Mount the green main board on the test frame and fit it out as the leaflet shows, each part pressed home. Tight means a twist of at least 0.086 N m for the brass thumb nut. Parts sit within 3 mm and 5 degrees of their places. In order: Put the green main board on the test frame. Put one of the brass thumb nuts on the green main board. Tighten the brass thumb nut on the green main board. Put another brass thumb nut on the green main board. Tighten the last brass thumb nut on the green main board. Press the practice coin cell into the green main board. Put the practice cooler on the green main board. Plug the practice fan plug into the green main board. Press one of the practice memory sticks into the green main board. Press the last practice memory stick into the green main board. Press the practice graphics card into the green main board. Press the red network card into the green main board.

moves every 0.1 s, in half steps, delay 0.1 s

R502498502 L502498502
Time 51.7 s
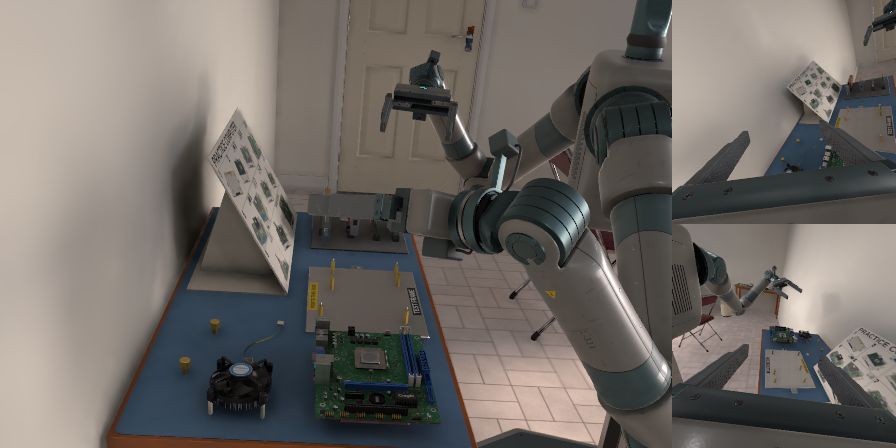C522 R546580600482528406402497517128e608629677 L509571448435527571576531557128e606617411

B500500506
B500500520
B499500538
L504498498 B499500553
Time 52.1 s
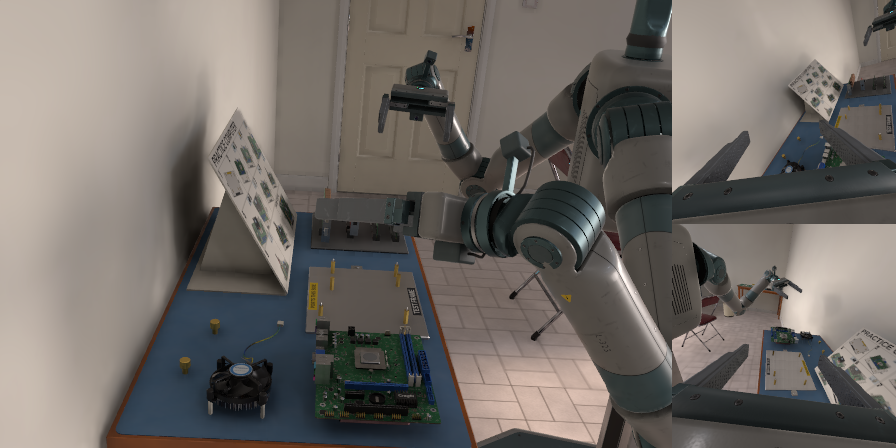C522 R544580596486528405401497514128e605628676 L512571444433527569574531560128e609617410

R504498498 B499500562
B499500565
B499500560
B499500548
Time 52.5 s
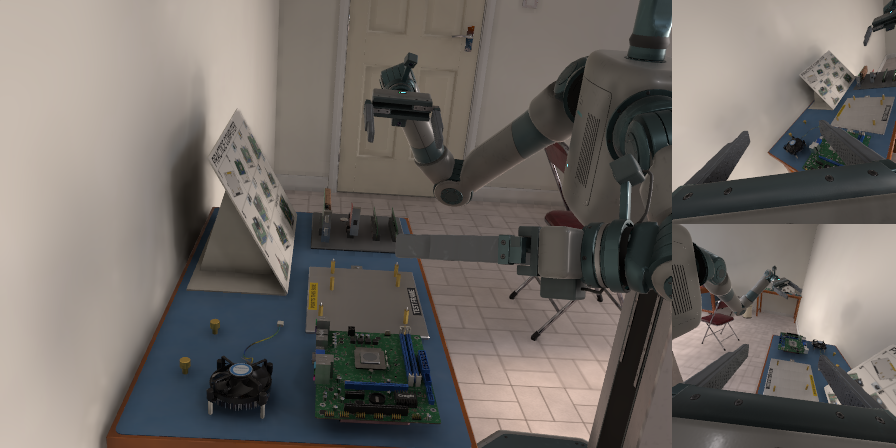C522 R538580577503528404400497496128e585628667 L533571421422527556562531572128e633617406

B499500530
hold
hold
hold
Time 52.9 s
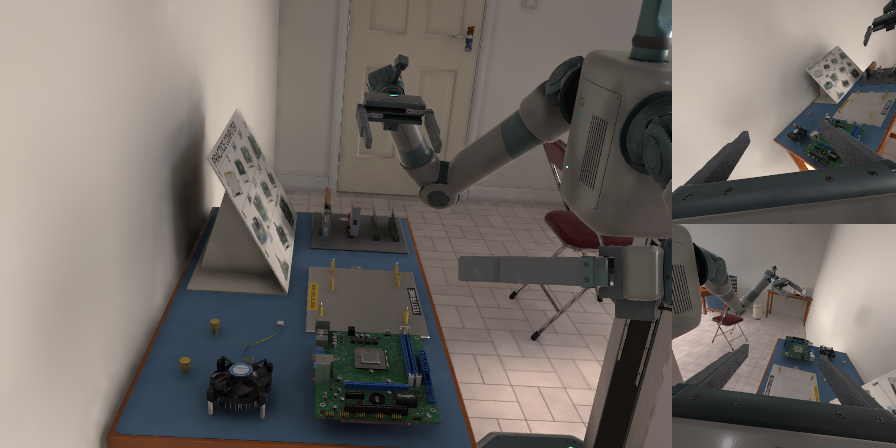C522 R537580568510528404401497489128e575628660 L543571413418527550557531576128e648617405

hold
hold
hold
hold
E499500
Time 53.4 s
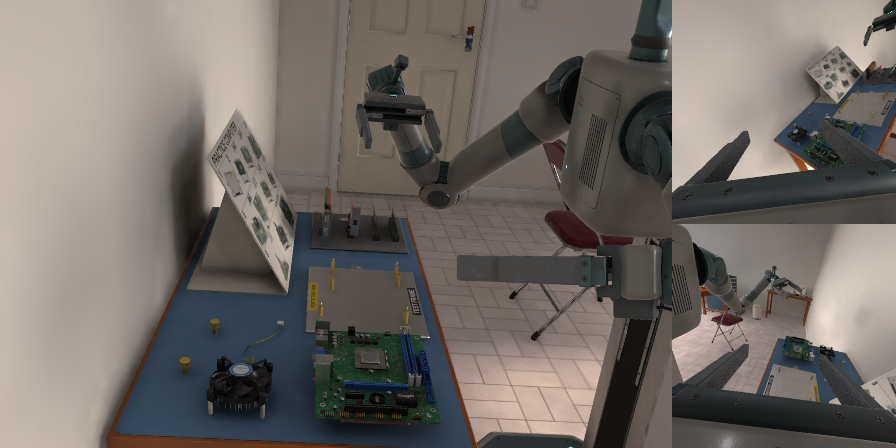C522 R537580569509528404401497489128e575628660 L543571413418527550557531576128e647617405

E486507
E461519
E435532
E424537
E438531
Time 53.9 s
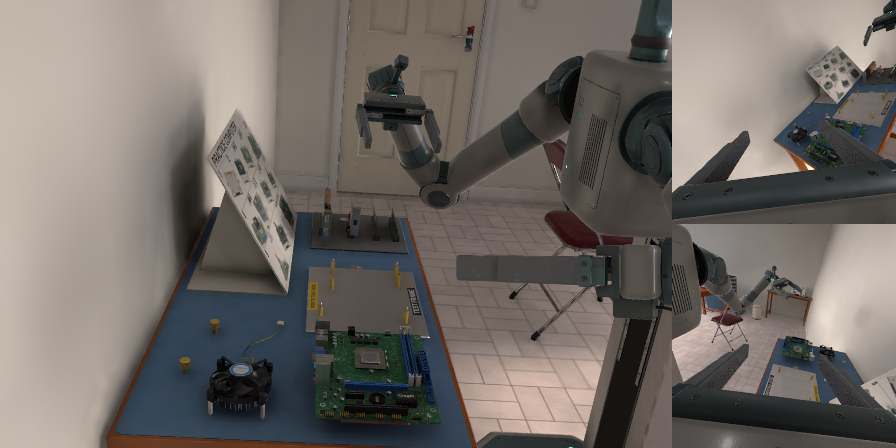C522 R537580569509528404401497489128e575628660 L543571413418527550557531576128e647617405

hold
hold
hold
hold
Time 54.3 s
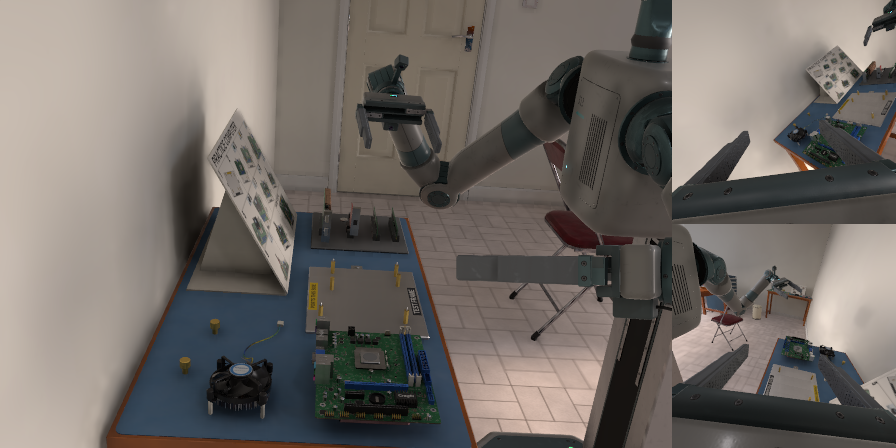C522 R537580569509528404401497489128e575628660 L543571413418527550557531576128e647617405

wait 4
R500500504502502500500
R498504506508504498500
R496508510514506496500e492472530
R494512516520508492500e490458544
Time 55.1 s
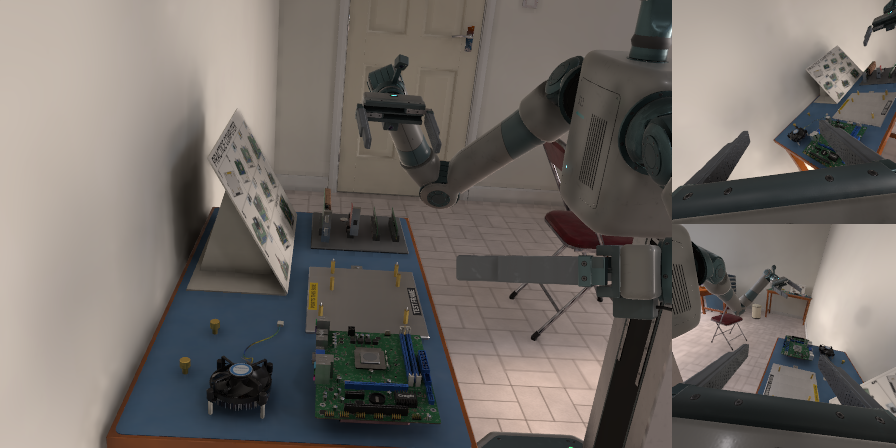C522 R537580569509529405401497490128e575628661 L543571413418527550557531576128e647617405

R492516524526512490500e490446556
R486518532530518490500e490436564
R482522540534524490500e492424572
R480524550538528488500e496414580
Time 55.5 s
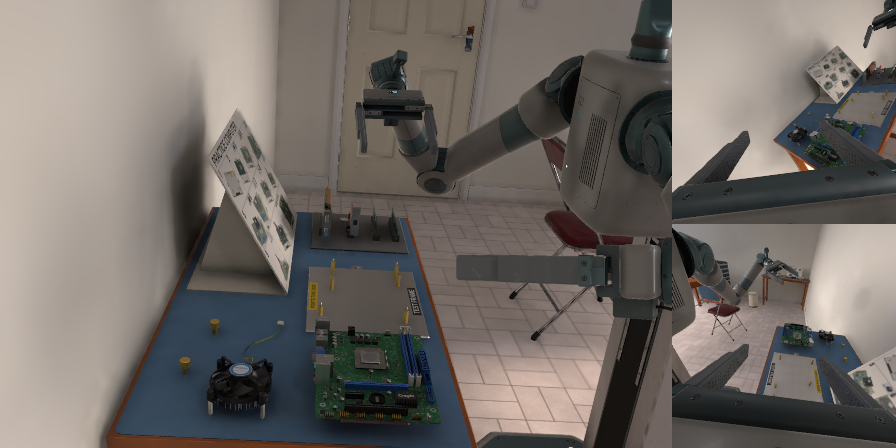C522 R535583572505541409400503497128e573620669 L543571413418527550557531576128e647617405

R476526560540534486500e502404584
R474524572540538486500e510396586
R472524584540542488500e522392588
R472520596538546488500e532386588
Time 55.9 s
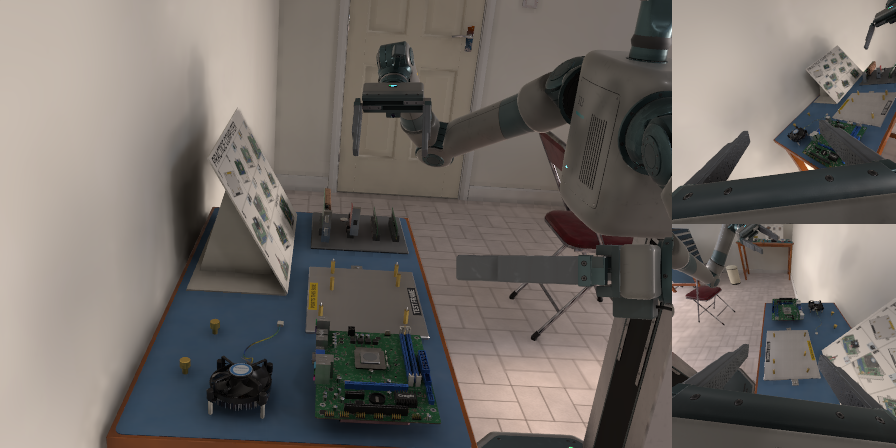C522 R530588582491563423402510519128e574600687 L543571413418527550557531576128e647617405

R474516604536550490500e542390584
R478512612532554490500e550392576
R480506614528554492500e556400568
R484502616526554494500e562404564
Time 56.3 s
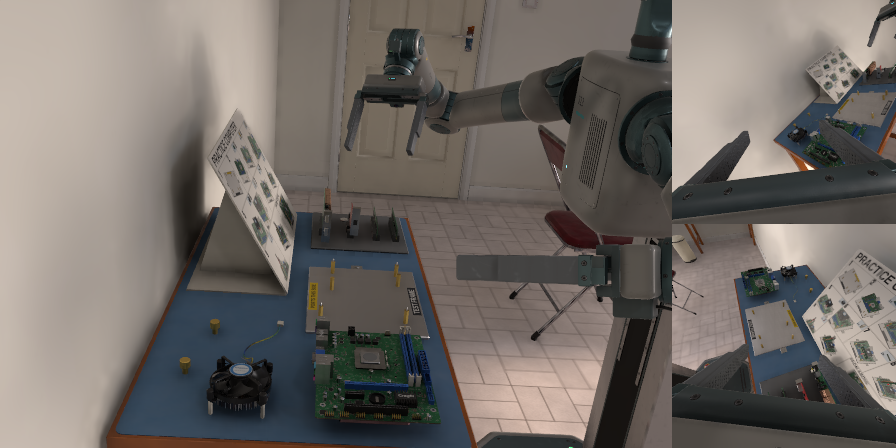C522 R526591597478577439411510545128e580586697 L543571413418527550557531576128e647617405

R490500612522552496500e564414554
R494498606518550498500e566424546
R498496598514546498500e562434536
R502494586512540498500e554448530
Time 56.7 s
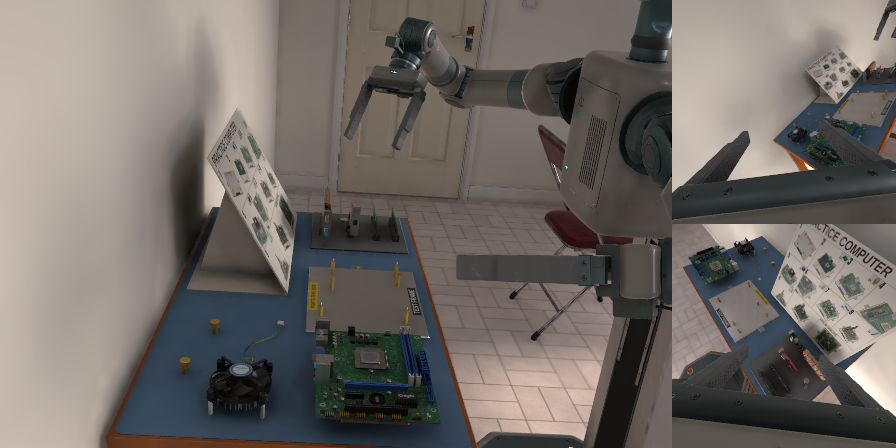C522 R524591616465584459429505571128e590571707 L543571413418527550557531576128e647618405

R504494574508532500500e548456520
R504494556506526500500e536470516
R504494540504518500500e528478512
R504498524
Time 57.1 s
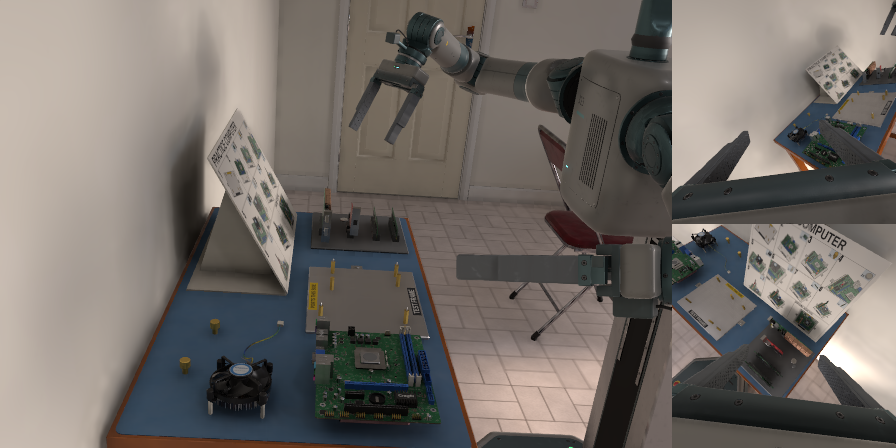C522 R524590629458586472446501584128e600563711 L543571413418527550557531576128e647617405

R502498512502504500500
R502498504
hold
hold
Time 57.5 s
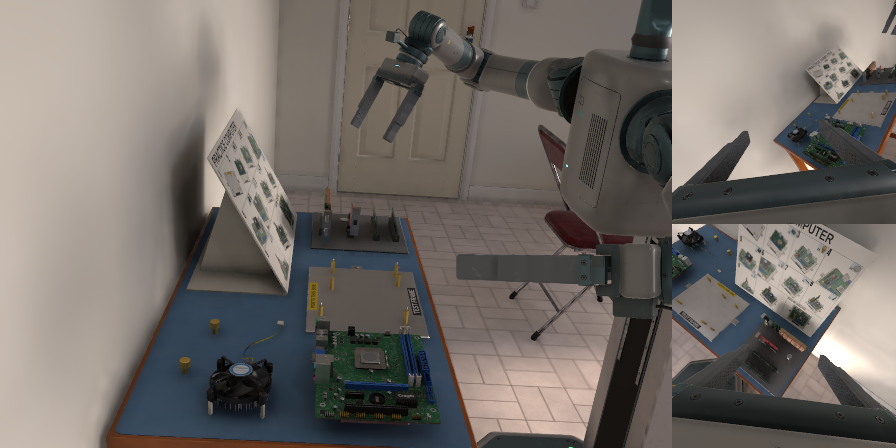C522 R524590632457587475450500586128e602561712 L543571413418527550557531576128e647617405

hold
hold
R504498500
hold
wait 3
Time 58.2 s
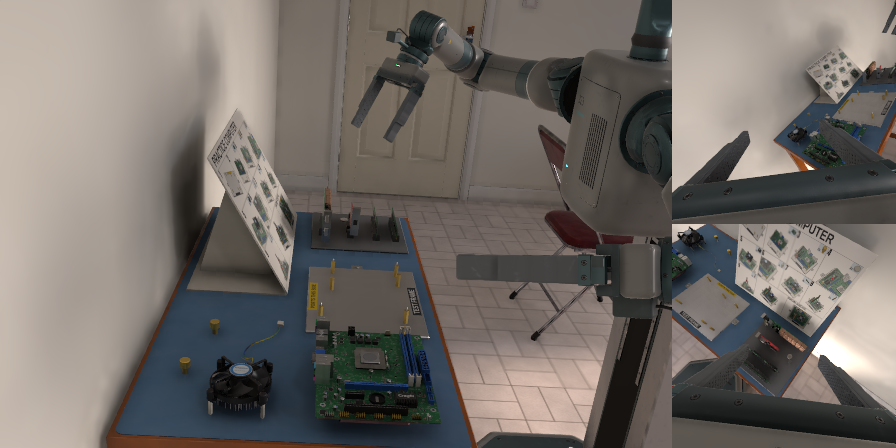C522 R524590632457587475450500586128e601561712 L543571413418527550557531576128e647617405

hold
L498498500498500502500
L492498500494500504500
L484498500490500506500
L478498500484500510500
L472498500480498512500
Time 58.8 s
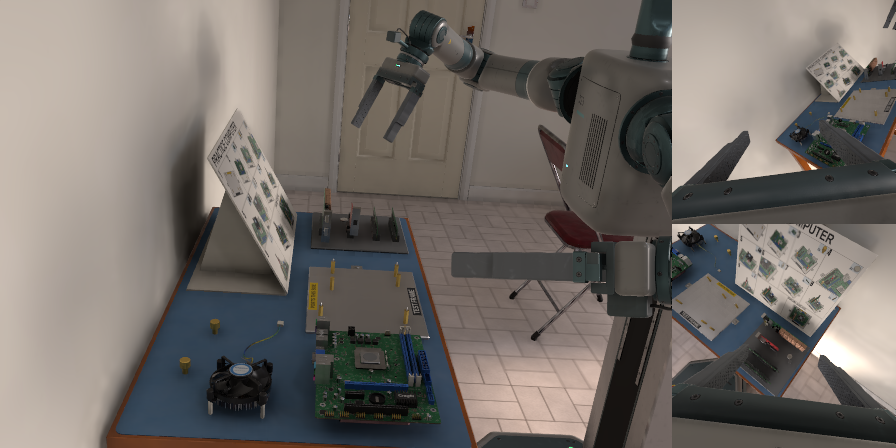C522 R524590632457587475450500586128e602561712 L541571413417527550556535575128e647617405

L466498502476498514500
L460498502472498516500
L454496502466498520500
L448496502460500522500e480498494
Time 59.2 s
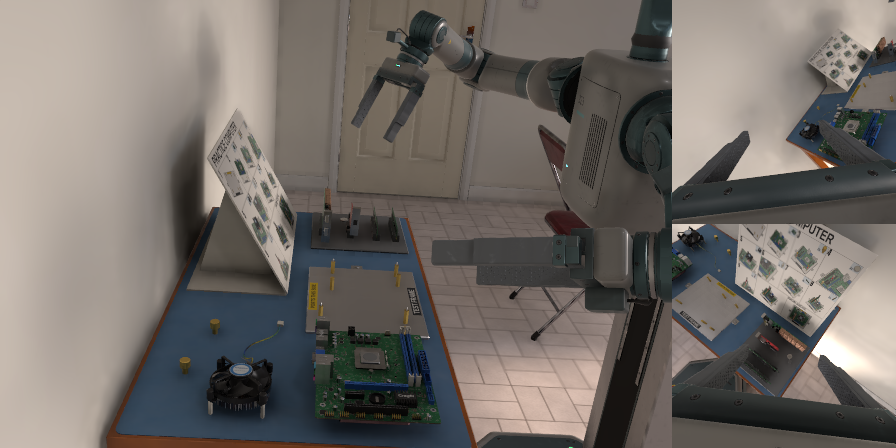C522 R524590632457587475450500586128e601561712 L535571413415527545552550569128e644617404

L444494504456500524500e478496492
L440492506450500526500e476496492
L438488508446498530500e472498496
L436482510440498532500
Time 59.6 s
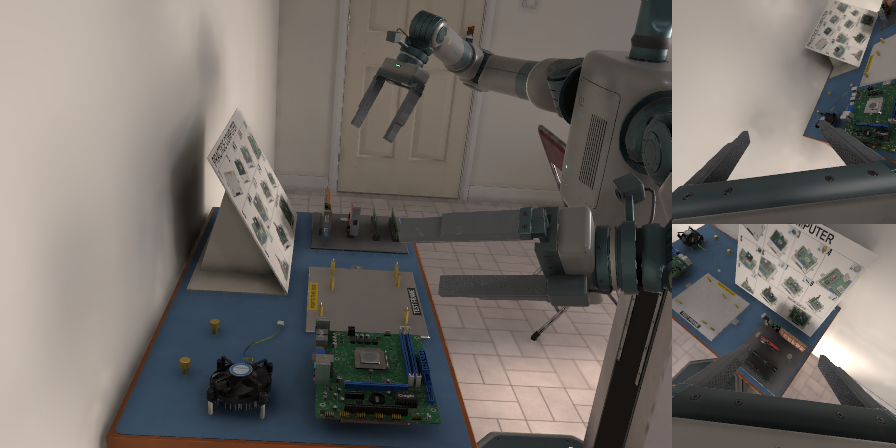C522 R524590632457587475450500586128e601562712 L524570414411525537542576550128e639617403

L434478512436500534500
L432474518430500536500
R502498500 L432470522426500538500
L434464530420500540500
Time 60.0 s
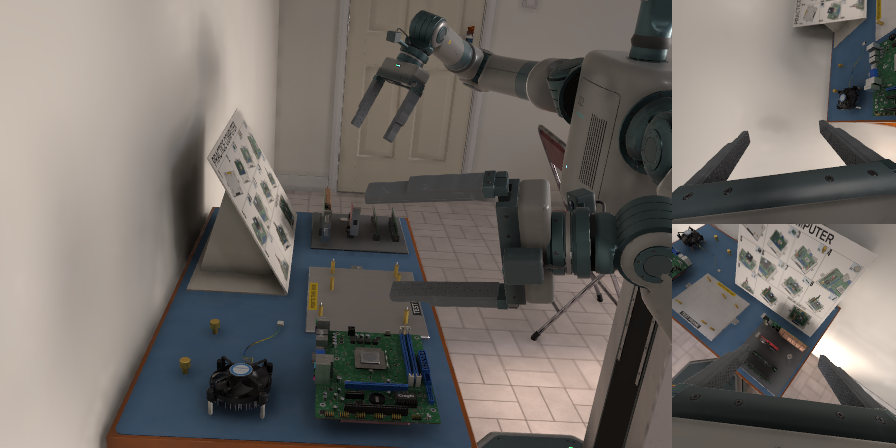C522 R524590632457587475450500586128e601562712 L513567416407520530526594520128e635616402

L438458534416500542500
L440450542410500544500e458492496
L444446550406500548500e456494498
L448440560402500550500e456492498
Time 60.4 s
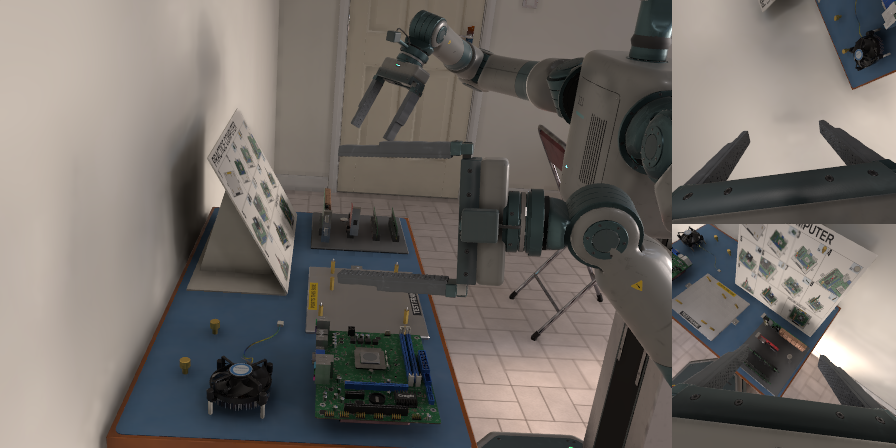C522 R524590632457587475450500586128e601562712 L502561422403509523503596472128e629614401

L454438570396498552500e458488496
L460438580392496554500e458482494
L466440592386496558500e460480492
L474446604380494560500e462476490
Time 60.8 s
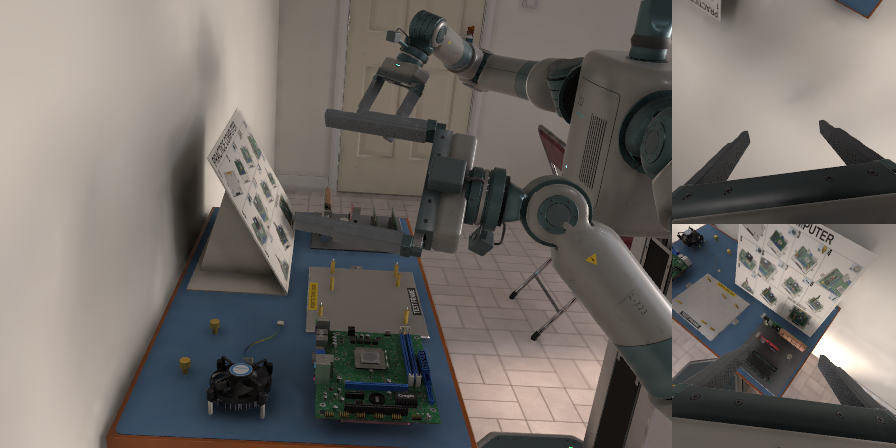C522 R524590632457587475450500586128e601561712 L494551434403492521479560423128e621612401

L484454618378494564500
L498462632376496566500
L514472644378498570500
L528480656376500574500
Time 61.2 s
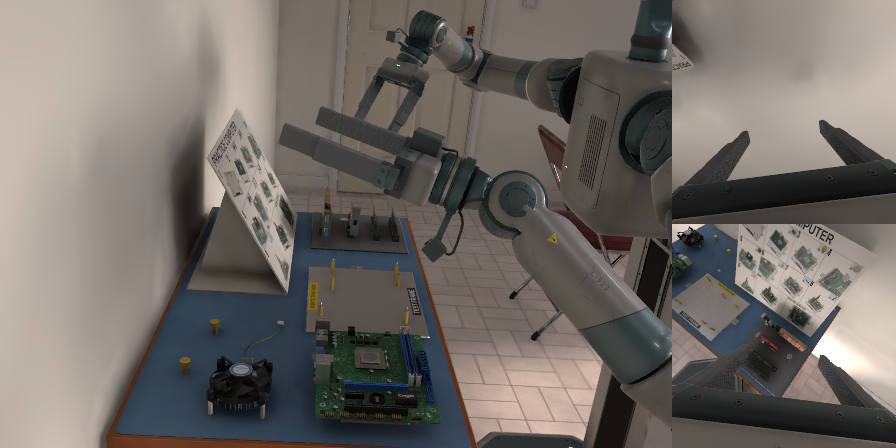C522 R524590632457587475450500586128e601561712 L491543454408475530473485405128e615608399

L542490664378502582500
L554498664380506586500
L564510660384510590500
L572528652388514592500
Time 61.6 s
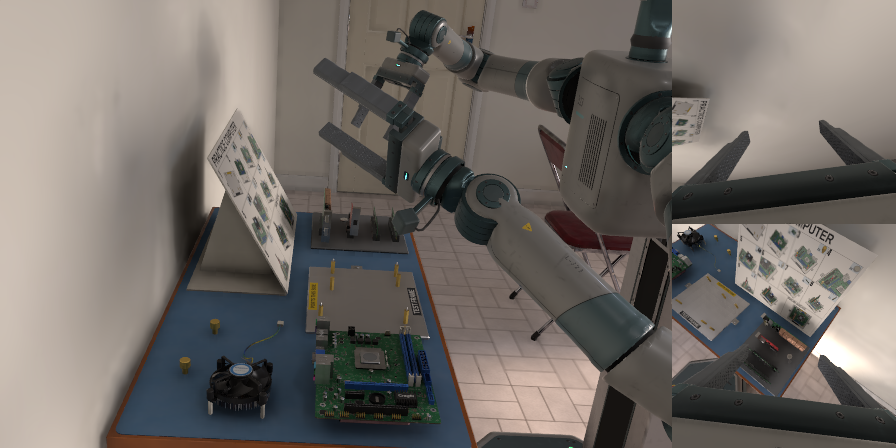C522 R524590632457587475450500586128e601561712 L498542481424463553497420441128e610603397

L580552642392518594500
L586578628396522594500
L592600612400528594500
L592614590404534592500e476442484
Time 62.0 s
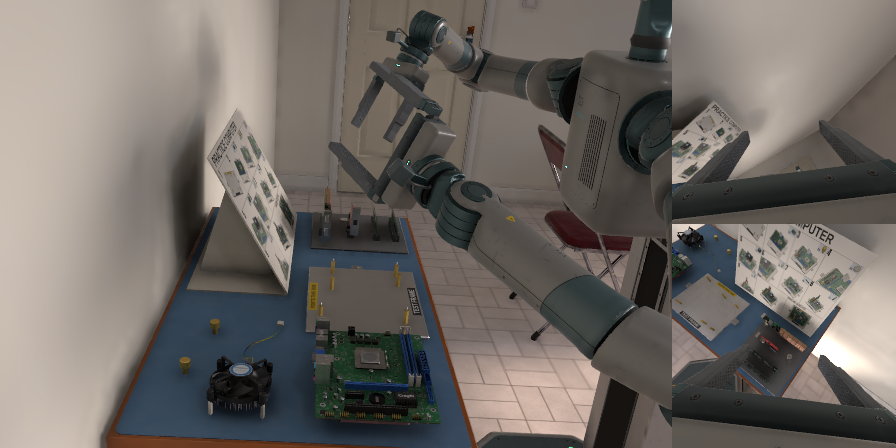C522 R524590632457587475450500586128e601561712 L510550504449470581544410495128e605594394

L584610562412538584500e472440488
L568598532422540574500e470442490
L552580506432540560500e470452494
L534570486438538548500e466454498
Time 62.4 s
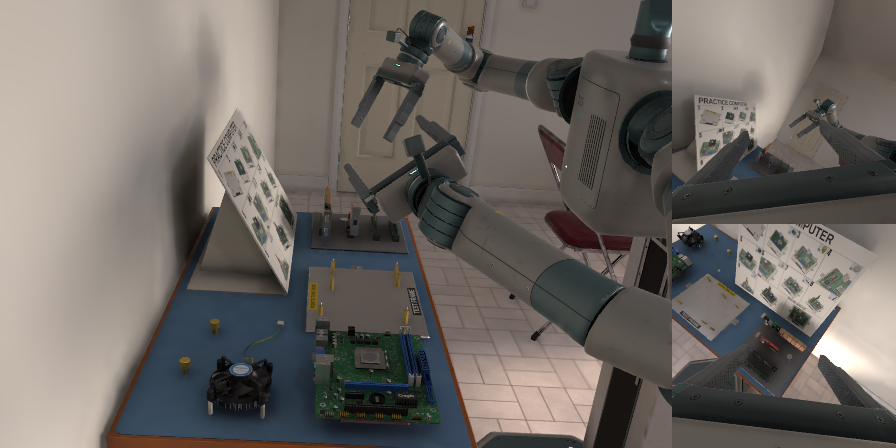C522 R524590632457587475450500586128e601561712 L524568515477496597582446518128e601585392

L522564470442534540500e468460500
L512562458442532534500e468460500
L506560446444528530500e470462502
L498558436444524526500e472462502
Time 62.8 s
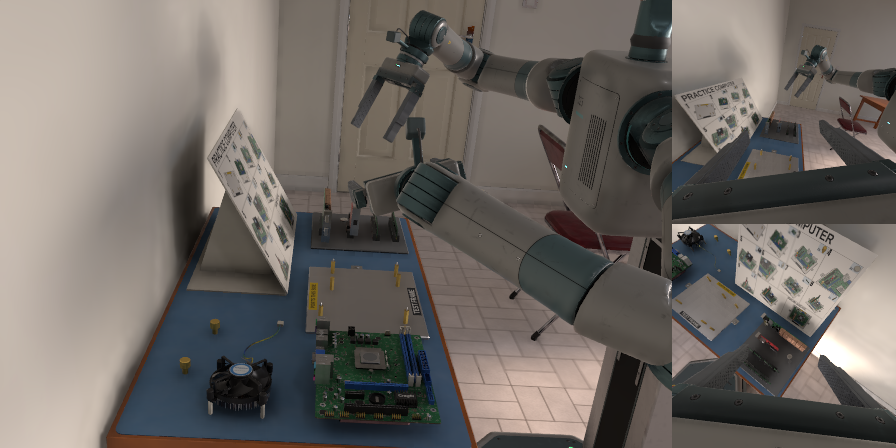C522 R524590632457587475450500586128e601561712 L527579510493526596595474514128e597578392

L492554426446520522500e476464502
L490550420446518518500e478466502
L488544416448516514500e480468502
L486536414452514512500e482468502
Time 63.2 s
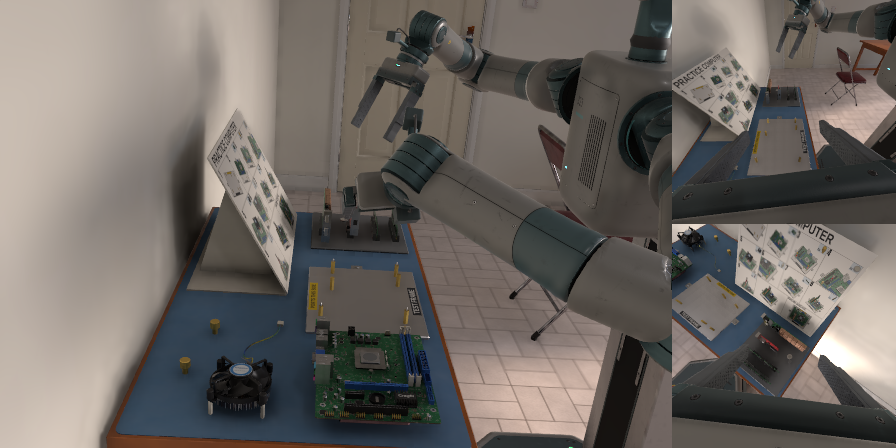C522 R524590632457587475450500586128e601562712 L526588498499553585599490507128e593572392

L486530416454510510500
L486522416458508508500
L488518420460506506500
L488512424466506506500
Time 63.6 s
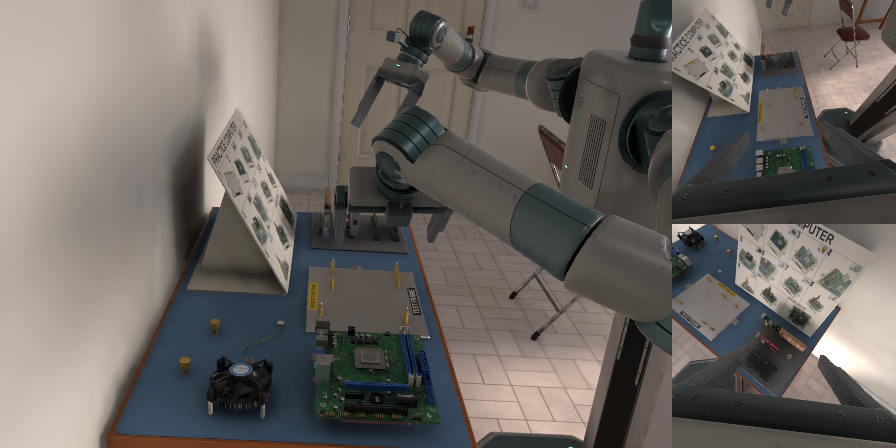C522 R524590632457587475450500586128e602561712 L523594484500573568600497503128e591567392

L490508432468504504500e486478504
L492504438472502502500e490480502
L494502448476502502500e494480500
L496500456482502502500
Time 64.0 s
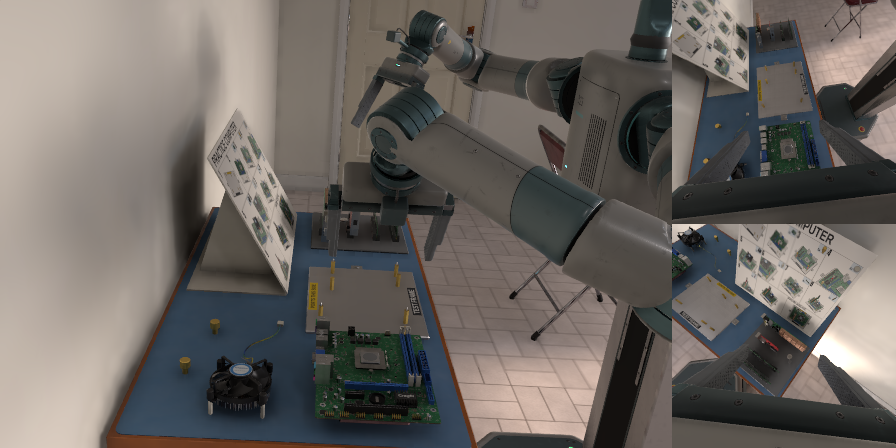C522 R524590632457587475450500586128e602561712 L521595472500584554600499501128e590563392

L498500466486500502500
L500498476490500500500
L500498486
hold
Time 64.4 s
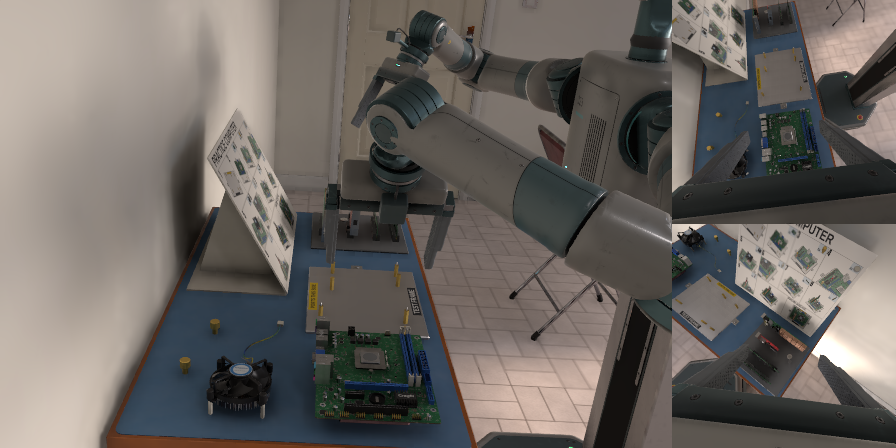C522 R524590632457587475450500586128e601561712 L520596467500588548600500501128e590561392

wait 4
L504498500
L506498500
hold
hold
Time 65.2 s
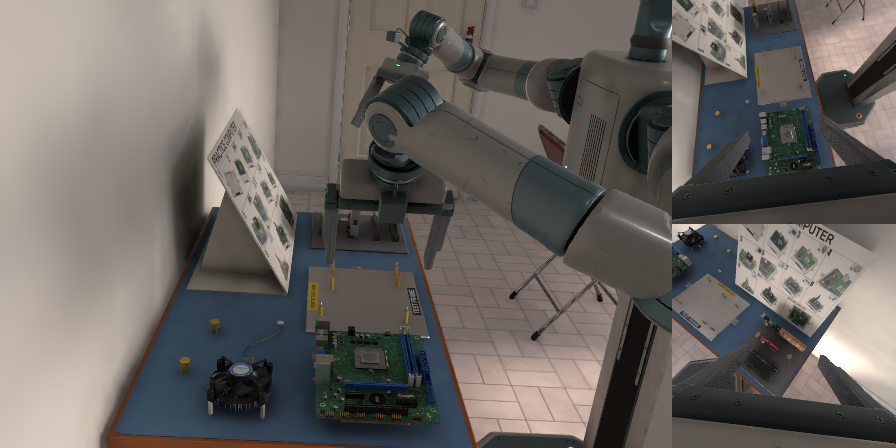C522 R524590632457587475450500586128e601561712 L520595466500588547600500500128e590561392

hold
L502518500500500500460
L502542500500500500460
L502574500498500500460
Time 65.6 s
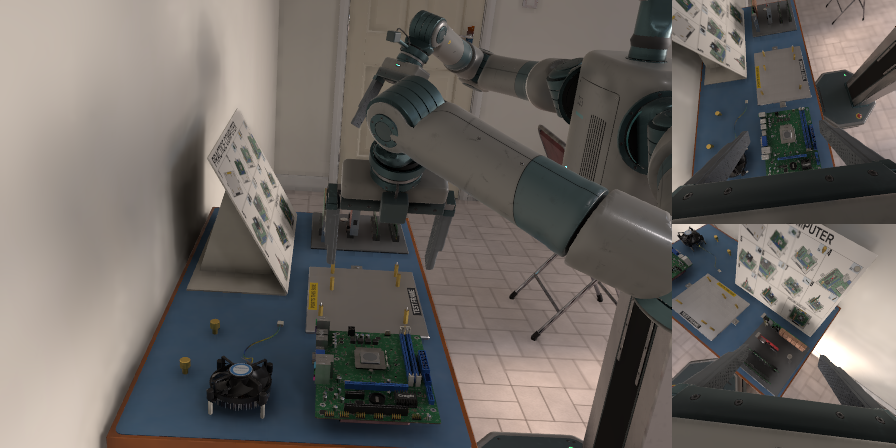C522 R524590632457587475450500586128e601561712 L520596466500588547600500500116e590561392

L502592500498500500476
L502602500
L502602500
L502590500500500502500
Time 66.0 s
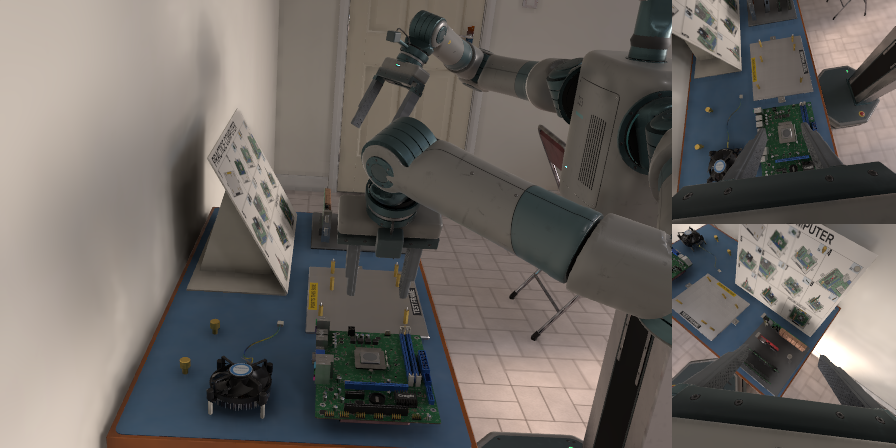C522 R524590632457587475450500586128e601561712 L520610466500589547600500500064e592565391

L502572500
L502542500
hold
hold
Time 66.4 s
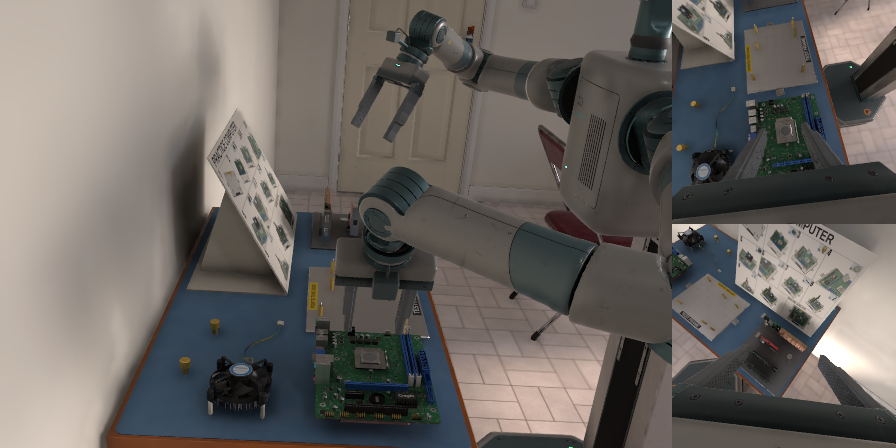C522 R524590632457587475450500586128e601561712 L520623466500588547600500500064e593569391

hold
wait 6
L504520500
L506544500
L508562500500498500500
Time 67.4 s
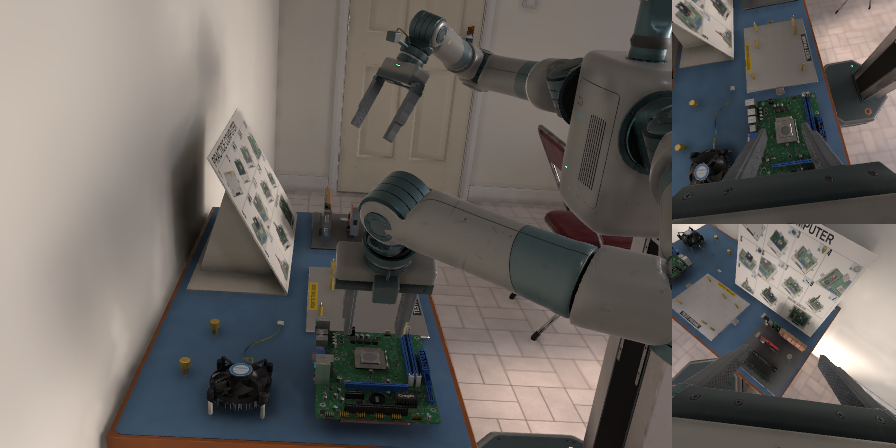C522 R524590632457587475450500586128e601561712 L520624466499588547600500500064e594570391

L506564498e502512502
L504552498e500508502
L502538500e500510502
L502522500e498508502
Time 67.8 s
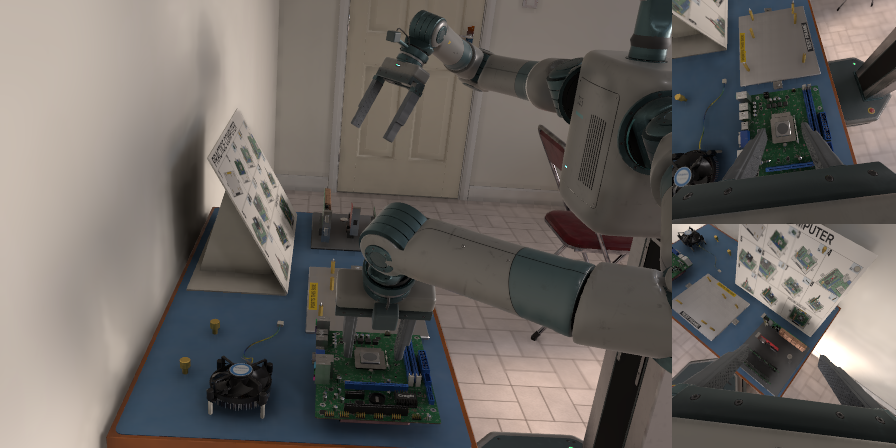C522 R524590632457587475450500586128e601561712 L521635466500588547600500501064e595572391

hold
hold
hold
hold
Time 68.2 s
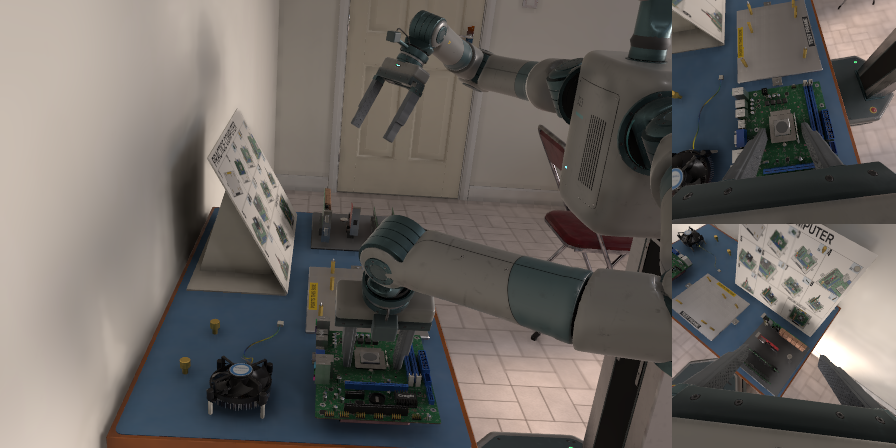C522 R524590632457587475450500586128e601562712 L521638466499588547600500501064e595573391

L502498500500500500460
L502498500500500500460
L502498500500500500460
L502498500500500500490
L502498500500500500490
L502498500500500500490
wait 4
L502474506
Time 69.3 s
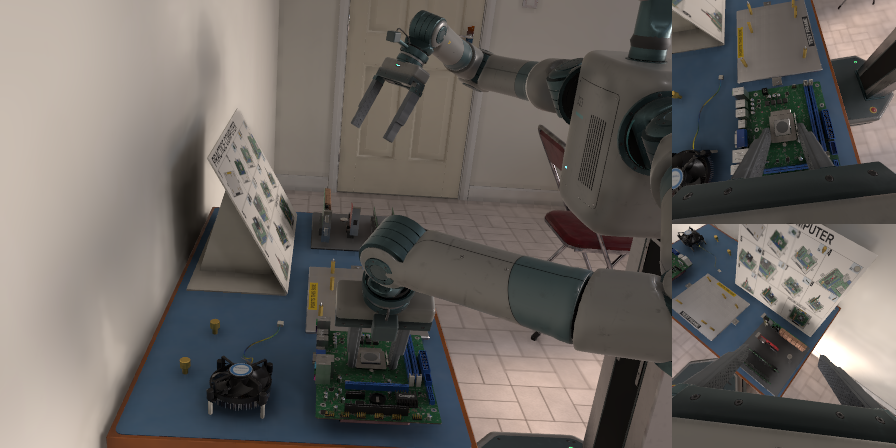C522 R524590632457587475450500586128e601562712 L521638466499588547600500501050e595573391

L502452518
L498446554
L498456590
L498476622
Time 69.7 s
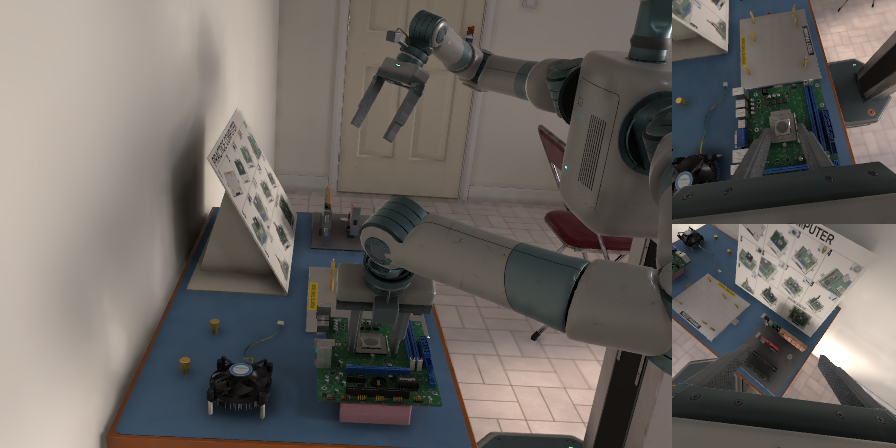C522 R524590632457587475450500586128e601562712 L521632471499589546600500502050e593572392

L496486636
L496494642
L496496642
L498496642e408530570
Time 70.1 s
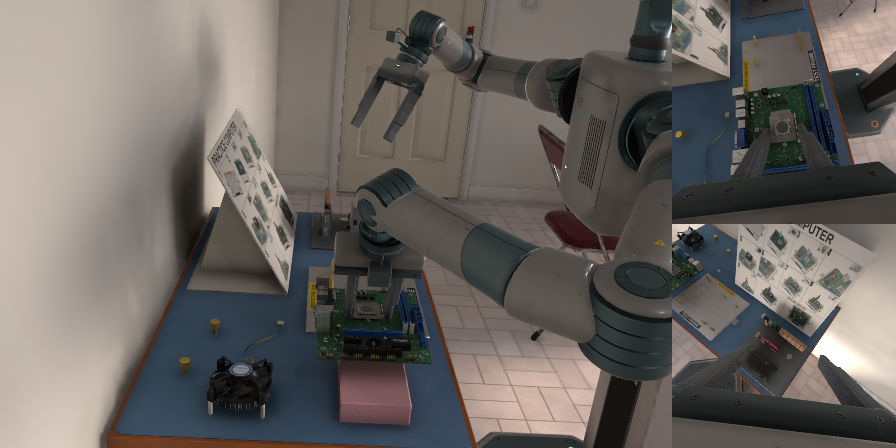C522 R524590632457587475450500586128e601562712 L520630493499589546600500501050e581576399

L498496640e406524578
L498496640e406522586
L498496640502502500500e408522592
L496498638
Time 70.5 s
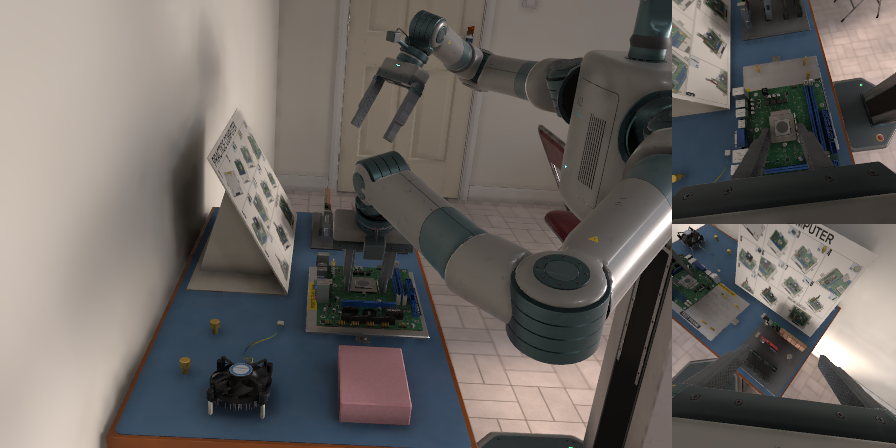C522 R524590632457587475450500586128e601561712 L520630517500589546600500501049e565581411

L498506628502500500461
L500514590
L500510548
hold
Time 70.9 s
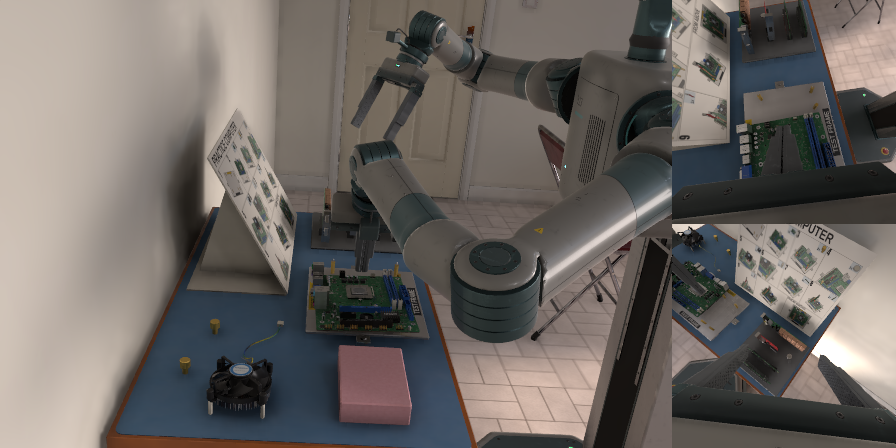C522 R524590632457587475450500586128e601561712 L519631537500589547600500501000e552585427

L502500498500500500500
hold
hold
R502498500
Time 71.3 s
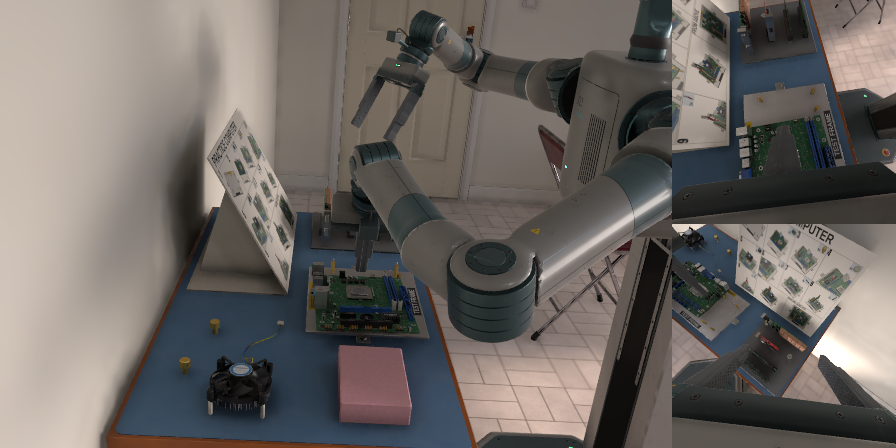C522 R524590632457587475450500586128e602561712 L519632537500589547600500501000e551585428

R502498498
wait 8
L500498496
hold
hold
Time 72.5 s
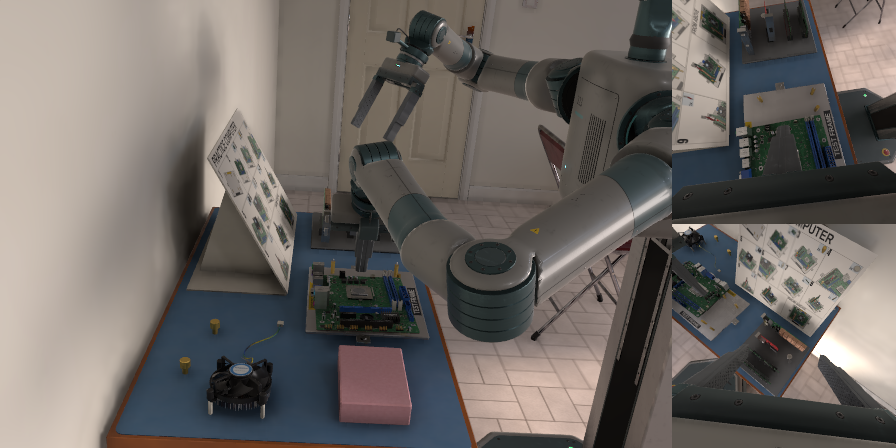C522 R524590632457587475450500586128e601561712 L519632537500589546600500501000e551585428

L502498498
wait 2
L502492480498498500540
L502486458496498500540
L502476432496496500540
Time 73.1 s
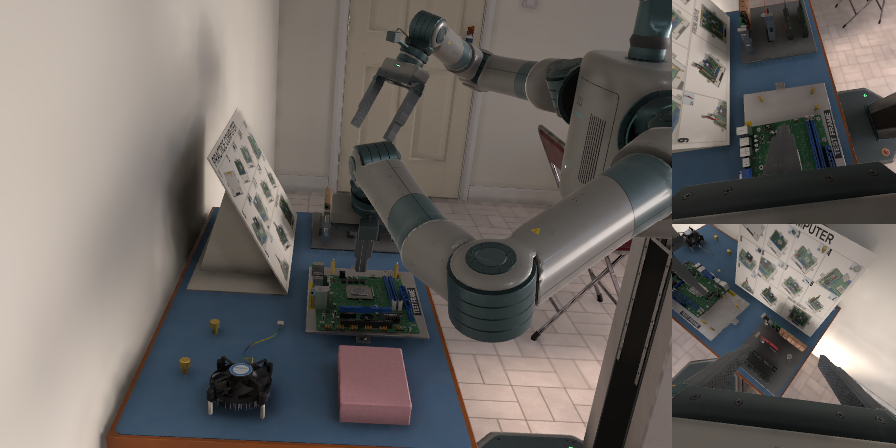C522 R524590632457587475450500586128e601561712 L519632536500589546600499501000e552585428

L502470420494494500536
L502470422
L502476436494496500500
L502486460
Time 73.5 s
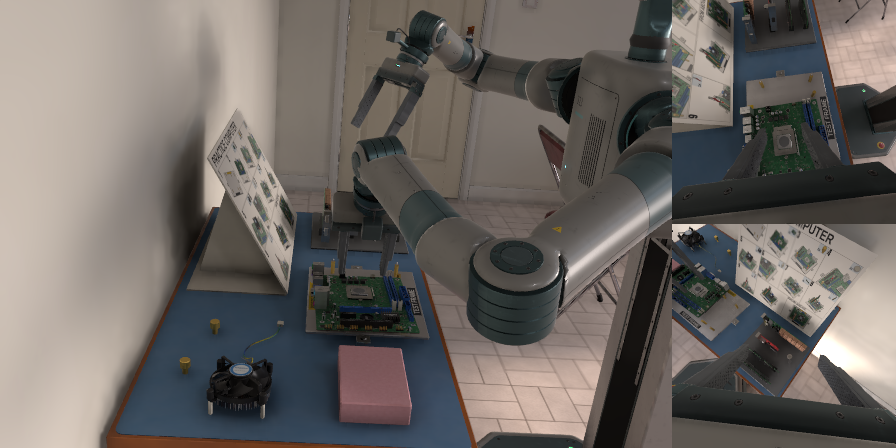C522 R524590632457587475449500586128e602561712 L519628525498590544600500504064e556581420

hold
hold
hold
hold
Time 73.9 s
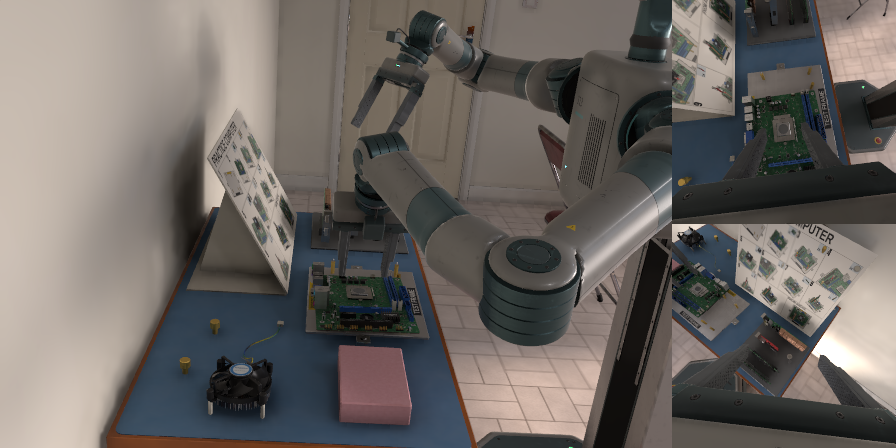C522 R524590632457587475450500586128e601561712 L519626520498591542600500505064e558579417

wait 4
L502518498
L502536498500500502500
L502550498
L502550500
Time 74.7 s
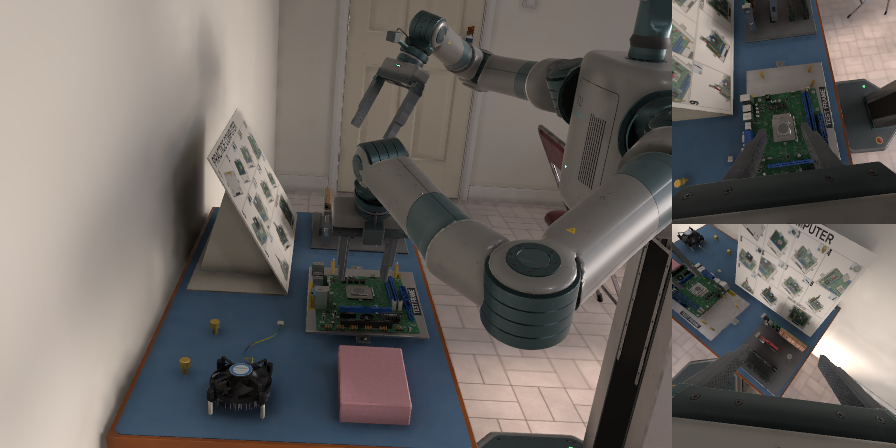C522 R524590632457587475450500586128e601561712 L519630520498591542600500505064e559580417

L502542500500500502500
L504532500
hold
L502506498
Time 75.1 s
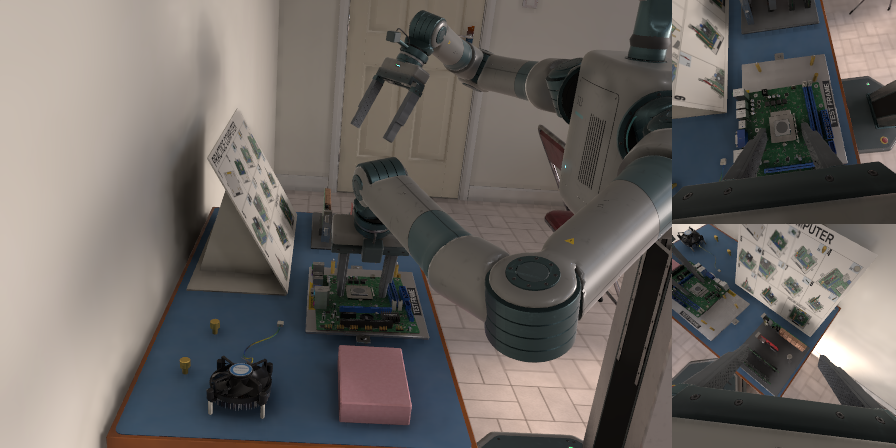C522 R524590632457587475450500586128e601561712 L519637520497591542600501505064e561585417

hold
hold
L502498500500500500460
L502498500500500500460
L502498500500500500460
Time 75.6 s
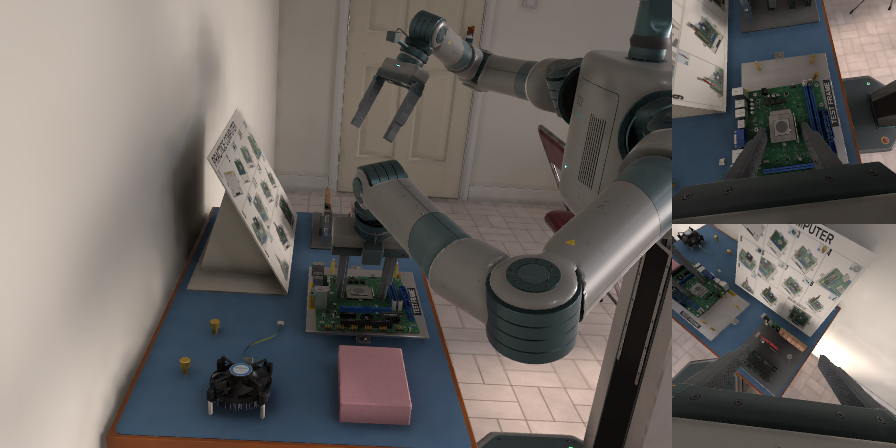C522 R524590632457587475450500586128e601561712 L519637520497591542600501505062e561585417

L502498500500500500490
L502498498500500500490
L502498498500500500490
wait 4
L502478502
L502460510502500500500
L500452538504502500500
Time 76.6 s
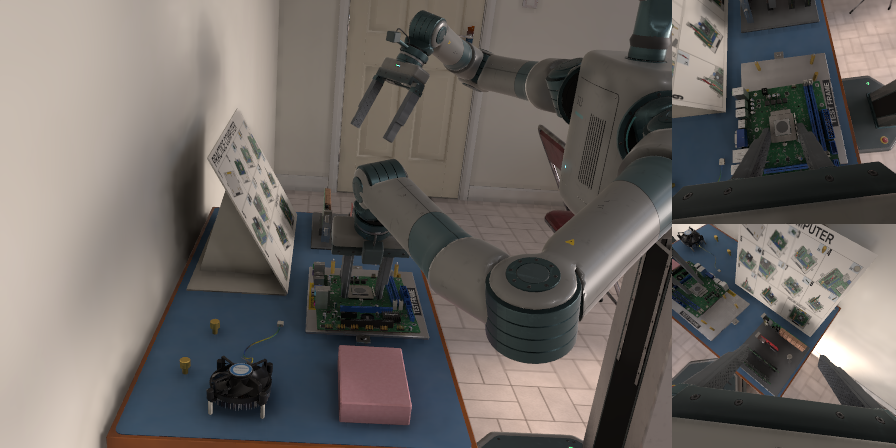C522 R524590632457587475450500586128e601561712 L519635520498591542600500505050e560584417

L502458568506504500500
L502478592508506500500e450508560
L502498596508506500500e454516562
L502518572e470522548
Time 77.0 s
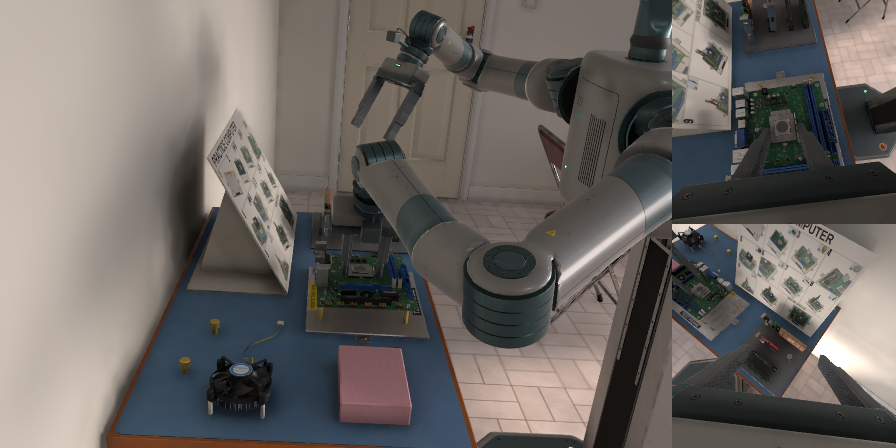C522 R524590632457587475450500586128e601561712 L519630531499589545600500503050e555584423

L502530540504502502500e488524528
L502524514
hold
L502500498
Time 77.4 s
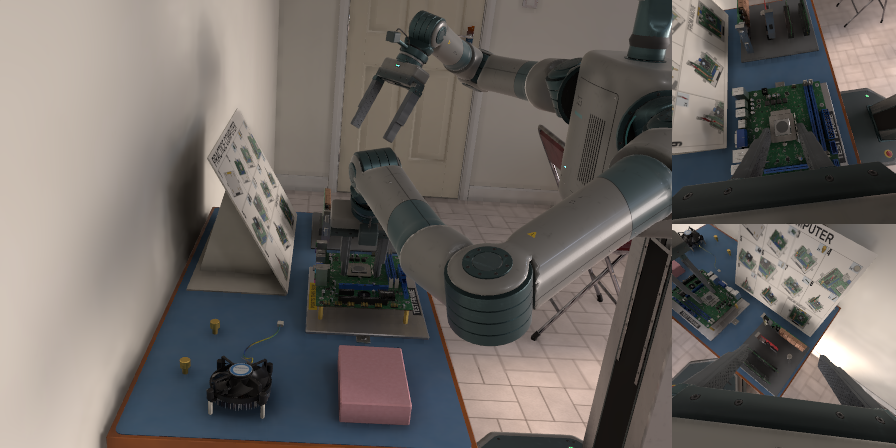C522 R524590632457587475450500586128e601561712 L519635539499588547600500501050e551587429

hold
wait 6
L502500498
L502502498500502500500
L502506498
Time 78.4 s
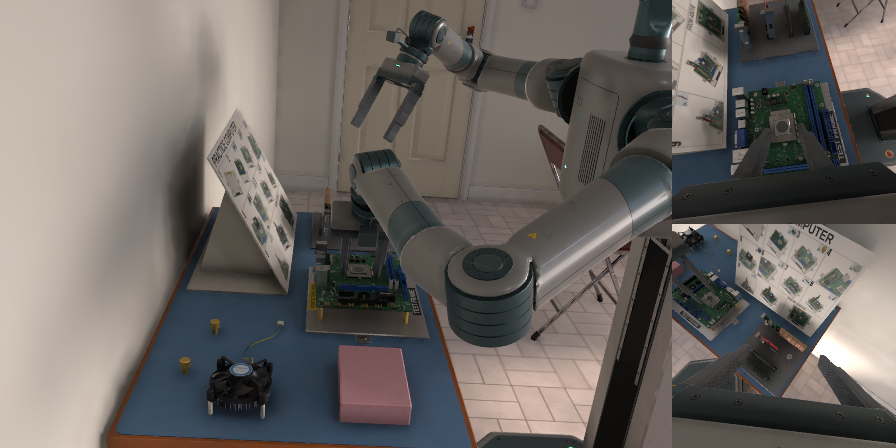C522 R524590632457587475450500586128e602561712 L519635539499588547600500501050e551588429

L502504500
L502506500
L502504498
L502506498
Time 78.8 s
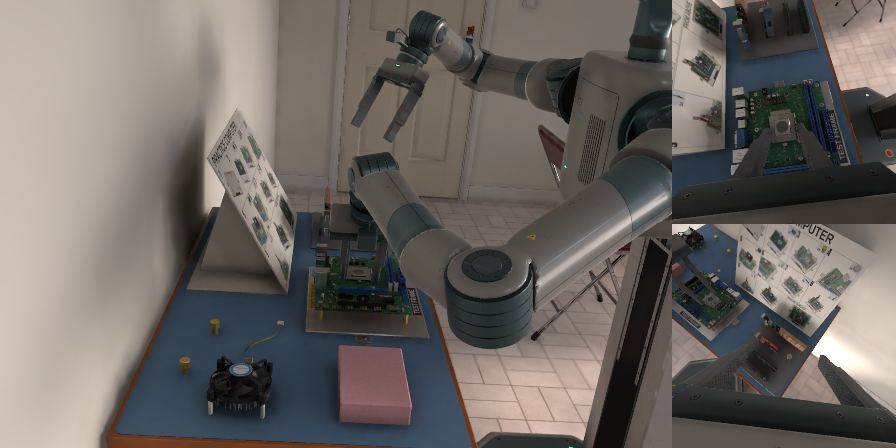C522 R524590632457587475450500586128e602561712 L519637539500589547600500501050e552588430

L502506498
hold
hold
hold
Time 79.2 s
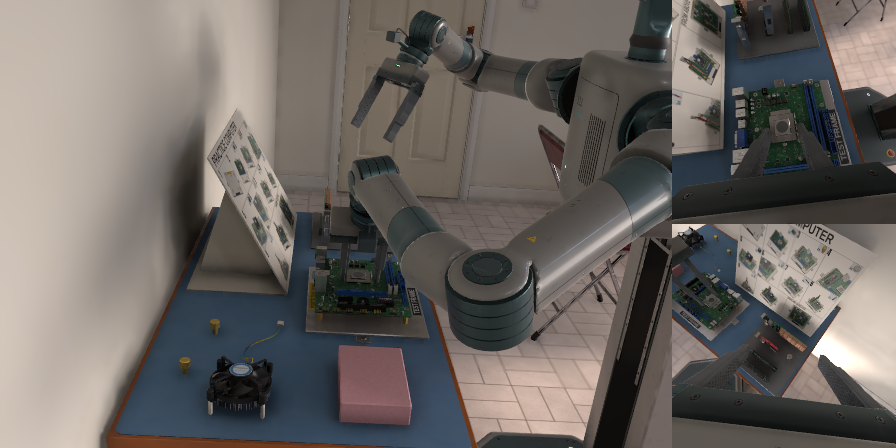C522 R524590632457587475450500586128e602561712 L519638539499588547600500501050e552589429

L502502498500500500512
hold
hold
hold
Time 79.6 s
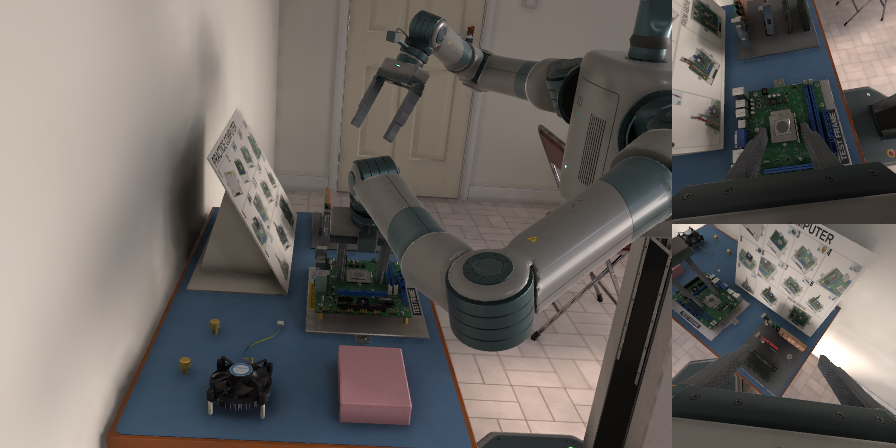C522 R524590632457587475450500586128e601561712 L519638539500588547600500500062e552589429

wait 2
L502500498
L502498498
L502488498
L502472498
L502458498
L502454500
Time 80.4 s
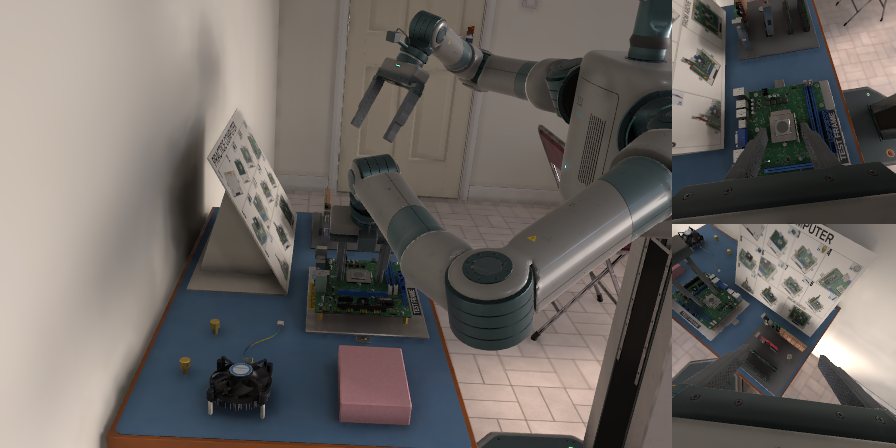C522 R524590632457587475450500586128e601561712 L519637539500588547600500501062e552588429

L502462498
L502476498
hold
hold
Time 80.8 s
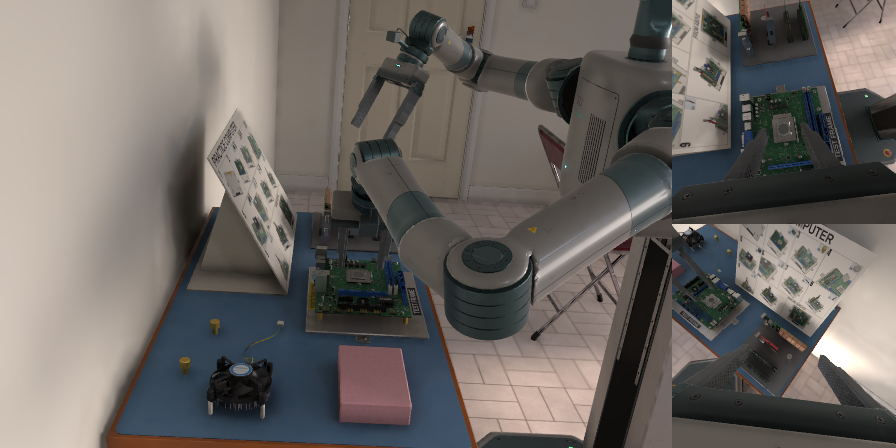C522 R524590632457587475450500586128e601561712 L519631539499589547600500501062e550585429

hold
L482486486496504502466
L460472472490508504500
L432460454484514506500
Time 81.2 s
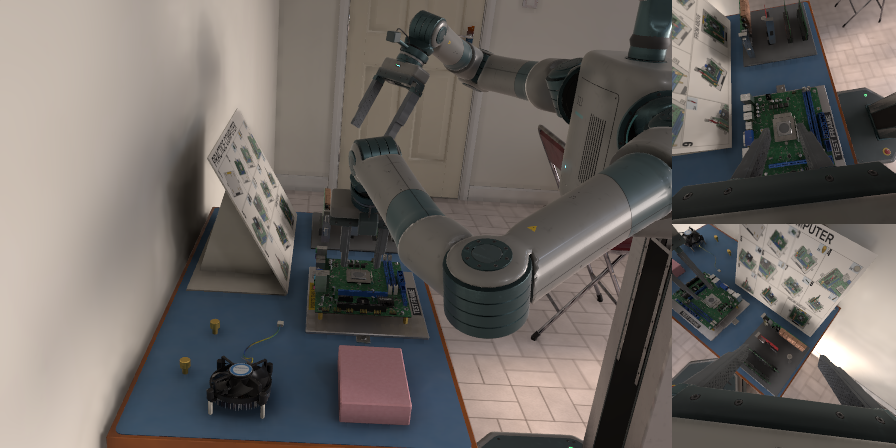C522 R524590632457587475450500586128e601561712 L518630538500589546600501499035e550585429

L416458442480520508500
L402464432478522508500
L398474428476524508500
L394488426476526508500
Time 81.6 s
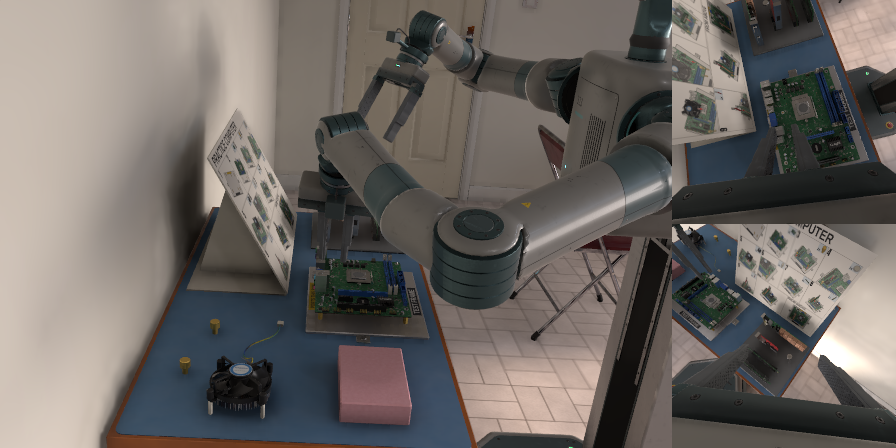C522 R524590632457587475450500586128e601561712 L503623528500593536599504488028e546577432

L394498424474526508500
L392508424474526508500
L392512424474526508500
L394522424474526508500
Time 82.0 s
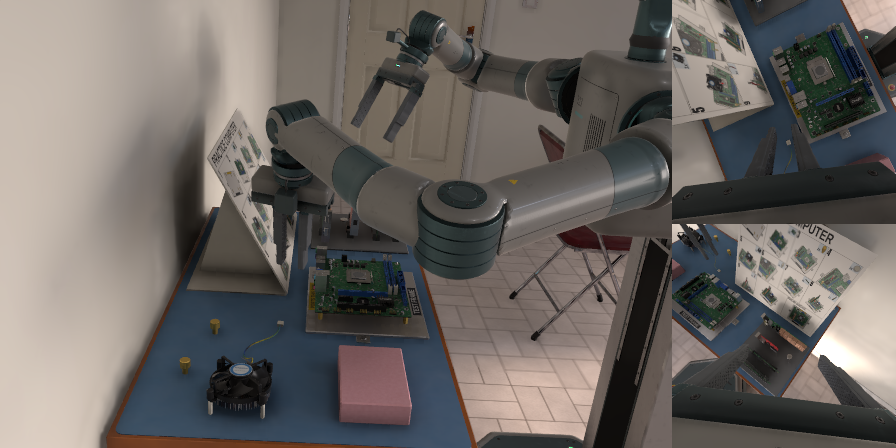C522 R524590632457587475450500586128e601561712 L485623516501597522596505473028e541570438

L396530426474524506500
L400544430476524506500
L406554434478522504500
L424556444480520504500
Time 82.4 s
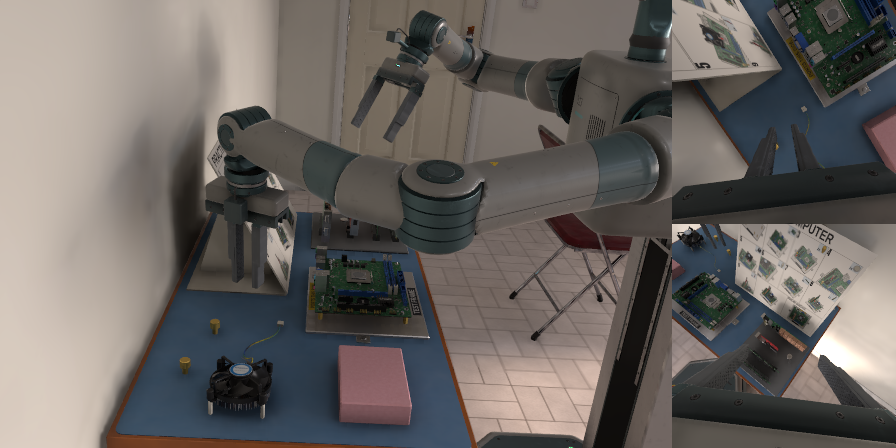C522 R524590632457587475450500586128e602561712 L467629505501600509591502458028e536567447

L442548454484514504500
L466530472490510504500
L484514484494504504500
hold
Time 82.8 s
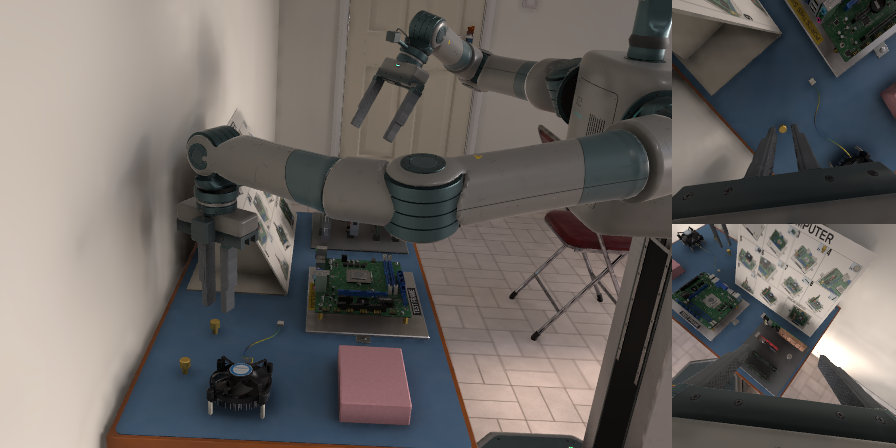C522 R524590632457587475450500586128e602561712 L457636498501600501587500450028e532567457

hold
hold
hold
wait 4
L500518498
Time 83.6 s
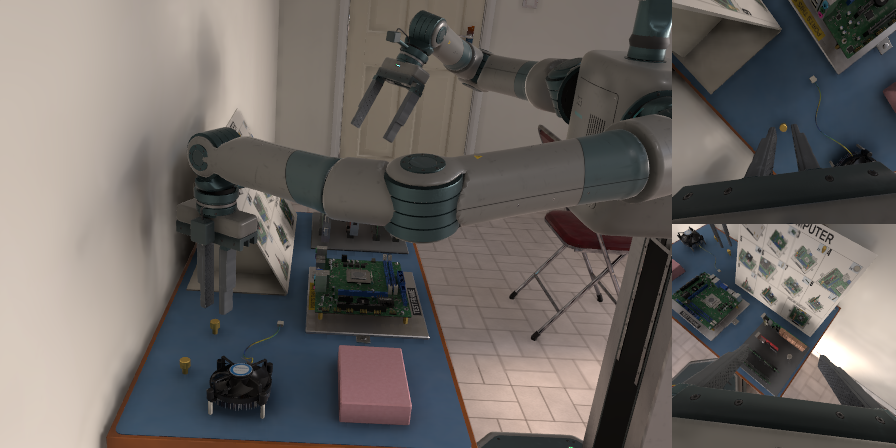C522 R524590632457587475450500586128e602561712 L457636498500600500587500451028e532567456

L498536496
L498546496
L498536496
L500520498
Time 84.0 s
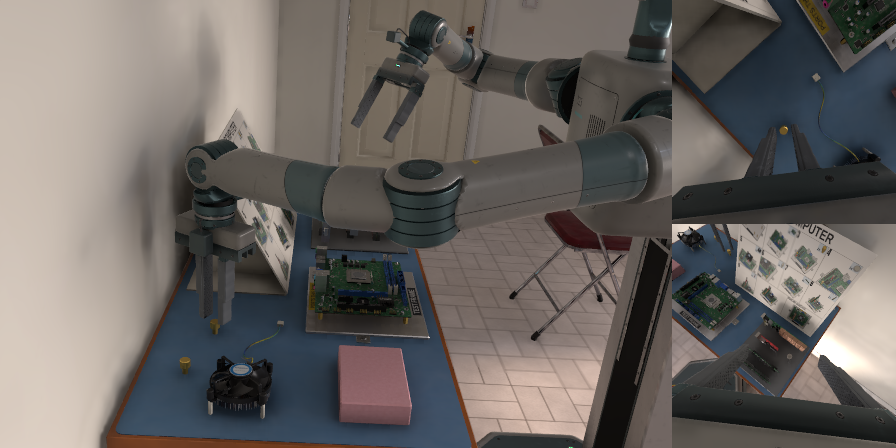C522 R524590632457587475450500586128e602561712 L457642498500600500587500451028e532570458

hold
hold
hold
L502498498500500500494
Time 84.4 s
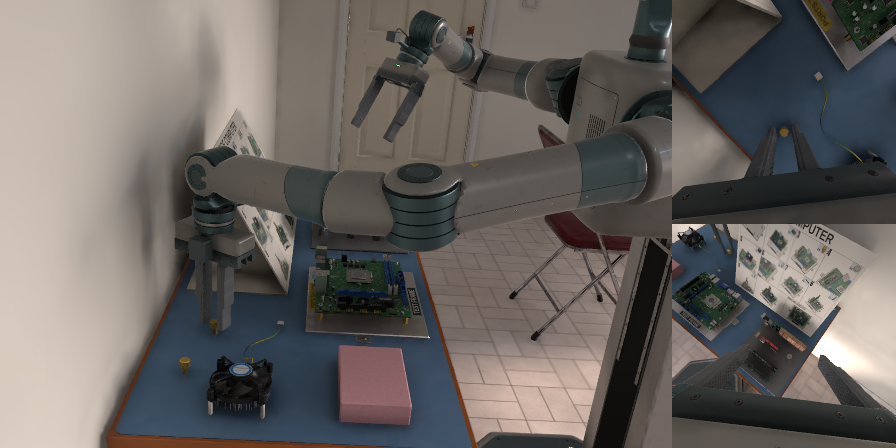C522 R524590632457587475450500586128e602561712 L456644497500600500587500451028e532571458

hold
L504498498500500500494
hold
L504498498502500500494
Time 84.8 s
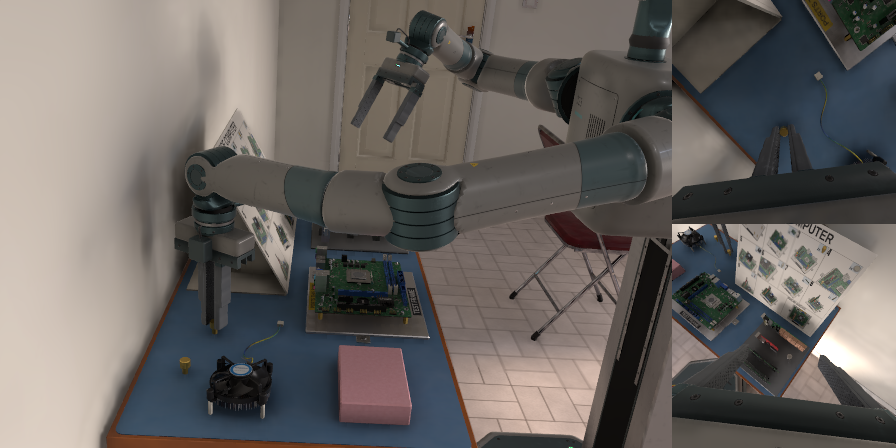C522 R524590632457587475450500586128e602561712 L456644497500600500587500451016e532571458

L502498498
hold
hold
L502498500500500500495
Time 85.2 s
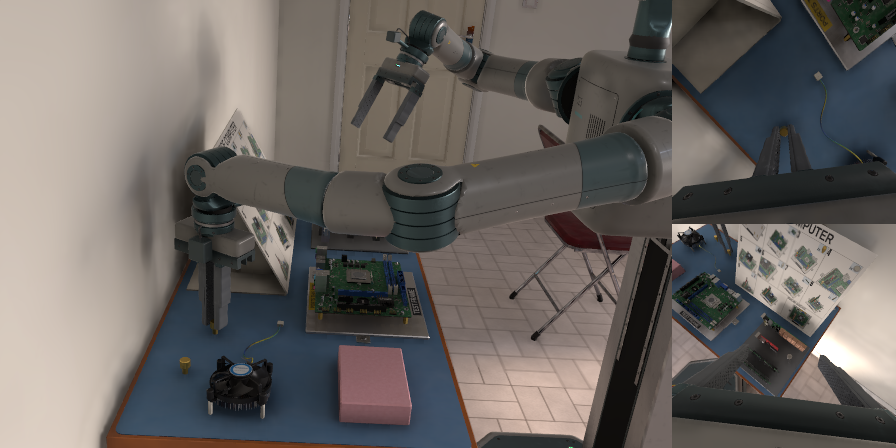C522 R524590632457587475450500586128e602561712 L456644497500600501587500451014e532571458

hold
hold
hold
L506472500500496500500
L512446504500492500500
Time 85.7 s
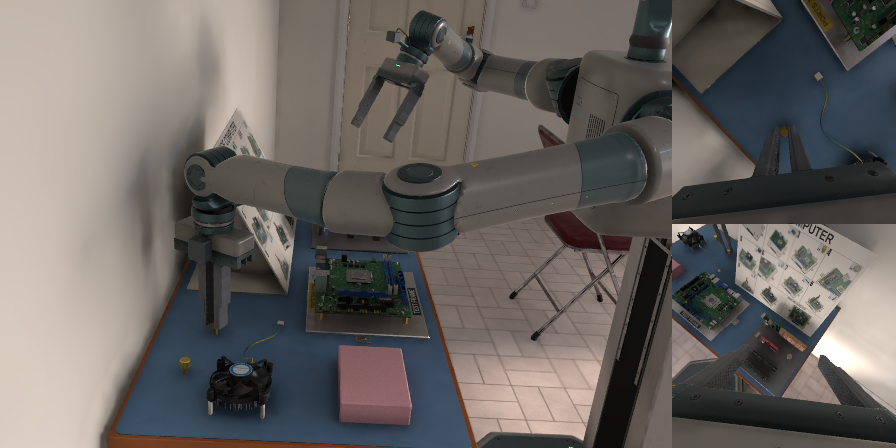C522 R524590632457587475450500586128e602561712 L456644497500600500587500451015e532571458

L524432516500478502500
L538436526500466500500
L546448534500456500500
L550458534500452498500
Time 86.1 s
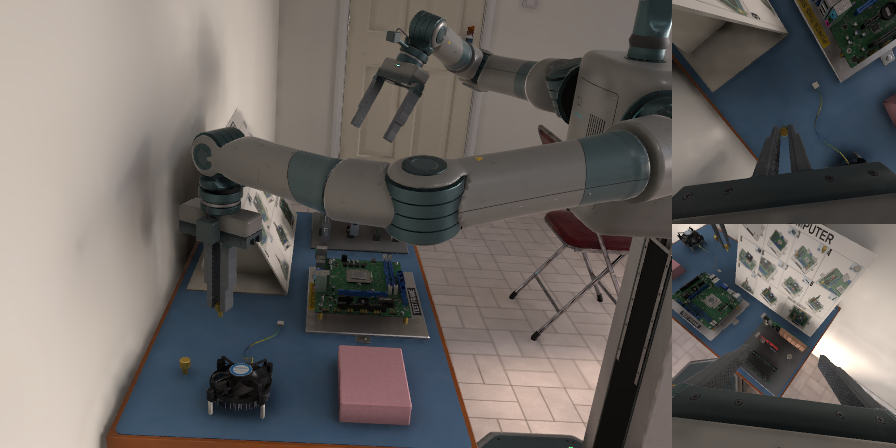C522 R524590632457587475449500586128e602561712 L459635500499600500592501460015e533567455

L550464534500452498500
L550466536500452500500
L550470536500452500500
L552472536502452500500
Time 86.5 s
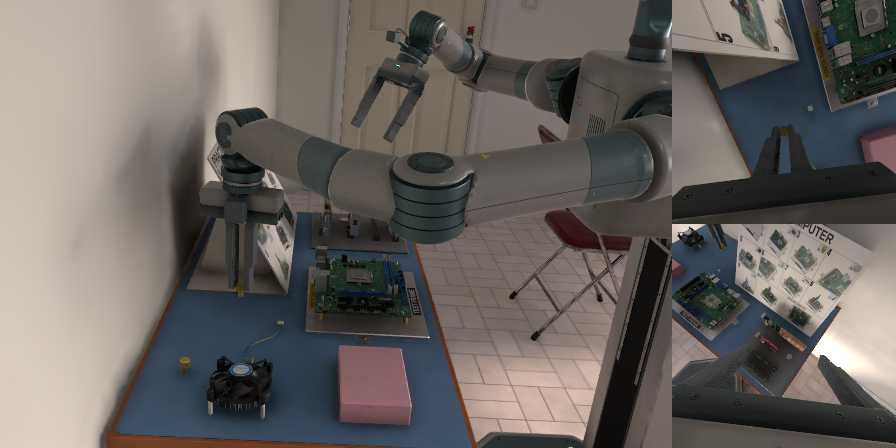C522 R524590632457587475450500586128e602561712 L467629506500600500599500486015e534565452

L552476536502452498500
L552478534502452498500
L550480536500452498500
L550482536500452500500
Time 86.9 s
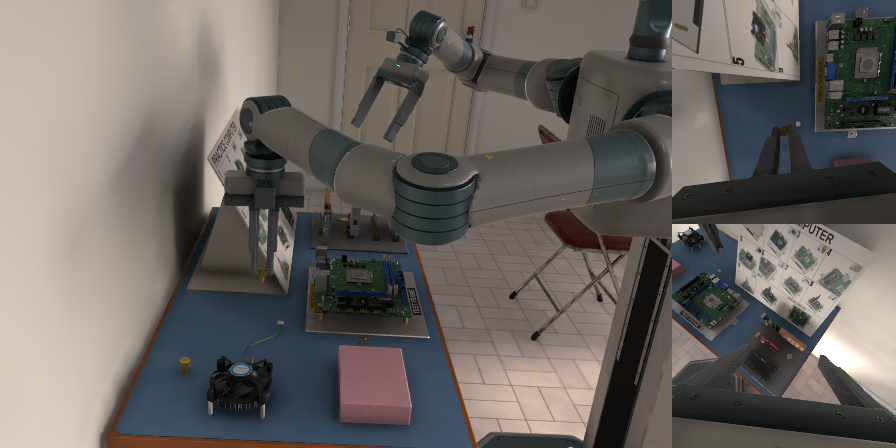C522 R524590632457587475450500586128e602561712 L477624513500600500598500518015e534565450

L550484536500452500500
L550486536500452500500
L550488536502452500500
L550488536500452500500
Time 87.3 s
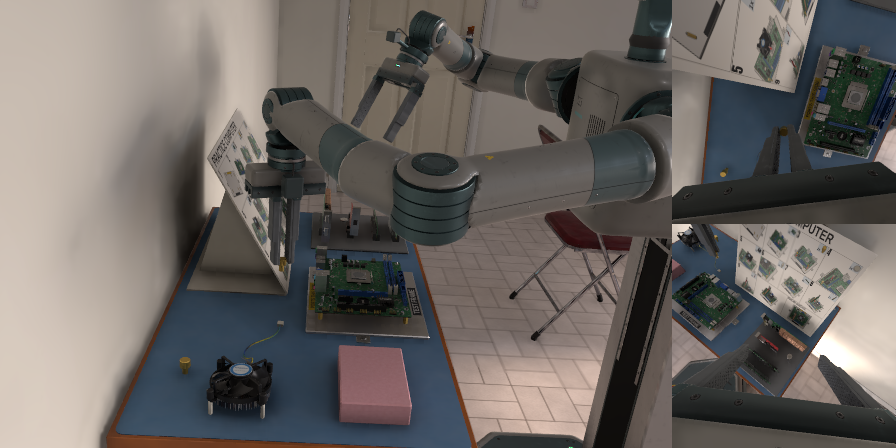C522 R524590632457587475450500586128e602561712 L484622518499600500591501541015e534565450

L550488536500452500500
L550488536500452498500
L550490536502452498500
L550490536502452498500e494488512
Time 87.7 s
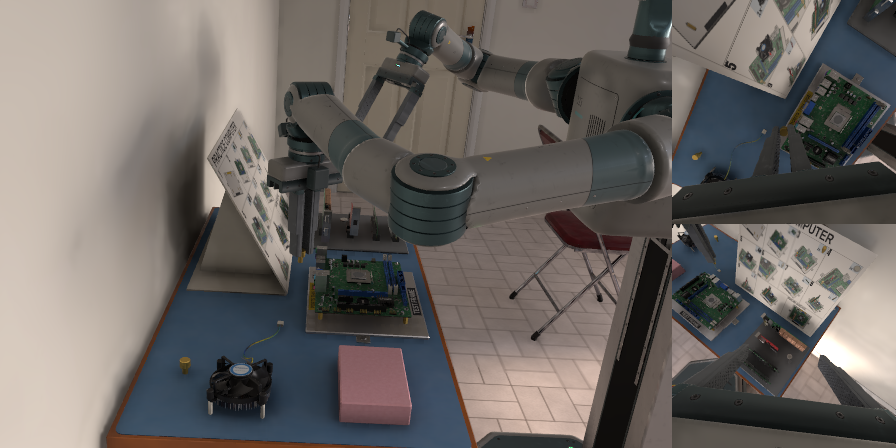C522 R524590632457587475450500586128e601561712 L492620525499600500576501565015e534566452

L552492534500452500500e494474508
L552492534500452500500e492476514
L552492536500452500500e492486518
L552492536500452498500e492498522
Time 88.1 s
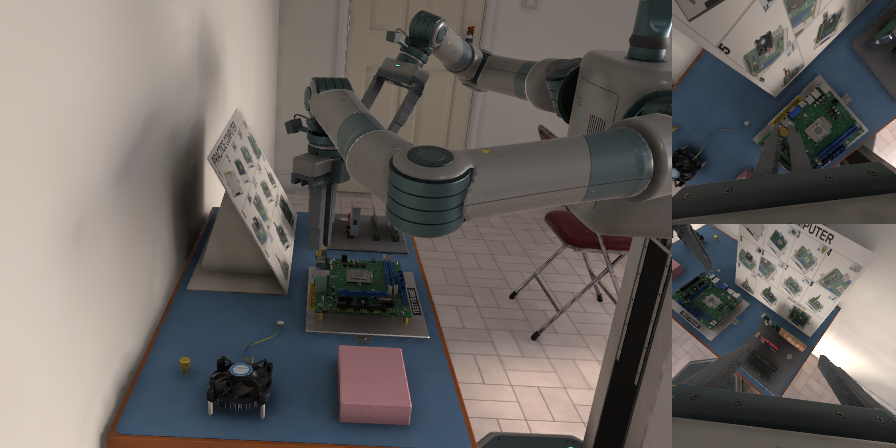C522 R524590632457587475450500586128e601561712 L501619531499600500552501585015e533563454

L550492536500452500500e492504524
L548494534500452500500e492506526
L550494536500452500500
L550496536502452500500
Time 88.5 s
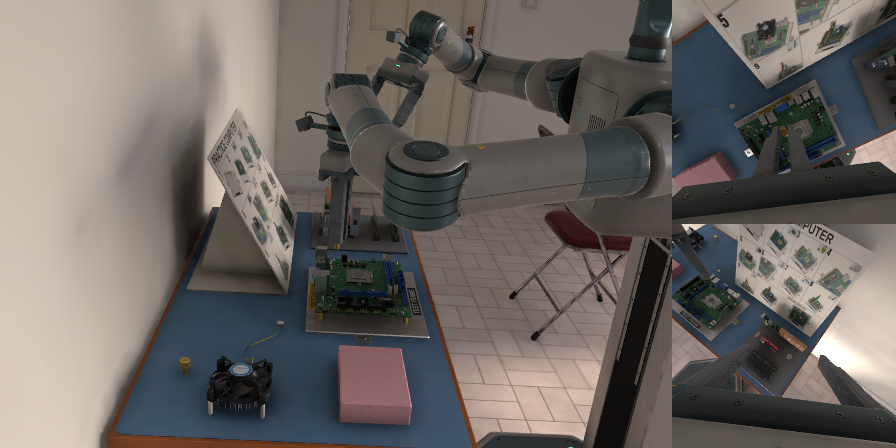C522 R524590632457587475450500586128e601561712 L508618537499600499530501595015e532563456

L550498536502452500500e492484522
L550500534500452500500e490472524
L550500536500452498500
L552500536500452498500
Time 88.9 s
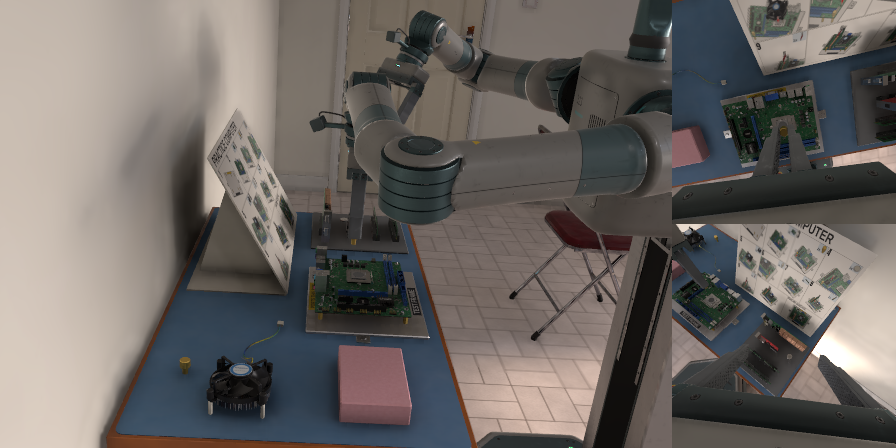C522 R524590632457587475450500586128e601561712 L516618543499600500502500600015e530561460

L550502536500452498500
L550506534500452500500
L552510534500452500500
L552514534500452500500
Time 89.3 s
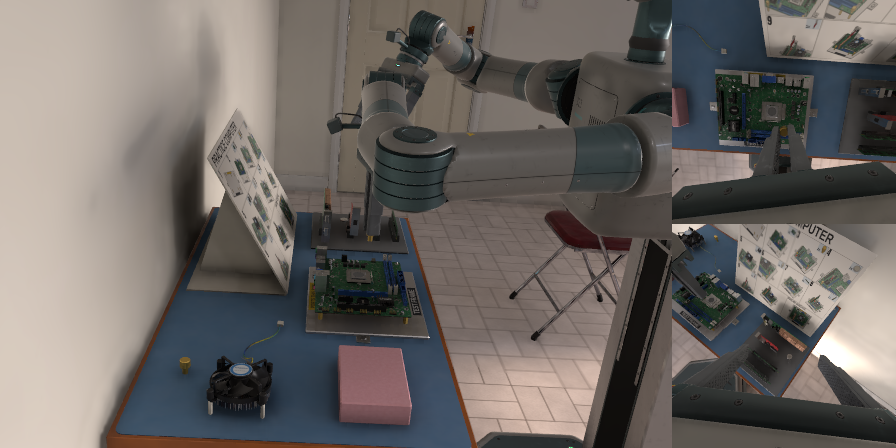C522 R524590632457587475450500586128e601562712 L524619549500600499474501597015e529561465

L550516536500452500500
L550520536500452500500
L550526536502452500500
L546536532502456500500
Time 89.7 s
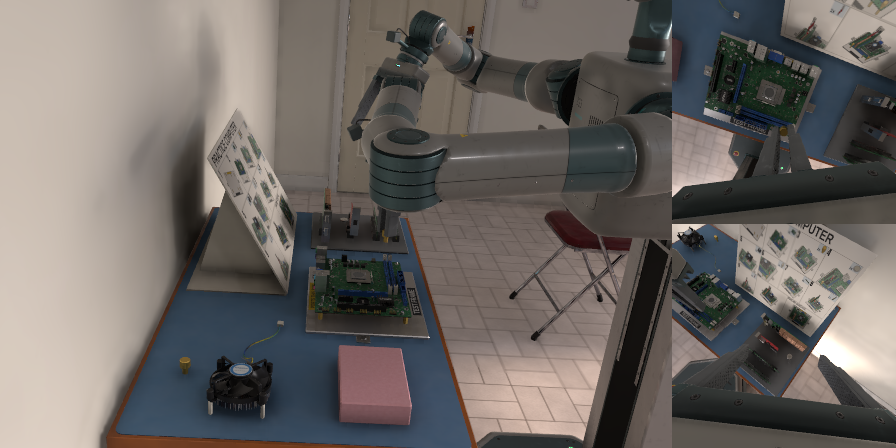C522 R524590632457587475450500586128e601562712 L532622556500600499449501586015e528563472

L534546522502468500500
L520550512500482500500
L510538504
hold
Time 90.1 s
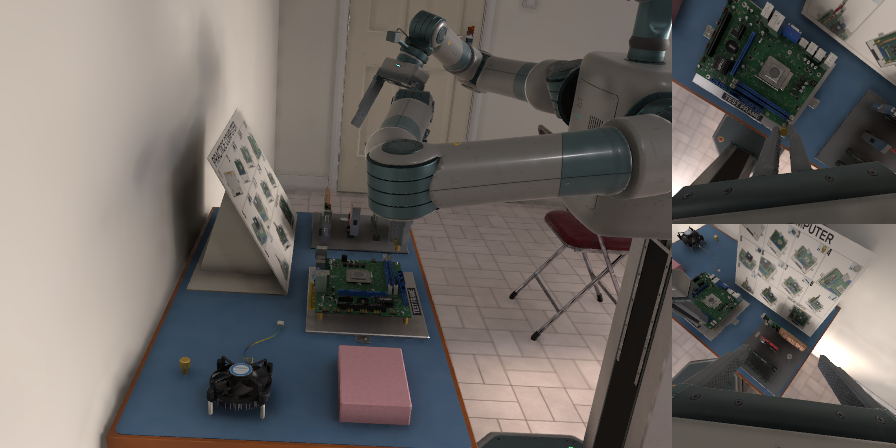C522 R524590632457587475450500586128e601562712 L538629560500600500432500573015e528569476

hold
L502500498
hold
hold
hold
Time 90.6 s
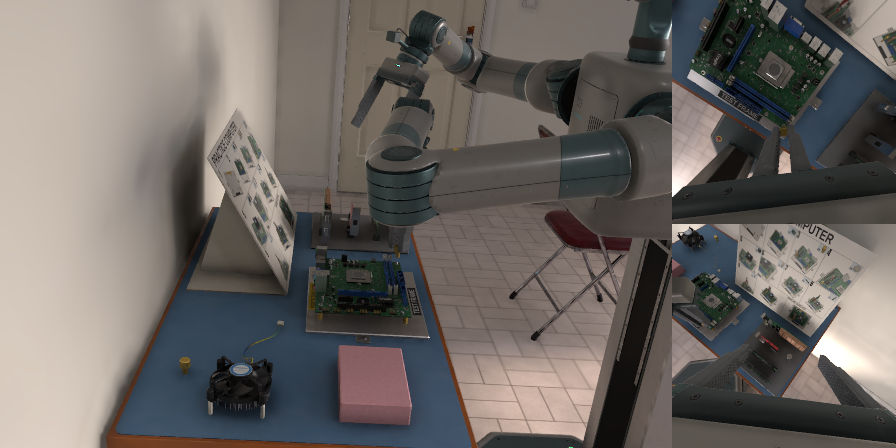C522 R524590632457587475450500586128e601562712 L539631560500600500432500573015e528570477

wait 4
L502506498
L502514500
L502518500
L502514500
L502510498
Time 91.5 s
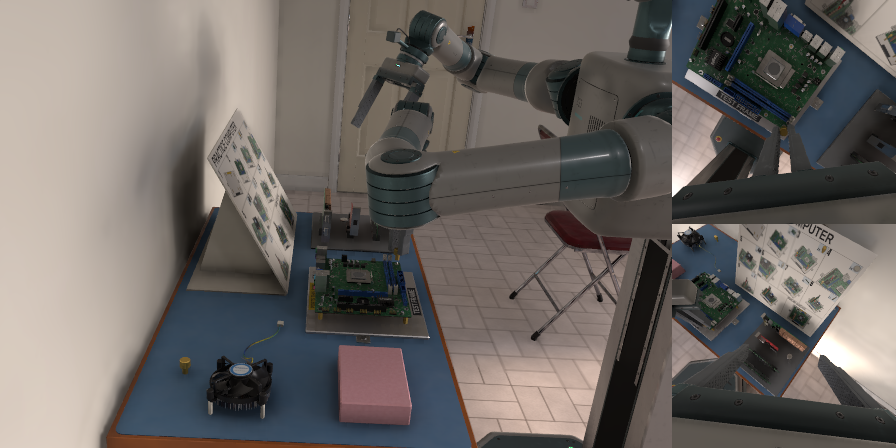C522 R524590632457587475450500586128e601562712 L539633560500600500432501573015e528572477

L502508498
hold
hold
hold
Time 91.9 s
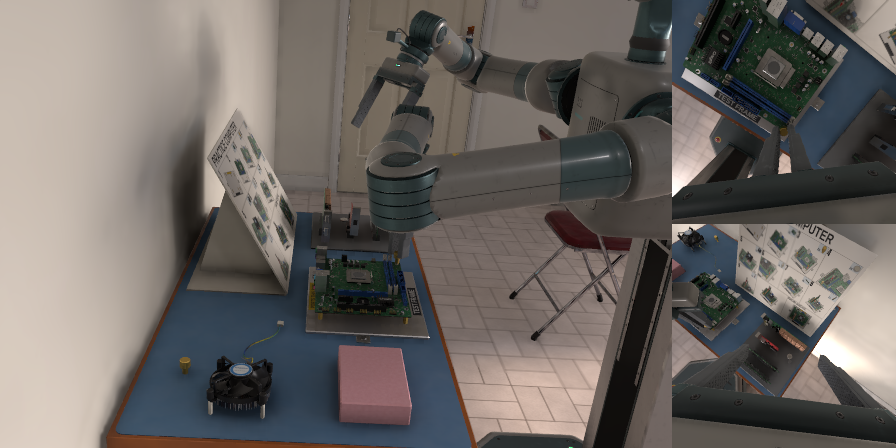C522 R525590632457587475450500586128e601562712 L539635560500600500432500573015e528573477

L500502498500544500500
L500502498502590500500
L500502498502628500500
L500502500502632500500
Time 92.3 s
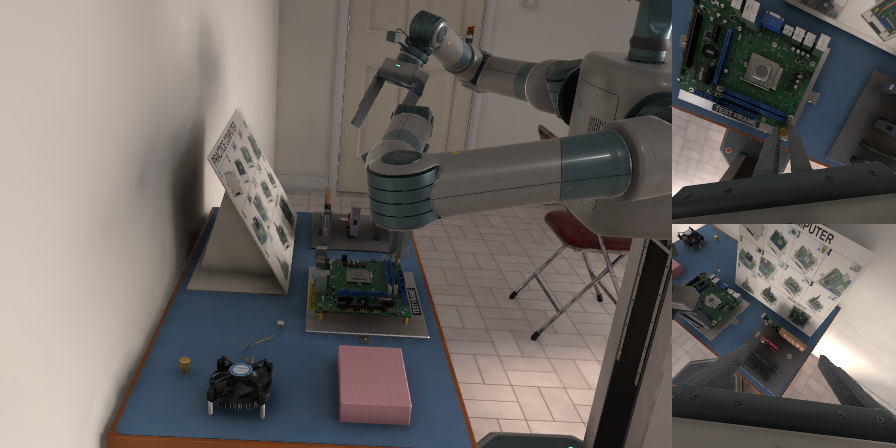C522 R524590632457587475450500586128e601562712 L539635560500600500455500589015e528572477

L500500500500596502500
L500498500500552502500
L500494500
L500492500
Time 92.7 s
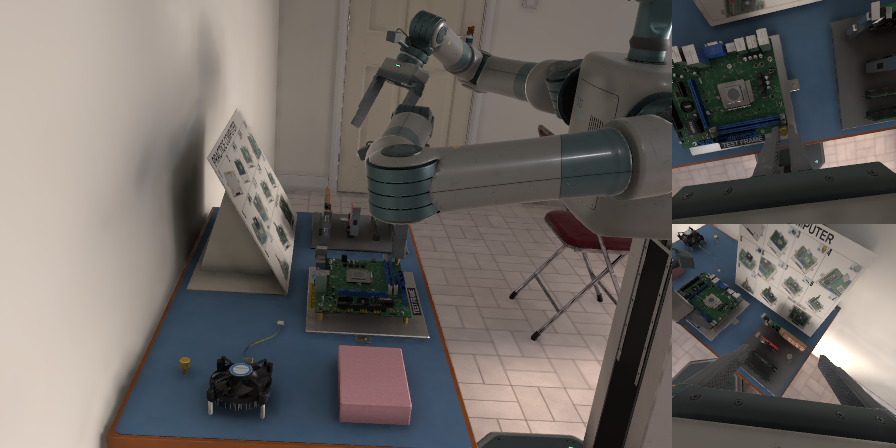C522 R524590632457587475450500586128e601562712 L539635560500600499506501600015e528570476

hold
hold
L500496500502500500510
L500500498502500500504
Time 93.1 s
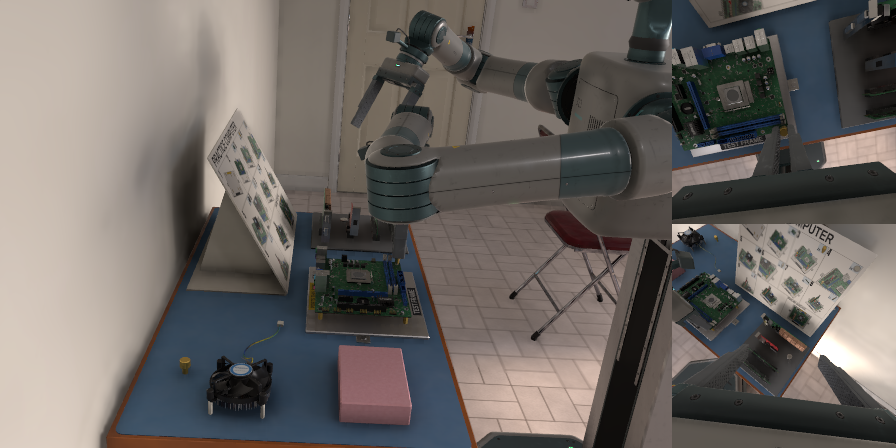C522 R524590632457587475450500586128e601562712 L539635560500600500506500600020e528569476

hold
hold
hold
hold
hold
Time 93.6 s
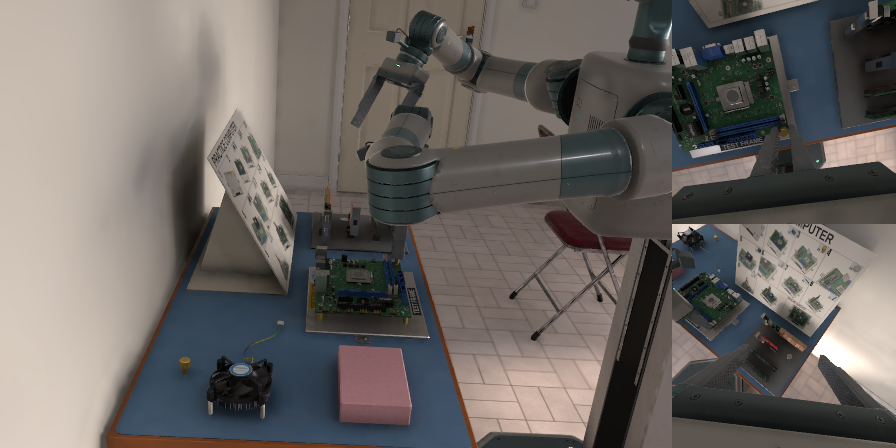C522 R524590632457587475450500586128e601562712 L539635560500600500506500600019e528570476

hold
L492498500
L482498500
L478498496
L488500490
L520500488
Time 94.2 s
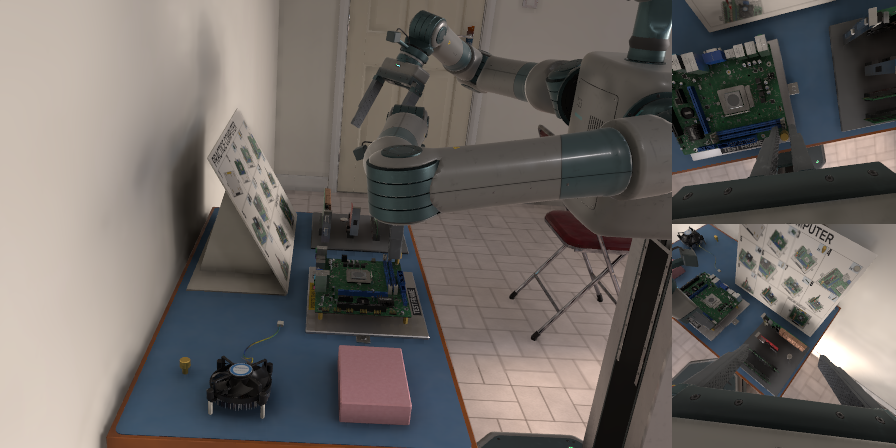C522 R524590632457587475450500586128e601562712 L536635560500600500506500600019e528570476

L550498490e500496500
L552498500e498496512
L530498510e498498524
L486498512
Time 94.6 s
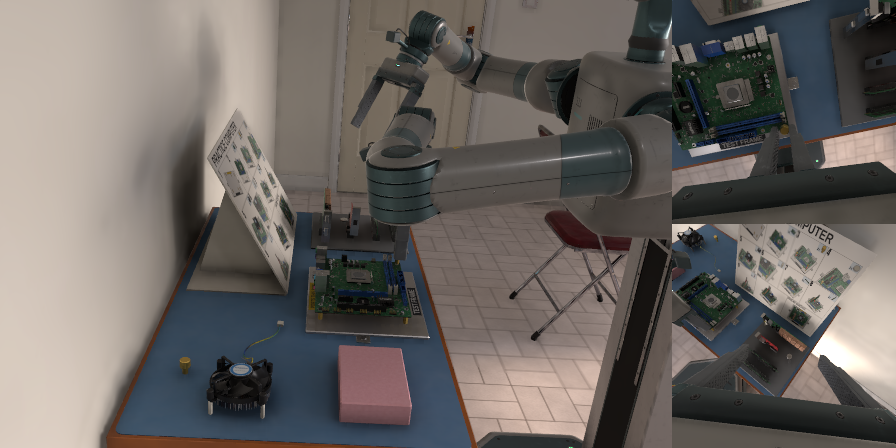C522 R524590632457587475450500586128e601562712 L541635560500600501506499600019e528569475

L454500510498500500500
L450500498
L472498488
L516498484
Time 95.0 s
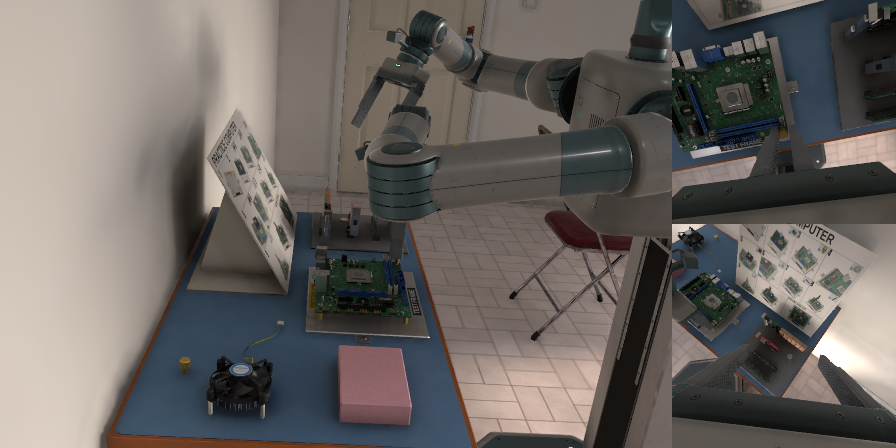C522 R524590632457587475449500586128e601561712 L537635561501600499506501600019e528569477

L552498486
L554498498
L532498510
L486498514
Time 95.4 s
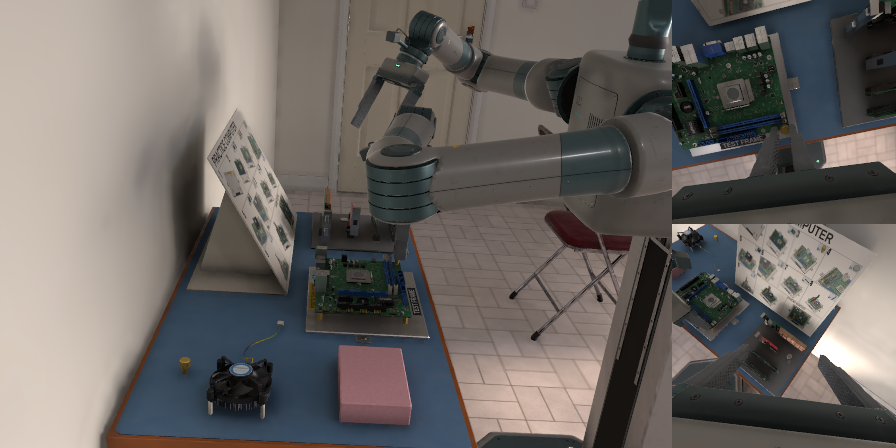C522 R524590632457587475450500586128e601561712 L541635560500600500506500600019e528569476

L454500510
L450498498
L472498488
L516498484
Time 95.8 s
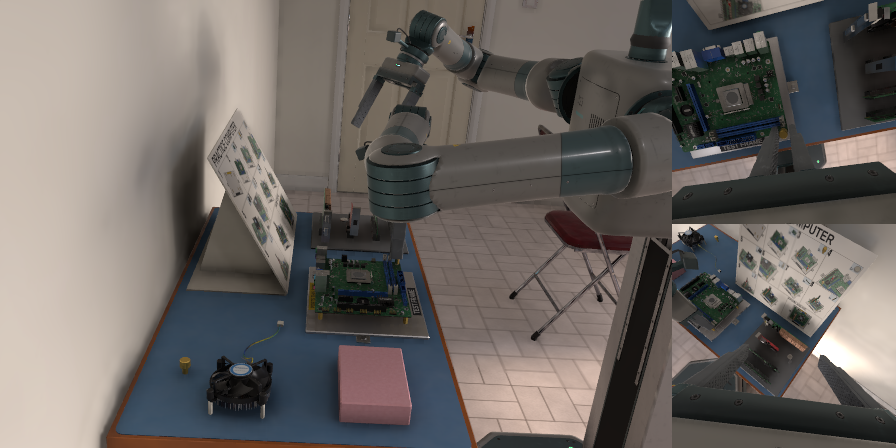C522 R524590632457587475449500586128e601561712 L536635561500600499506501600019e528569476

L550498486
L554498498
L532498510
L488498514
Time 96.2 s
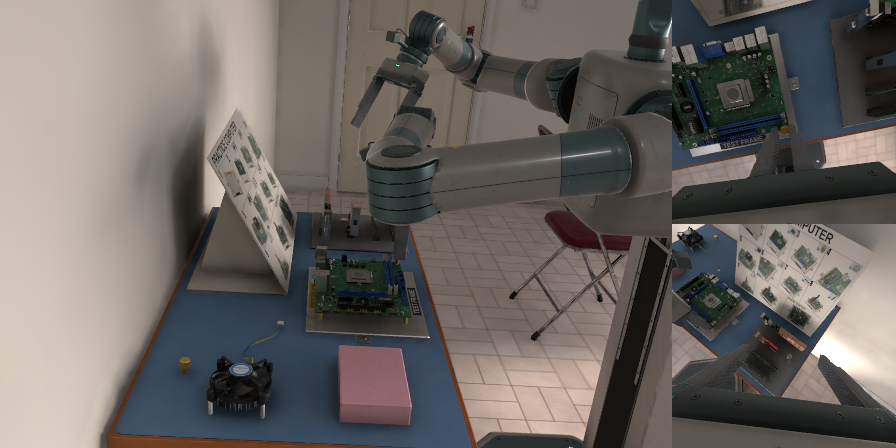C522 R524590632457587475450500586128e601561712 L542635560500600500506500600019e528570476

L452500510
L448498498
L472498488
L518498484
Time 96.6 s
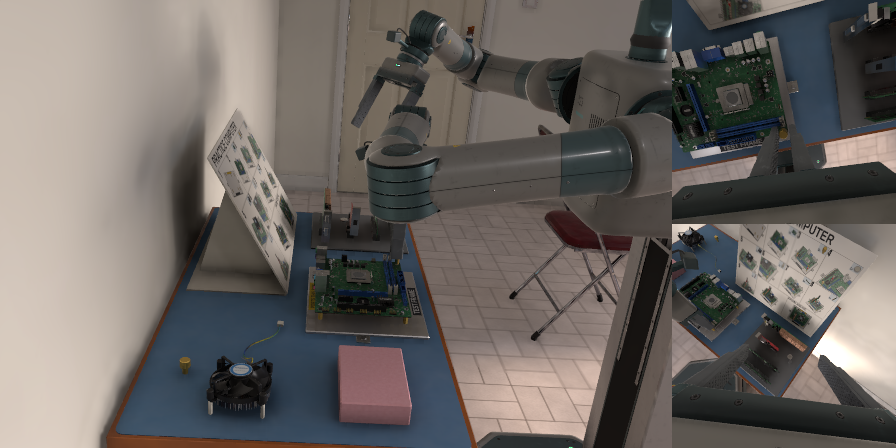C522 R524590632457587475449500586128e601561712 L537635561500600499506501600019e528569477

L552498486
L554498500
L532498510
L486498514
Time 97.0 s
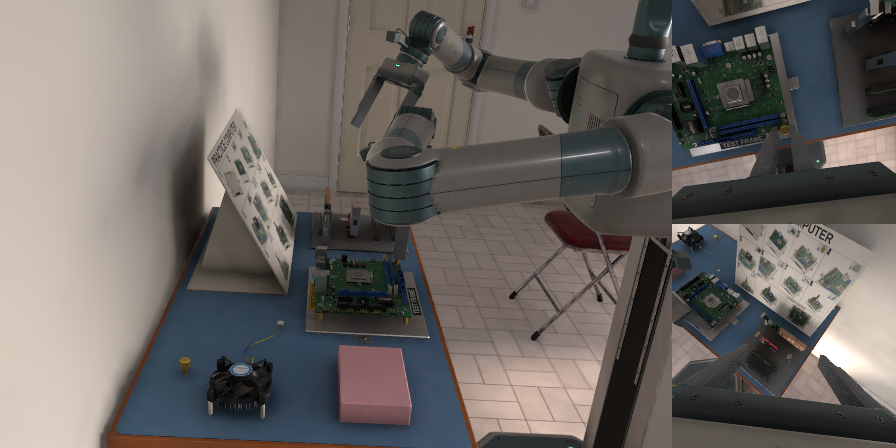C522 R524590632457587475450500586128e601561712 L541635560500600500506500600019e528570476

L452498510e498490508
L448498498e500490490
L472498488e500490480
L516498484e502500482
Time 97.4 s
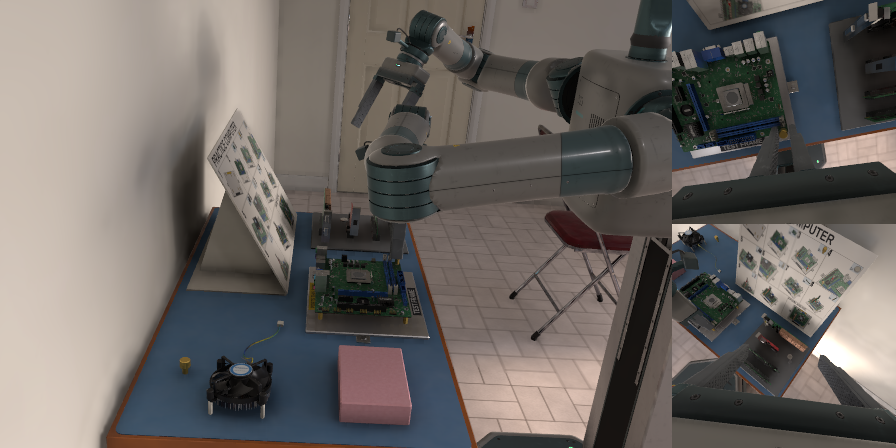C522 R524590632457587475449500586128e601561712 L537635561500600499506501600019e528569477

L552498486
L552498500
L532498510
L486500514
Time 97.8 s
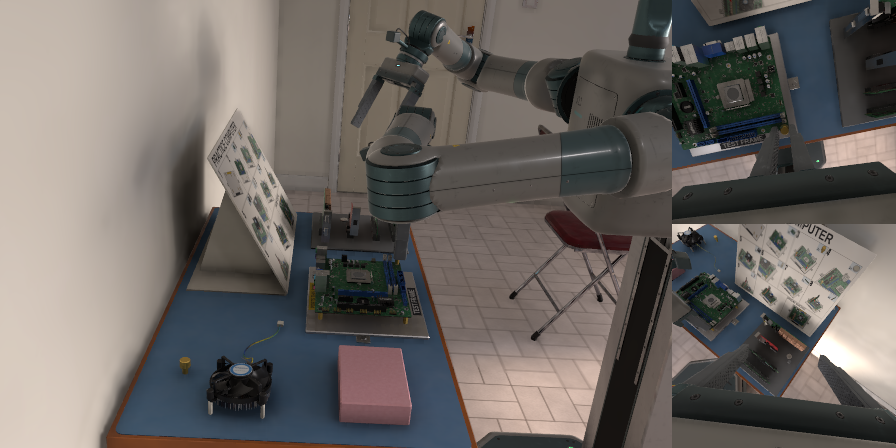C522 R524590632457587475450500586128e601561712 L541635560500600500506500600019e528569476

L452498510
L448498498
L472498488
L516498484
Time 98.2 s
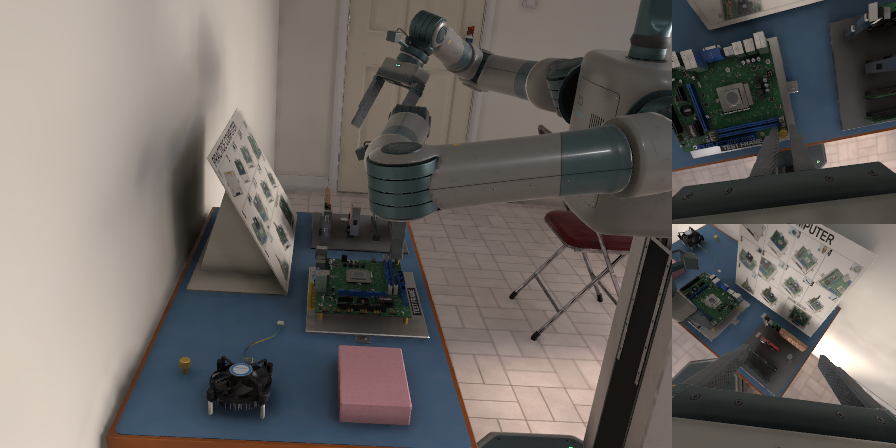C522 R524590632457587475449500586128e601561712 L537635561501600499506501600019e528569477

L552498486
L554498500
L536498510
hold
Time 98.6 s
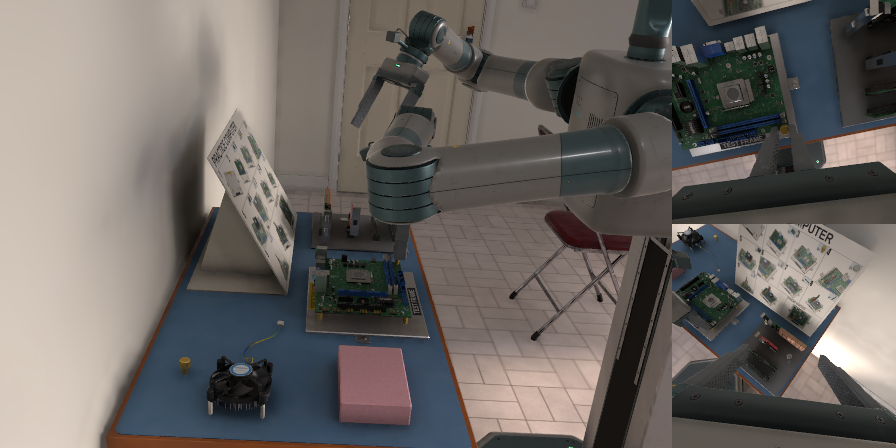C522 R524590632457587475450500586128e601561712 L541635560500600500506500600019e528569476

hold
L502500504
hold
hold
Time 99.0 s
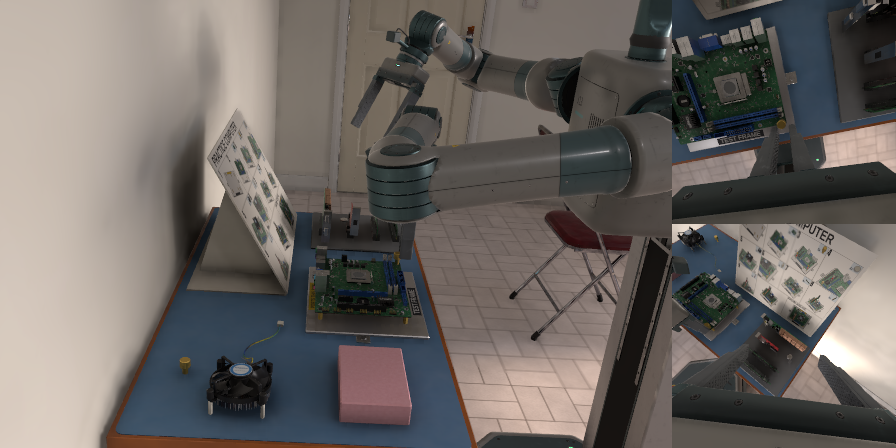C522 R524590632457587475449500586128e601561712 L543635561500600499506501600019e528570478

L472498504
L448498504
L444498496
L470498488
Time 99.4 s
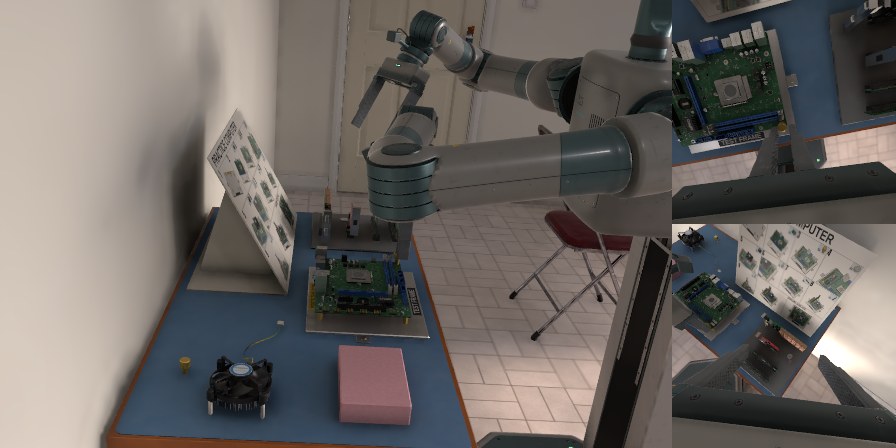C522 R525590632457587475449500586128e601561712 L540635561500600499506501600020e528569478

L516498484
L550498486
L554498500
L532498510
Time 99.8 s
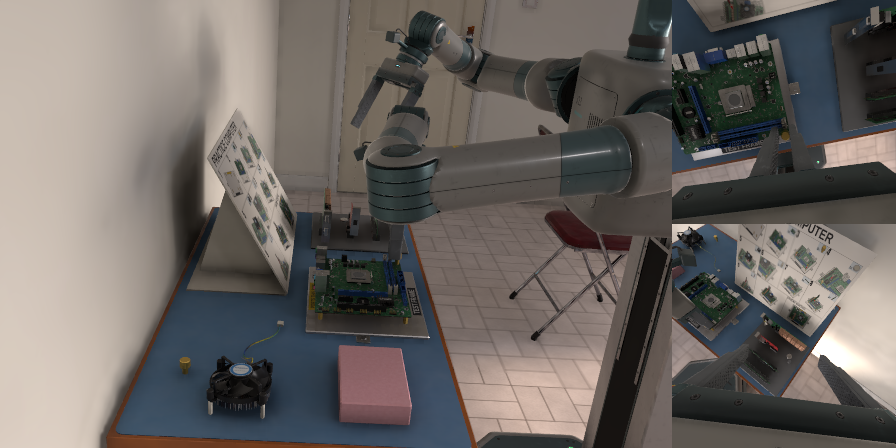C522 R524590632457587475450500586128e601561712 L540635560500600500506500600019e528570476

L486498514
L452498510
L448498498
L472498488
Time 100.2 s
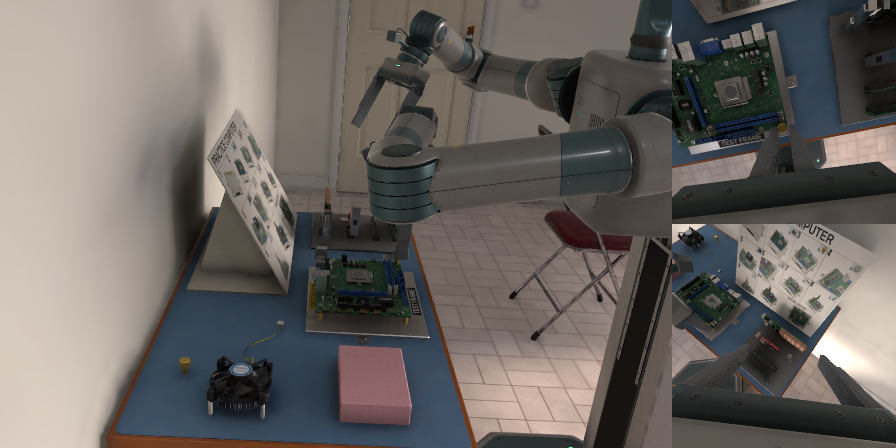C522 R525590632457587475449500586128e601561712 L539635561500600499506501600019e528570477

L516498484
L552498486e500498490
L554498500e498500508
L532498510
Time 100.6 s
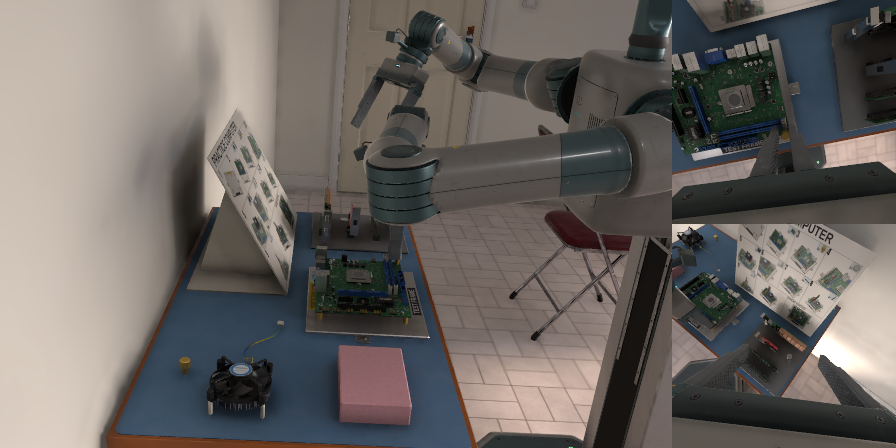C522 R524590632457587475450500586128e601561712 L538635560500600500506500600019e528570475

L486498514
L452500510
L450498498
L472498488
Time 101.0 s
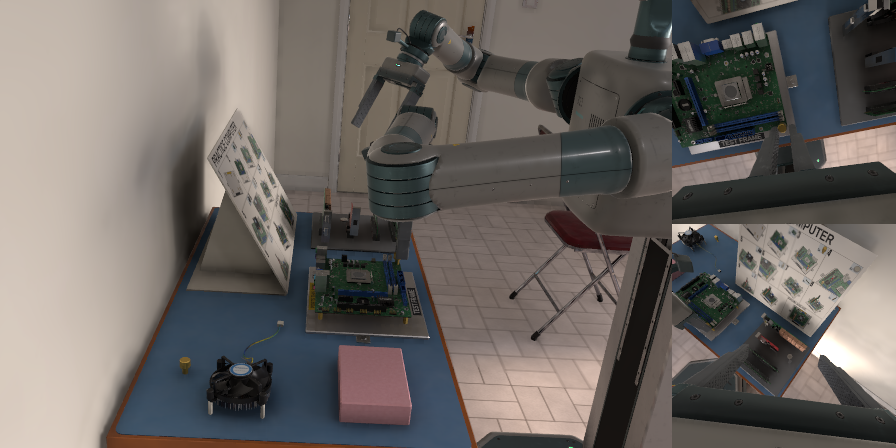C522 R524590632457587475449500586128e601562712 L538635561500600499506501600019e528569477

L516498484
L550498486
L554498500
L532498510
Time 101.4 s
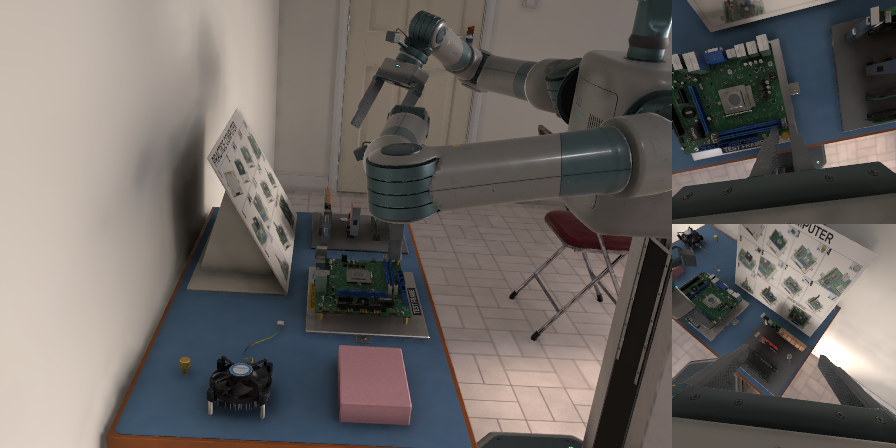C522 R524590632457587475450500586128e601562712 L538635560500600500506500600019e528569475

L486498514
L452500510
L448498498
L470498488
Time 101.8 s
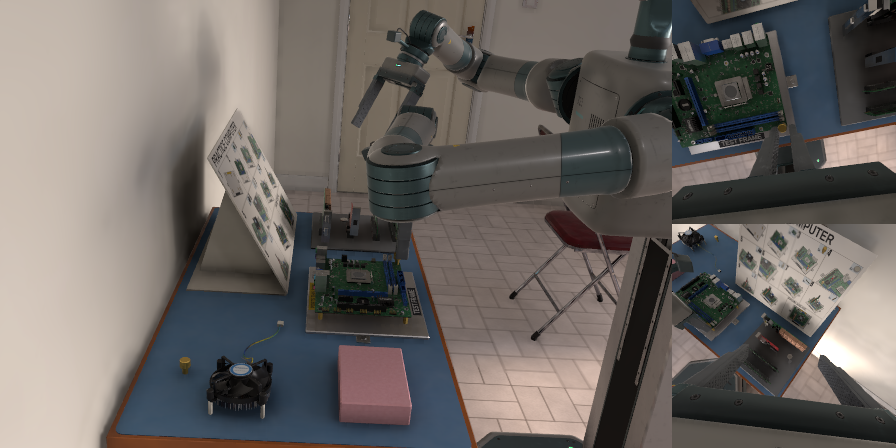C522 R524590632457587475449500586128e601562712 L538635561500600499506501600020e528569477

L514498484
L552498486
L556498498
L534498510
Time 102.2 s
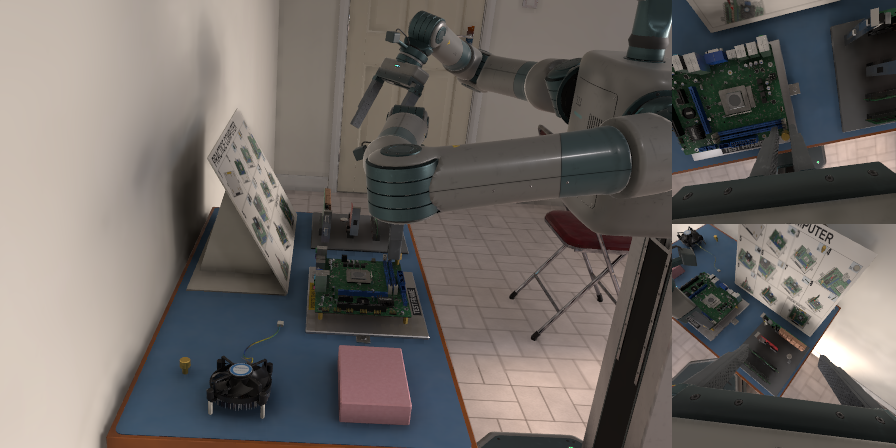C522 R524590632457587475450500586128e601562712 L538635560500600500506500600019e528569475

L488498514
L452500510
L448498498
L470498488
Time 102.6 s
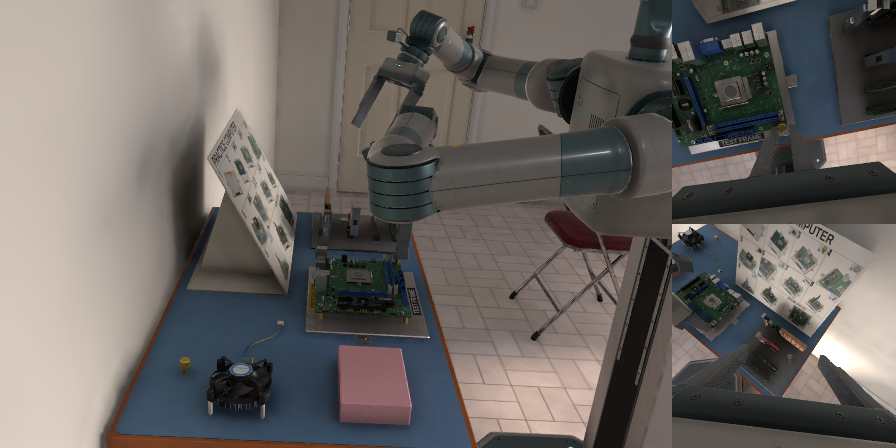C522 R525590632457587475449500586128e601562712 L540635561500600499506501600020e528569477

L516498484
L552498486
L554498498
L534498510
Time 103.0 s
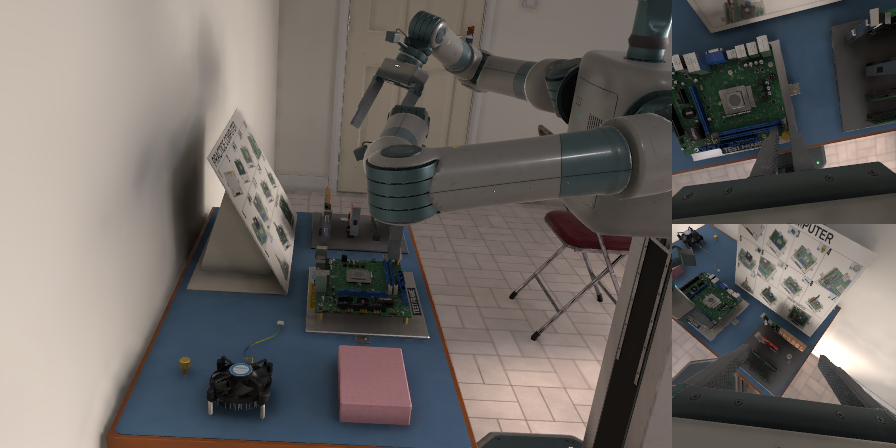C522 R524590632457587475450500586128e601562712 L538635560500600500506500600019e528570475

L488498514
L454500510
L454498502
L474498496
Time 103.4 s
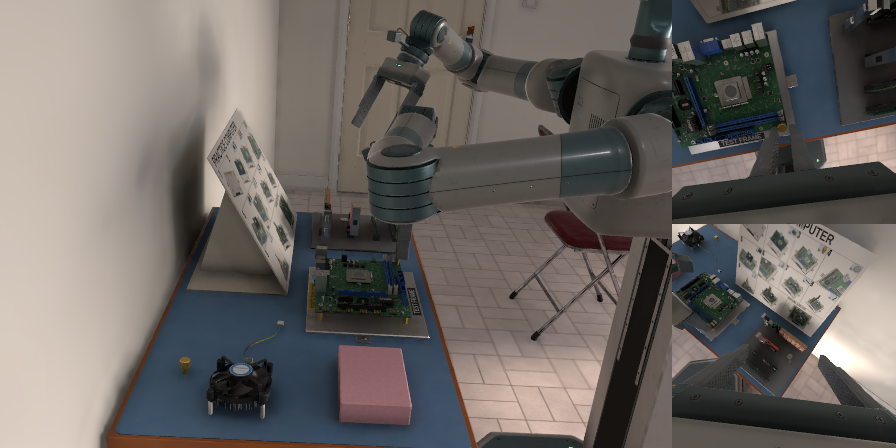C522 R525590632457587475449500586128e601562712 L540635561500600499506501600019e528570477

L506498494502492500500e500494490
L520498494502482502500e500496494
L522498496e500500498
L514498496500490500500
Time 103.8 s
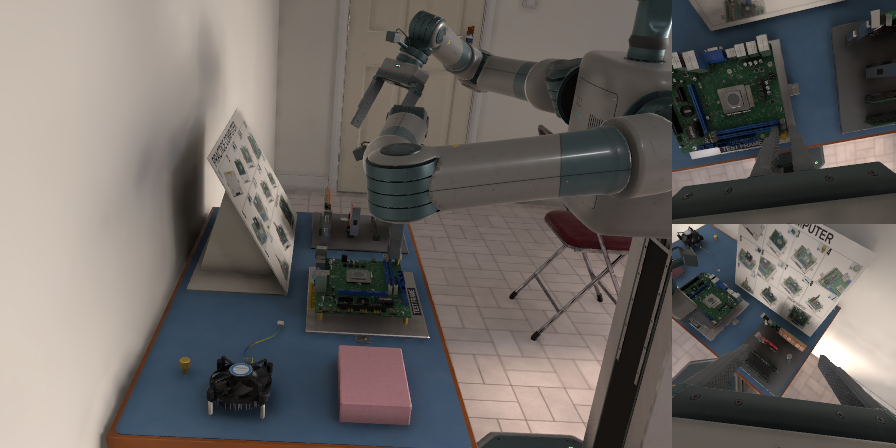C522 R524590632457587475450500586128e601562712 L537635561500600500502500600019e528569476

hold
hold
hold
hold
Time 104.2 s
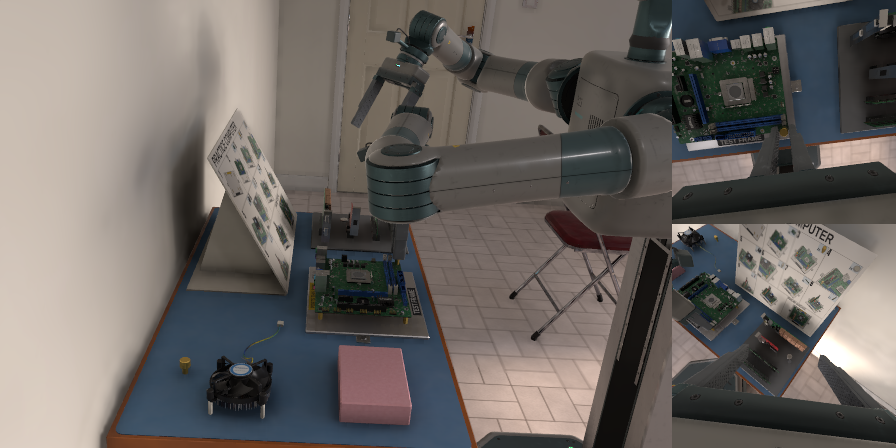C522 R524590632457587475450500586128e601562712 L539635560500600500498500600019e528569476

L502498498500500500494
hold
L502498498500500500494
hold
hold
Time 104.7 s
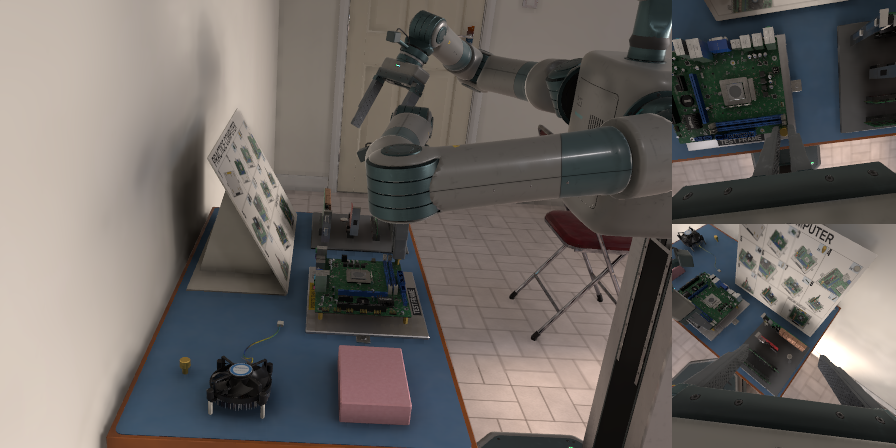C522 R524590632457587475450500586128e601562712 L539635560500600500498500600014e528569476

hold
L502498498500544500500
L502498498500584500500
L502498498500582500500
L502498498500550500500
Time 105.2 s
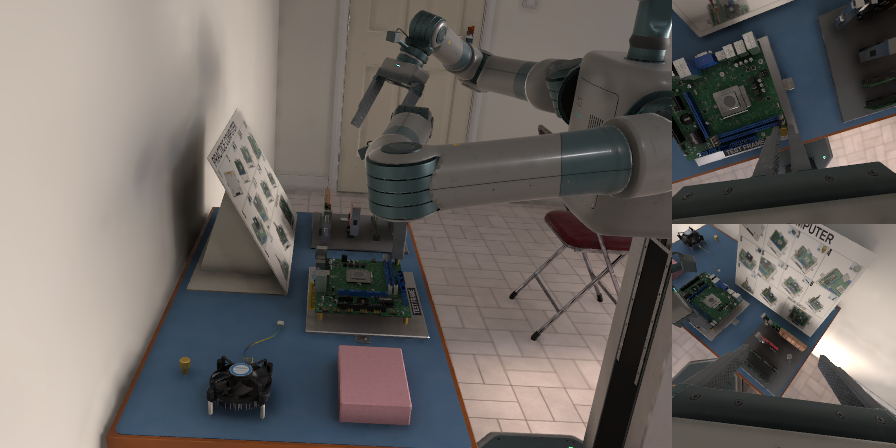C522 R524590632457587475450500586128e601562712 L539635560500600500525500597015e528569476

hold
hold
hold
hold
L500498500500516502500
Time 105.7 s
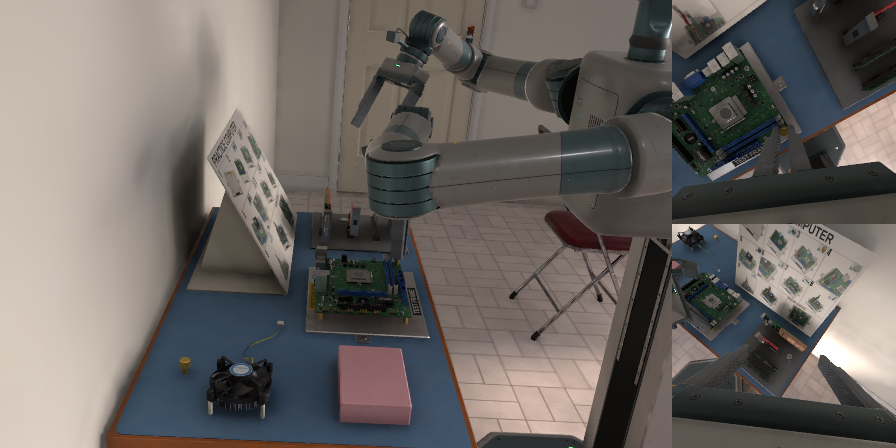C522 R524590632457587475450500586128e601562712 L539635560500600500537500593014e528568476

L500498500500528502500
L502498500500528500500
hold
hold
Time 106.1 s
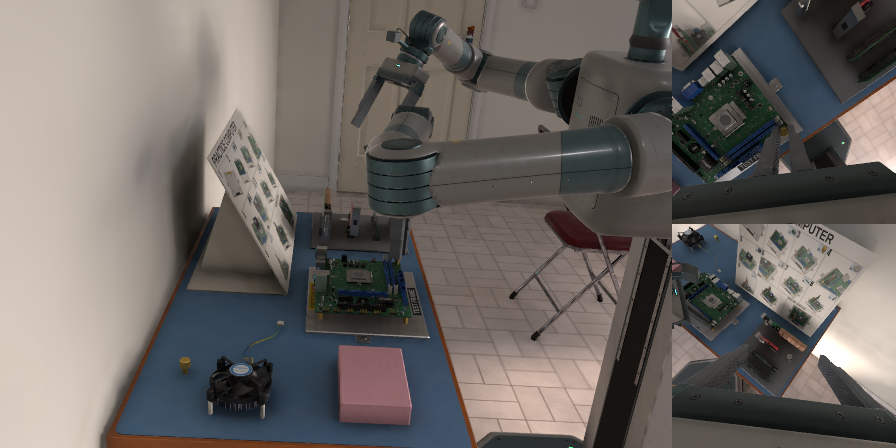C522 R524590632457587475450500586128e601562712 L539635560500600500549500587015e528567476

L502498498
hold
hold
L502498498502502500515
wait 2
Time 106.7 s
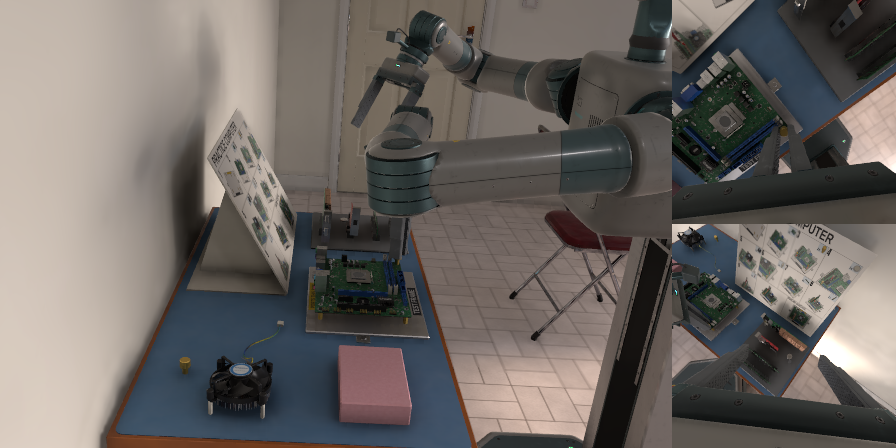C522 R524590632457587475450500586128e601562712 L539635560500600499550500587026e528567476

hold
hold
hold
L498474494500498502500
L488450484
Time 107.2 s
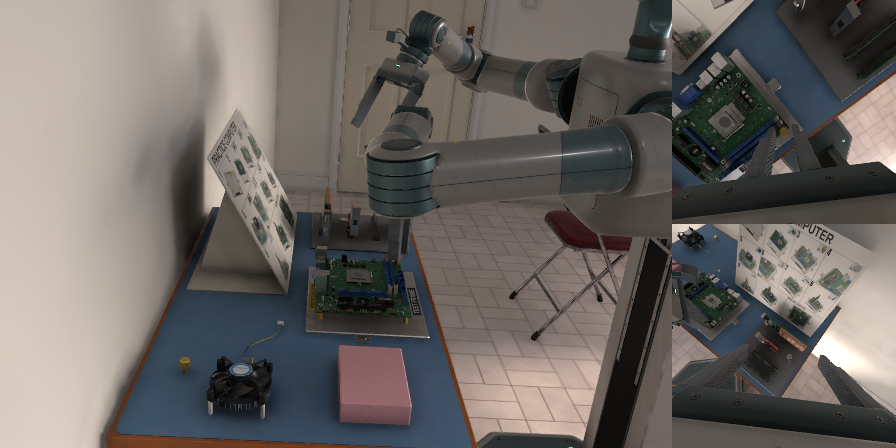C522 R524590632457587475450500586128e601562712 L539635560500600500550500586030e528567476

L464438460502496506500
L440444434502494510500
L420454414504492512500
L414462406504492512500
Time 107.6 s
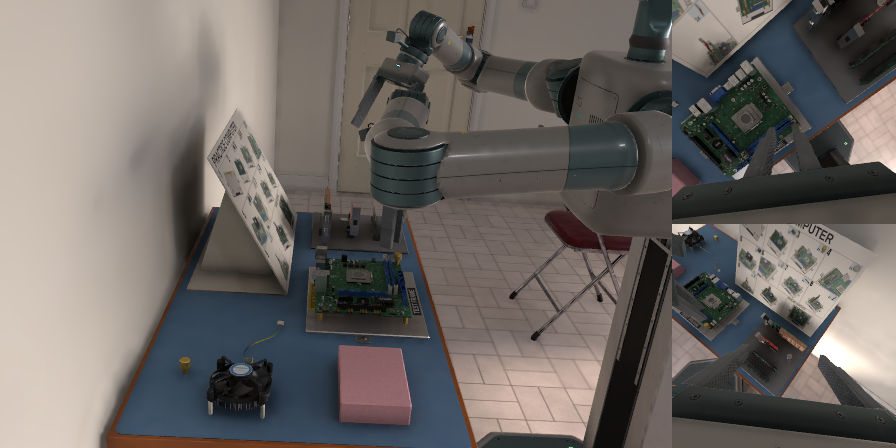C522 R524590632457587475449500586128e601562712 L532626554497600501548501588030e528562470

L410472402504492514500
L410478402504492514500
L408486402504492514500e534486412
L408492402504492514500
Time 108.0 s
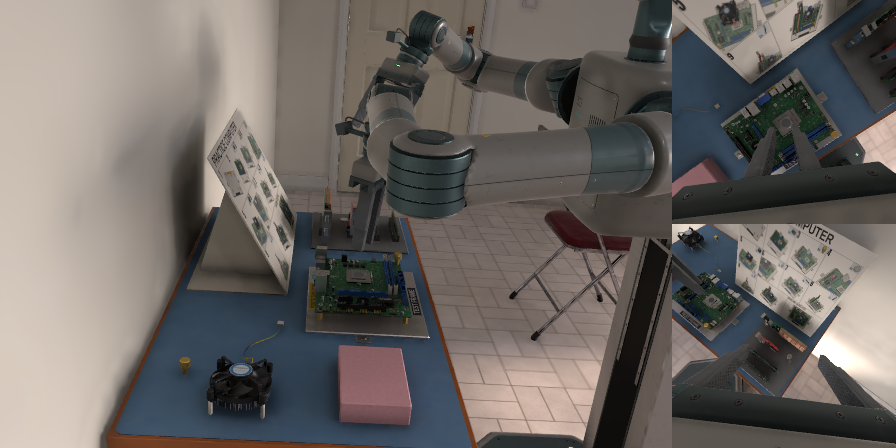C522 R524590632457587475450500586128e601562712 L517621538489599503544502590030e532558453

L408498400504492514500
L408500400504492514500
L408502400504492516500
L408504402504492516500
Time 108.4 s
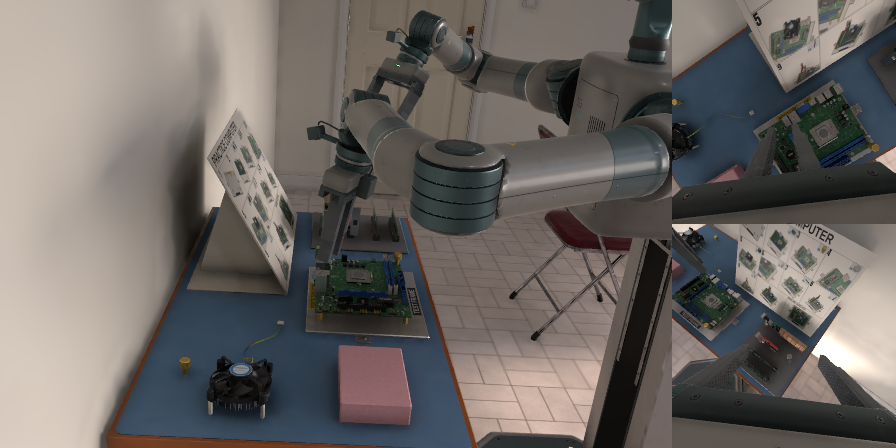C522 R524590632457587475450500586128e601562712 L501621522482598505540502592030e539557439

L408506402504492516500
L408506402506492514500
L410510400506492514500
L410510400506492514500e534510456
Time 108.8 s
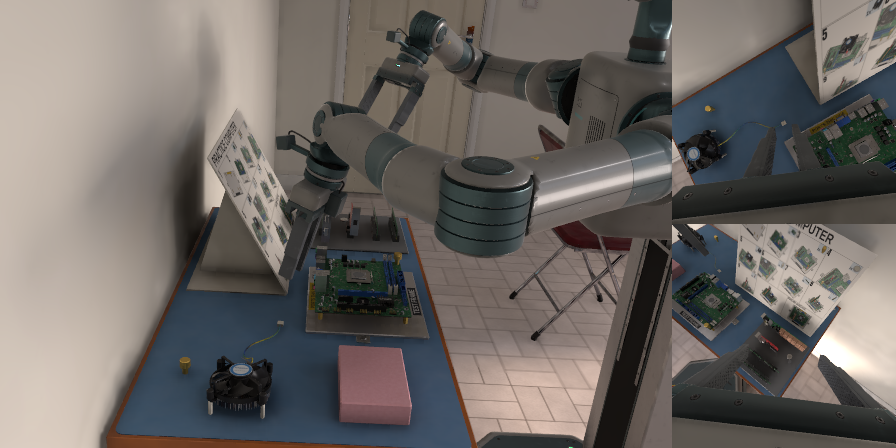C522 R524590632457587475450500586128e601562712 L485622506474596507535503594030e545559429

L410514402506492514500e528512466
L410518402506492514500e524512472
L410528404506492514500
L412534404506492516500
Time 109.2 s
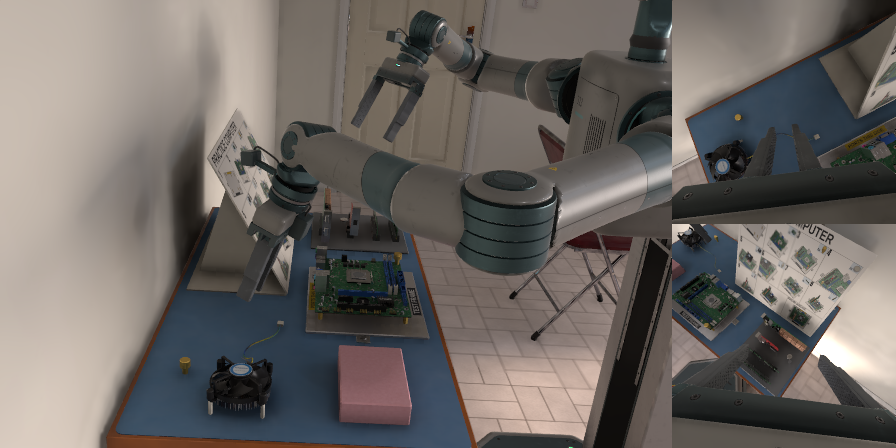C522 R524590632457587475450500586128e601561712 L469625490467594509531501595030e550561422

L414540408506492516500
L418542412504494514500
L430538424504494512500
L446530442504496510500
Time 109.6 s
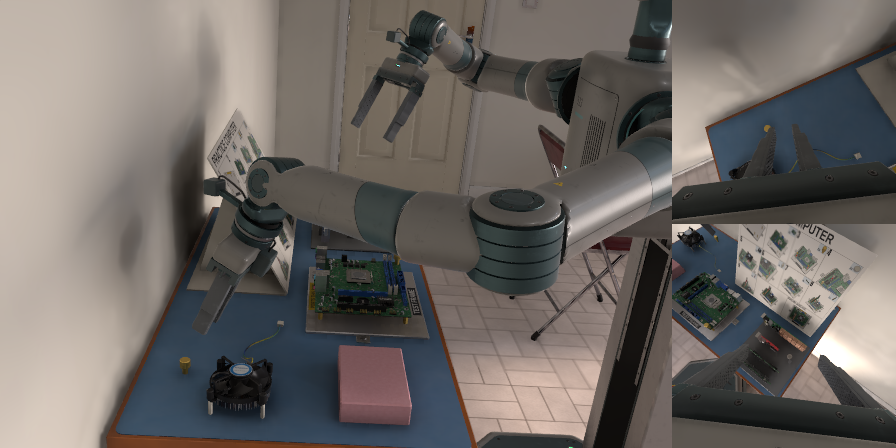C522 R524590632457587475450500586128e601562712 L455632474460591511527500596030e553566419

L468518466
L486508484
L496500496500498502500
hold
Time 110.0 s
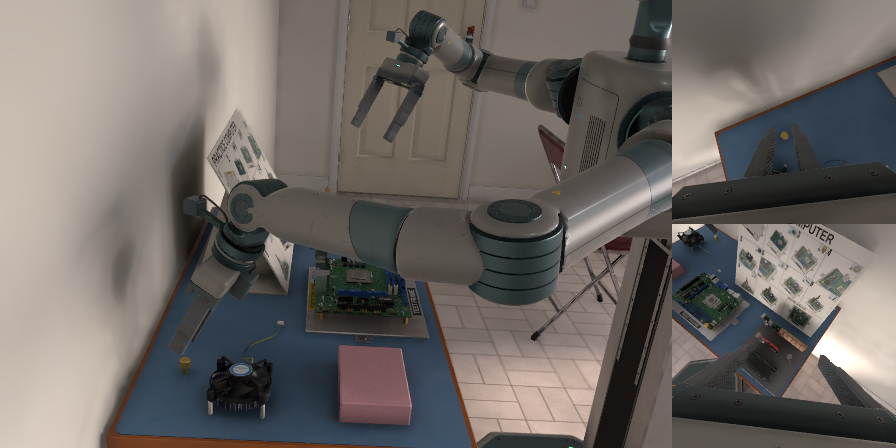C522 R524590632457587475450500586128e601562712 L449636468456589512526500597030e553569420

L502498500
hold
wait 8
L502498502
hold
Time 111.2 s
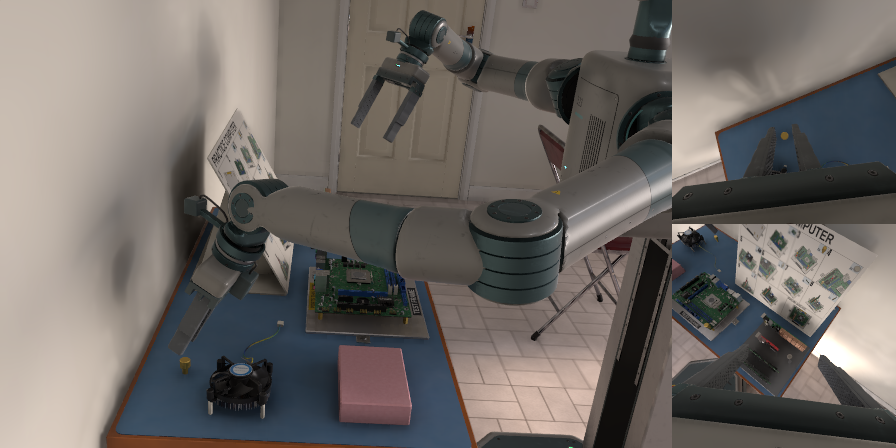C522 R524590632457587475450500586128e601562712 L449636468456589511525500597030e553569420

hold
hold
hold
L500516498
L496534498
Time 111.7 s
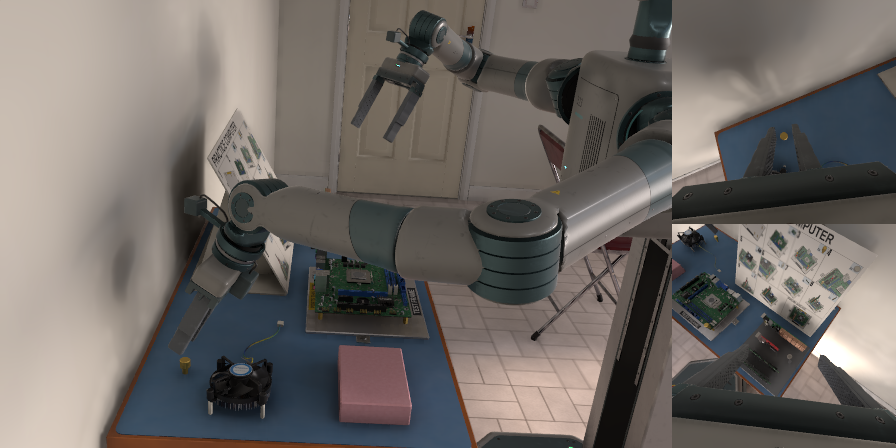C522 R524590632457587475450500586128e601562712 L449636469456589511525500597030e553569420

L496544498
L498538498
hold
L502508500
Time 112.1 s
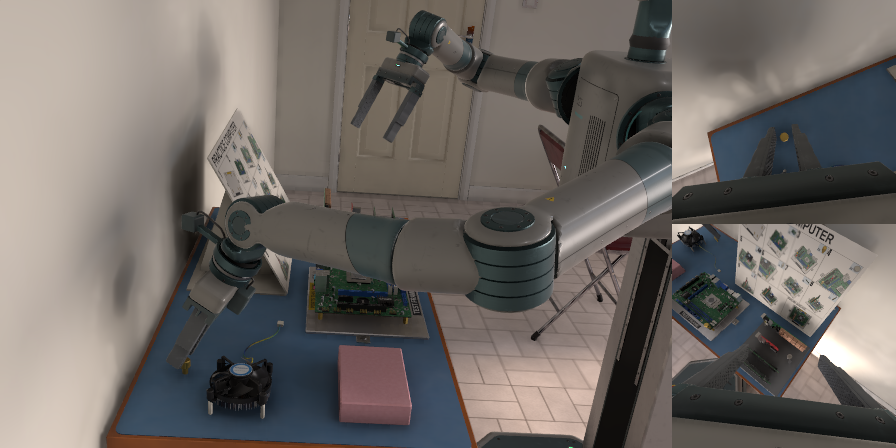C522 R524590632457587475450500586128e601562712 L448642468456589511525500597030e553572421

L502500500
hold
hold
L502498500500500500494
hold
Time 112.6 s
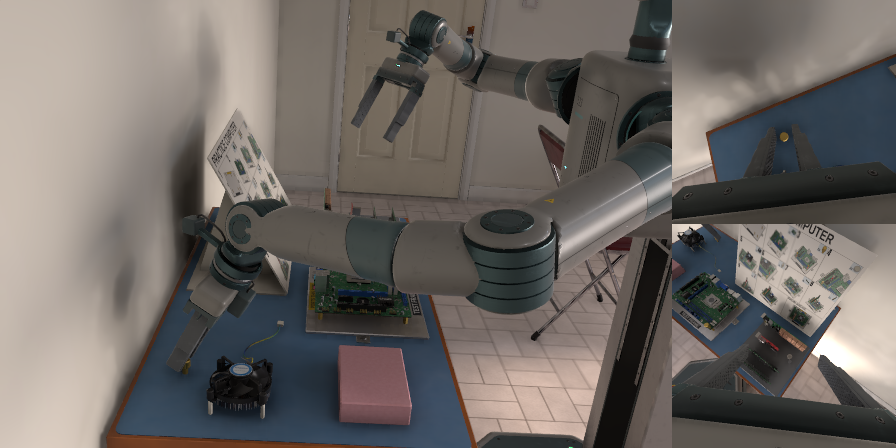C522 R524590632457587475450500586128e601562712 L448643468456589511525500597030e553572421

hold
L502498498500500500494
hold
L502498498500500500494
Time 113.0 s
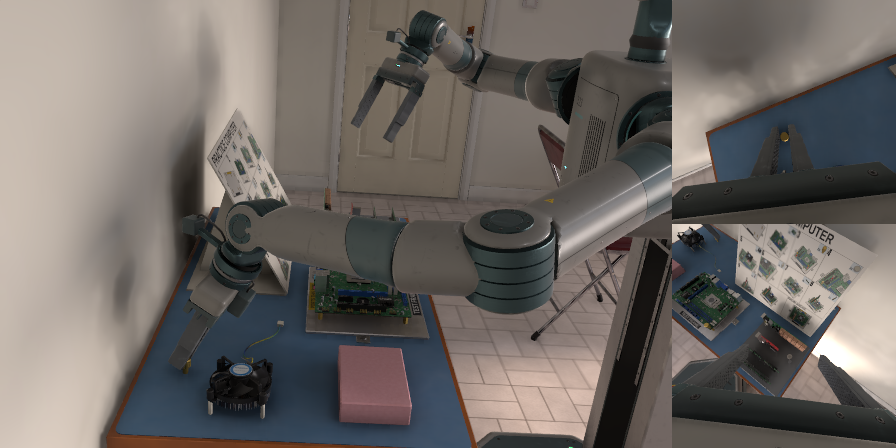C522 R524590632457587475450500586128e601562712 L448643469456589511525500597018e553572421

hold
L502498500500500500495
hold
L502498500500500502495
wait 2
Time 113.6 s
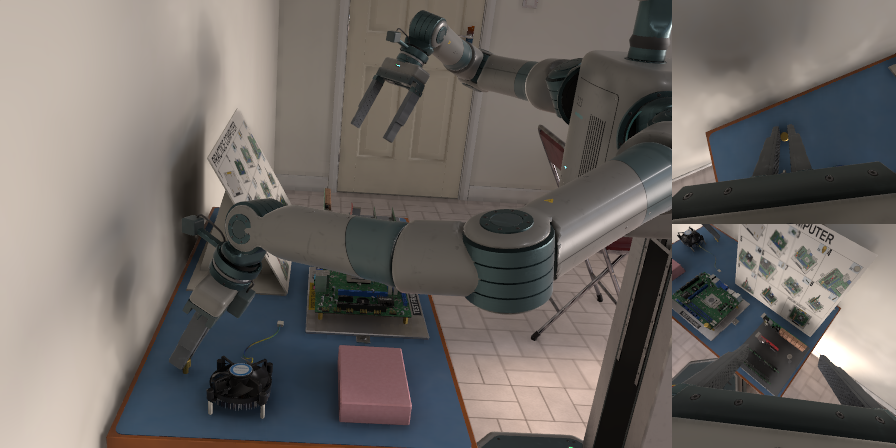C522 R524590632457587475450500586128e601562712 L448643469456589511525500597015e553572421

hold
L506472502500502500500
L516450508500506498500
L546440524498516498500
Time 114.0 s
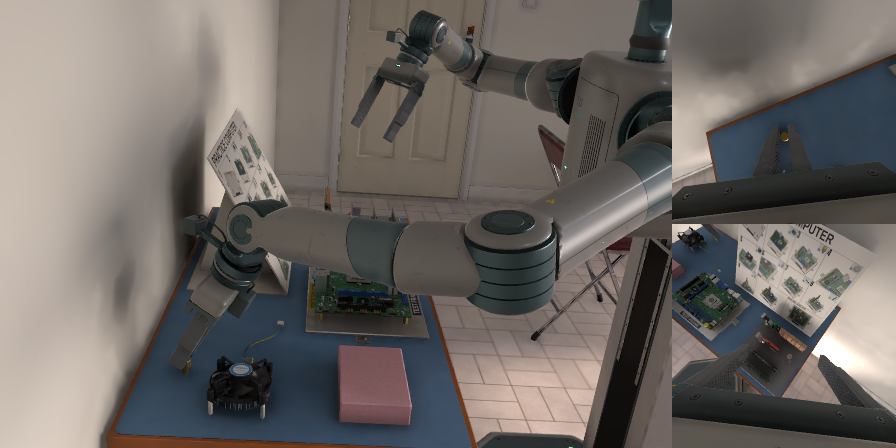C522 R524590632457587475450500586128e601562712 L448643468456589511525500597015e553572421

L580452540498526496500e526470466
L608468554498536494500
L620476560498540494500
L624482562498542494500
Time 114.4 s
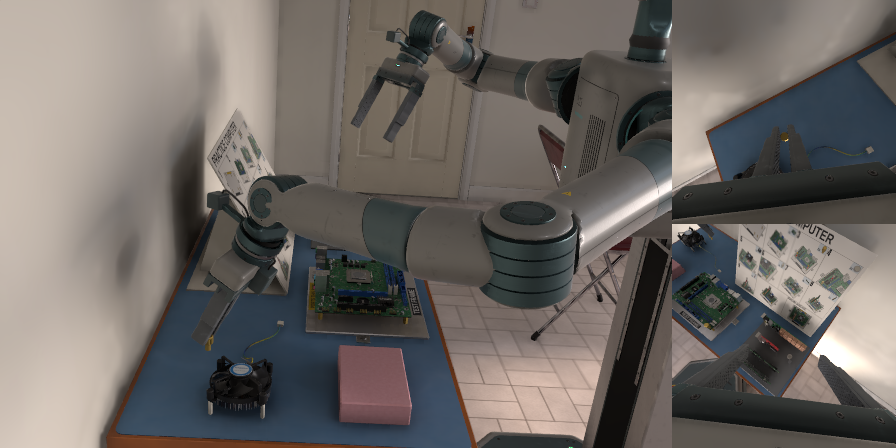C522 R524590632457587475449500586128e602561712 L458634474458590515537501593015e557567416

L624484564498542494500
L624484564500544494500
L626484566500544494500
L626484562500544496500e526488476
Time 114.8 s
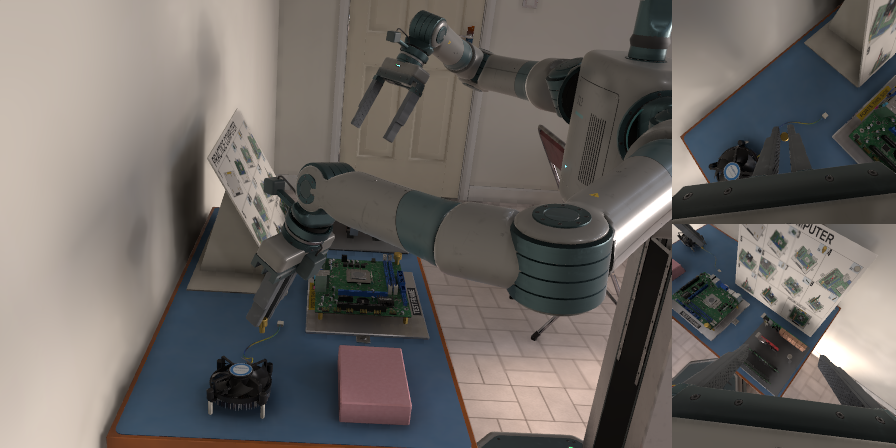C522 R524590632457587475450500586128e602561712 L478631484465591523558502582015e563566409

L626484564502542496500
L624482564502542498500
L626482564504544498500
L626482564504544498500
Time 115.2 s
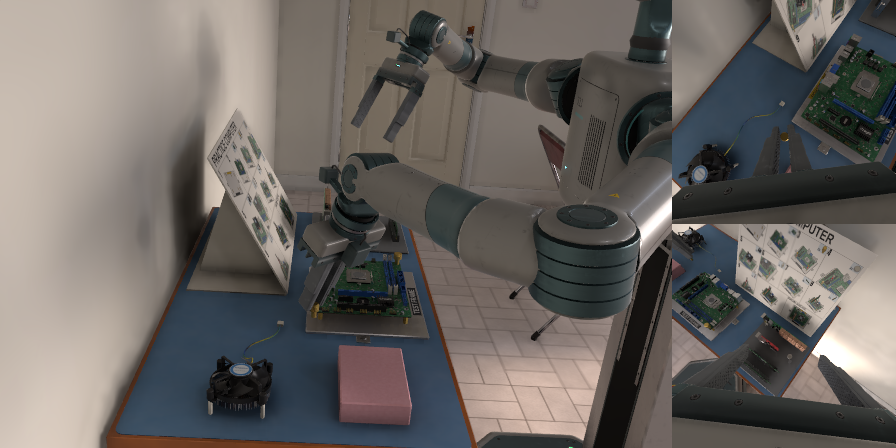C522 R524590632457587475450500586128e601562712 L499629495473591531576501565015e567564405

L626482564504544500500
L624482564504542500500
L622482562506542502500e504496498
L618492558506540500500
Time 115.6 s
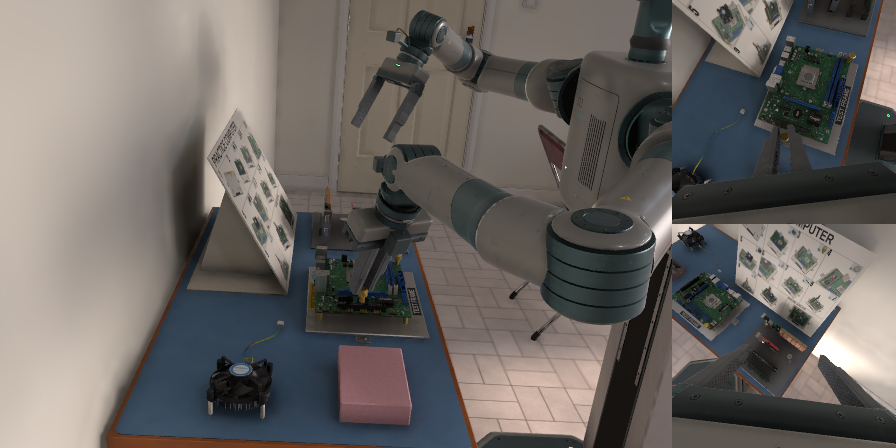C522 R524590632457587475450500586128e601562712 L522625507482591538591500542015e570564403

L606502552506536500500
L574524536504526500500
L540538520
L516534508
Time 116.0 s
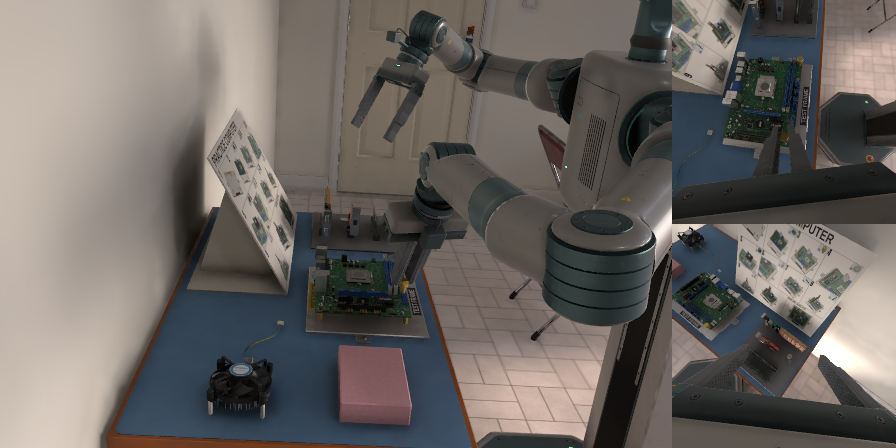C522 R524590632457587475450500586128e601562712 L538627514489589543597500524015e570567404

L506520502
hold
hold
hold
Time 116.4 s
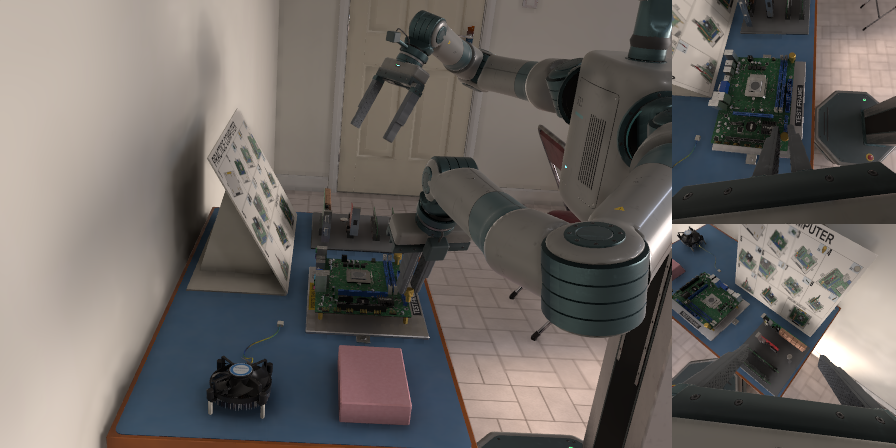C522 R524590632457587475450500586128e601562712 L539630515490589544597500523015e570568404

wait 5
L500506500
L500514500
L502518500
L502514500
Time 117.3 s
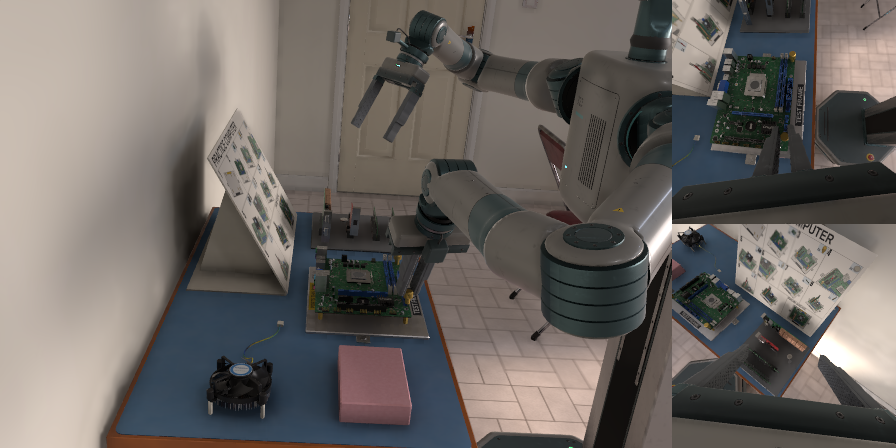C522 R524590632457587475450500586128e601562712 L539632515490589544597500523015e570569404

L502510500
L500508500
hold
hold
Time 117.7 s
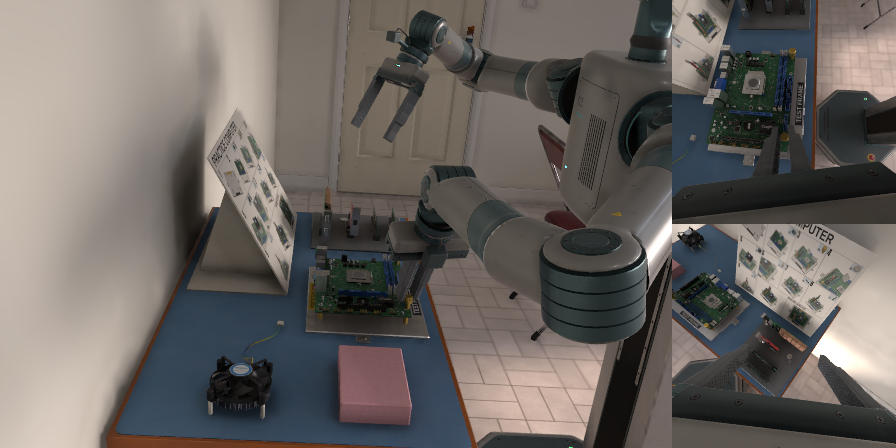C522 R524590632457587475450500586128e601562712 L539634515490589544597500523015e570570404

L502502500500516500500
L504502500502530500500
L504502500502544500500e492488502
L504502500500546502500
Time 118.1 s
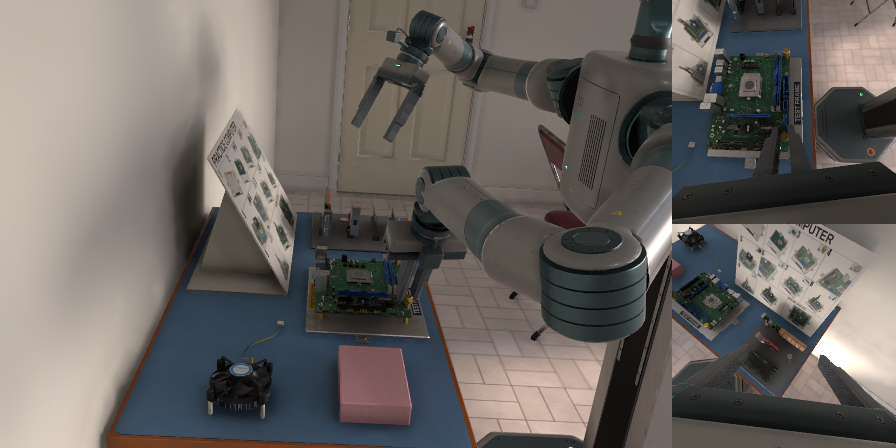C522 R524590632457587475450500586128e601562712 L539634515494589545599499513015e570570404

L504502498500548502500
L504502498500548502500
L504502498500548502500
L504500498500546502500
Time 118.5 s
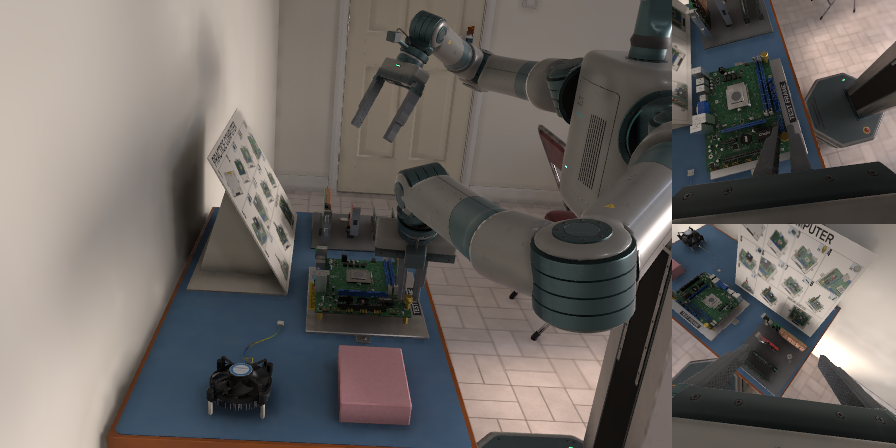C522 R524590632457587475450500586128e601561712 L540634515509589545598499482015e567568407

L504498498500534502500
L502496498
L502494498
L500492498
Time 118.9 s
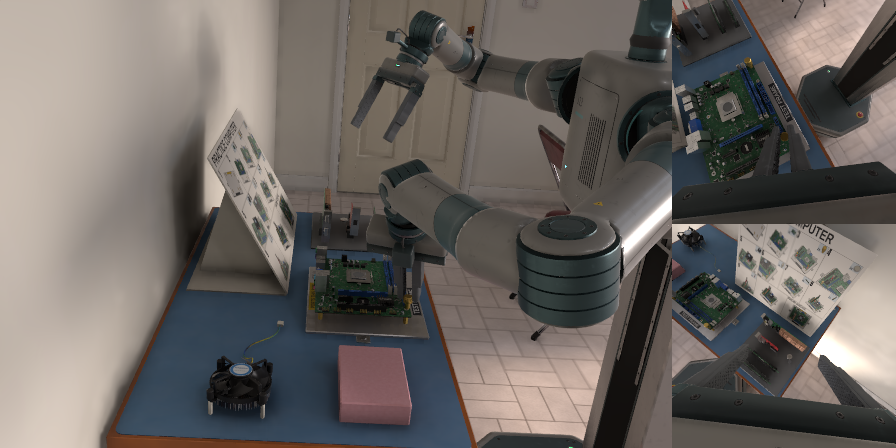C522 R524590632457587475450500586128e601561712 L540634515515589544595500468015e565568408

hold
hold
L500494498500500500510
L500496498500500500504
L502498498
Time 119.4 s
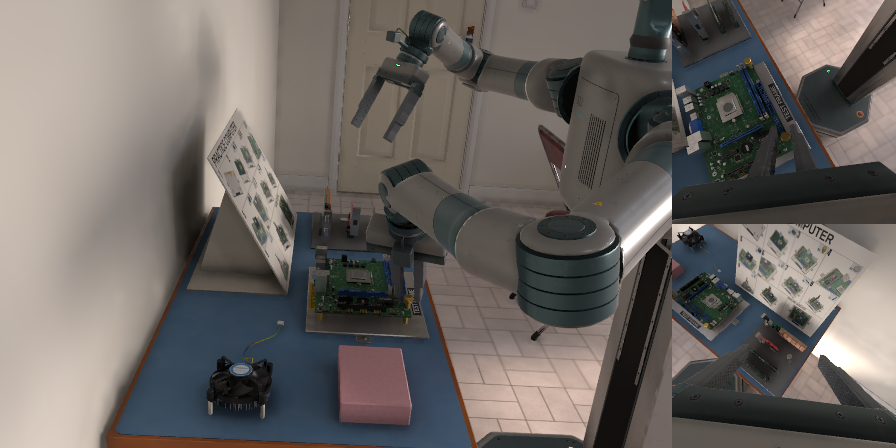C522 R524590632457587475450500586128e601561712 L540633515515589544595500468022e565568408

hold
hold
hold
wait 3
L500500500496486502500
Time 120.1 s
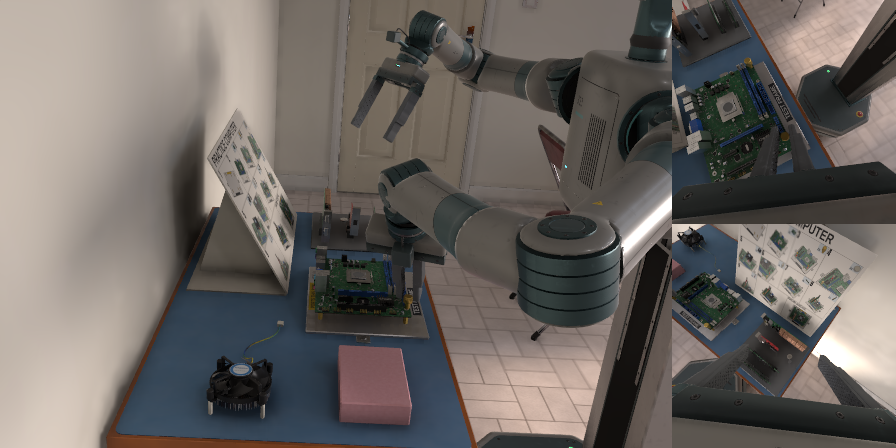C522 R524590632457587475450500586128e601561712 L540634515515589543595500468019e565568408

L500500498492470502500
L500500498490458504500
L500500498488456502500
L498500498488456502500e492488504
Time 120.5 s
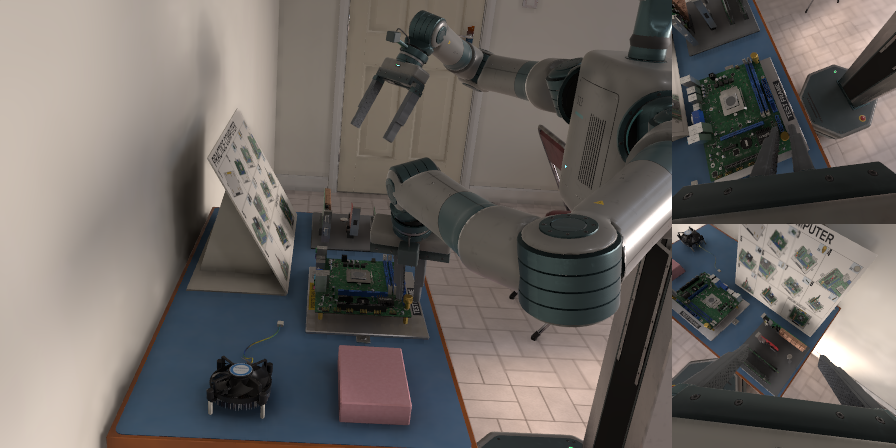C522 R524590632457587475450500586128e601561712 L540634515509590542598500481019e565568408

L498500498488456500500
L498500498490454500500
L500500498490454500500
L500500496488454500500
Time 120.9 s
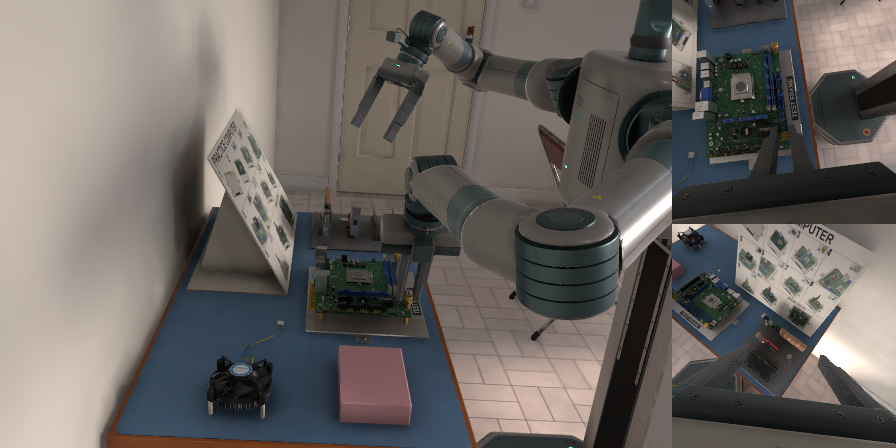C522 R524590632457587475450500586128e601561712 L539634515498593536600500506019e564566409

L500500498488456498500
L500500496488456496500
L500500498490456496500
L500500496490456496500
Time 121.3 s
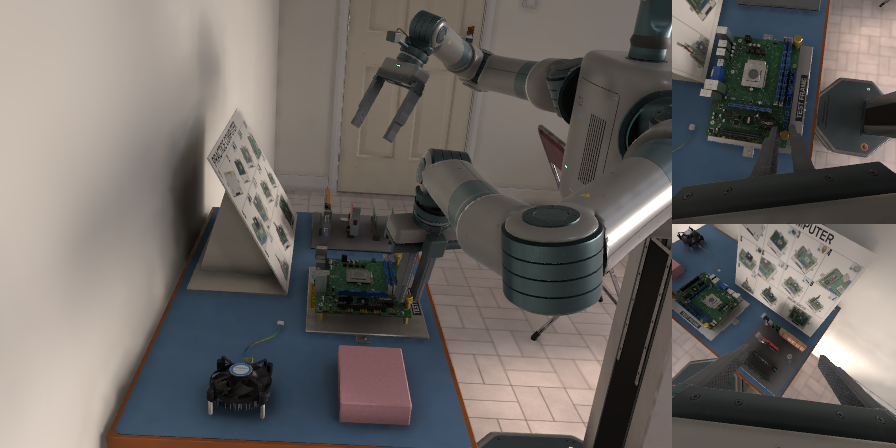C522 R524590632457587475450500586128e601561712 L539634514490595528595500532019e561567412

L500500496490454494500e470498530
L502500496490456494500
L502500496490456494500
L502498496490456494500
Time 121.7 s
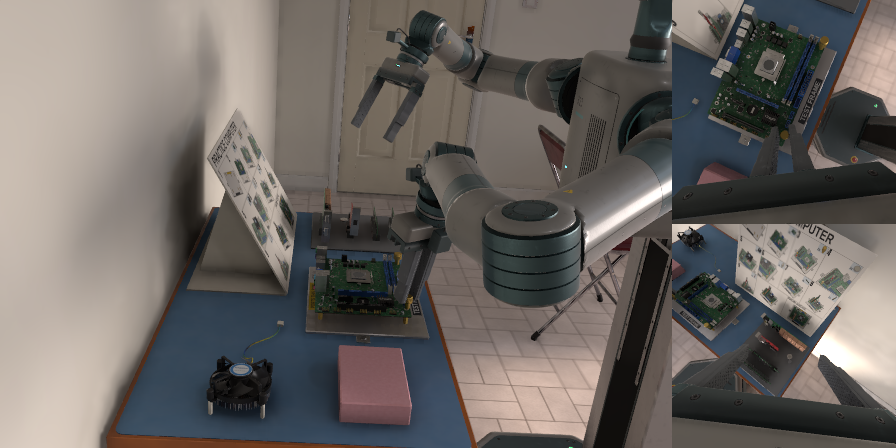C522 R524590632457587475450500586128e601562712 L538635514487597520583500556019e556567416

L502498496490454492500
L502498496492454492500
L502500496492456490500
L502500496494456490500
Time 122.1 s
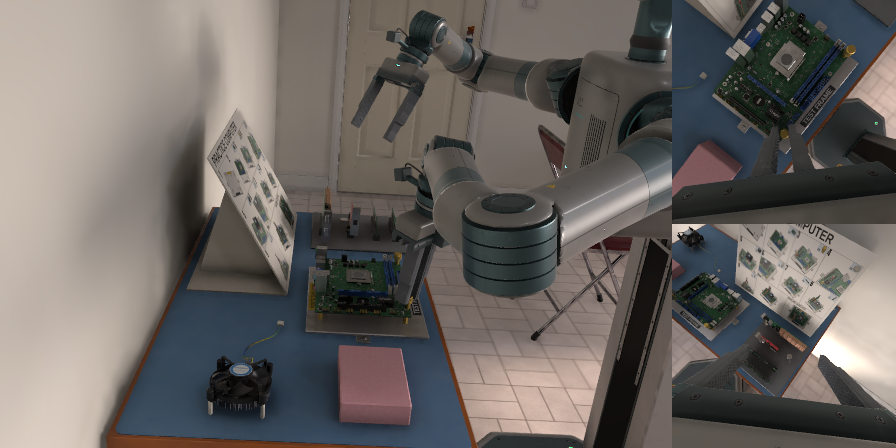C522 R524590632457587475450500586128e601562712 L539635514487599511566500575019e552567421

L502500498494456490500e480498524
L504500498494454490500
L504498498494456490500
L504498496496456490500
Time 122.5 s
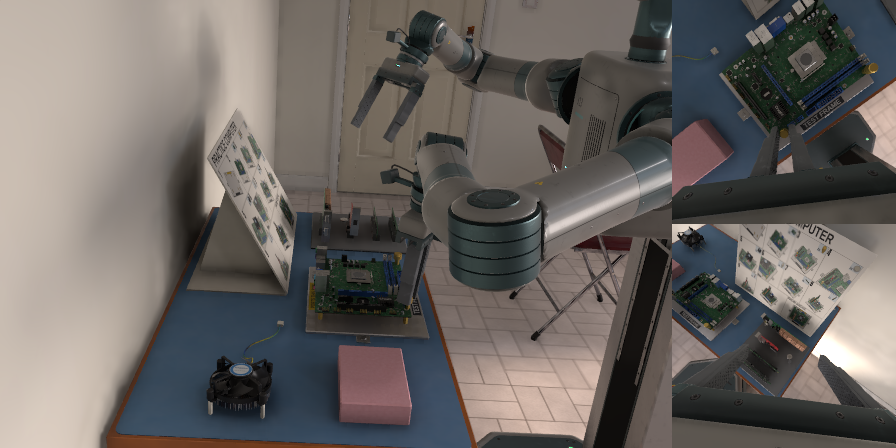C522 R524590632457587475450500586128e601562712 L539635513491599505544500590019e548567425

L504498498496456490500
L504500498498456490500
L502500498498458490500
L494500498500470492500
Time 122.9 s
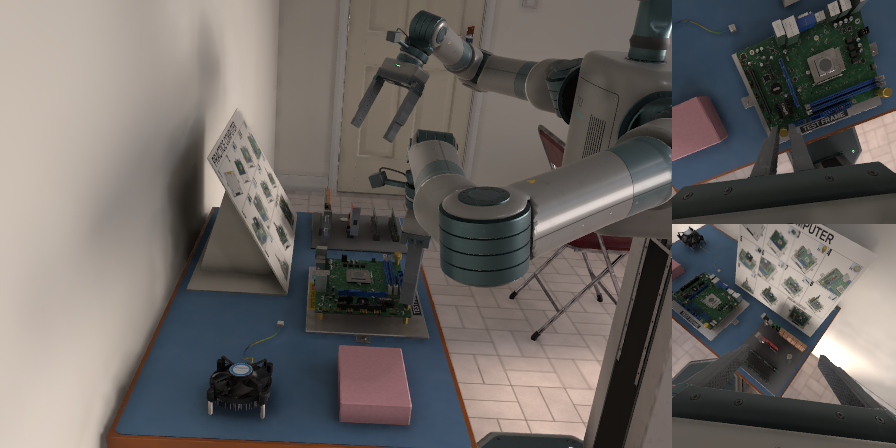C522 R524590632457587475450500586128e601562712 L539635513496600501520500598019e547568428

L484498498
L480498494500494498500
L488498490
L520498488
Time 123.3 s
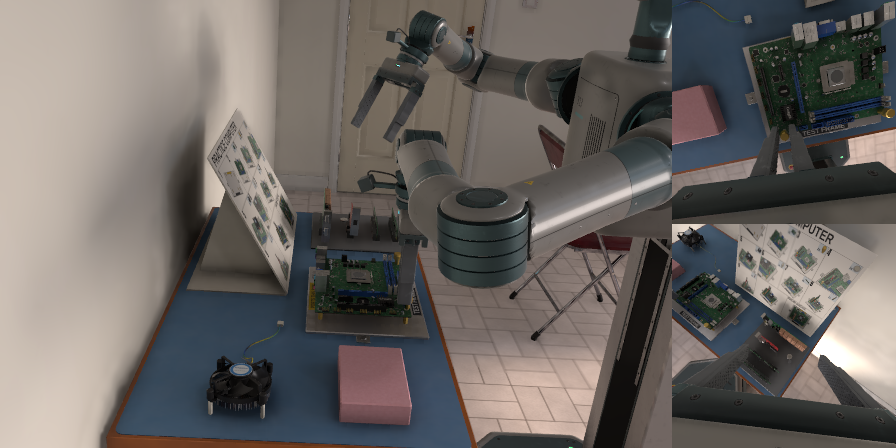C522 R524590632457587475450500586128e601562712 L537635513500600500506500600019e546569428

L548498490e506496494
L552500500
L532500510
L488500514
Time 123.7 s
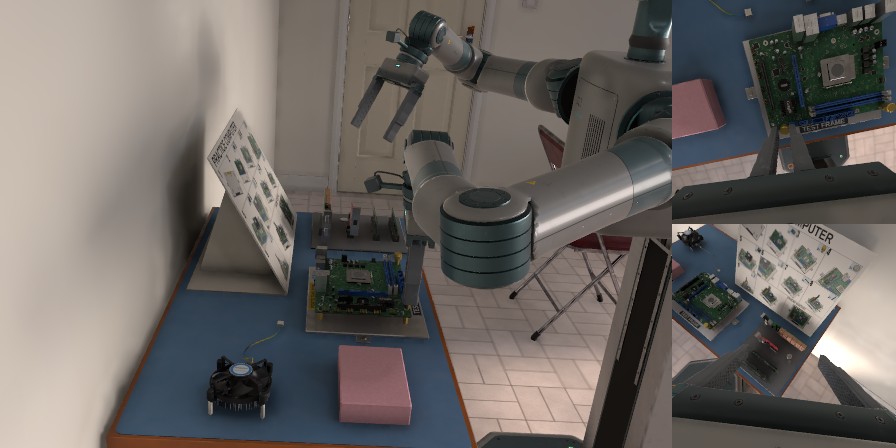C522 R524590632457587475450500586128e601562712 L541635512500600501506499600019e547568427

L452498510
L448498498
L472498488
L518498484
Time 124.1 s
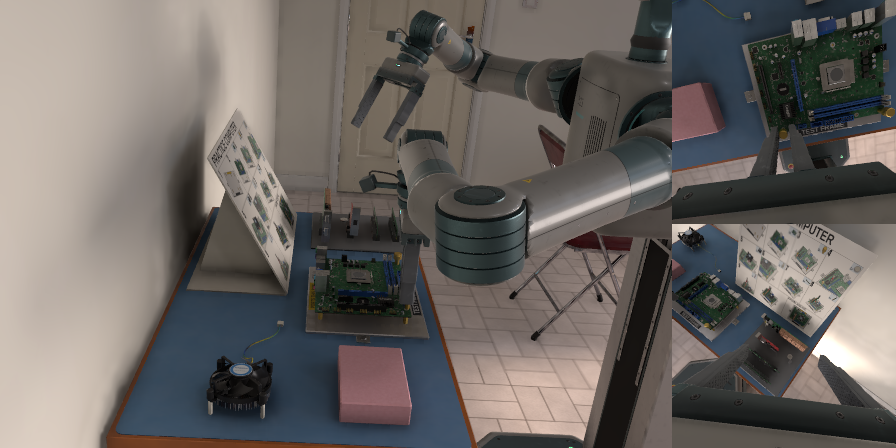C522 R524590632457587475449500586128e601562712 L537635513501600500506500600019e546568429

L552498486
L554498490
L536498490
hold
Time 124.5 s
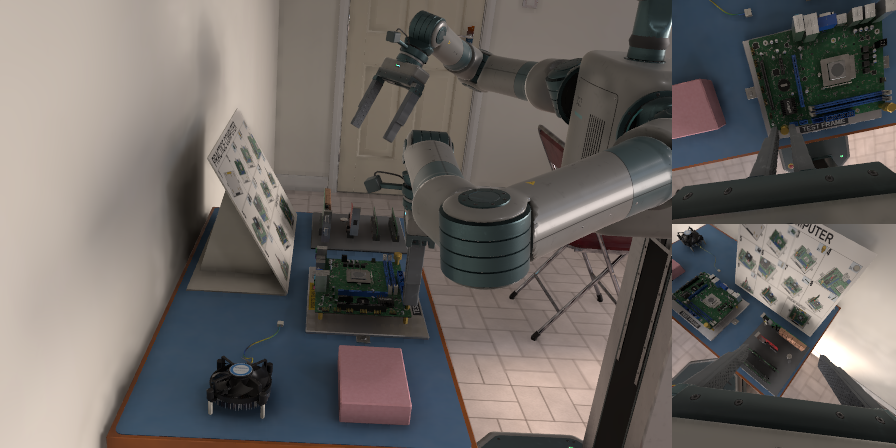C522 R524590632457587475450500586128e602562712 L541635512500600500506500600019e547569427

hold
hold
hold
hold
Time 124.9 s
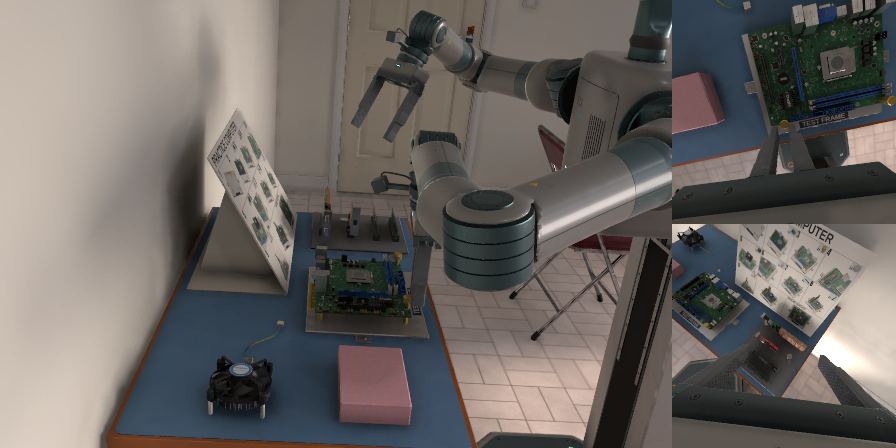C522 R524590632457587475450500586128e601562712 L543635512500600501506499600019e548569427

L502500504
L498500514
L474500516
L450500512
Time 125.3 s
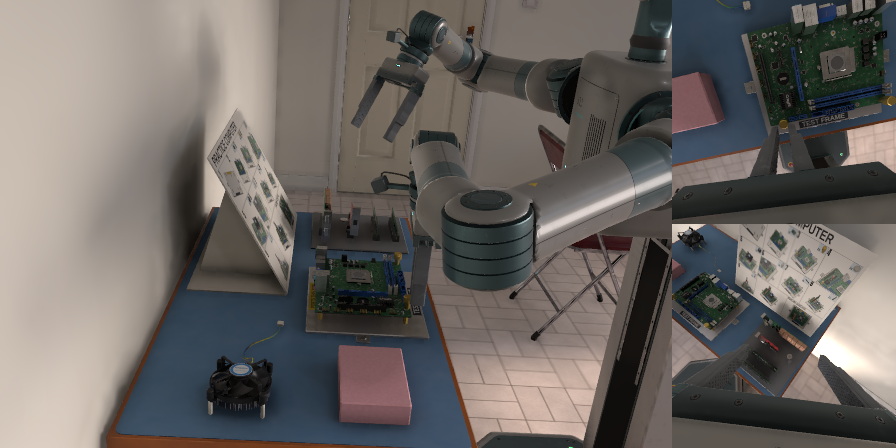C522 R524590632457587475449500586128e601562712 L543635513500600500506500600019e547569428

L450498498
L472498488e506490490
L516498484
L552498486
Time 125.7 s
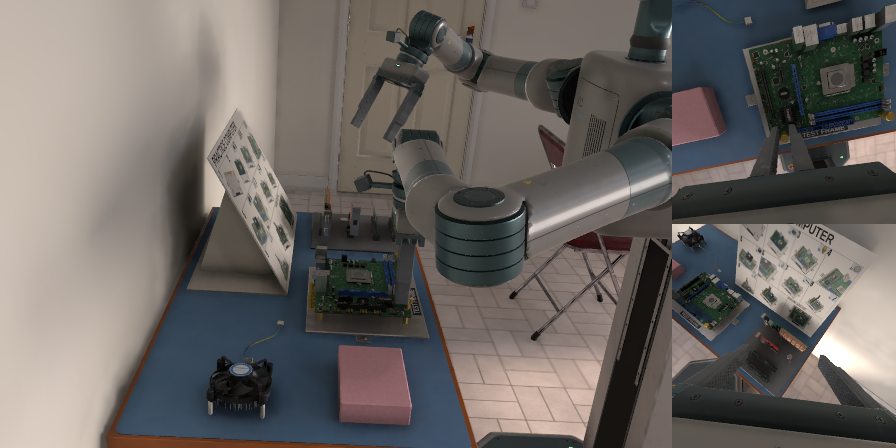C522 R524590632457587475450500586128e601562712 L536635513501600500506500600019e546569429

L556498500
L532498510
L486498514
L452500510
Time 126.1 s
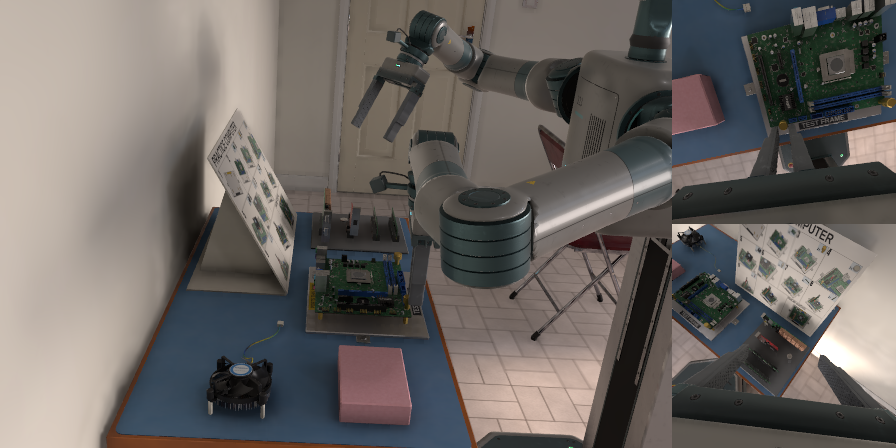C522 R525590632457587475450500586128e601561712 L543635513500600500506500600019e546569429

L450500498
L472500488
L516498484
L552498488
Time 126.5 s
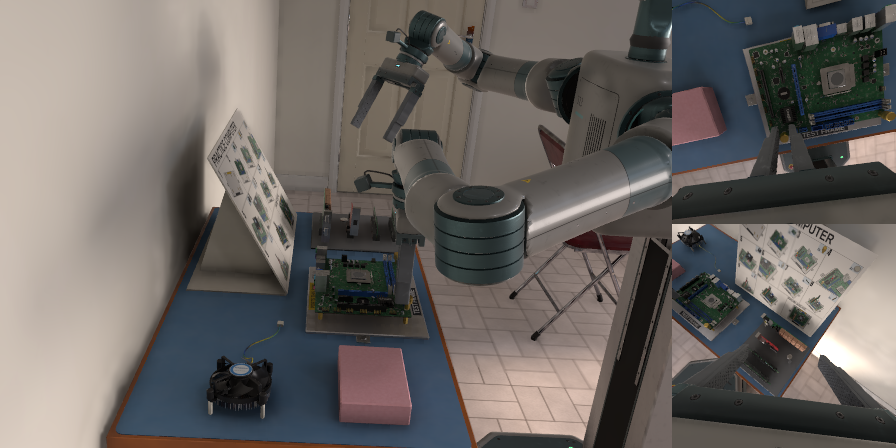C522 R524590632457587475450500586128e601561712 L536635513501600500506500600019e546568429

L554498500
L532498510
L486498514e486494518
L452500510
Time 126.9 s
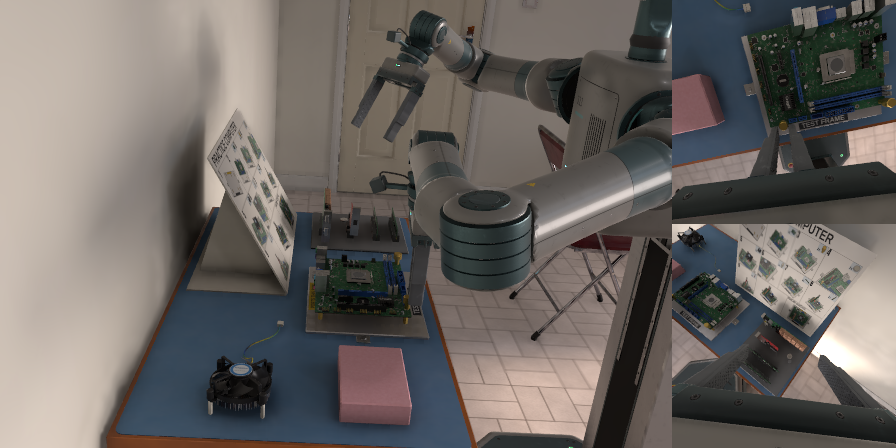C522 R525590632457587475450500586128e602561712 L543635513500600500506500600019e547569428

L448498498
L472498488
L518498484
L552498488
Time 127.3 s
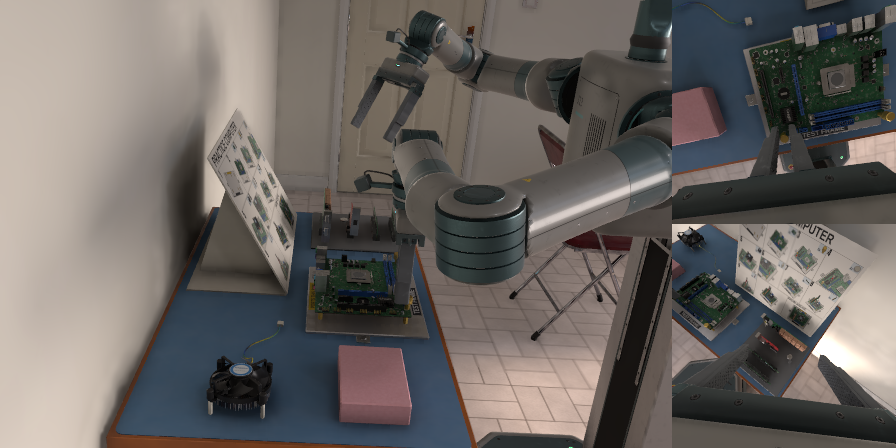C522 R524590632457587475450500586128e601561712 L536635513501600500506500600019e546568428

L556498500
L532498510
L486500514
L450500510
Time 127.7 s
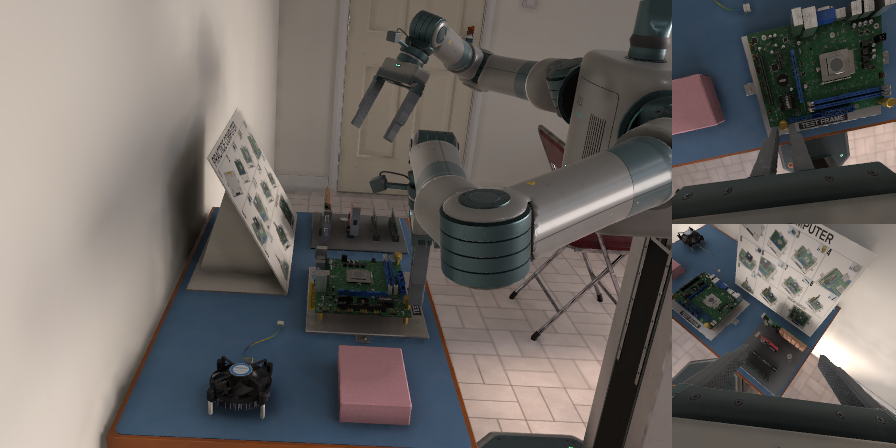C522 R525590632457587475450500586128e602561712 L543635513500600500506500600019e547569428

L448500498
L472500488
L518498484
L552498488e510496486
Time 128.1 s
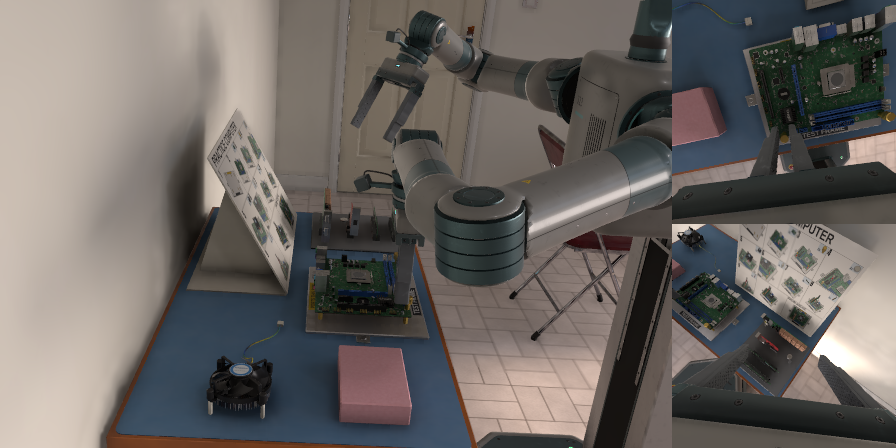C522 R524590632457587475450500586128e601561712 L536635513501600500506500600019e547569428

L556498500e500498500
L532498510
L486498514
L450498510
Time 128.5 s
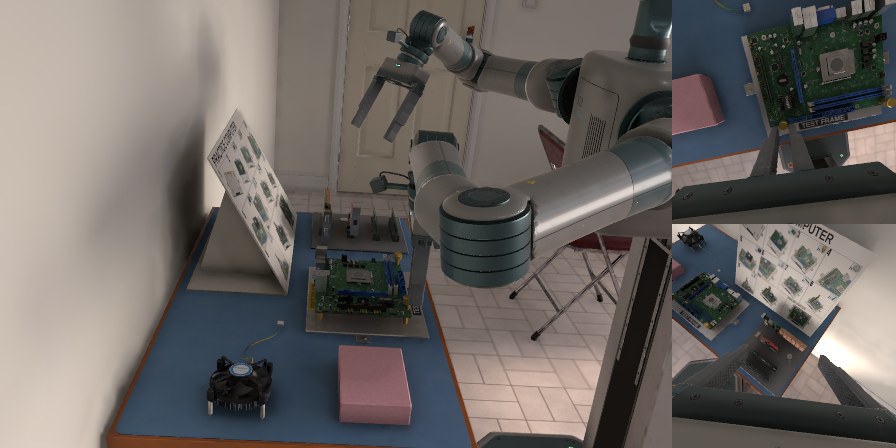C522 R525590632457587475450500586128e601562712 L543635513500600500506500600019e547568428

L448498498
L472498488
L518498484
L552498488
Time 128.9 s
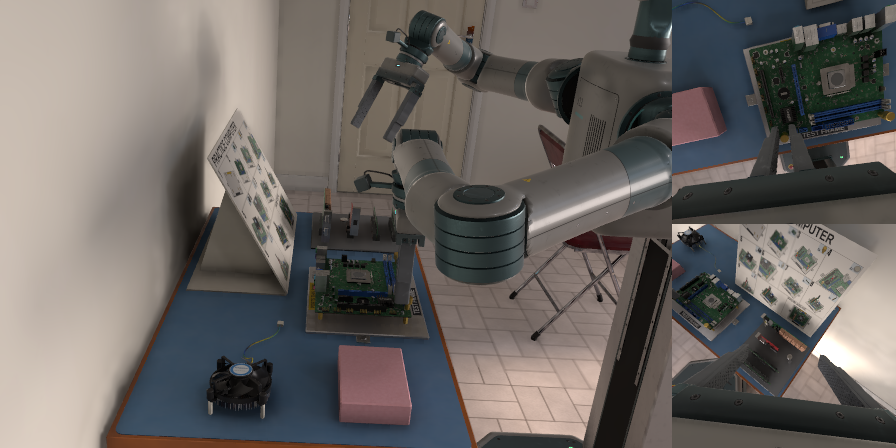C522 R524590632457587475450500586128e601562712 L536635513501600500506500600019e546568429

L554498500
L536500510
L516500512
hold
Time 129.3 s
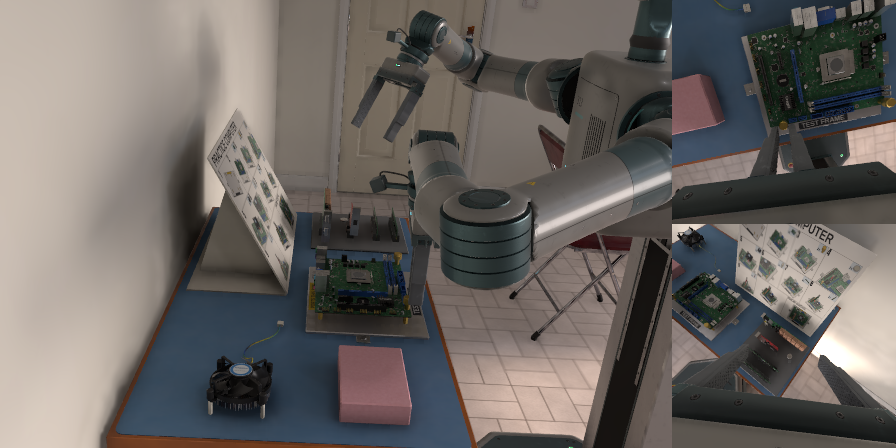C522 R525590632457587475450500586128e601562712 L543635513500600500506500600019e547569428

hold
hold
hold
L472500504
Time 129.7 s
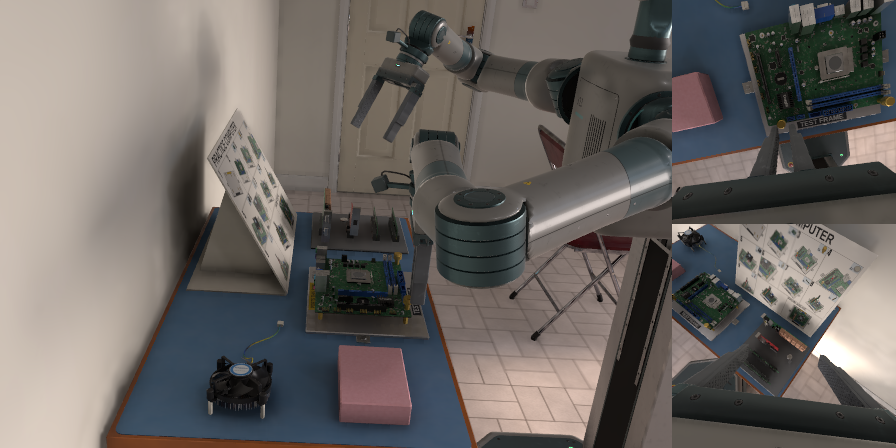C522 R524590632457587475449500586128e601562712 L543635513500600499506501600019e546569429

L448500504
L444498498
L470498488
L516498484e512492484
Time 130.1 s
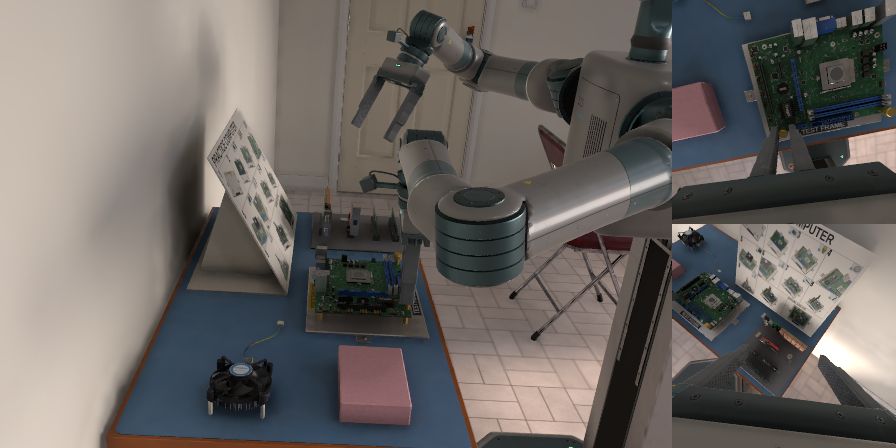C522 R524590632457587475450500586128e601562712 L536635513501600500506500600019e546569429

L552498488
L554498500
L532498510
L486498514
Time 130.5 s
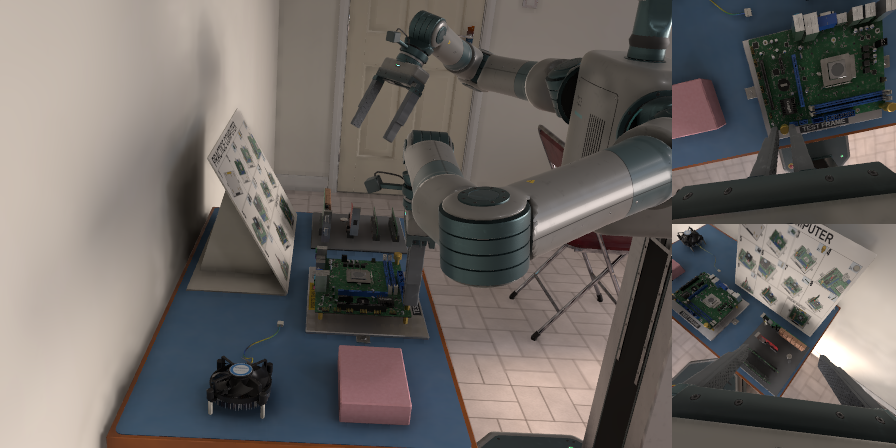C522 R524590632457587475450500586128e602561712 L541635512500600500506500600019e547568428

L452500510
L448498498
L472498488
L516498484
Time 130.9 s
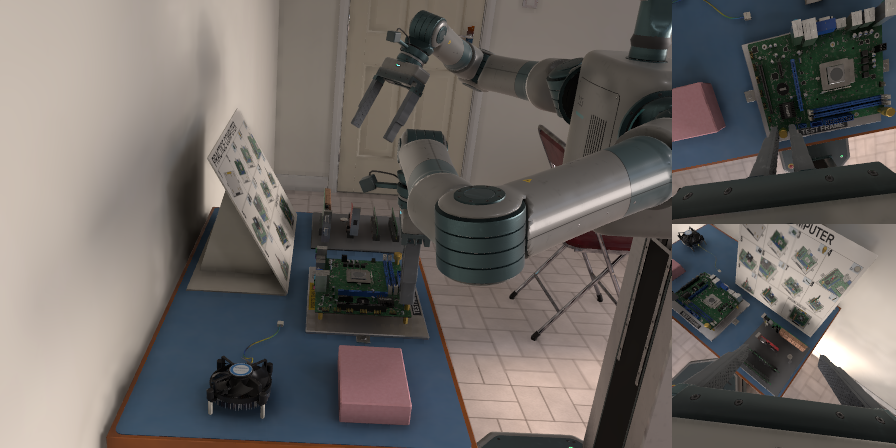C522 R524590632457587475449500586128e601561712 L537635513501600500506500600019e546568429

L552498488
L554498500
L532498510
L486500514
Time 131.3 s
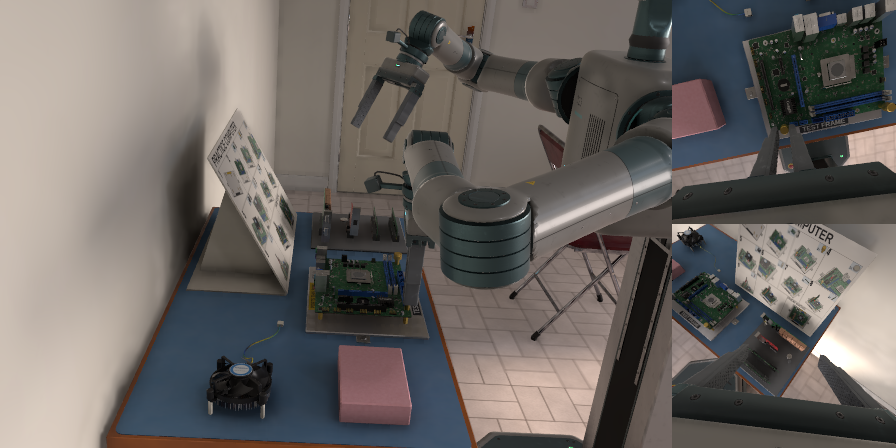C522 R525590632457587475450500586128e602561712 L542635513500600500506500600019e547569428

L452500510
L448500498
L470498488
L516498484e510492486
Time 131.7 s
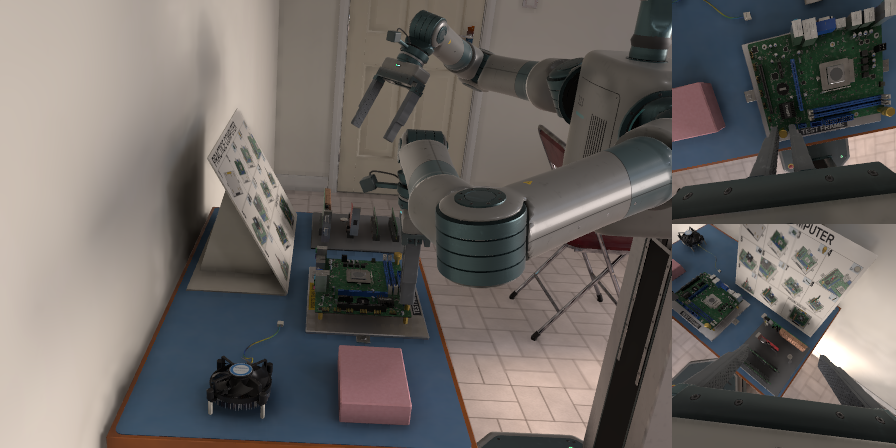C522 R524590632457587475449500586128e601561712 L537635513501600500506500600019e546569429

L552498488
L556498500
L534498510
L488500514
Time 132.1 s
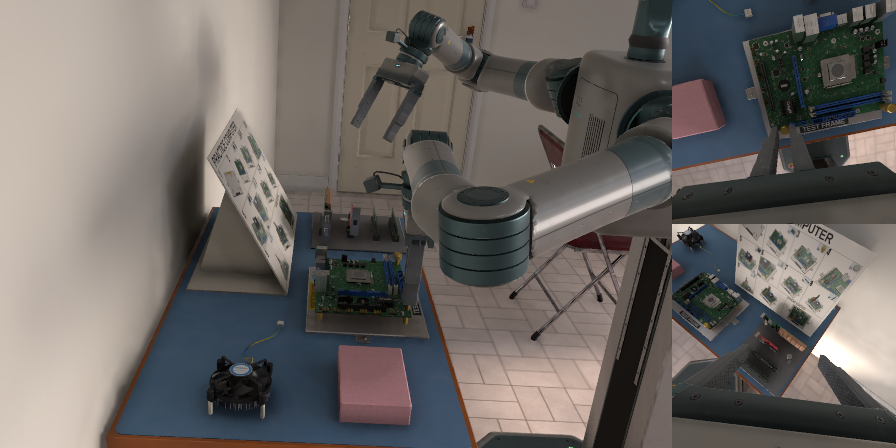C522 R524590632457587475450500586128e602561712 L541635512500600500506500600019e547568428

L452500510
L448498498
L470498488
L514498484
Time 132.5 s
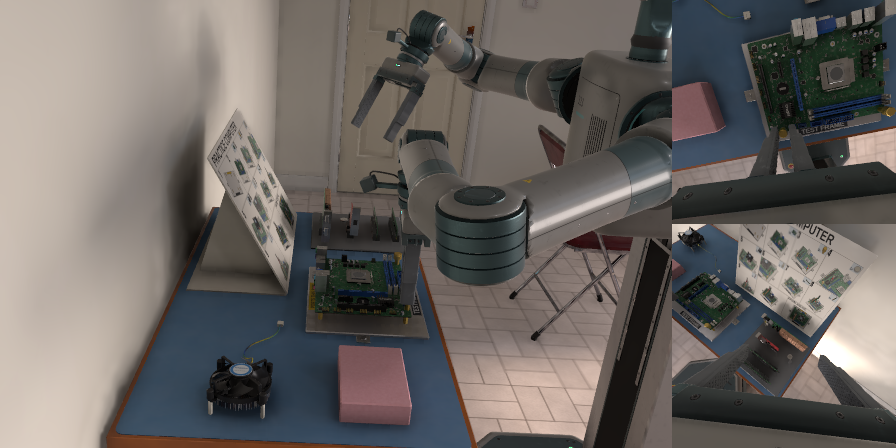C522 R524590632457587475449500586128e601561712 L538635513501600500506500600019e546568429

L552498488
L556498500
L534498510
L488500514
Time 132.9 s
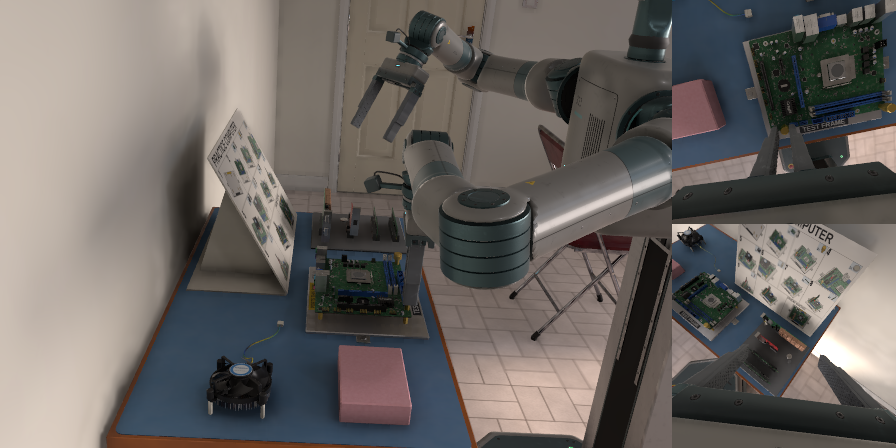C522 R524590632457587475450500586128e602561712 L541635512500600500506500600019e547569428

L452500510
L452500504
L474498498
L506498494500490502500
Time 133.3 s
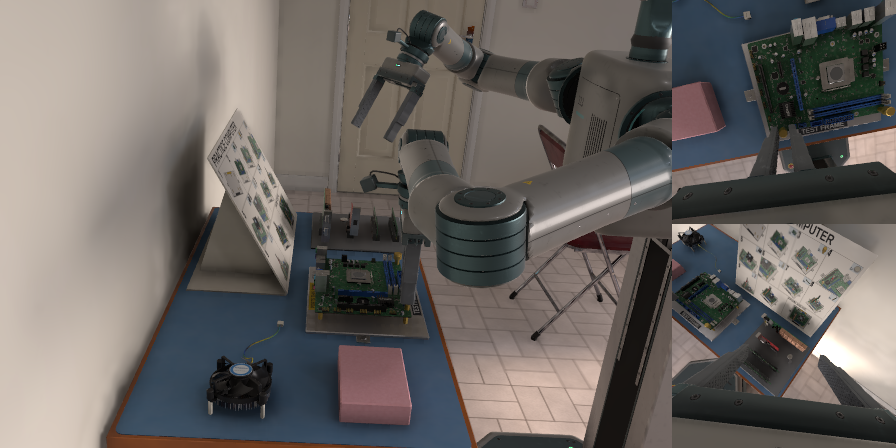C522 R524590632457587475449500586128e601561712 L537635513501600500506500600019e546569430

L522496494500482502500e504496492
L522498496500482502500
hold
hold
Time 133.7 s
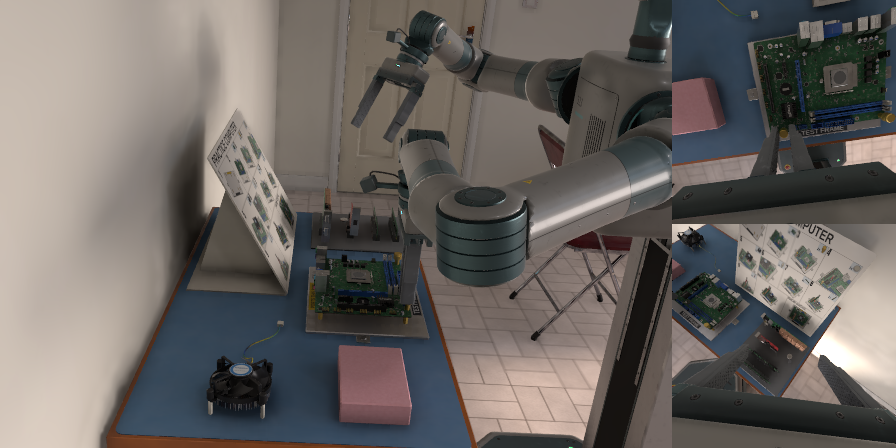C522 R525590632457587475450500586128e601562712 L539635513500600500498500600019e546568429

hold
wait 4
L502500496
hold
hold
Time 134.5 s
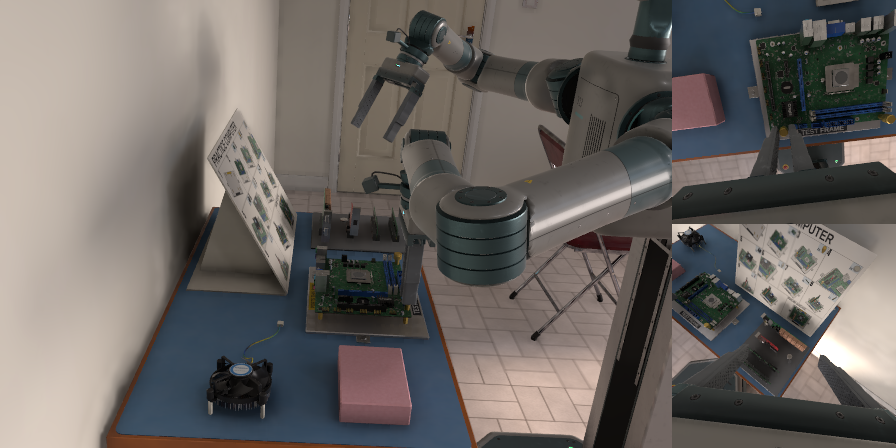C522 R524590632457587475450500586128e601562712 L539635513500600500497500600019e546568429

hold
hold
L502498498500500500494
hold
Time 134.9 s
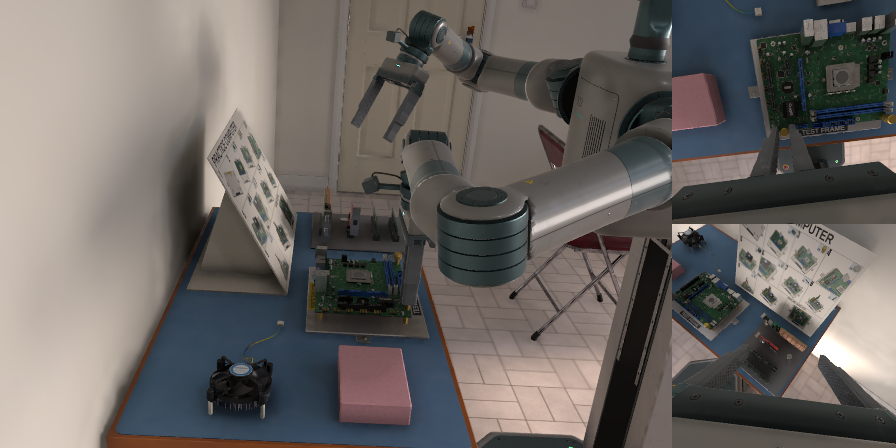C522 R524590632457587475450500586128e601562712 L539635513500600500497500600016e546568428

L502498498500500500494
hold
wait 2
L502498498500546500500
L502498498500584500500
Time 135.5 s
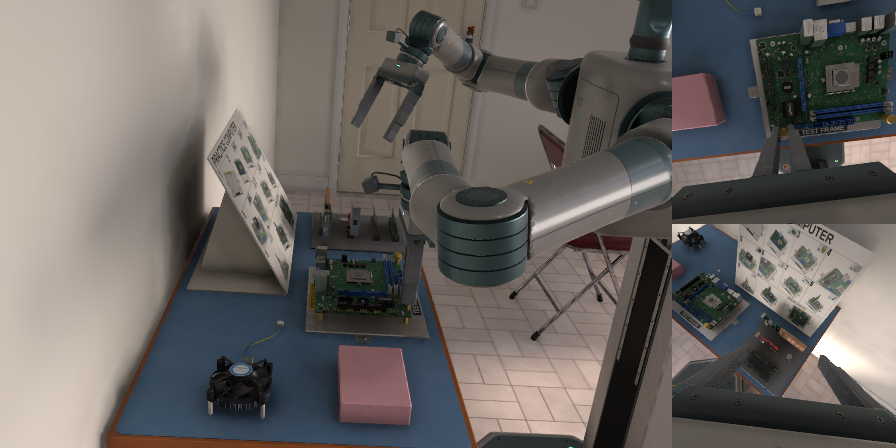C522 R524590632457587475450500586128e601562712 L539635513500600500497500600014e546568429

L502498498500582500500
L502498498500550500500
hold
hold
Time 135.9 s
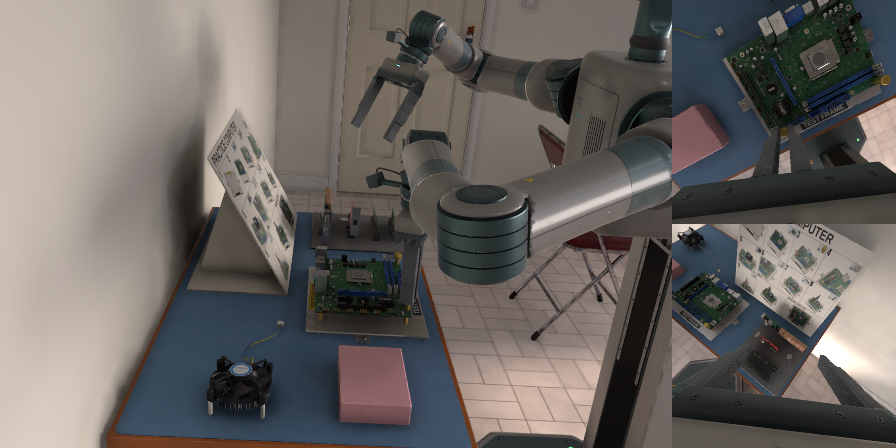C522 R524590632457587475450500586128e601562712 L539635513500600500536500593015e546568428

hold
hold
L502498498500500500515
hold
hold
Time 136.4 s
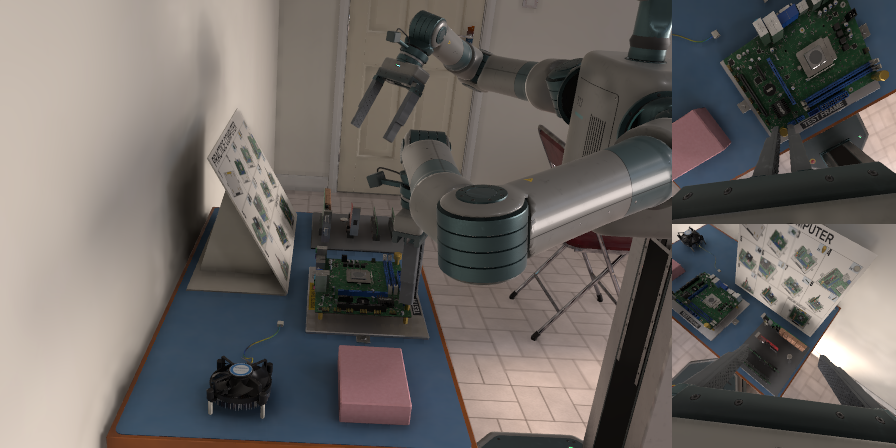C522 R524590632457587475450500586128e601562712 L539635513500600500538500593023e546568428

hold
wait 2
R494524500500498500460 L500472490502500502500
R486552500502496498460 L498448476504502506500
R478586502502494498460 L490434442508504512500e550454430
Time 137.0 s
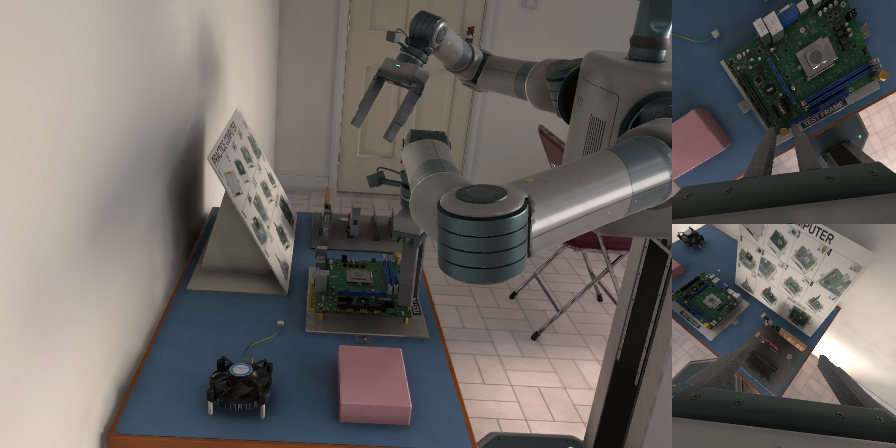C522 R524591632457587475449500586113e601562712 L539634513500600500538500593029e546567428

R472606500502492498460 L484440408510506520500e588458392
R468618502502492498460 L478446382512506524500e622462368
R466622502504492498480 L478448372514506526500
R466622502504492498500 L476448370514506528500
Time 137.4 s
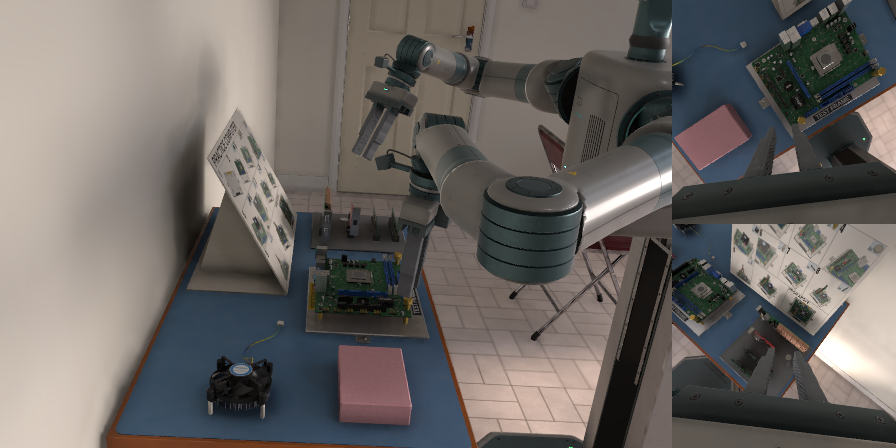C522 R519607632460588474446500584033e602567712 L537624500491599505540499592029e558560413

R466620502502492498500 L474448370514508528500
R472606504502492498500 L476450370512508528500
R478584504 L476448370512508528500
R488550502502496500500 L476448372512506530500
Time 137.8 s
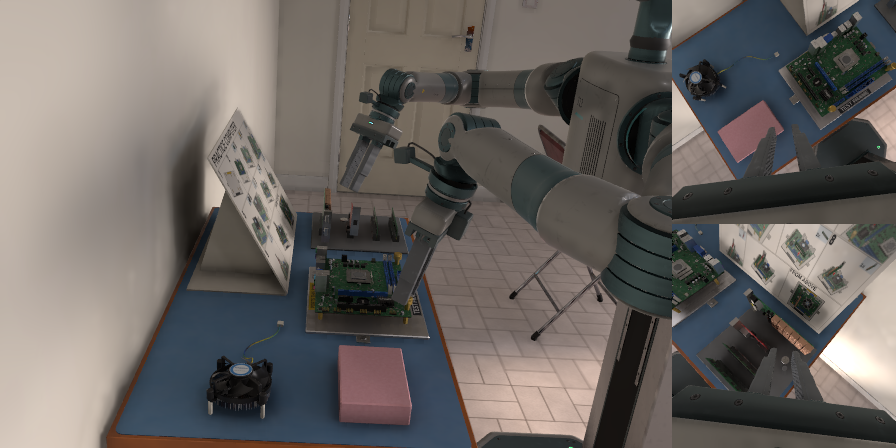C522 R513628633463589473442500581027e600575710 L532616479476596514545498589029e586557393

R494524500 L478448374512506530500
L480454388510506526500
L484462410508504520500
L490476444504502514500
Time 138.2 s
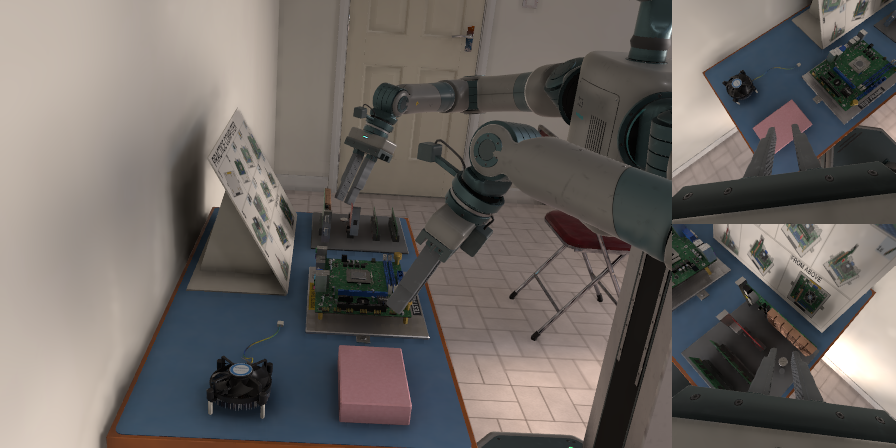C522 R512634633463589473440500580027e599578709 L527607456460589523549499587029e619554383

hold
R502498502
R502498502
L502498500500500500500
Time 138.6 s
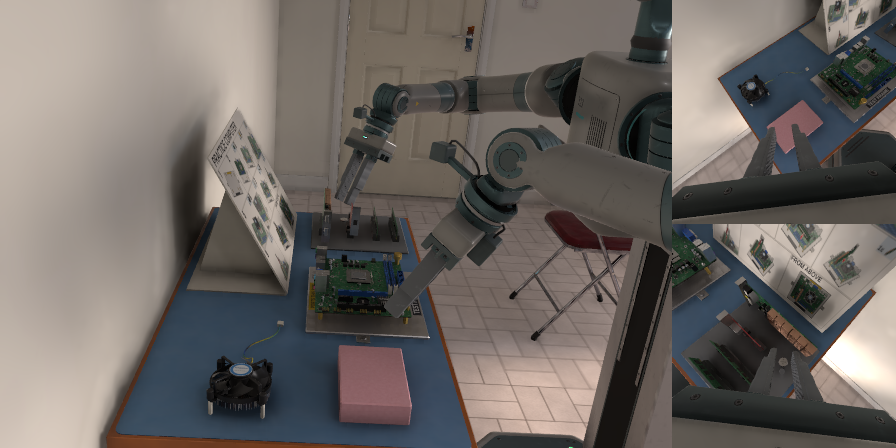C522 R512634633463589473440500580027e599578709 L526605451456586524549500587029e623553383

hold
hold
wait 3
L502498504
hold
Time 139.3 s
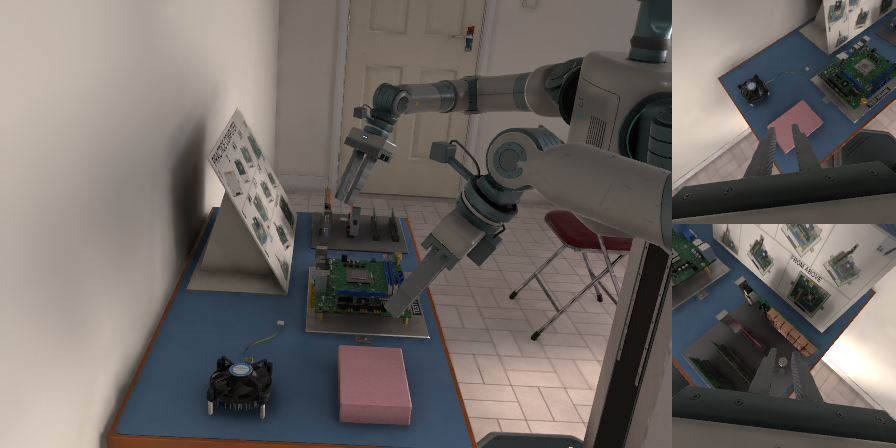C522 R512634633463589473440500580027e599578709 L526605451456587525549500587029e623553383

hold
hold
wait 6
R500514502
R498532504
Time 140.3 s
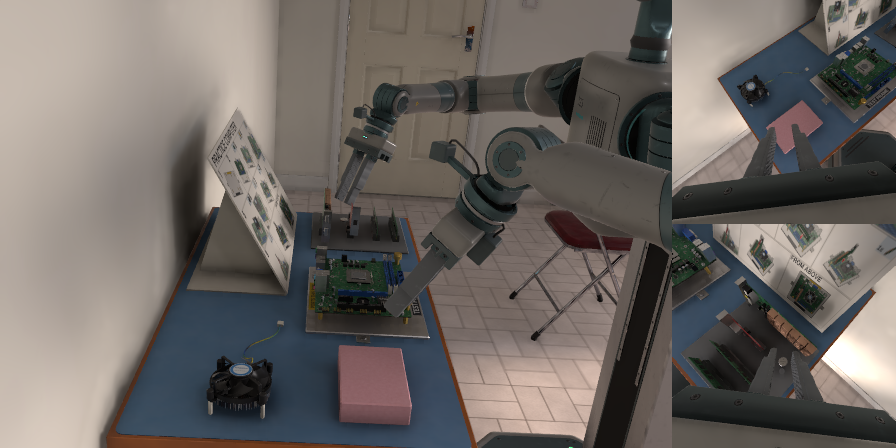C522 R512634633463589473440500580027e599578709 L526605451456587525549500587029e623553383

R498546504
R500546502
R502536500e500510496
R502526500e498502498
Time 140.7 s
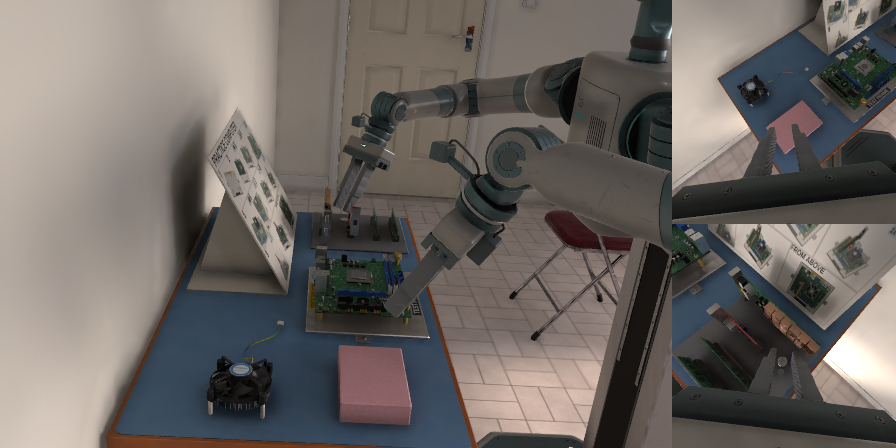C522 R511641634464589473440500580027e599580708 L526605451456587525549500587029e623553383

R502518502e498502498
R502514502
R502510502
hold
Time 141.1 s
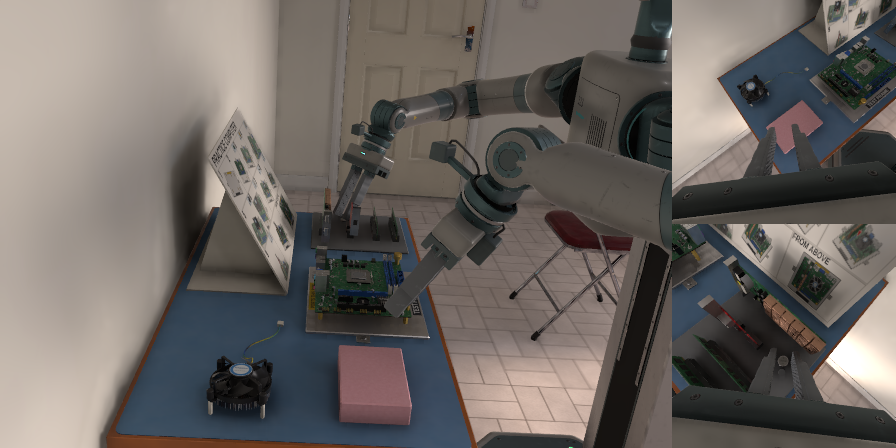C522 R511645634463589473440500580027e600581708 L526605451456587525549500587029e623553383

hold
hold
R502498500500500500495
hold
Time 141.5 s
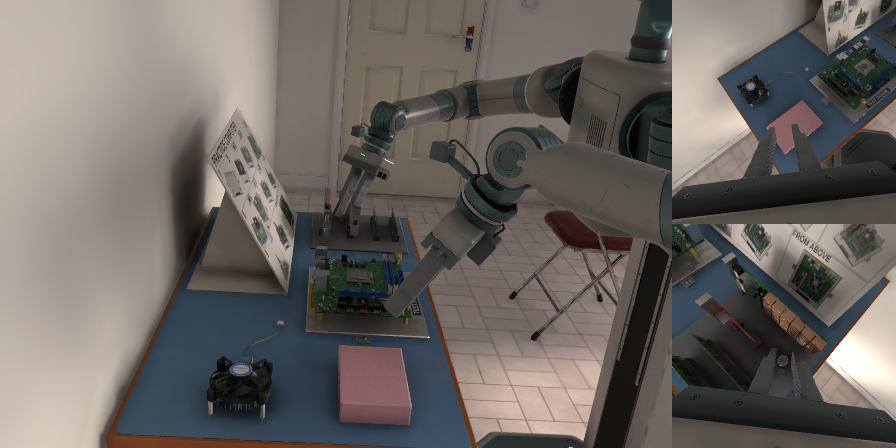C522 R511645634463589473440500580026e600581708 L526605451456586525549500587029e623553383

R502498500500500500495
R502498500500500500495
R502498500500500500495
hold
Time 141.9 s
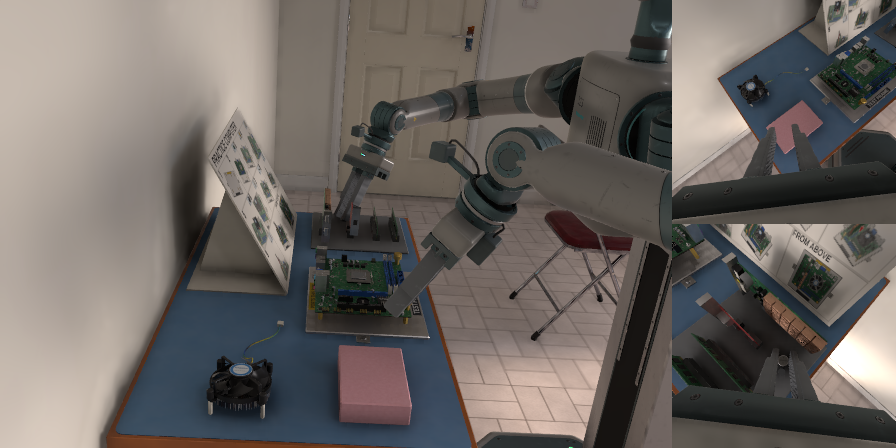C522 R511645634464589473440500580019e600581708 L526605451456587525549500587029e623553383

R500498500500500500495
hold
R500498500500502500504
hold
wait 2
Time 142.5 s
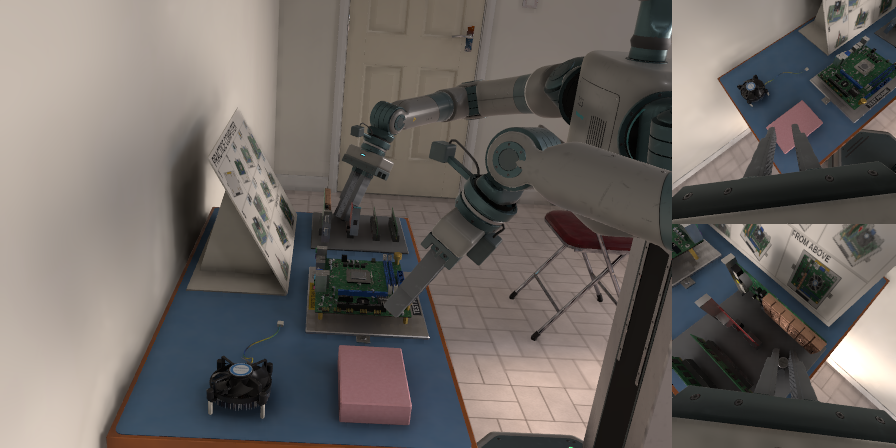C522 R511645634464589473441500581018e599581708 L526605451456587525549500587029e623553383

R508494492
R512484484
R512460484
R510436490
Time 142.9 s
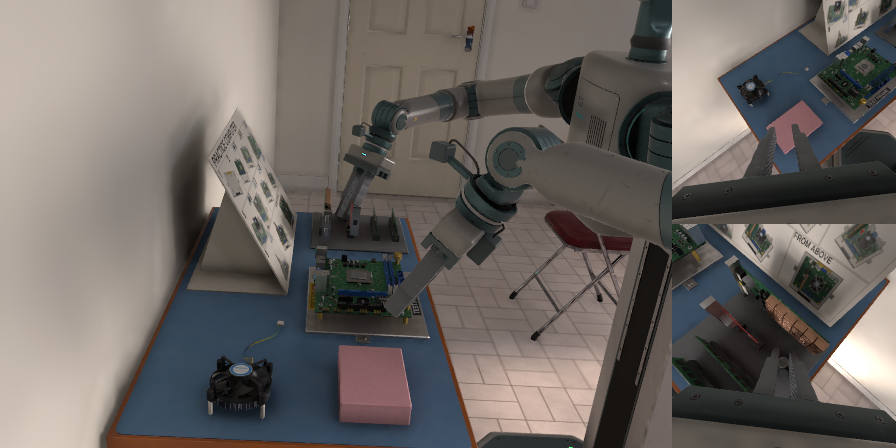C522 R512644632463589473441500581018e599581708 L526605451456587525549500587029e623553383

R512412502
R520398512
R532388524
R542382528
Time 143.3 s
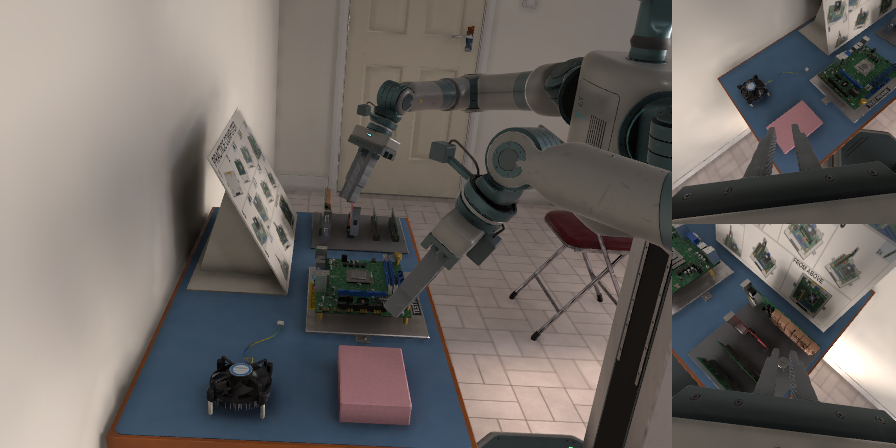C522 R515628633463589473441500581018e601574710 L526605451456587525549500587029e623553383

R550380522
R550386502500504498500
R538416460500510498500
R522454416500514498500e416526468
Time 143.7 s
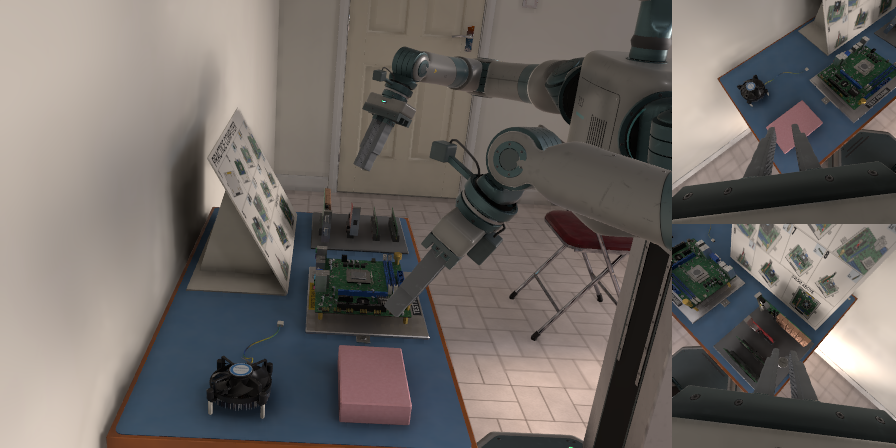C522 R523609634463589474443500582018e604566712 L526604451456586525549500587029e623553383

R508492384500518498500e374554444
R498512372500518498500e354564424
R496522368500520498500e348568408
R496522368500518500500
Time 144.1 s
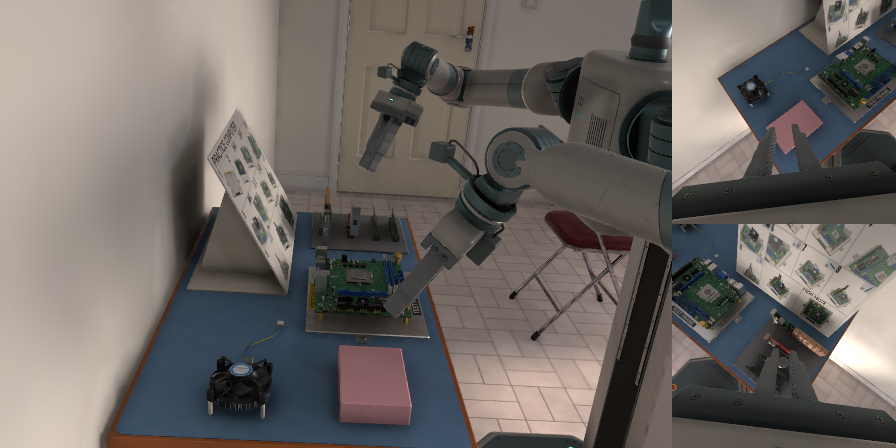C522 R523609617462590478451500587018e589573706 L526605451456587524549500587029e623553383

R496522368500518500500
R496522370500518500500e364548368
R496524368500520500500e370520370
R496522368500520500500e378482374
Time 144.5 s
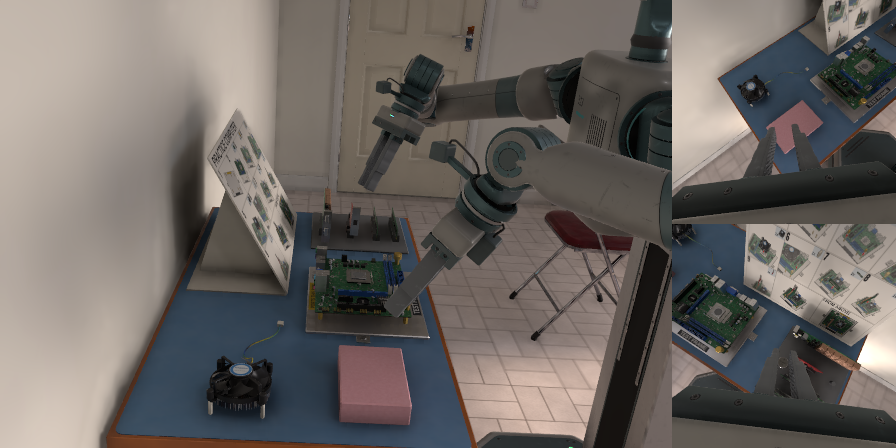C522 R522613595460590482460501592018e564583687 L526605451456587524549500587029e623553383

R498522370500518500500e388460374
R498522370500518500500e396450370
R498524372500518500500e406444366 L502498502
R496524372500518502500e418452356
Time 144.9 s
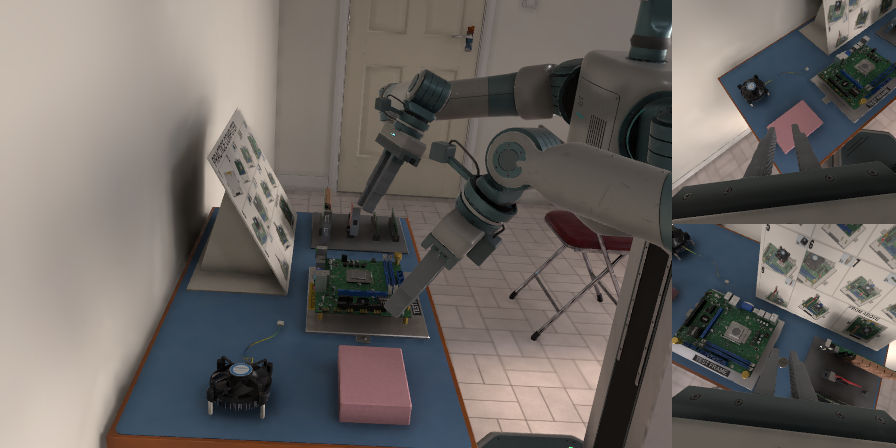C522 R521617573458590488471500596018e544579665 L526605451456587524549500587029e623553383

R496522372498518502500e432456354
R498522372498518502500e444468350
R498522370498518502500e452462350
R498524372498518502500e464466346
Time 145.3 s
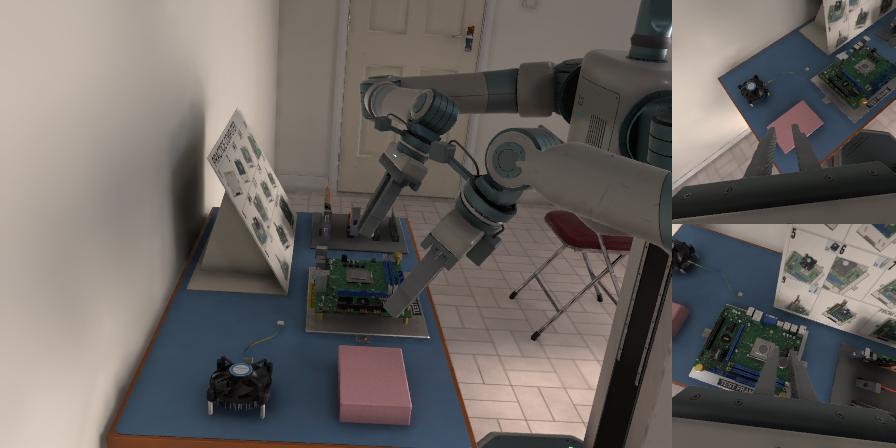C522 R519621551457590492482499598018e531571641 L526605451456587525549500587029e623553383

R496522372498520502500e476482348
R496524372498518502500e488502354
R496528378498518502500
R498534392498516502500
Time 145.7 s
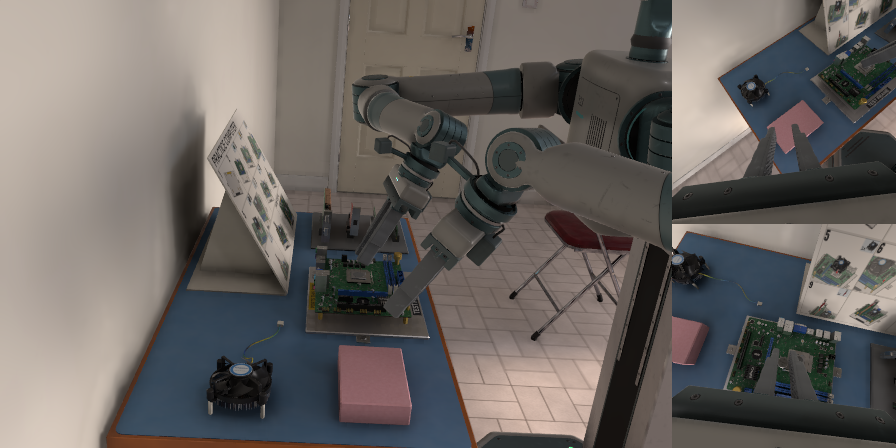C522 R518626526455589498494499600018e526568609 L526605451456587525549500587029e623553383

R500542426
R502548460
R502538488
hold
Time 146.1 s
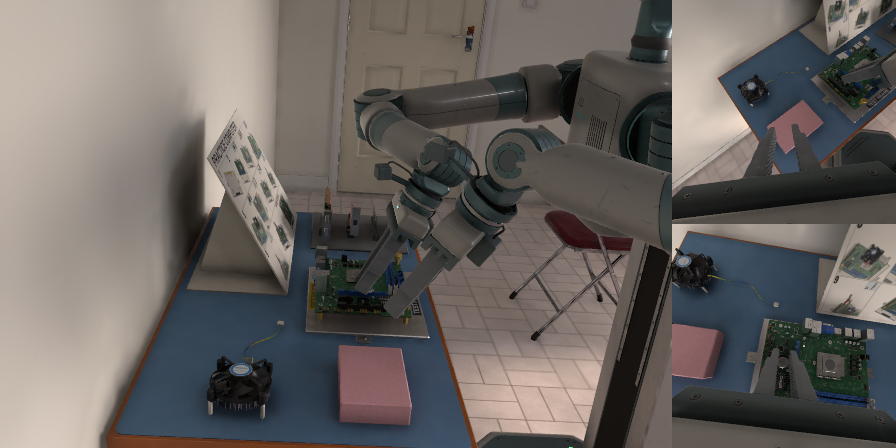C522 R518633516455589500499500600018e527572599 L526605451456586525549500587029e623553383

hold
hold
hold
hold
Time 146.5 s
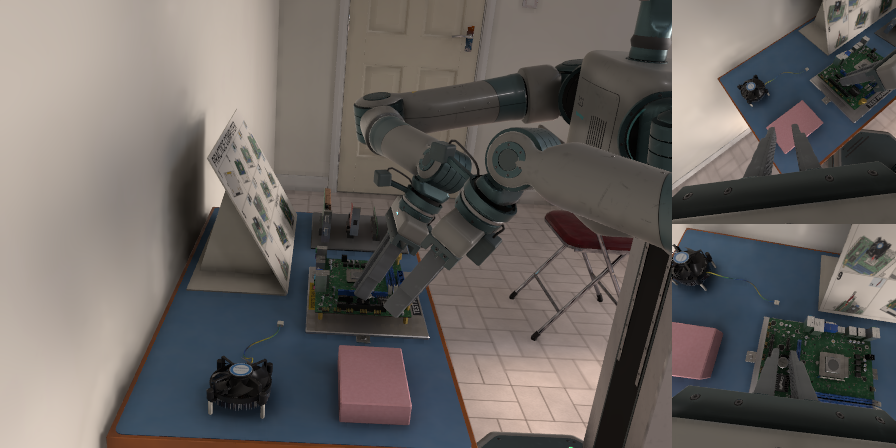C522 R518635516455589499499500600018e527574599 L526605451456586525549500587029e623553383

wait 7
R500498504
hold
hold
hold
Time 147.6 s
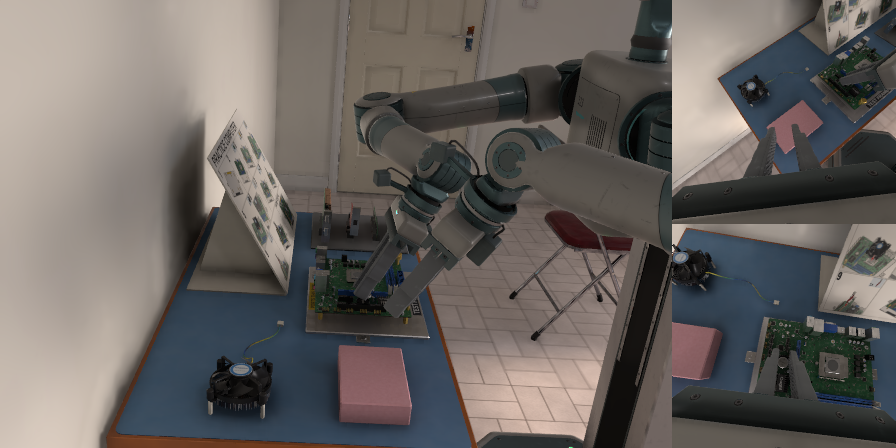C522 R517635517455589499499500600018e527574599 L526605451456586525549500587029e623553383

hold
R498504504
R494512506
R494514506
R496510504
R500506502
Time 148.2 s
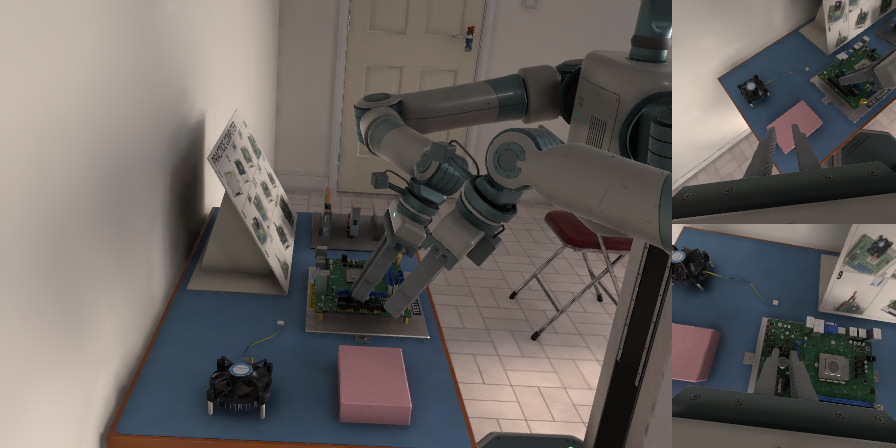C522 R516637517455589499499500600018e527575600 L526605451456586525549500587029e623553383

R502504502
hold
hold
R502502502500502500510
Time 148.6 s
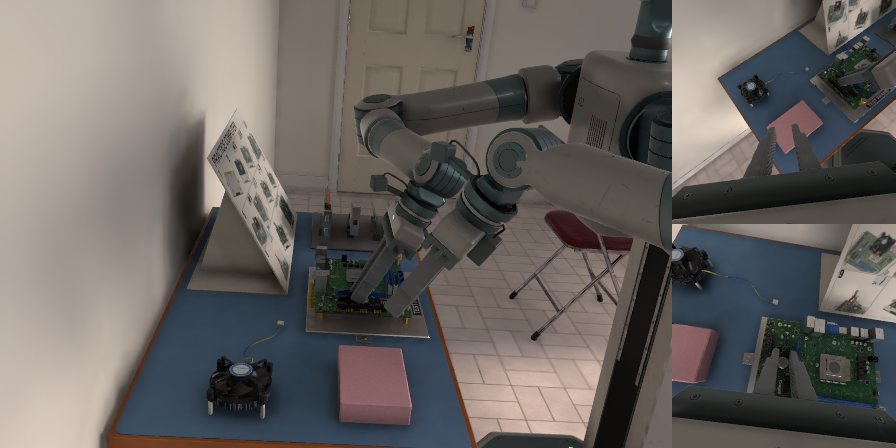C522 R516637517455589499499500600018e527575600 L526605451456586525549500587029e623553383

R502502502500502500504
R502502504
hold
hold
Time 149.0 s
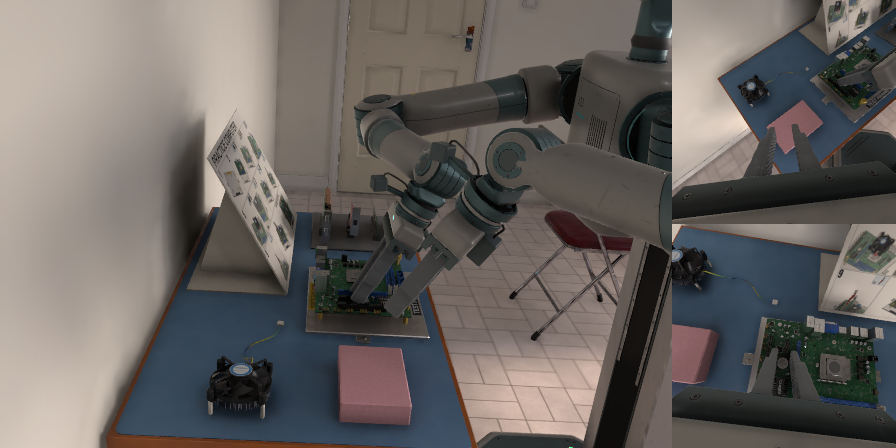C522 R516637517454589500499500600022e527575600 L526605451456586525549500587029e623553383

hold
R502494502
R502486504
R502484502
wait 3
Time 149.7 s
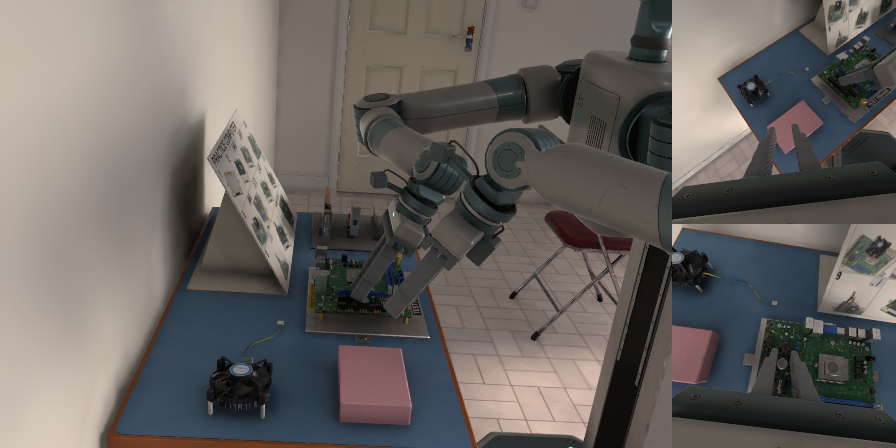C522 R516636517455589500500500600022e527575600 L526605451456586525549500587029e623553383

hold
R502500502500500498477
R502500502500500496500
R504500502500500494500
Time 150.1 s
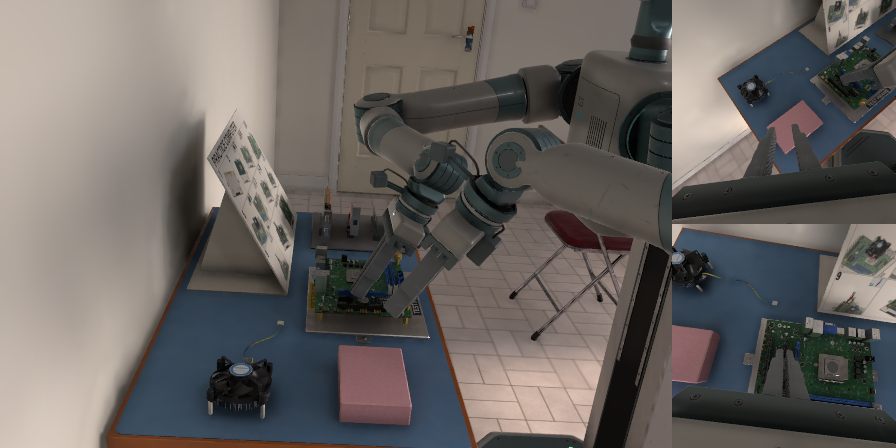C522 R516636517455589500500500600000e527574600 L526605451456586525549500587029e623553383

R504500502
R504504502
R502506502500500498500
R502508502
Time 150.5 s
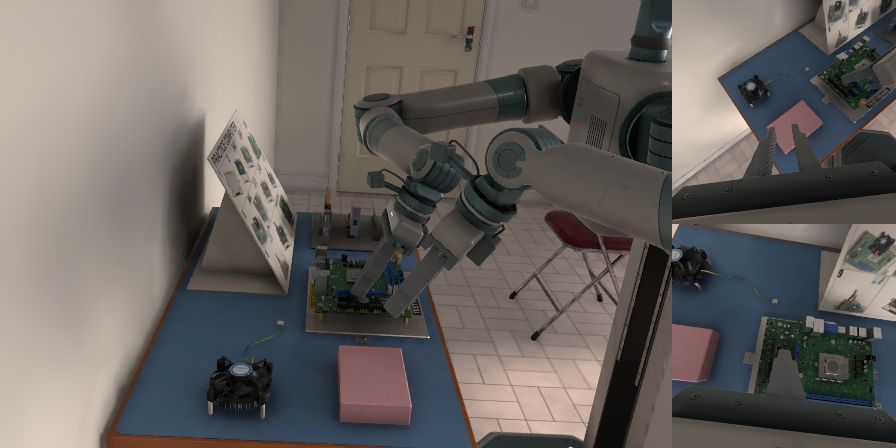C522 R517636517457590500500500600000e527575600 L526605451456586525549500587029e623553383

R500510502
R500510502
R500514502
R498518502
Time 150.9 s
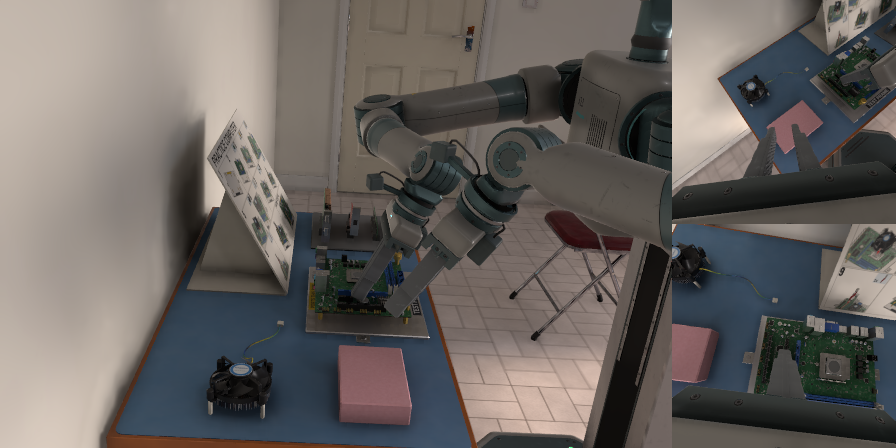C522 R517637517458591500500500600000e527576600 L526605451456586525549500587029e623553383

R498520502
R498520502
hold
R500512502
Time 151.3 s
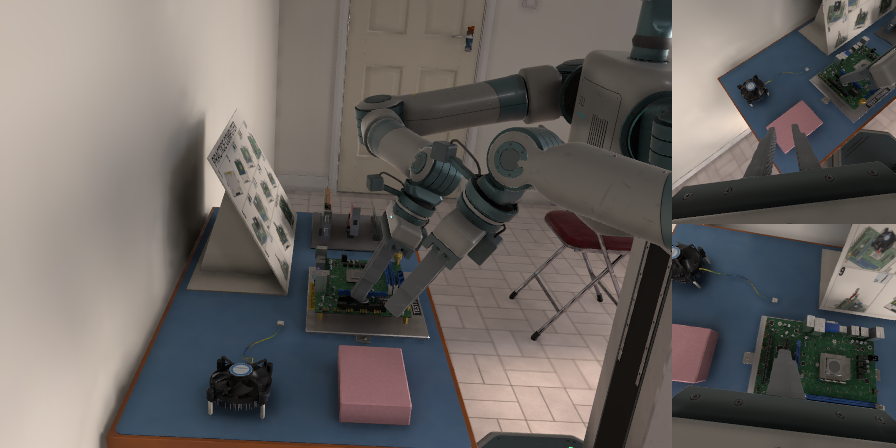C522 R516637517457590500500500600000e527576600 L526605451456586525549500587029e622553383

R502504502
R502496502
R502488502
R504486502
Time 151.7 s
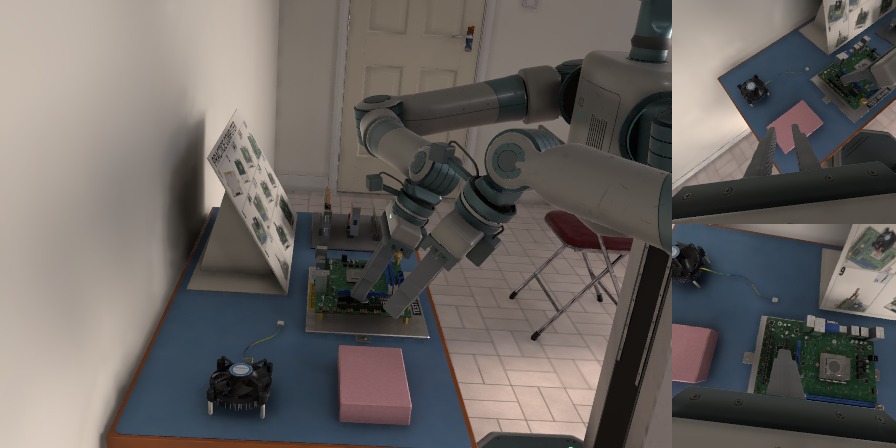C522 R516637517458591500499500600000e527576600 L526605451456587525549500587029e622553383

hold
hold
hold
R500498502
hold
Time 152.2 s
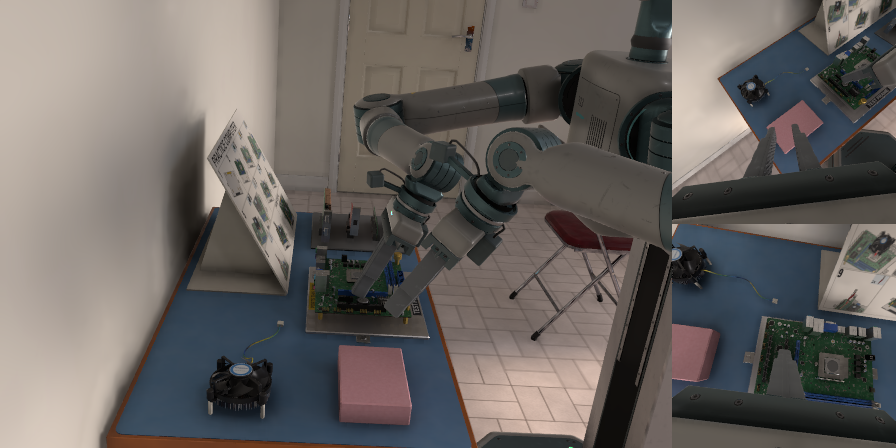C522 R517636517458591500500500600000e527575600 L526605451456586525549500587029e623553383

hold
R502474510500498500500 L474510504500490498540
R504452524500496500500 L446524504500478496540
R504442558500492502500 L412542504498466494540
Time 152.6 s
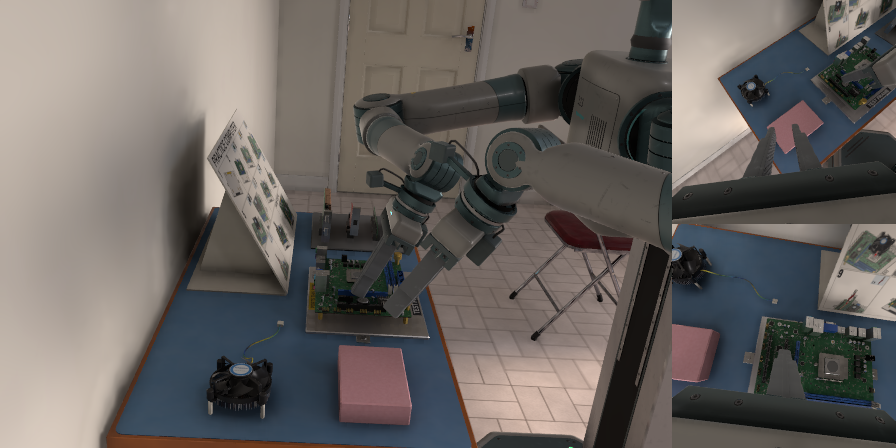C522 R517635517458591500499500600000e527575600 L525605451456587524548500588044e622553383

R506454594498488502500e492466600 L394552504498458494534e378518526
R508464620498484502500 L384556504498454496500
R510468630498484500500 L382554506498450498500
R512470630500484500500 L382554504496450498500
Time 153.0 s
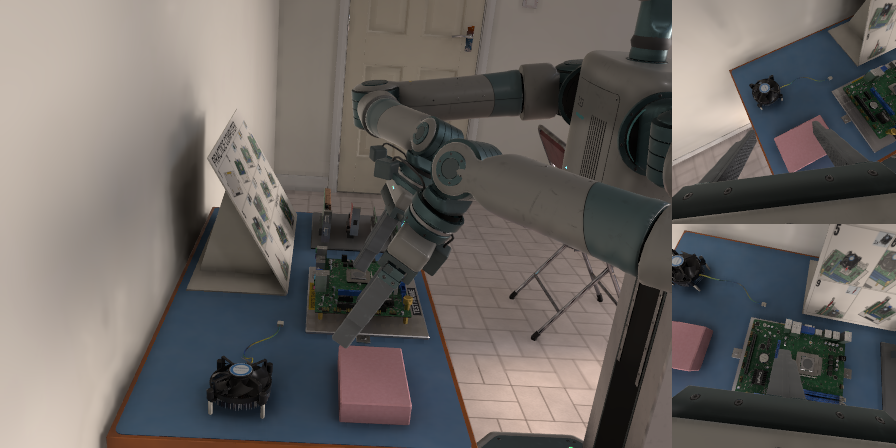C522 R517626532457590496492501600000e526568621 L506614452455588513525498597104e598557388

R510472630500484500500 L382554502496450500500
R510472630500484502500e536478648 L382556502498450502500
R510472630500484502500e546474654 L384554502498452502500
R510470630500484502500e558472656 L398548502498456504500
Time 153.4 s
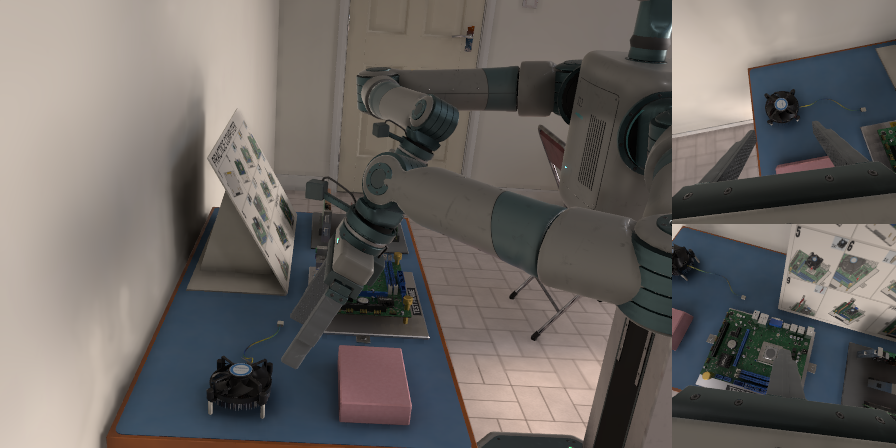C522 R519622554457590491482501598000e532564646 L486624452455589499497499600104e579563398

R508470630500482502500e572474656 L416538502498464504500
R504470630500482502500e586474658 L448524502498476504500
R502470630500484502500e598476652
R502472630500484502500e612478648
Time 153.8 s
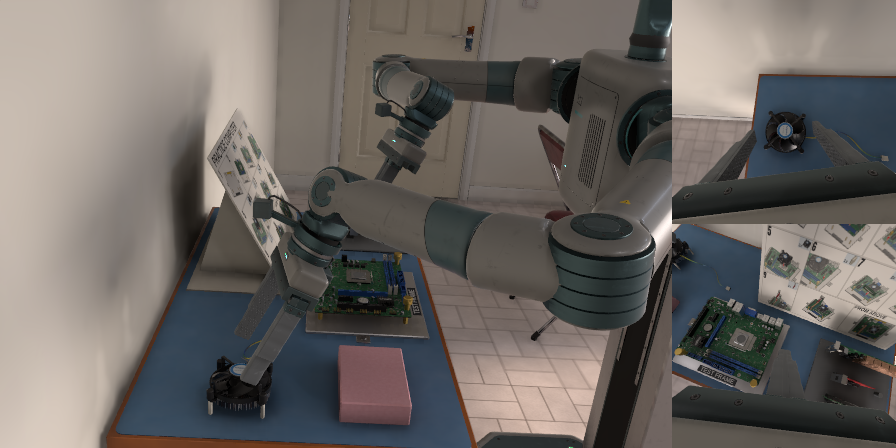C522 R520618573456589487474501596000e541561665 L473630452455589490478500598104e569566404

R500472628500484502500e622476640
R500470628500484502500
R500470630500484504500
R504470630498484504500
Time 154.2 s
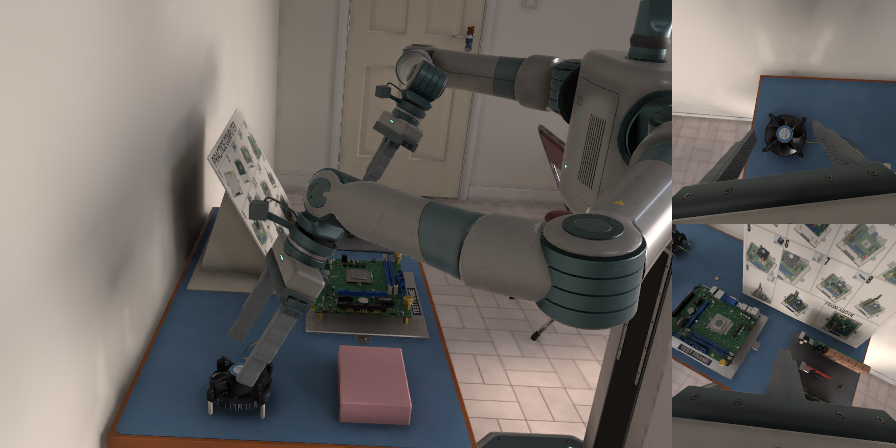C522 R520613594457588483465501594000e561557690 L473631452454588489477500597104e569566405

R510470628498484504500
R518470626498484504500
R524472622500484504500
R524476606500486504500
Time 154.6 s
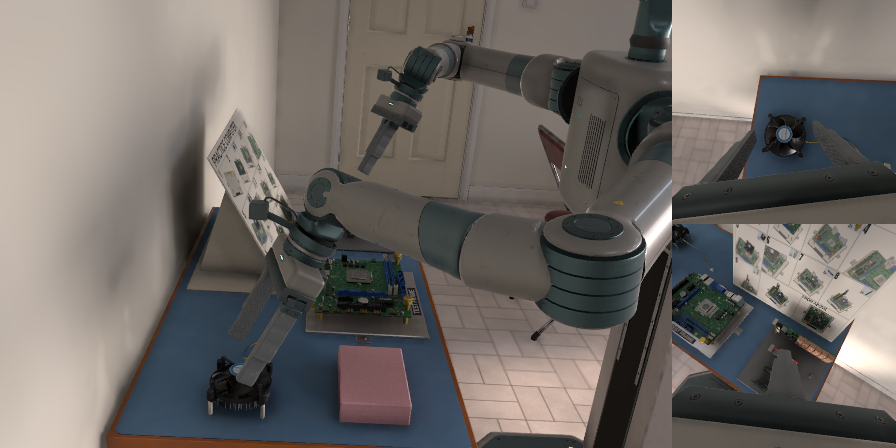C522 R522608618457587477455501589000e594554710 L473630453454588489477500597104e569566405

R520480582500490502500
R514488550500494502500
hold
hold
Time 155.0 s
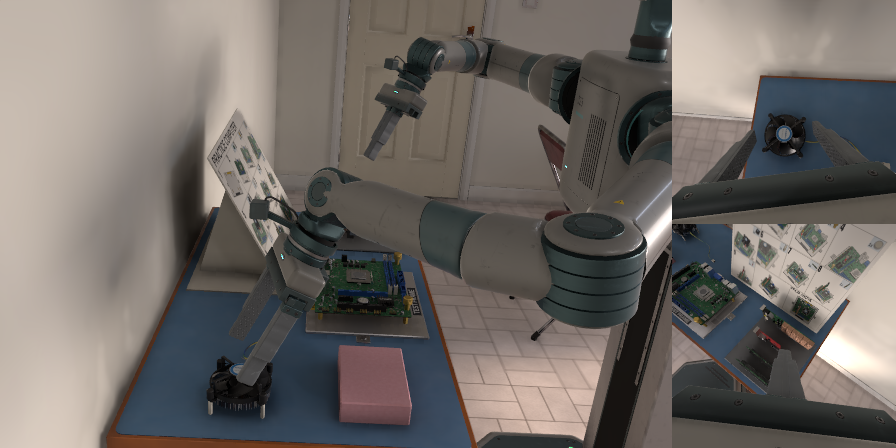C522 R525605631457586474450501587000e607553714 L473630453454588489477500597104e569566405

hold
hold
hold
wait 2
R502498498 L502498498
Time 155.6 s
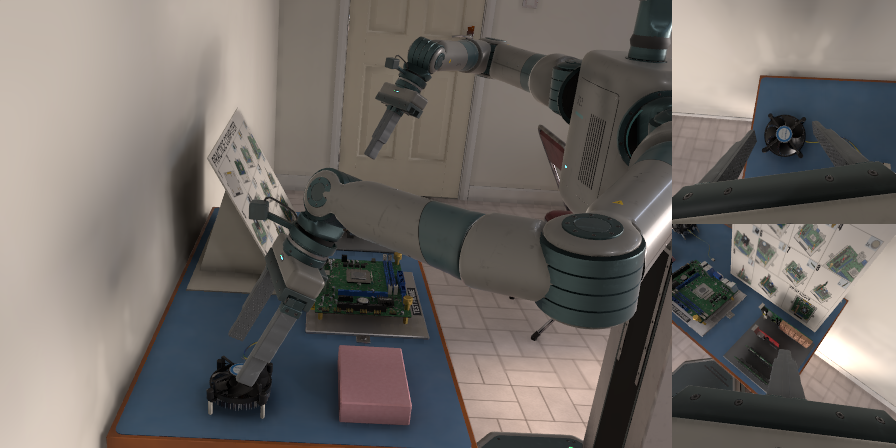C522 R525605632457586475450500586000e608553714 L473630452454588489477500597104e569566405

hold
R502498498
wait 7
L500514498
L500530498
L500540498
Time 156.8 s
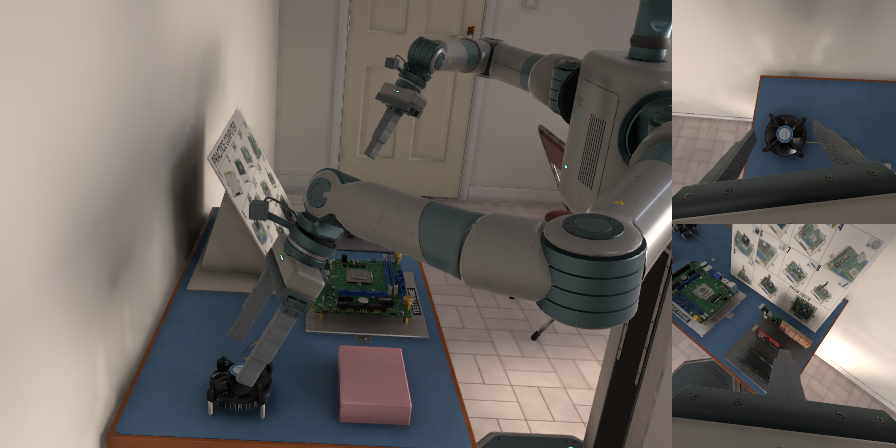C522 R525605632457586475450500586000e608553714 L473631452454588489477500597104e569567405

L500538498
L500530500
L502526500
L502522500
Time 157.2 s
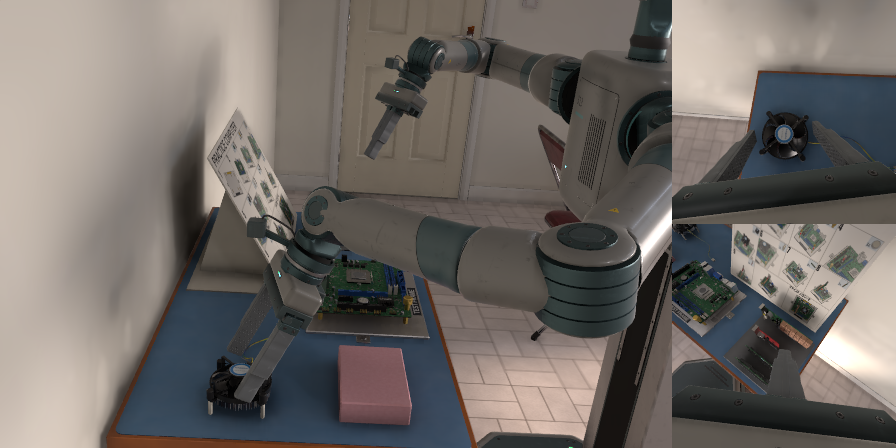C522 R525605632457586475450500586000e608553714 L472638452454588489477500597104e569570406

L502520498
hold
hold
L502500500
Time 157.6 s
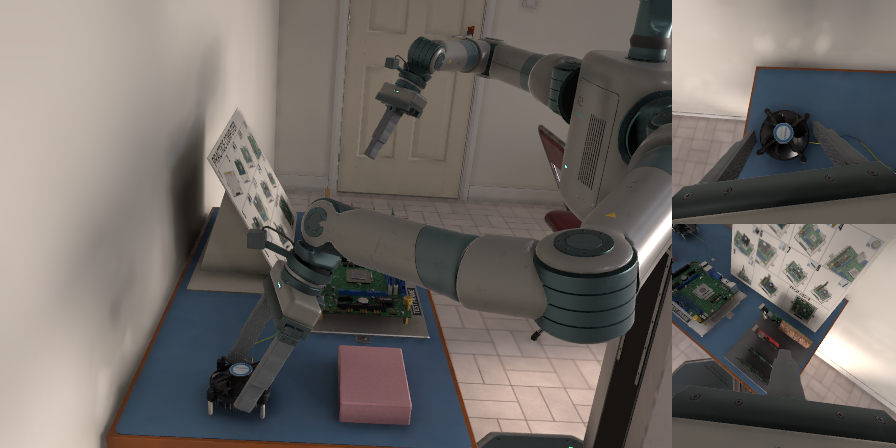C522 R525605632457586475450500586000e608553714 L472641452454588489477500597104e569571406

hold
hold
L502498500500500500460
L502498500500500500460
L502498500500500500460
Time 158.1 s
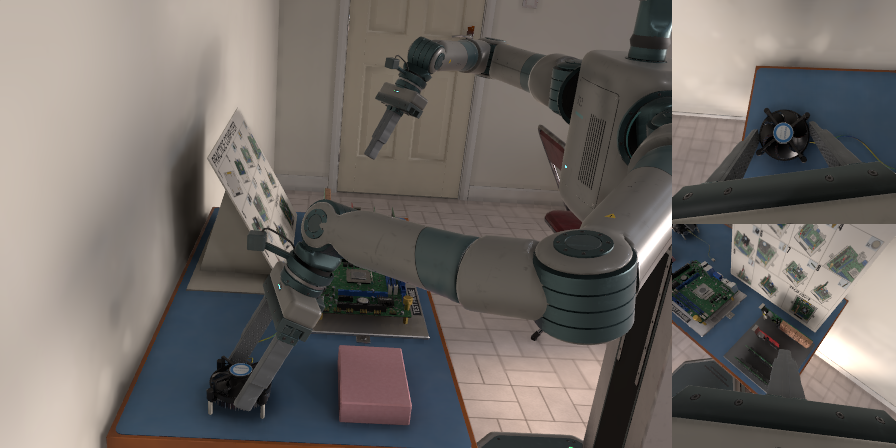C522 R525605632457586475450500586000e608553714 L472641452454588489477500597084e569571406

L502498500500500500490
L502498500500500500490
L502498500500500500490
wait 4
L502492500
L502484502
L502472508
L502460516e490482504
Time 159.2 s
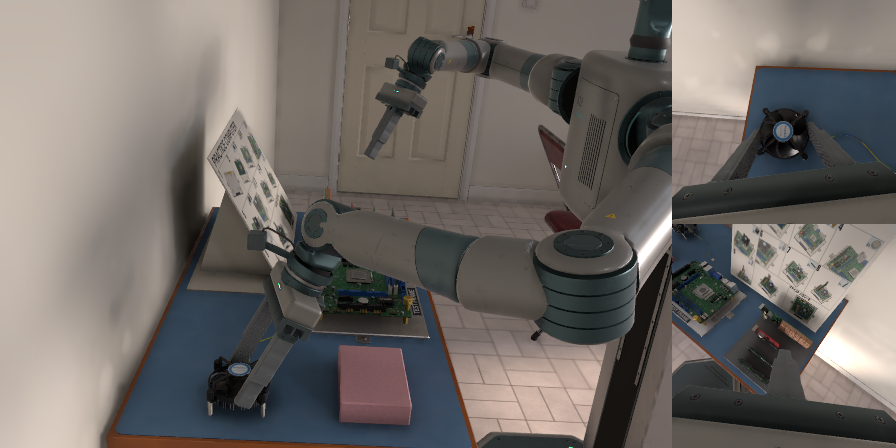C522 R525605632457586475450500586000e608553714 L472641452454588489477500597084e569571406

R502498500 L502448528e484476508
L502438538
L504428550
L504420560
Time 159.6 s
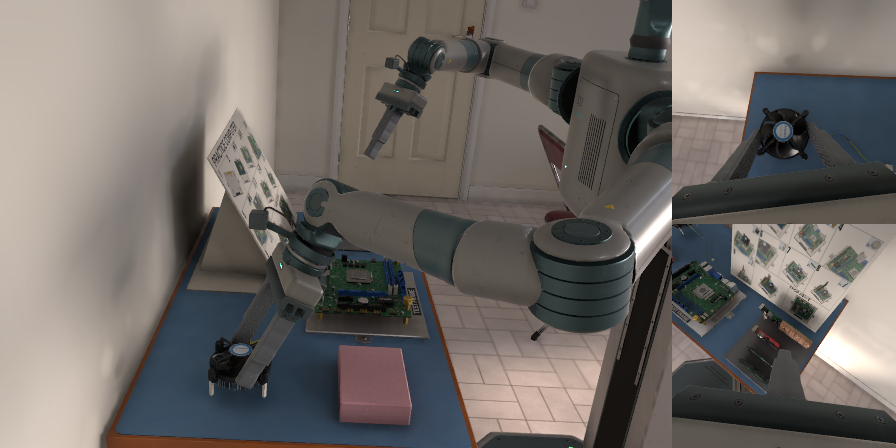C522 R525605632457586475450500586000e608553714 L472634456454588489477500597084e567568407

L504414572
L504412580
L506412586
L510412586e448460548
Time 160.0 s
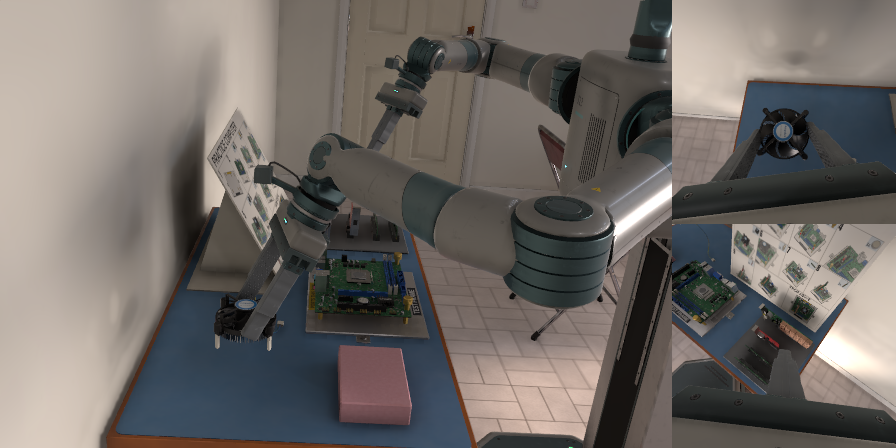C522 R525605632457586475450500586000e608553714 L473620467454588489477500597084e561563411

L518412582e454456544
L526414576e460454540
L536416568
L542416562500498500500
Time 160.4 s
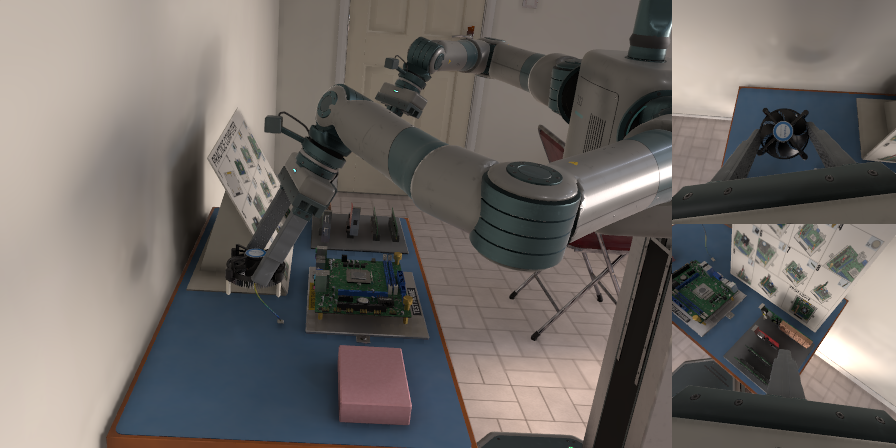C522 R525605632457586475450500586000e608553714 L475606481454588489477500597084e553556418

L552416558
L560420556
L566424556500498500500
L568432560500496500500e480440532
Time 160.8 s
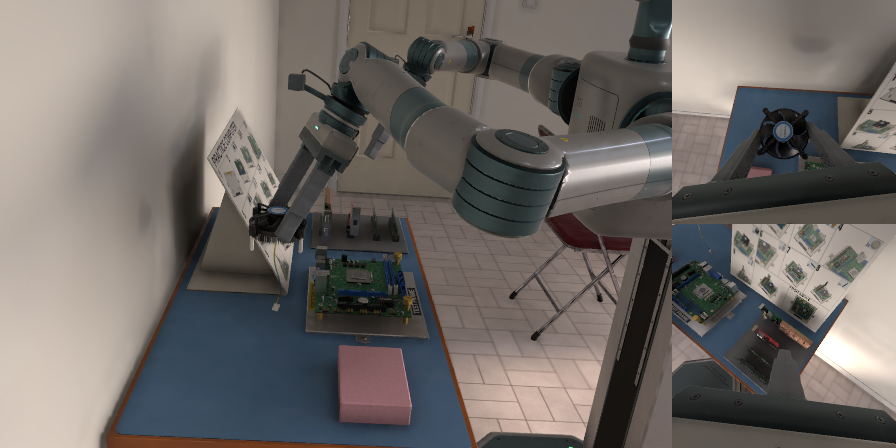C522 R525605632457586475450500586000e608554714 L484591493454588488476500597084e548547424

L568440568e478424542
L564450578e478408552
L560460590e472416568
L554470602e470414582
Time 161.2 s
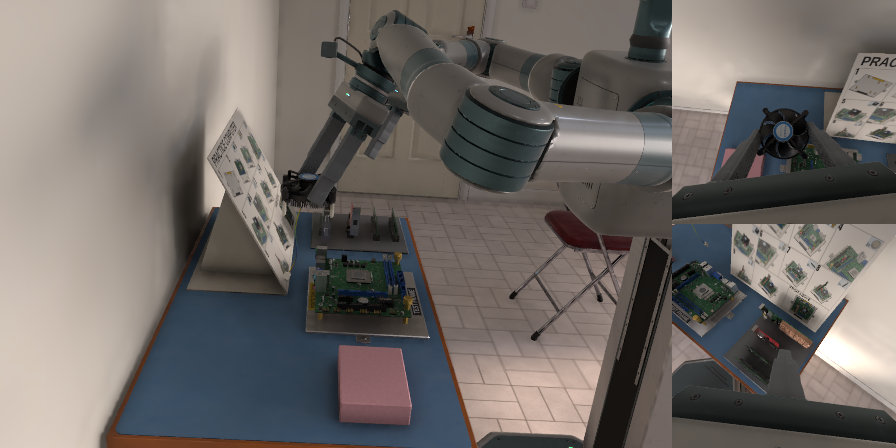C522 R525605632457586475450500586000e608553714 L494582502454588488474500597084e546537430

L550480612e464430596
L544488618500498500500e460444608
L540496624e462450618
L536500628e468448624
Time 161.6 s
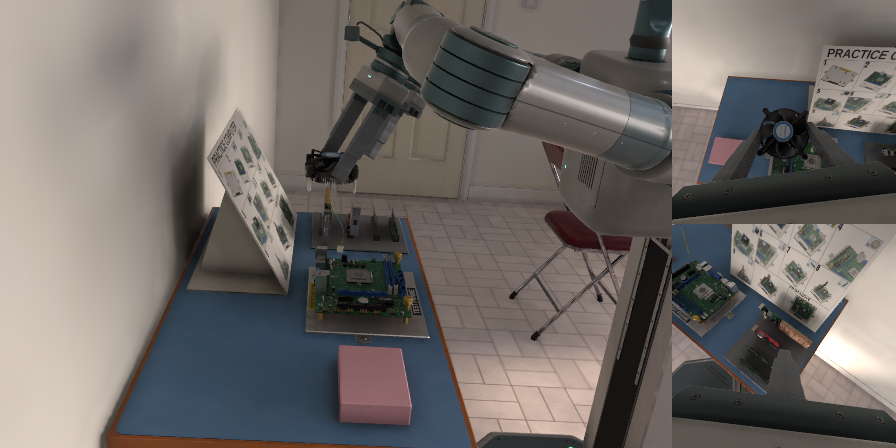C522 R525605632457586475450500586000e608553714 L503579523454588487473501596084e538523450

L534502630502500500500e472458628
L534506628e474474628
L532512624
L530520618
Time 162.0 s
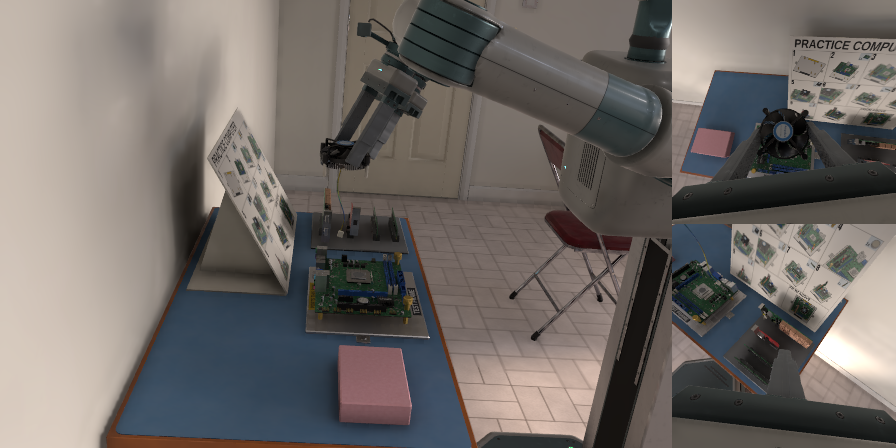C522 R525605632457586475450500586000e608553714 L508579542455588487473501596084e535517466

L528532606
L524542592
L520554574
L516560560
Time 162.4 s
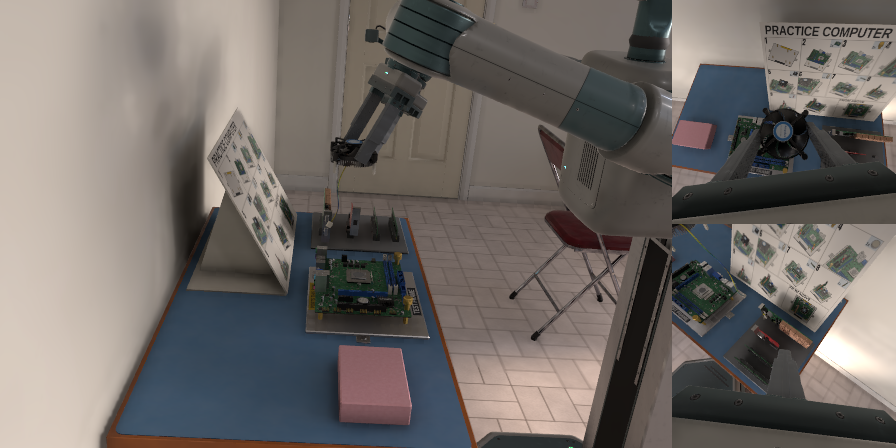C522 R525605632457586475450500586000e608553714 L512585561455588487473501596084e532519486

L514566542
L510564528
L508558514
L504548504
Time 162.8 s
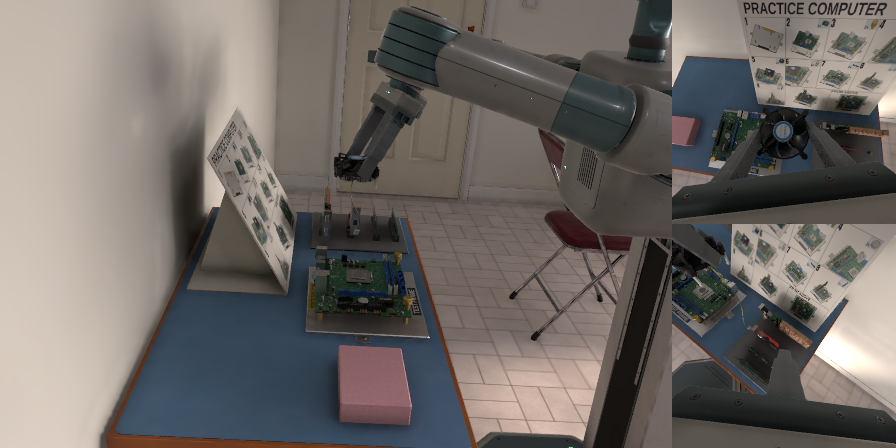C522 R525605632457586475450500586000e608553714 L514597570455588487473500596084e530527496

L504536500
L502524498
L504512498
hold
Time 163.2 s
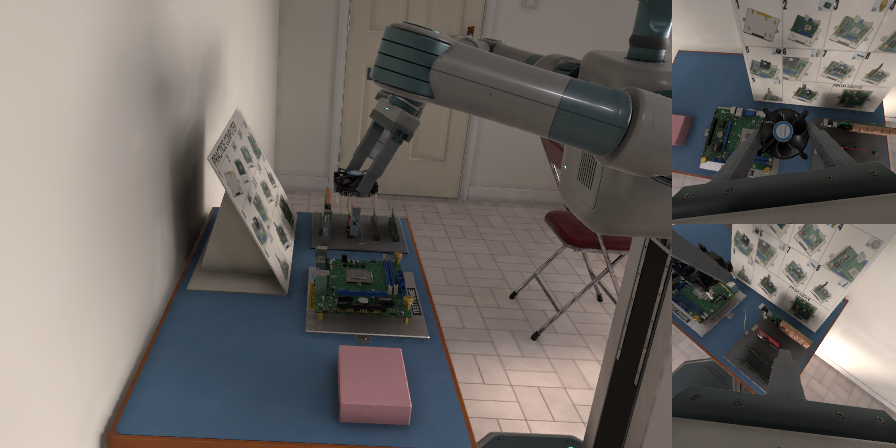C522 R525605632457586475450500586000e608553714 L514603571455588487473500596084e529530497

hold
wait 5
L502496496
hold
hold
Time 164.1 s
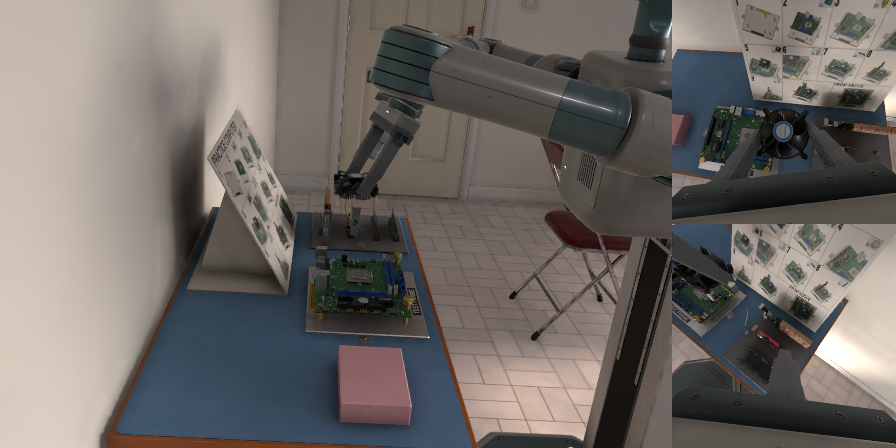C522 R525605632457586474450500586000e608553714 L515604571455588487473500596084e529531497

hold
hold
L504500480
L504504460
L506506440e498502448
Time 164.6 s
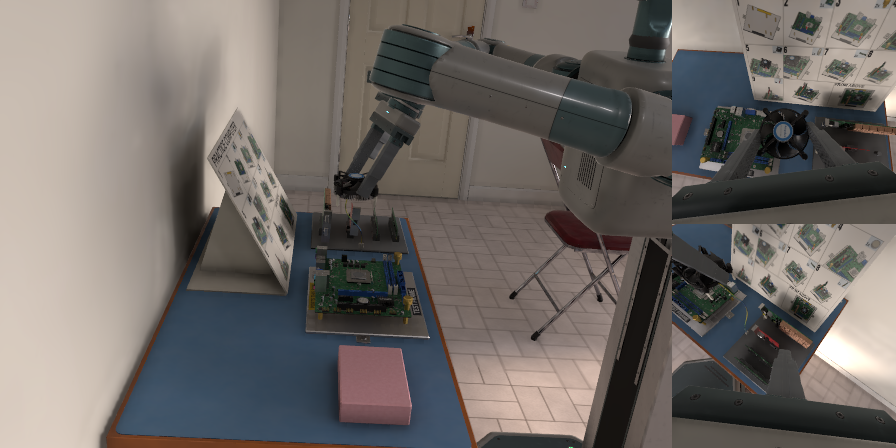C522 R525605632457586474450500586000e608553714 L515604568455588487473500596084e529531495

L506508432e500498440
L508514428
L508520424
L510530422
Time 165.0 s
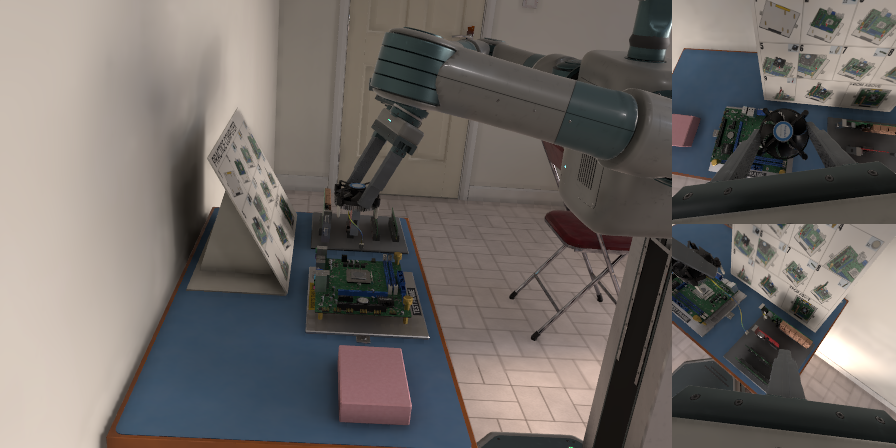C522 R525605632457586474450500586000e608553714 L515606558454588488473500596084e528530487

L510538424
L512548428
L512554436
R502498498 L512560450
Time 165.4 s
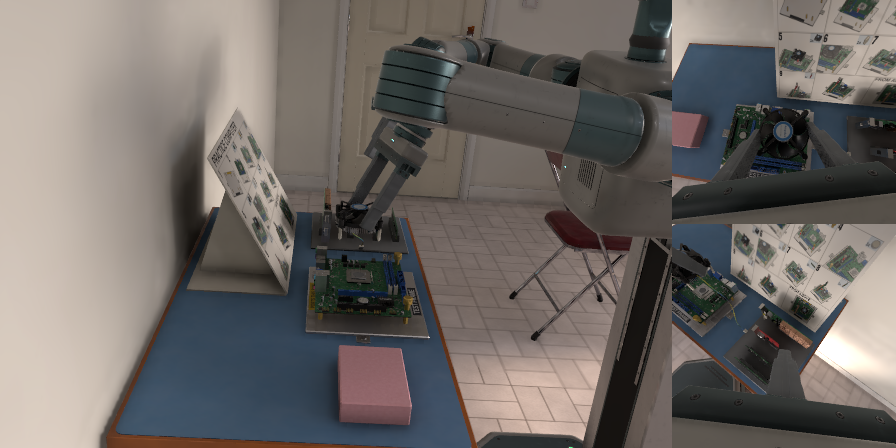C522 R525605632457586474450500586000e608553714 L517614545455588488473500596084e529536473

L510560464e498540474
L508556480e498534492
Re496498498 L504550490
L504548496
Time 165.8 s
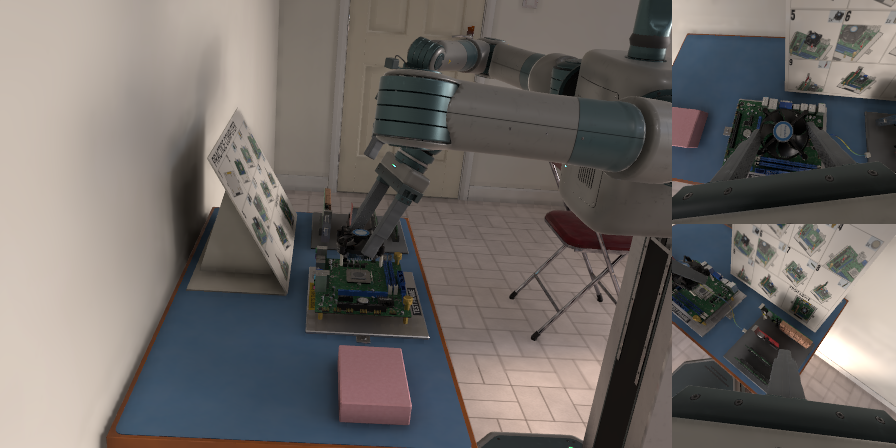C522 R525605632457586475450500586000e608554714 L517625540455588487473500596084e528542470

L502540498
L502528498
L502514498500500500500
hold
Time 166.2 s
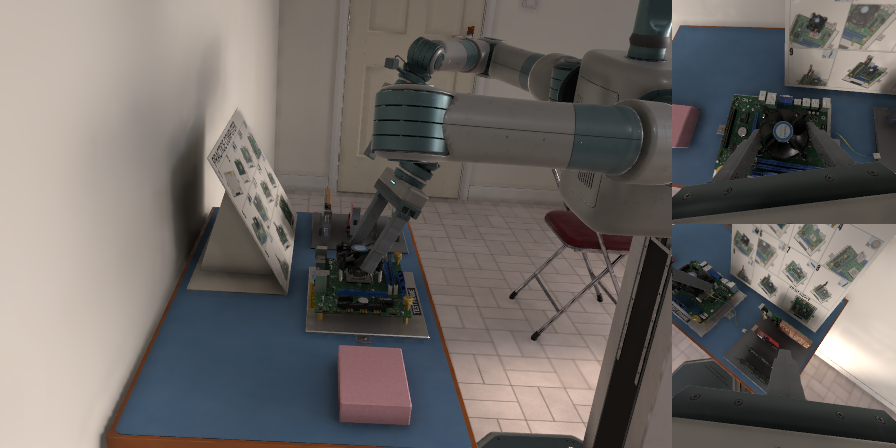C522 R525605632457586475450500586000e608553714 L517630540455588487473500596084e528547470

hold
hold
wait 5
L502472498
L502446502
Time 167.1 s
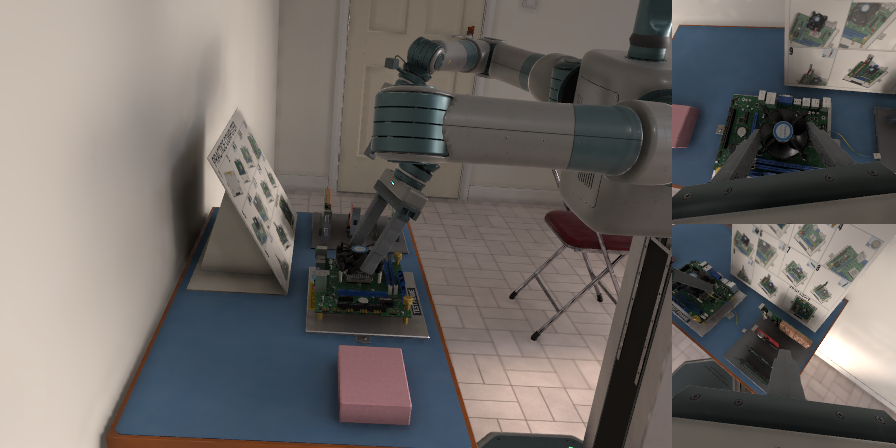C522 R525605632457586474450500586000e608553714 L517630540455588487473500596084e528547470

L500424520
L500420540
L496422560
L496426570
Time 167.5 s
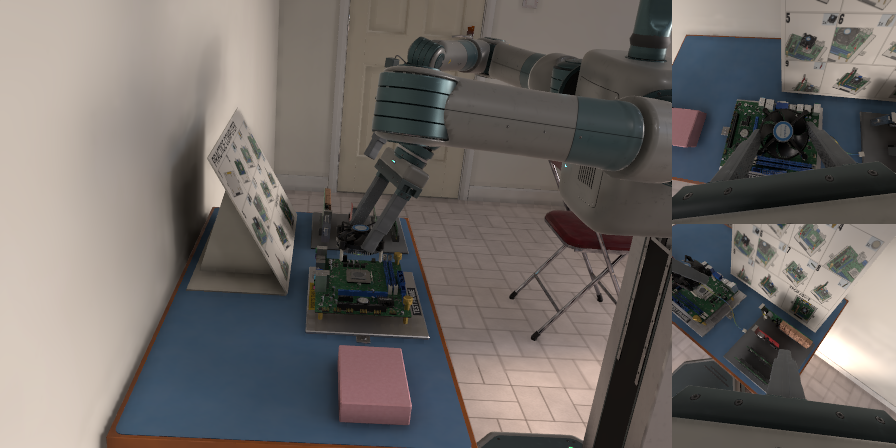C522 R525605632457586475450500586000e608553714 L517619544455588487473500596084e528540472

L494428574e500454568
L496432572e502456566
L496438566e504462560
L496450558e504472554
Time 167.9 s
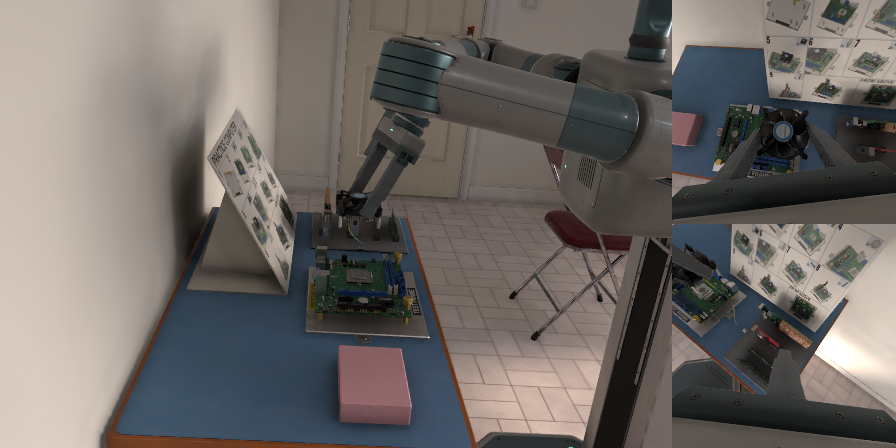C522 R525605632457586475450500586000e608553714 L516608557455588487473501596084e528533483

L496460550
L496468544
L498474542
L498480538
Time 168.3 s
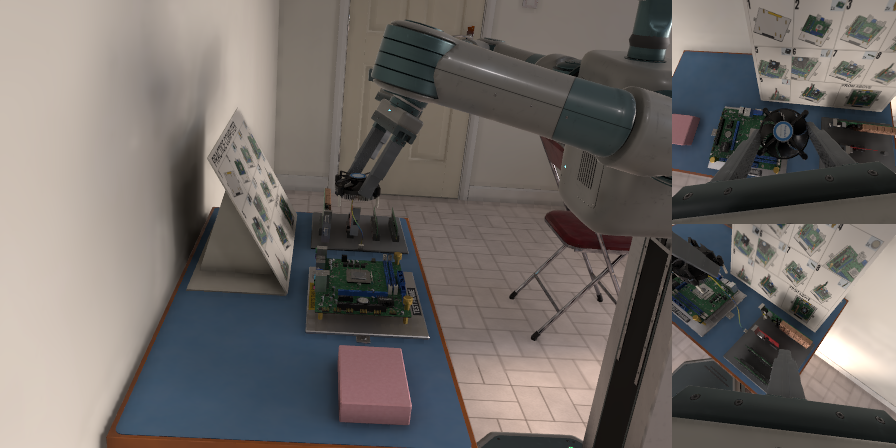C522 R525605632457586475450500586000e608553714 L515601566455588487473501596084e529528491

L500502520
L502524498
L504532468
L506524446
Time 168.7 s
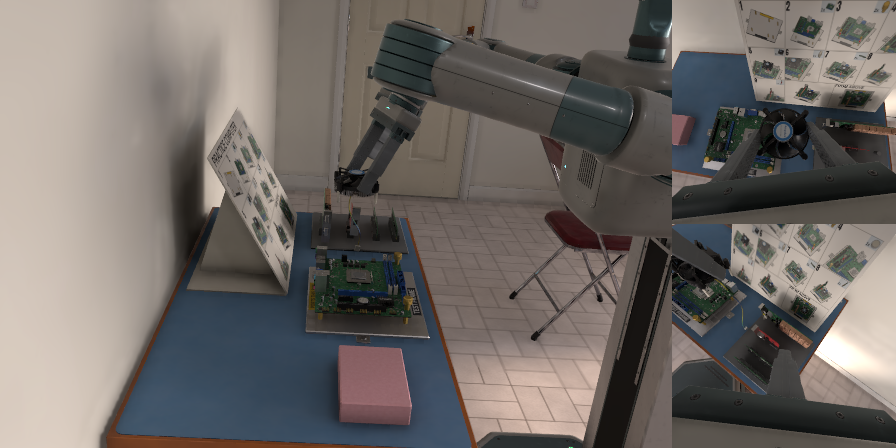C522 R525605632457586474450500586000e608553714 L515603569455588487473500596084e529529495

L506516430
L508516422
L510526418
L510534416e502520424
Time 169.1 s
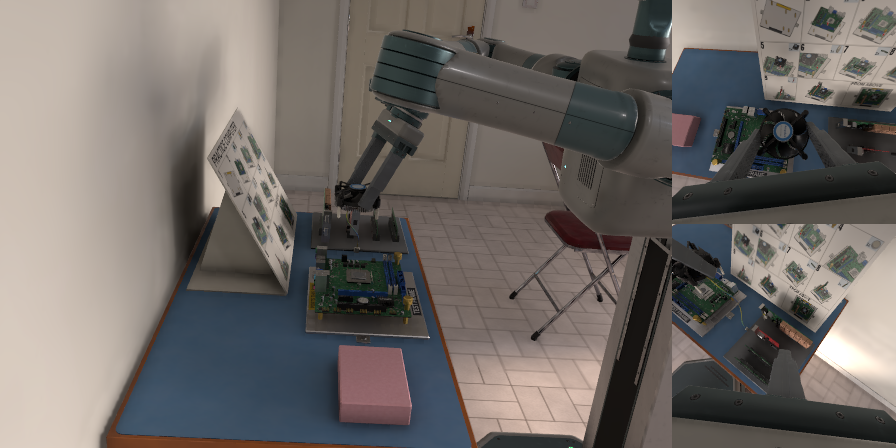C522 R525605632457586474450500586000e608553714 L515606558455588488473500596084e528531486

L512546420e504522432
L512554426
L512562440
L510564454
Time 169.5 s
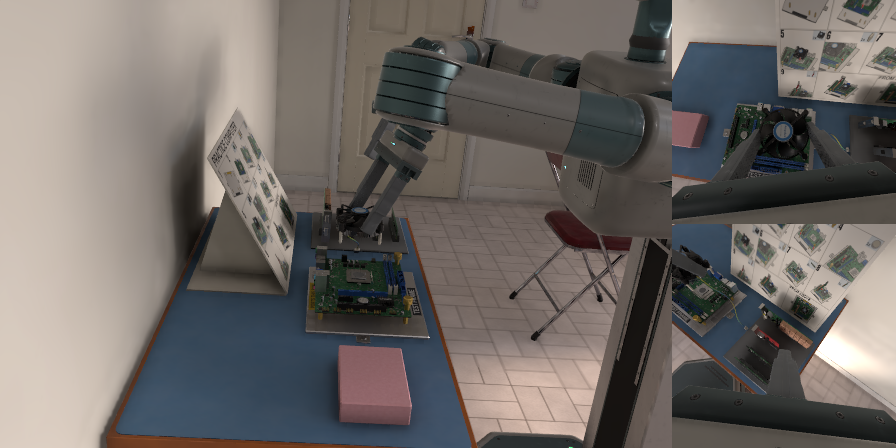C522 R525605632457586474450500586000e608553714 L517614545455588488473500596084e529535474

L508560472
L506558486
L504550496
L504546498
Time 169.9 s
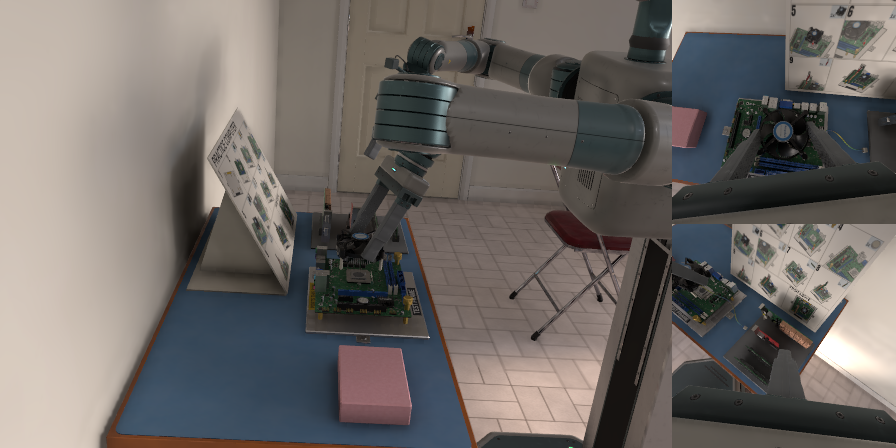C522 R525605632457586474450500586000e608553714 L517625540455588487473500596084e528543469

L504530498
hold
L502502498
hold
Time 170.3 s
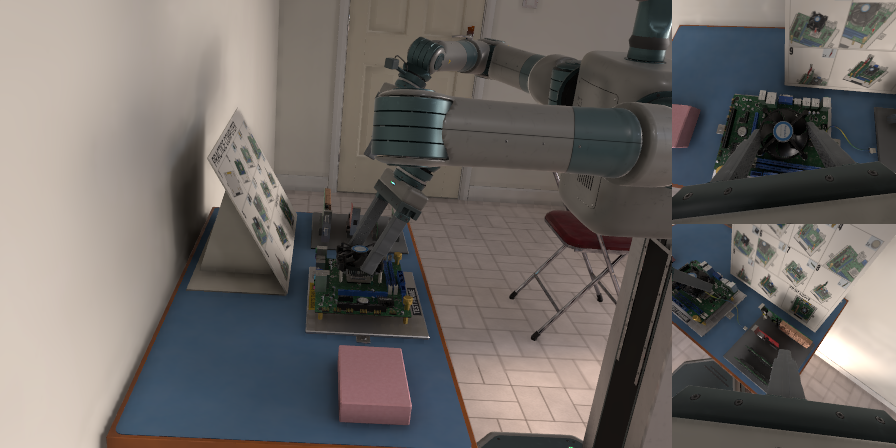C522 R525605632457586475450500586000e608553714 L518630540455588487473500596084e528548470

hold
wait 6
L502502500500506502500
L504508500502512502500
L504510500e502504494
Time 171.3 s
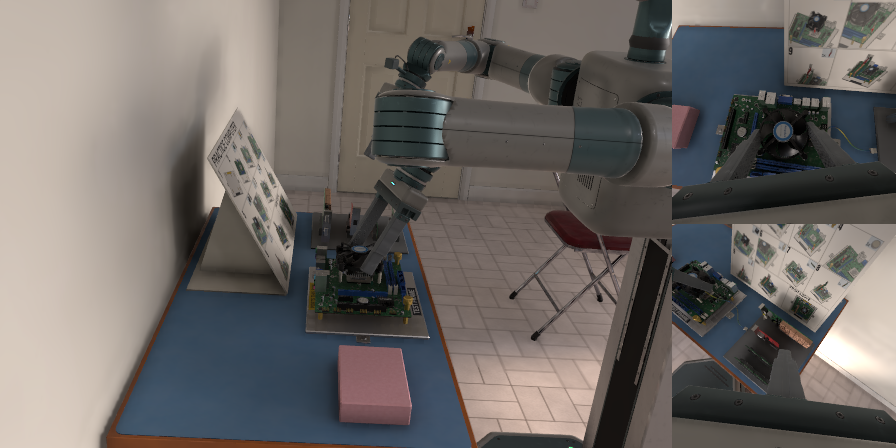C522 R525605632457586474450500586000e608553714 L518631541454588488475500597084e528548470

Re496494500 L504508498e502502498
L502506500500502500500
L502506500
L504506498
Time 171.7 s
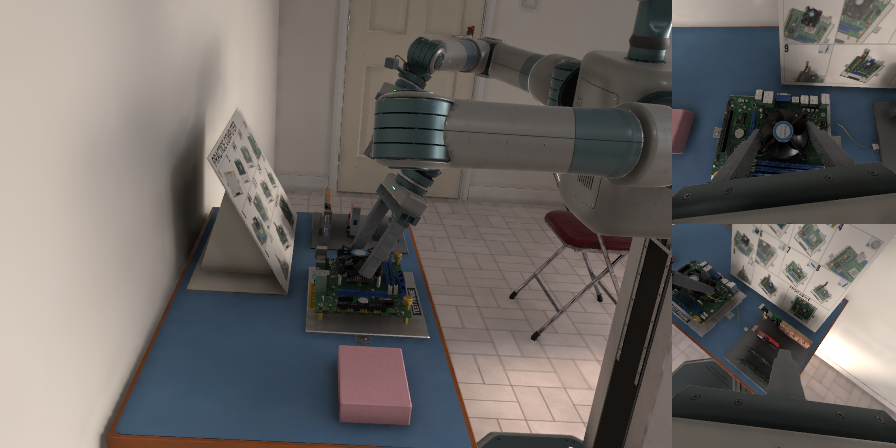C522 R525605632457586475450500586000e608553714 L518633541454588490479500598084e528549469

L502504498
hold
hold
L502504498500500500513
hold
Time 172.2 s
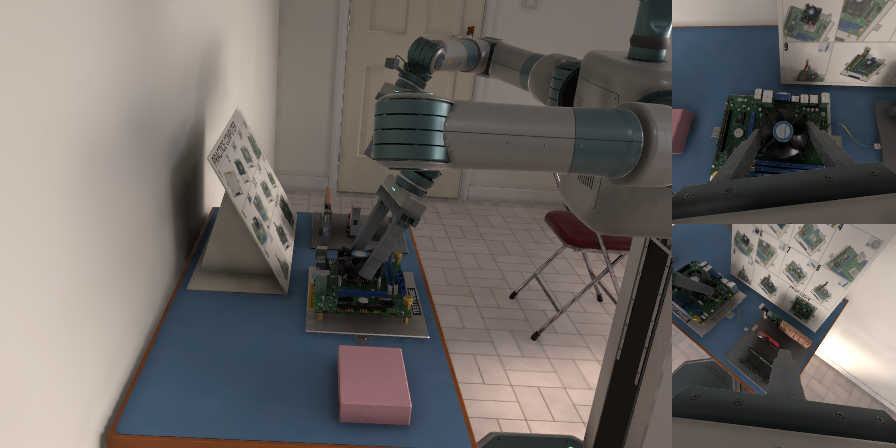C522 R525605632457586474450500586000e608553714 L518633541454588490479500598084e528549469

hold
hold
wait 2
L502476498
L502456498
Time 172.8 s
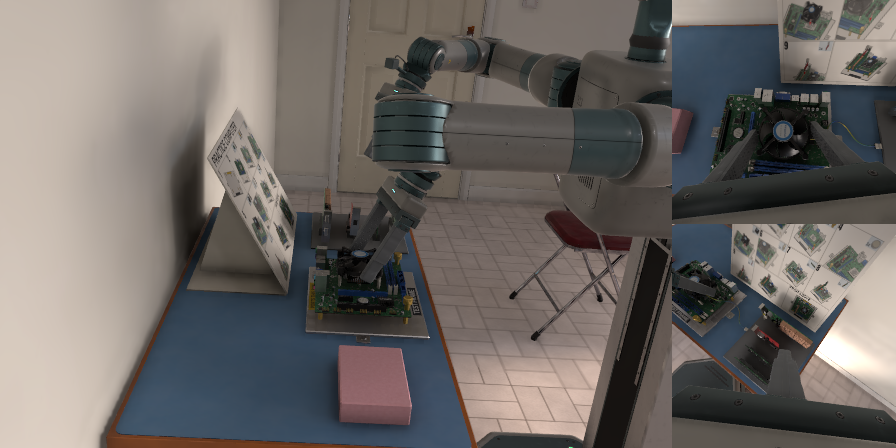C522 R525605632457586474450500586000e608553714 L518634541454588490479500598097e528549469

L502440498
L502440498
L502456498
hold
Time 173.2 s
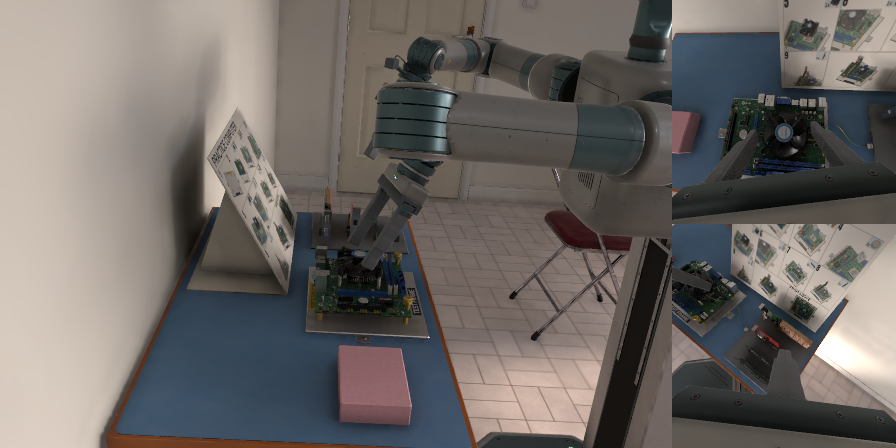C522 R525605632457586474450500586000e608553714 L518626541454588490479500598097e529544468

hold
hold
hold
L500500498500500498460e500494498
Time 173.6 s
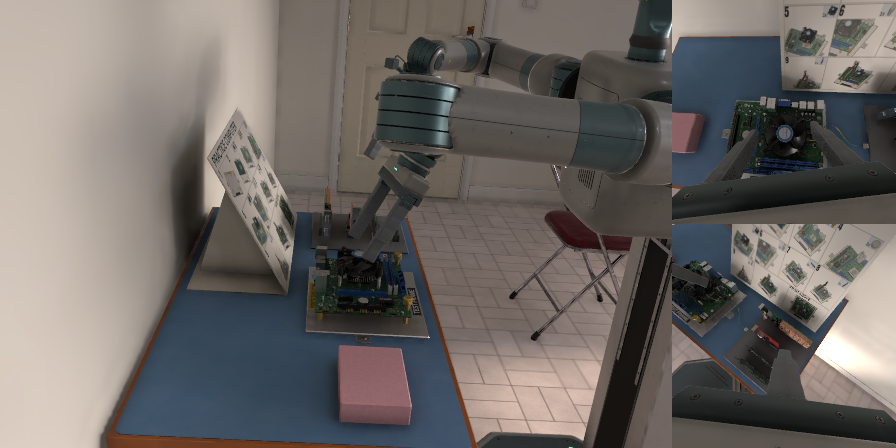C522 R525605632457586474450500586000e608553714 L518623541454588490479500598097e529542468

L498500498502498496460
L496500496502496494460
L496502496502494494460
L496502496502494494460
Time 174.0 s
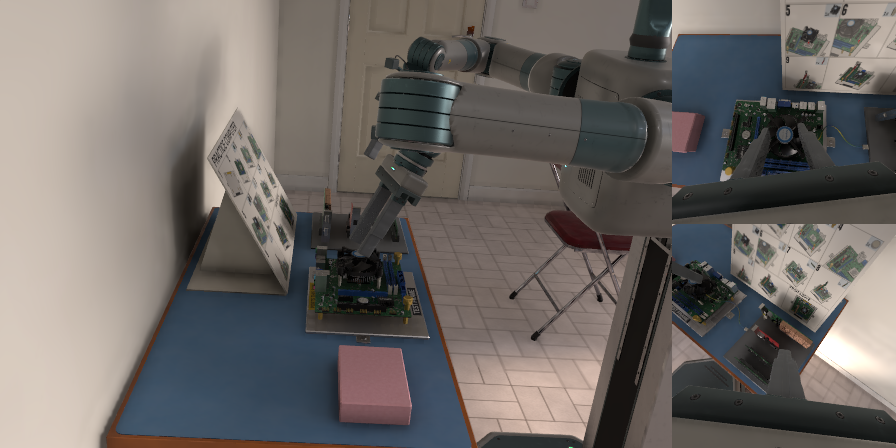C522 R525605632457586474450500586000e608552714 L517623540456589490477500597037e529542467

L494502496502496494478
L494500496502496494500
L496502496502496494500
L498504498
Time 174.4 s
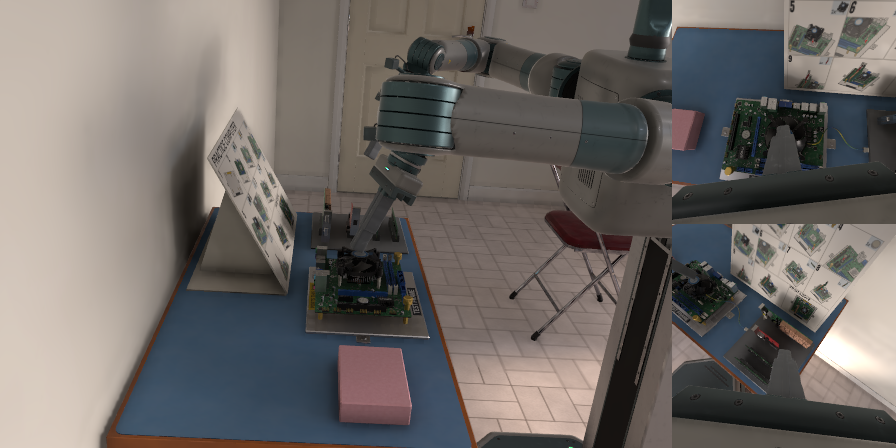C522 R525605632457586474450500586000e608552714 L516624540460591490475500597000e529542466

L500506498
L502508498
L502508498
L500508498
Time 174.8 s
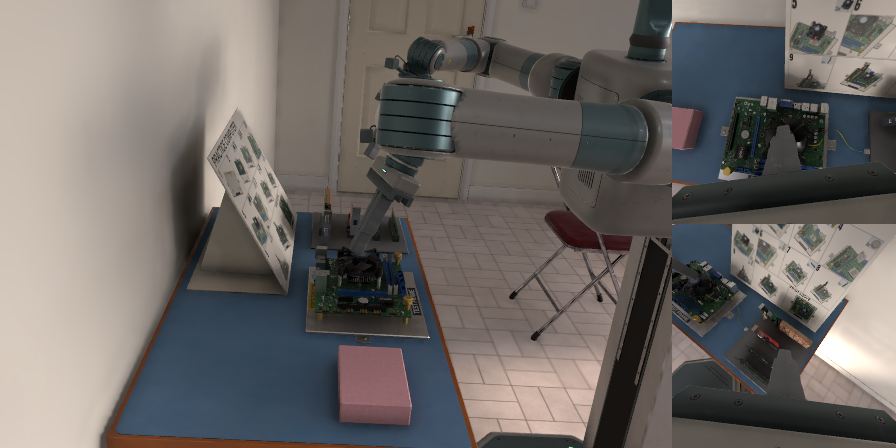C522 R525605632457586474450500586000e608552714 L516625540461591489473500596000e529543466

L500510498
L500514498
L498518498
L498522498
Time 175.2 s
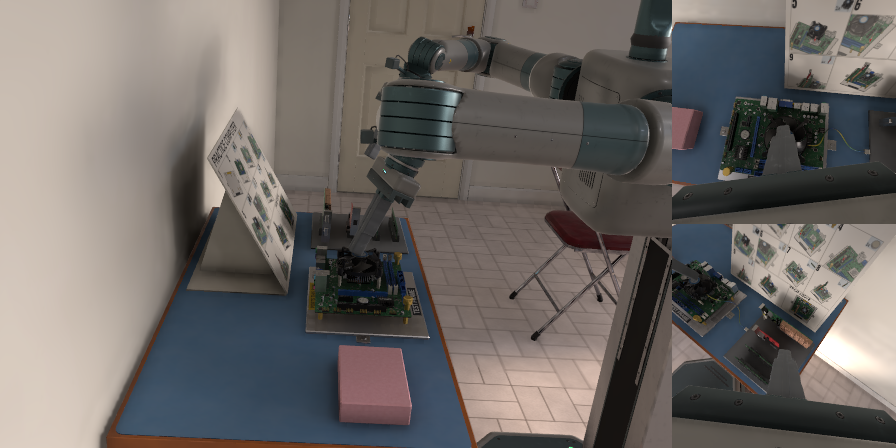C522 R525605632456586474450500586000e608552714 L516625540460591490473500596000e529544466

L498524498
L498528496
L496530496
hold
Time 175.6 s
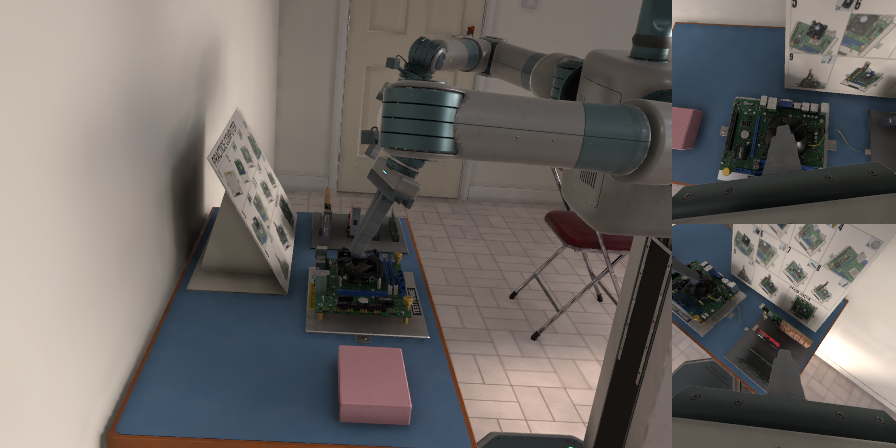C522 R525605632456586474450500586000e608552714 L516626540460591489473500596000e529544466

hold
L496520498
L500508498
L500498498
L502488498
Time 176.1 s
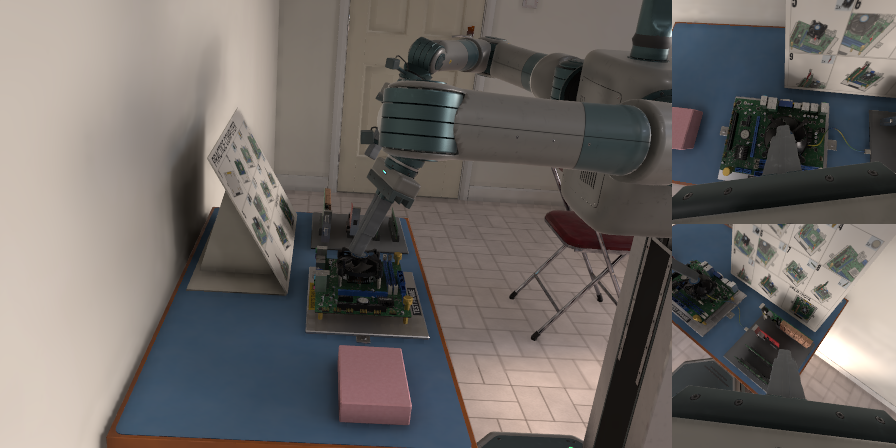C522 R525605632457586474450500586000e608553714 L516626540461591489473500596000e529544466

L502486498
L504486500500500502500
hold
hold
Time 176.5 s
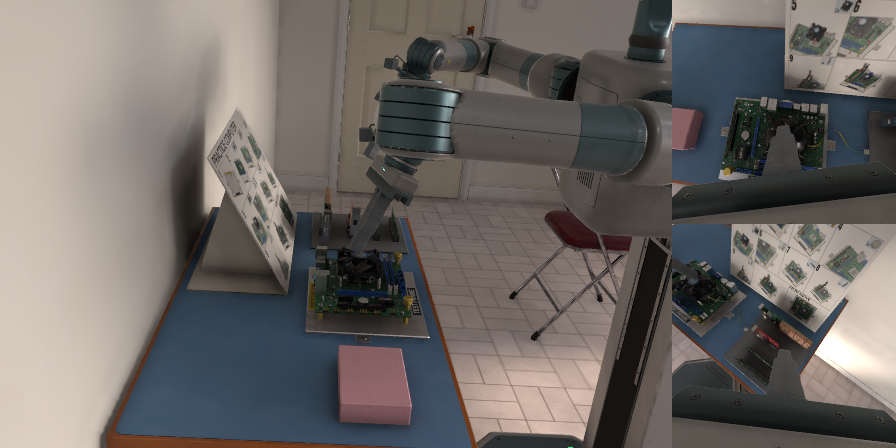C522 R525605632457586475450500586000e608552714 L515624540461591489473500596000e529543466

L502498498
hold
R502500488508494498518 L504486488500502500540e504486490
R500504474520488498500 L504466474500506500540e512470470
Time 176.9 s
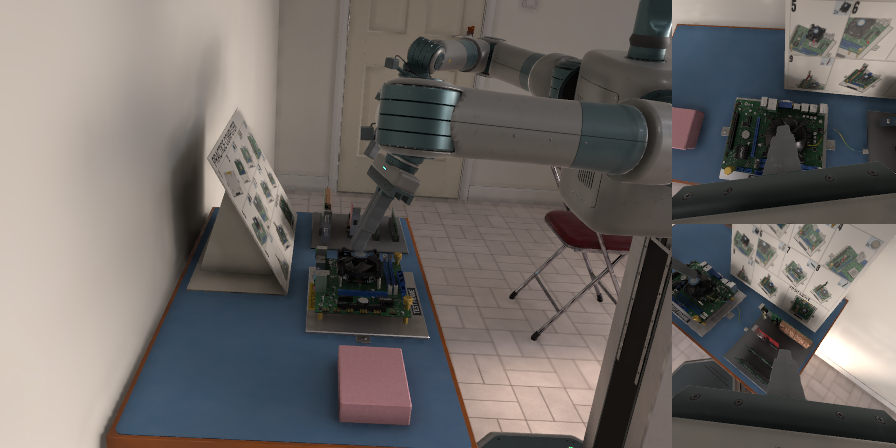C522 R525605632457586474450500586000e608552714 L516624540461591489473500596000e529543466

R498508458532480496500 L508454444502514500540e526464430
R496512448538476494500 L512460410502522500520e542472384
R498514446540474492500 L514470380502530500500e562484350
R498518446540472492500 L516476366502532502500e582490330
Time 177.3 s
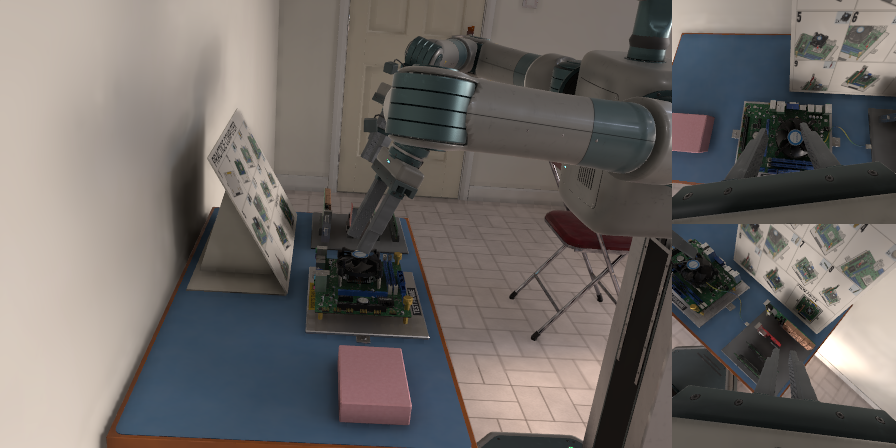C522 R524607626461591485440488579018e589551708 L517618530460591493482499598060e535537449

R500520448540472492500 L516476364502534502500e602494324
R498524448540472490500 L518476366502534502500e618500330
R498524448538472488500 L518476366500534502500e634504334
R498526448538472486500 L518478366500534504500e650508342
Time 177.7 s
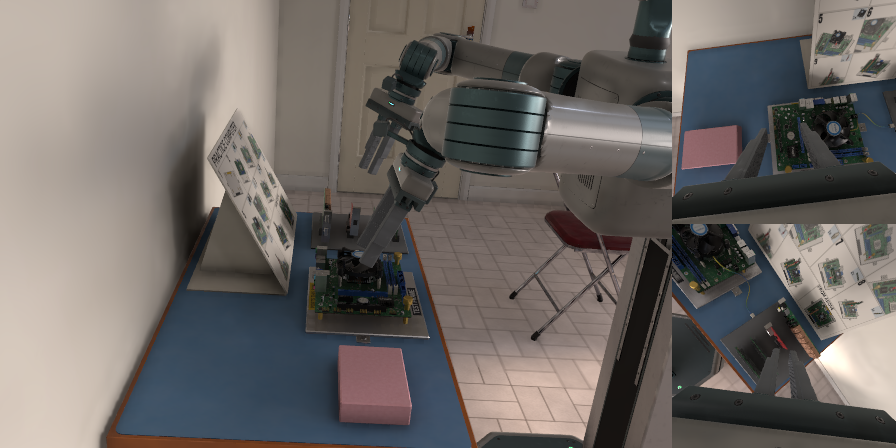C522 R523610618467594498429476566018e573550699 L518614511458591501499498600060e548536427

R498528448538472486500 L518478364500534504500
R498530448538472484500 L522476366502534506500
R498530448536472484500 L522476366502534506500
R498530448534472482500e414482390 L524476368500534506500
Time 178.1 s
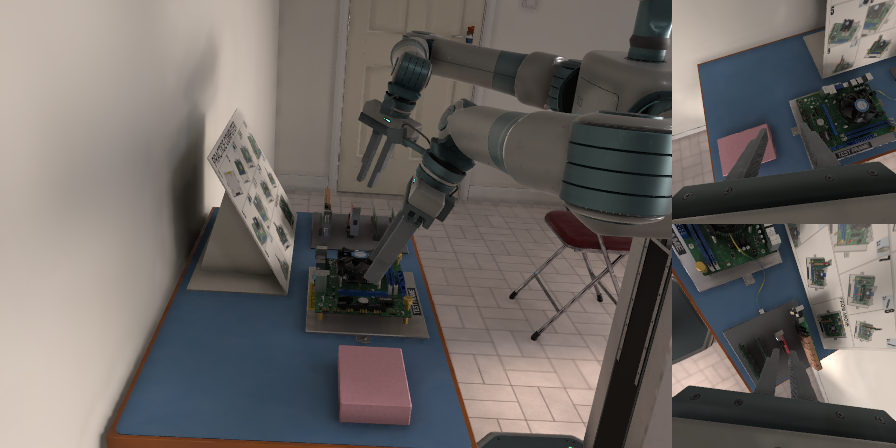C522 R523615609474595514417470547018e554549683 L521611488457590510519498598060e575539401

R500530450534472480500e422470388 L522476368500532508500
R498530450532472478500e428458378 L522476368500532508500
R498532450532474476500e434464374 L520478378500530508500
R498534450532474476500e442458372 L516480396500526506500
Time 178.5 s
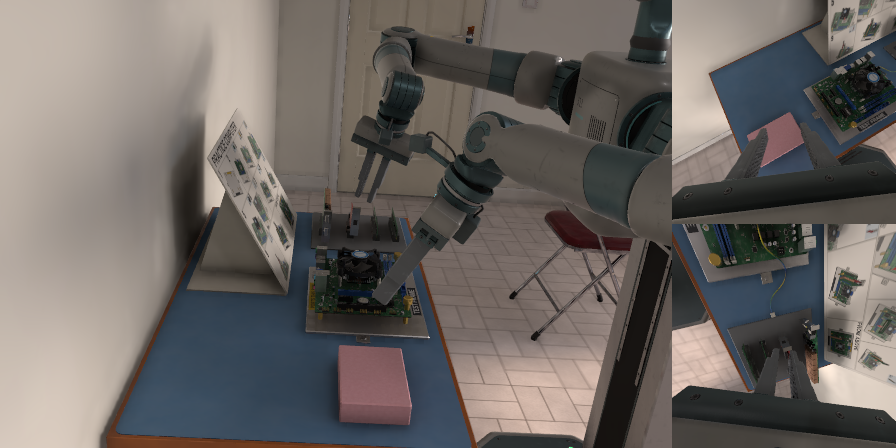C522 R522621599482593532407474525018e537543659 L525607463457588520540498592060e613548384

R498538452530474474500e450472370 L512486428500520506500
R498540452530474474500e456486370 L506490462
R498544452528474472500e462492366
R498550454528474472500e468506370
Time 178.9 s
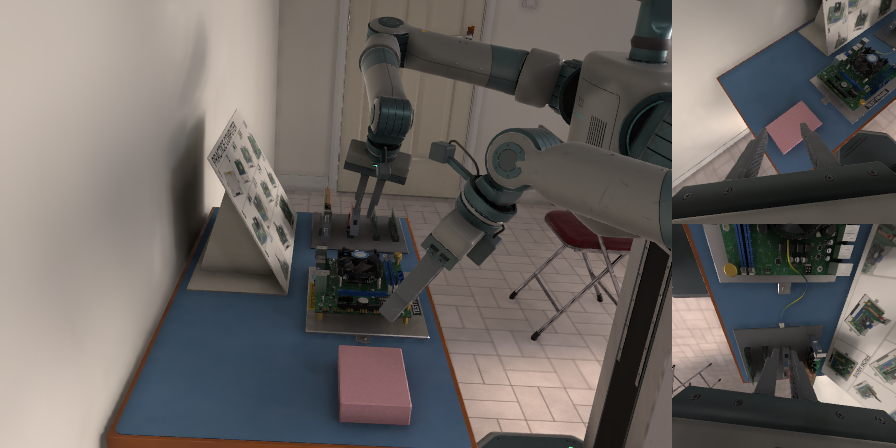C522 R521627591491588546401486507018e529540637 L526605451456586526549499587060e624552383

R498556468524478476500
R500560492516486482500 L502498502
R500552510
R500532514
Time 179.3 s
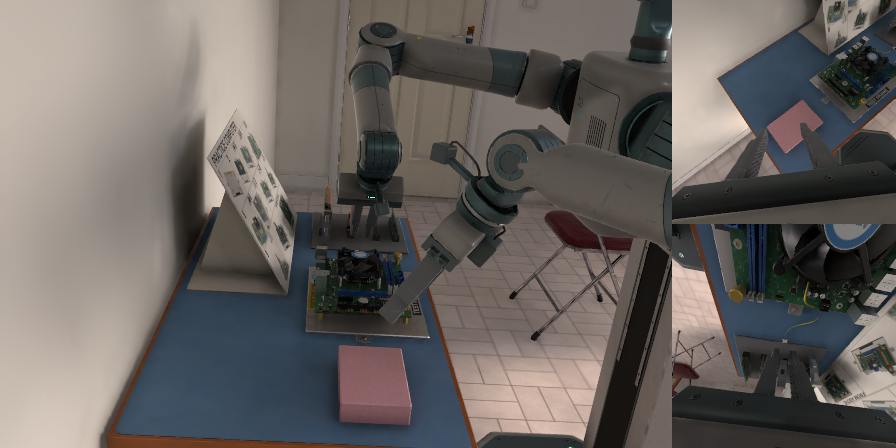C522 R521636586496582557400499495018e526543624 L526605450456586525549499587060e624552383

hold
hold
hold
hold
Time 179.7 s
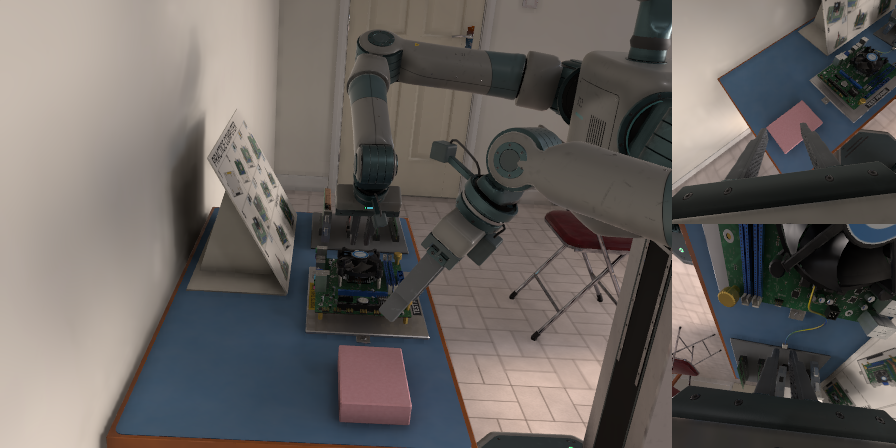C522 R520640587497582557400501494018e526546624 L526604451456586525549500587060e624552383

hold
R502500504 L502498504
L502498508
R502498504
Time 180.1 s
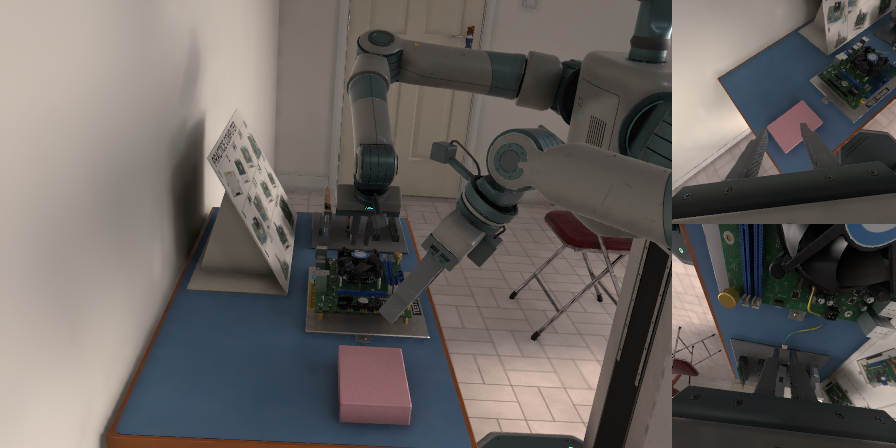C522 R520640587497582557400501494018e526546625 L526605451456586525549500587060e623552383

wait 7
R502500502
hold
hold
R500510508496498500500
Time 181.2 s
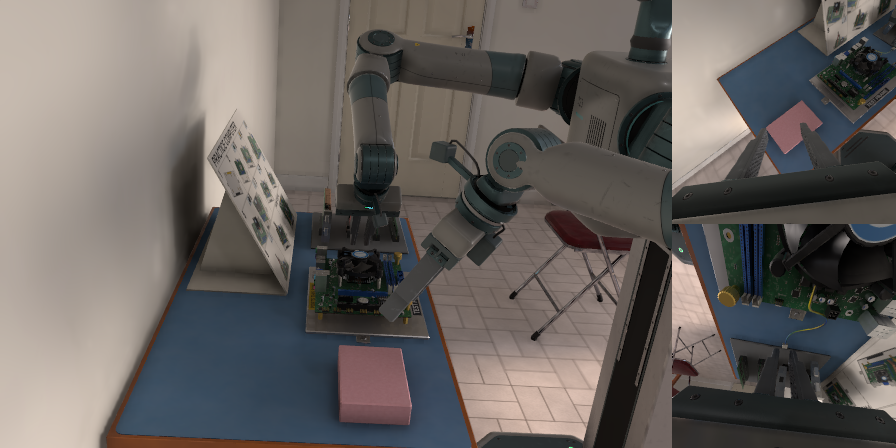C522 R520640588497582557400501494018e526546625 L526605451456586525549500587060e623552383

R500522514494498500500
R500530518492498500500
R500528518492498500500
R500522514
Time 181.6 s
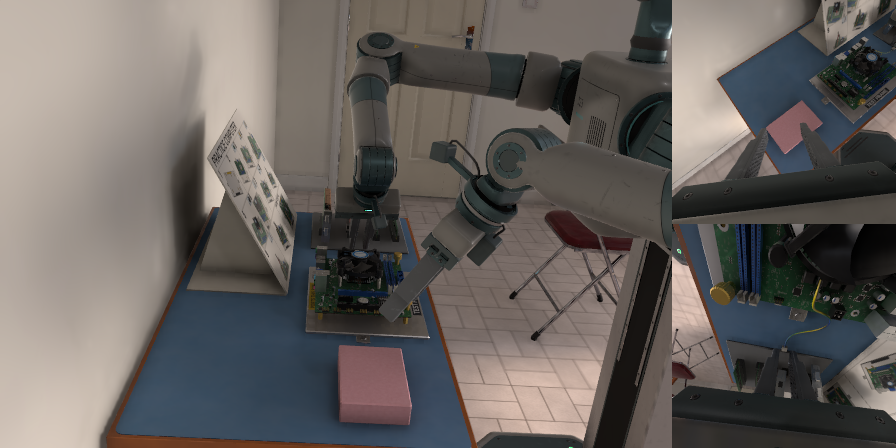C522 R520644590496584554400500493018e527548629 L526605451456586525549500587060e623552383

R500516512
hold
hold
R502500502
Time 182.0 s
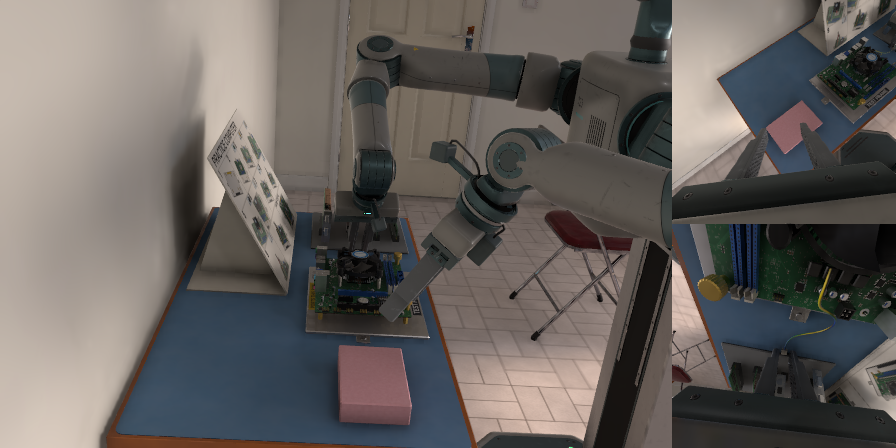C522 R520646591496585553400500492018e527549630 L526605451456586525549500587060e623552383

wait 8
R504500500
hold
hold
hold
R502498502500500502482
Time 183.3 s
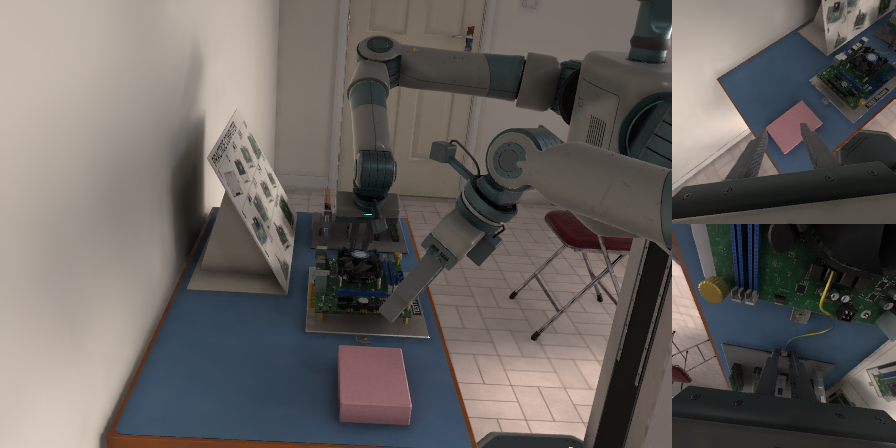C522 R520647591496585553400500492018e527550630 L526605451456586525549500587060e623552383

hold
hold
hold
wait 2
R502480500494500500500
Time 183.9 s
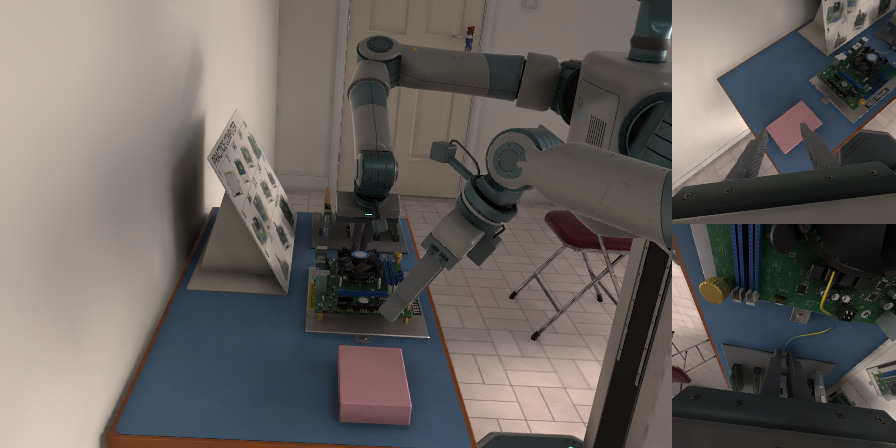C522 R520646591496585553400500492010e527550630 L526605451456586525549500587060e623552383

R502466496488500500500
R504462488474500500500
R508474480464502498500
R510486476456502498500
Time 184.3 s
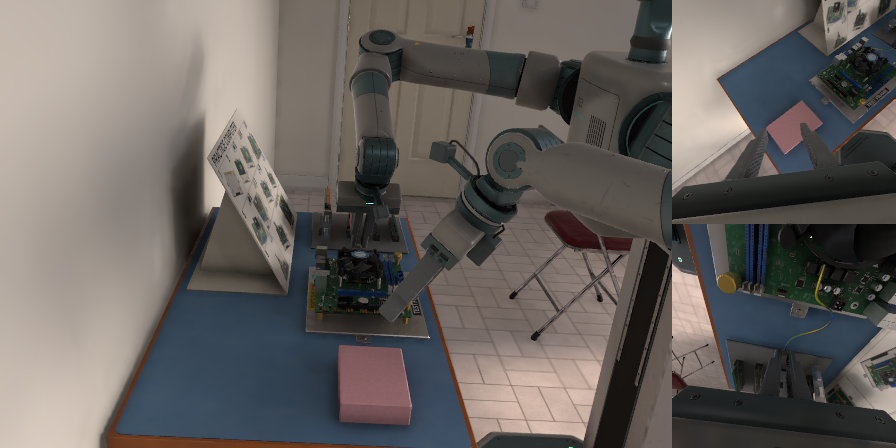C522 R521642589496590543400499492010e529546638 L526605451456586525549500587060e623552383

R508492474452502498500
R508494472452502498500e532510590
R508496472450502498500e536512588
R510494472450502498500e540520588
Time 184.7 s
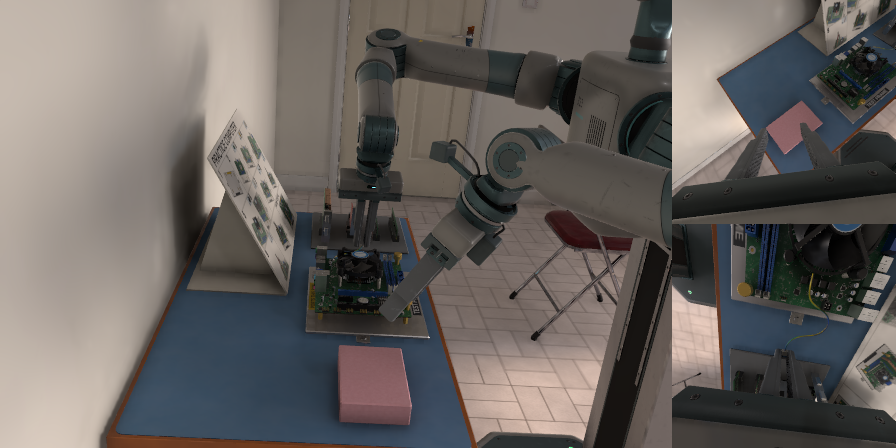C522 R522641585497598521400498494010e532547649 L526605451456586525549500587060e623552383

R510494472450500500500
R510492472452502500500
R508490472452502498500
R508490472452502498500
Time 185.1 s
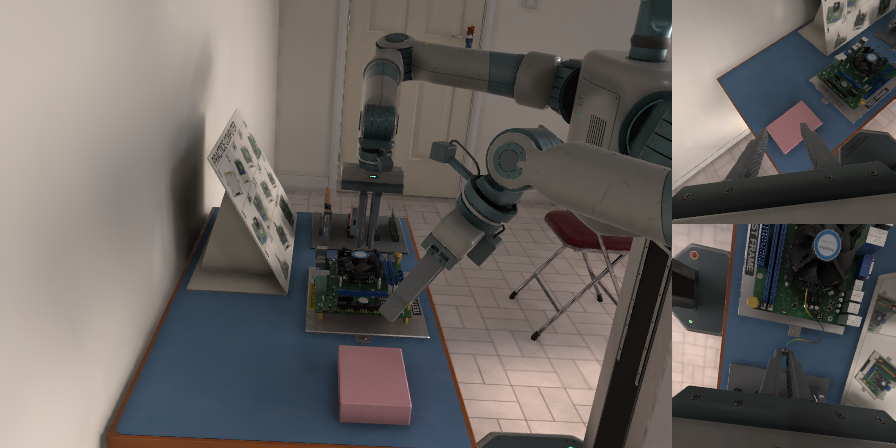C522 R523640580497600493400497495010e539550664 L526605451456586525549500587060e623551383

R508488472450500498500
R510488472450500498500
R510486472450502498500
R510486474450502496500
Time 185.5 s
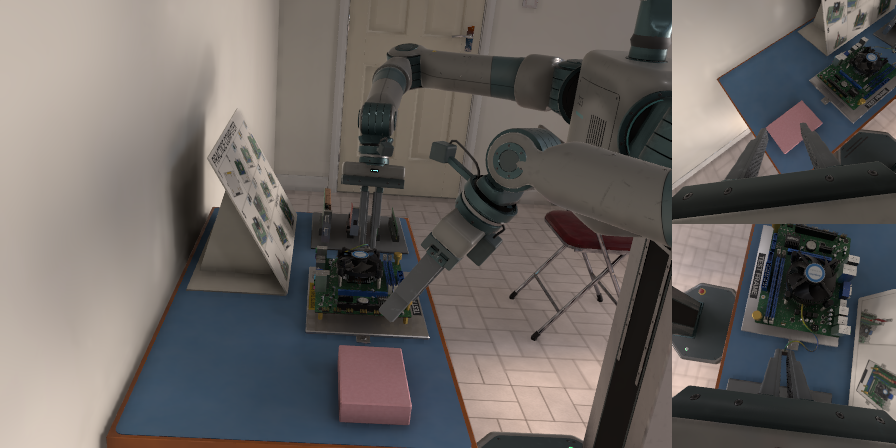C522 R524638575498594466400497497010e548557676 L526605451456586525549500587060e623551383

R508486474450502496500e554540554
R508484474450502498500e552542546
R508484474452502498500
R510482476452502498500
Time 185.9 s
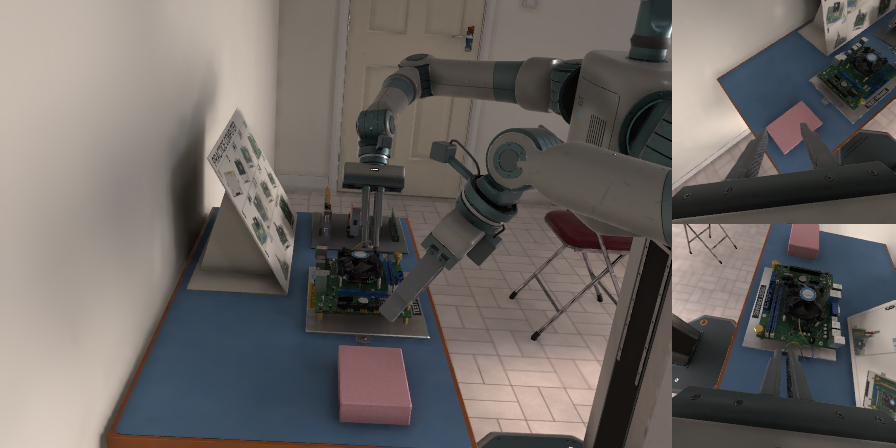C522 R525636570499581441400498498010e557564686 L526605451456586525549500587060e623551383

R508482476452500496500
R508486472450500496500
R508492468454500496500
R506504468466502498500
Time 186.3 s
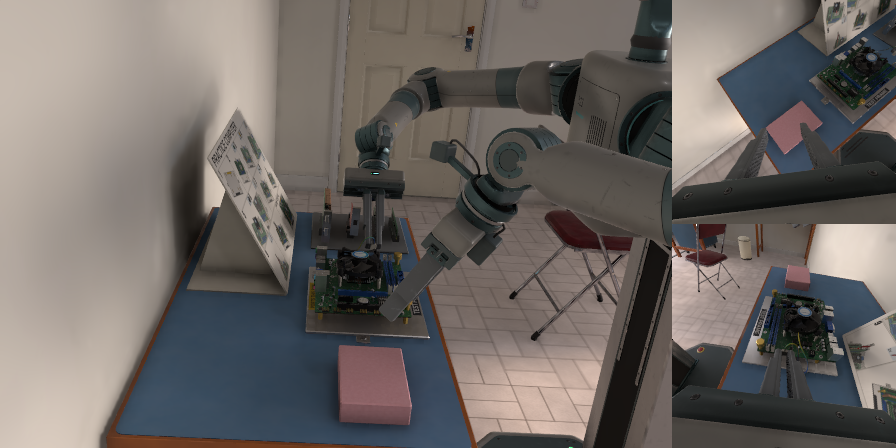C522 R526633565501562421400500499010e565573691 L526605451456586525549500587060e623551383

R504514470480502500500
R502514478
hold
hold
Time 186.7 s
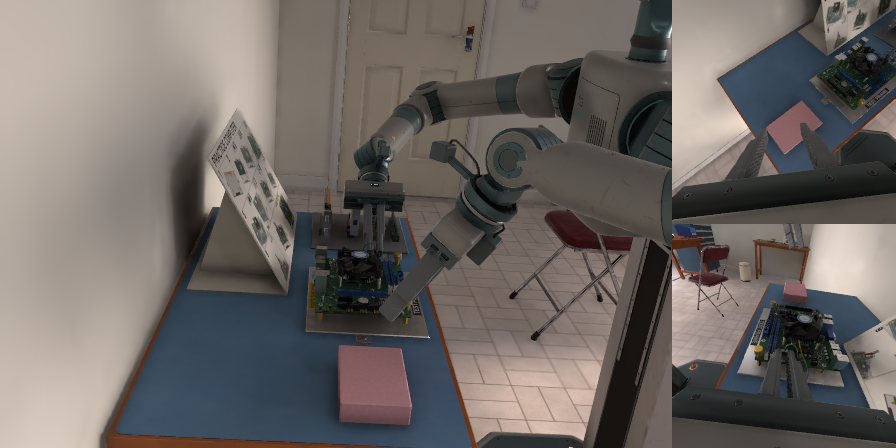C522 R527635561501552414400500500010e568582691 L526605451456586525549500587060e623551383

hold
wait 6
R502502504504500500500
R500506508508500502500
R500506506
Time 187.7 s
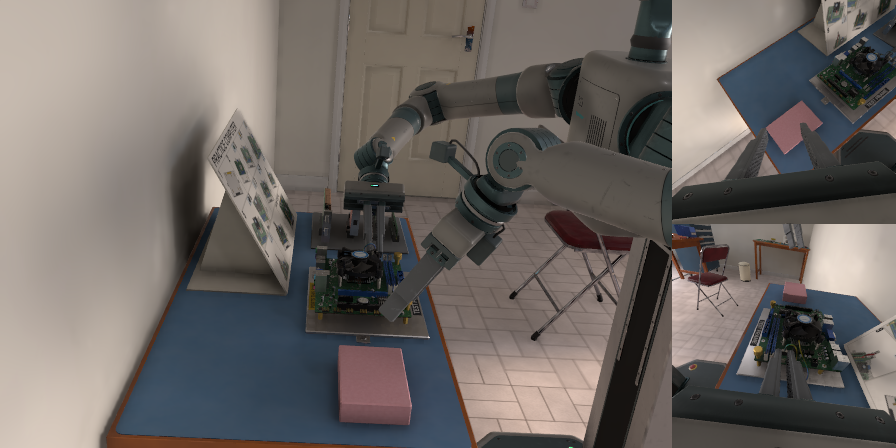C522 R527636561500553415400500500010e567581690 L526605451456586525549500587060e623551383

R502506504
R502506502502500500500
R502506502
hold
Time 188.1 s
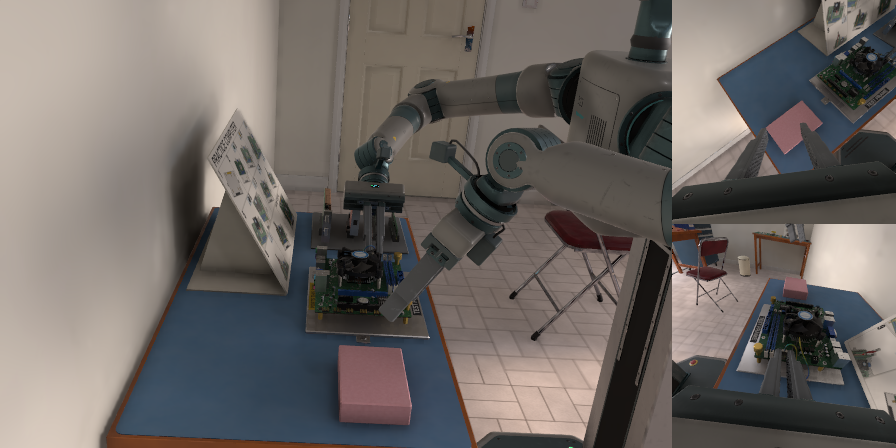C522 R527637561500555416400499499010e567581690 L526605451456586525549500587060e623551383

hold
R502502502
R502502504
hold
R502502506
R502502508
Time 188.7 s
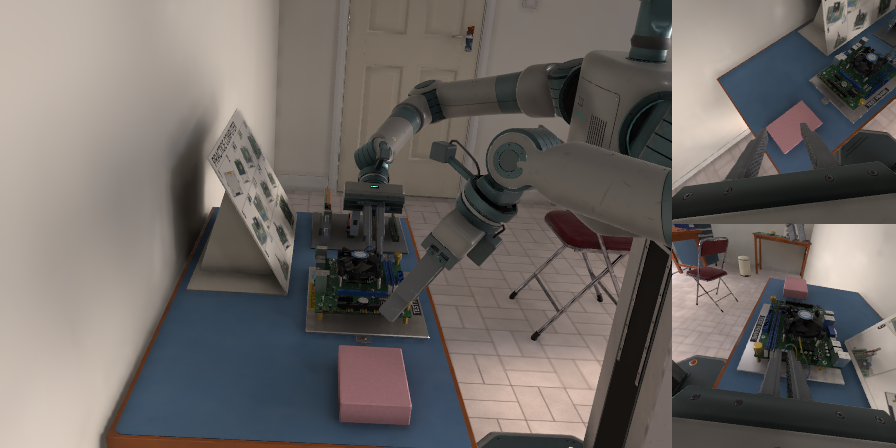C522 R527637561500555416400499499010e567581690 L526605451456586525549500587060e623551383

hold
R502502504
R502502500
R502502500
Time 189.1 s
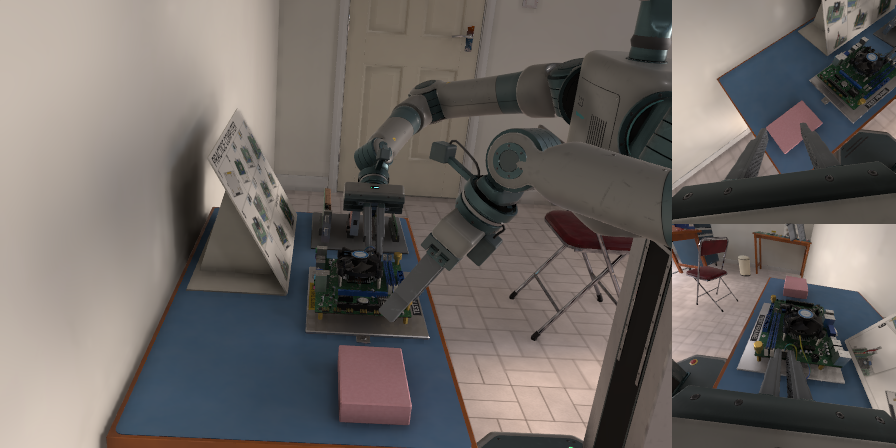C522 R527638562500555417400500499010e567581690 L526605451456586525549500587060e623551383

hold
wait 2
R502502500
R502504500
R502508500
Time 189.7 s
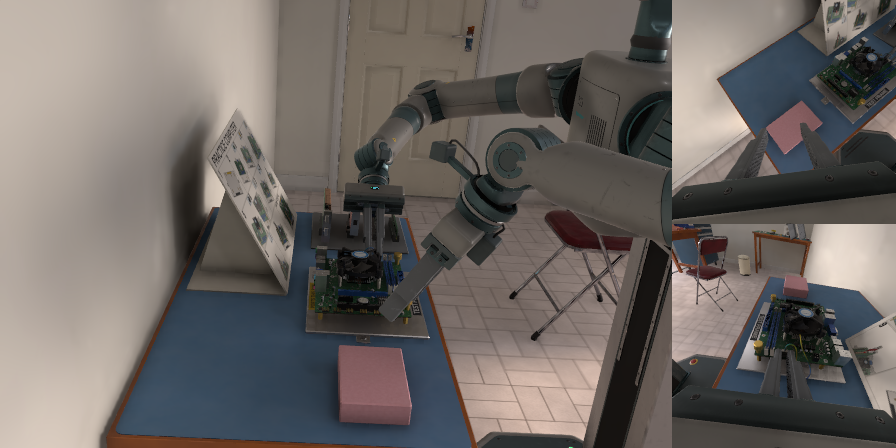C522 R527638562500555417400500500010e567581690 L526605451456586525549500587060e623551383

R502510500
R502514498
R502516498
R502520496
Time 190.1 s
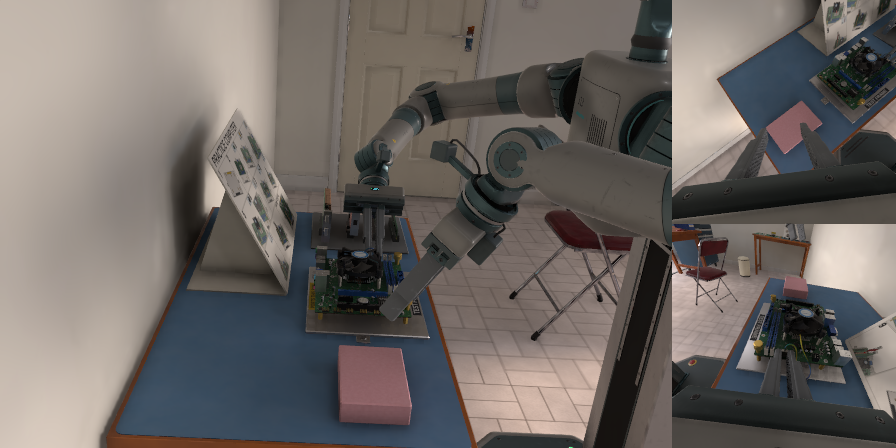C522 R527638562500554416400499500010e567582690 L526604452456586525549500587060e623551383

R502524496
hold
hold
R502516498
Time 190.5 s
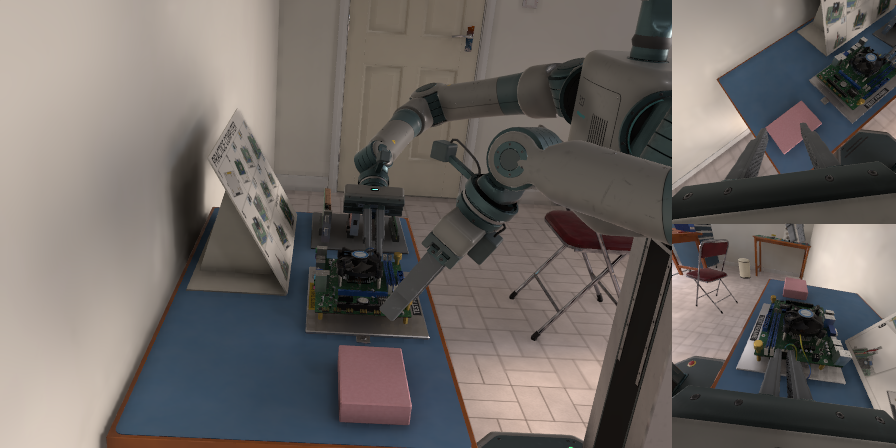C522 R527638562500553415400499499010e568583690 L527604452456586525549500587060e623551383

R502508500
R502504502
R502498502e494486500
R502494502e492484498
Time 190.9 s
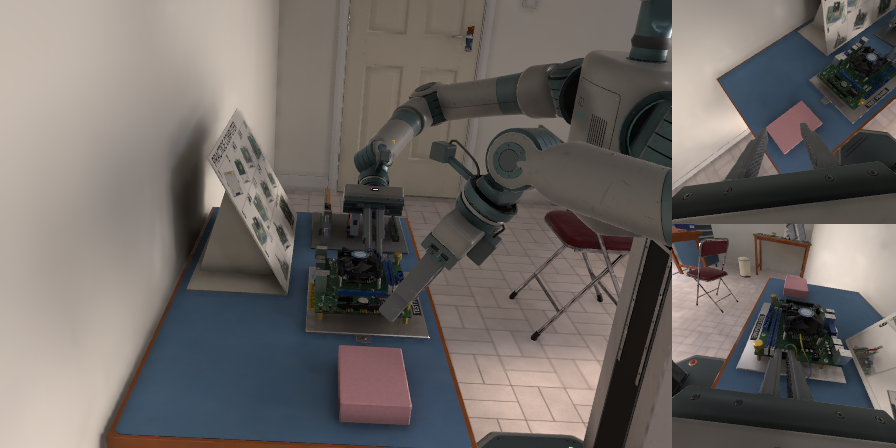C522 R527639562500554416400499499010e567582690 L526605451456586525549500587060e623551383

R502492502e494488498
hold
hold
hold
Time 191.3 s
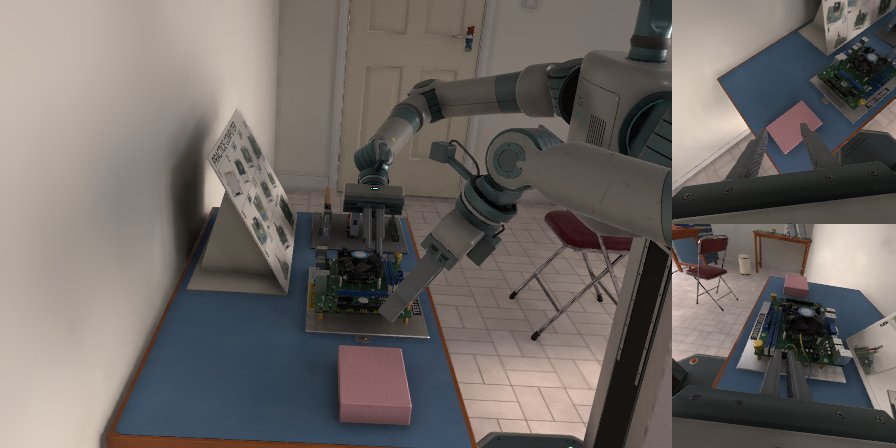C522 R527639562500556417400500499010e567580690 L526605451456586525549500587060e623551383

R502494500498500500510
R502496500498500500505
R504500502
hold
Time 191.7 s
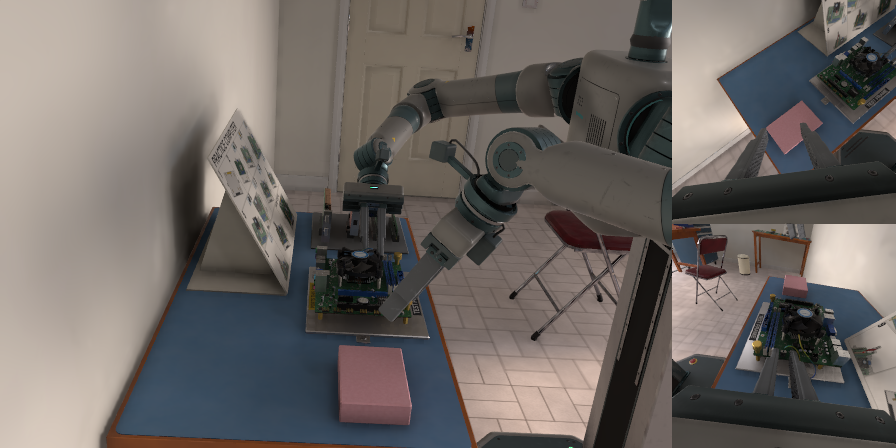C522 R526638562500555417400499500015e566580690 L526604451456586525549500587060e623551383

hold
hold
hold
hold
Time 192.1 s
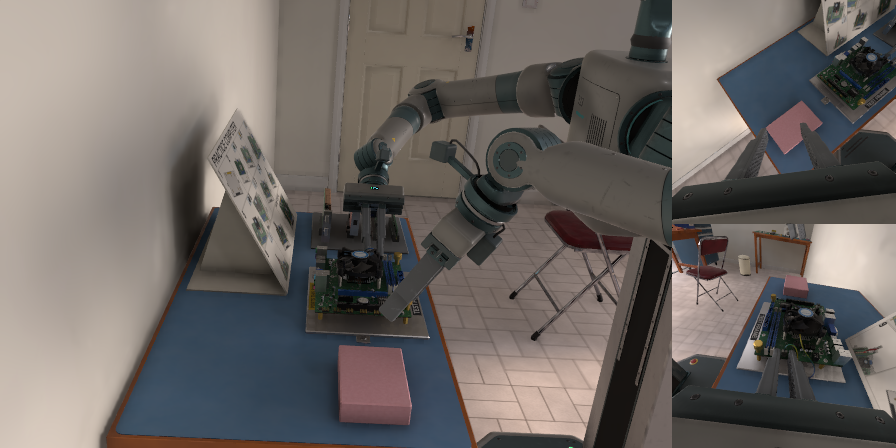C522 R527638562500555417400500499015e567581690 L526605451456586525549500587060e623551383

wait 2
R502488512
R502474526
R506460544504500500500
R512454560508500502500
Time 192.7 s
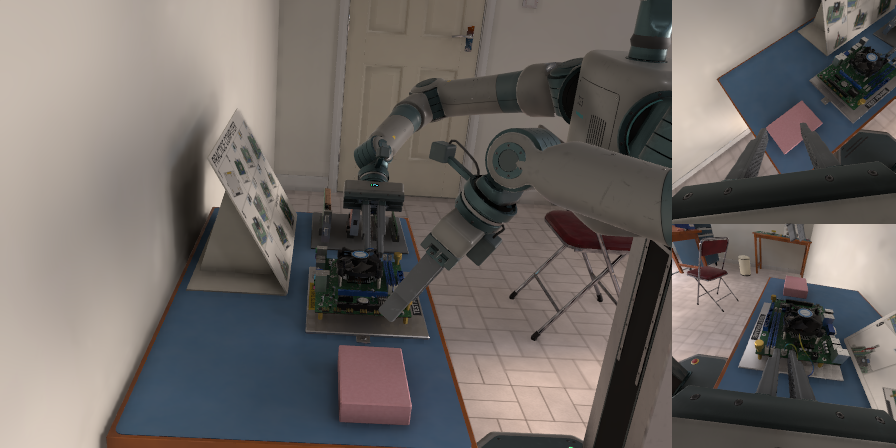C522 R527636564500555417400500500015e568580691 L526605451456586525549500587060e623551383

R520454582518500502500
R528460602526500500500
R534468616532500500500
R540478622534500500500
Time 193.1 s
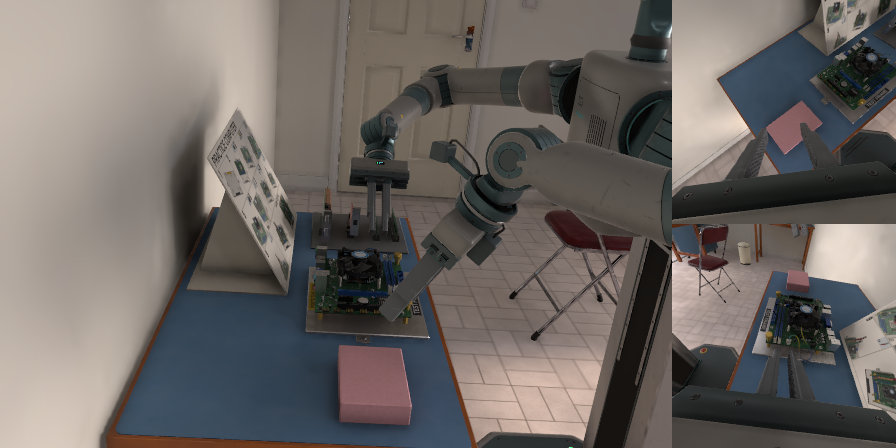C522 R530629578500564423400499500015e575572698 L526605451456586525549500587060e623551383

R540488626536498500500e566442544
R540496628536498500500
R540504628536500498500
R540514624536500498500
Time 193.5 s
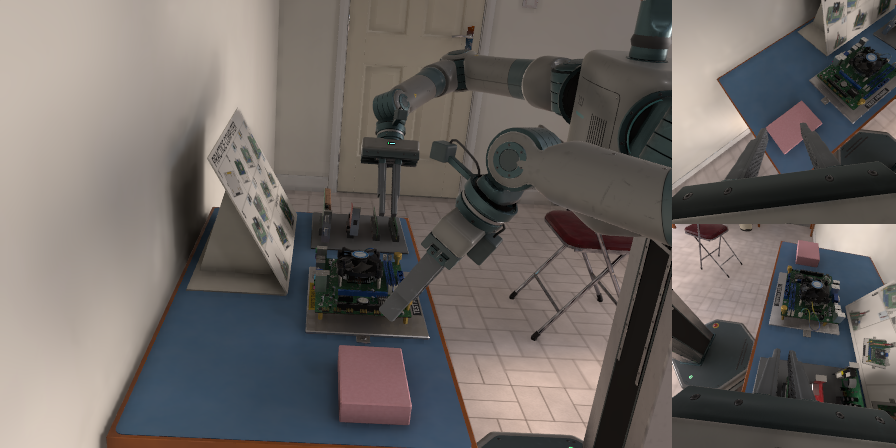C522 R536627599500578437400499499015e587562706 L526605451456586525549500587060e623551383

R534520608532500498500
R528522586526498500500
R518516554
R510508526508500500500
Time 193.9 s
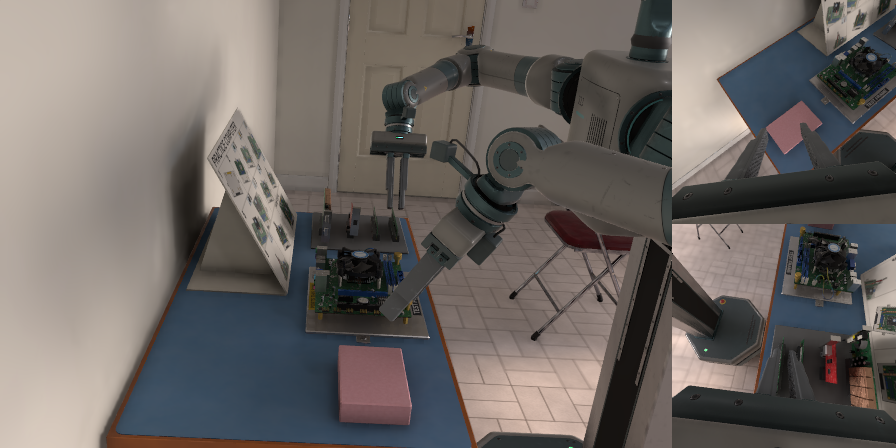C522 R542630616500587451400500500015e597559711 L526604452456586525549500587060e623551383

hold
hold
hold
hold
hold
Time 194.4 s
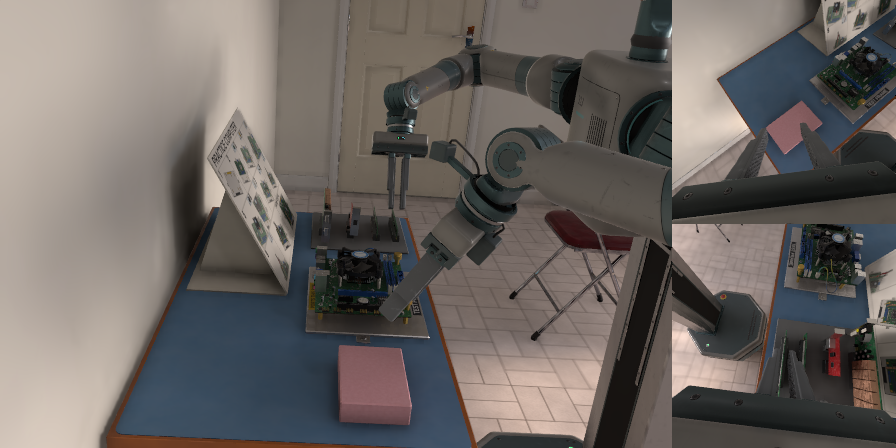C522 R542631618500588453400500500015e599558711 L526605452456586525549500587060e623551383

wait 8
R500514498500498500500
R500530498
R500538498
R502532500
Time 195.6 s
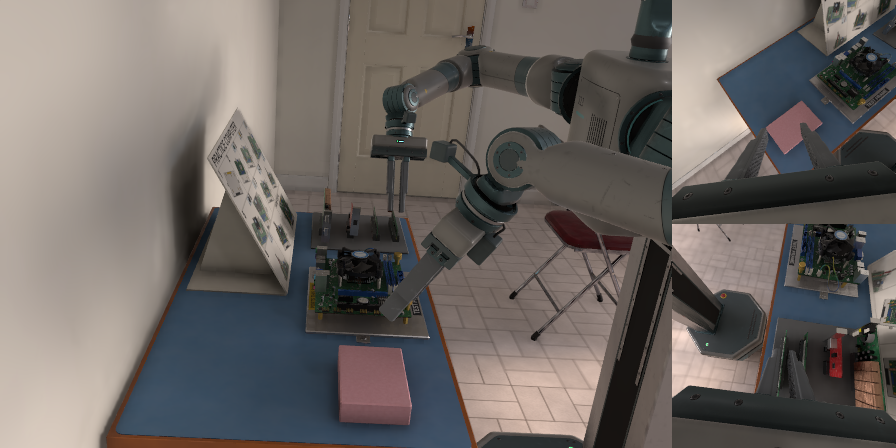C522 R542634617501588453400500499015e598559711 L526605451456586525549500587060e623551383

R502518500
L502498500
hold
hold
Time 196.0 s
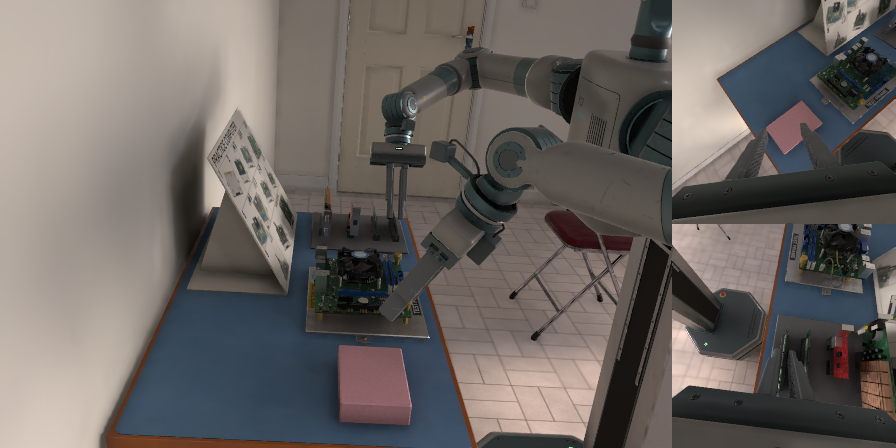C522 R542637617501588453400500499015e598560711 L526605452456586525549500587060e623551383

R502498500500500500485
hold
hold
hold
hold
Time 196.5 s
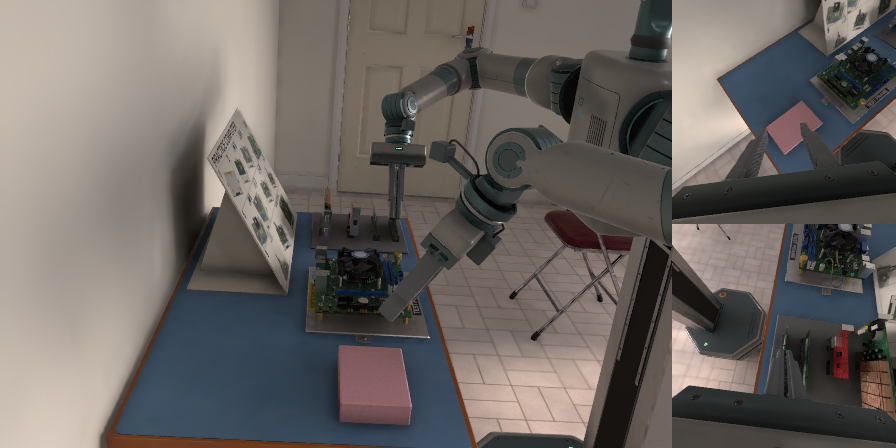C522 R542637617501588453400500499002e598560711 L526605451456586525549500587060e623551383

hold
R502484500
R502468498
R500446486
R498436468
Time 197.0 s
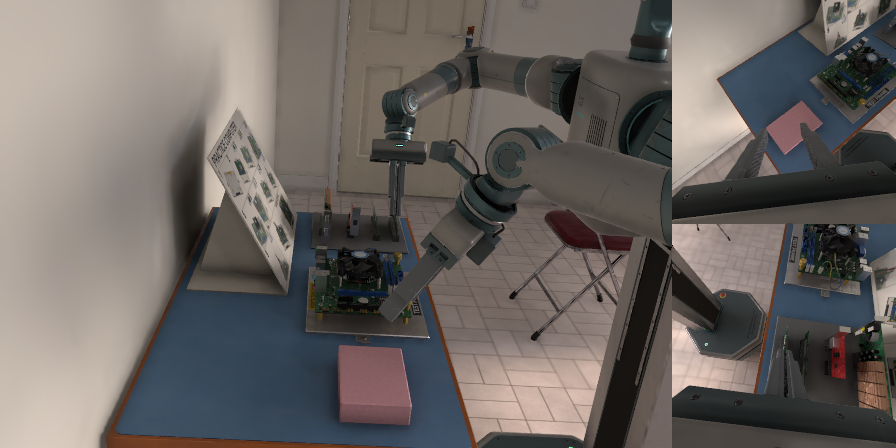C522 R542634617500588453400500499002e598560711 L526605451456586525549500587060e623551383

R494436434e440480478
R490444406e412482464
R488456386e390488448
R486464378
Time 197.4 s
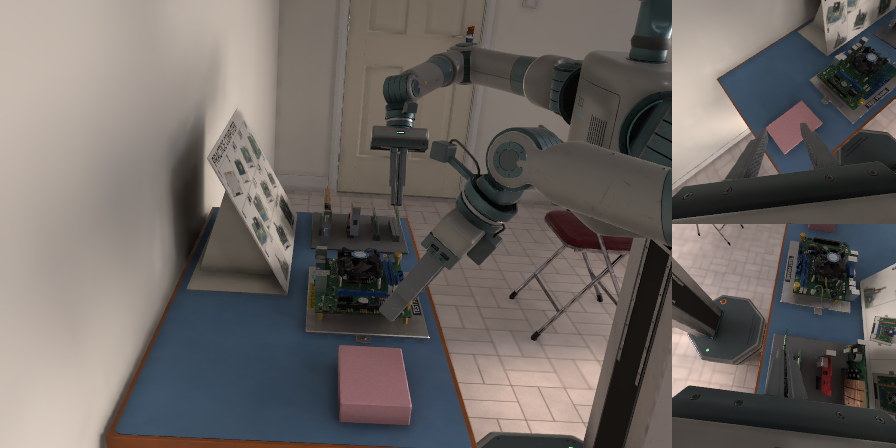C522 R541624606501588453400500499002e590557708 L526605451456586525549500587060e623552383

R488472374
R488476374
R488480372
R488482372e386490402
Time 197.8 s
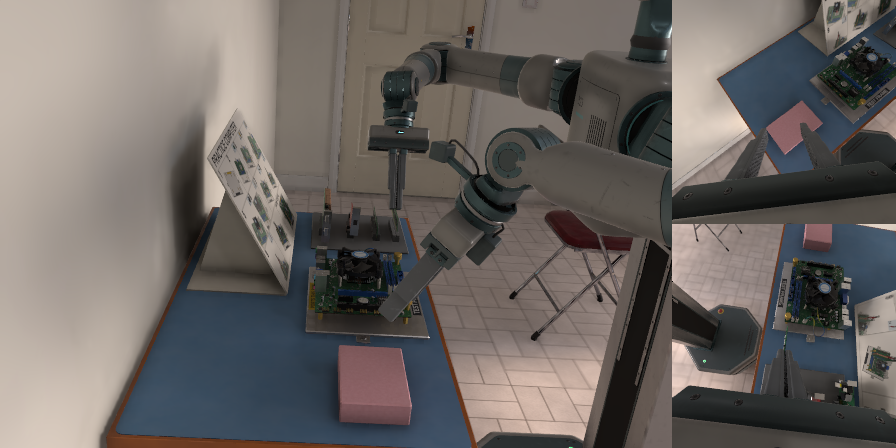C522 R538620585501588453400500499002e571556697 L526605451456586525549500587060e623551383

R486486372
R486488374
R488494374
R488500376
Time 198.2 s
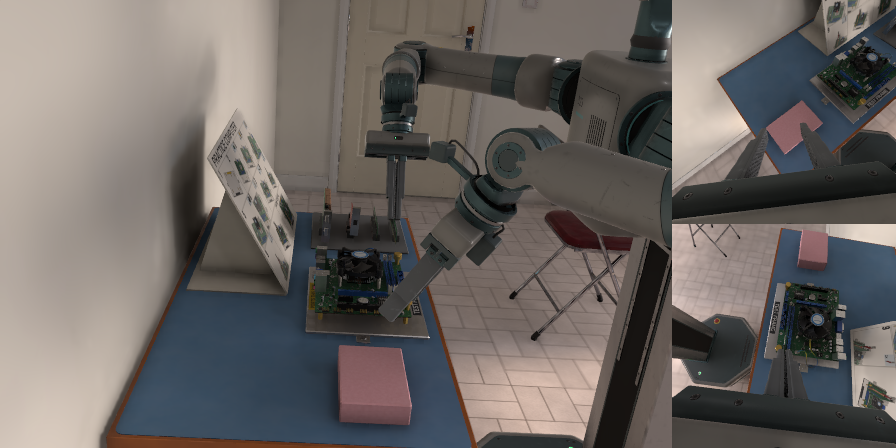C522 R535618564501588453400501499002e552555681 L526605451456586525549500587060e623551383

R490514382e426508388
R490528398e442518402
R494542432
R498548466
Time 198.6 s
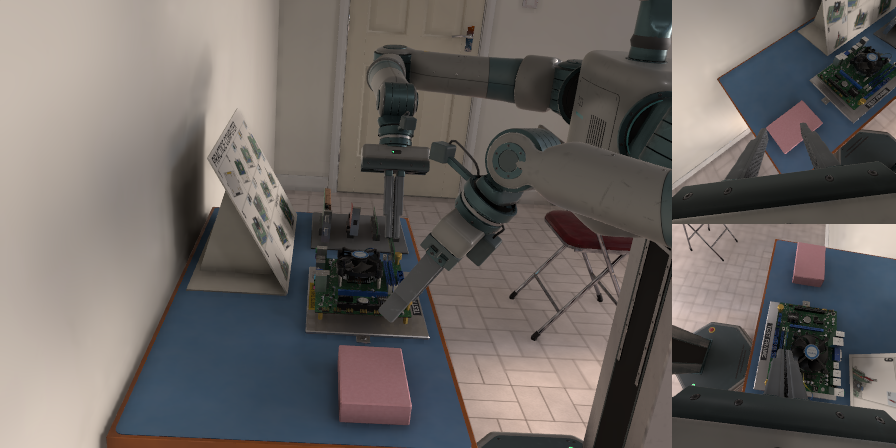C522 R533621544501588453400501499002e538556662 L526605451456586525549500587060e623551383

R500538490
hold
hold
hold
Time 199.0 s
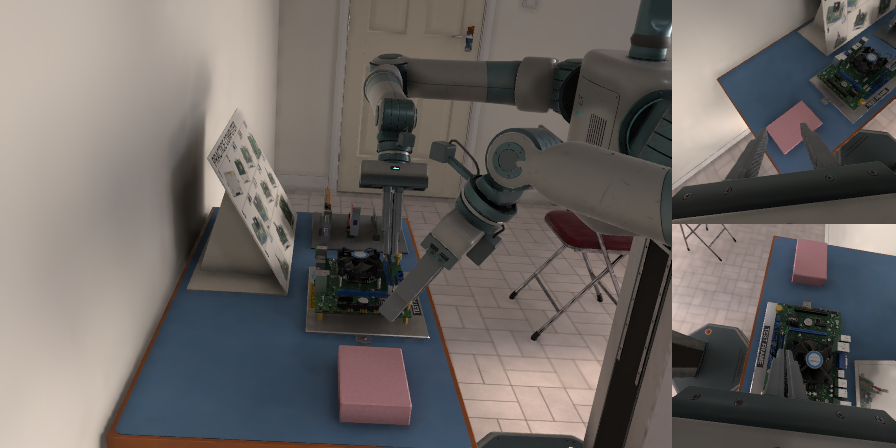C522 R533627541501588453400500499002e536561658 L526605451456586525549500587060e623551383

hold
hold
R502498504
hold
R502498506
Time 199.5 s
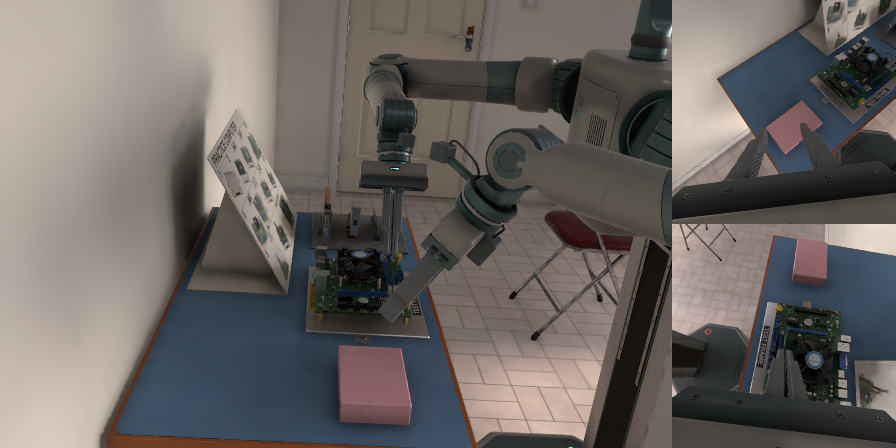C522 R533627541501588453400500499002e536561658 L526605451456586525549500587060e623551383

hold
hold
hold
R502498502
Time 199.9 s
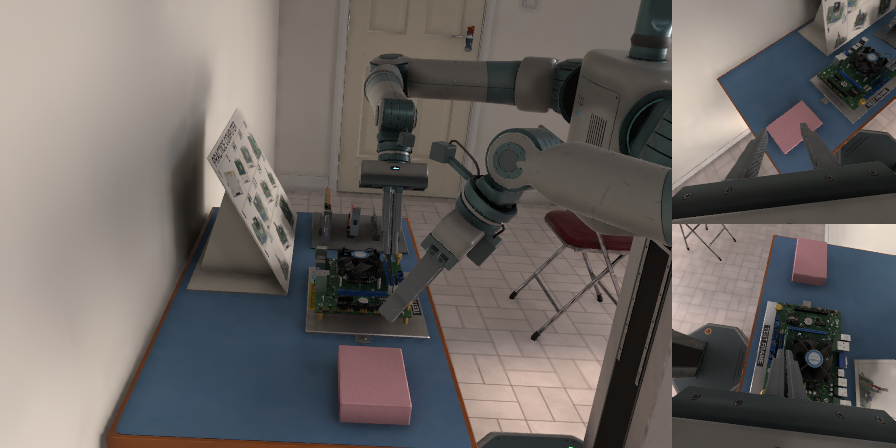C522 R532627542501588453400500499002e537561658 L526605451456586525549500587060e623551383

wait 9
R502498500
hold
hold
R502506502502502502500
R502512504
R502514504
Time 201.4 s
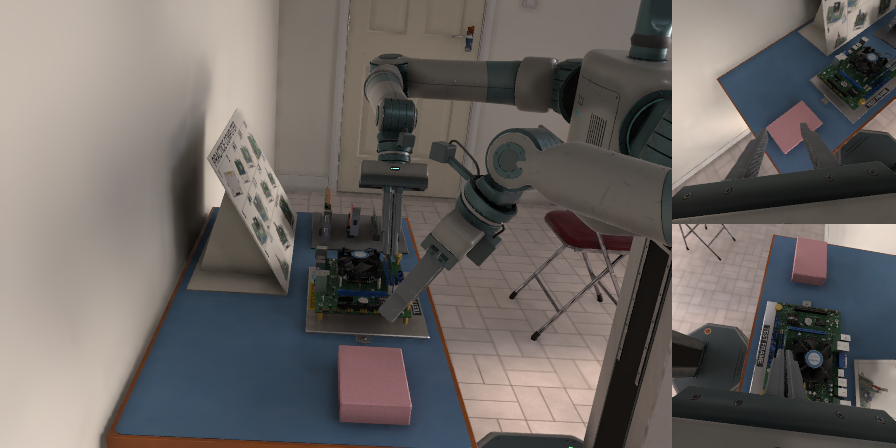C522 R532627542500588453400500499002e537561658 L526605451456586525549500587060e623551383

R502510502500500502500
R500508502
R502508502
R502508502
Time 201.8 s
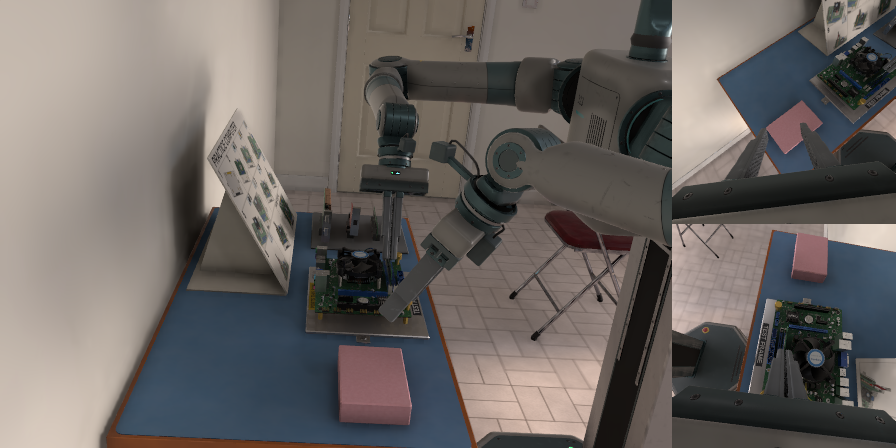C522 R532629542499589454400499500002e537563658 L526605451456586525549500587060e623551383

R502510502
R502510502
R502512502
hold
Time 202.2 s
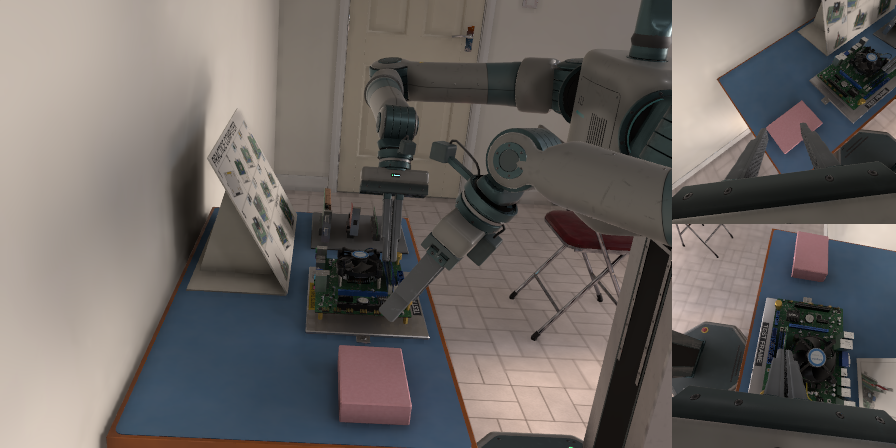C522 R532631542499588453400499500002e537564658 L526605451456586525549500587060e623551383

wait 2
R502510500
R502512500
R502516500
R502518498
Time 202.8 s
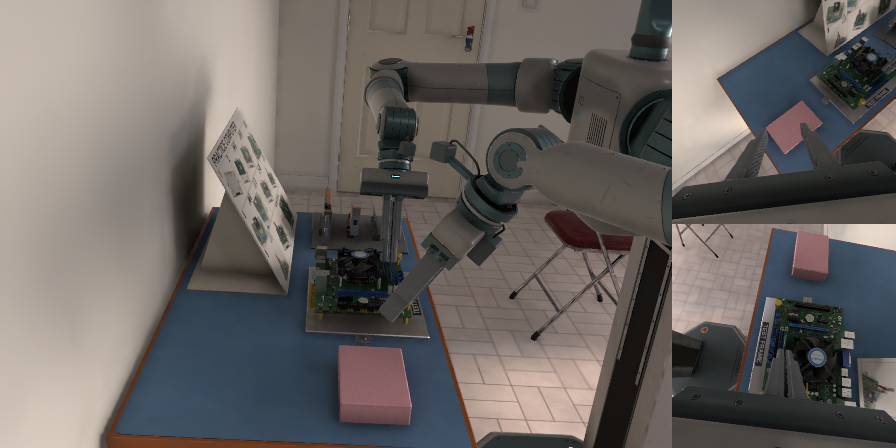C522 R532631542499588453400499500002e537564658 L526605451456586525549500587060e623551383

R502520498
R502524498
R502522496
R502522496
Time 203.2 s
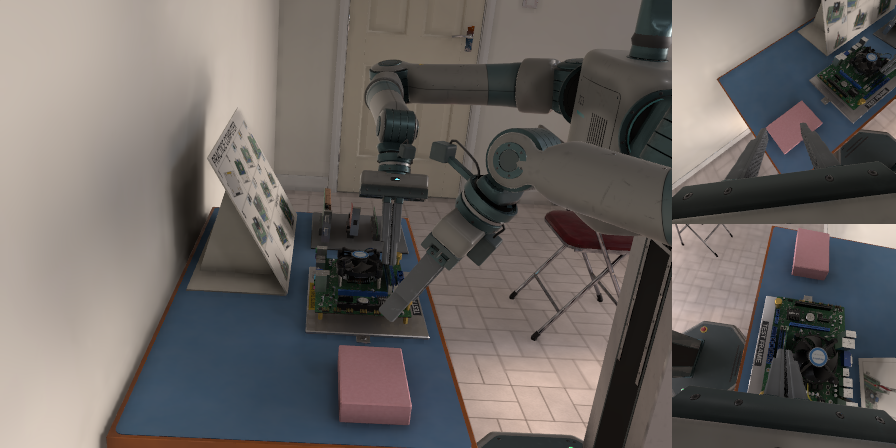C522 R532632542499589453400498500002e537565658 L526605451456586525549500587060e623551383

hold
hold
hold
hold
R502512498
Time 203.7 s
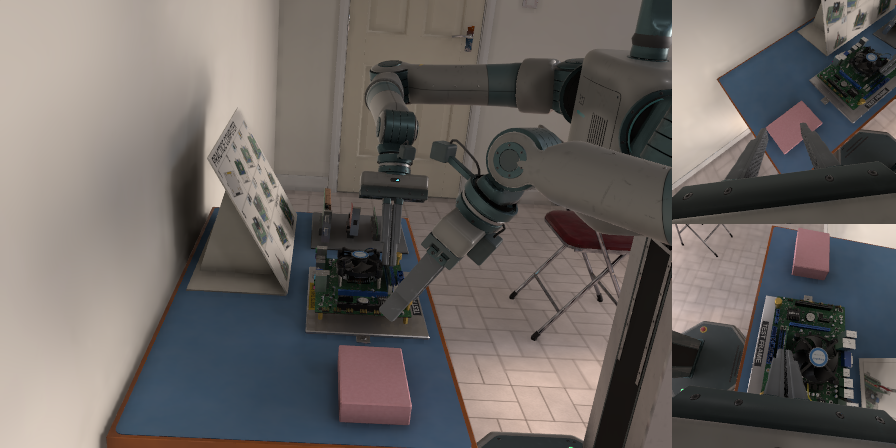C522 R532632542499588453400498500002e537565657 L526605451456586525549500587060e623551383

R502508500
R502502500
R502498502
R502494502
R502492502
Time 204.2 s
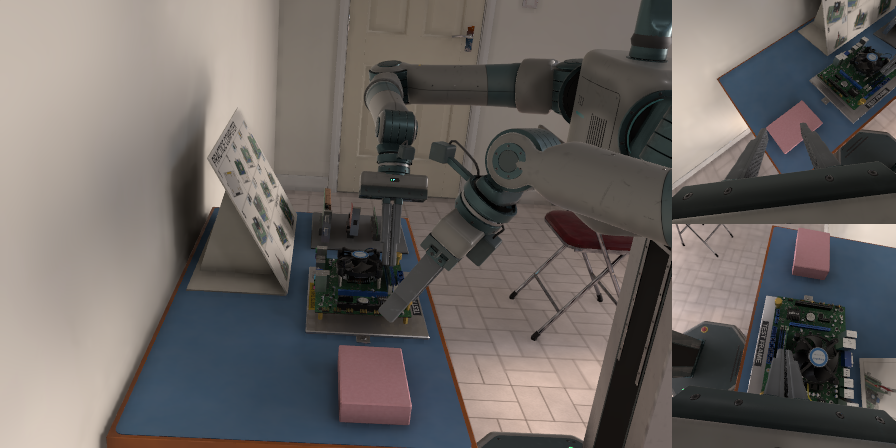C522 R532632542499589454400499500002e537565658 L526605451456586525549500587060e623551383

hold
hold
R504494500500500500510
R504496502500500500506
R504498502
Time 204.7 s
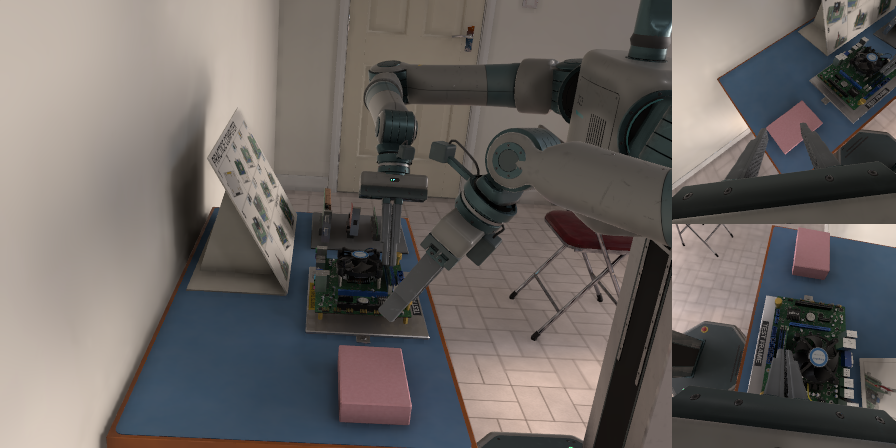C522 R532632542499589454400499500004e537565658 L526605451456586525549500587060e623551383

Re498494498
hold
R502500502
hold
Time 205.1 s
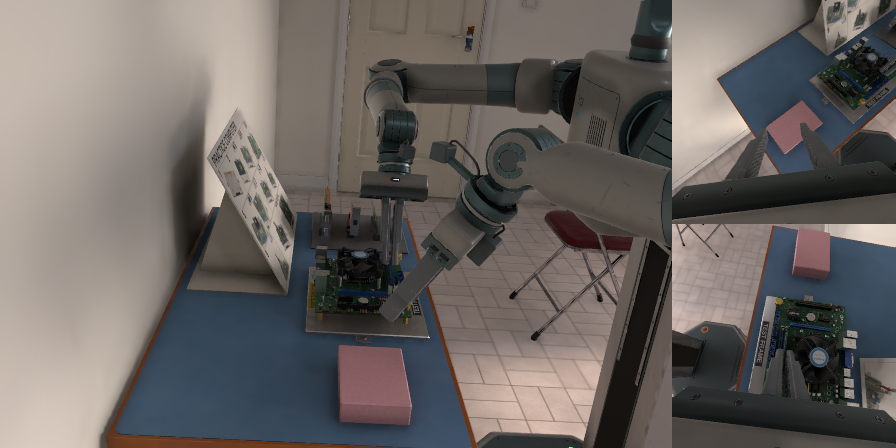C522 R533632542499589454400499500006e537564657 L526605451456586525549500587060e623552383

hold
hold
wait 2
R502472506
R502442512
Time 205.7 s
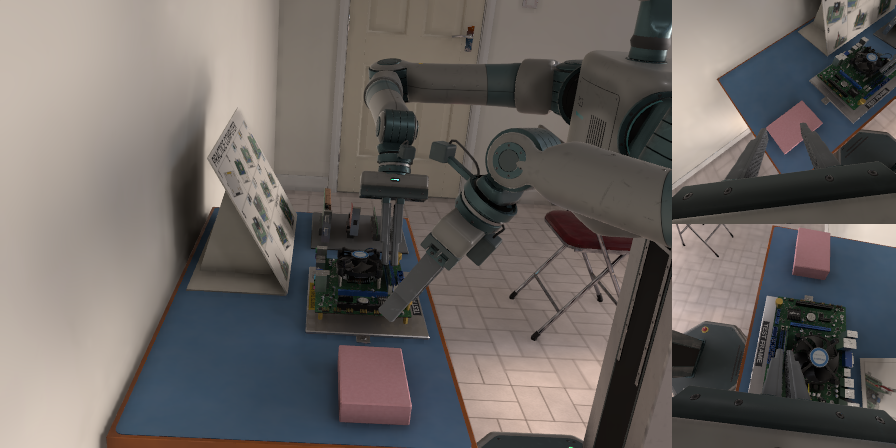C522 R533632542499589454400499500006e537564657 L526605451456586525549500587060e623552383

R502410528
R504394544
R504386558
R502386568e538428562
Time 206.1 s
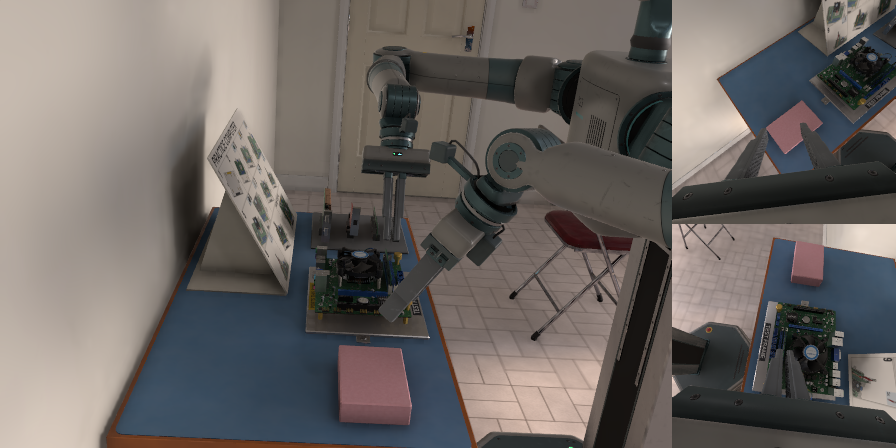C522 R533618546499589454400499500006e538557661 L526605451456586525549500587060e623552383

R502402582e550440576
R500428596e562458586
R500476610
R500520616
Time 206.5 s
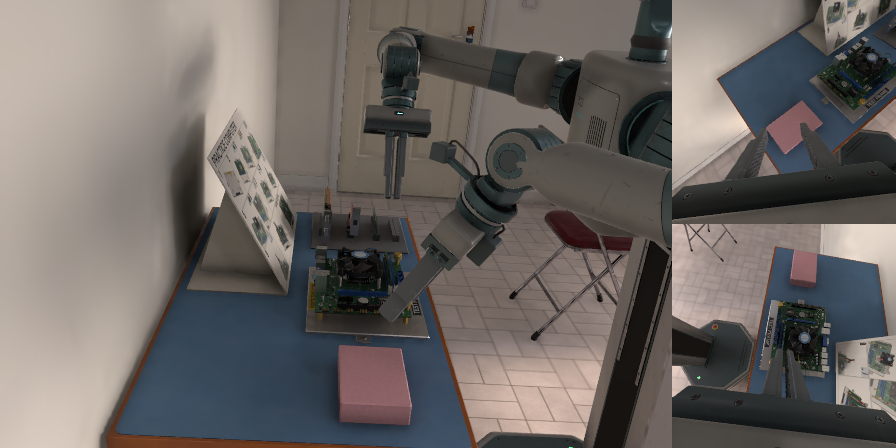C522 R533603560499589453400499500006e546546673 L526605451456586525549499587060e623551383

R498550618
R498560620
R498562620
R498562620e594528576
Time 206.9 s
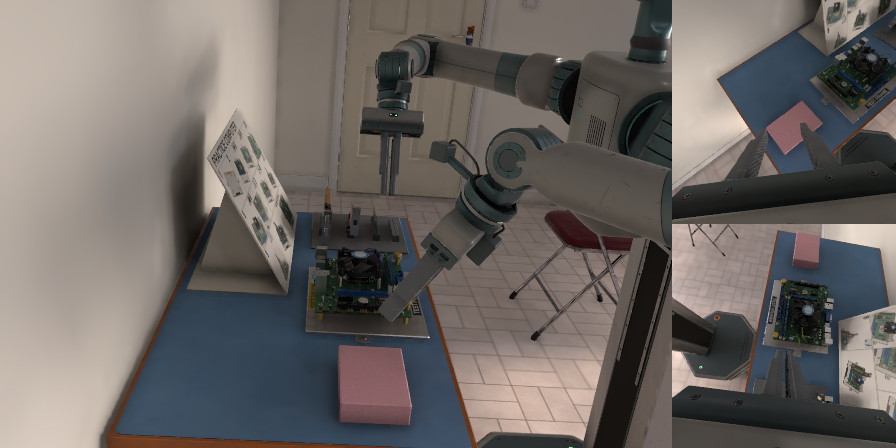C522 R532610580499588453400499500006e560552689 L526605451456586525549500587060e623552383

R498562618500500498500
R496562618
R498562618
R498562616
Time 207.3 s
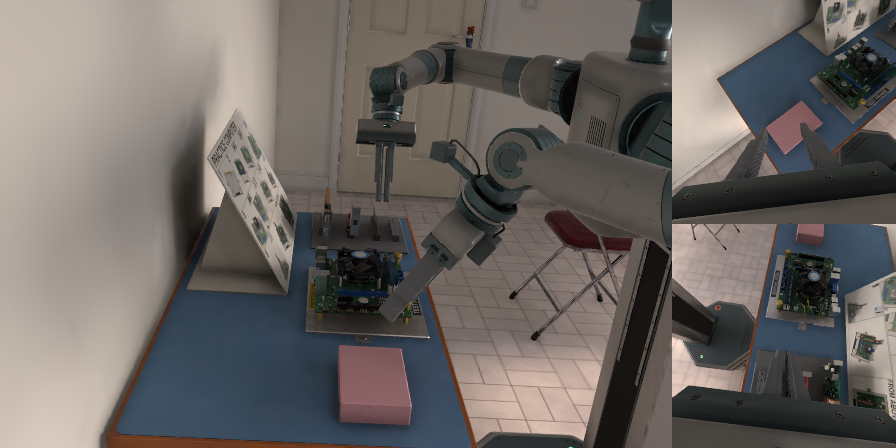C522 R531622602500588453400500499006e580558703 L526605451456586525549500587060e623552383

R498554600
R498542582
R500524550
hold
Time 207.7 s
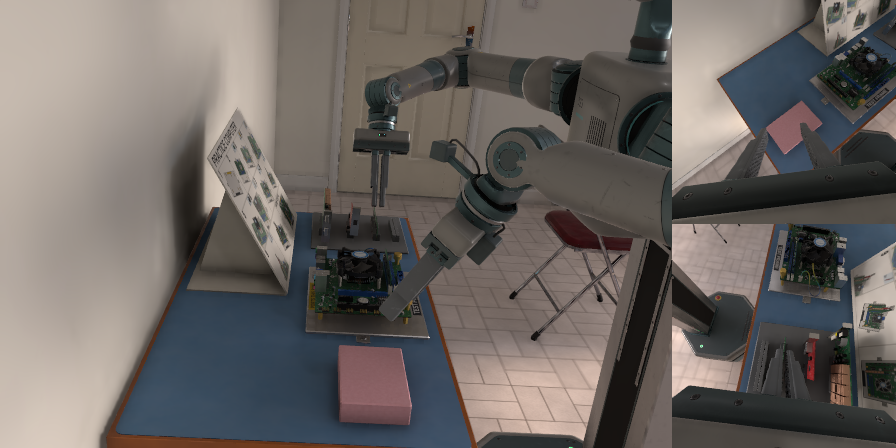C522 R531630616500588453400500499006e589560708 L526604452456586525549500587060e623552383

R502502506
hold
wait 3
R500498498
hold
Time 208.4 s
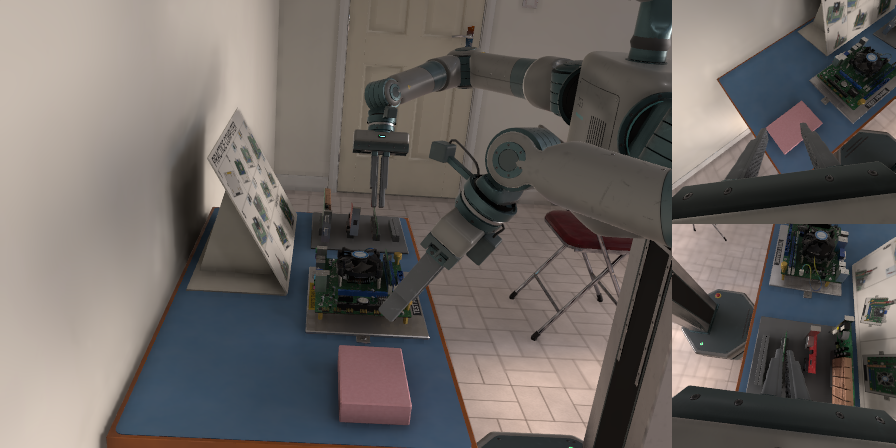C522 R531631617500588453400500500006e591560708 L526605451456586525549500587060e623552383

hold
hold
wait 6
R502514502500500500507
R502530502500498500500e490504494
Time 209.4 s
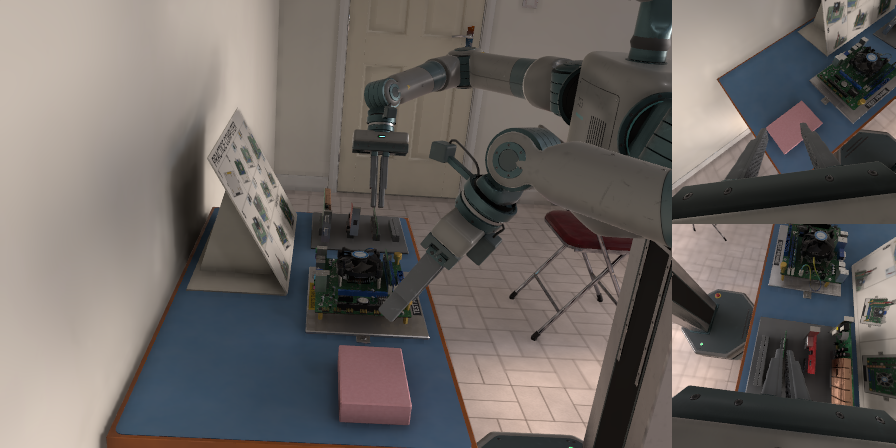C522 R531630617500588453400500500010e591560708 L526605451456586525549500587060e623552383

R502538500
R502532500
R502518500
hold
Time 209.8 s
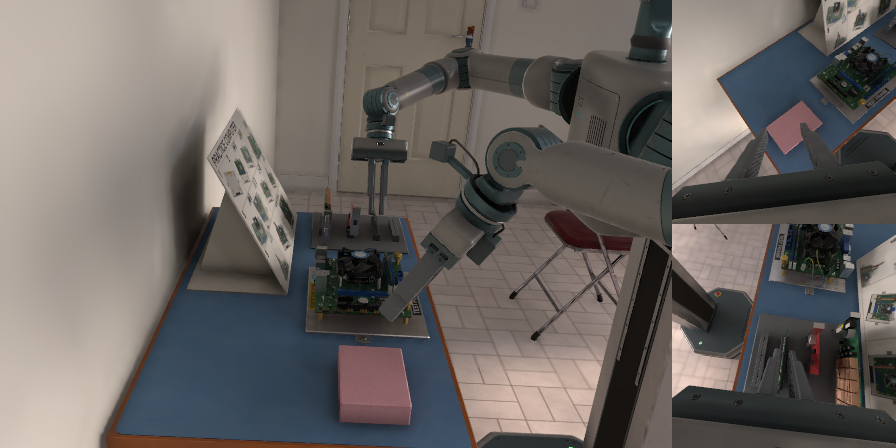C522 R531636617501588453400500499013e590561708 L526605451456586525549500587060e623551383

R502500500
hold
hold
R502498500500500500487
hold
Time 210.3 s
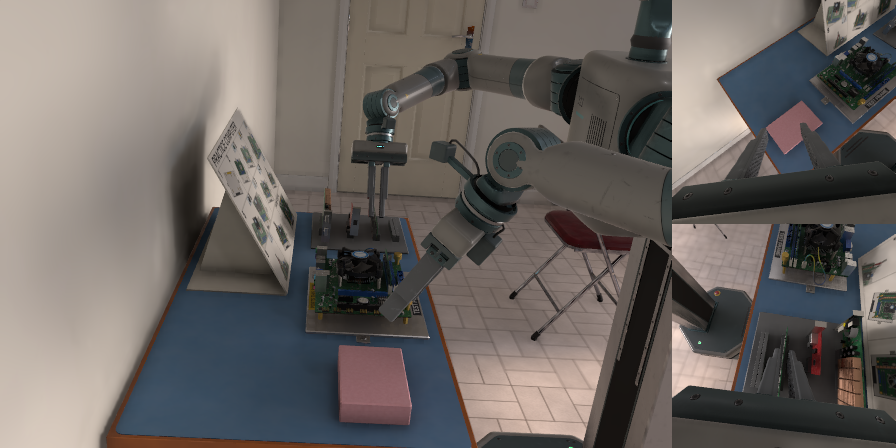C522 R531637617501588453400500499013e590561708 L526605451456586525549500587060e623551383

hold
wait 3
R502482502
R502464498
R502442478
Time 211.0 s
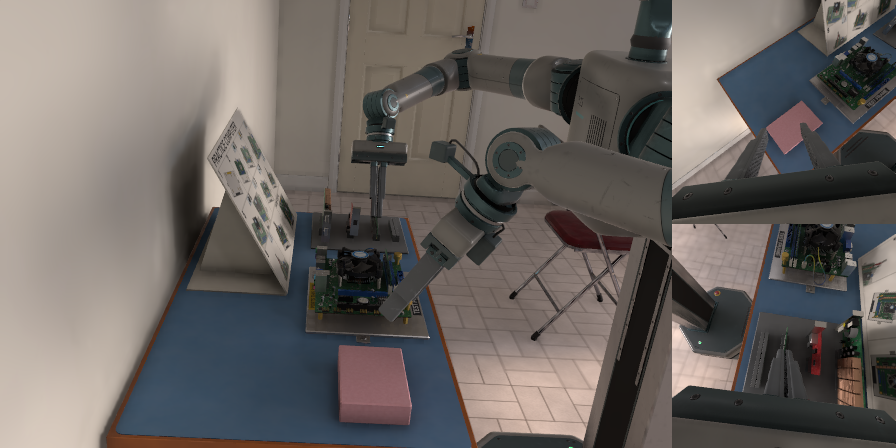C522 R531636617501588453400500499002e590561708 L526605451456586525549500587060e623551383

R504430450
R506432414
R508442388
R510456370e402486446
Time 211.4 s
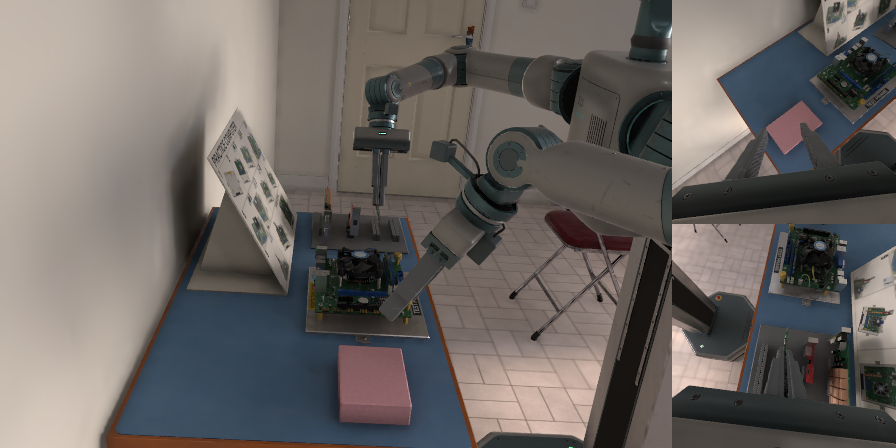C522 R531626611501588453400500499002e586559706 L526604452456586525549500587060e623551383

R512466362
R512474360
R512478360
R512480360
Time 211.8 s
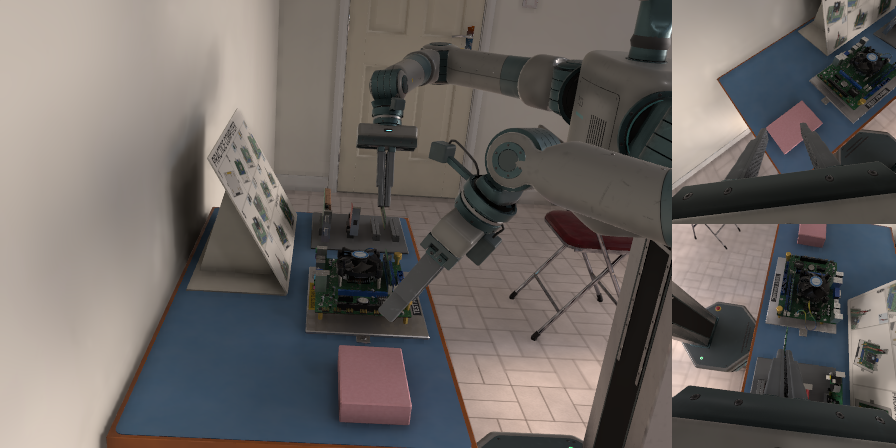C522 R532620588501589454400500499002e569557696 L526605451456586525549500587060e623551383

R512484360e394492396
R512488358e398494388
R512496360e404498378
R512510364e414510378
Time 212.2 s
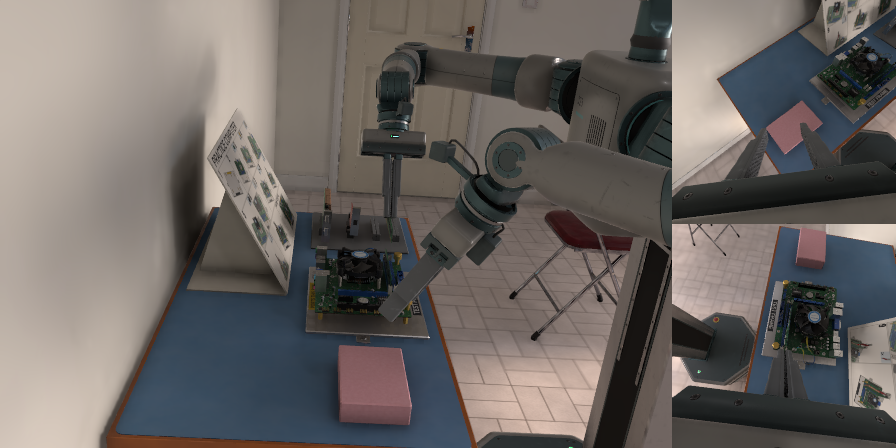C522 R534618565501589454400500499002e550556679 L526605451456586525549500587060e623551383

R510524378e428516382
R508540414
R506550454
R504542486
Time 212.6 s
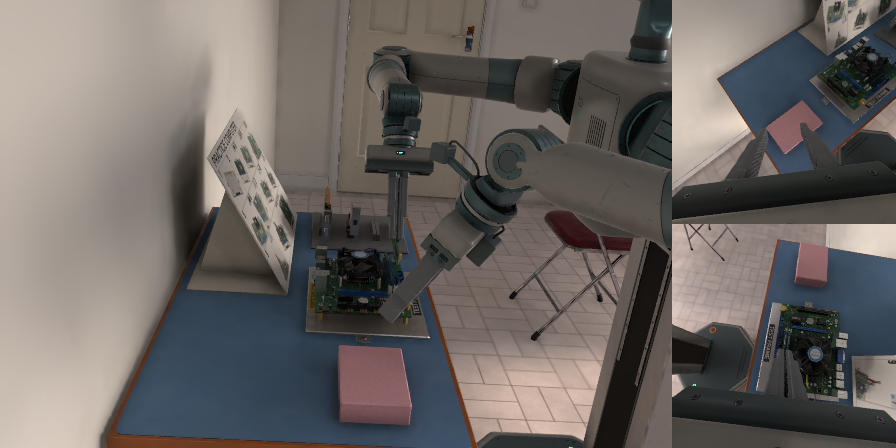C522 R535621543501589454400500498002e537557659 L526605451456586525549500587060e623552383

hold
hold
R502500502500502500500
R502498502
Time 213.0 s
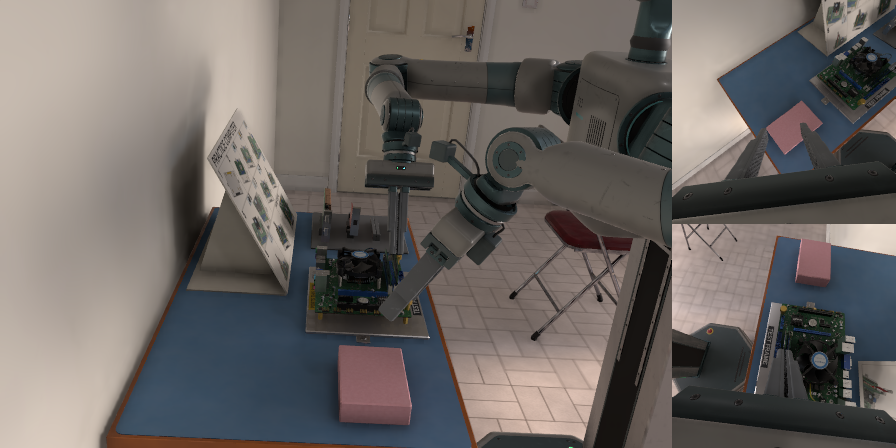C522 R535626541501588453400500499002e536562658 L526604451456586525549500587060e623552383

hold
hold
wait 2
R502498504
hold
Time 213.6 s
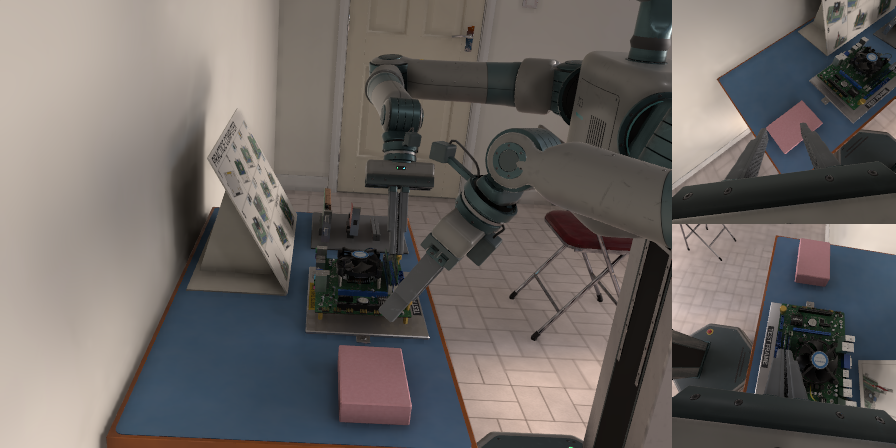C522 R535626541501588453400500499002e536562658 L526605451456586525549500587060e623552383

hold
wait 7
R500506502
R500512504502500502500
R500514504
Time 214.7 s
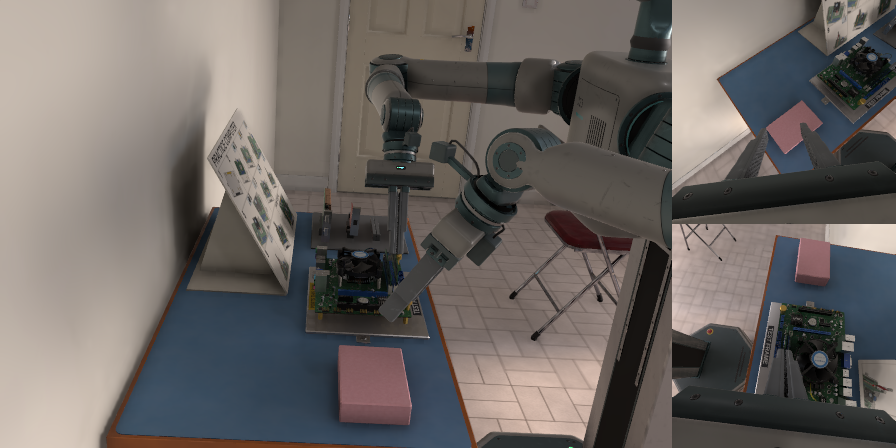C522 R535627542501588453400500499002e537562658 L526605451456586525549500587060e623552383

R500510504
R502508502
R502508502
R502508502
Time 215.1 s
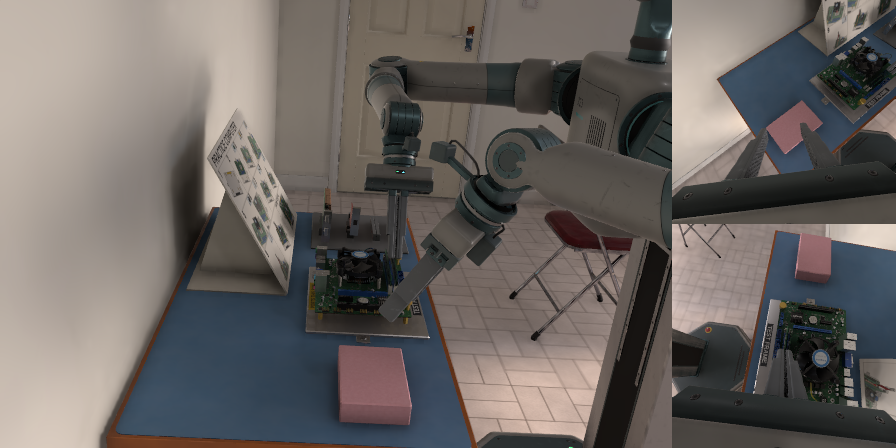C522 R535629542500589454400500499002e536563658 L526605451456586525549500587060e623552383

R502510502
R502512502
R502516502
hold
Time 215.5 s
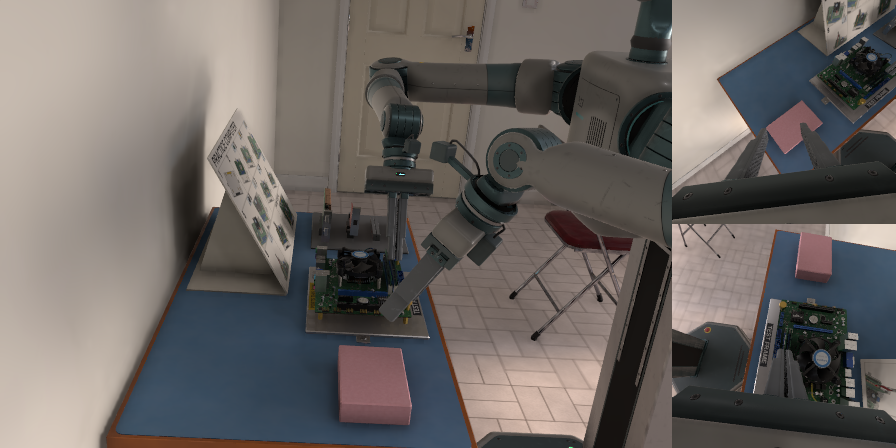C522 R535630542500589454400499499002e537564658 L526605451456586525549500587060e623552383

hold
hold
R502502502500500500510
R502498502500500500507
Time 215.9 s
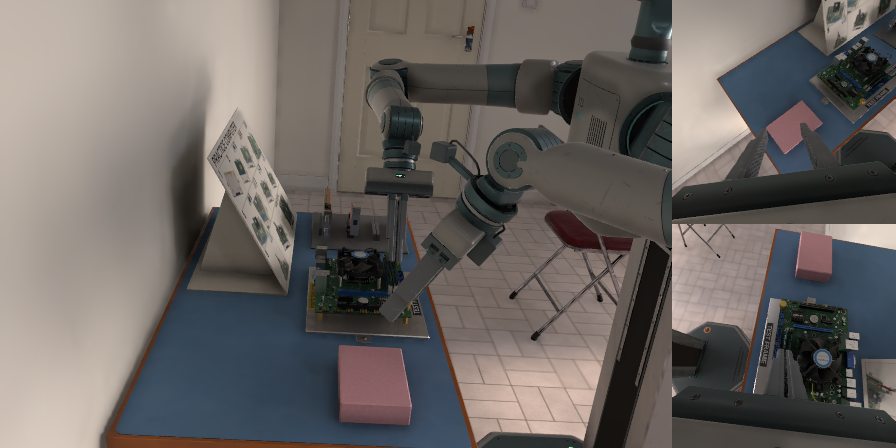C522 R535630542500589454400499499002e537564658 L526605451456586525549500587060e623552383

hold
R502496502
hold
hold
R502488502500492500500
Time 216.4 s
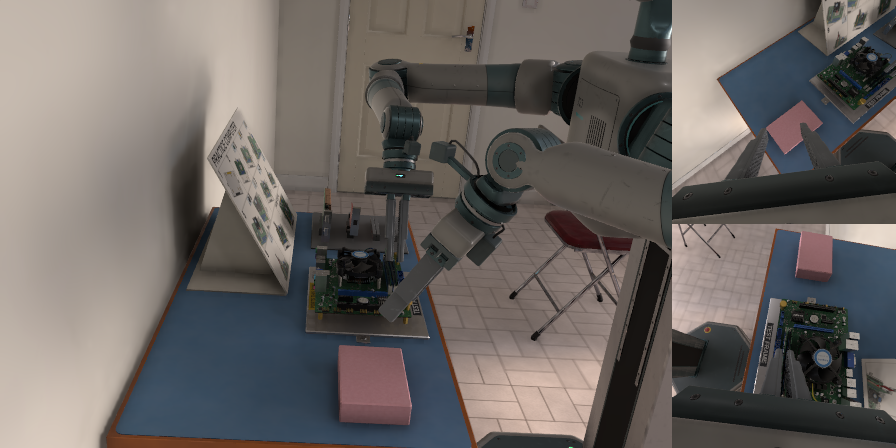C522 R535630542500589454400499499008e537564658 L526605451456586525549500587060e623552383

R502482500500482500500
R504480498498470498500
R506484498498464498500
R506490500498470498500
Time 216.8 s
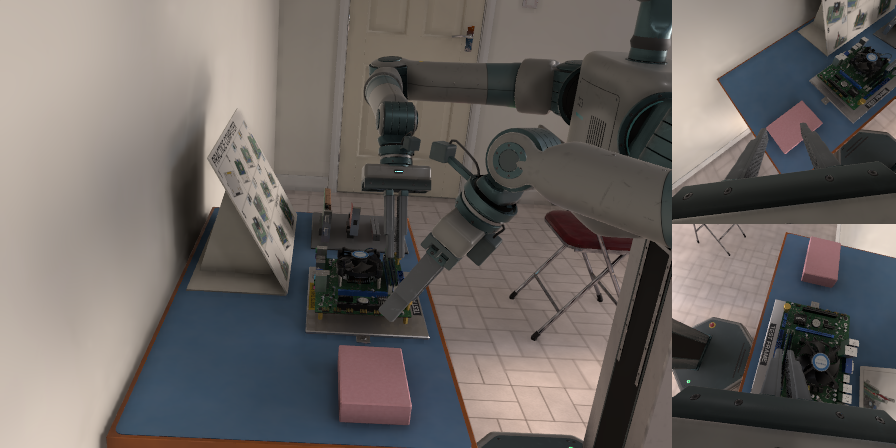C522 R535628542505589454401500488008e536563657 L526605451456586525549500587060e623552383

hold
hold
hold
hold
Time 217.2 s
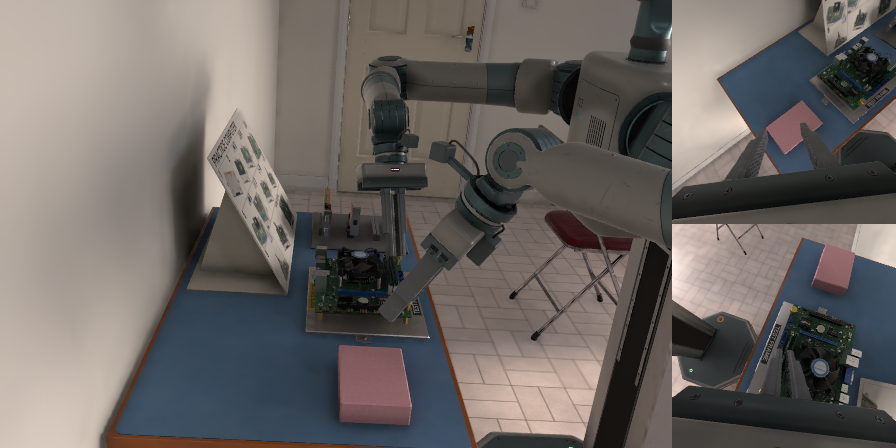C522 R536627542511588454402500478008e536562657 L526605451456586525549500587060e623552383

R502500500500500500492
R502502502
hold
R502502502
R502504502
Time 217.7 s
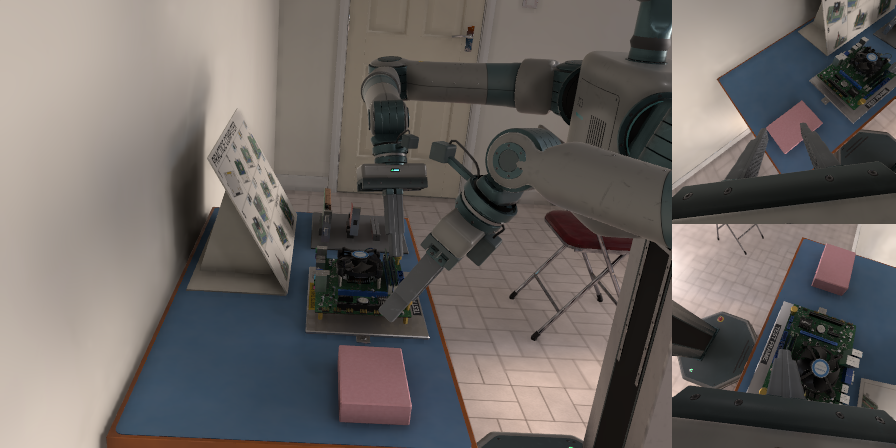C522 R536628542511588454402500478000e536563657 L526605451456586525549500587060e623552383

R502506502
R502510502
R502510502e500502500
R502512500
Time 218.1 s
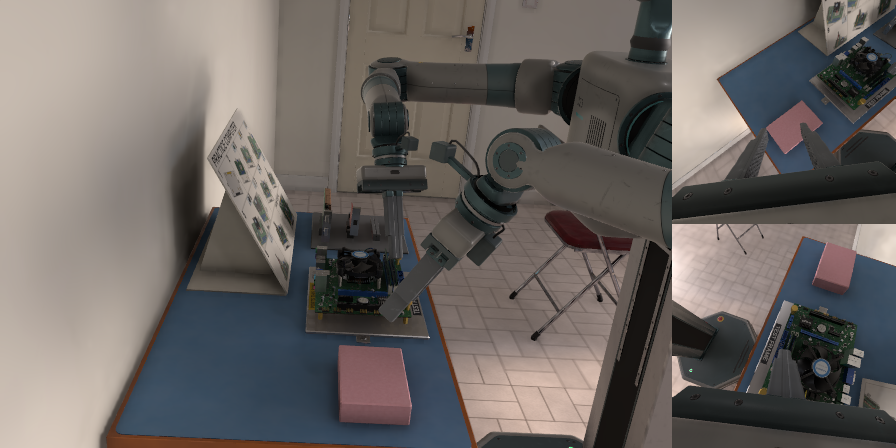C522 R536629542511588454402501478000e536564657 L526605451456586525549500587060e623552383

R502514500
R502518500
R502522498
R504524498
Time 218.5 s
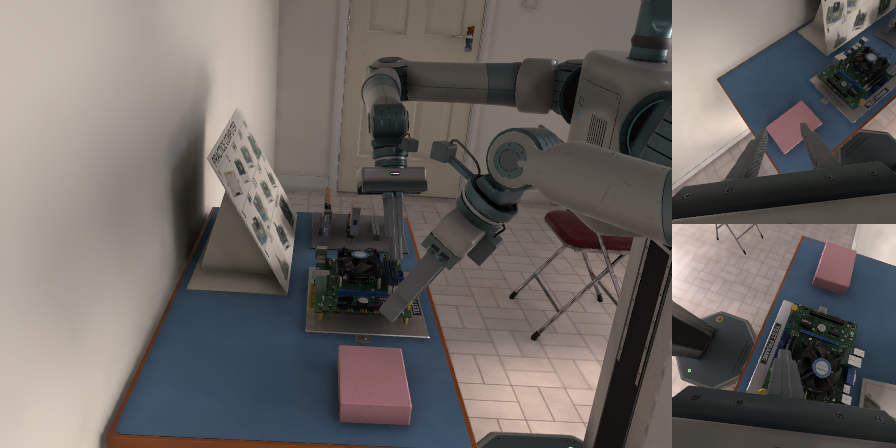C522 R535629541510588454402500478000e536564657 L526605451456586525549500587060e623551383

R504526498
hold
hold
R504514498
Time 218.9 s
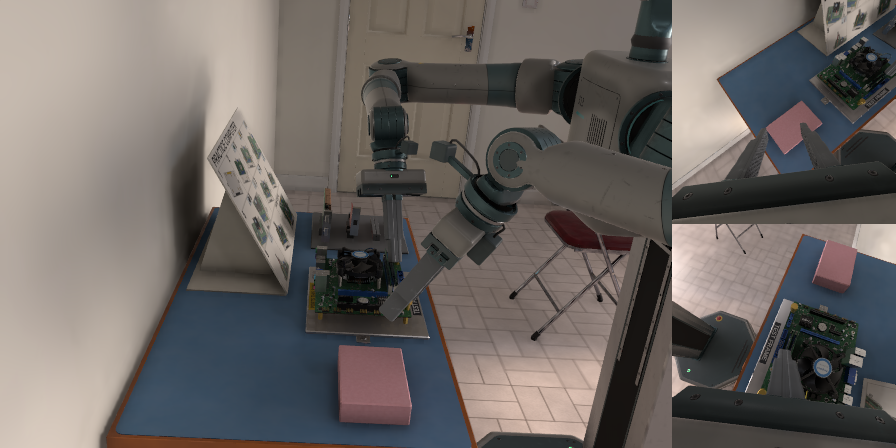C522 R535630542510588454402500478000e536564657 L526604452456586525549500587060e623551383

R504504500
R504494502
R504486502500500500500
hold
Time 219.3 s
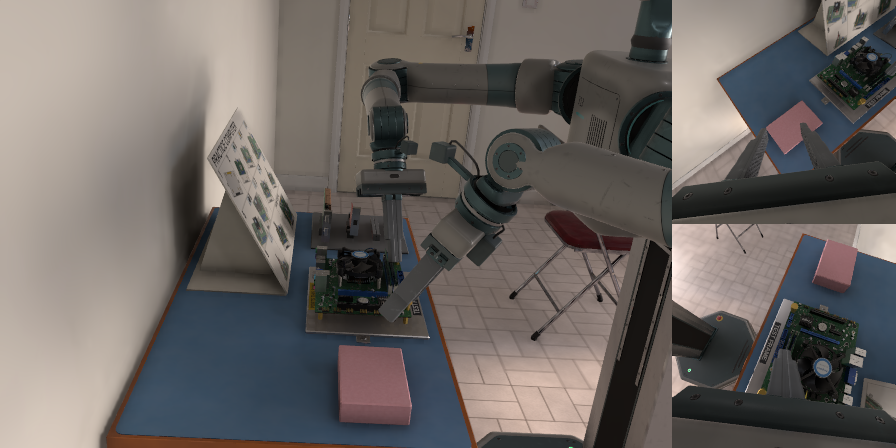C522 R535630542511588454402500478000e536564657 L526605451456586525549500587060e623551383

R504488502
hold
hold
hold
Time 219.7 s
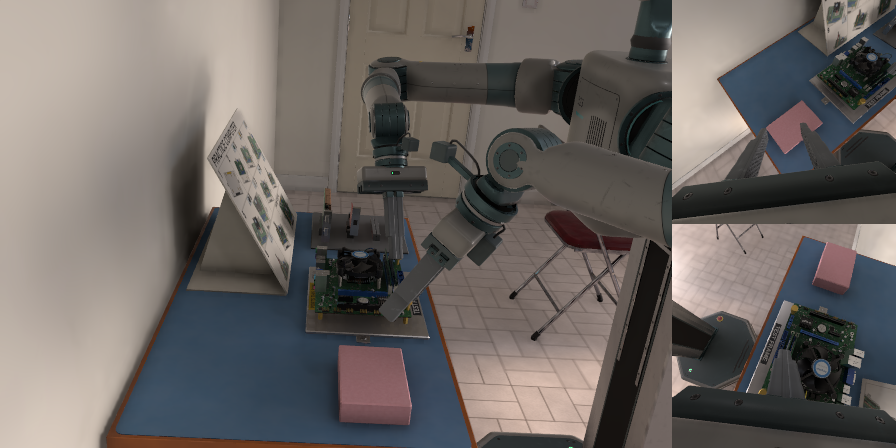C522 R536629541510588454402500478000e536563657 L526604451456586525549500587060e623551383

R496476514500502500532
R490452528
R476434558500504500500
R466434582500506500500e538460572
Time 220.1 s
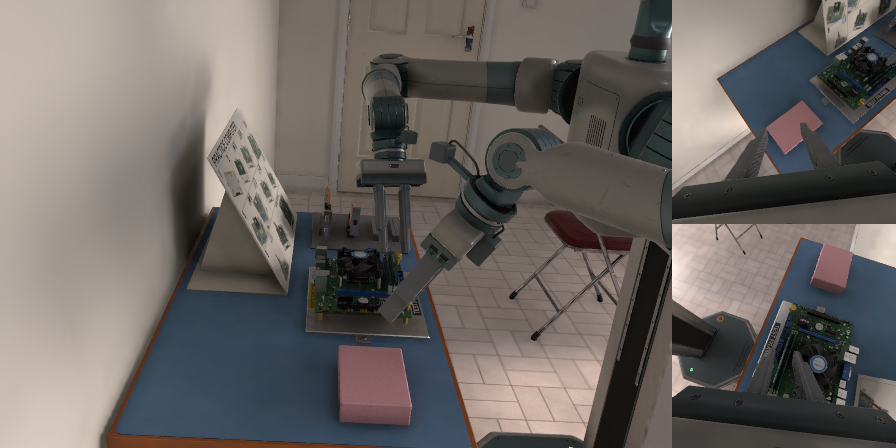C522 R534624544510588454402500479032e537561658 L526605451456586525549500587060e623551383

R456444604500508500500e550464584
R452456614500508500500e558470590
R448470618500508500500
R448480620500508500500
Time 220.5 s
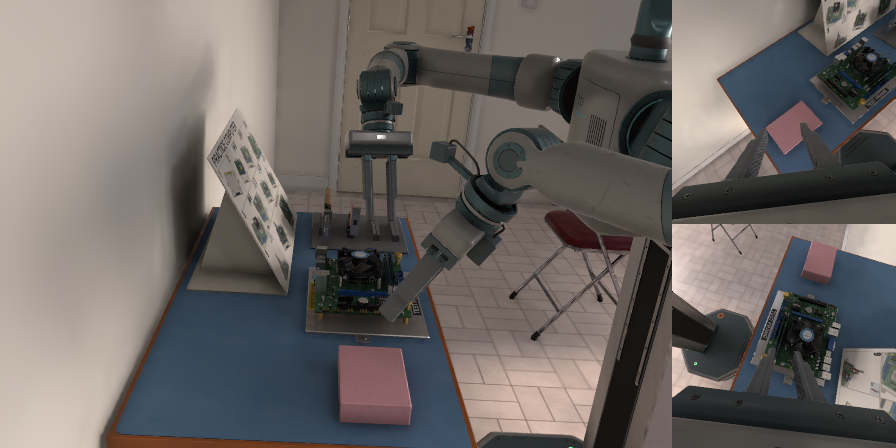C522 R527615561508588454401500483032e544555671 L526605451456586525549500587060e623551383

R448486620500510500500
R448492622502510500500
R448498622502510500500
R448504624502508500500
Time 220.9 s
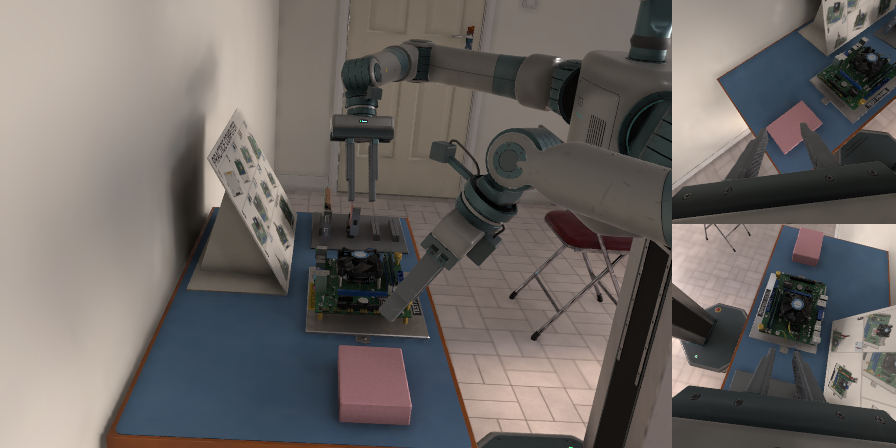C522 R518613581505588453401500489032e555554685 L526605451456586525549500587060e623551383

R448512622500510500500e556504550
R448522620500510500500
R450534616500510500500
R454544610500508500500
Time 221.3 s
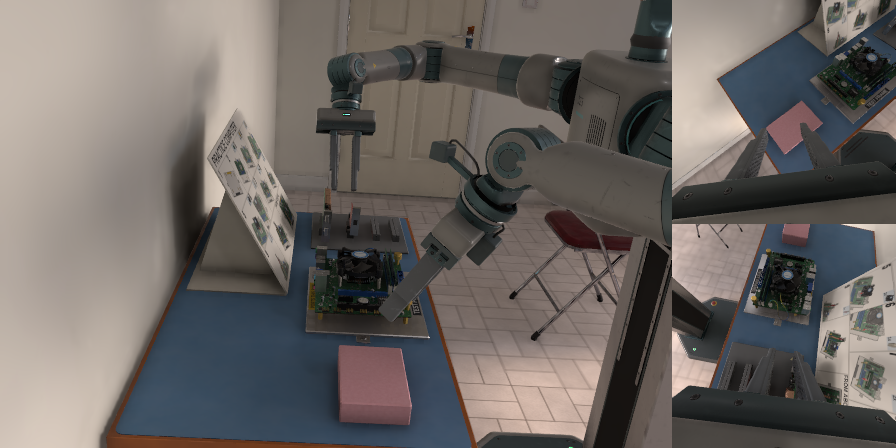C522 R509616601503588453400500494032e565555693 L526605451456586525549500587060e623551383

R462544594
R470540574502506502500
R482524544
hold
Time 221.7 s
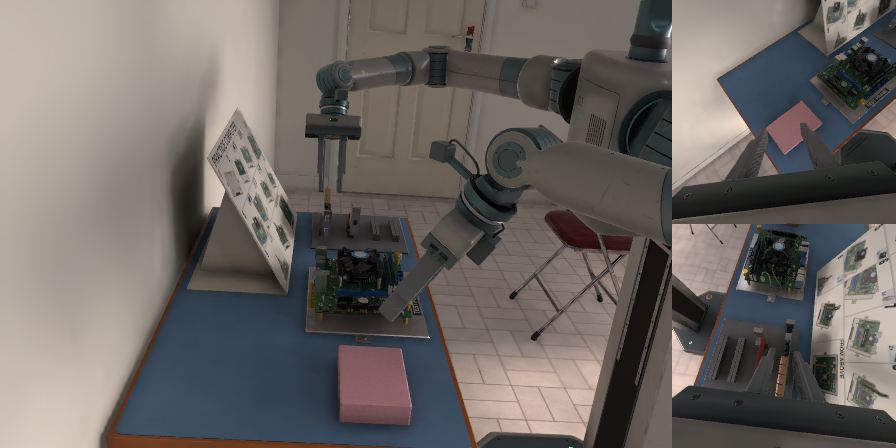C522 R503623616502588453400500498032e571559697 L526605451456586525549500587060e623551383

hold
hold
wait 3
R502500498
hold
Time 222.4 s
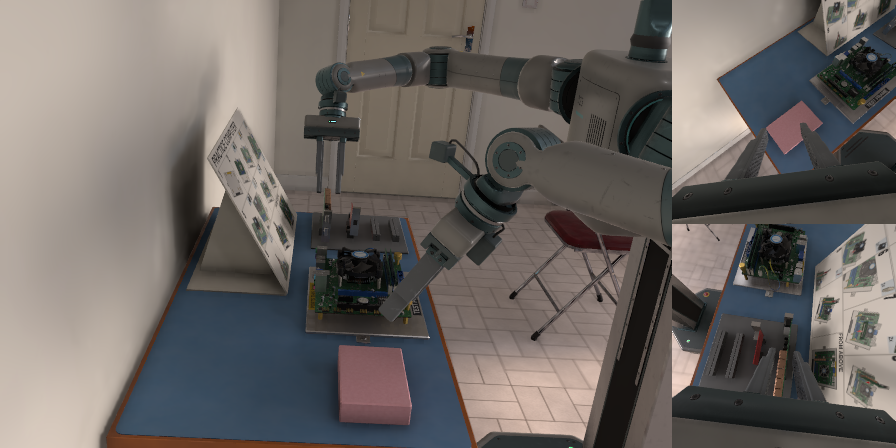C522 R502624618501588453400500499032e571559698 L526605451456586525549500587060e623551383

hold
R502498500
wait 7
R502516502
R502532502
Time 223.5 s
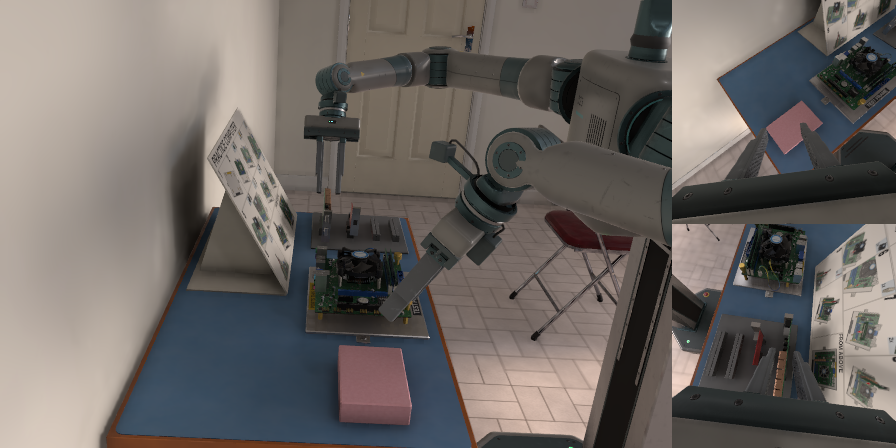C522 R502624617501588453400500498032e571559698 L526605451456586525549500587060e623551383

R502542502
R502538500
R502532500
R502526500
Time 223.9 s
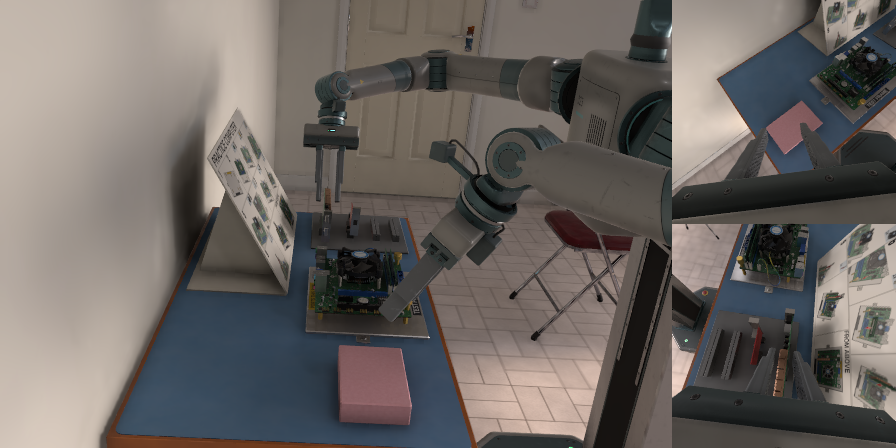C522 R502630617501588453400500498032e571562697 L526605451456586525549500587060e623551383

R502518502
hold
hold
hold
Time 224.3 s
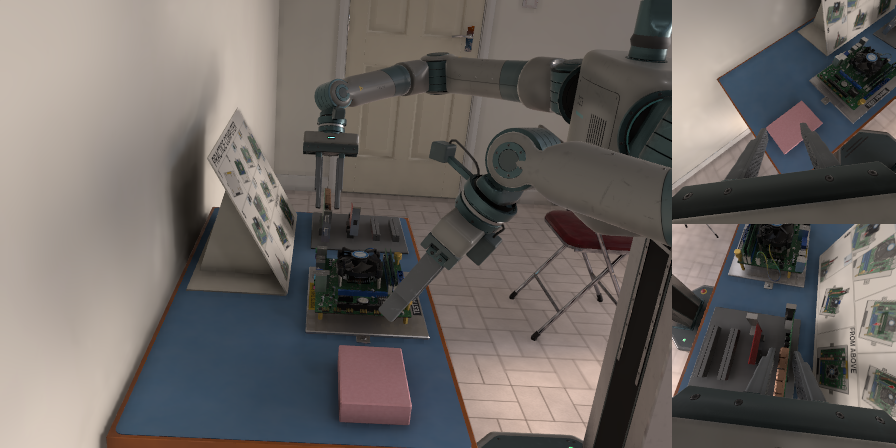C522 R502633617501588453400500498032e571563697 L526605451456586525549500587060e623551383

R502498500500500500468
hold
hold
hold
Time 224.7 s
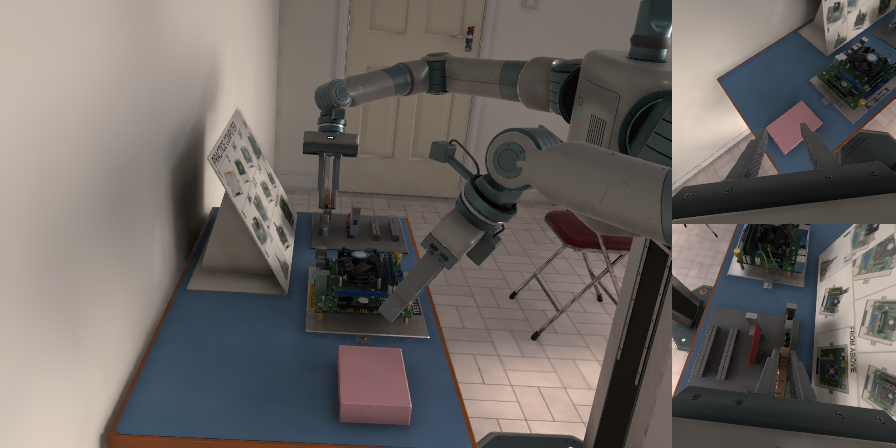C522 R502633617500589453400500499017e571563697 L526605451456586525549500587060e623551383

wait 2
R502482500e498488500
R504464498
R506438484500506498500
R508422468502514498500
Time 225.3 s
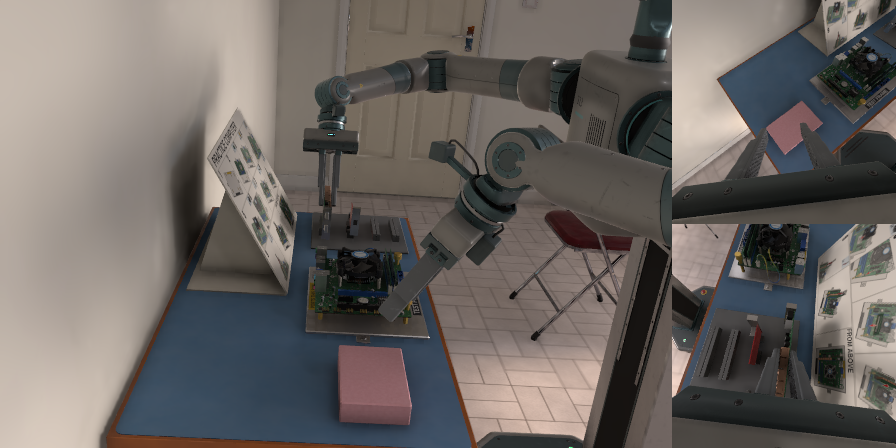C522 R502629617501588453400500499017e571561697 L526605451456586525549500587060e623551383

R510410444506526498500
R514408424508534496500
R518412410510542496500
R518420402508544496500e454446464
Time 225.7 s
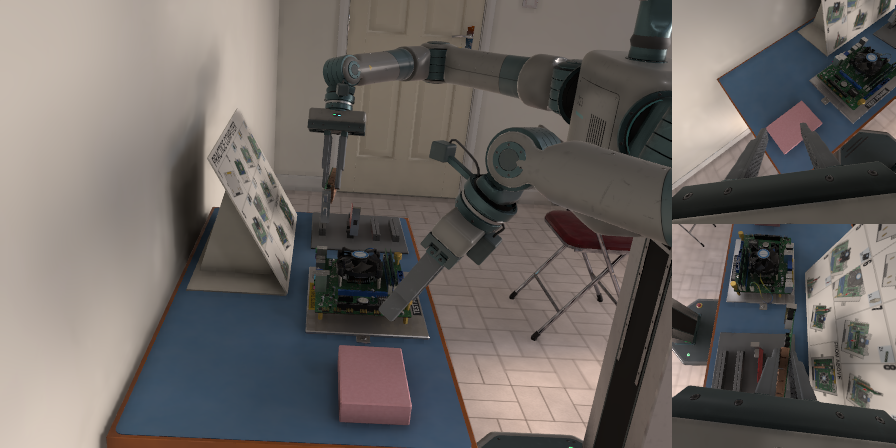C522 R504616608495590457401501514017e569556696 L526604451456586525549500587060e623551383

R520434402508546498500
R520446400506546498500
R520458402506546498500
R520466402504546498500
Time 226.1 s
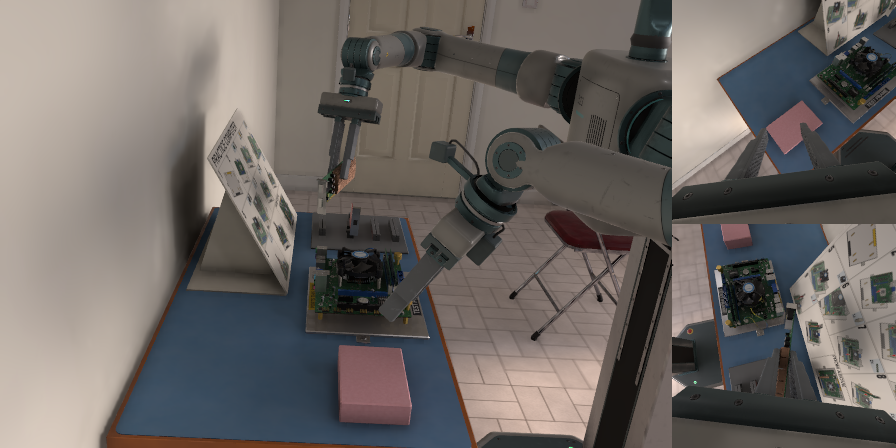C522 R506606591486592464408502539016e561547690 L526605451456586525549500587060e623551383

R520472402504546498500
R520476402504548500500e432454412
R520480402502548502500
R520482402502548504500
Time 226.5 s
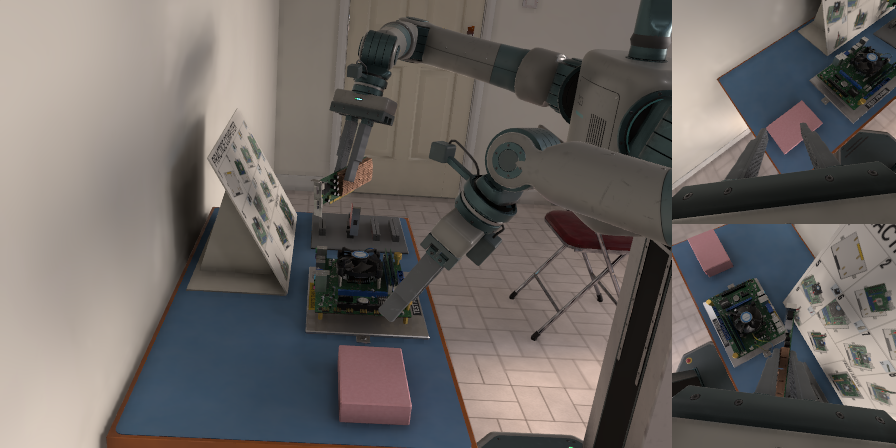C522 R509601575478593471422501563016e550541677 L526605451456586525549500587060e623551383

R520486402500548504500
R520488402500548504500
R520494402500548504500
R520498404498546506500e450474364
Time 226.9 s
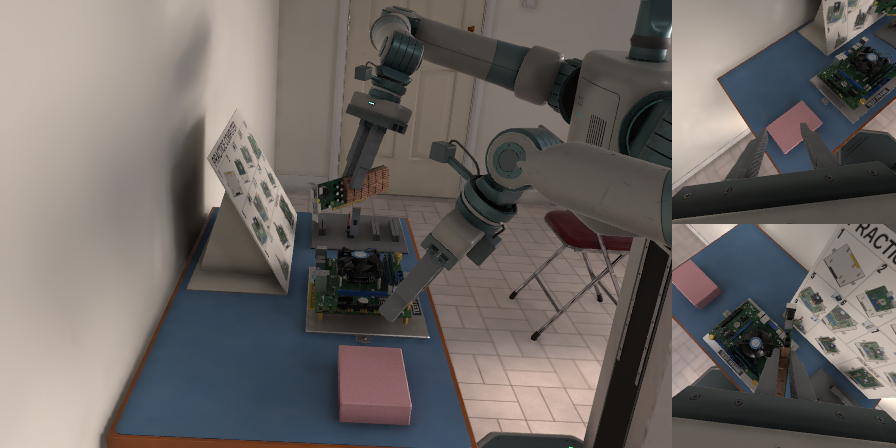C522 R512600558469593480442499582016e539534659 L526605451456586525549500587060e623551383

R520506404498546506500
R520512404496546508500
R522526404496546508500
R522540404496546508500
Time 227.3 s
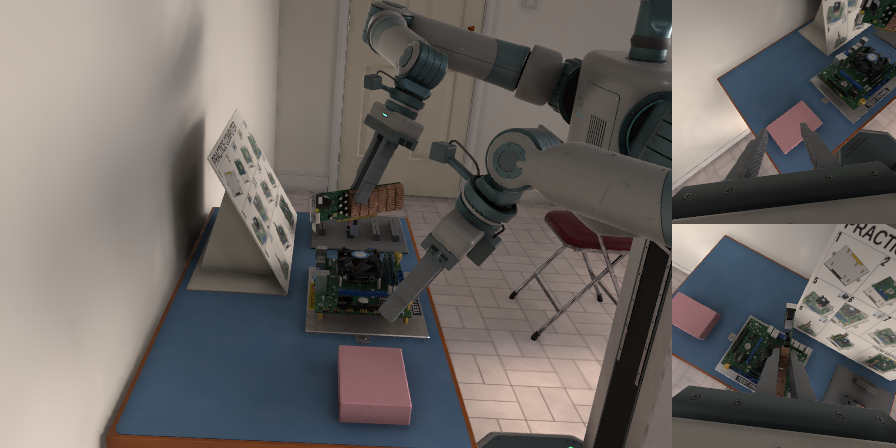C522 R515601541462592488466498594016e530531636 L526605451456586525549500587060e623551383

R522554404496546510500
R520564410494542510500e488538352
R516572430494532510500
R512574456496522506500
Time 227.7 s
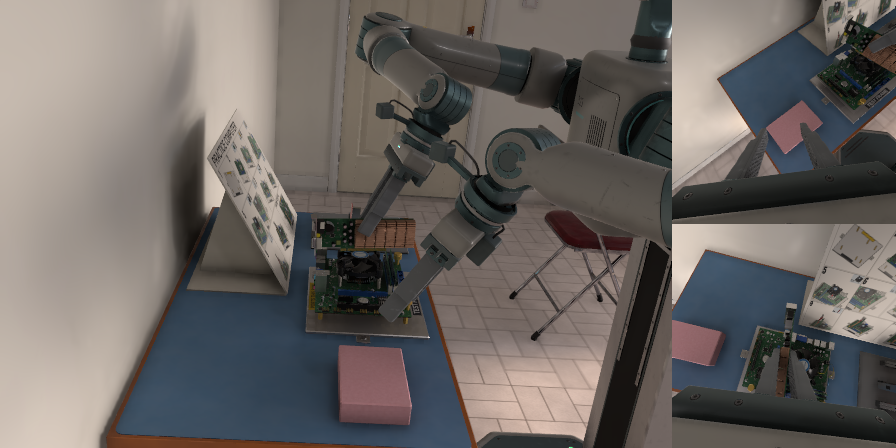C522 R518611525455589498492499600016e526535610 L526605451456586525549500587060e623551383

R508572482
R504562496
R502542502
hold
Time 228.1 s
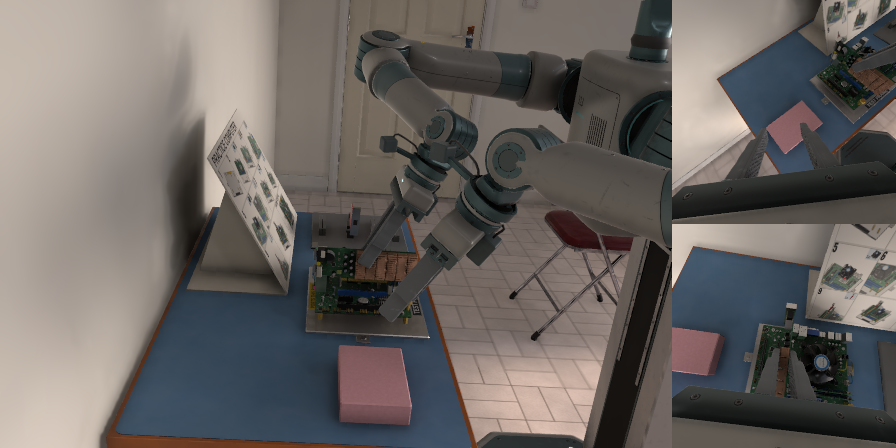C522 R518623521453588500499500600016e525545600 L526605451456586525549500587060e623551383

hold
R504498500
hold
hold
hold
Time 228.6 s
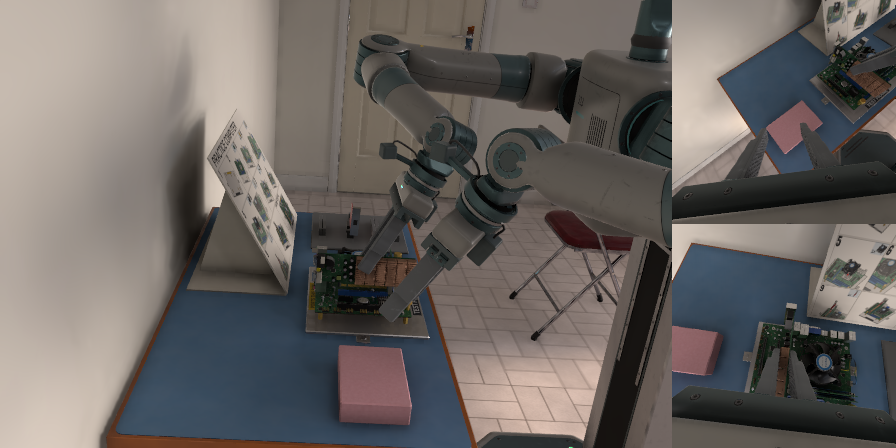C522 R518624521453588500499500600016e525545600 L526605451456586525549500587060e623551383

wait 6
R502496504
hold
hold
hold
R502500502498502496500
R502504502498502494500
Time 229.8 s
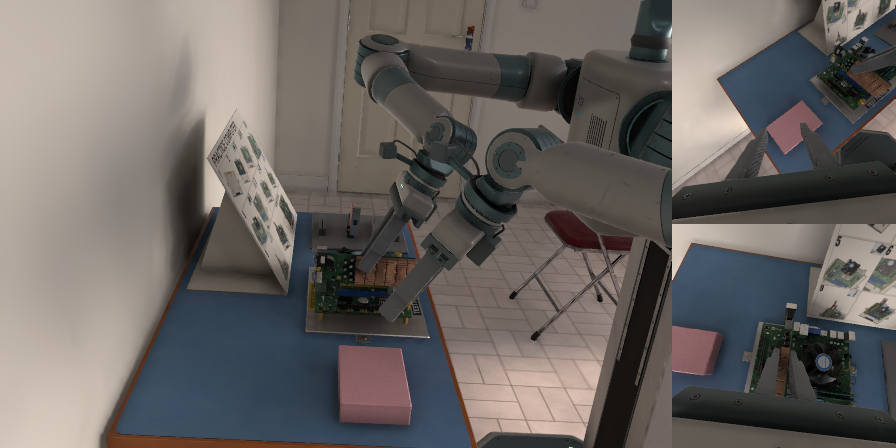C522 R518624521453588500499500600016e525545600 L526605451456586525549500587060e623551383

R502506504
R502506504
R502504504
R502504502
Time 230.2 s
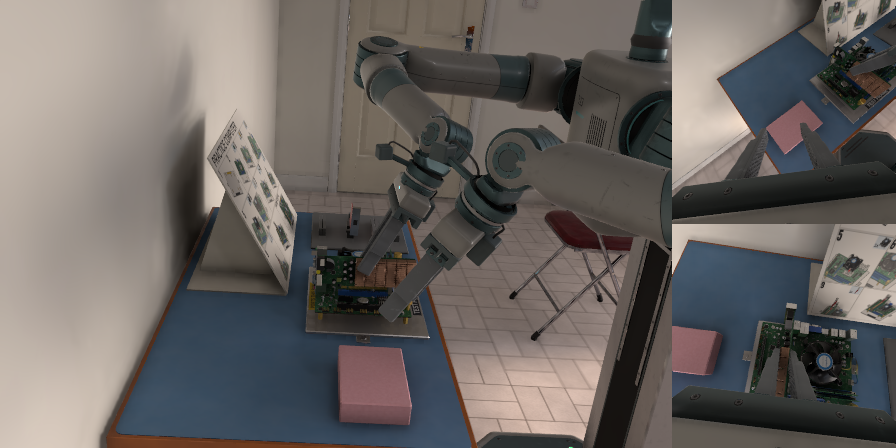C522 R518625521456590499500501600016e525546601 L526605451456586525549500587060e623551383

hold
hold
R502500502
hold
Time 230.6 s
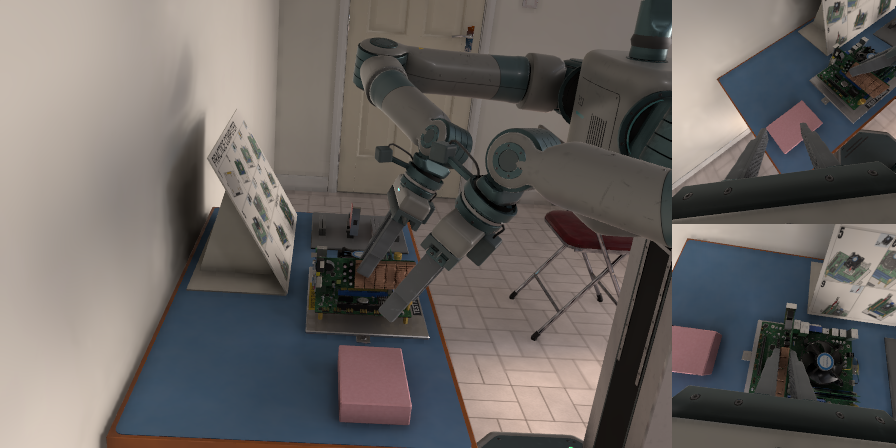C522 R518626521456590499500501600016e525547601 L526605451456586525549500587060e623551383

hold
hold
R502498502
R502500502
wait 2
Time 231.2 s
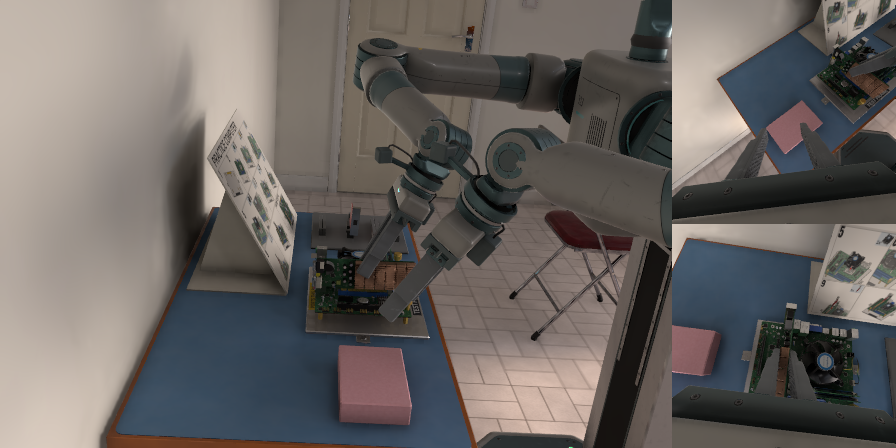C522 R518627521456590499500501600016e525547601 L526605451456586525549500587060e623551383

hold
R502502502
R502504504
R502508504
R500512504
R500514504
R500518502
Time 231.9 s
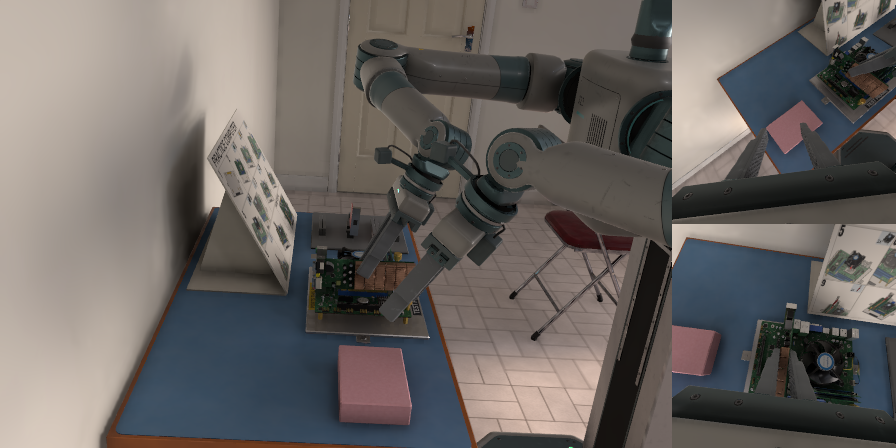C522 R518627521456590499500501600016e525548602 L526605451456586525549500587060e623551383

R500520502
R500522502
R500524504
hold
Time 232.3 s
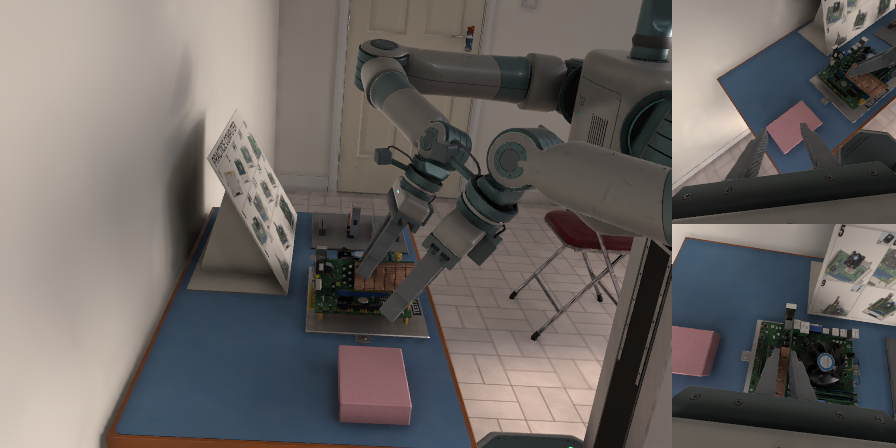C522 R518627521455589500500500600017e525548601 L526605451456586525549500587060e623551383

hold
R502514504
R504506504
R506494504e500488504
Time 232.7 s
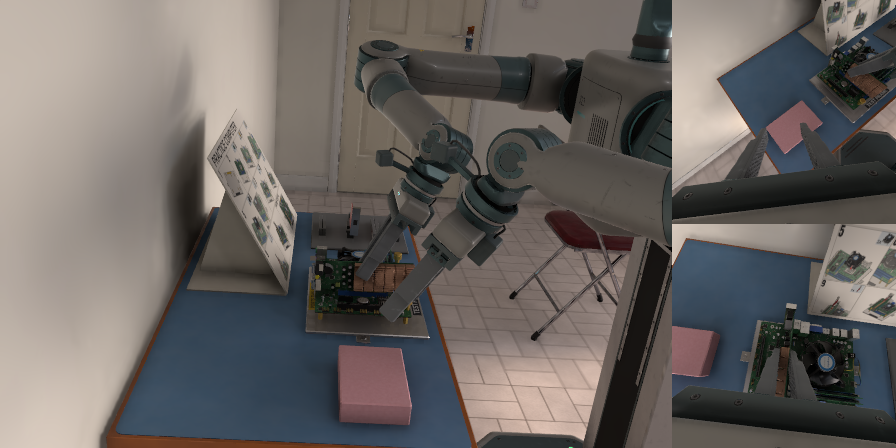C522 R518628521454589499500501600017e525549601 L526605451456586525549500587060e623551383

R506488504e500490504
R504484502e500488504
R504482502
hold
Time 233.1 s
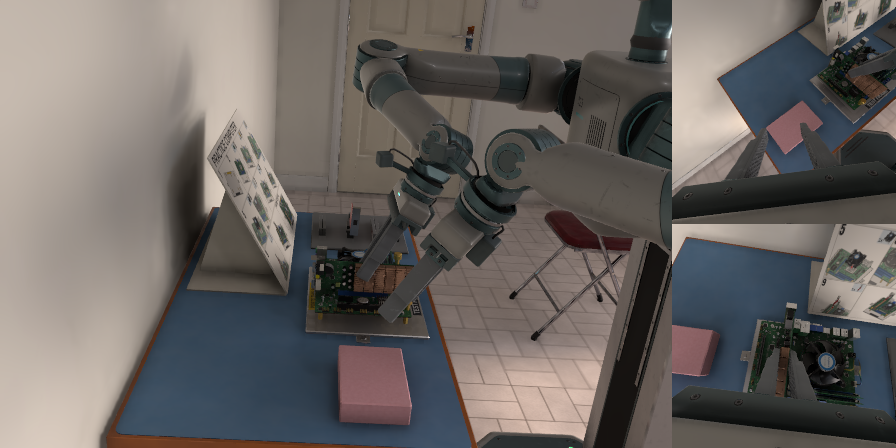C522 R518628521455589499500500600017e525548601 L526605451456586525549500587060e623551383

hold
R504488502498500498510
R504504504500500498509
R502506502500500500500
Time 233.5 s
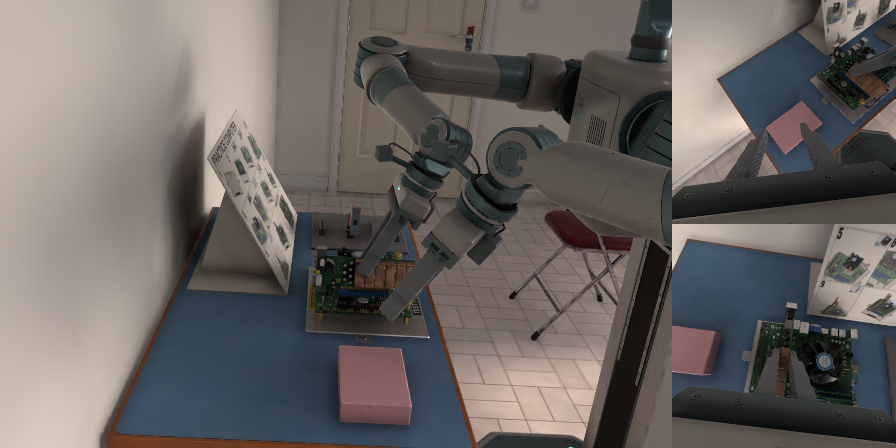C522 R518626521456590499500501600018e525546601 L526604451456586525549500587060e623551383

R502504502
hold
hold
hold
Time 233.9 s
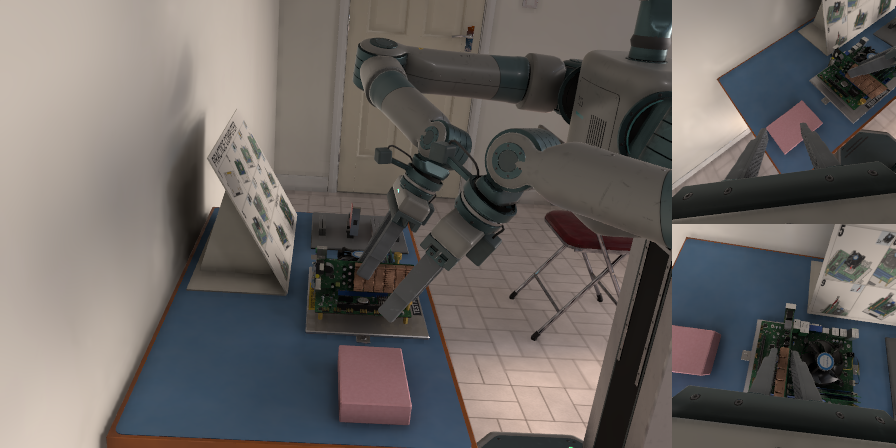C522 R518627521456590499500501600026e525547601 L526605451456586525549500587060e623551383

hold
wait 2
R502498502500500500474
hold
hold
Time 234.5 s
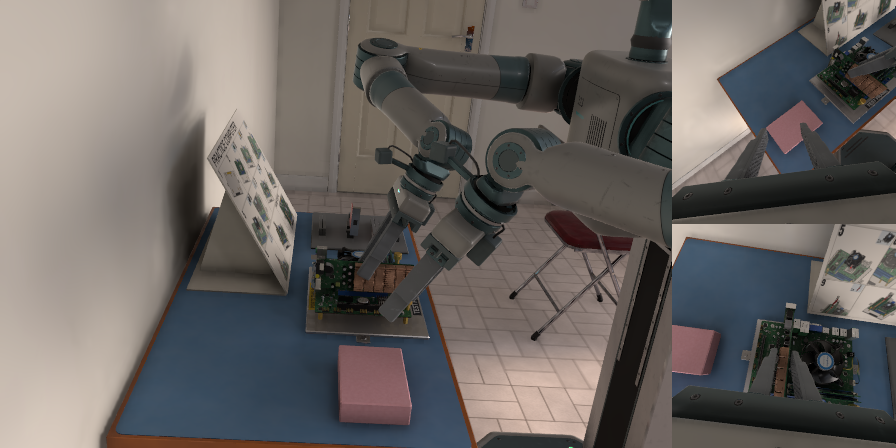C522 R518627521456590499500501600017e525547601 L526605451456586525549500587060e623551383

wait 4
R502496502
R502494502
R502492502
hold
hold
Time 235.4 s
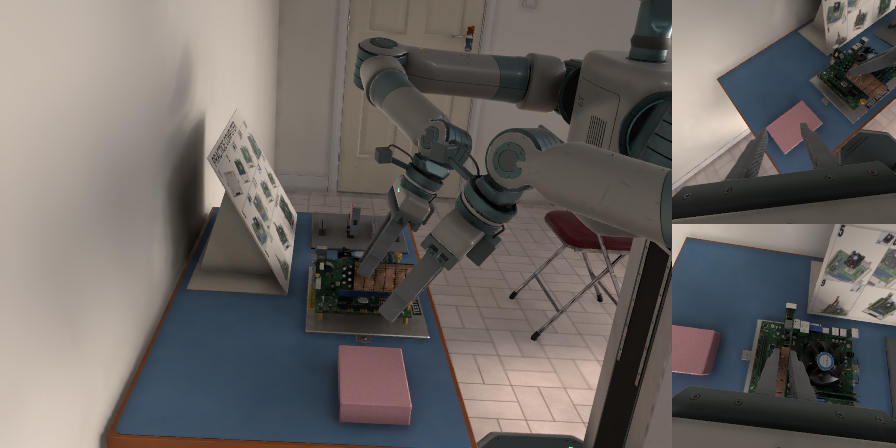C522 R518627521456590499500501600016e525547601 L526605451456586525549500587060e623551383

hold
R502486502
R502480502
R502480502
R502486502
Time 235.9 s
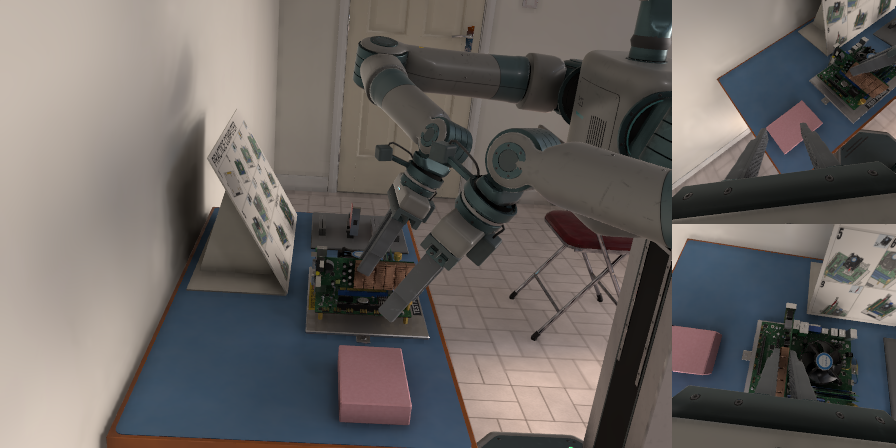C522 R518625521456590499500501600016e525546601 L526605451456586525549500587060e623551383

hold
hold
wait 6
R502502500
R504506500
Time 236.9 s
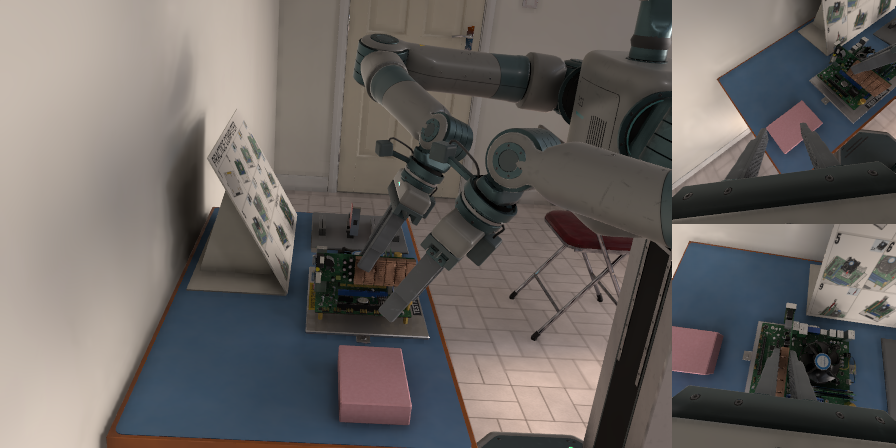C522 R518624521456590499500501600016e525545602 L526605451456586525549500587060e623551383

R504508500
R504508500
R502506502
R502506502
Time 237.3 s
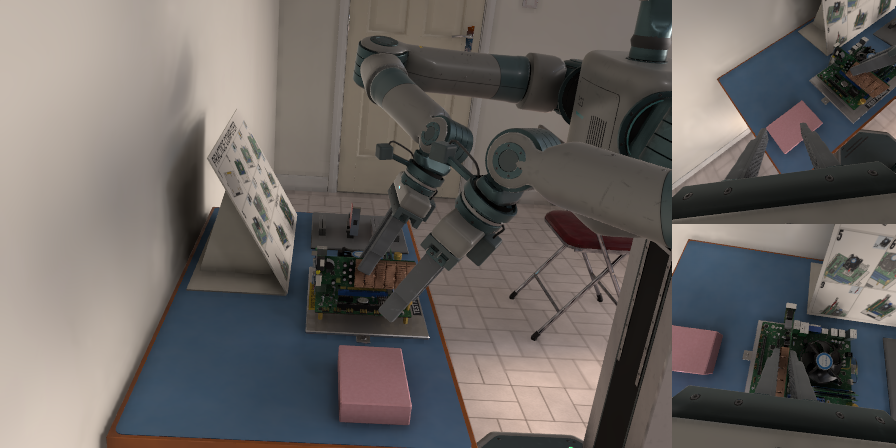C522 R519625521456590499500501600016e525546601 L526605451456586525549500587060e623551383

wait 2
R502500504
hold
R502500506
R502500508
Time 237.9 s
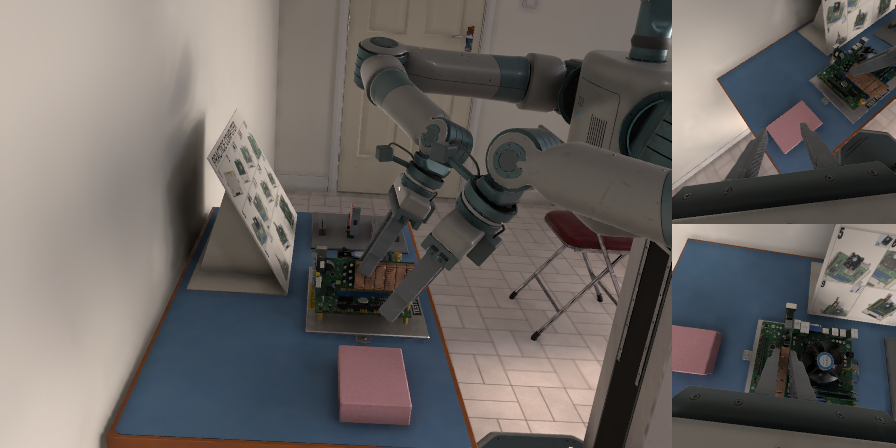C522 R519626521456590499500501600016e525547601 L526605451456586525549500587060e623551383

hold
hold
R502500504
R502500502
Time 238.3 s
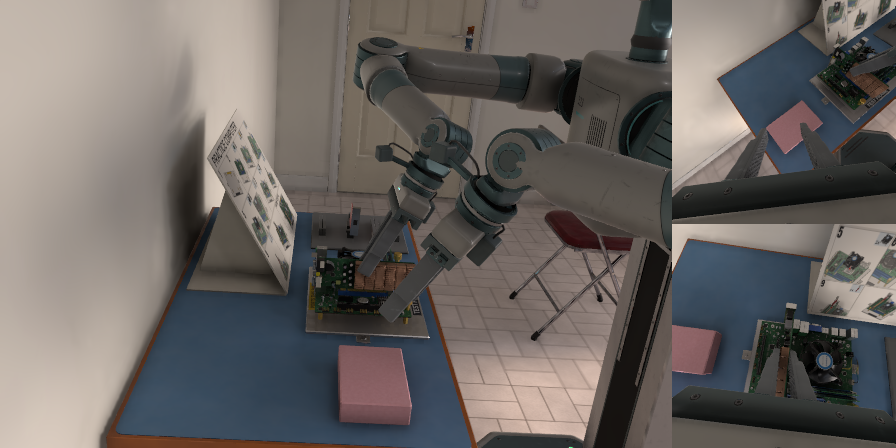C522 R519626522456590499500501600016e525547602 L526605451456586525549500587060e623551383

R502502500
hold
hold
hold
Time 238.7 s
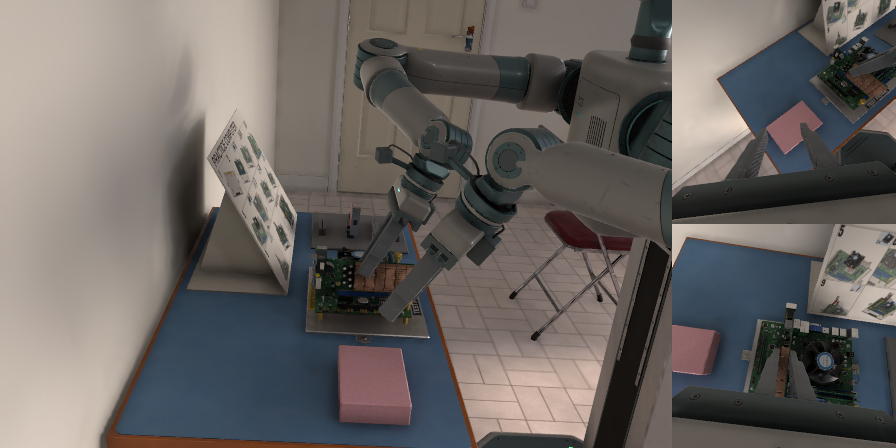C522 R519627521456590499500501600016e525547601 L526605451456586525549500587060e623551383

R502500502
R502504502
R500506502
R500508502
R500512502
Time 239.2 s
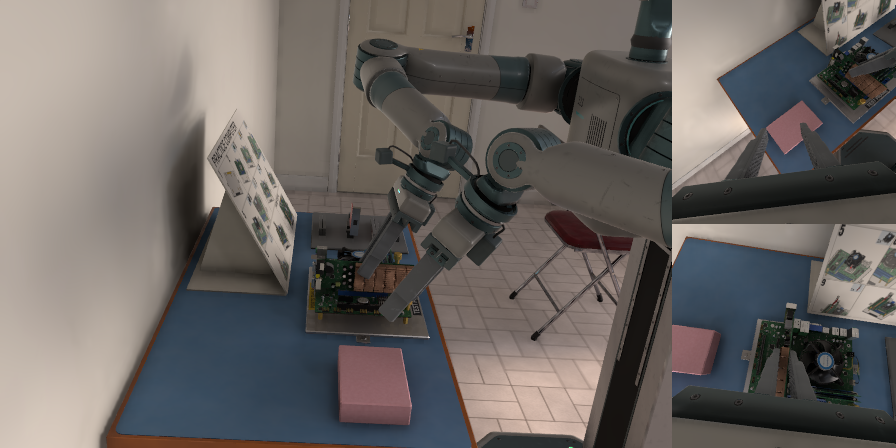C522 R519627521456590499500500600016e525547601 L526605451456586525549500587060e623551383

R498516502
R498520502
R498520502
R496522502
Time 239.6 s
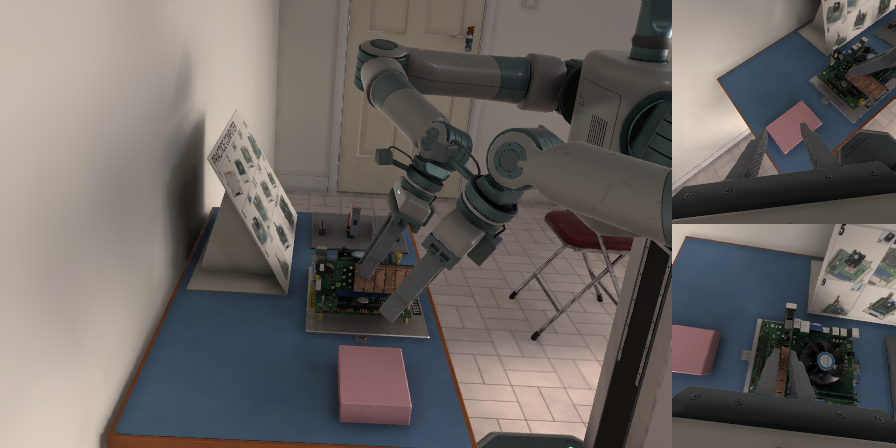C522 R519627521456590499500500600016e525548601 L526604451456586525549500587060e623551383

hold
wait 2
R498518502
R498514502
R500510502
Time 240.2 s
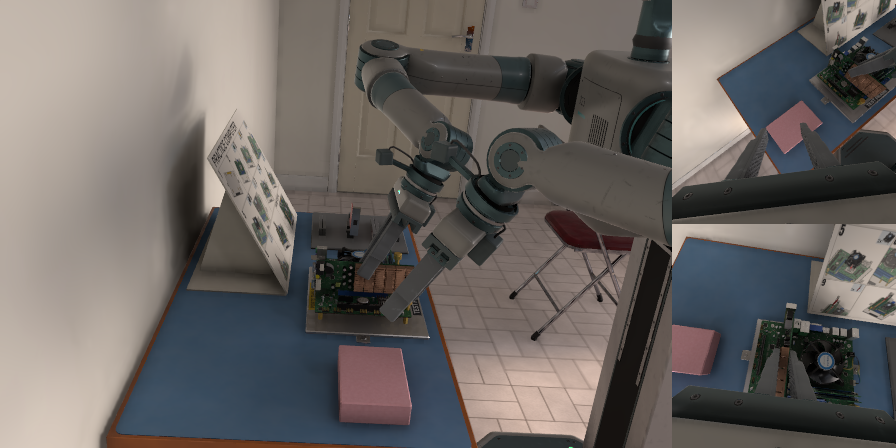C522 R519627521455589499500500600016e525548601 L526605451456586525549500587060e623551383

R500508502
hold
hold
R502502502
R502498502
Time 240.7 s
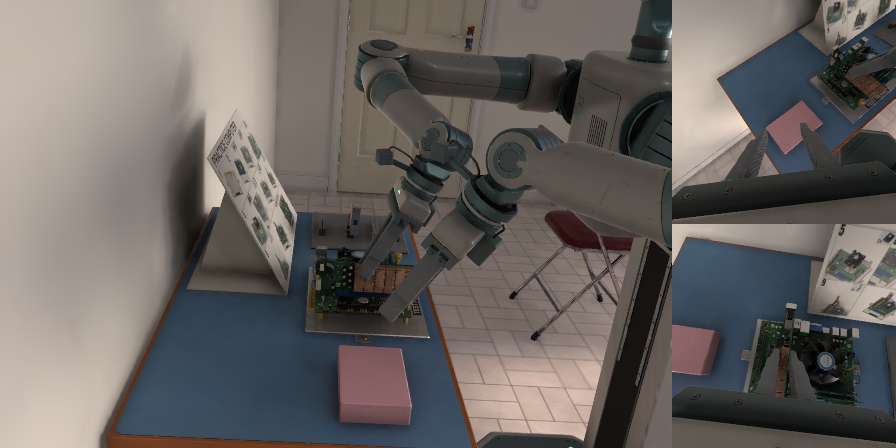C522 R519627521455589499500500600016e525548601 L526605451456586525549500587060e623551383

R502496502
R502494502
R502492502
Re500490502
R502490502
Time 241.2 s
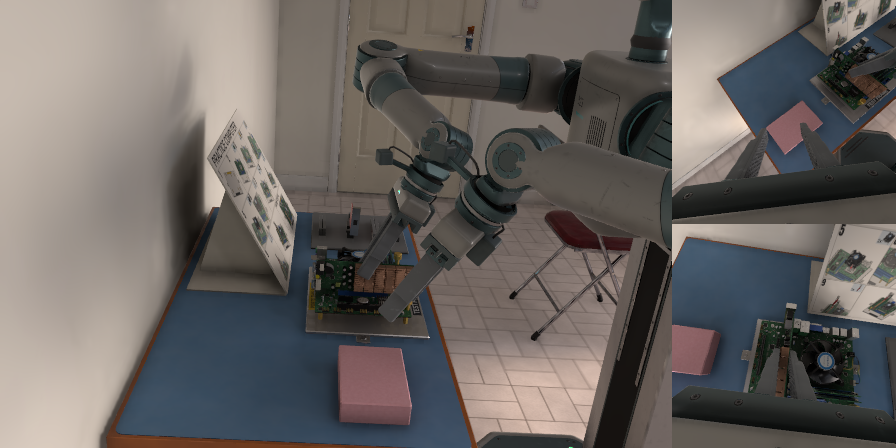C522 R519627521455589499500501600016e525548601 L526605451456586525549500587060e623551383

hold
hold
hold
R502494502500500498510
R502496502
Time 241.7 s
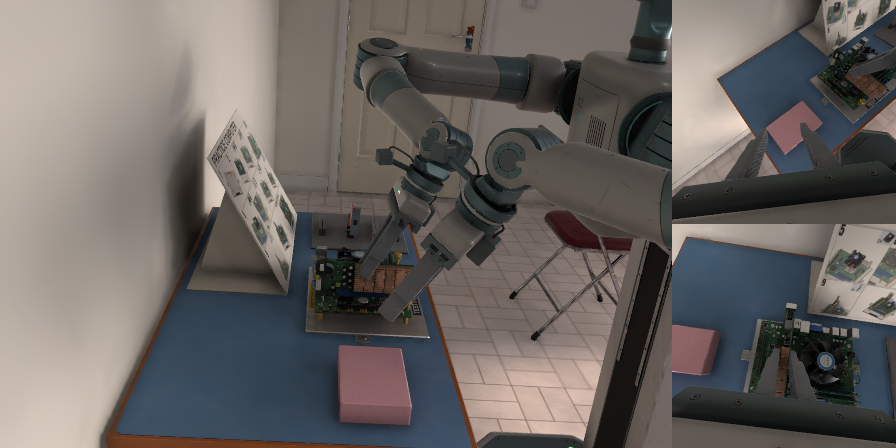C522 R519627521455589499500501600016e525547601 L526605451456586525549500587060e623552383

hold
hold
R502502502
hold
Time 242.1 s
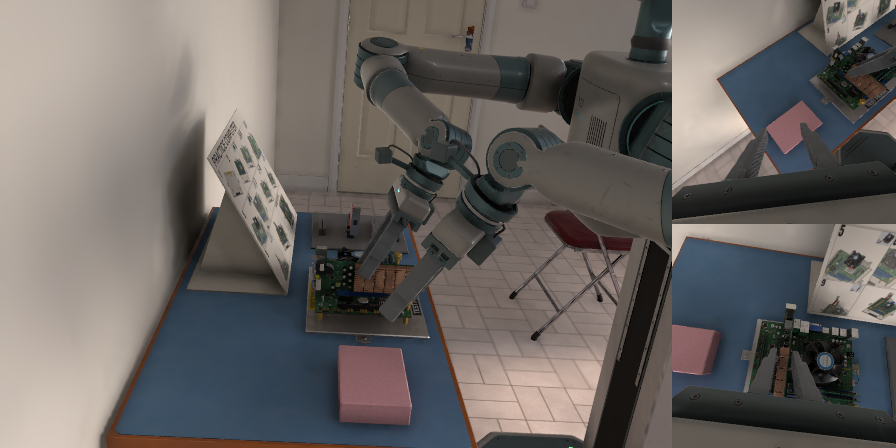C522 R519627521456590499500500600026e525547601 L526605451456586525549500587060e623552383

hold
hold
R502474502
R502448504
R502426518500492500500
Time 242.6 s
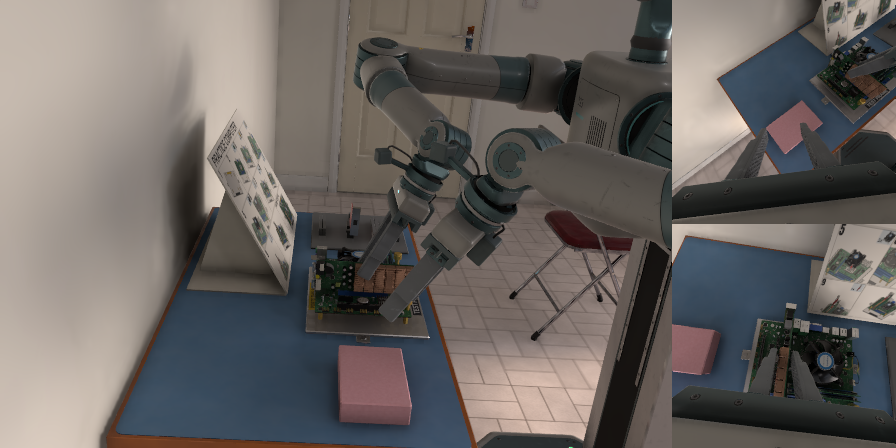C522 R519627522456590499500500600026e525547601 L526605451456586525549500587060e623552383

R502424538502484496500
R500434564504472494500
R498448584504462492500e508460620
R498462598504456490500
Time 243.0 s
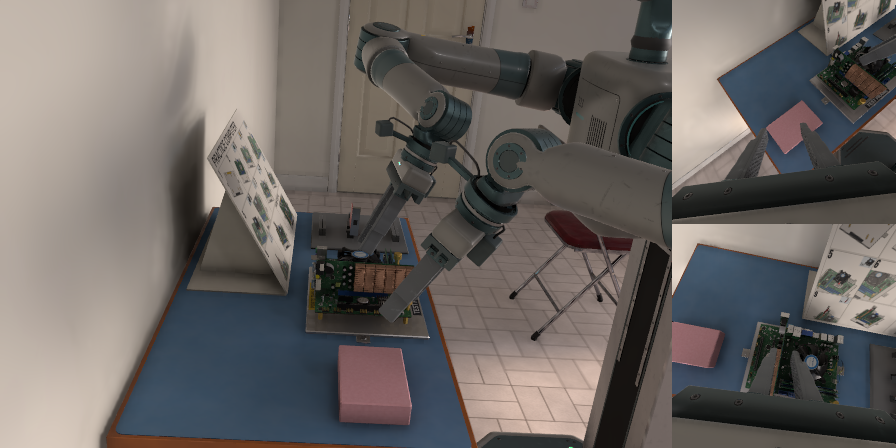C522 R518614528458591496489499599026e526537614 L526605451456586525549500587060e623552383

R498472602504452490500
R500482602504452492500
R498488602504452494500
R500494602502452494500
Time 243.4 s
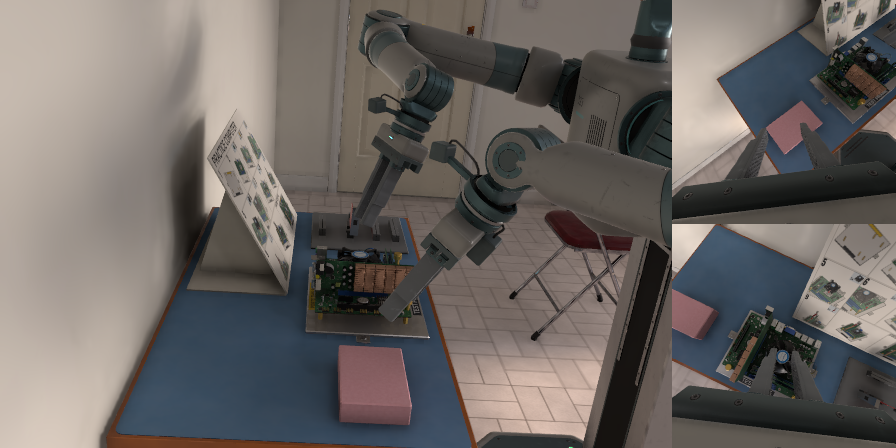C522 R518609542464593489466498594026e529535633 L526605451456586525549500587060e623551383

R498498602502452494500e552508640
R500502602502450494500
R498504602500450496500
R500508602500450496500
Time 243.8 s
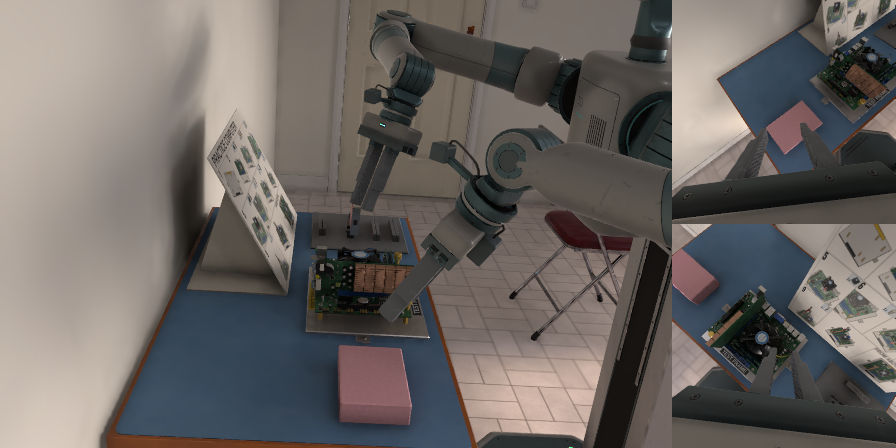C522 R517609559472594481441499581026e537536657 L526605451456586525549500587060e623552383

R500510604498452496500
R500512604498452498500e578524608
R498512604496452500500
R498516602496450500500
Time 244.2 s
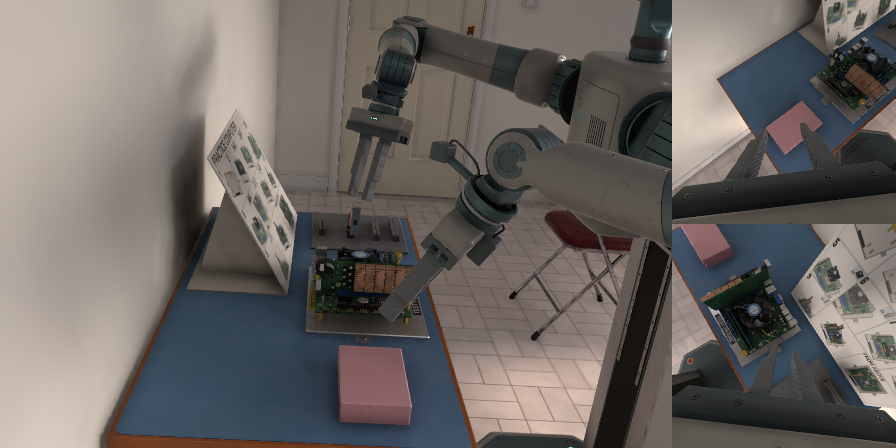C522 R517611576480594473421501561026e550541677 L526605451456586525549500587060e623552383

R500520604496450500500
R500526604494450500500
R498532604494452502500
R498540602492452504500
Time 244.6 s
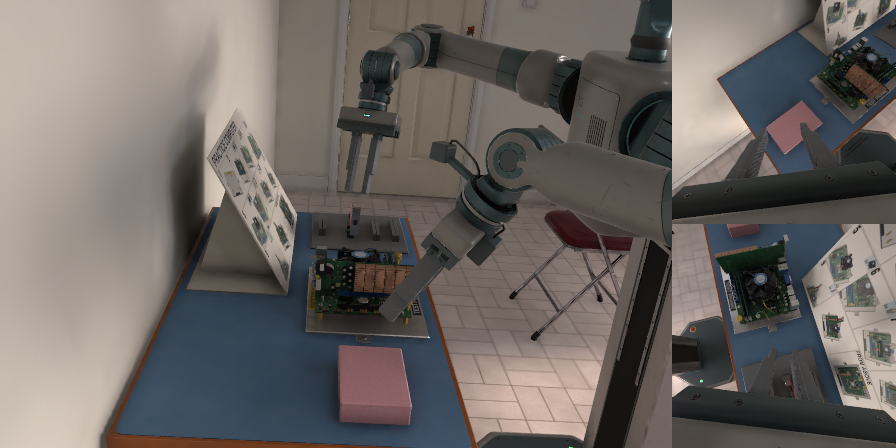C522 R517614593489593466407502536026e563546692 L526605451456586525549500587060e623551383

R500546600492452504500
R500546590492458504500e552528538
R500540576494464504500e538522524
R500526548496478504500e522510514
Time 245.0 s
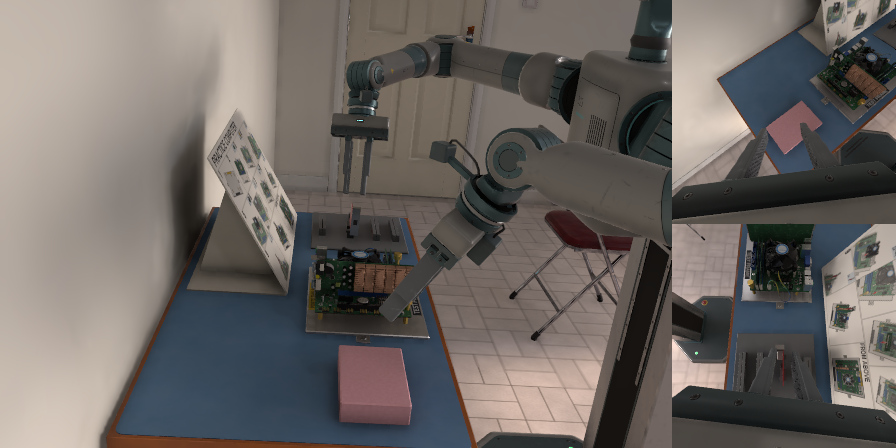C522 R517621610497591459400501509026e575553700 L526605451456586525549500587060e623551383

R502512524498488502500
hold
hold
hold
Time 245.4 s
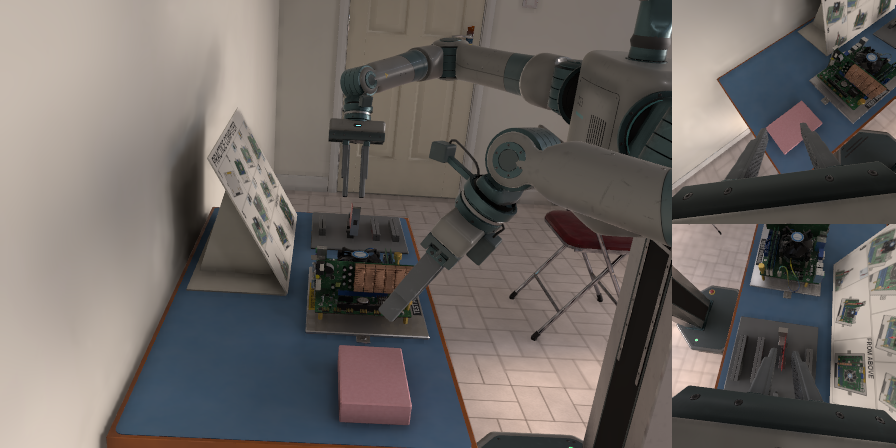C522 R517625616501590457400500499026e578554702 L526605451456586525549500587060e623551383

hold
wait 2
R502498498
hold
hold
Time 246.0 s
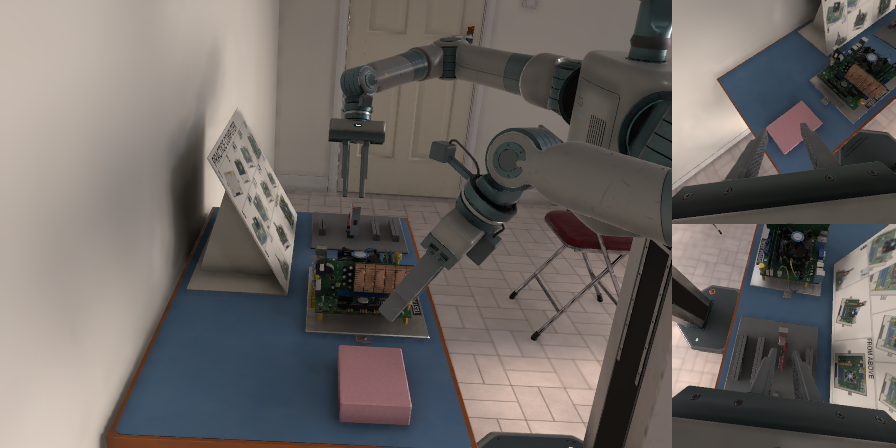C522 R517625616501591458400500499026e578554702 L526605451456586525549500587060e623551383

hold
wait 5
R500514500500498500500
R500528500
R502536500
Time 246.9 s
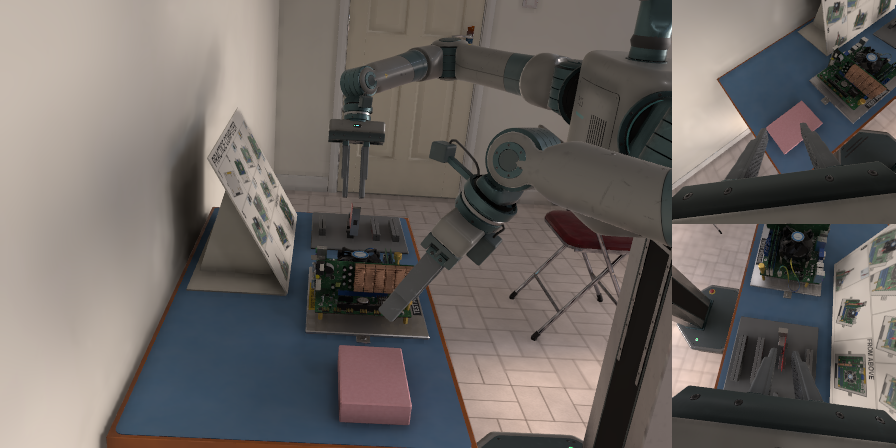C522 R516626616501591458400500499026e578554702 L526605451456586525549500587060e623551383

R502532502500498500500
R502526502
R502522500
R502514500
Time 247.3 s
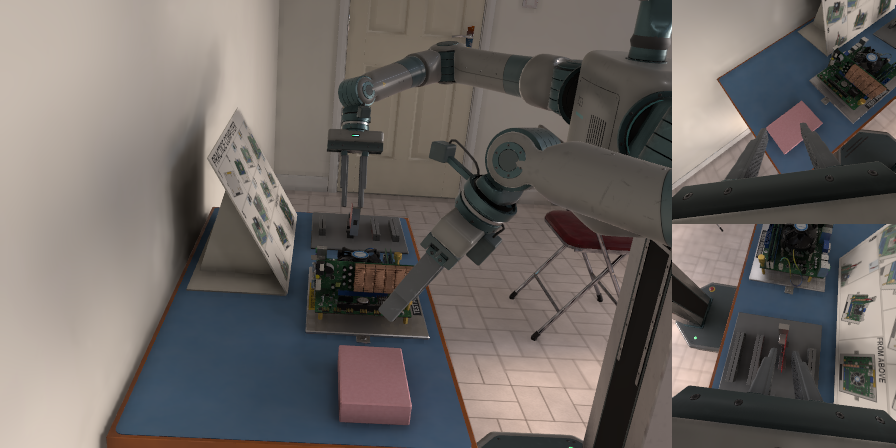C522 R516631616502591458400501498026e577556702 L526605451456586525549500587060e623551383

hold
hold
hold
R502500500500500502473
hold
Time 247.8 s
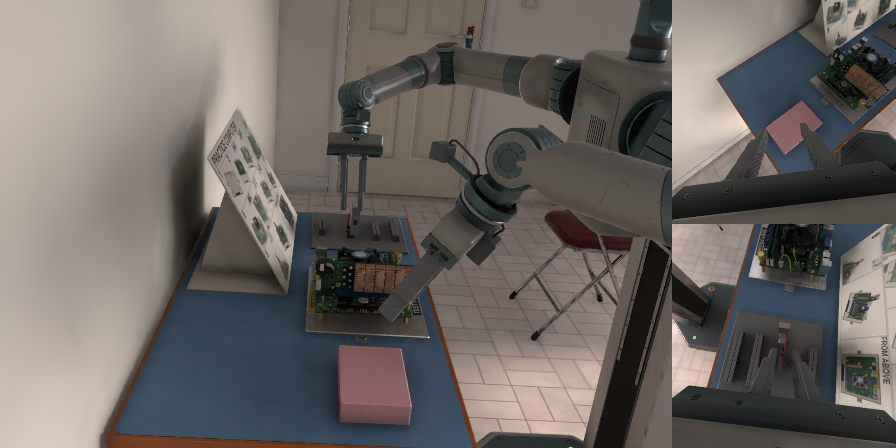C522 R516633616501591458400500498026e577557701 L526605451456586525549500587060e623551383

hold
hold
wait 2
R504482502
R504464498500502498500
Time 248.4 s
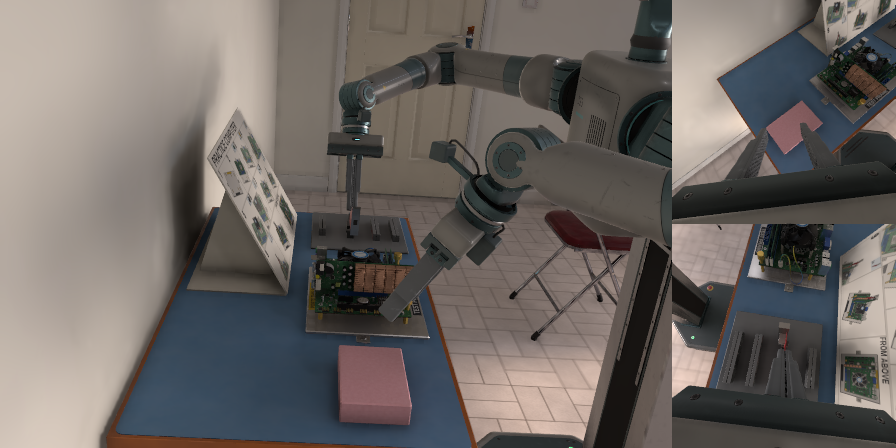C522 R516633616500591458400499498000e577557702 L526605451456586525549500587060e623551383

R502438486502506498500
R500420466504514498500
R496408442506524498500e464454476 Le498498500
R496404422508534496500
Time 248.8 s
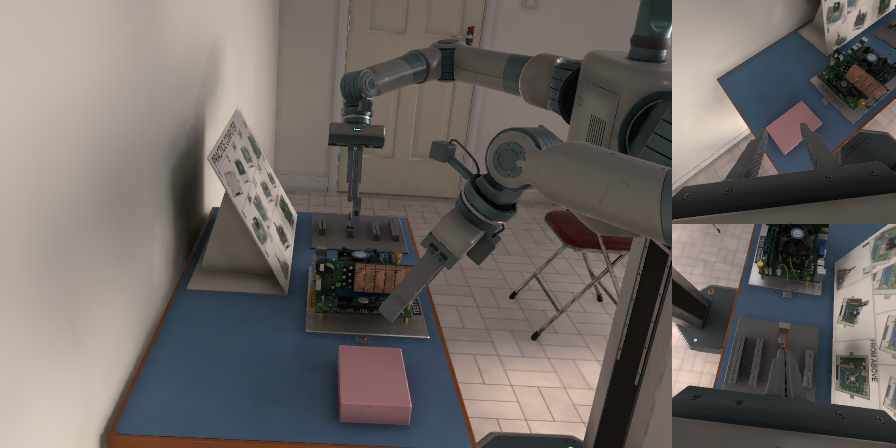C522 R516625614500591458400500501000e577554701 L526604452456586525549500587060e623551383

R494408410508542496500
R494416402508544496500
R494428400506546498500
R496438398506546498500e424444426
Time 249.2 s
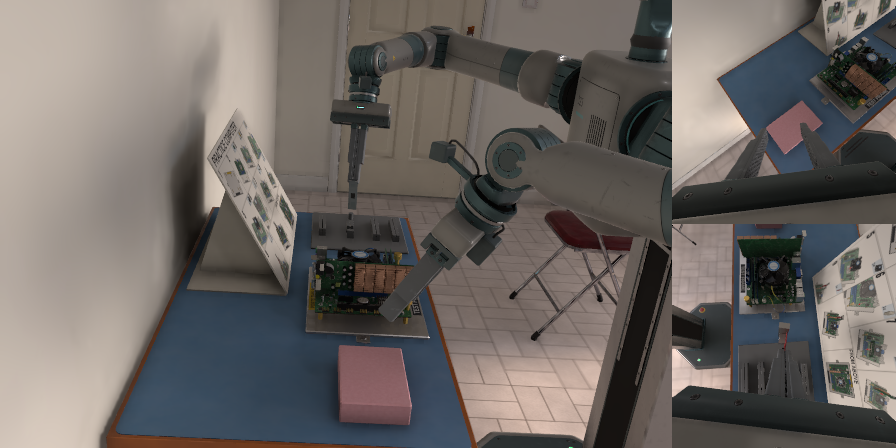C522 R515610600493593464403502523000e567545695 L526605451456586525549500587060e623551383

R496450398506548498500e424442418
R496458398504548498500e424444408
R496466398504548500500e428448406
R494470400502548502500e432450398
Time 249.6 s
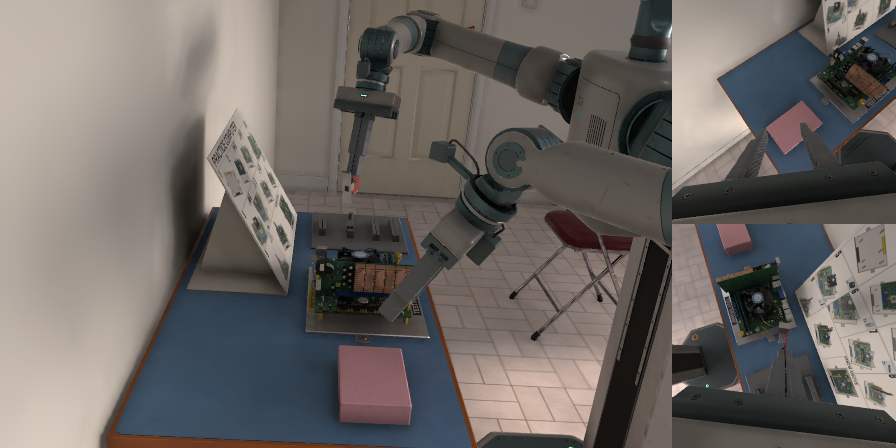C522 R514601583486594470412502548000e555536682 L526605451456586525549500587060e623551383

R494474400502548502500
R496478400502548502500
R496480398500548504500
R496484398500548504500
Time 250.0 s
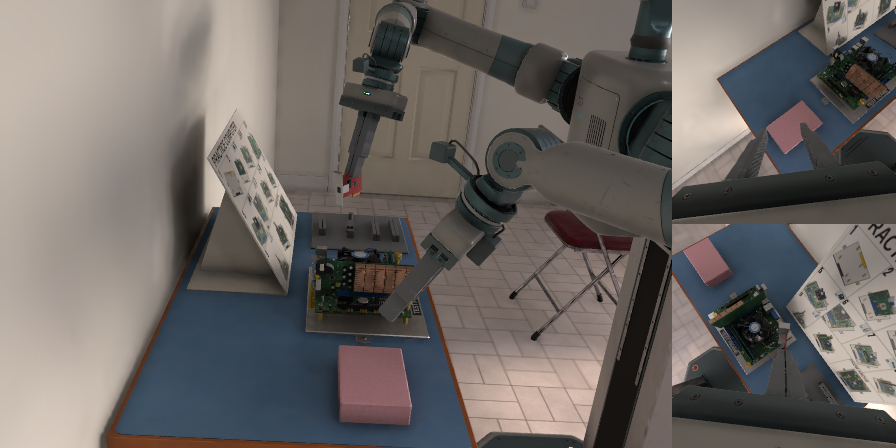C522 R512596563477595478431500573000e541526659 L526605451456586525549500587060e623551383

R496486400498548506500
R496492400498548506500e462466366
R496500400498546506500
R496508400498546506500
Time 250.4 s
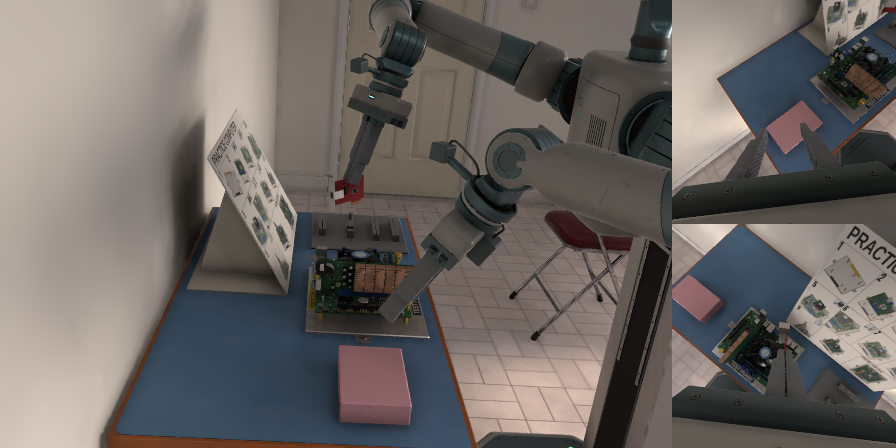C522 R511595548470594485451499587000e535522643 L526605451456586525549500587060e623551383

R496522402496546508500
R494534402494546510500
R496550402494546510500
R496560408494544510500
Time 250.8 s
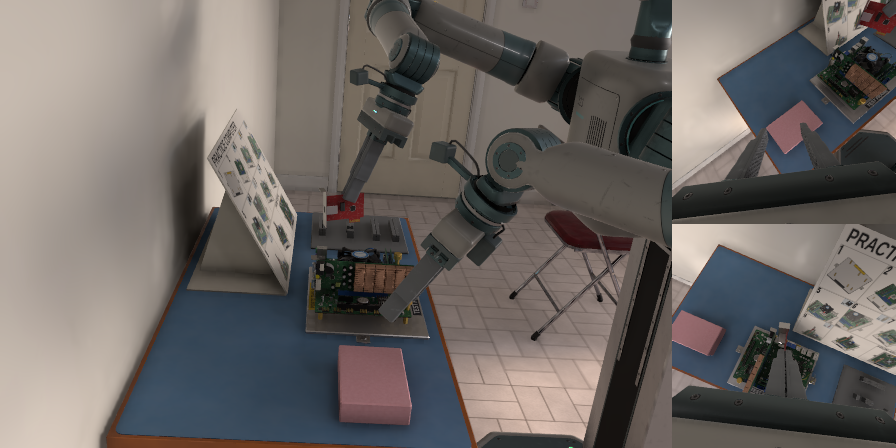C522 R510598531464593493476498597000e530520620 L526605451456586525549500587060e623551383

R498570430496534508500e492540388
R500574454496522506500
R502574480498510504500
R502572494
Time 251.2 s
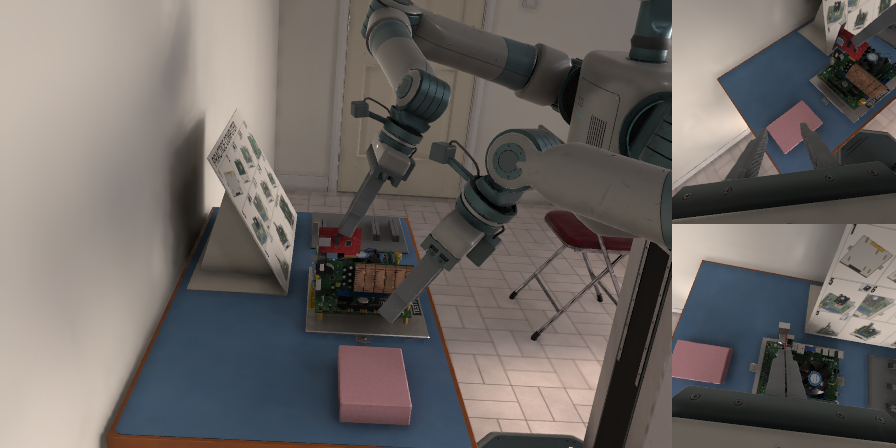C522 R509611517459591500499500600000e528528599 L526605451456586525549500587060e623551383

R502568502
R502560502
R502540502
hold
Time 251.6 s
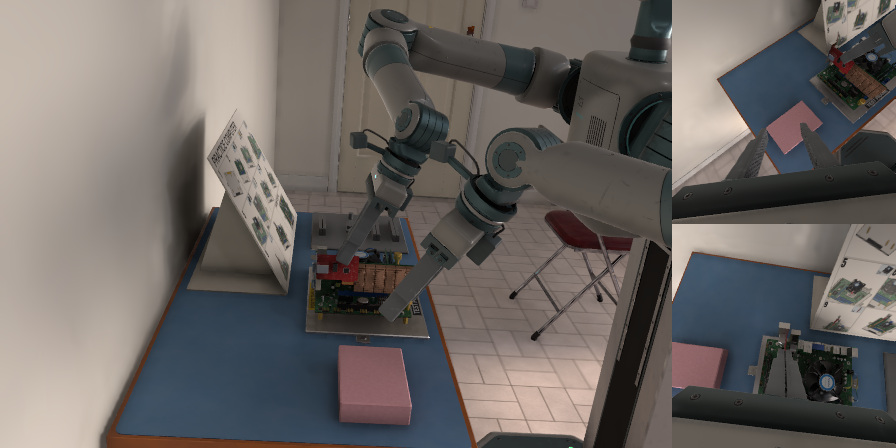C522 R509621517458591500499500600000e527534598 L526605451456586525549500587060e623551383

hold
hold
hold
hold
hold
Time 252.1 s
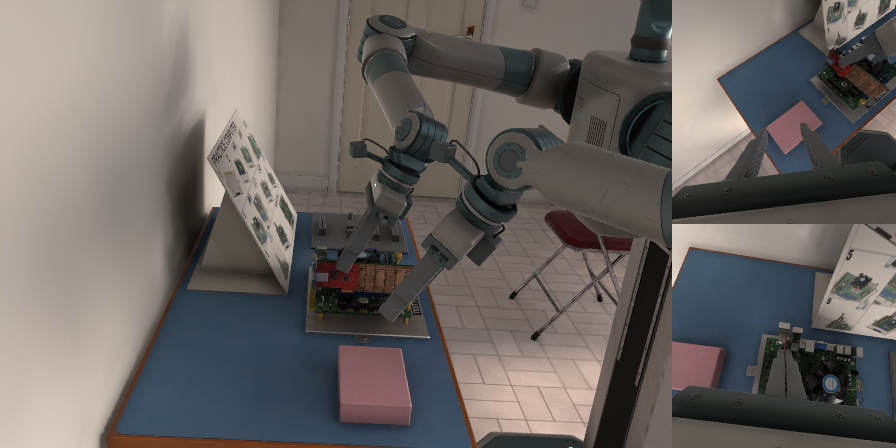C522 R509624517458591499499500600000e527536597 L526605451456586525549500587060e623551383

hold
R502498504
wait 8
R502504502502500502500
R500508502
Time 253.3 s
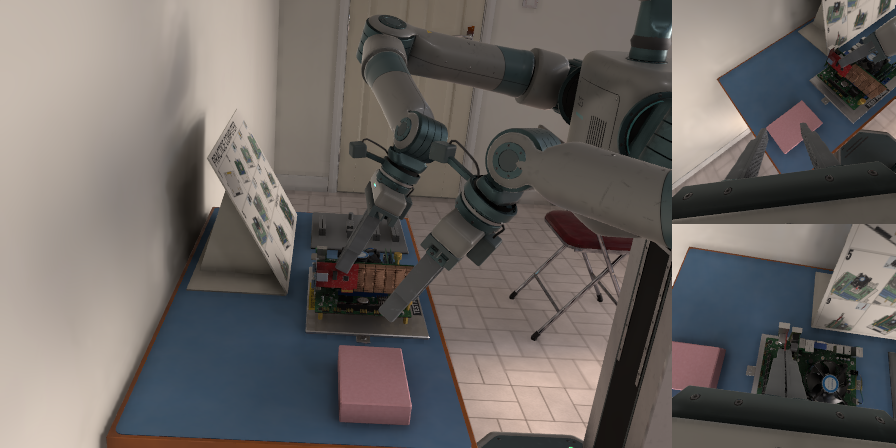C522 R509624517458591499499500600000e527536598 L526605451456586525549500587060e623551383

R500510502502500504500
R500508502
R502506502
R502506502
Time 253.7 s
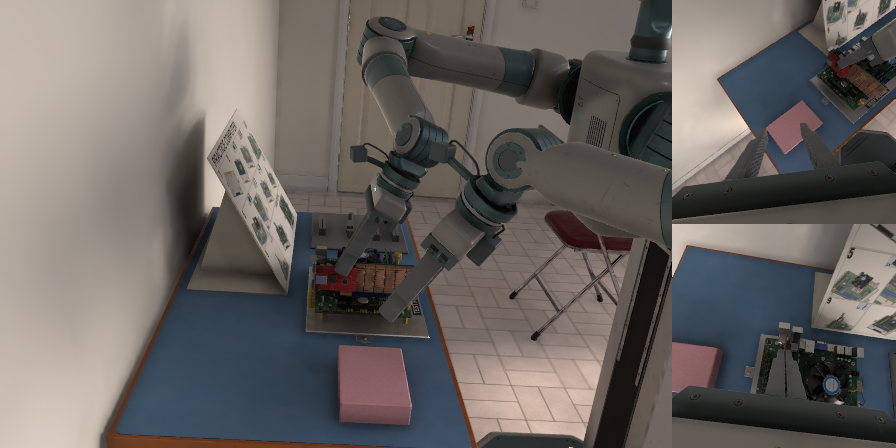C522 R508626517457590500499499600000e527537597 L526605451456586525549500587060e623551383

hold
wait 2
R502502504
R502500504
R502500506
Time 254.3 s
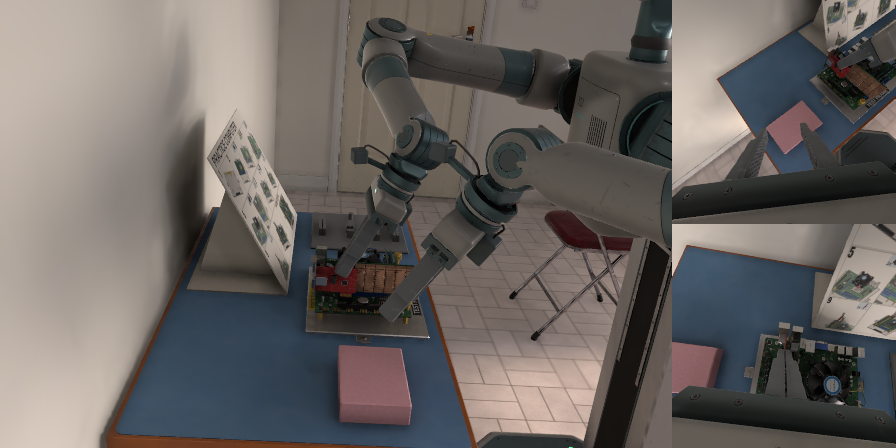C522 R508626517456590500499499600000e527537597 L526605451456586525549500587060e623551383

hold
R502500508
hold
R502500504
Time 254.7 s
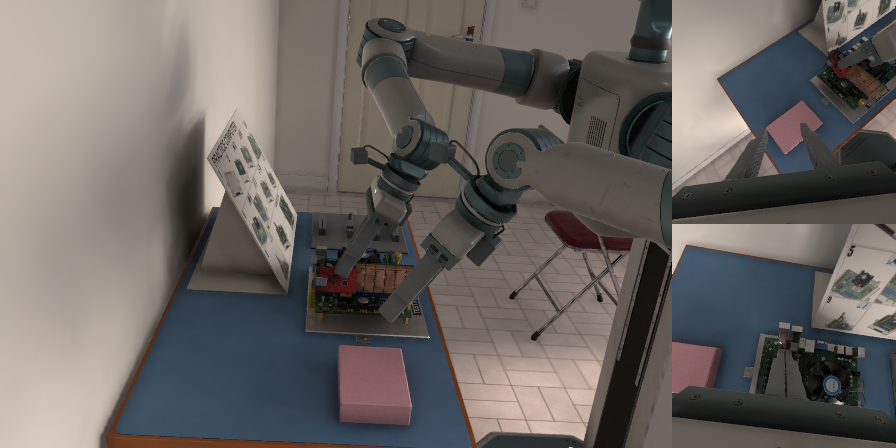C522 R508626518456590500499500600000e527537597 L526605451456586525549500587060e623551383

R502502502
hold
hold
R502498502500500500500
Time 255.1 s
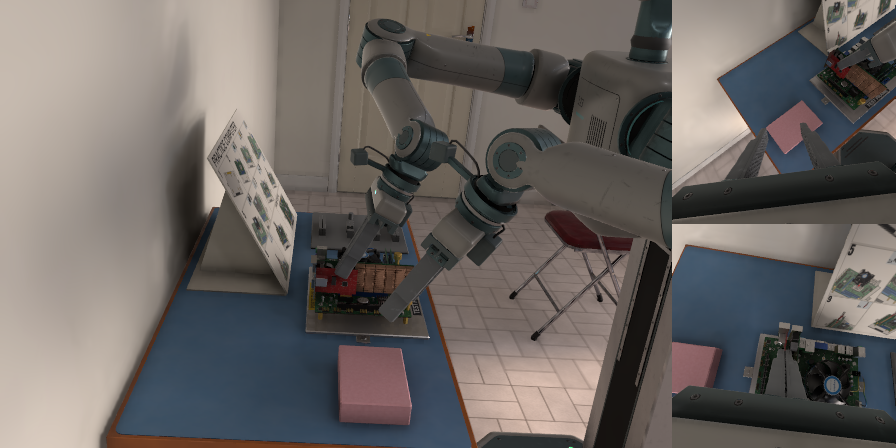C522 R508627518456590500499499600000e526538597 L526605451456586525549500587060e623551383

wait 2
R502502502
R502506502
R500508502
R500510502
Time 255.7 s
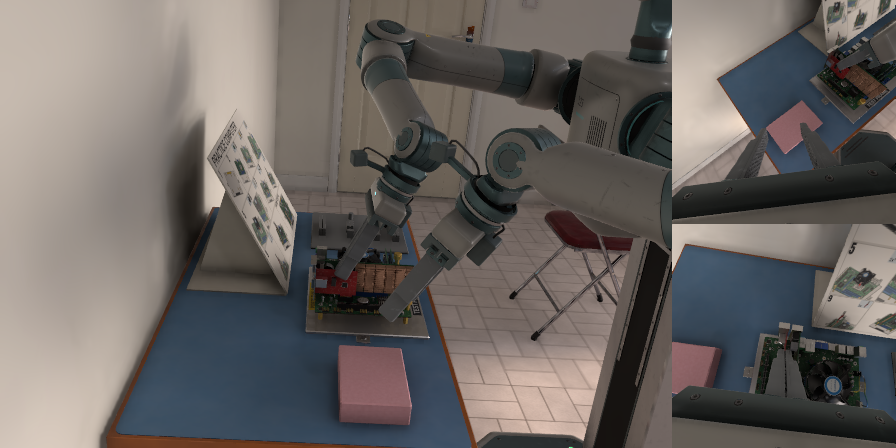C522 R508627518456590500499500600000e526538597 L526605451456586525549500587060e623551383

R498512502
R498516502
R498518502
R498522502e500510490
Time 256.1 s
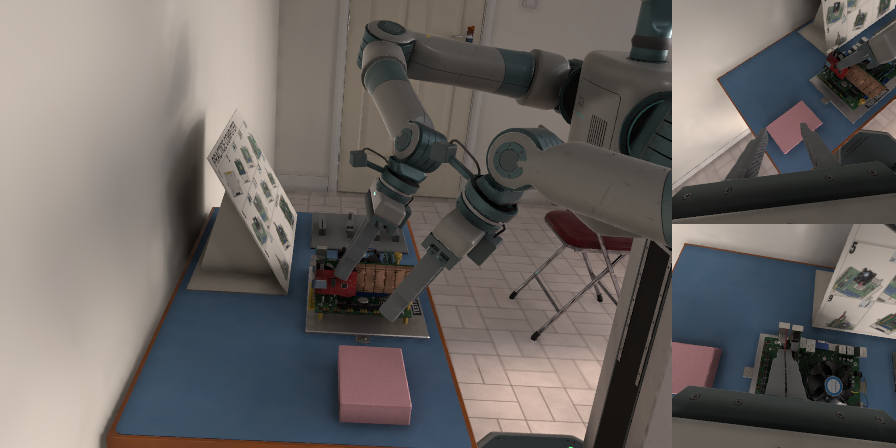C522 R508628518457590500499500600000e526538597 L526605451456586525549500587060e623551383

hold
hold
hold
hold
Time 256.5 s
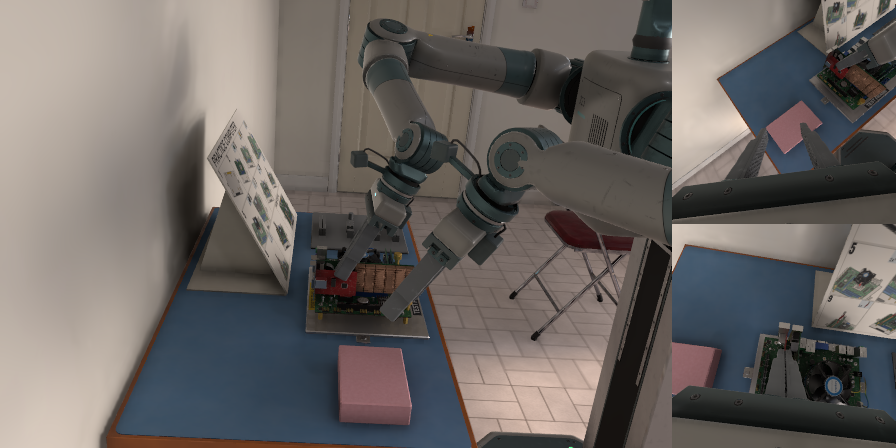C522 R508628518456590500499500600000e527538596 L526605451456586525549500587060e623551383

R498518502
R500514502
R500512502
R500508502
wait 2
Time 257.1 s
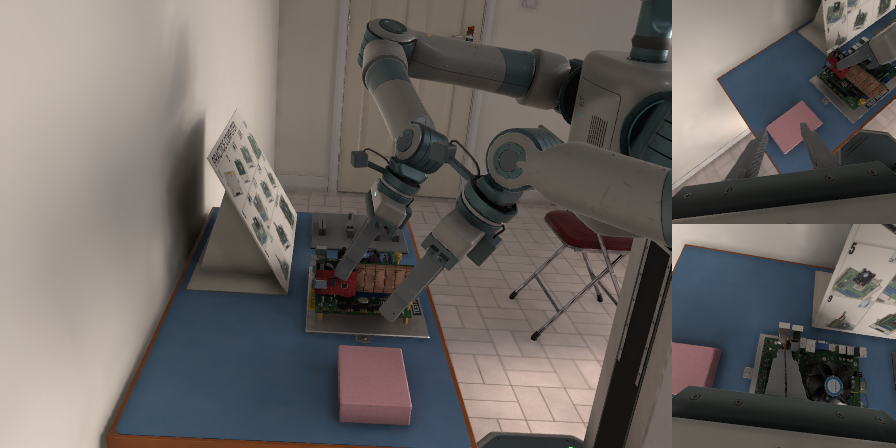C522 R508628518456590500499499600000e527538596 L526605451456586525549500587060e623551383

R502504502
R502498502
R502496502
R502494502
hold
R502492502
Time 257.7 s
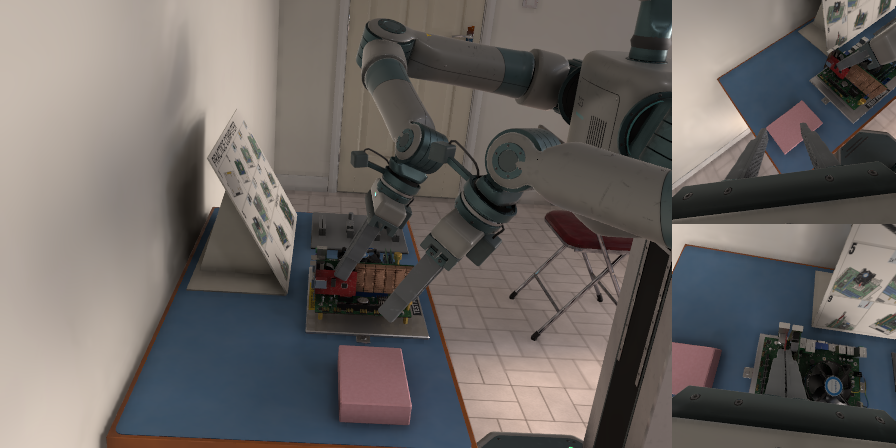C522 R508628518456590500499500600000e527537596 L526605451456586525549500587060e623551383

hold
hold
R502494502500500498510
R502496502500500498507
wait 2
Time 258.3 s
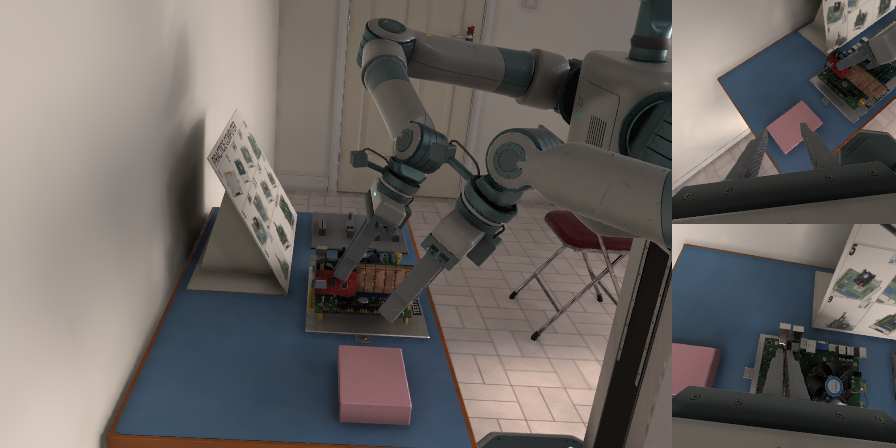C522 R508627517456590501499499600005e527537596 L526605451456586525549500587060e623551383

R504502504
hold
hold
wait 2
R502484504
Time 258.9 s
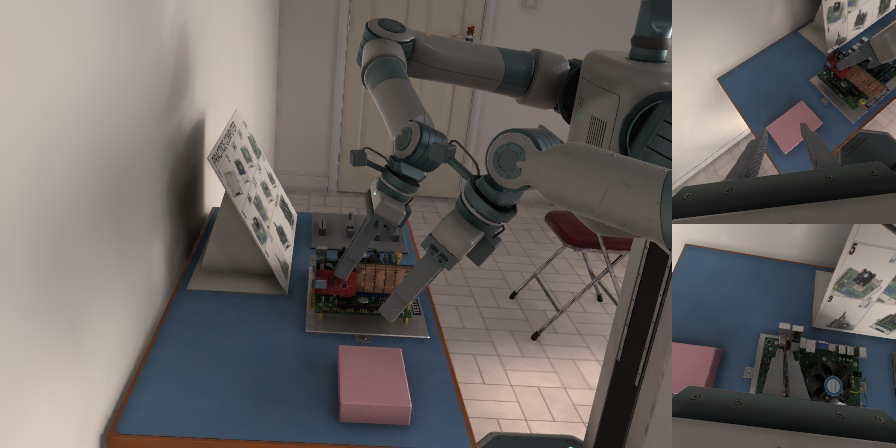C522 R508627517457590500499500600004e527537597 L526605451456586525549500587060e623551383

R502468504
R502448504
R504440504
R502442504
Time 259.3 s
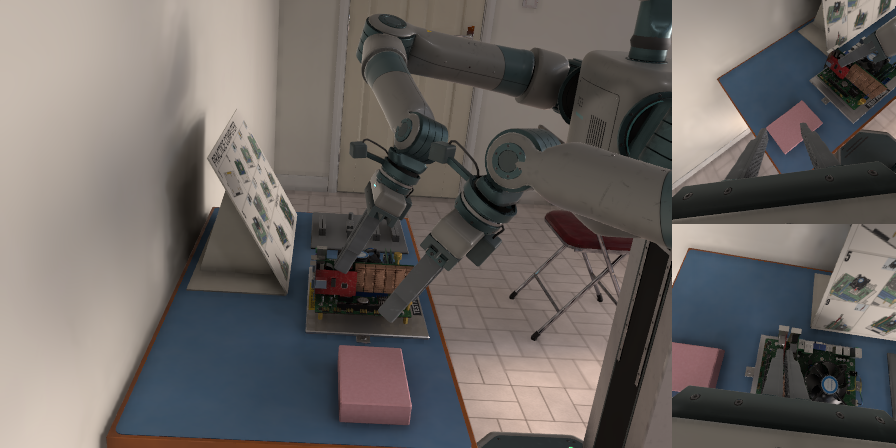C522 R508622518457590500499500600005e527535598 L526605451456586525549500587060e623551383

R502454502
R500470500
hold
R502494502
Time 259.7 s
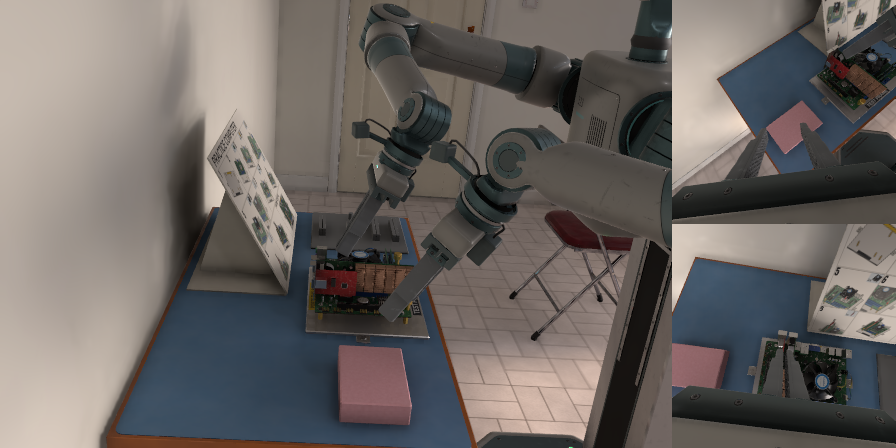C522 R508615518457590500499499600005e528530599 L526605451456586525549500587060e623551383

hold
hold
R504492526500496500540
R504486554500490500540e500482556
R506480586500482500540
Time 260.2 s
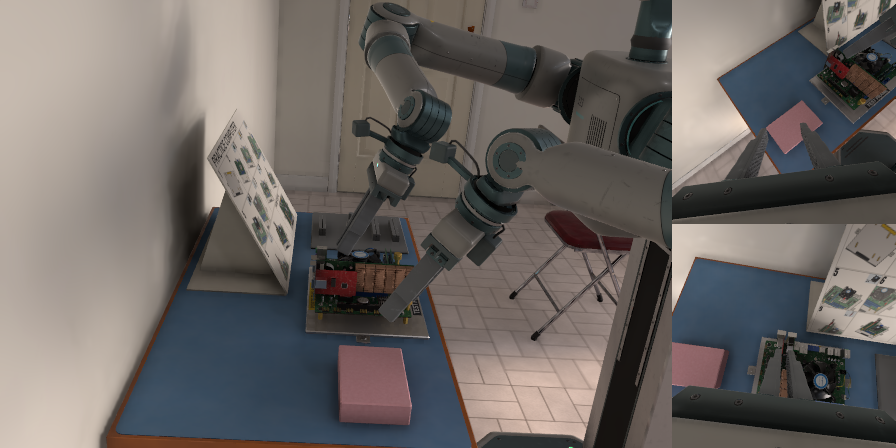C522 R509615519457590500498499600026e528530599 L526605451456586525549500587060e623551383

R508478606500478500519
R508476618500476498500
R508474620500476498500
R508474622500476500500e528486650
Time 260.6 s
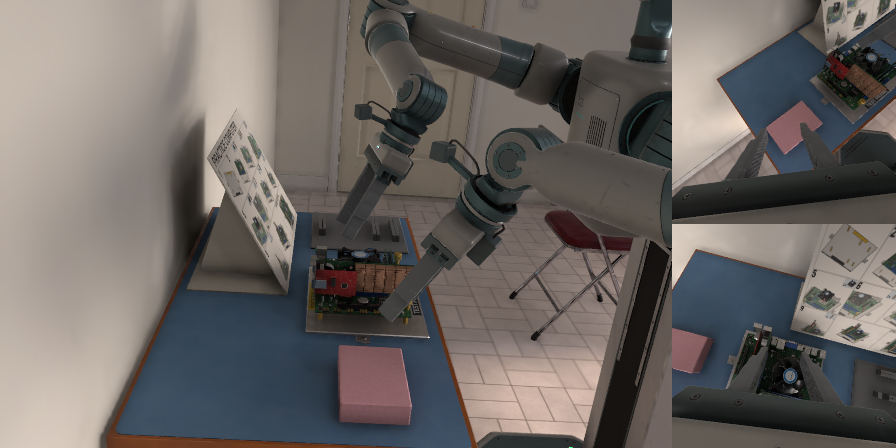C522 R509611536457590494486500599060e528526618 L526605451456586525549500587060e623551383

R510474620500474500500e538488650
R510474622500474500500e550486652
R510472622500474500500e560492650
R510474622500476500500e568498650
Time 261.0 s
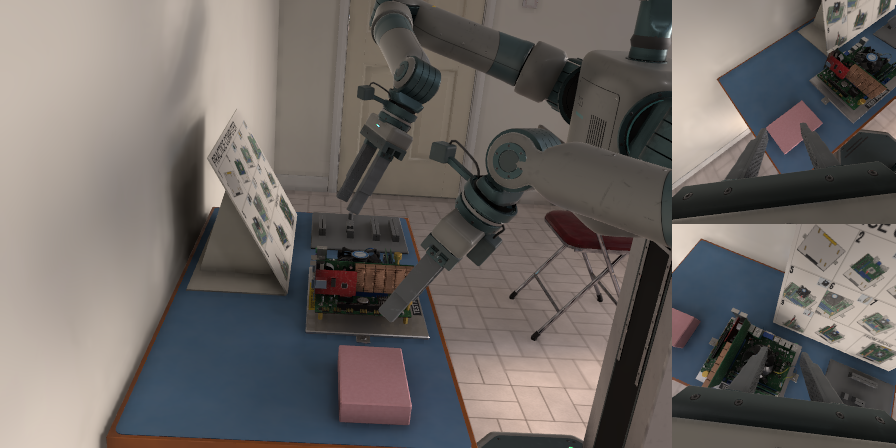C522 R511607556458590487471500596060e535524643 L526605451456586525549499587060e623551383

R508474622500476502500e578504646
R508474620498476502500e588508642
R508476616498476502500
R508476602498480502500
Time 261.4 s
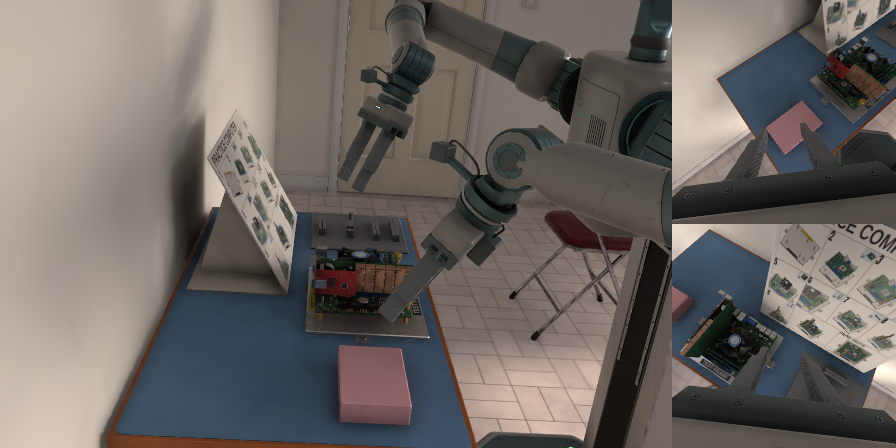C522 R512603576460589481457500590060e547524669 L526605451456586525549500587060e623551383

R508482582500484500500
R506488550
R502494524
hold
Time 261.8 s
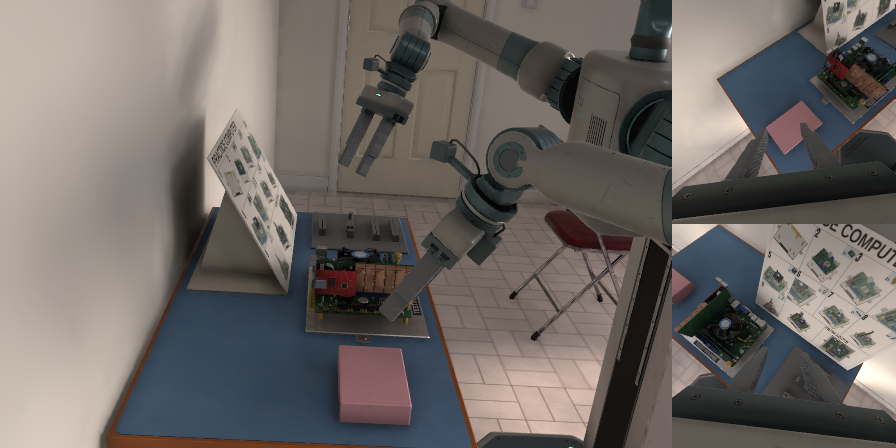C522 R513600589461589477450500586060e561526685 L526604451456586525549500587060e623551383

hold
hold
R504498502500500502500
hold
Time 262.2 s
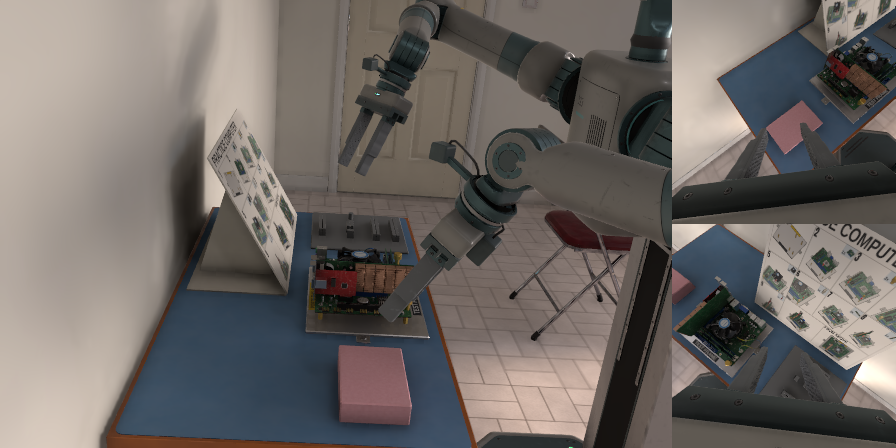C522 R513600589461589477450500586060e561526686 L526605451456586525549500587060e623551383

hold
hold
hold
hold
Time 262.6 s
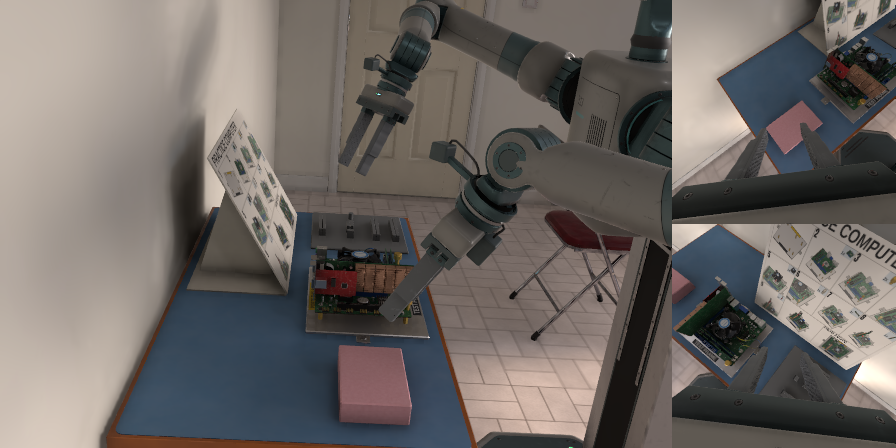C522 R513600589461589477450500586060e562527686 L526605451456586525549500587060e623551383

hold
hold
hold
hold
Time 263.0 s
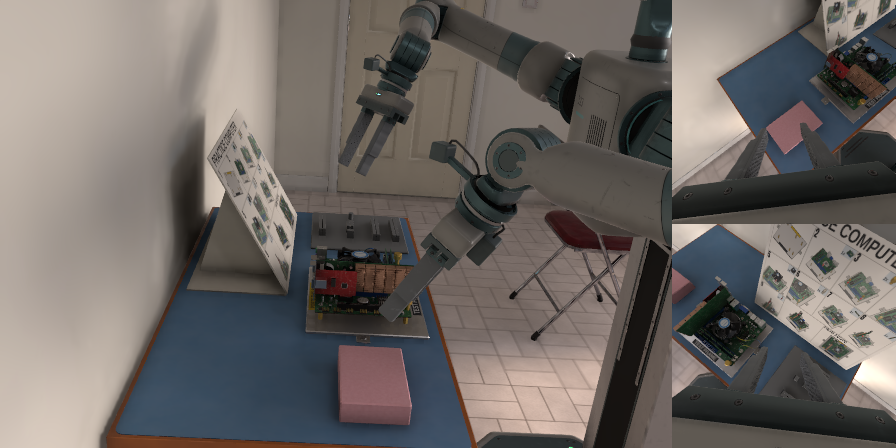C522 R513600589461589477450500586060e562527686 L526605451456586525549500587060e623551383

hold
hold
hold
hold
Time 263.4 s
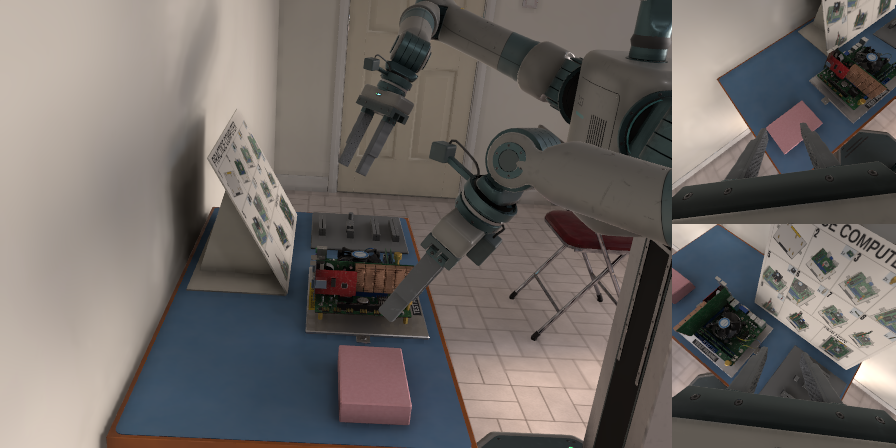C522 R513600589461589477450500586060e562527686 L526605451456586525549500587060e623551383

done
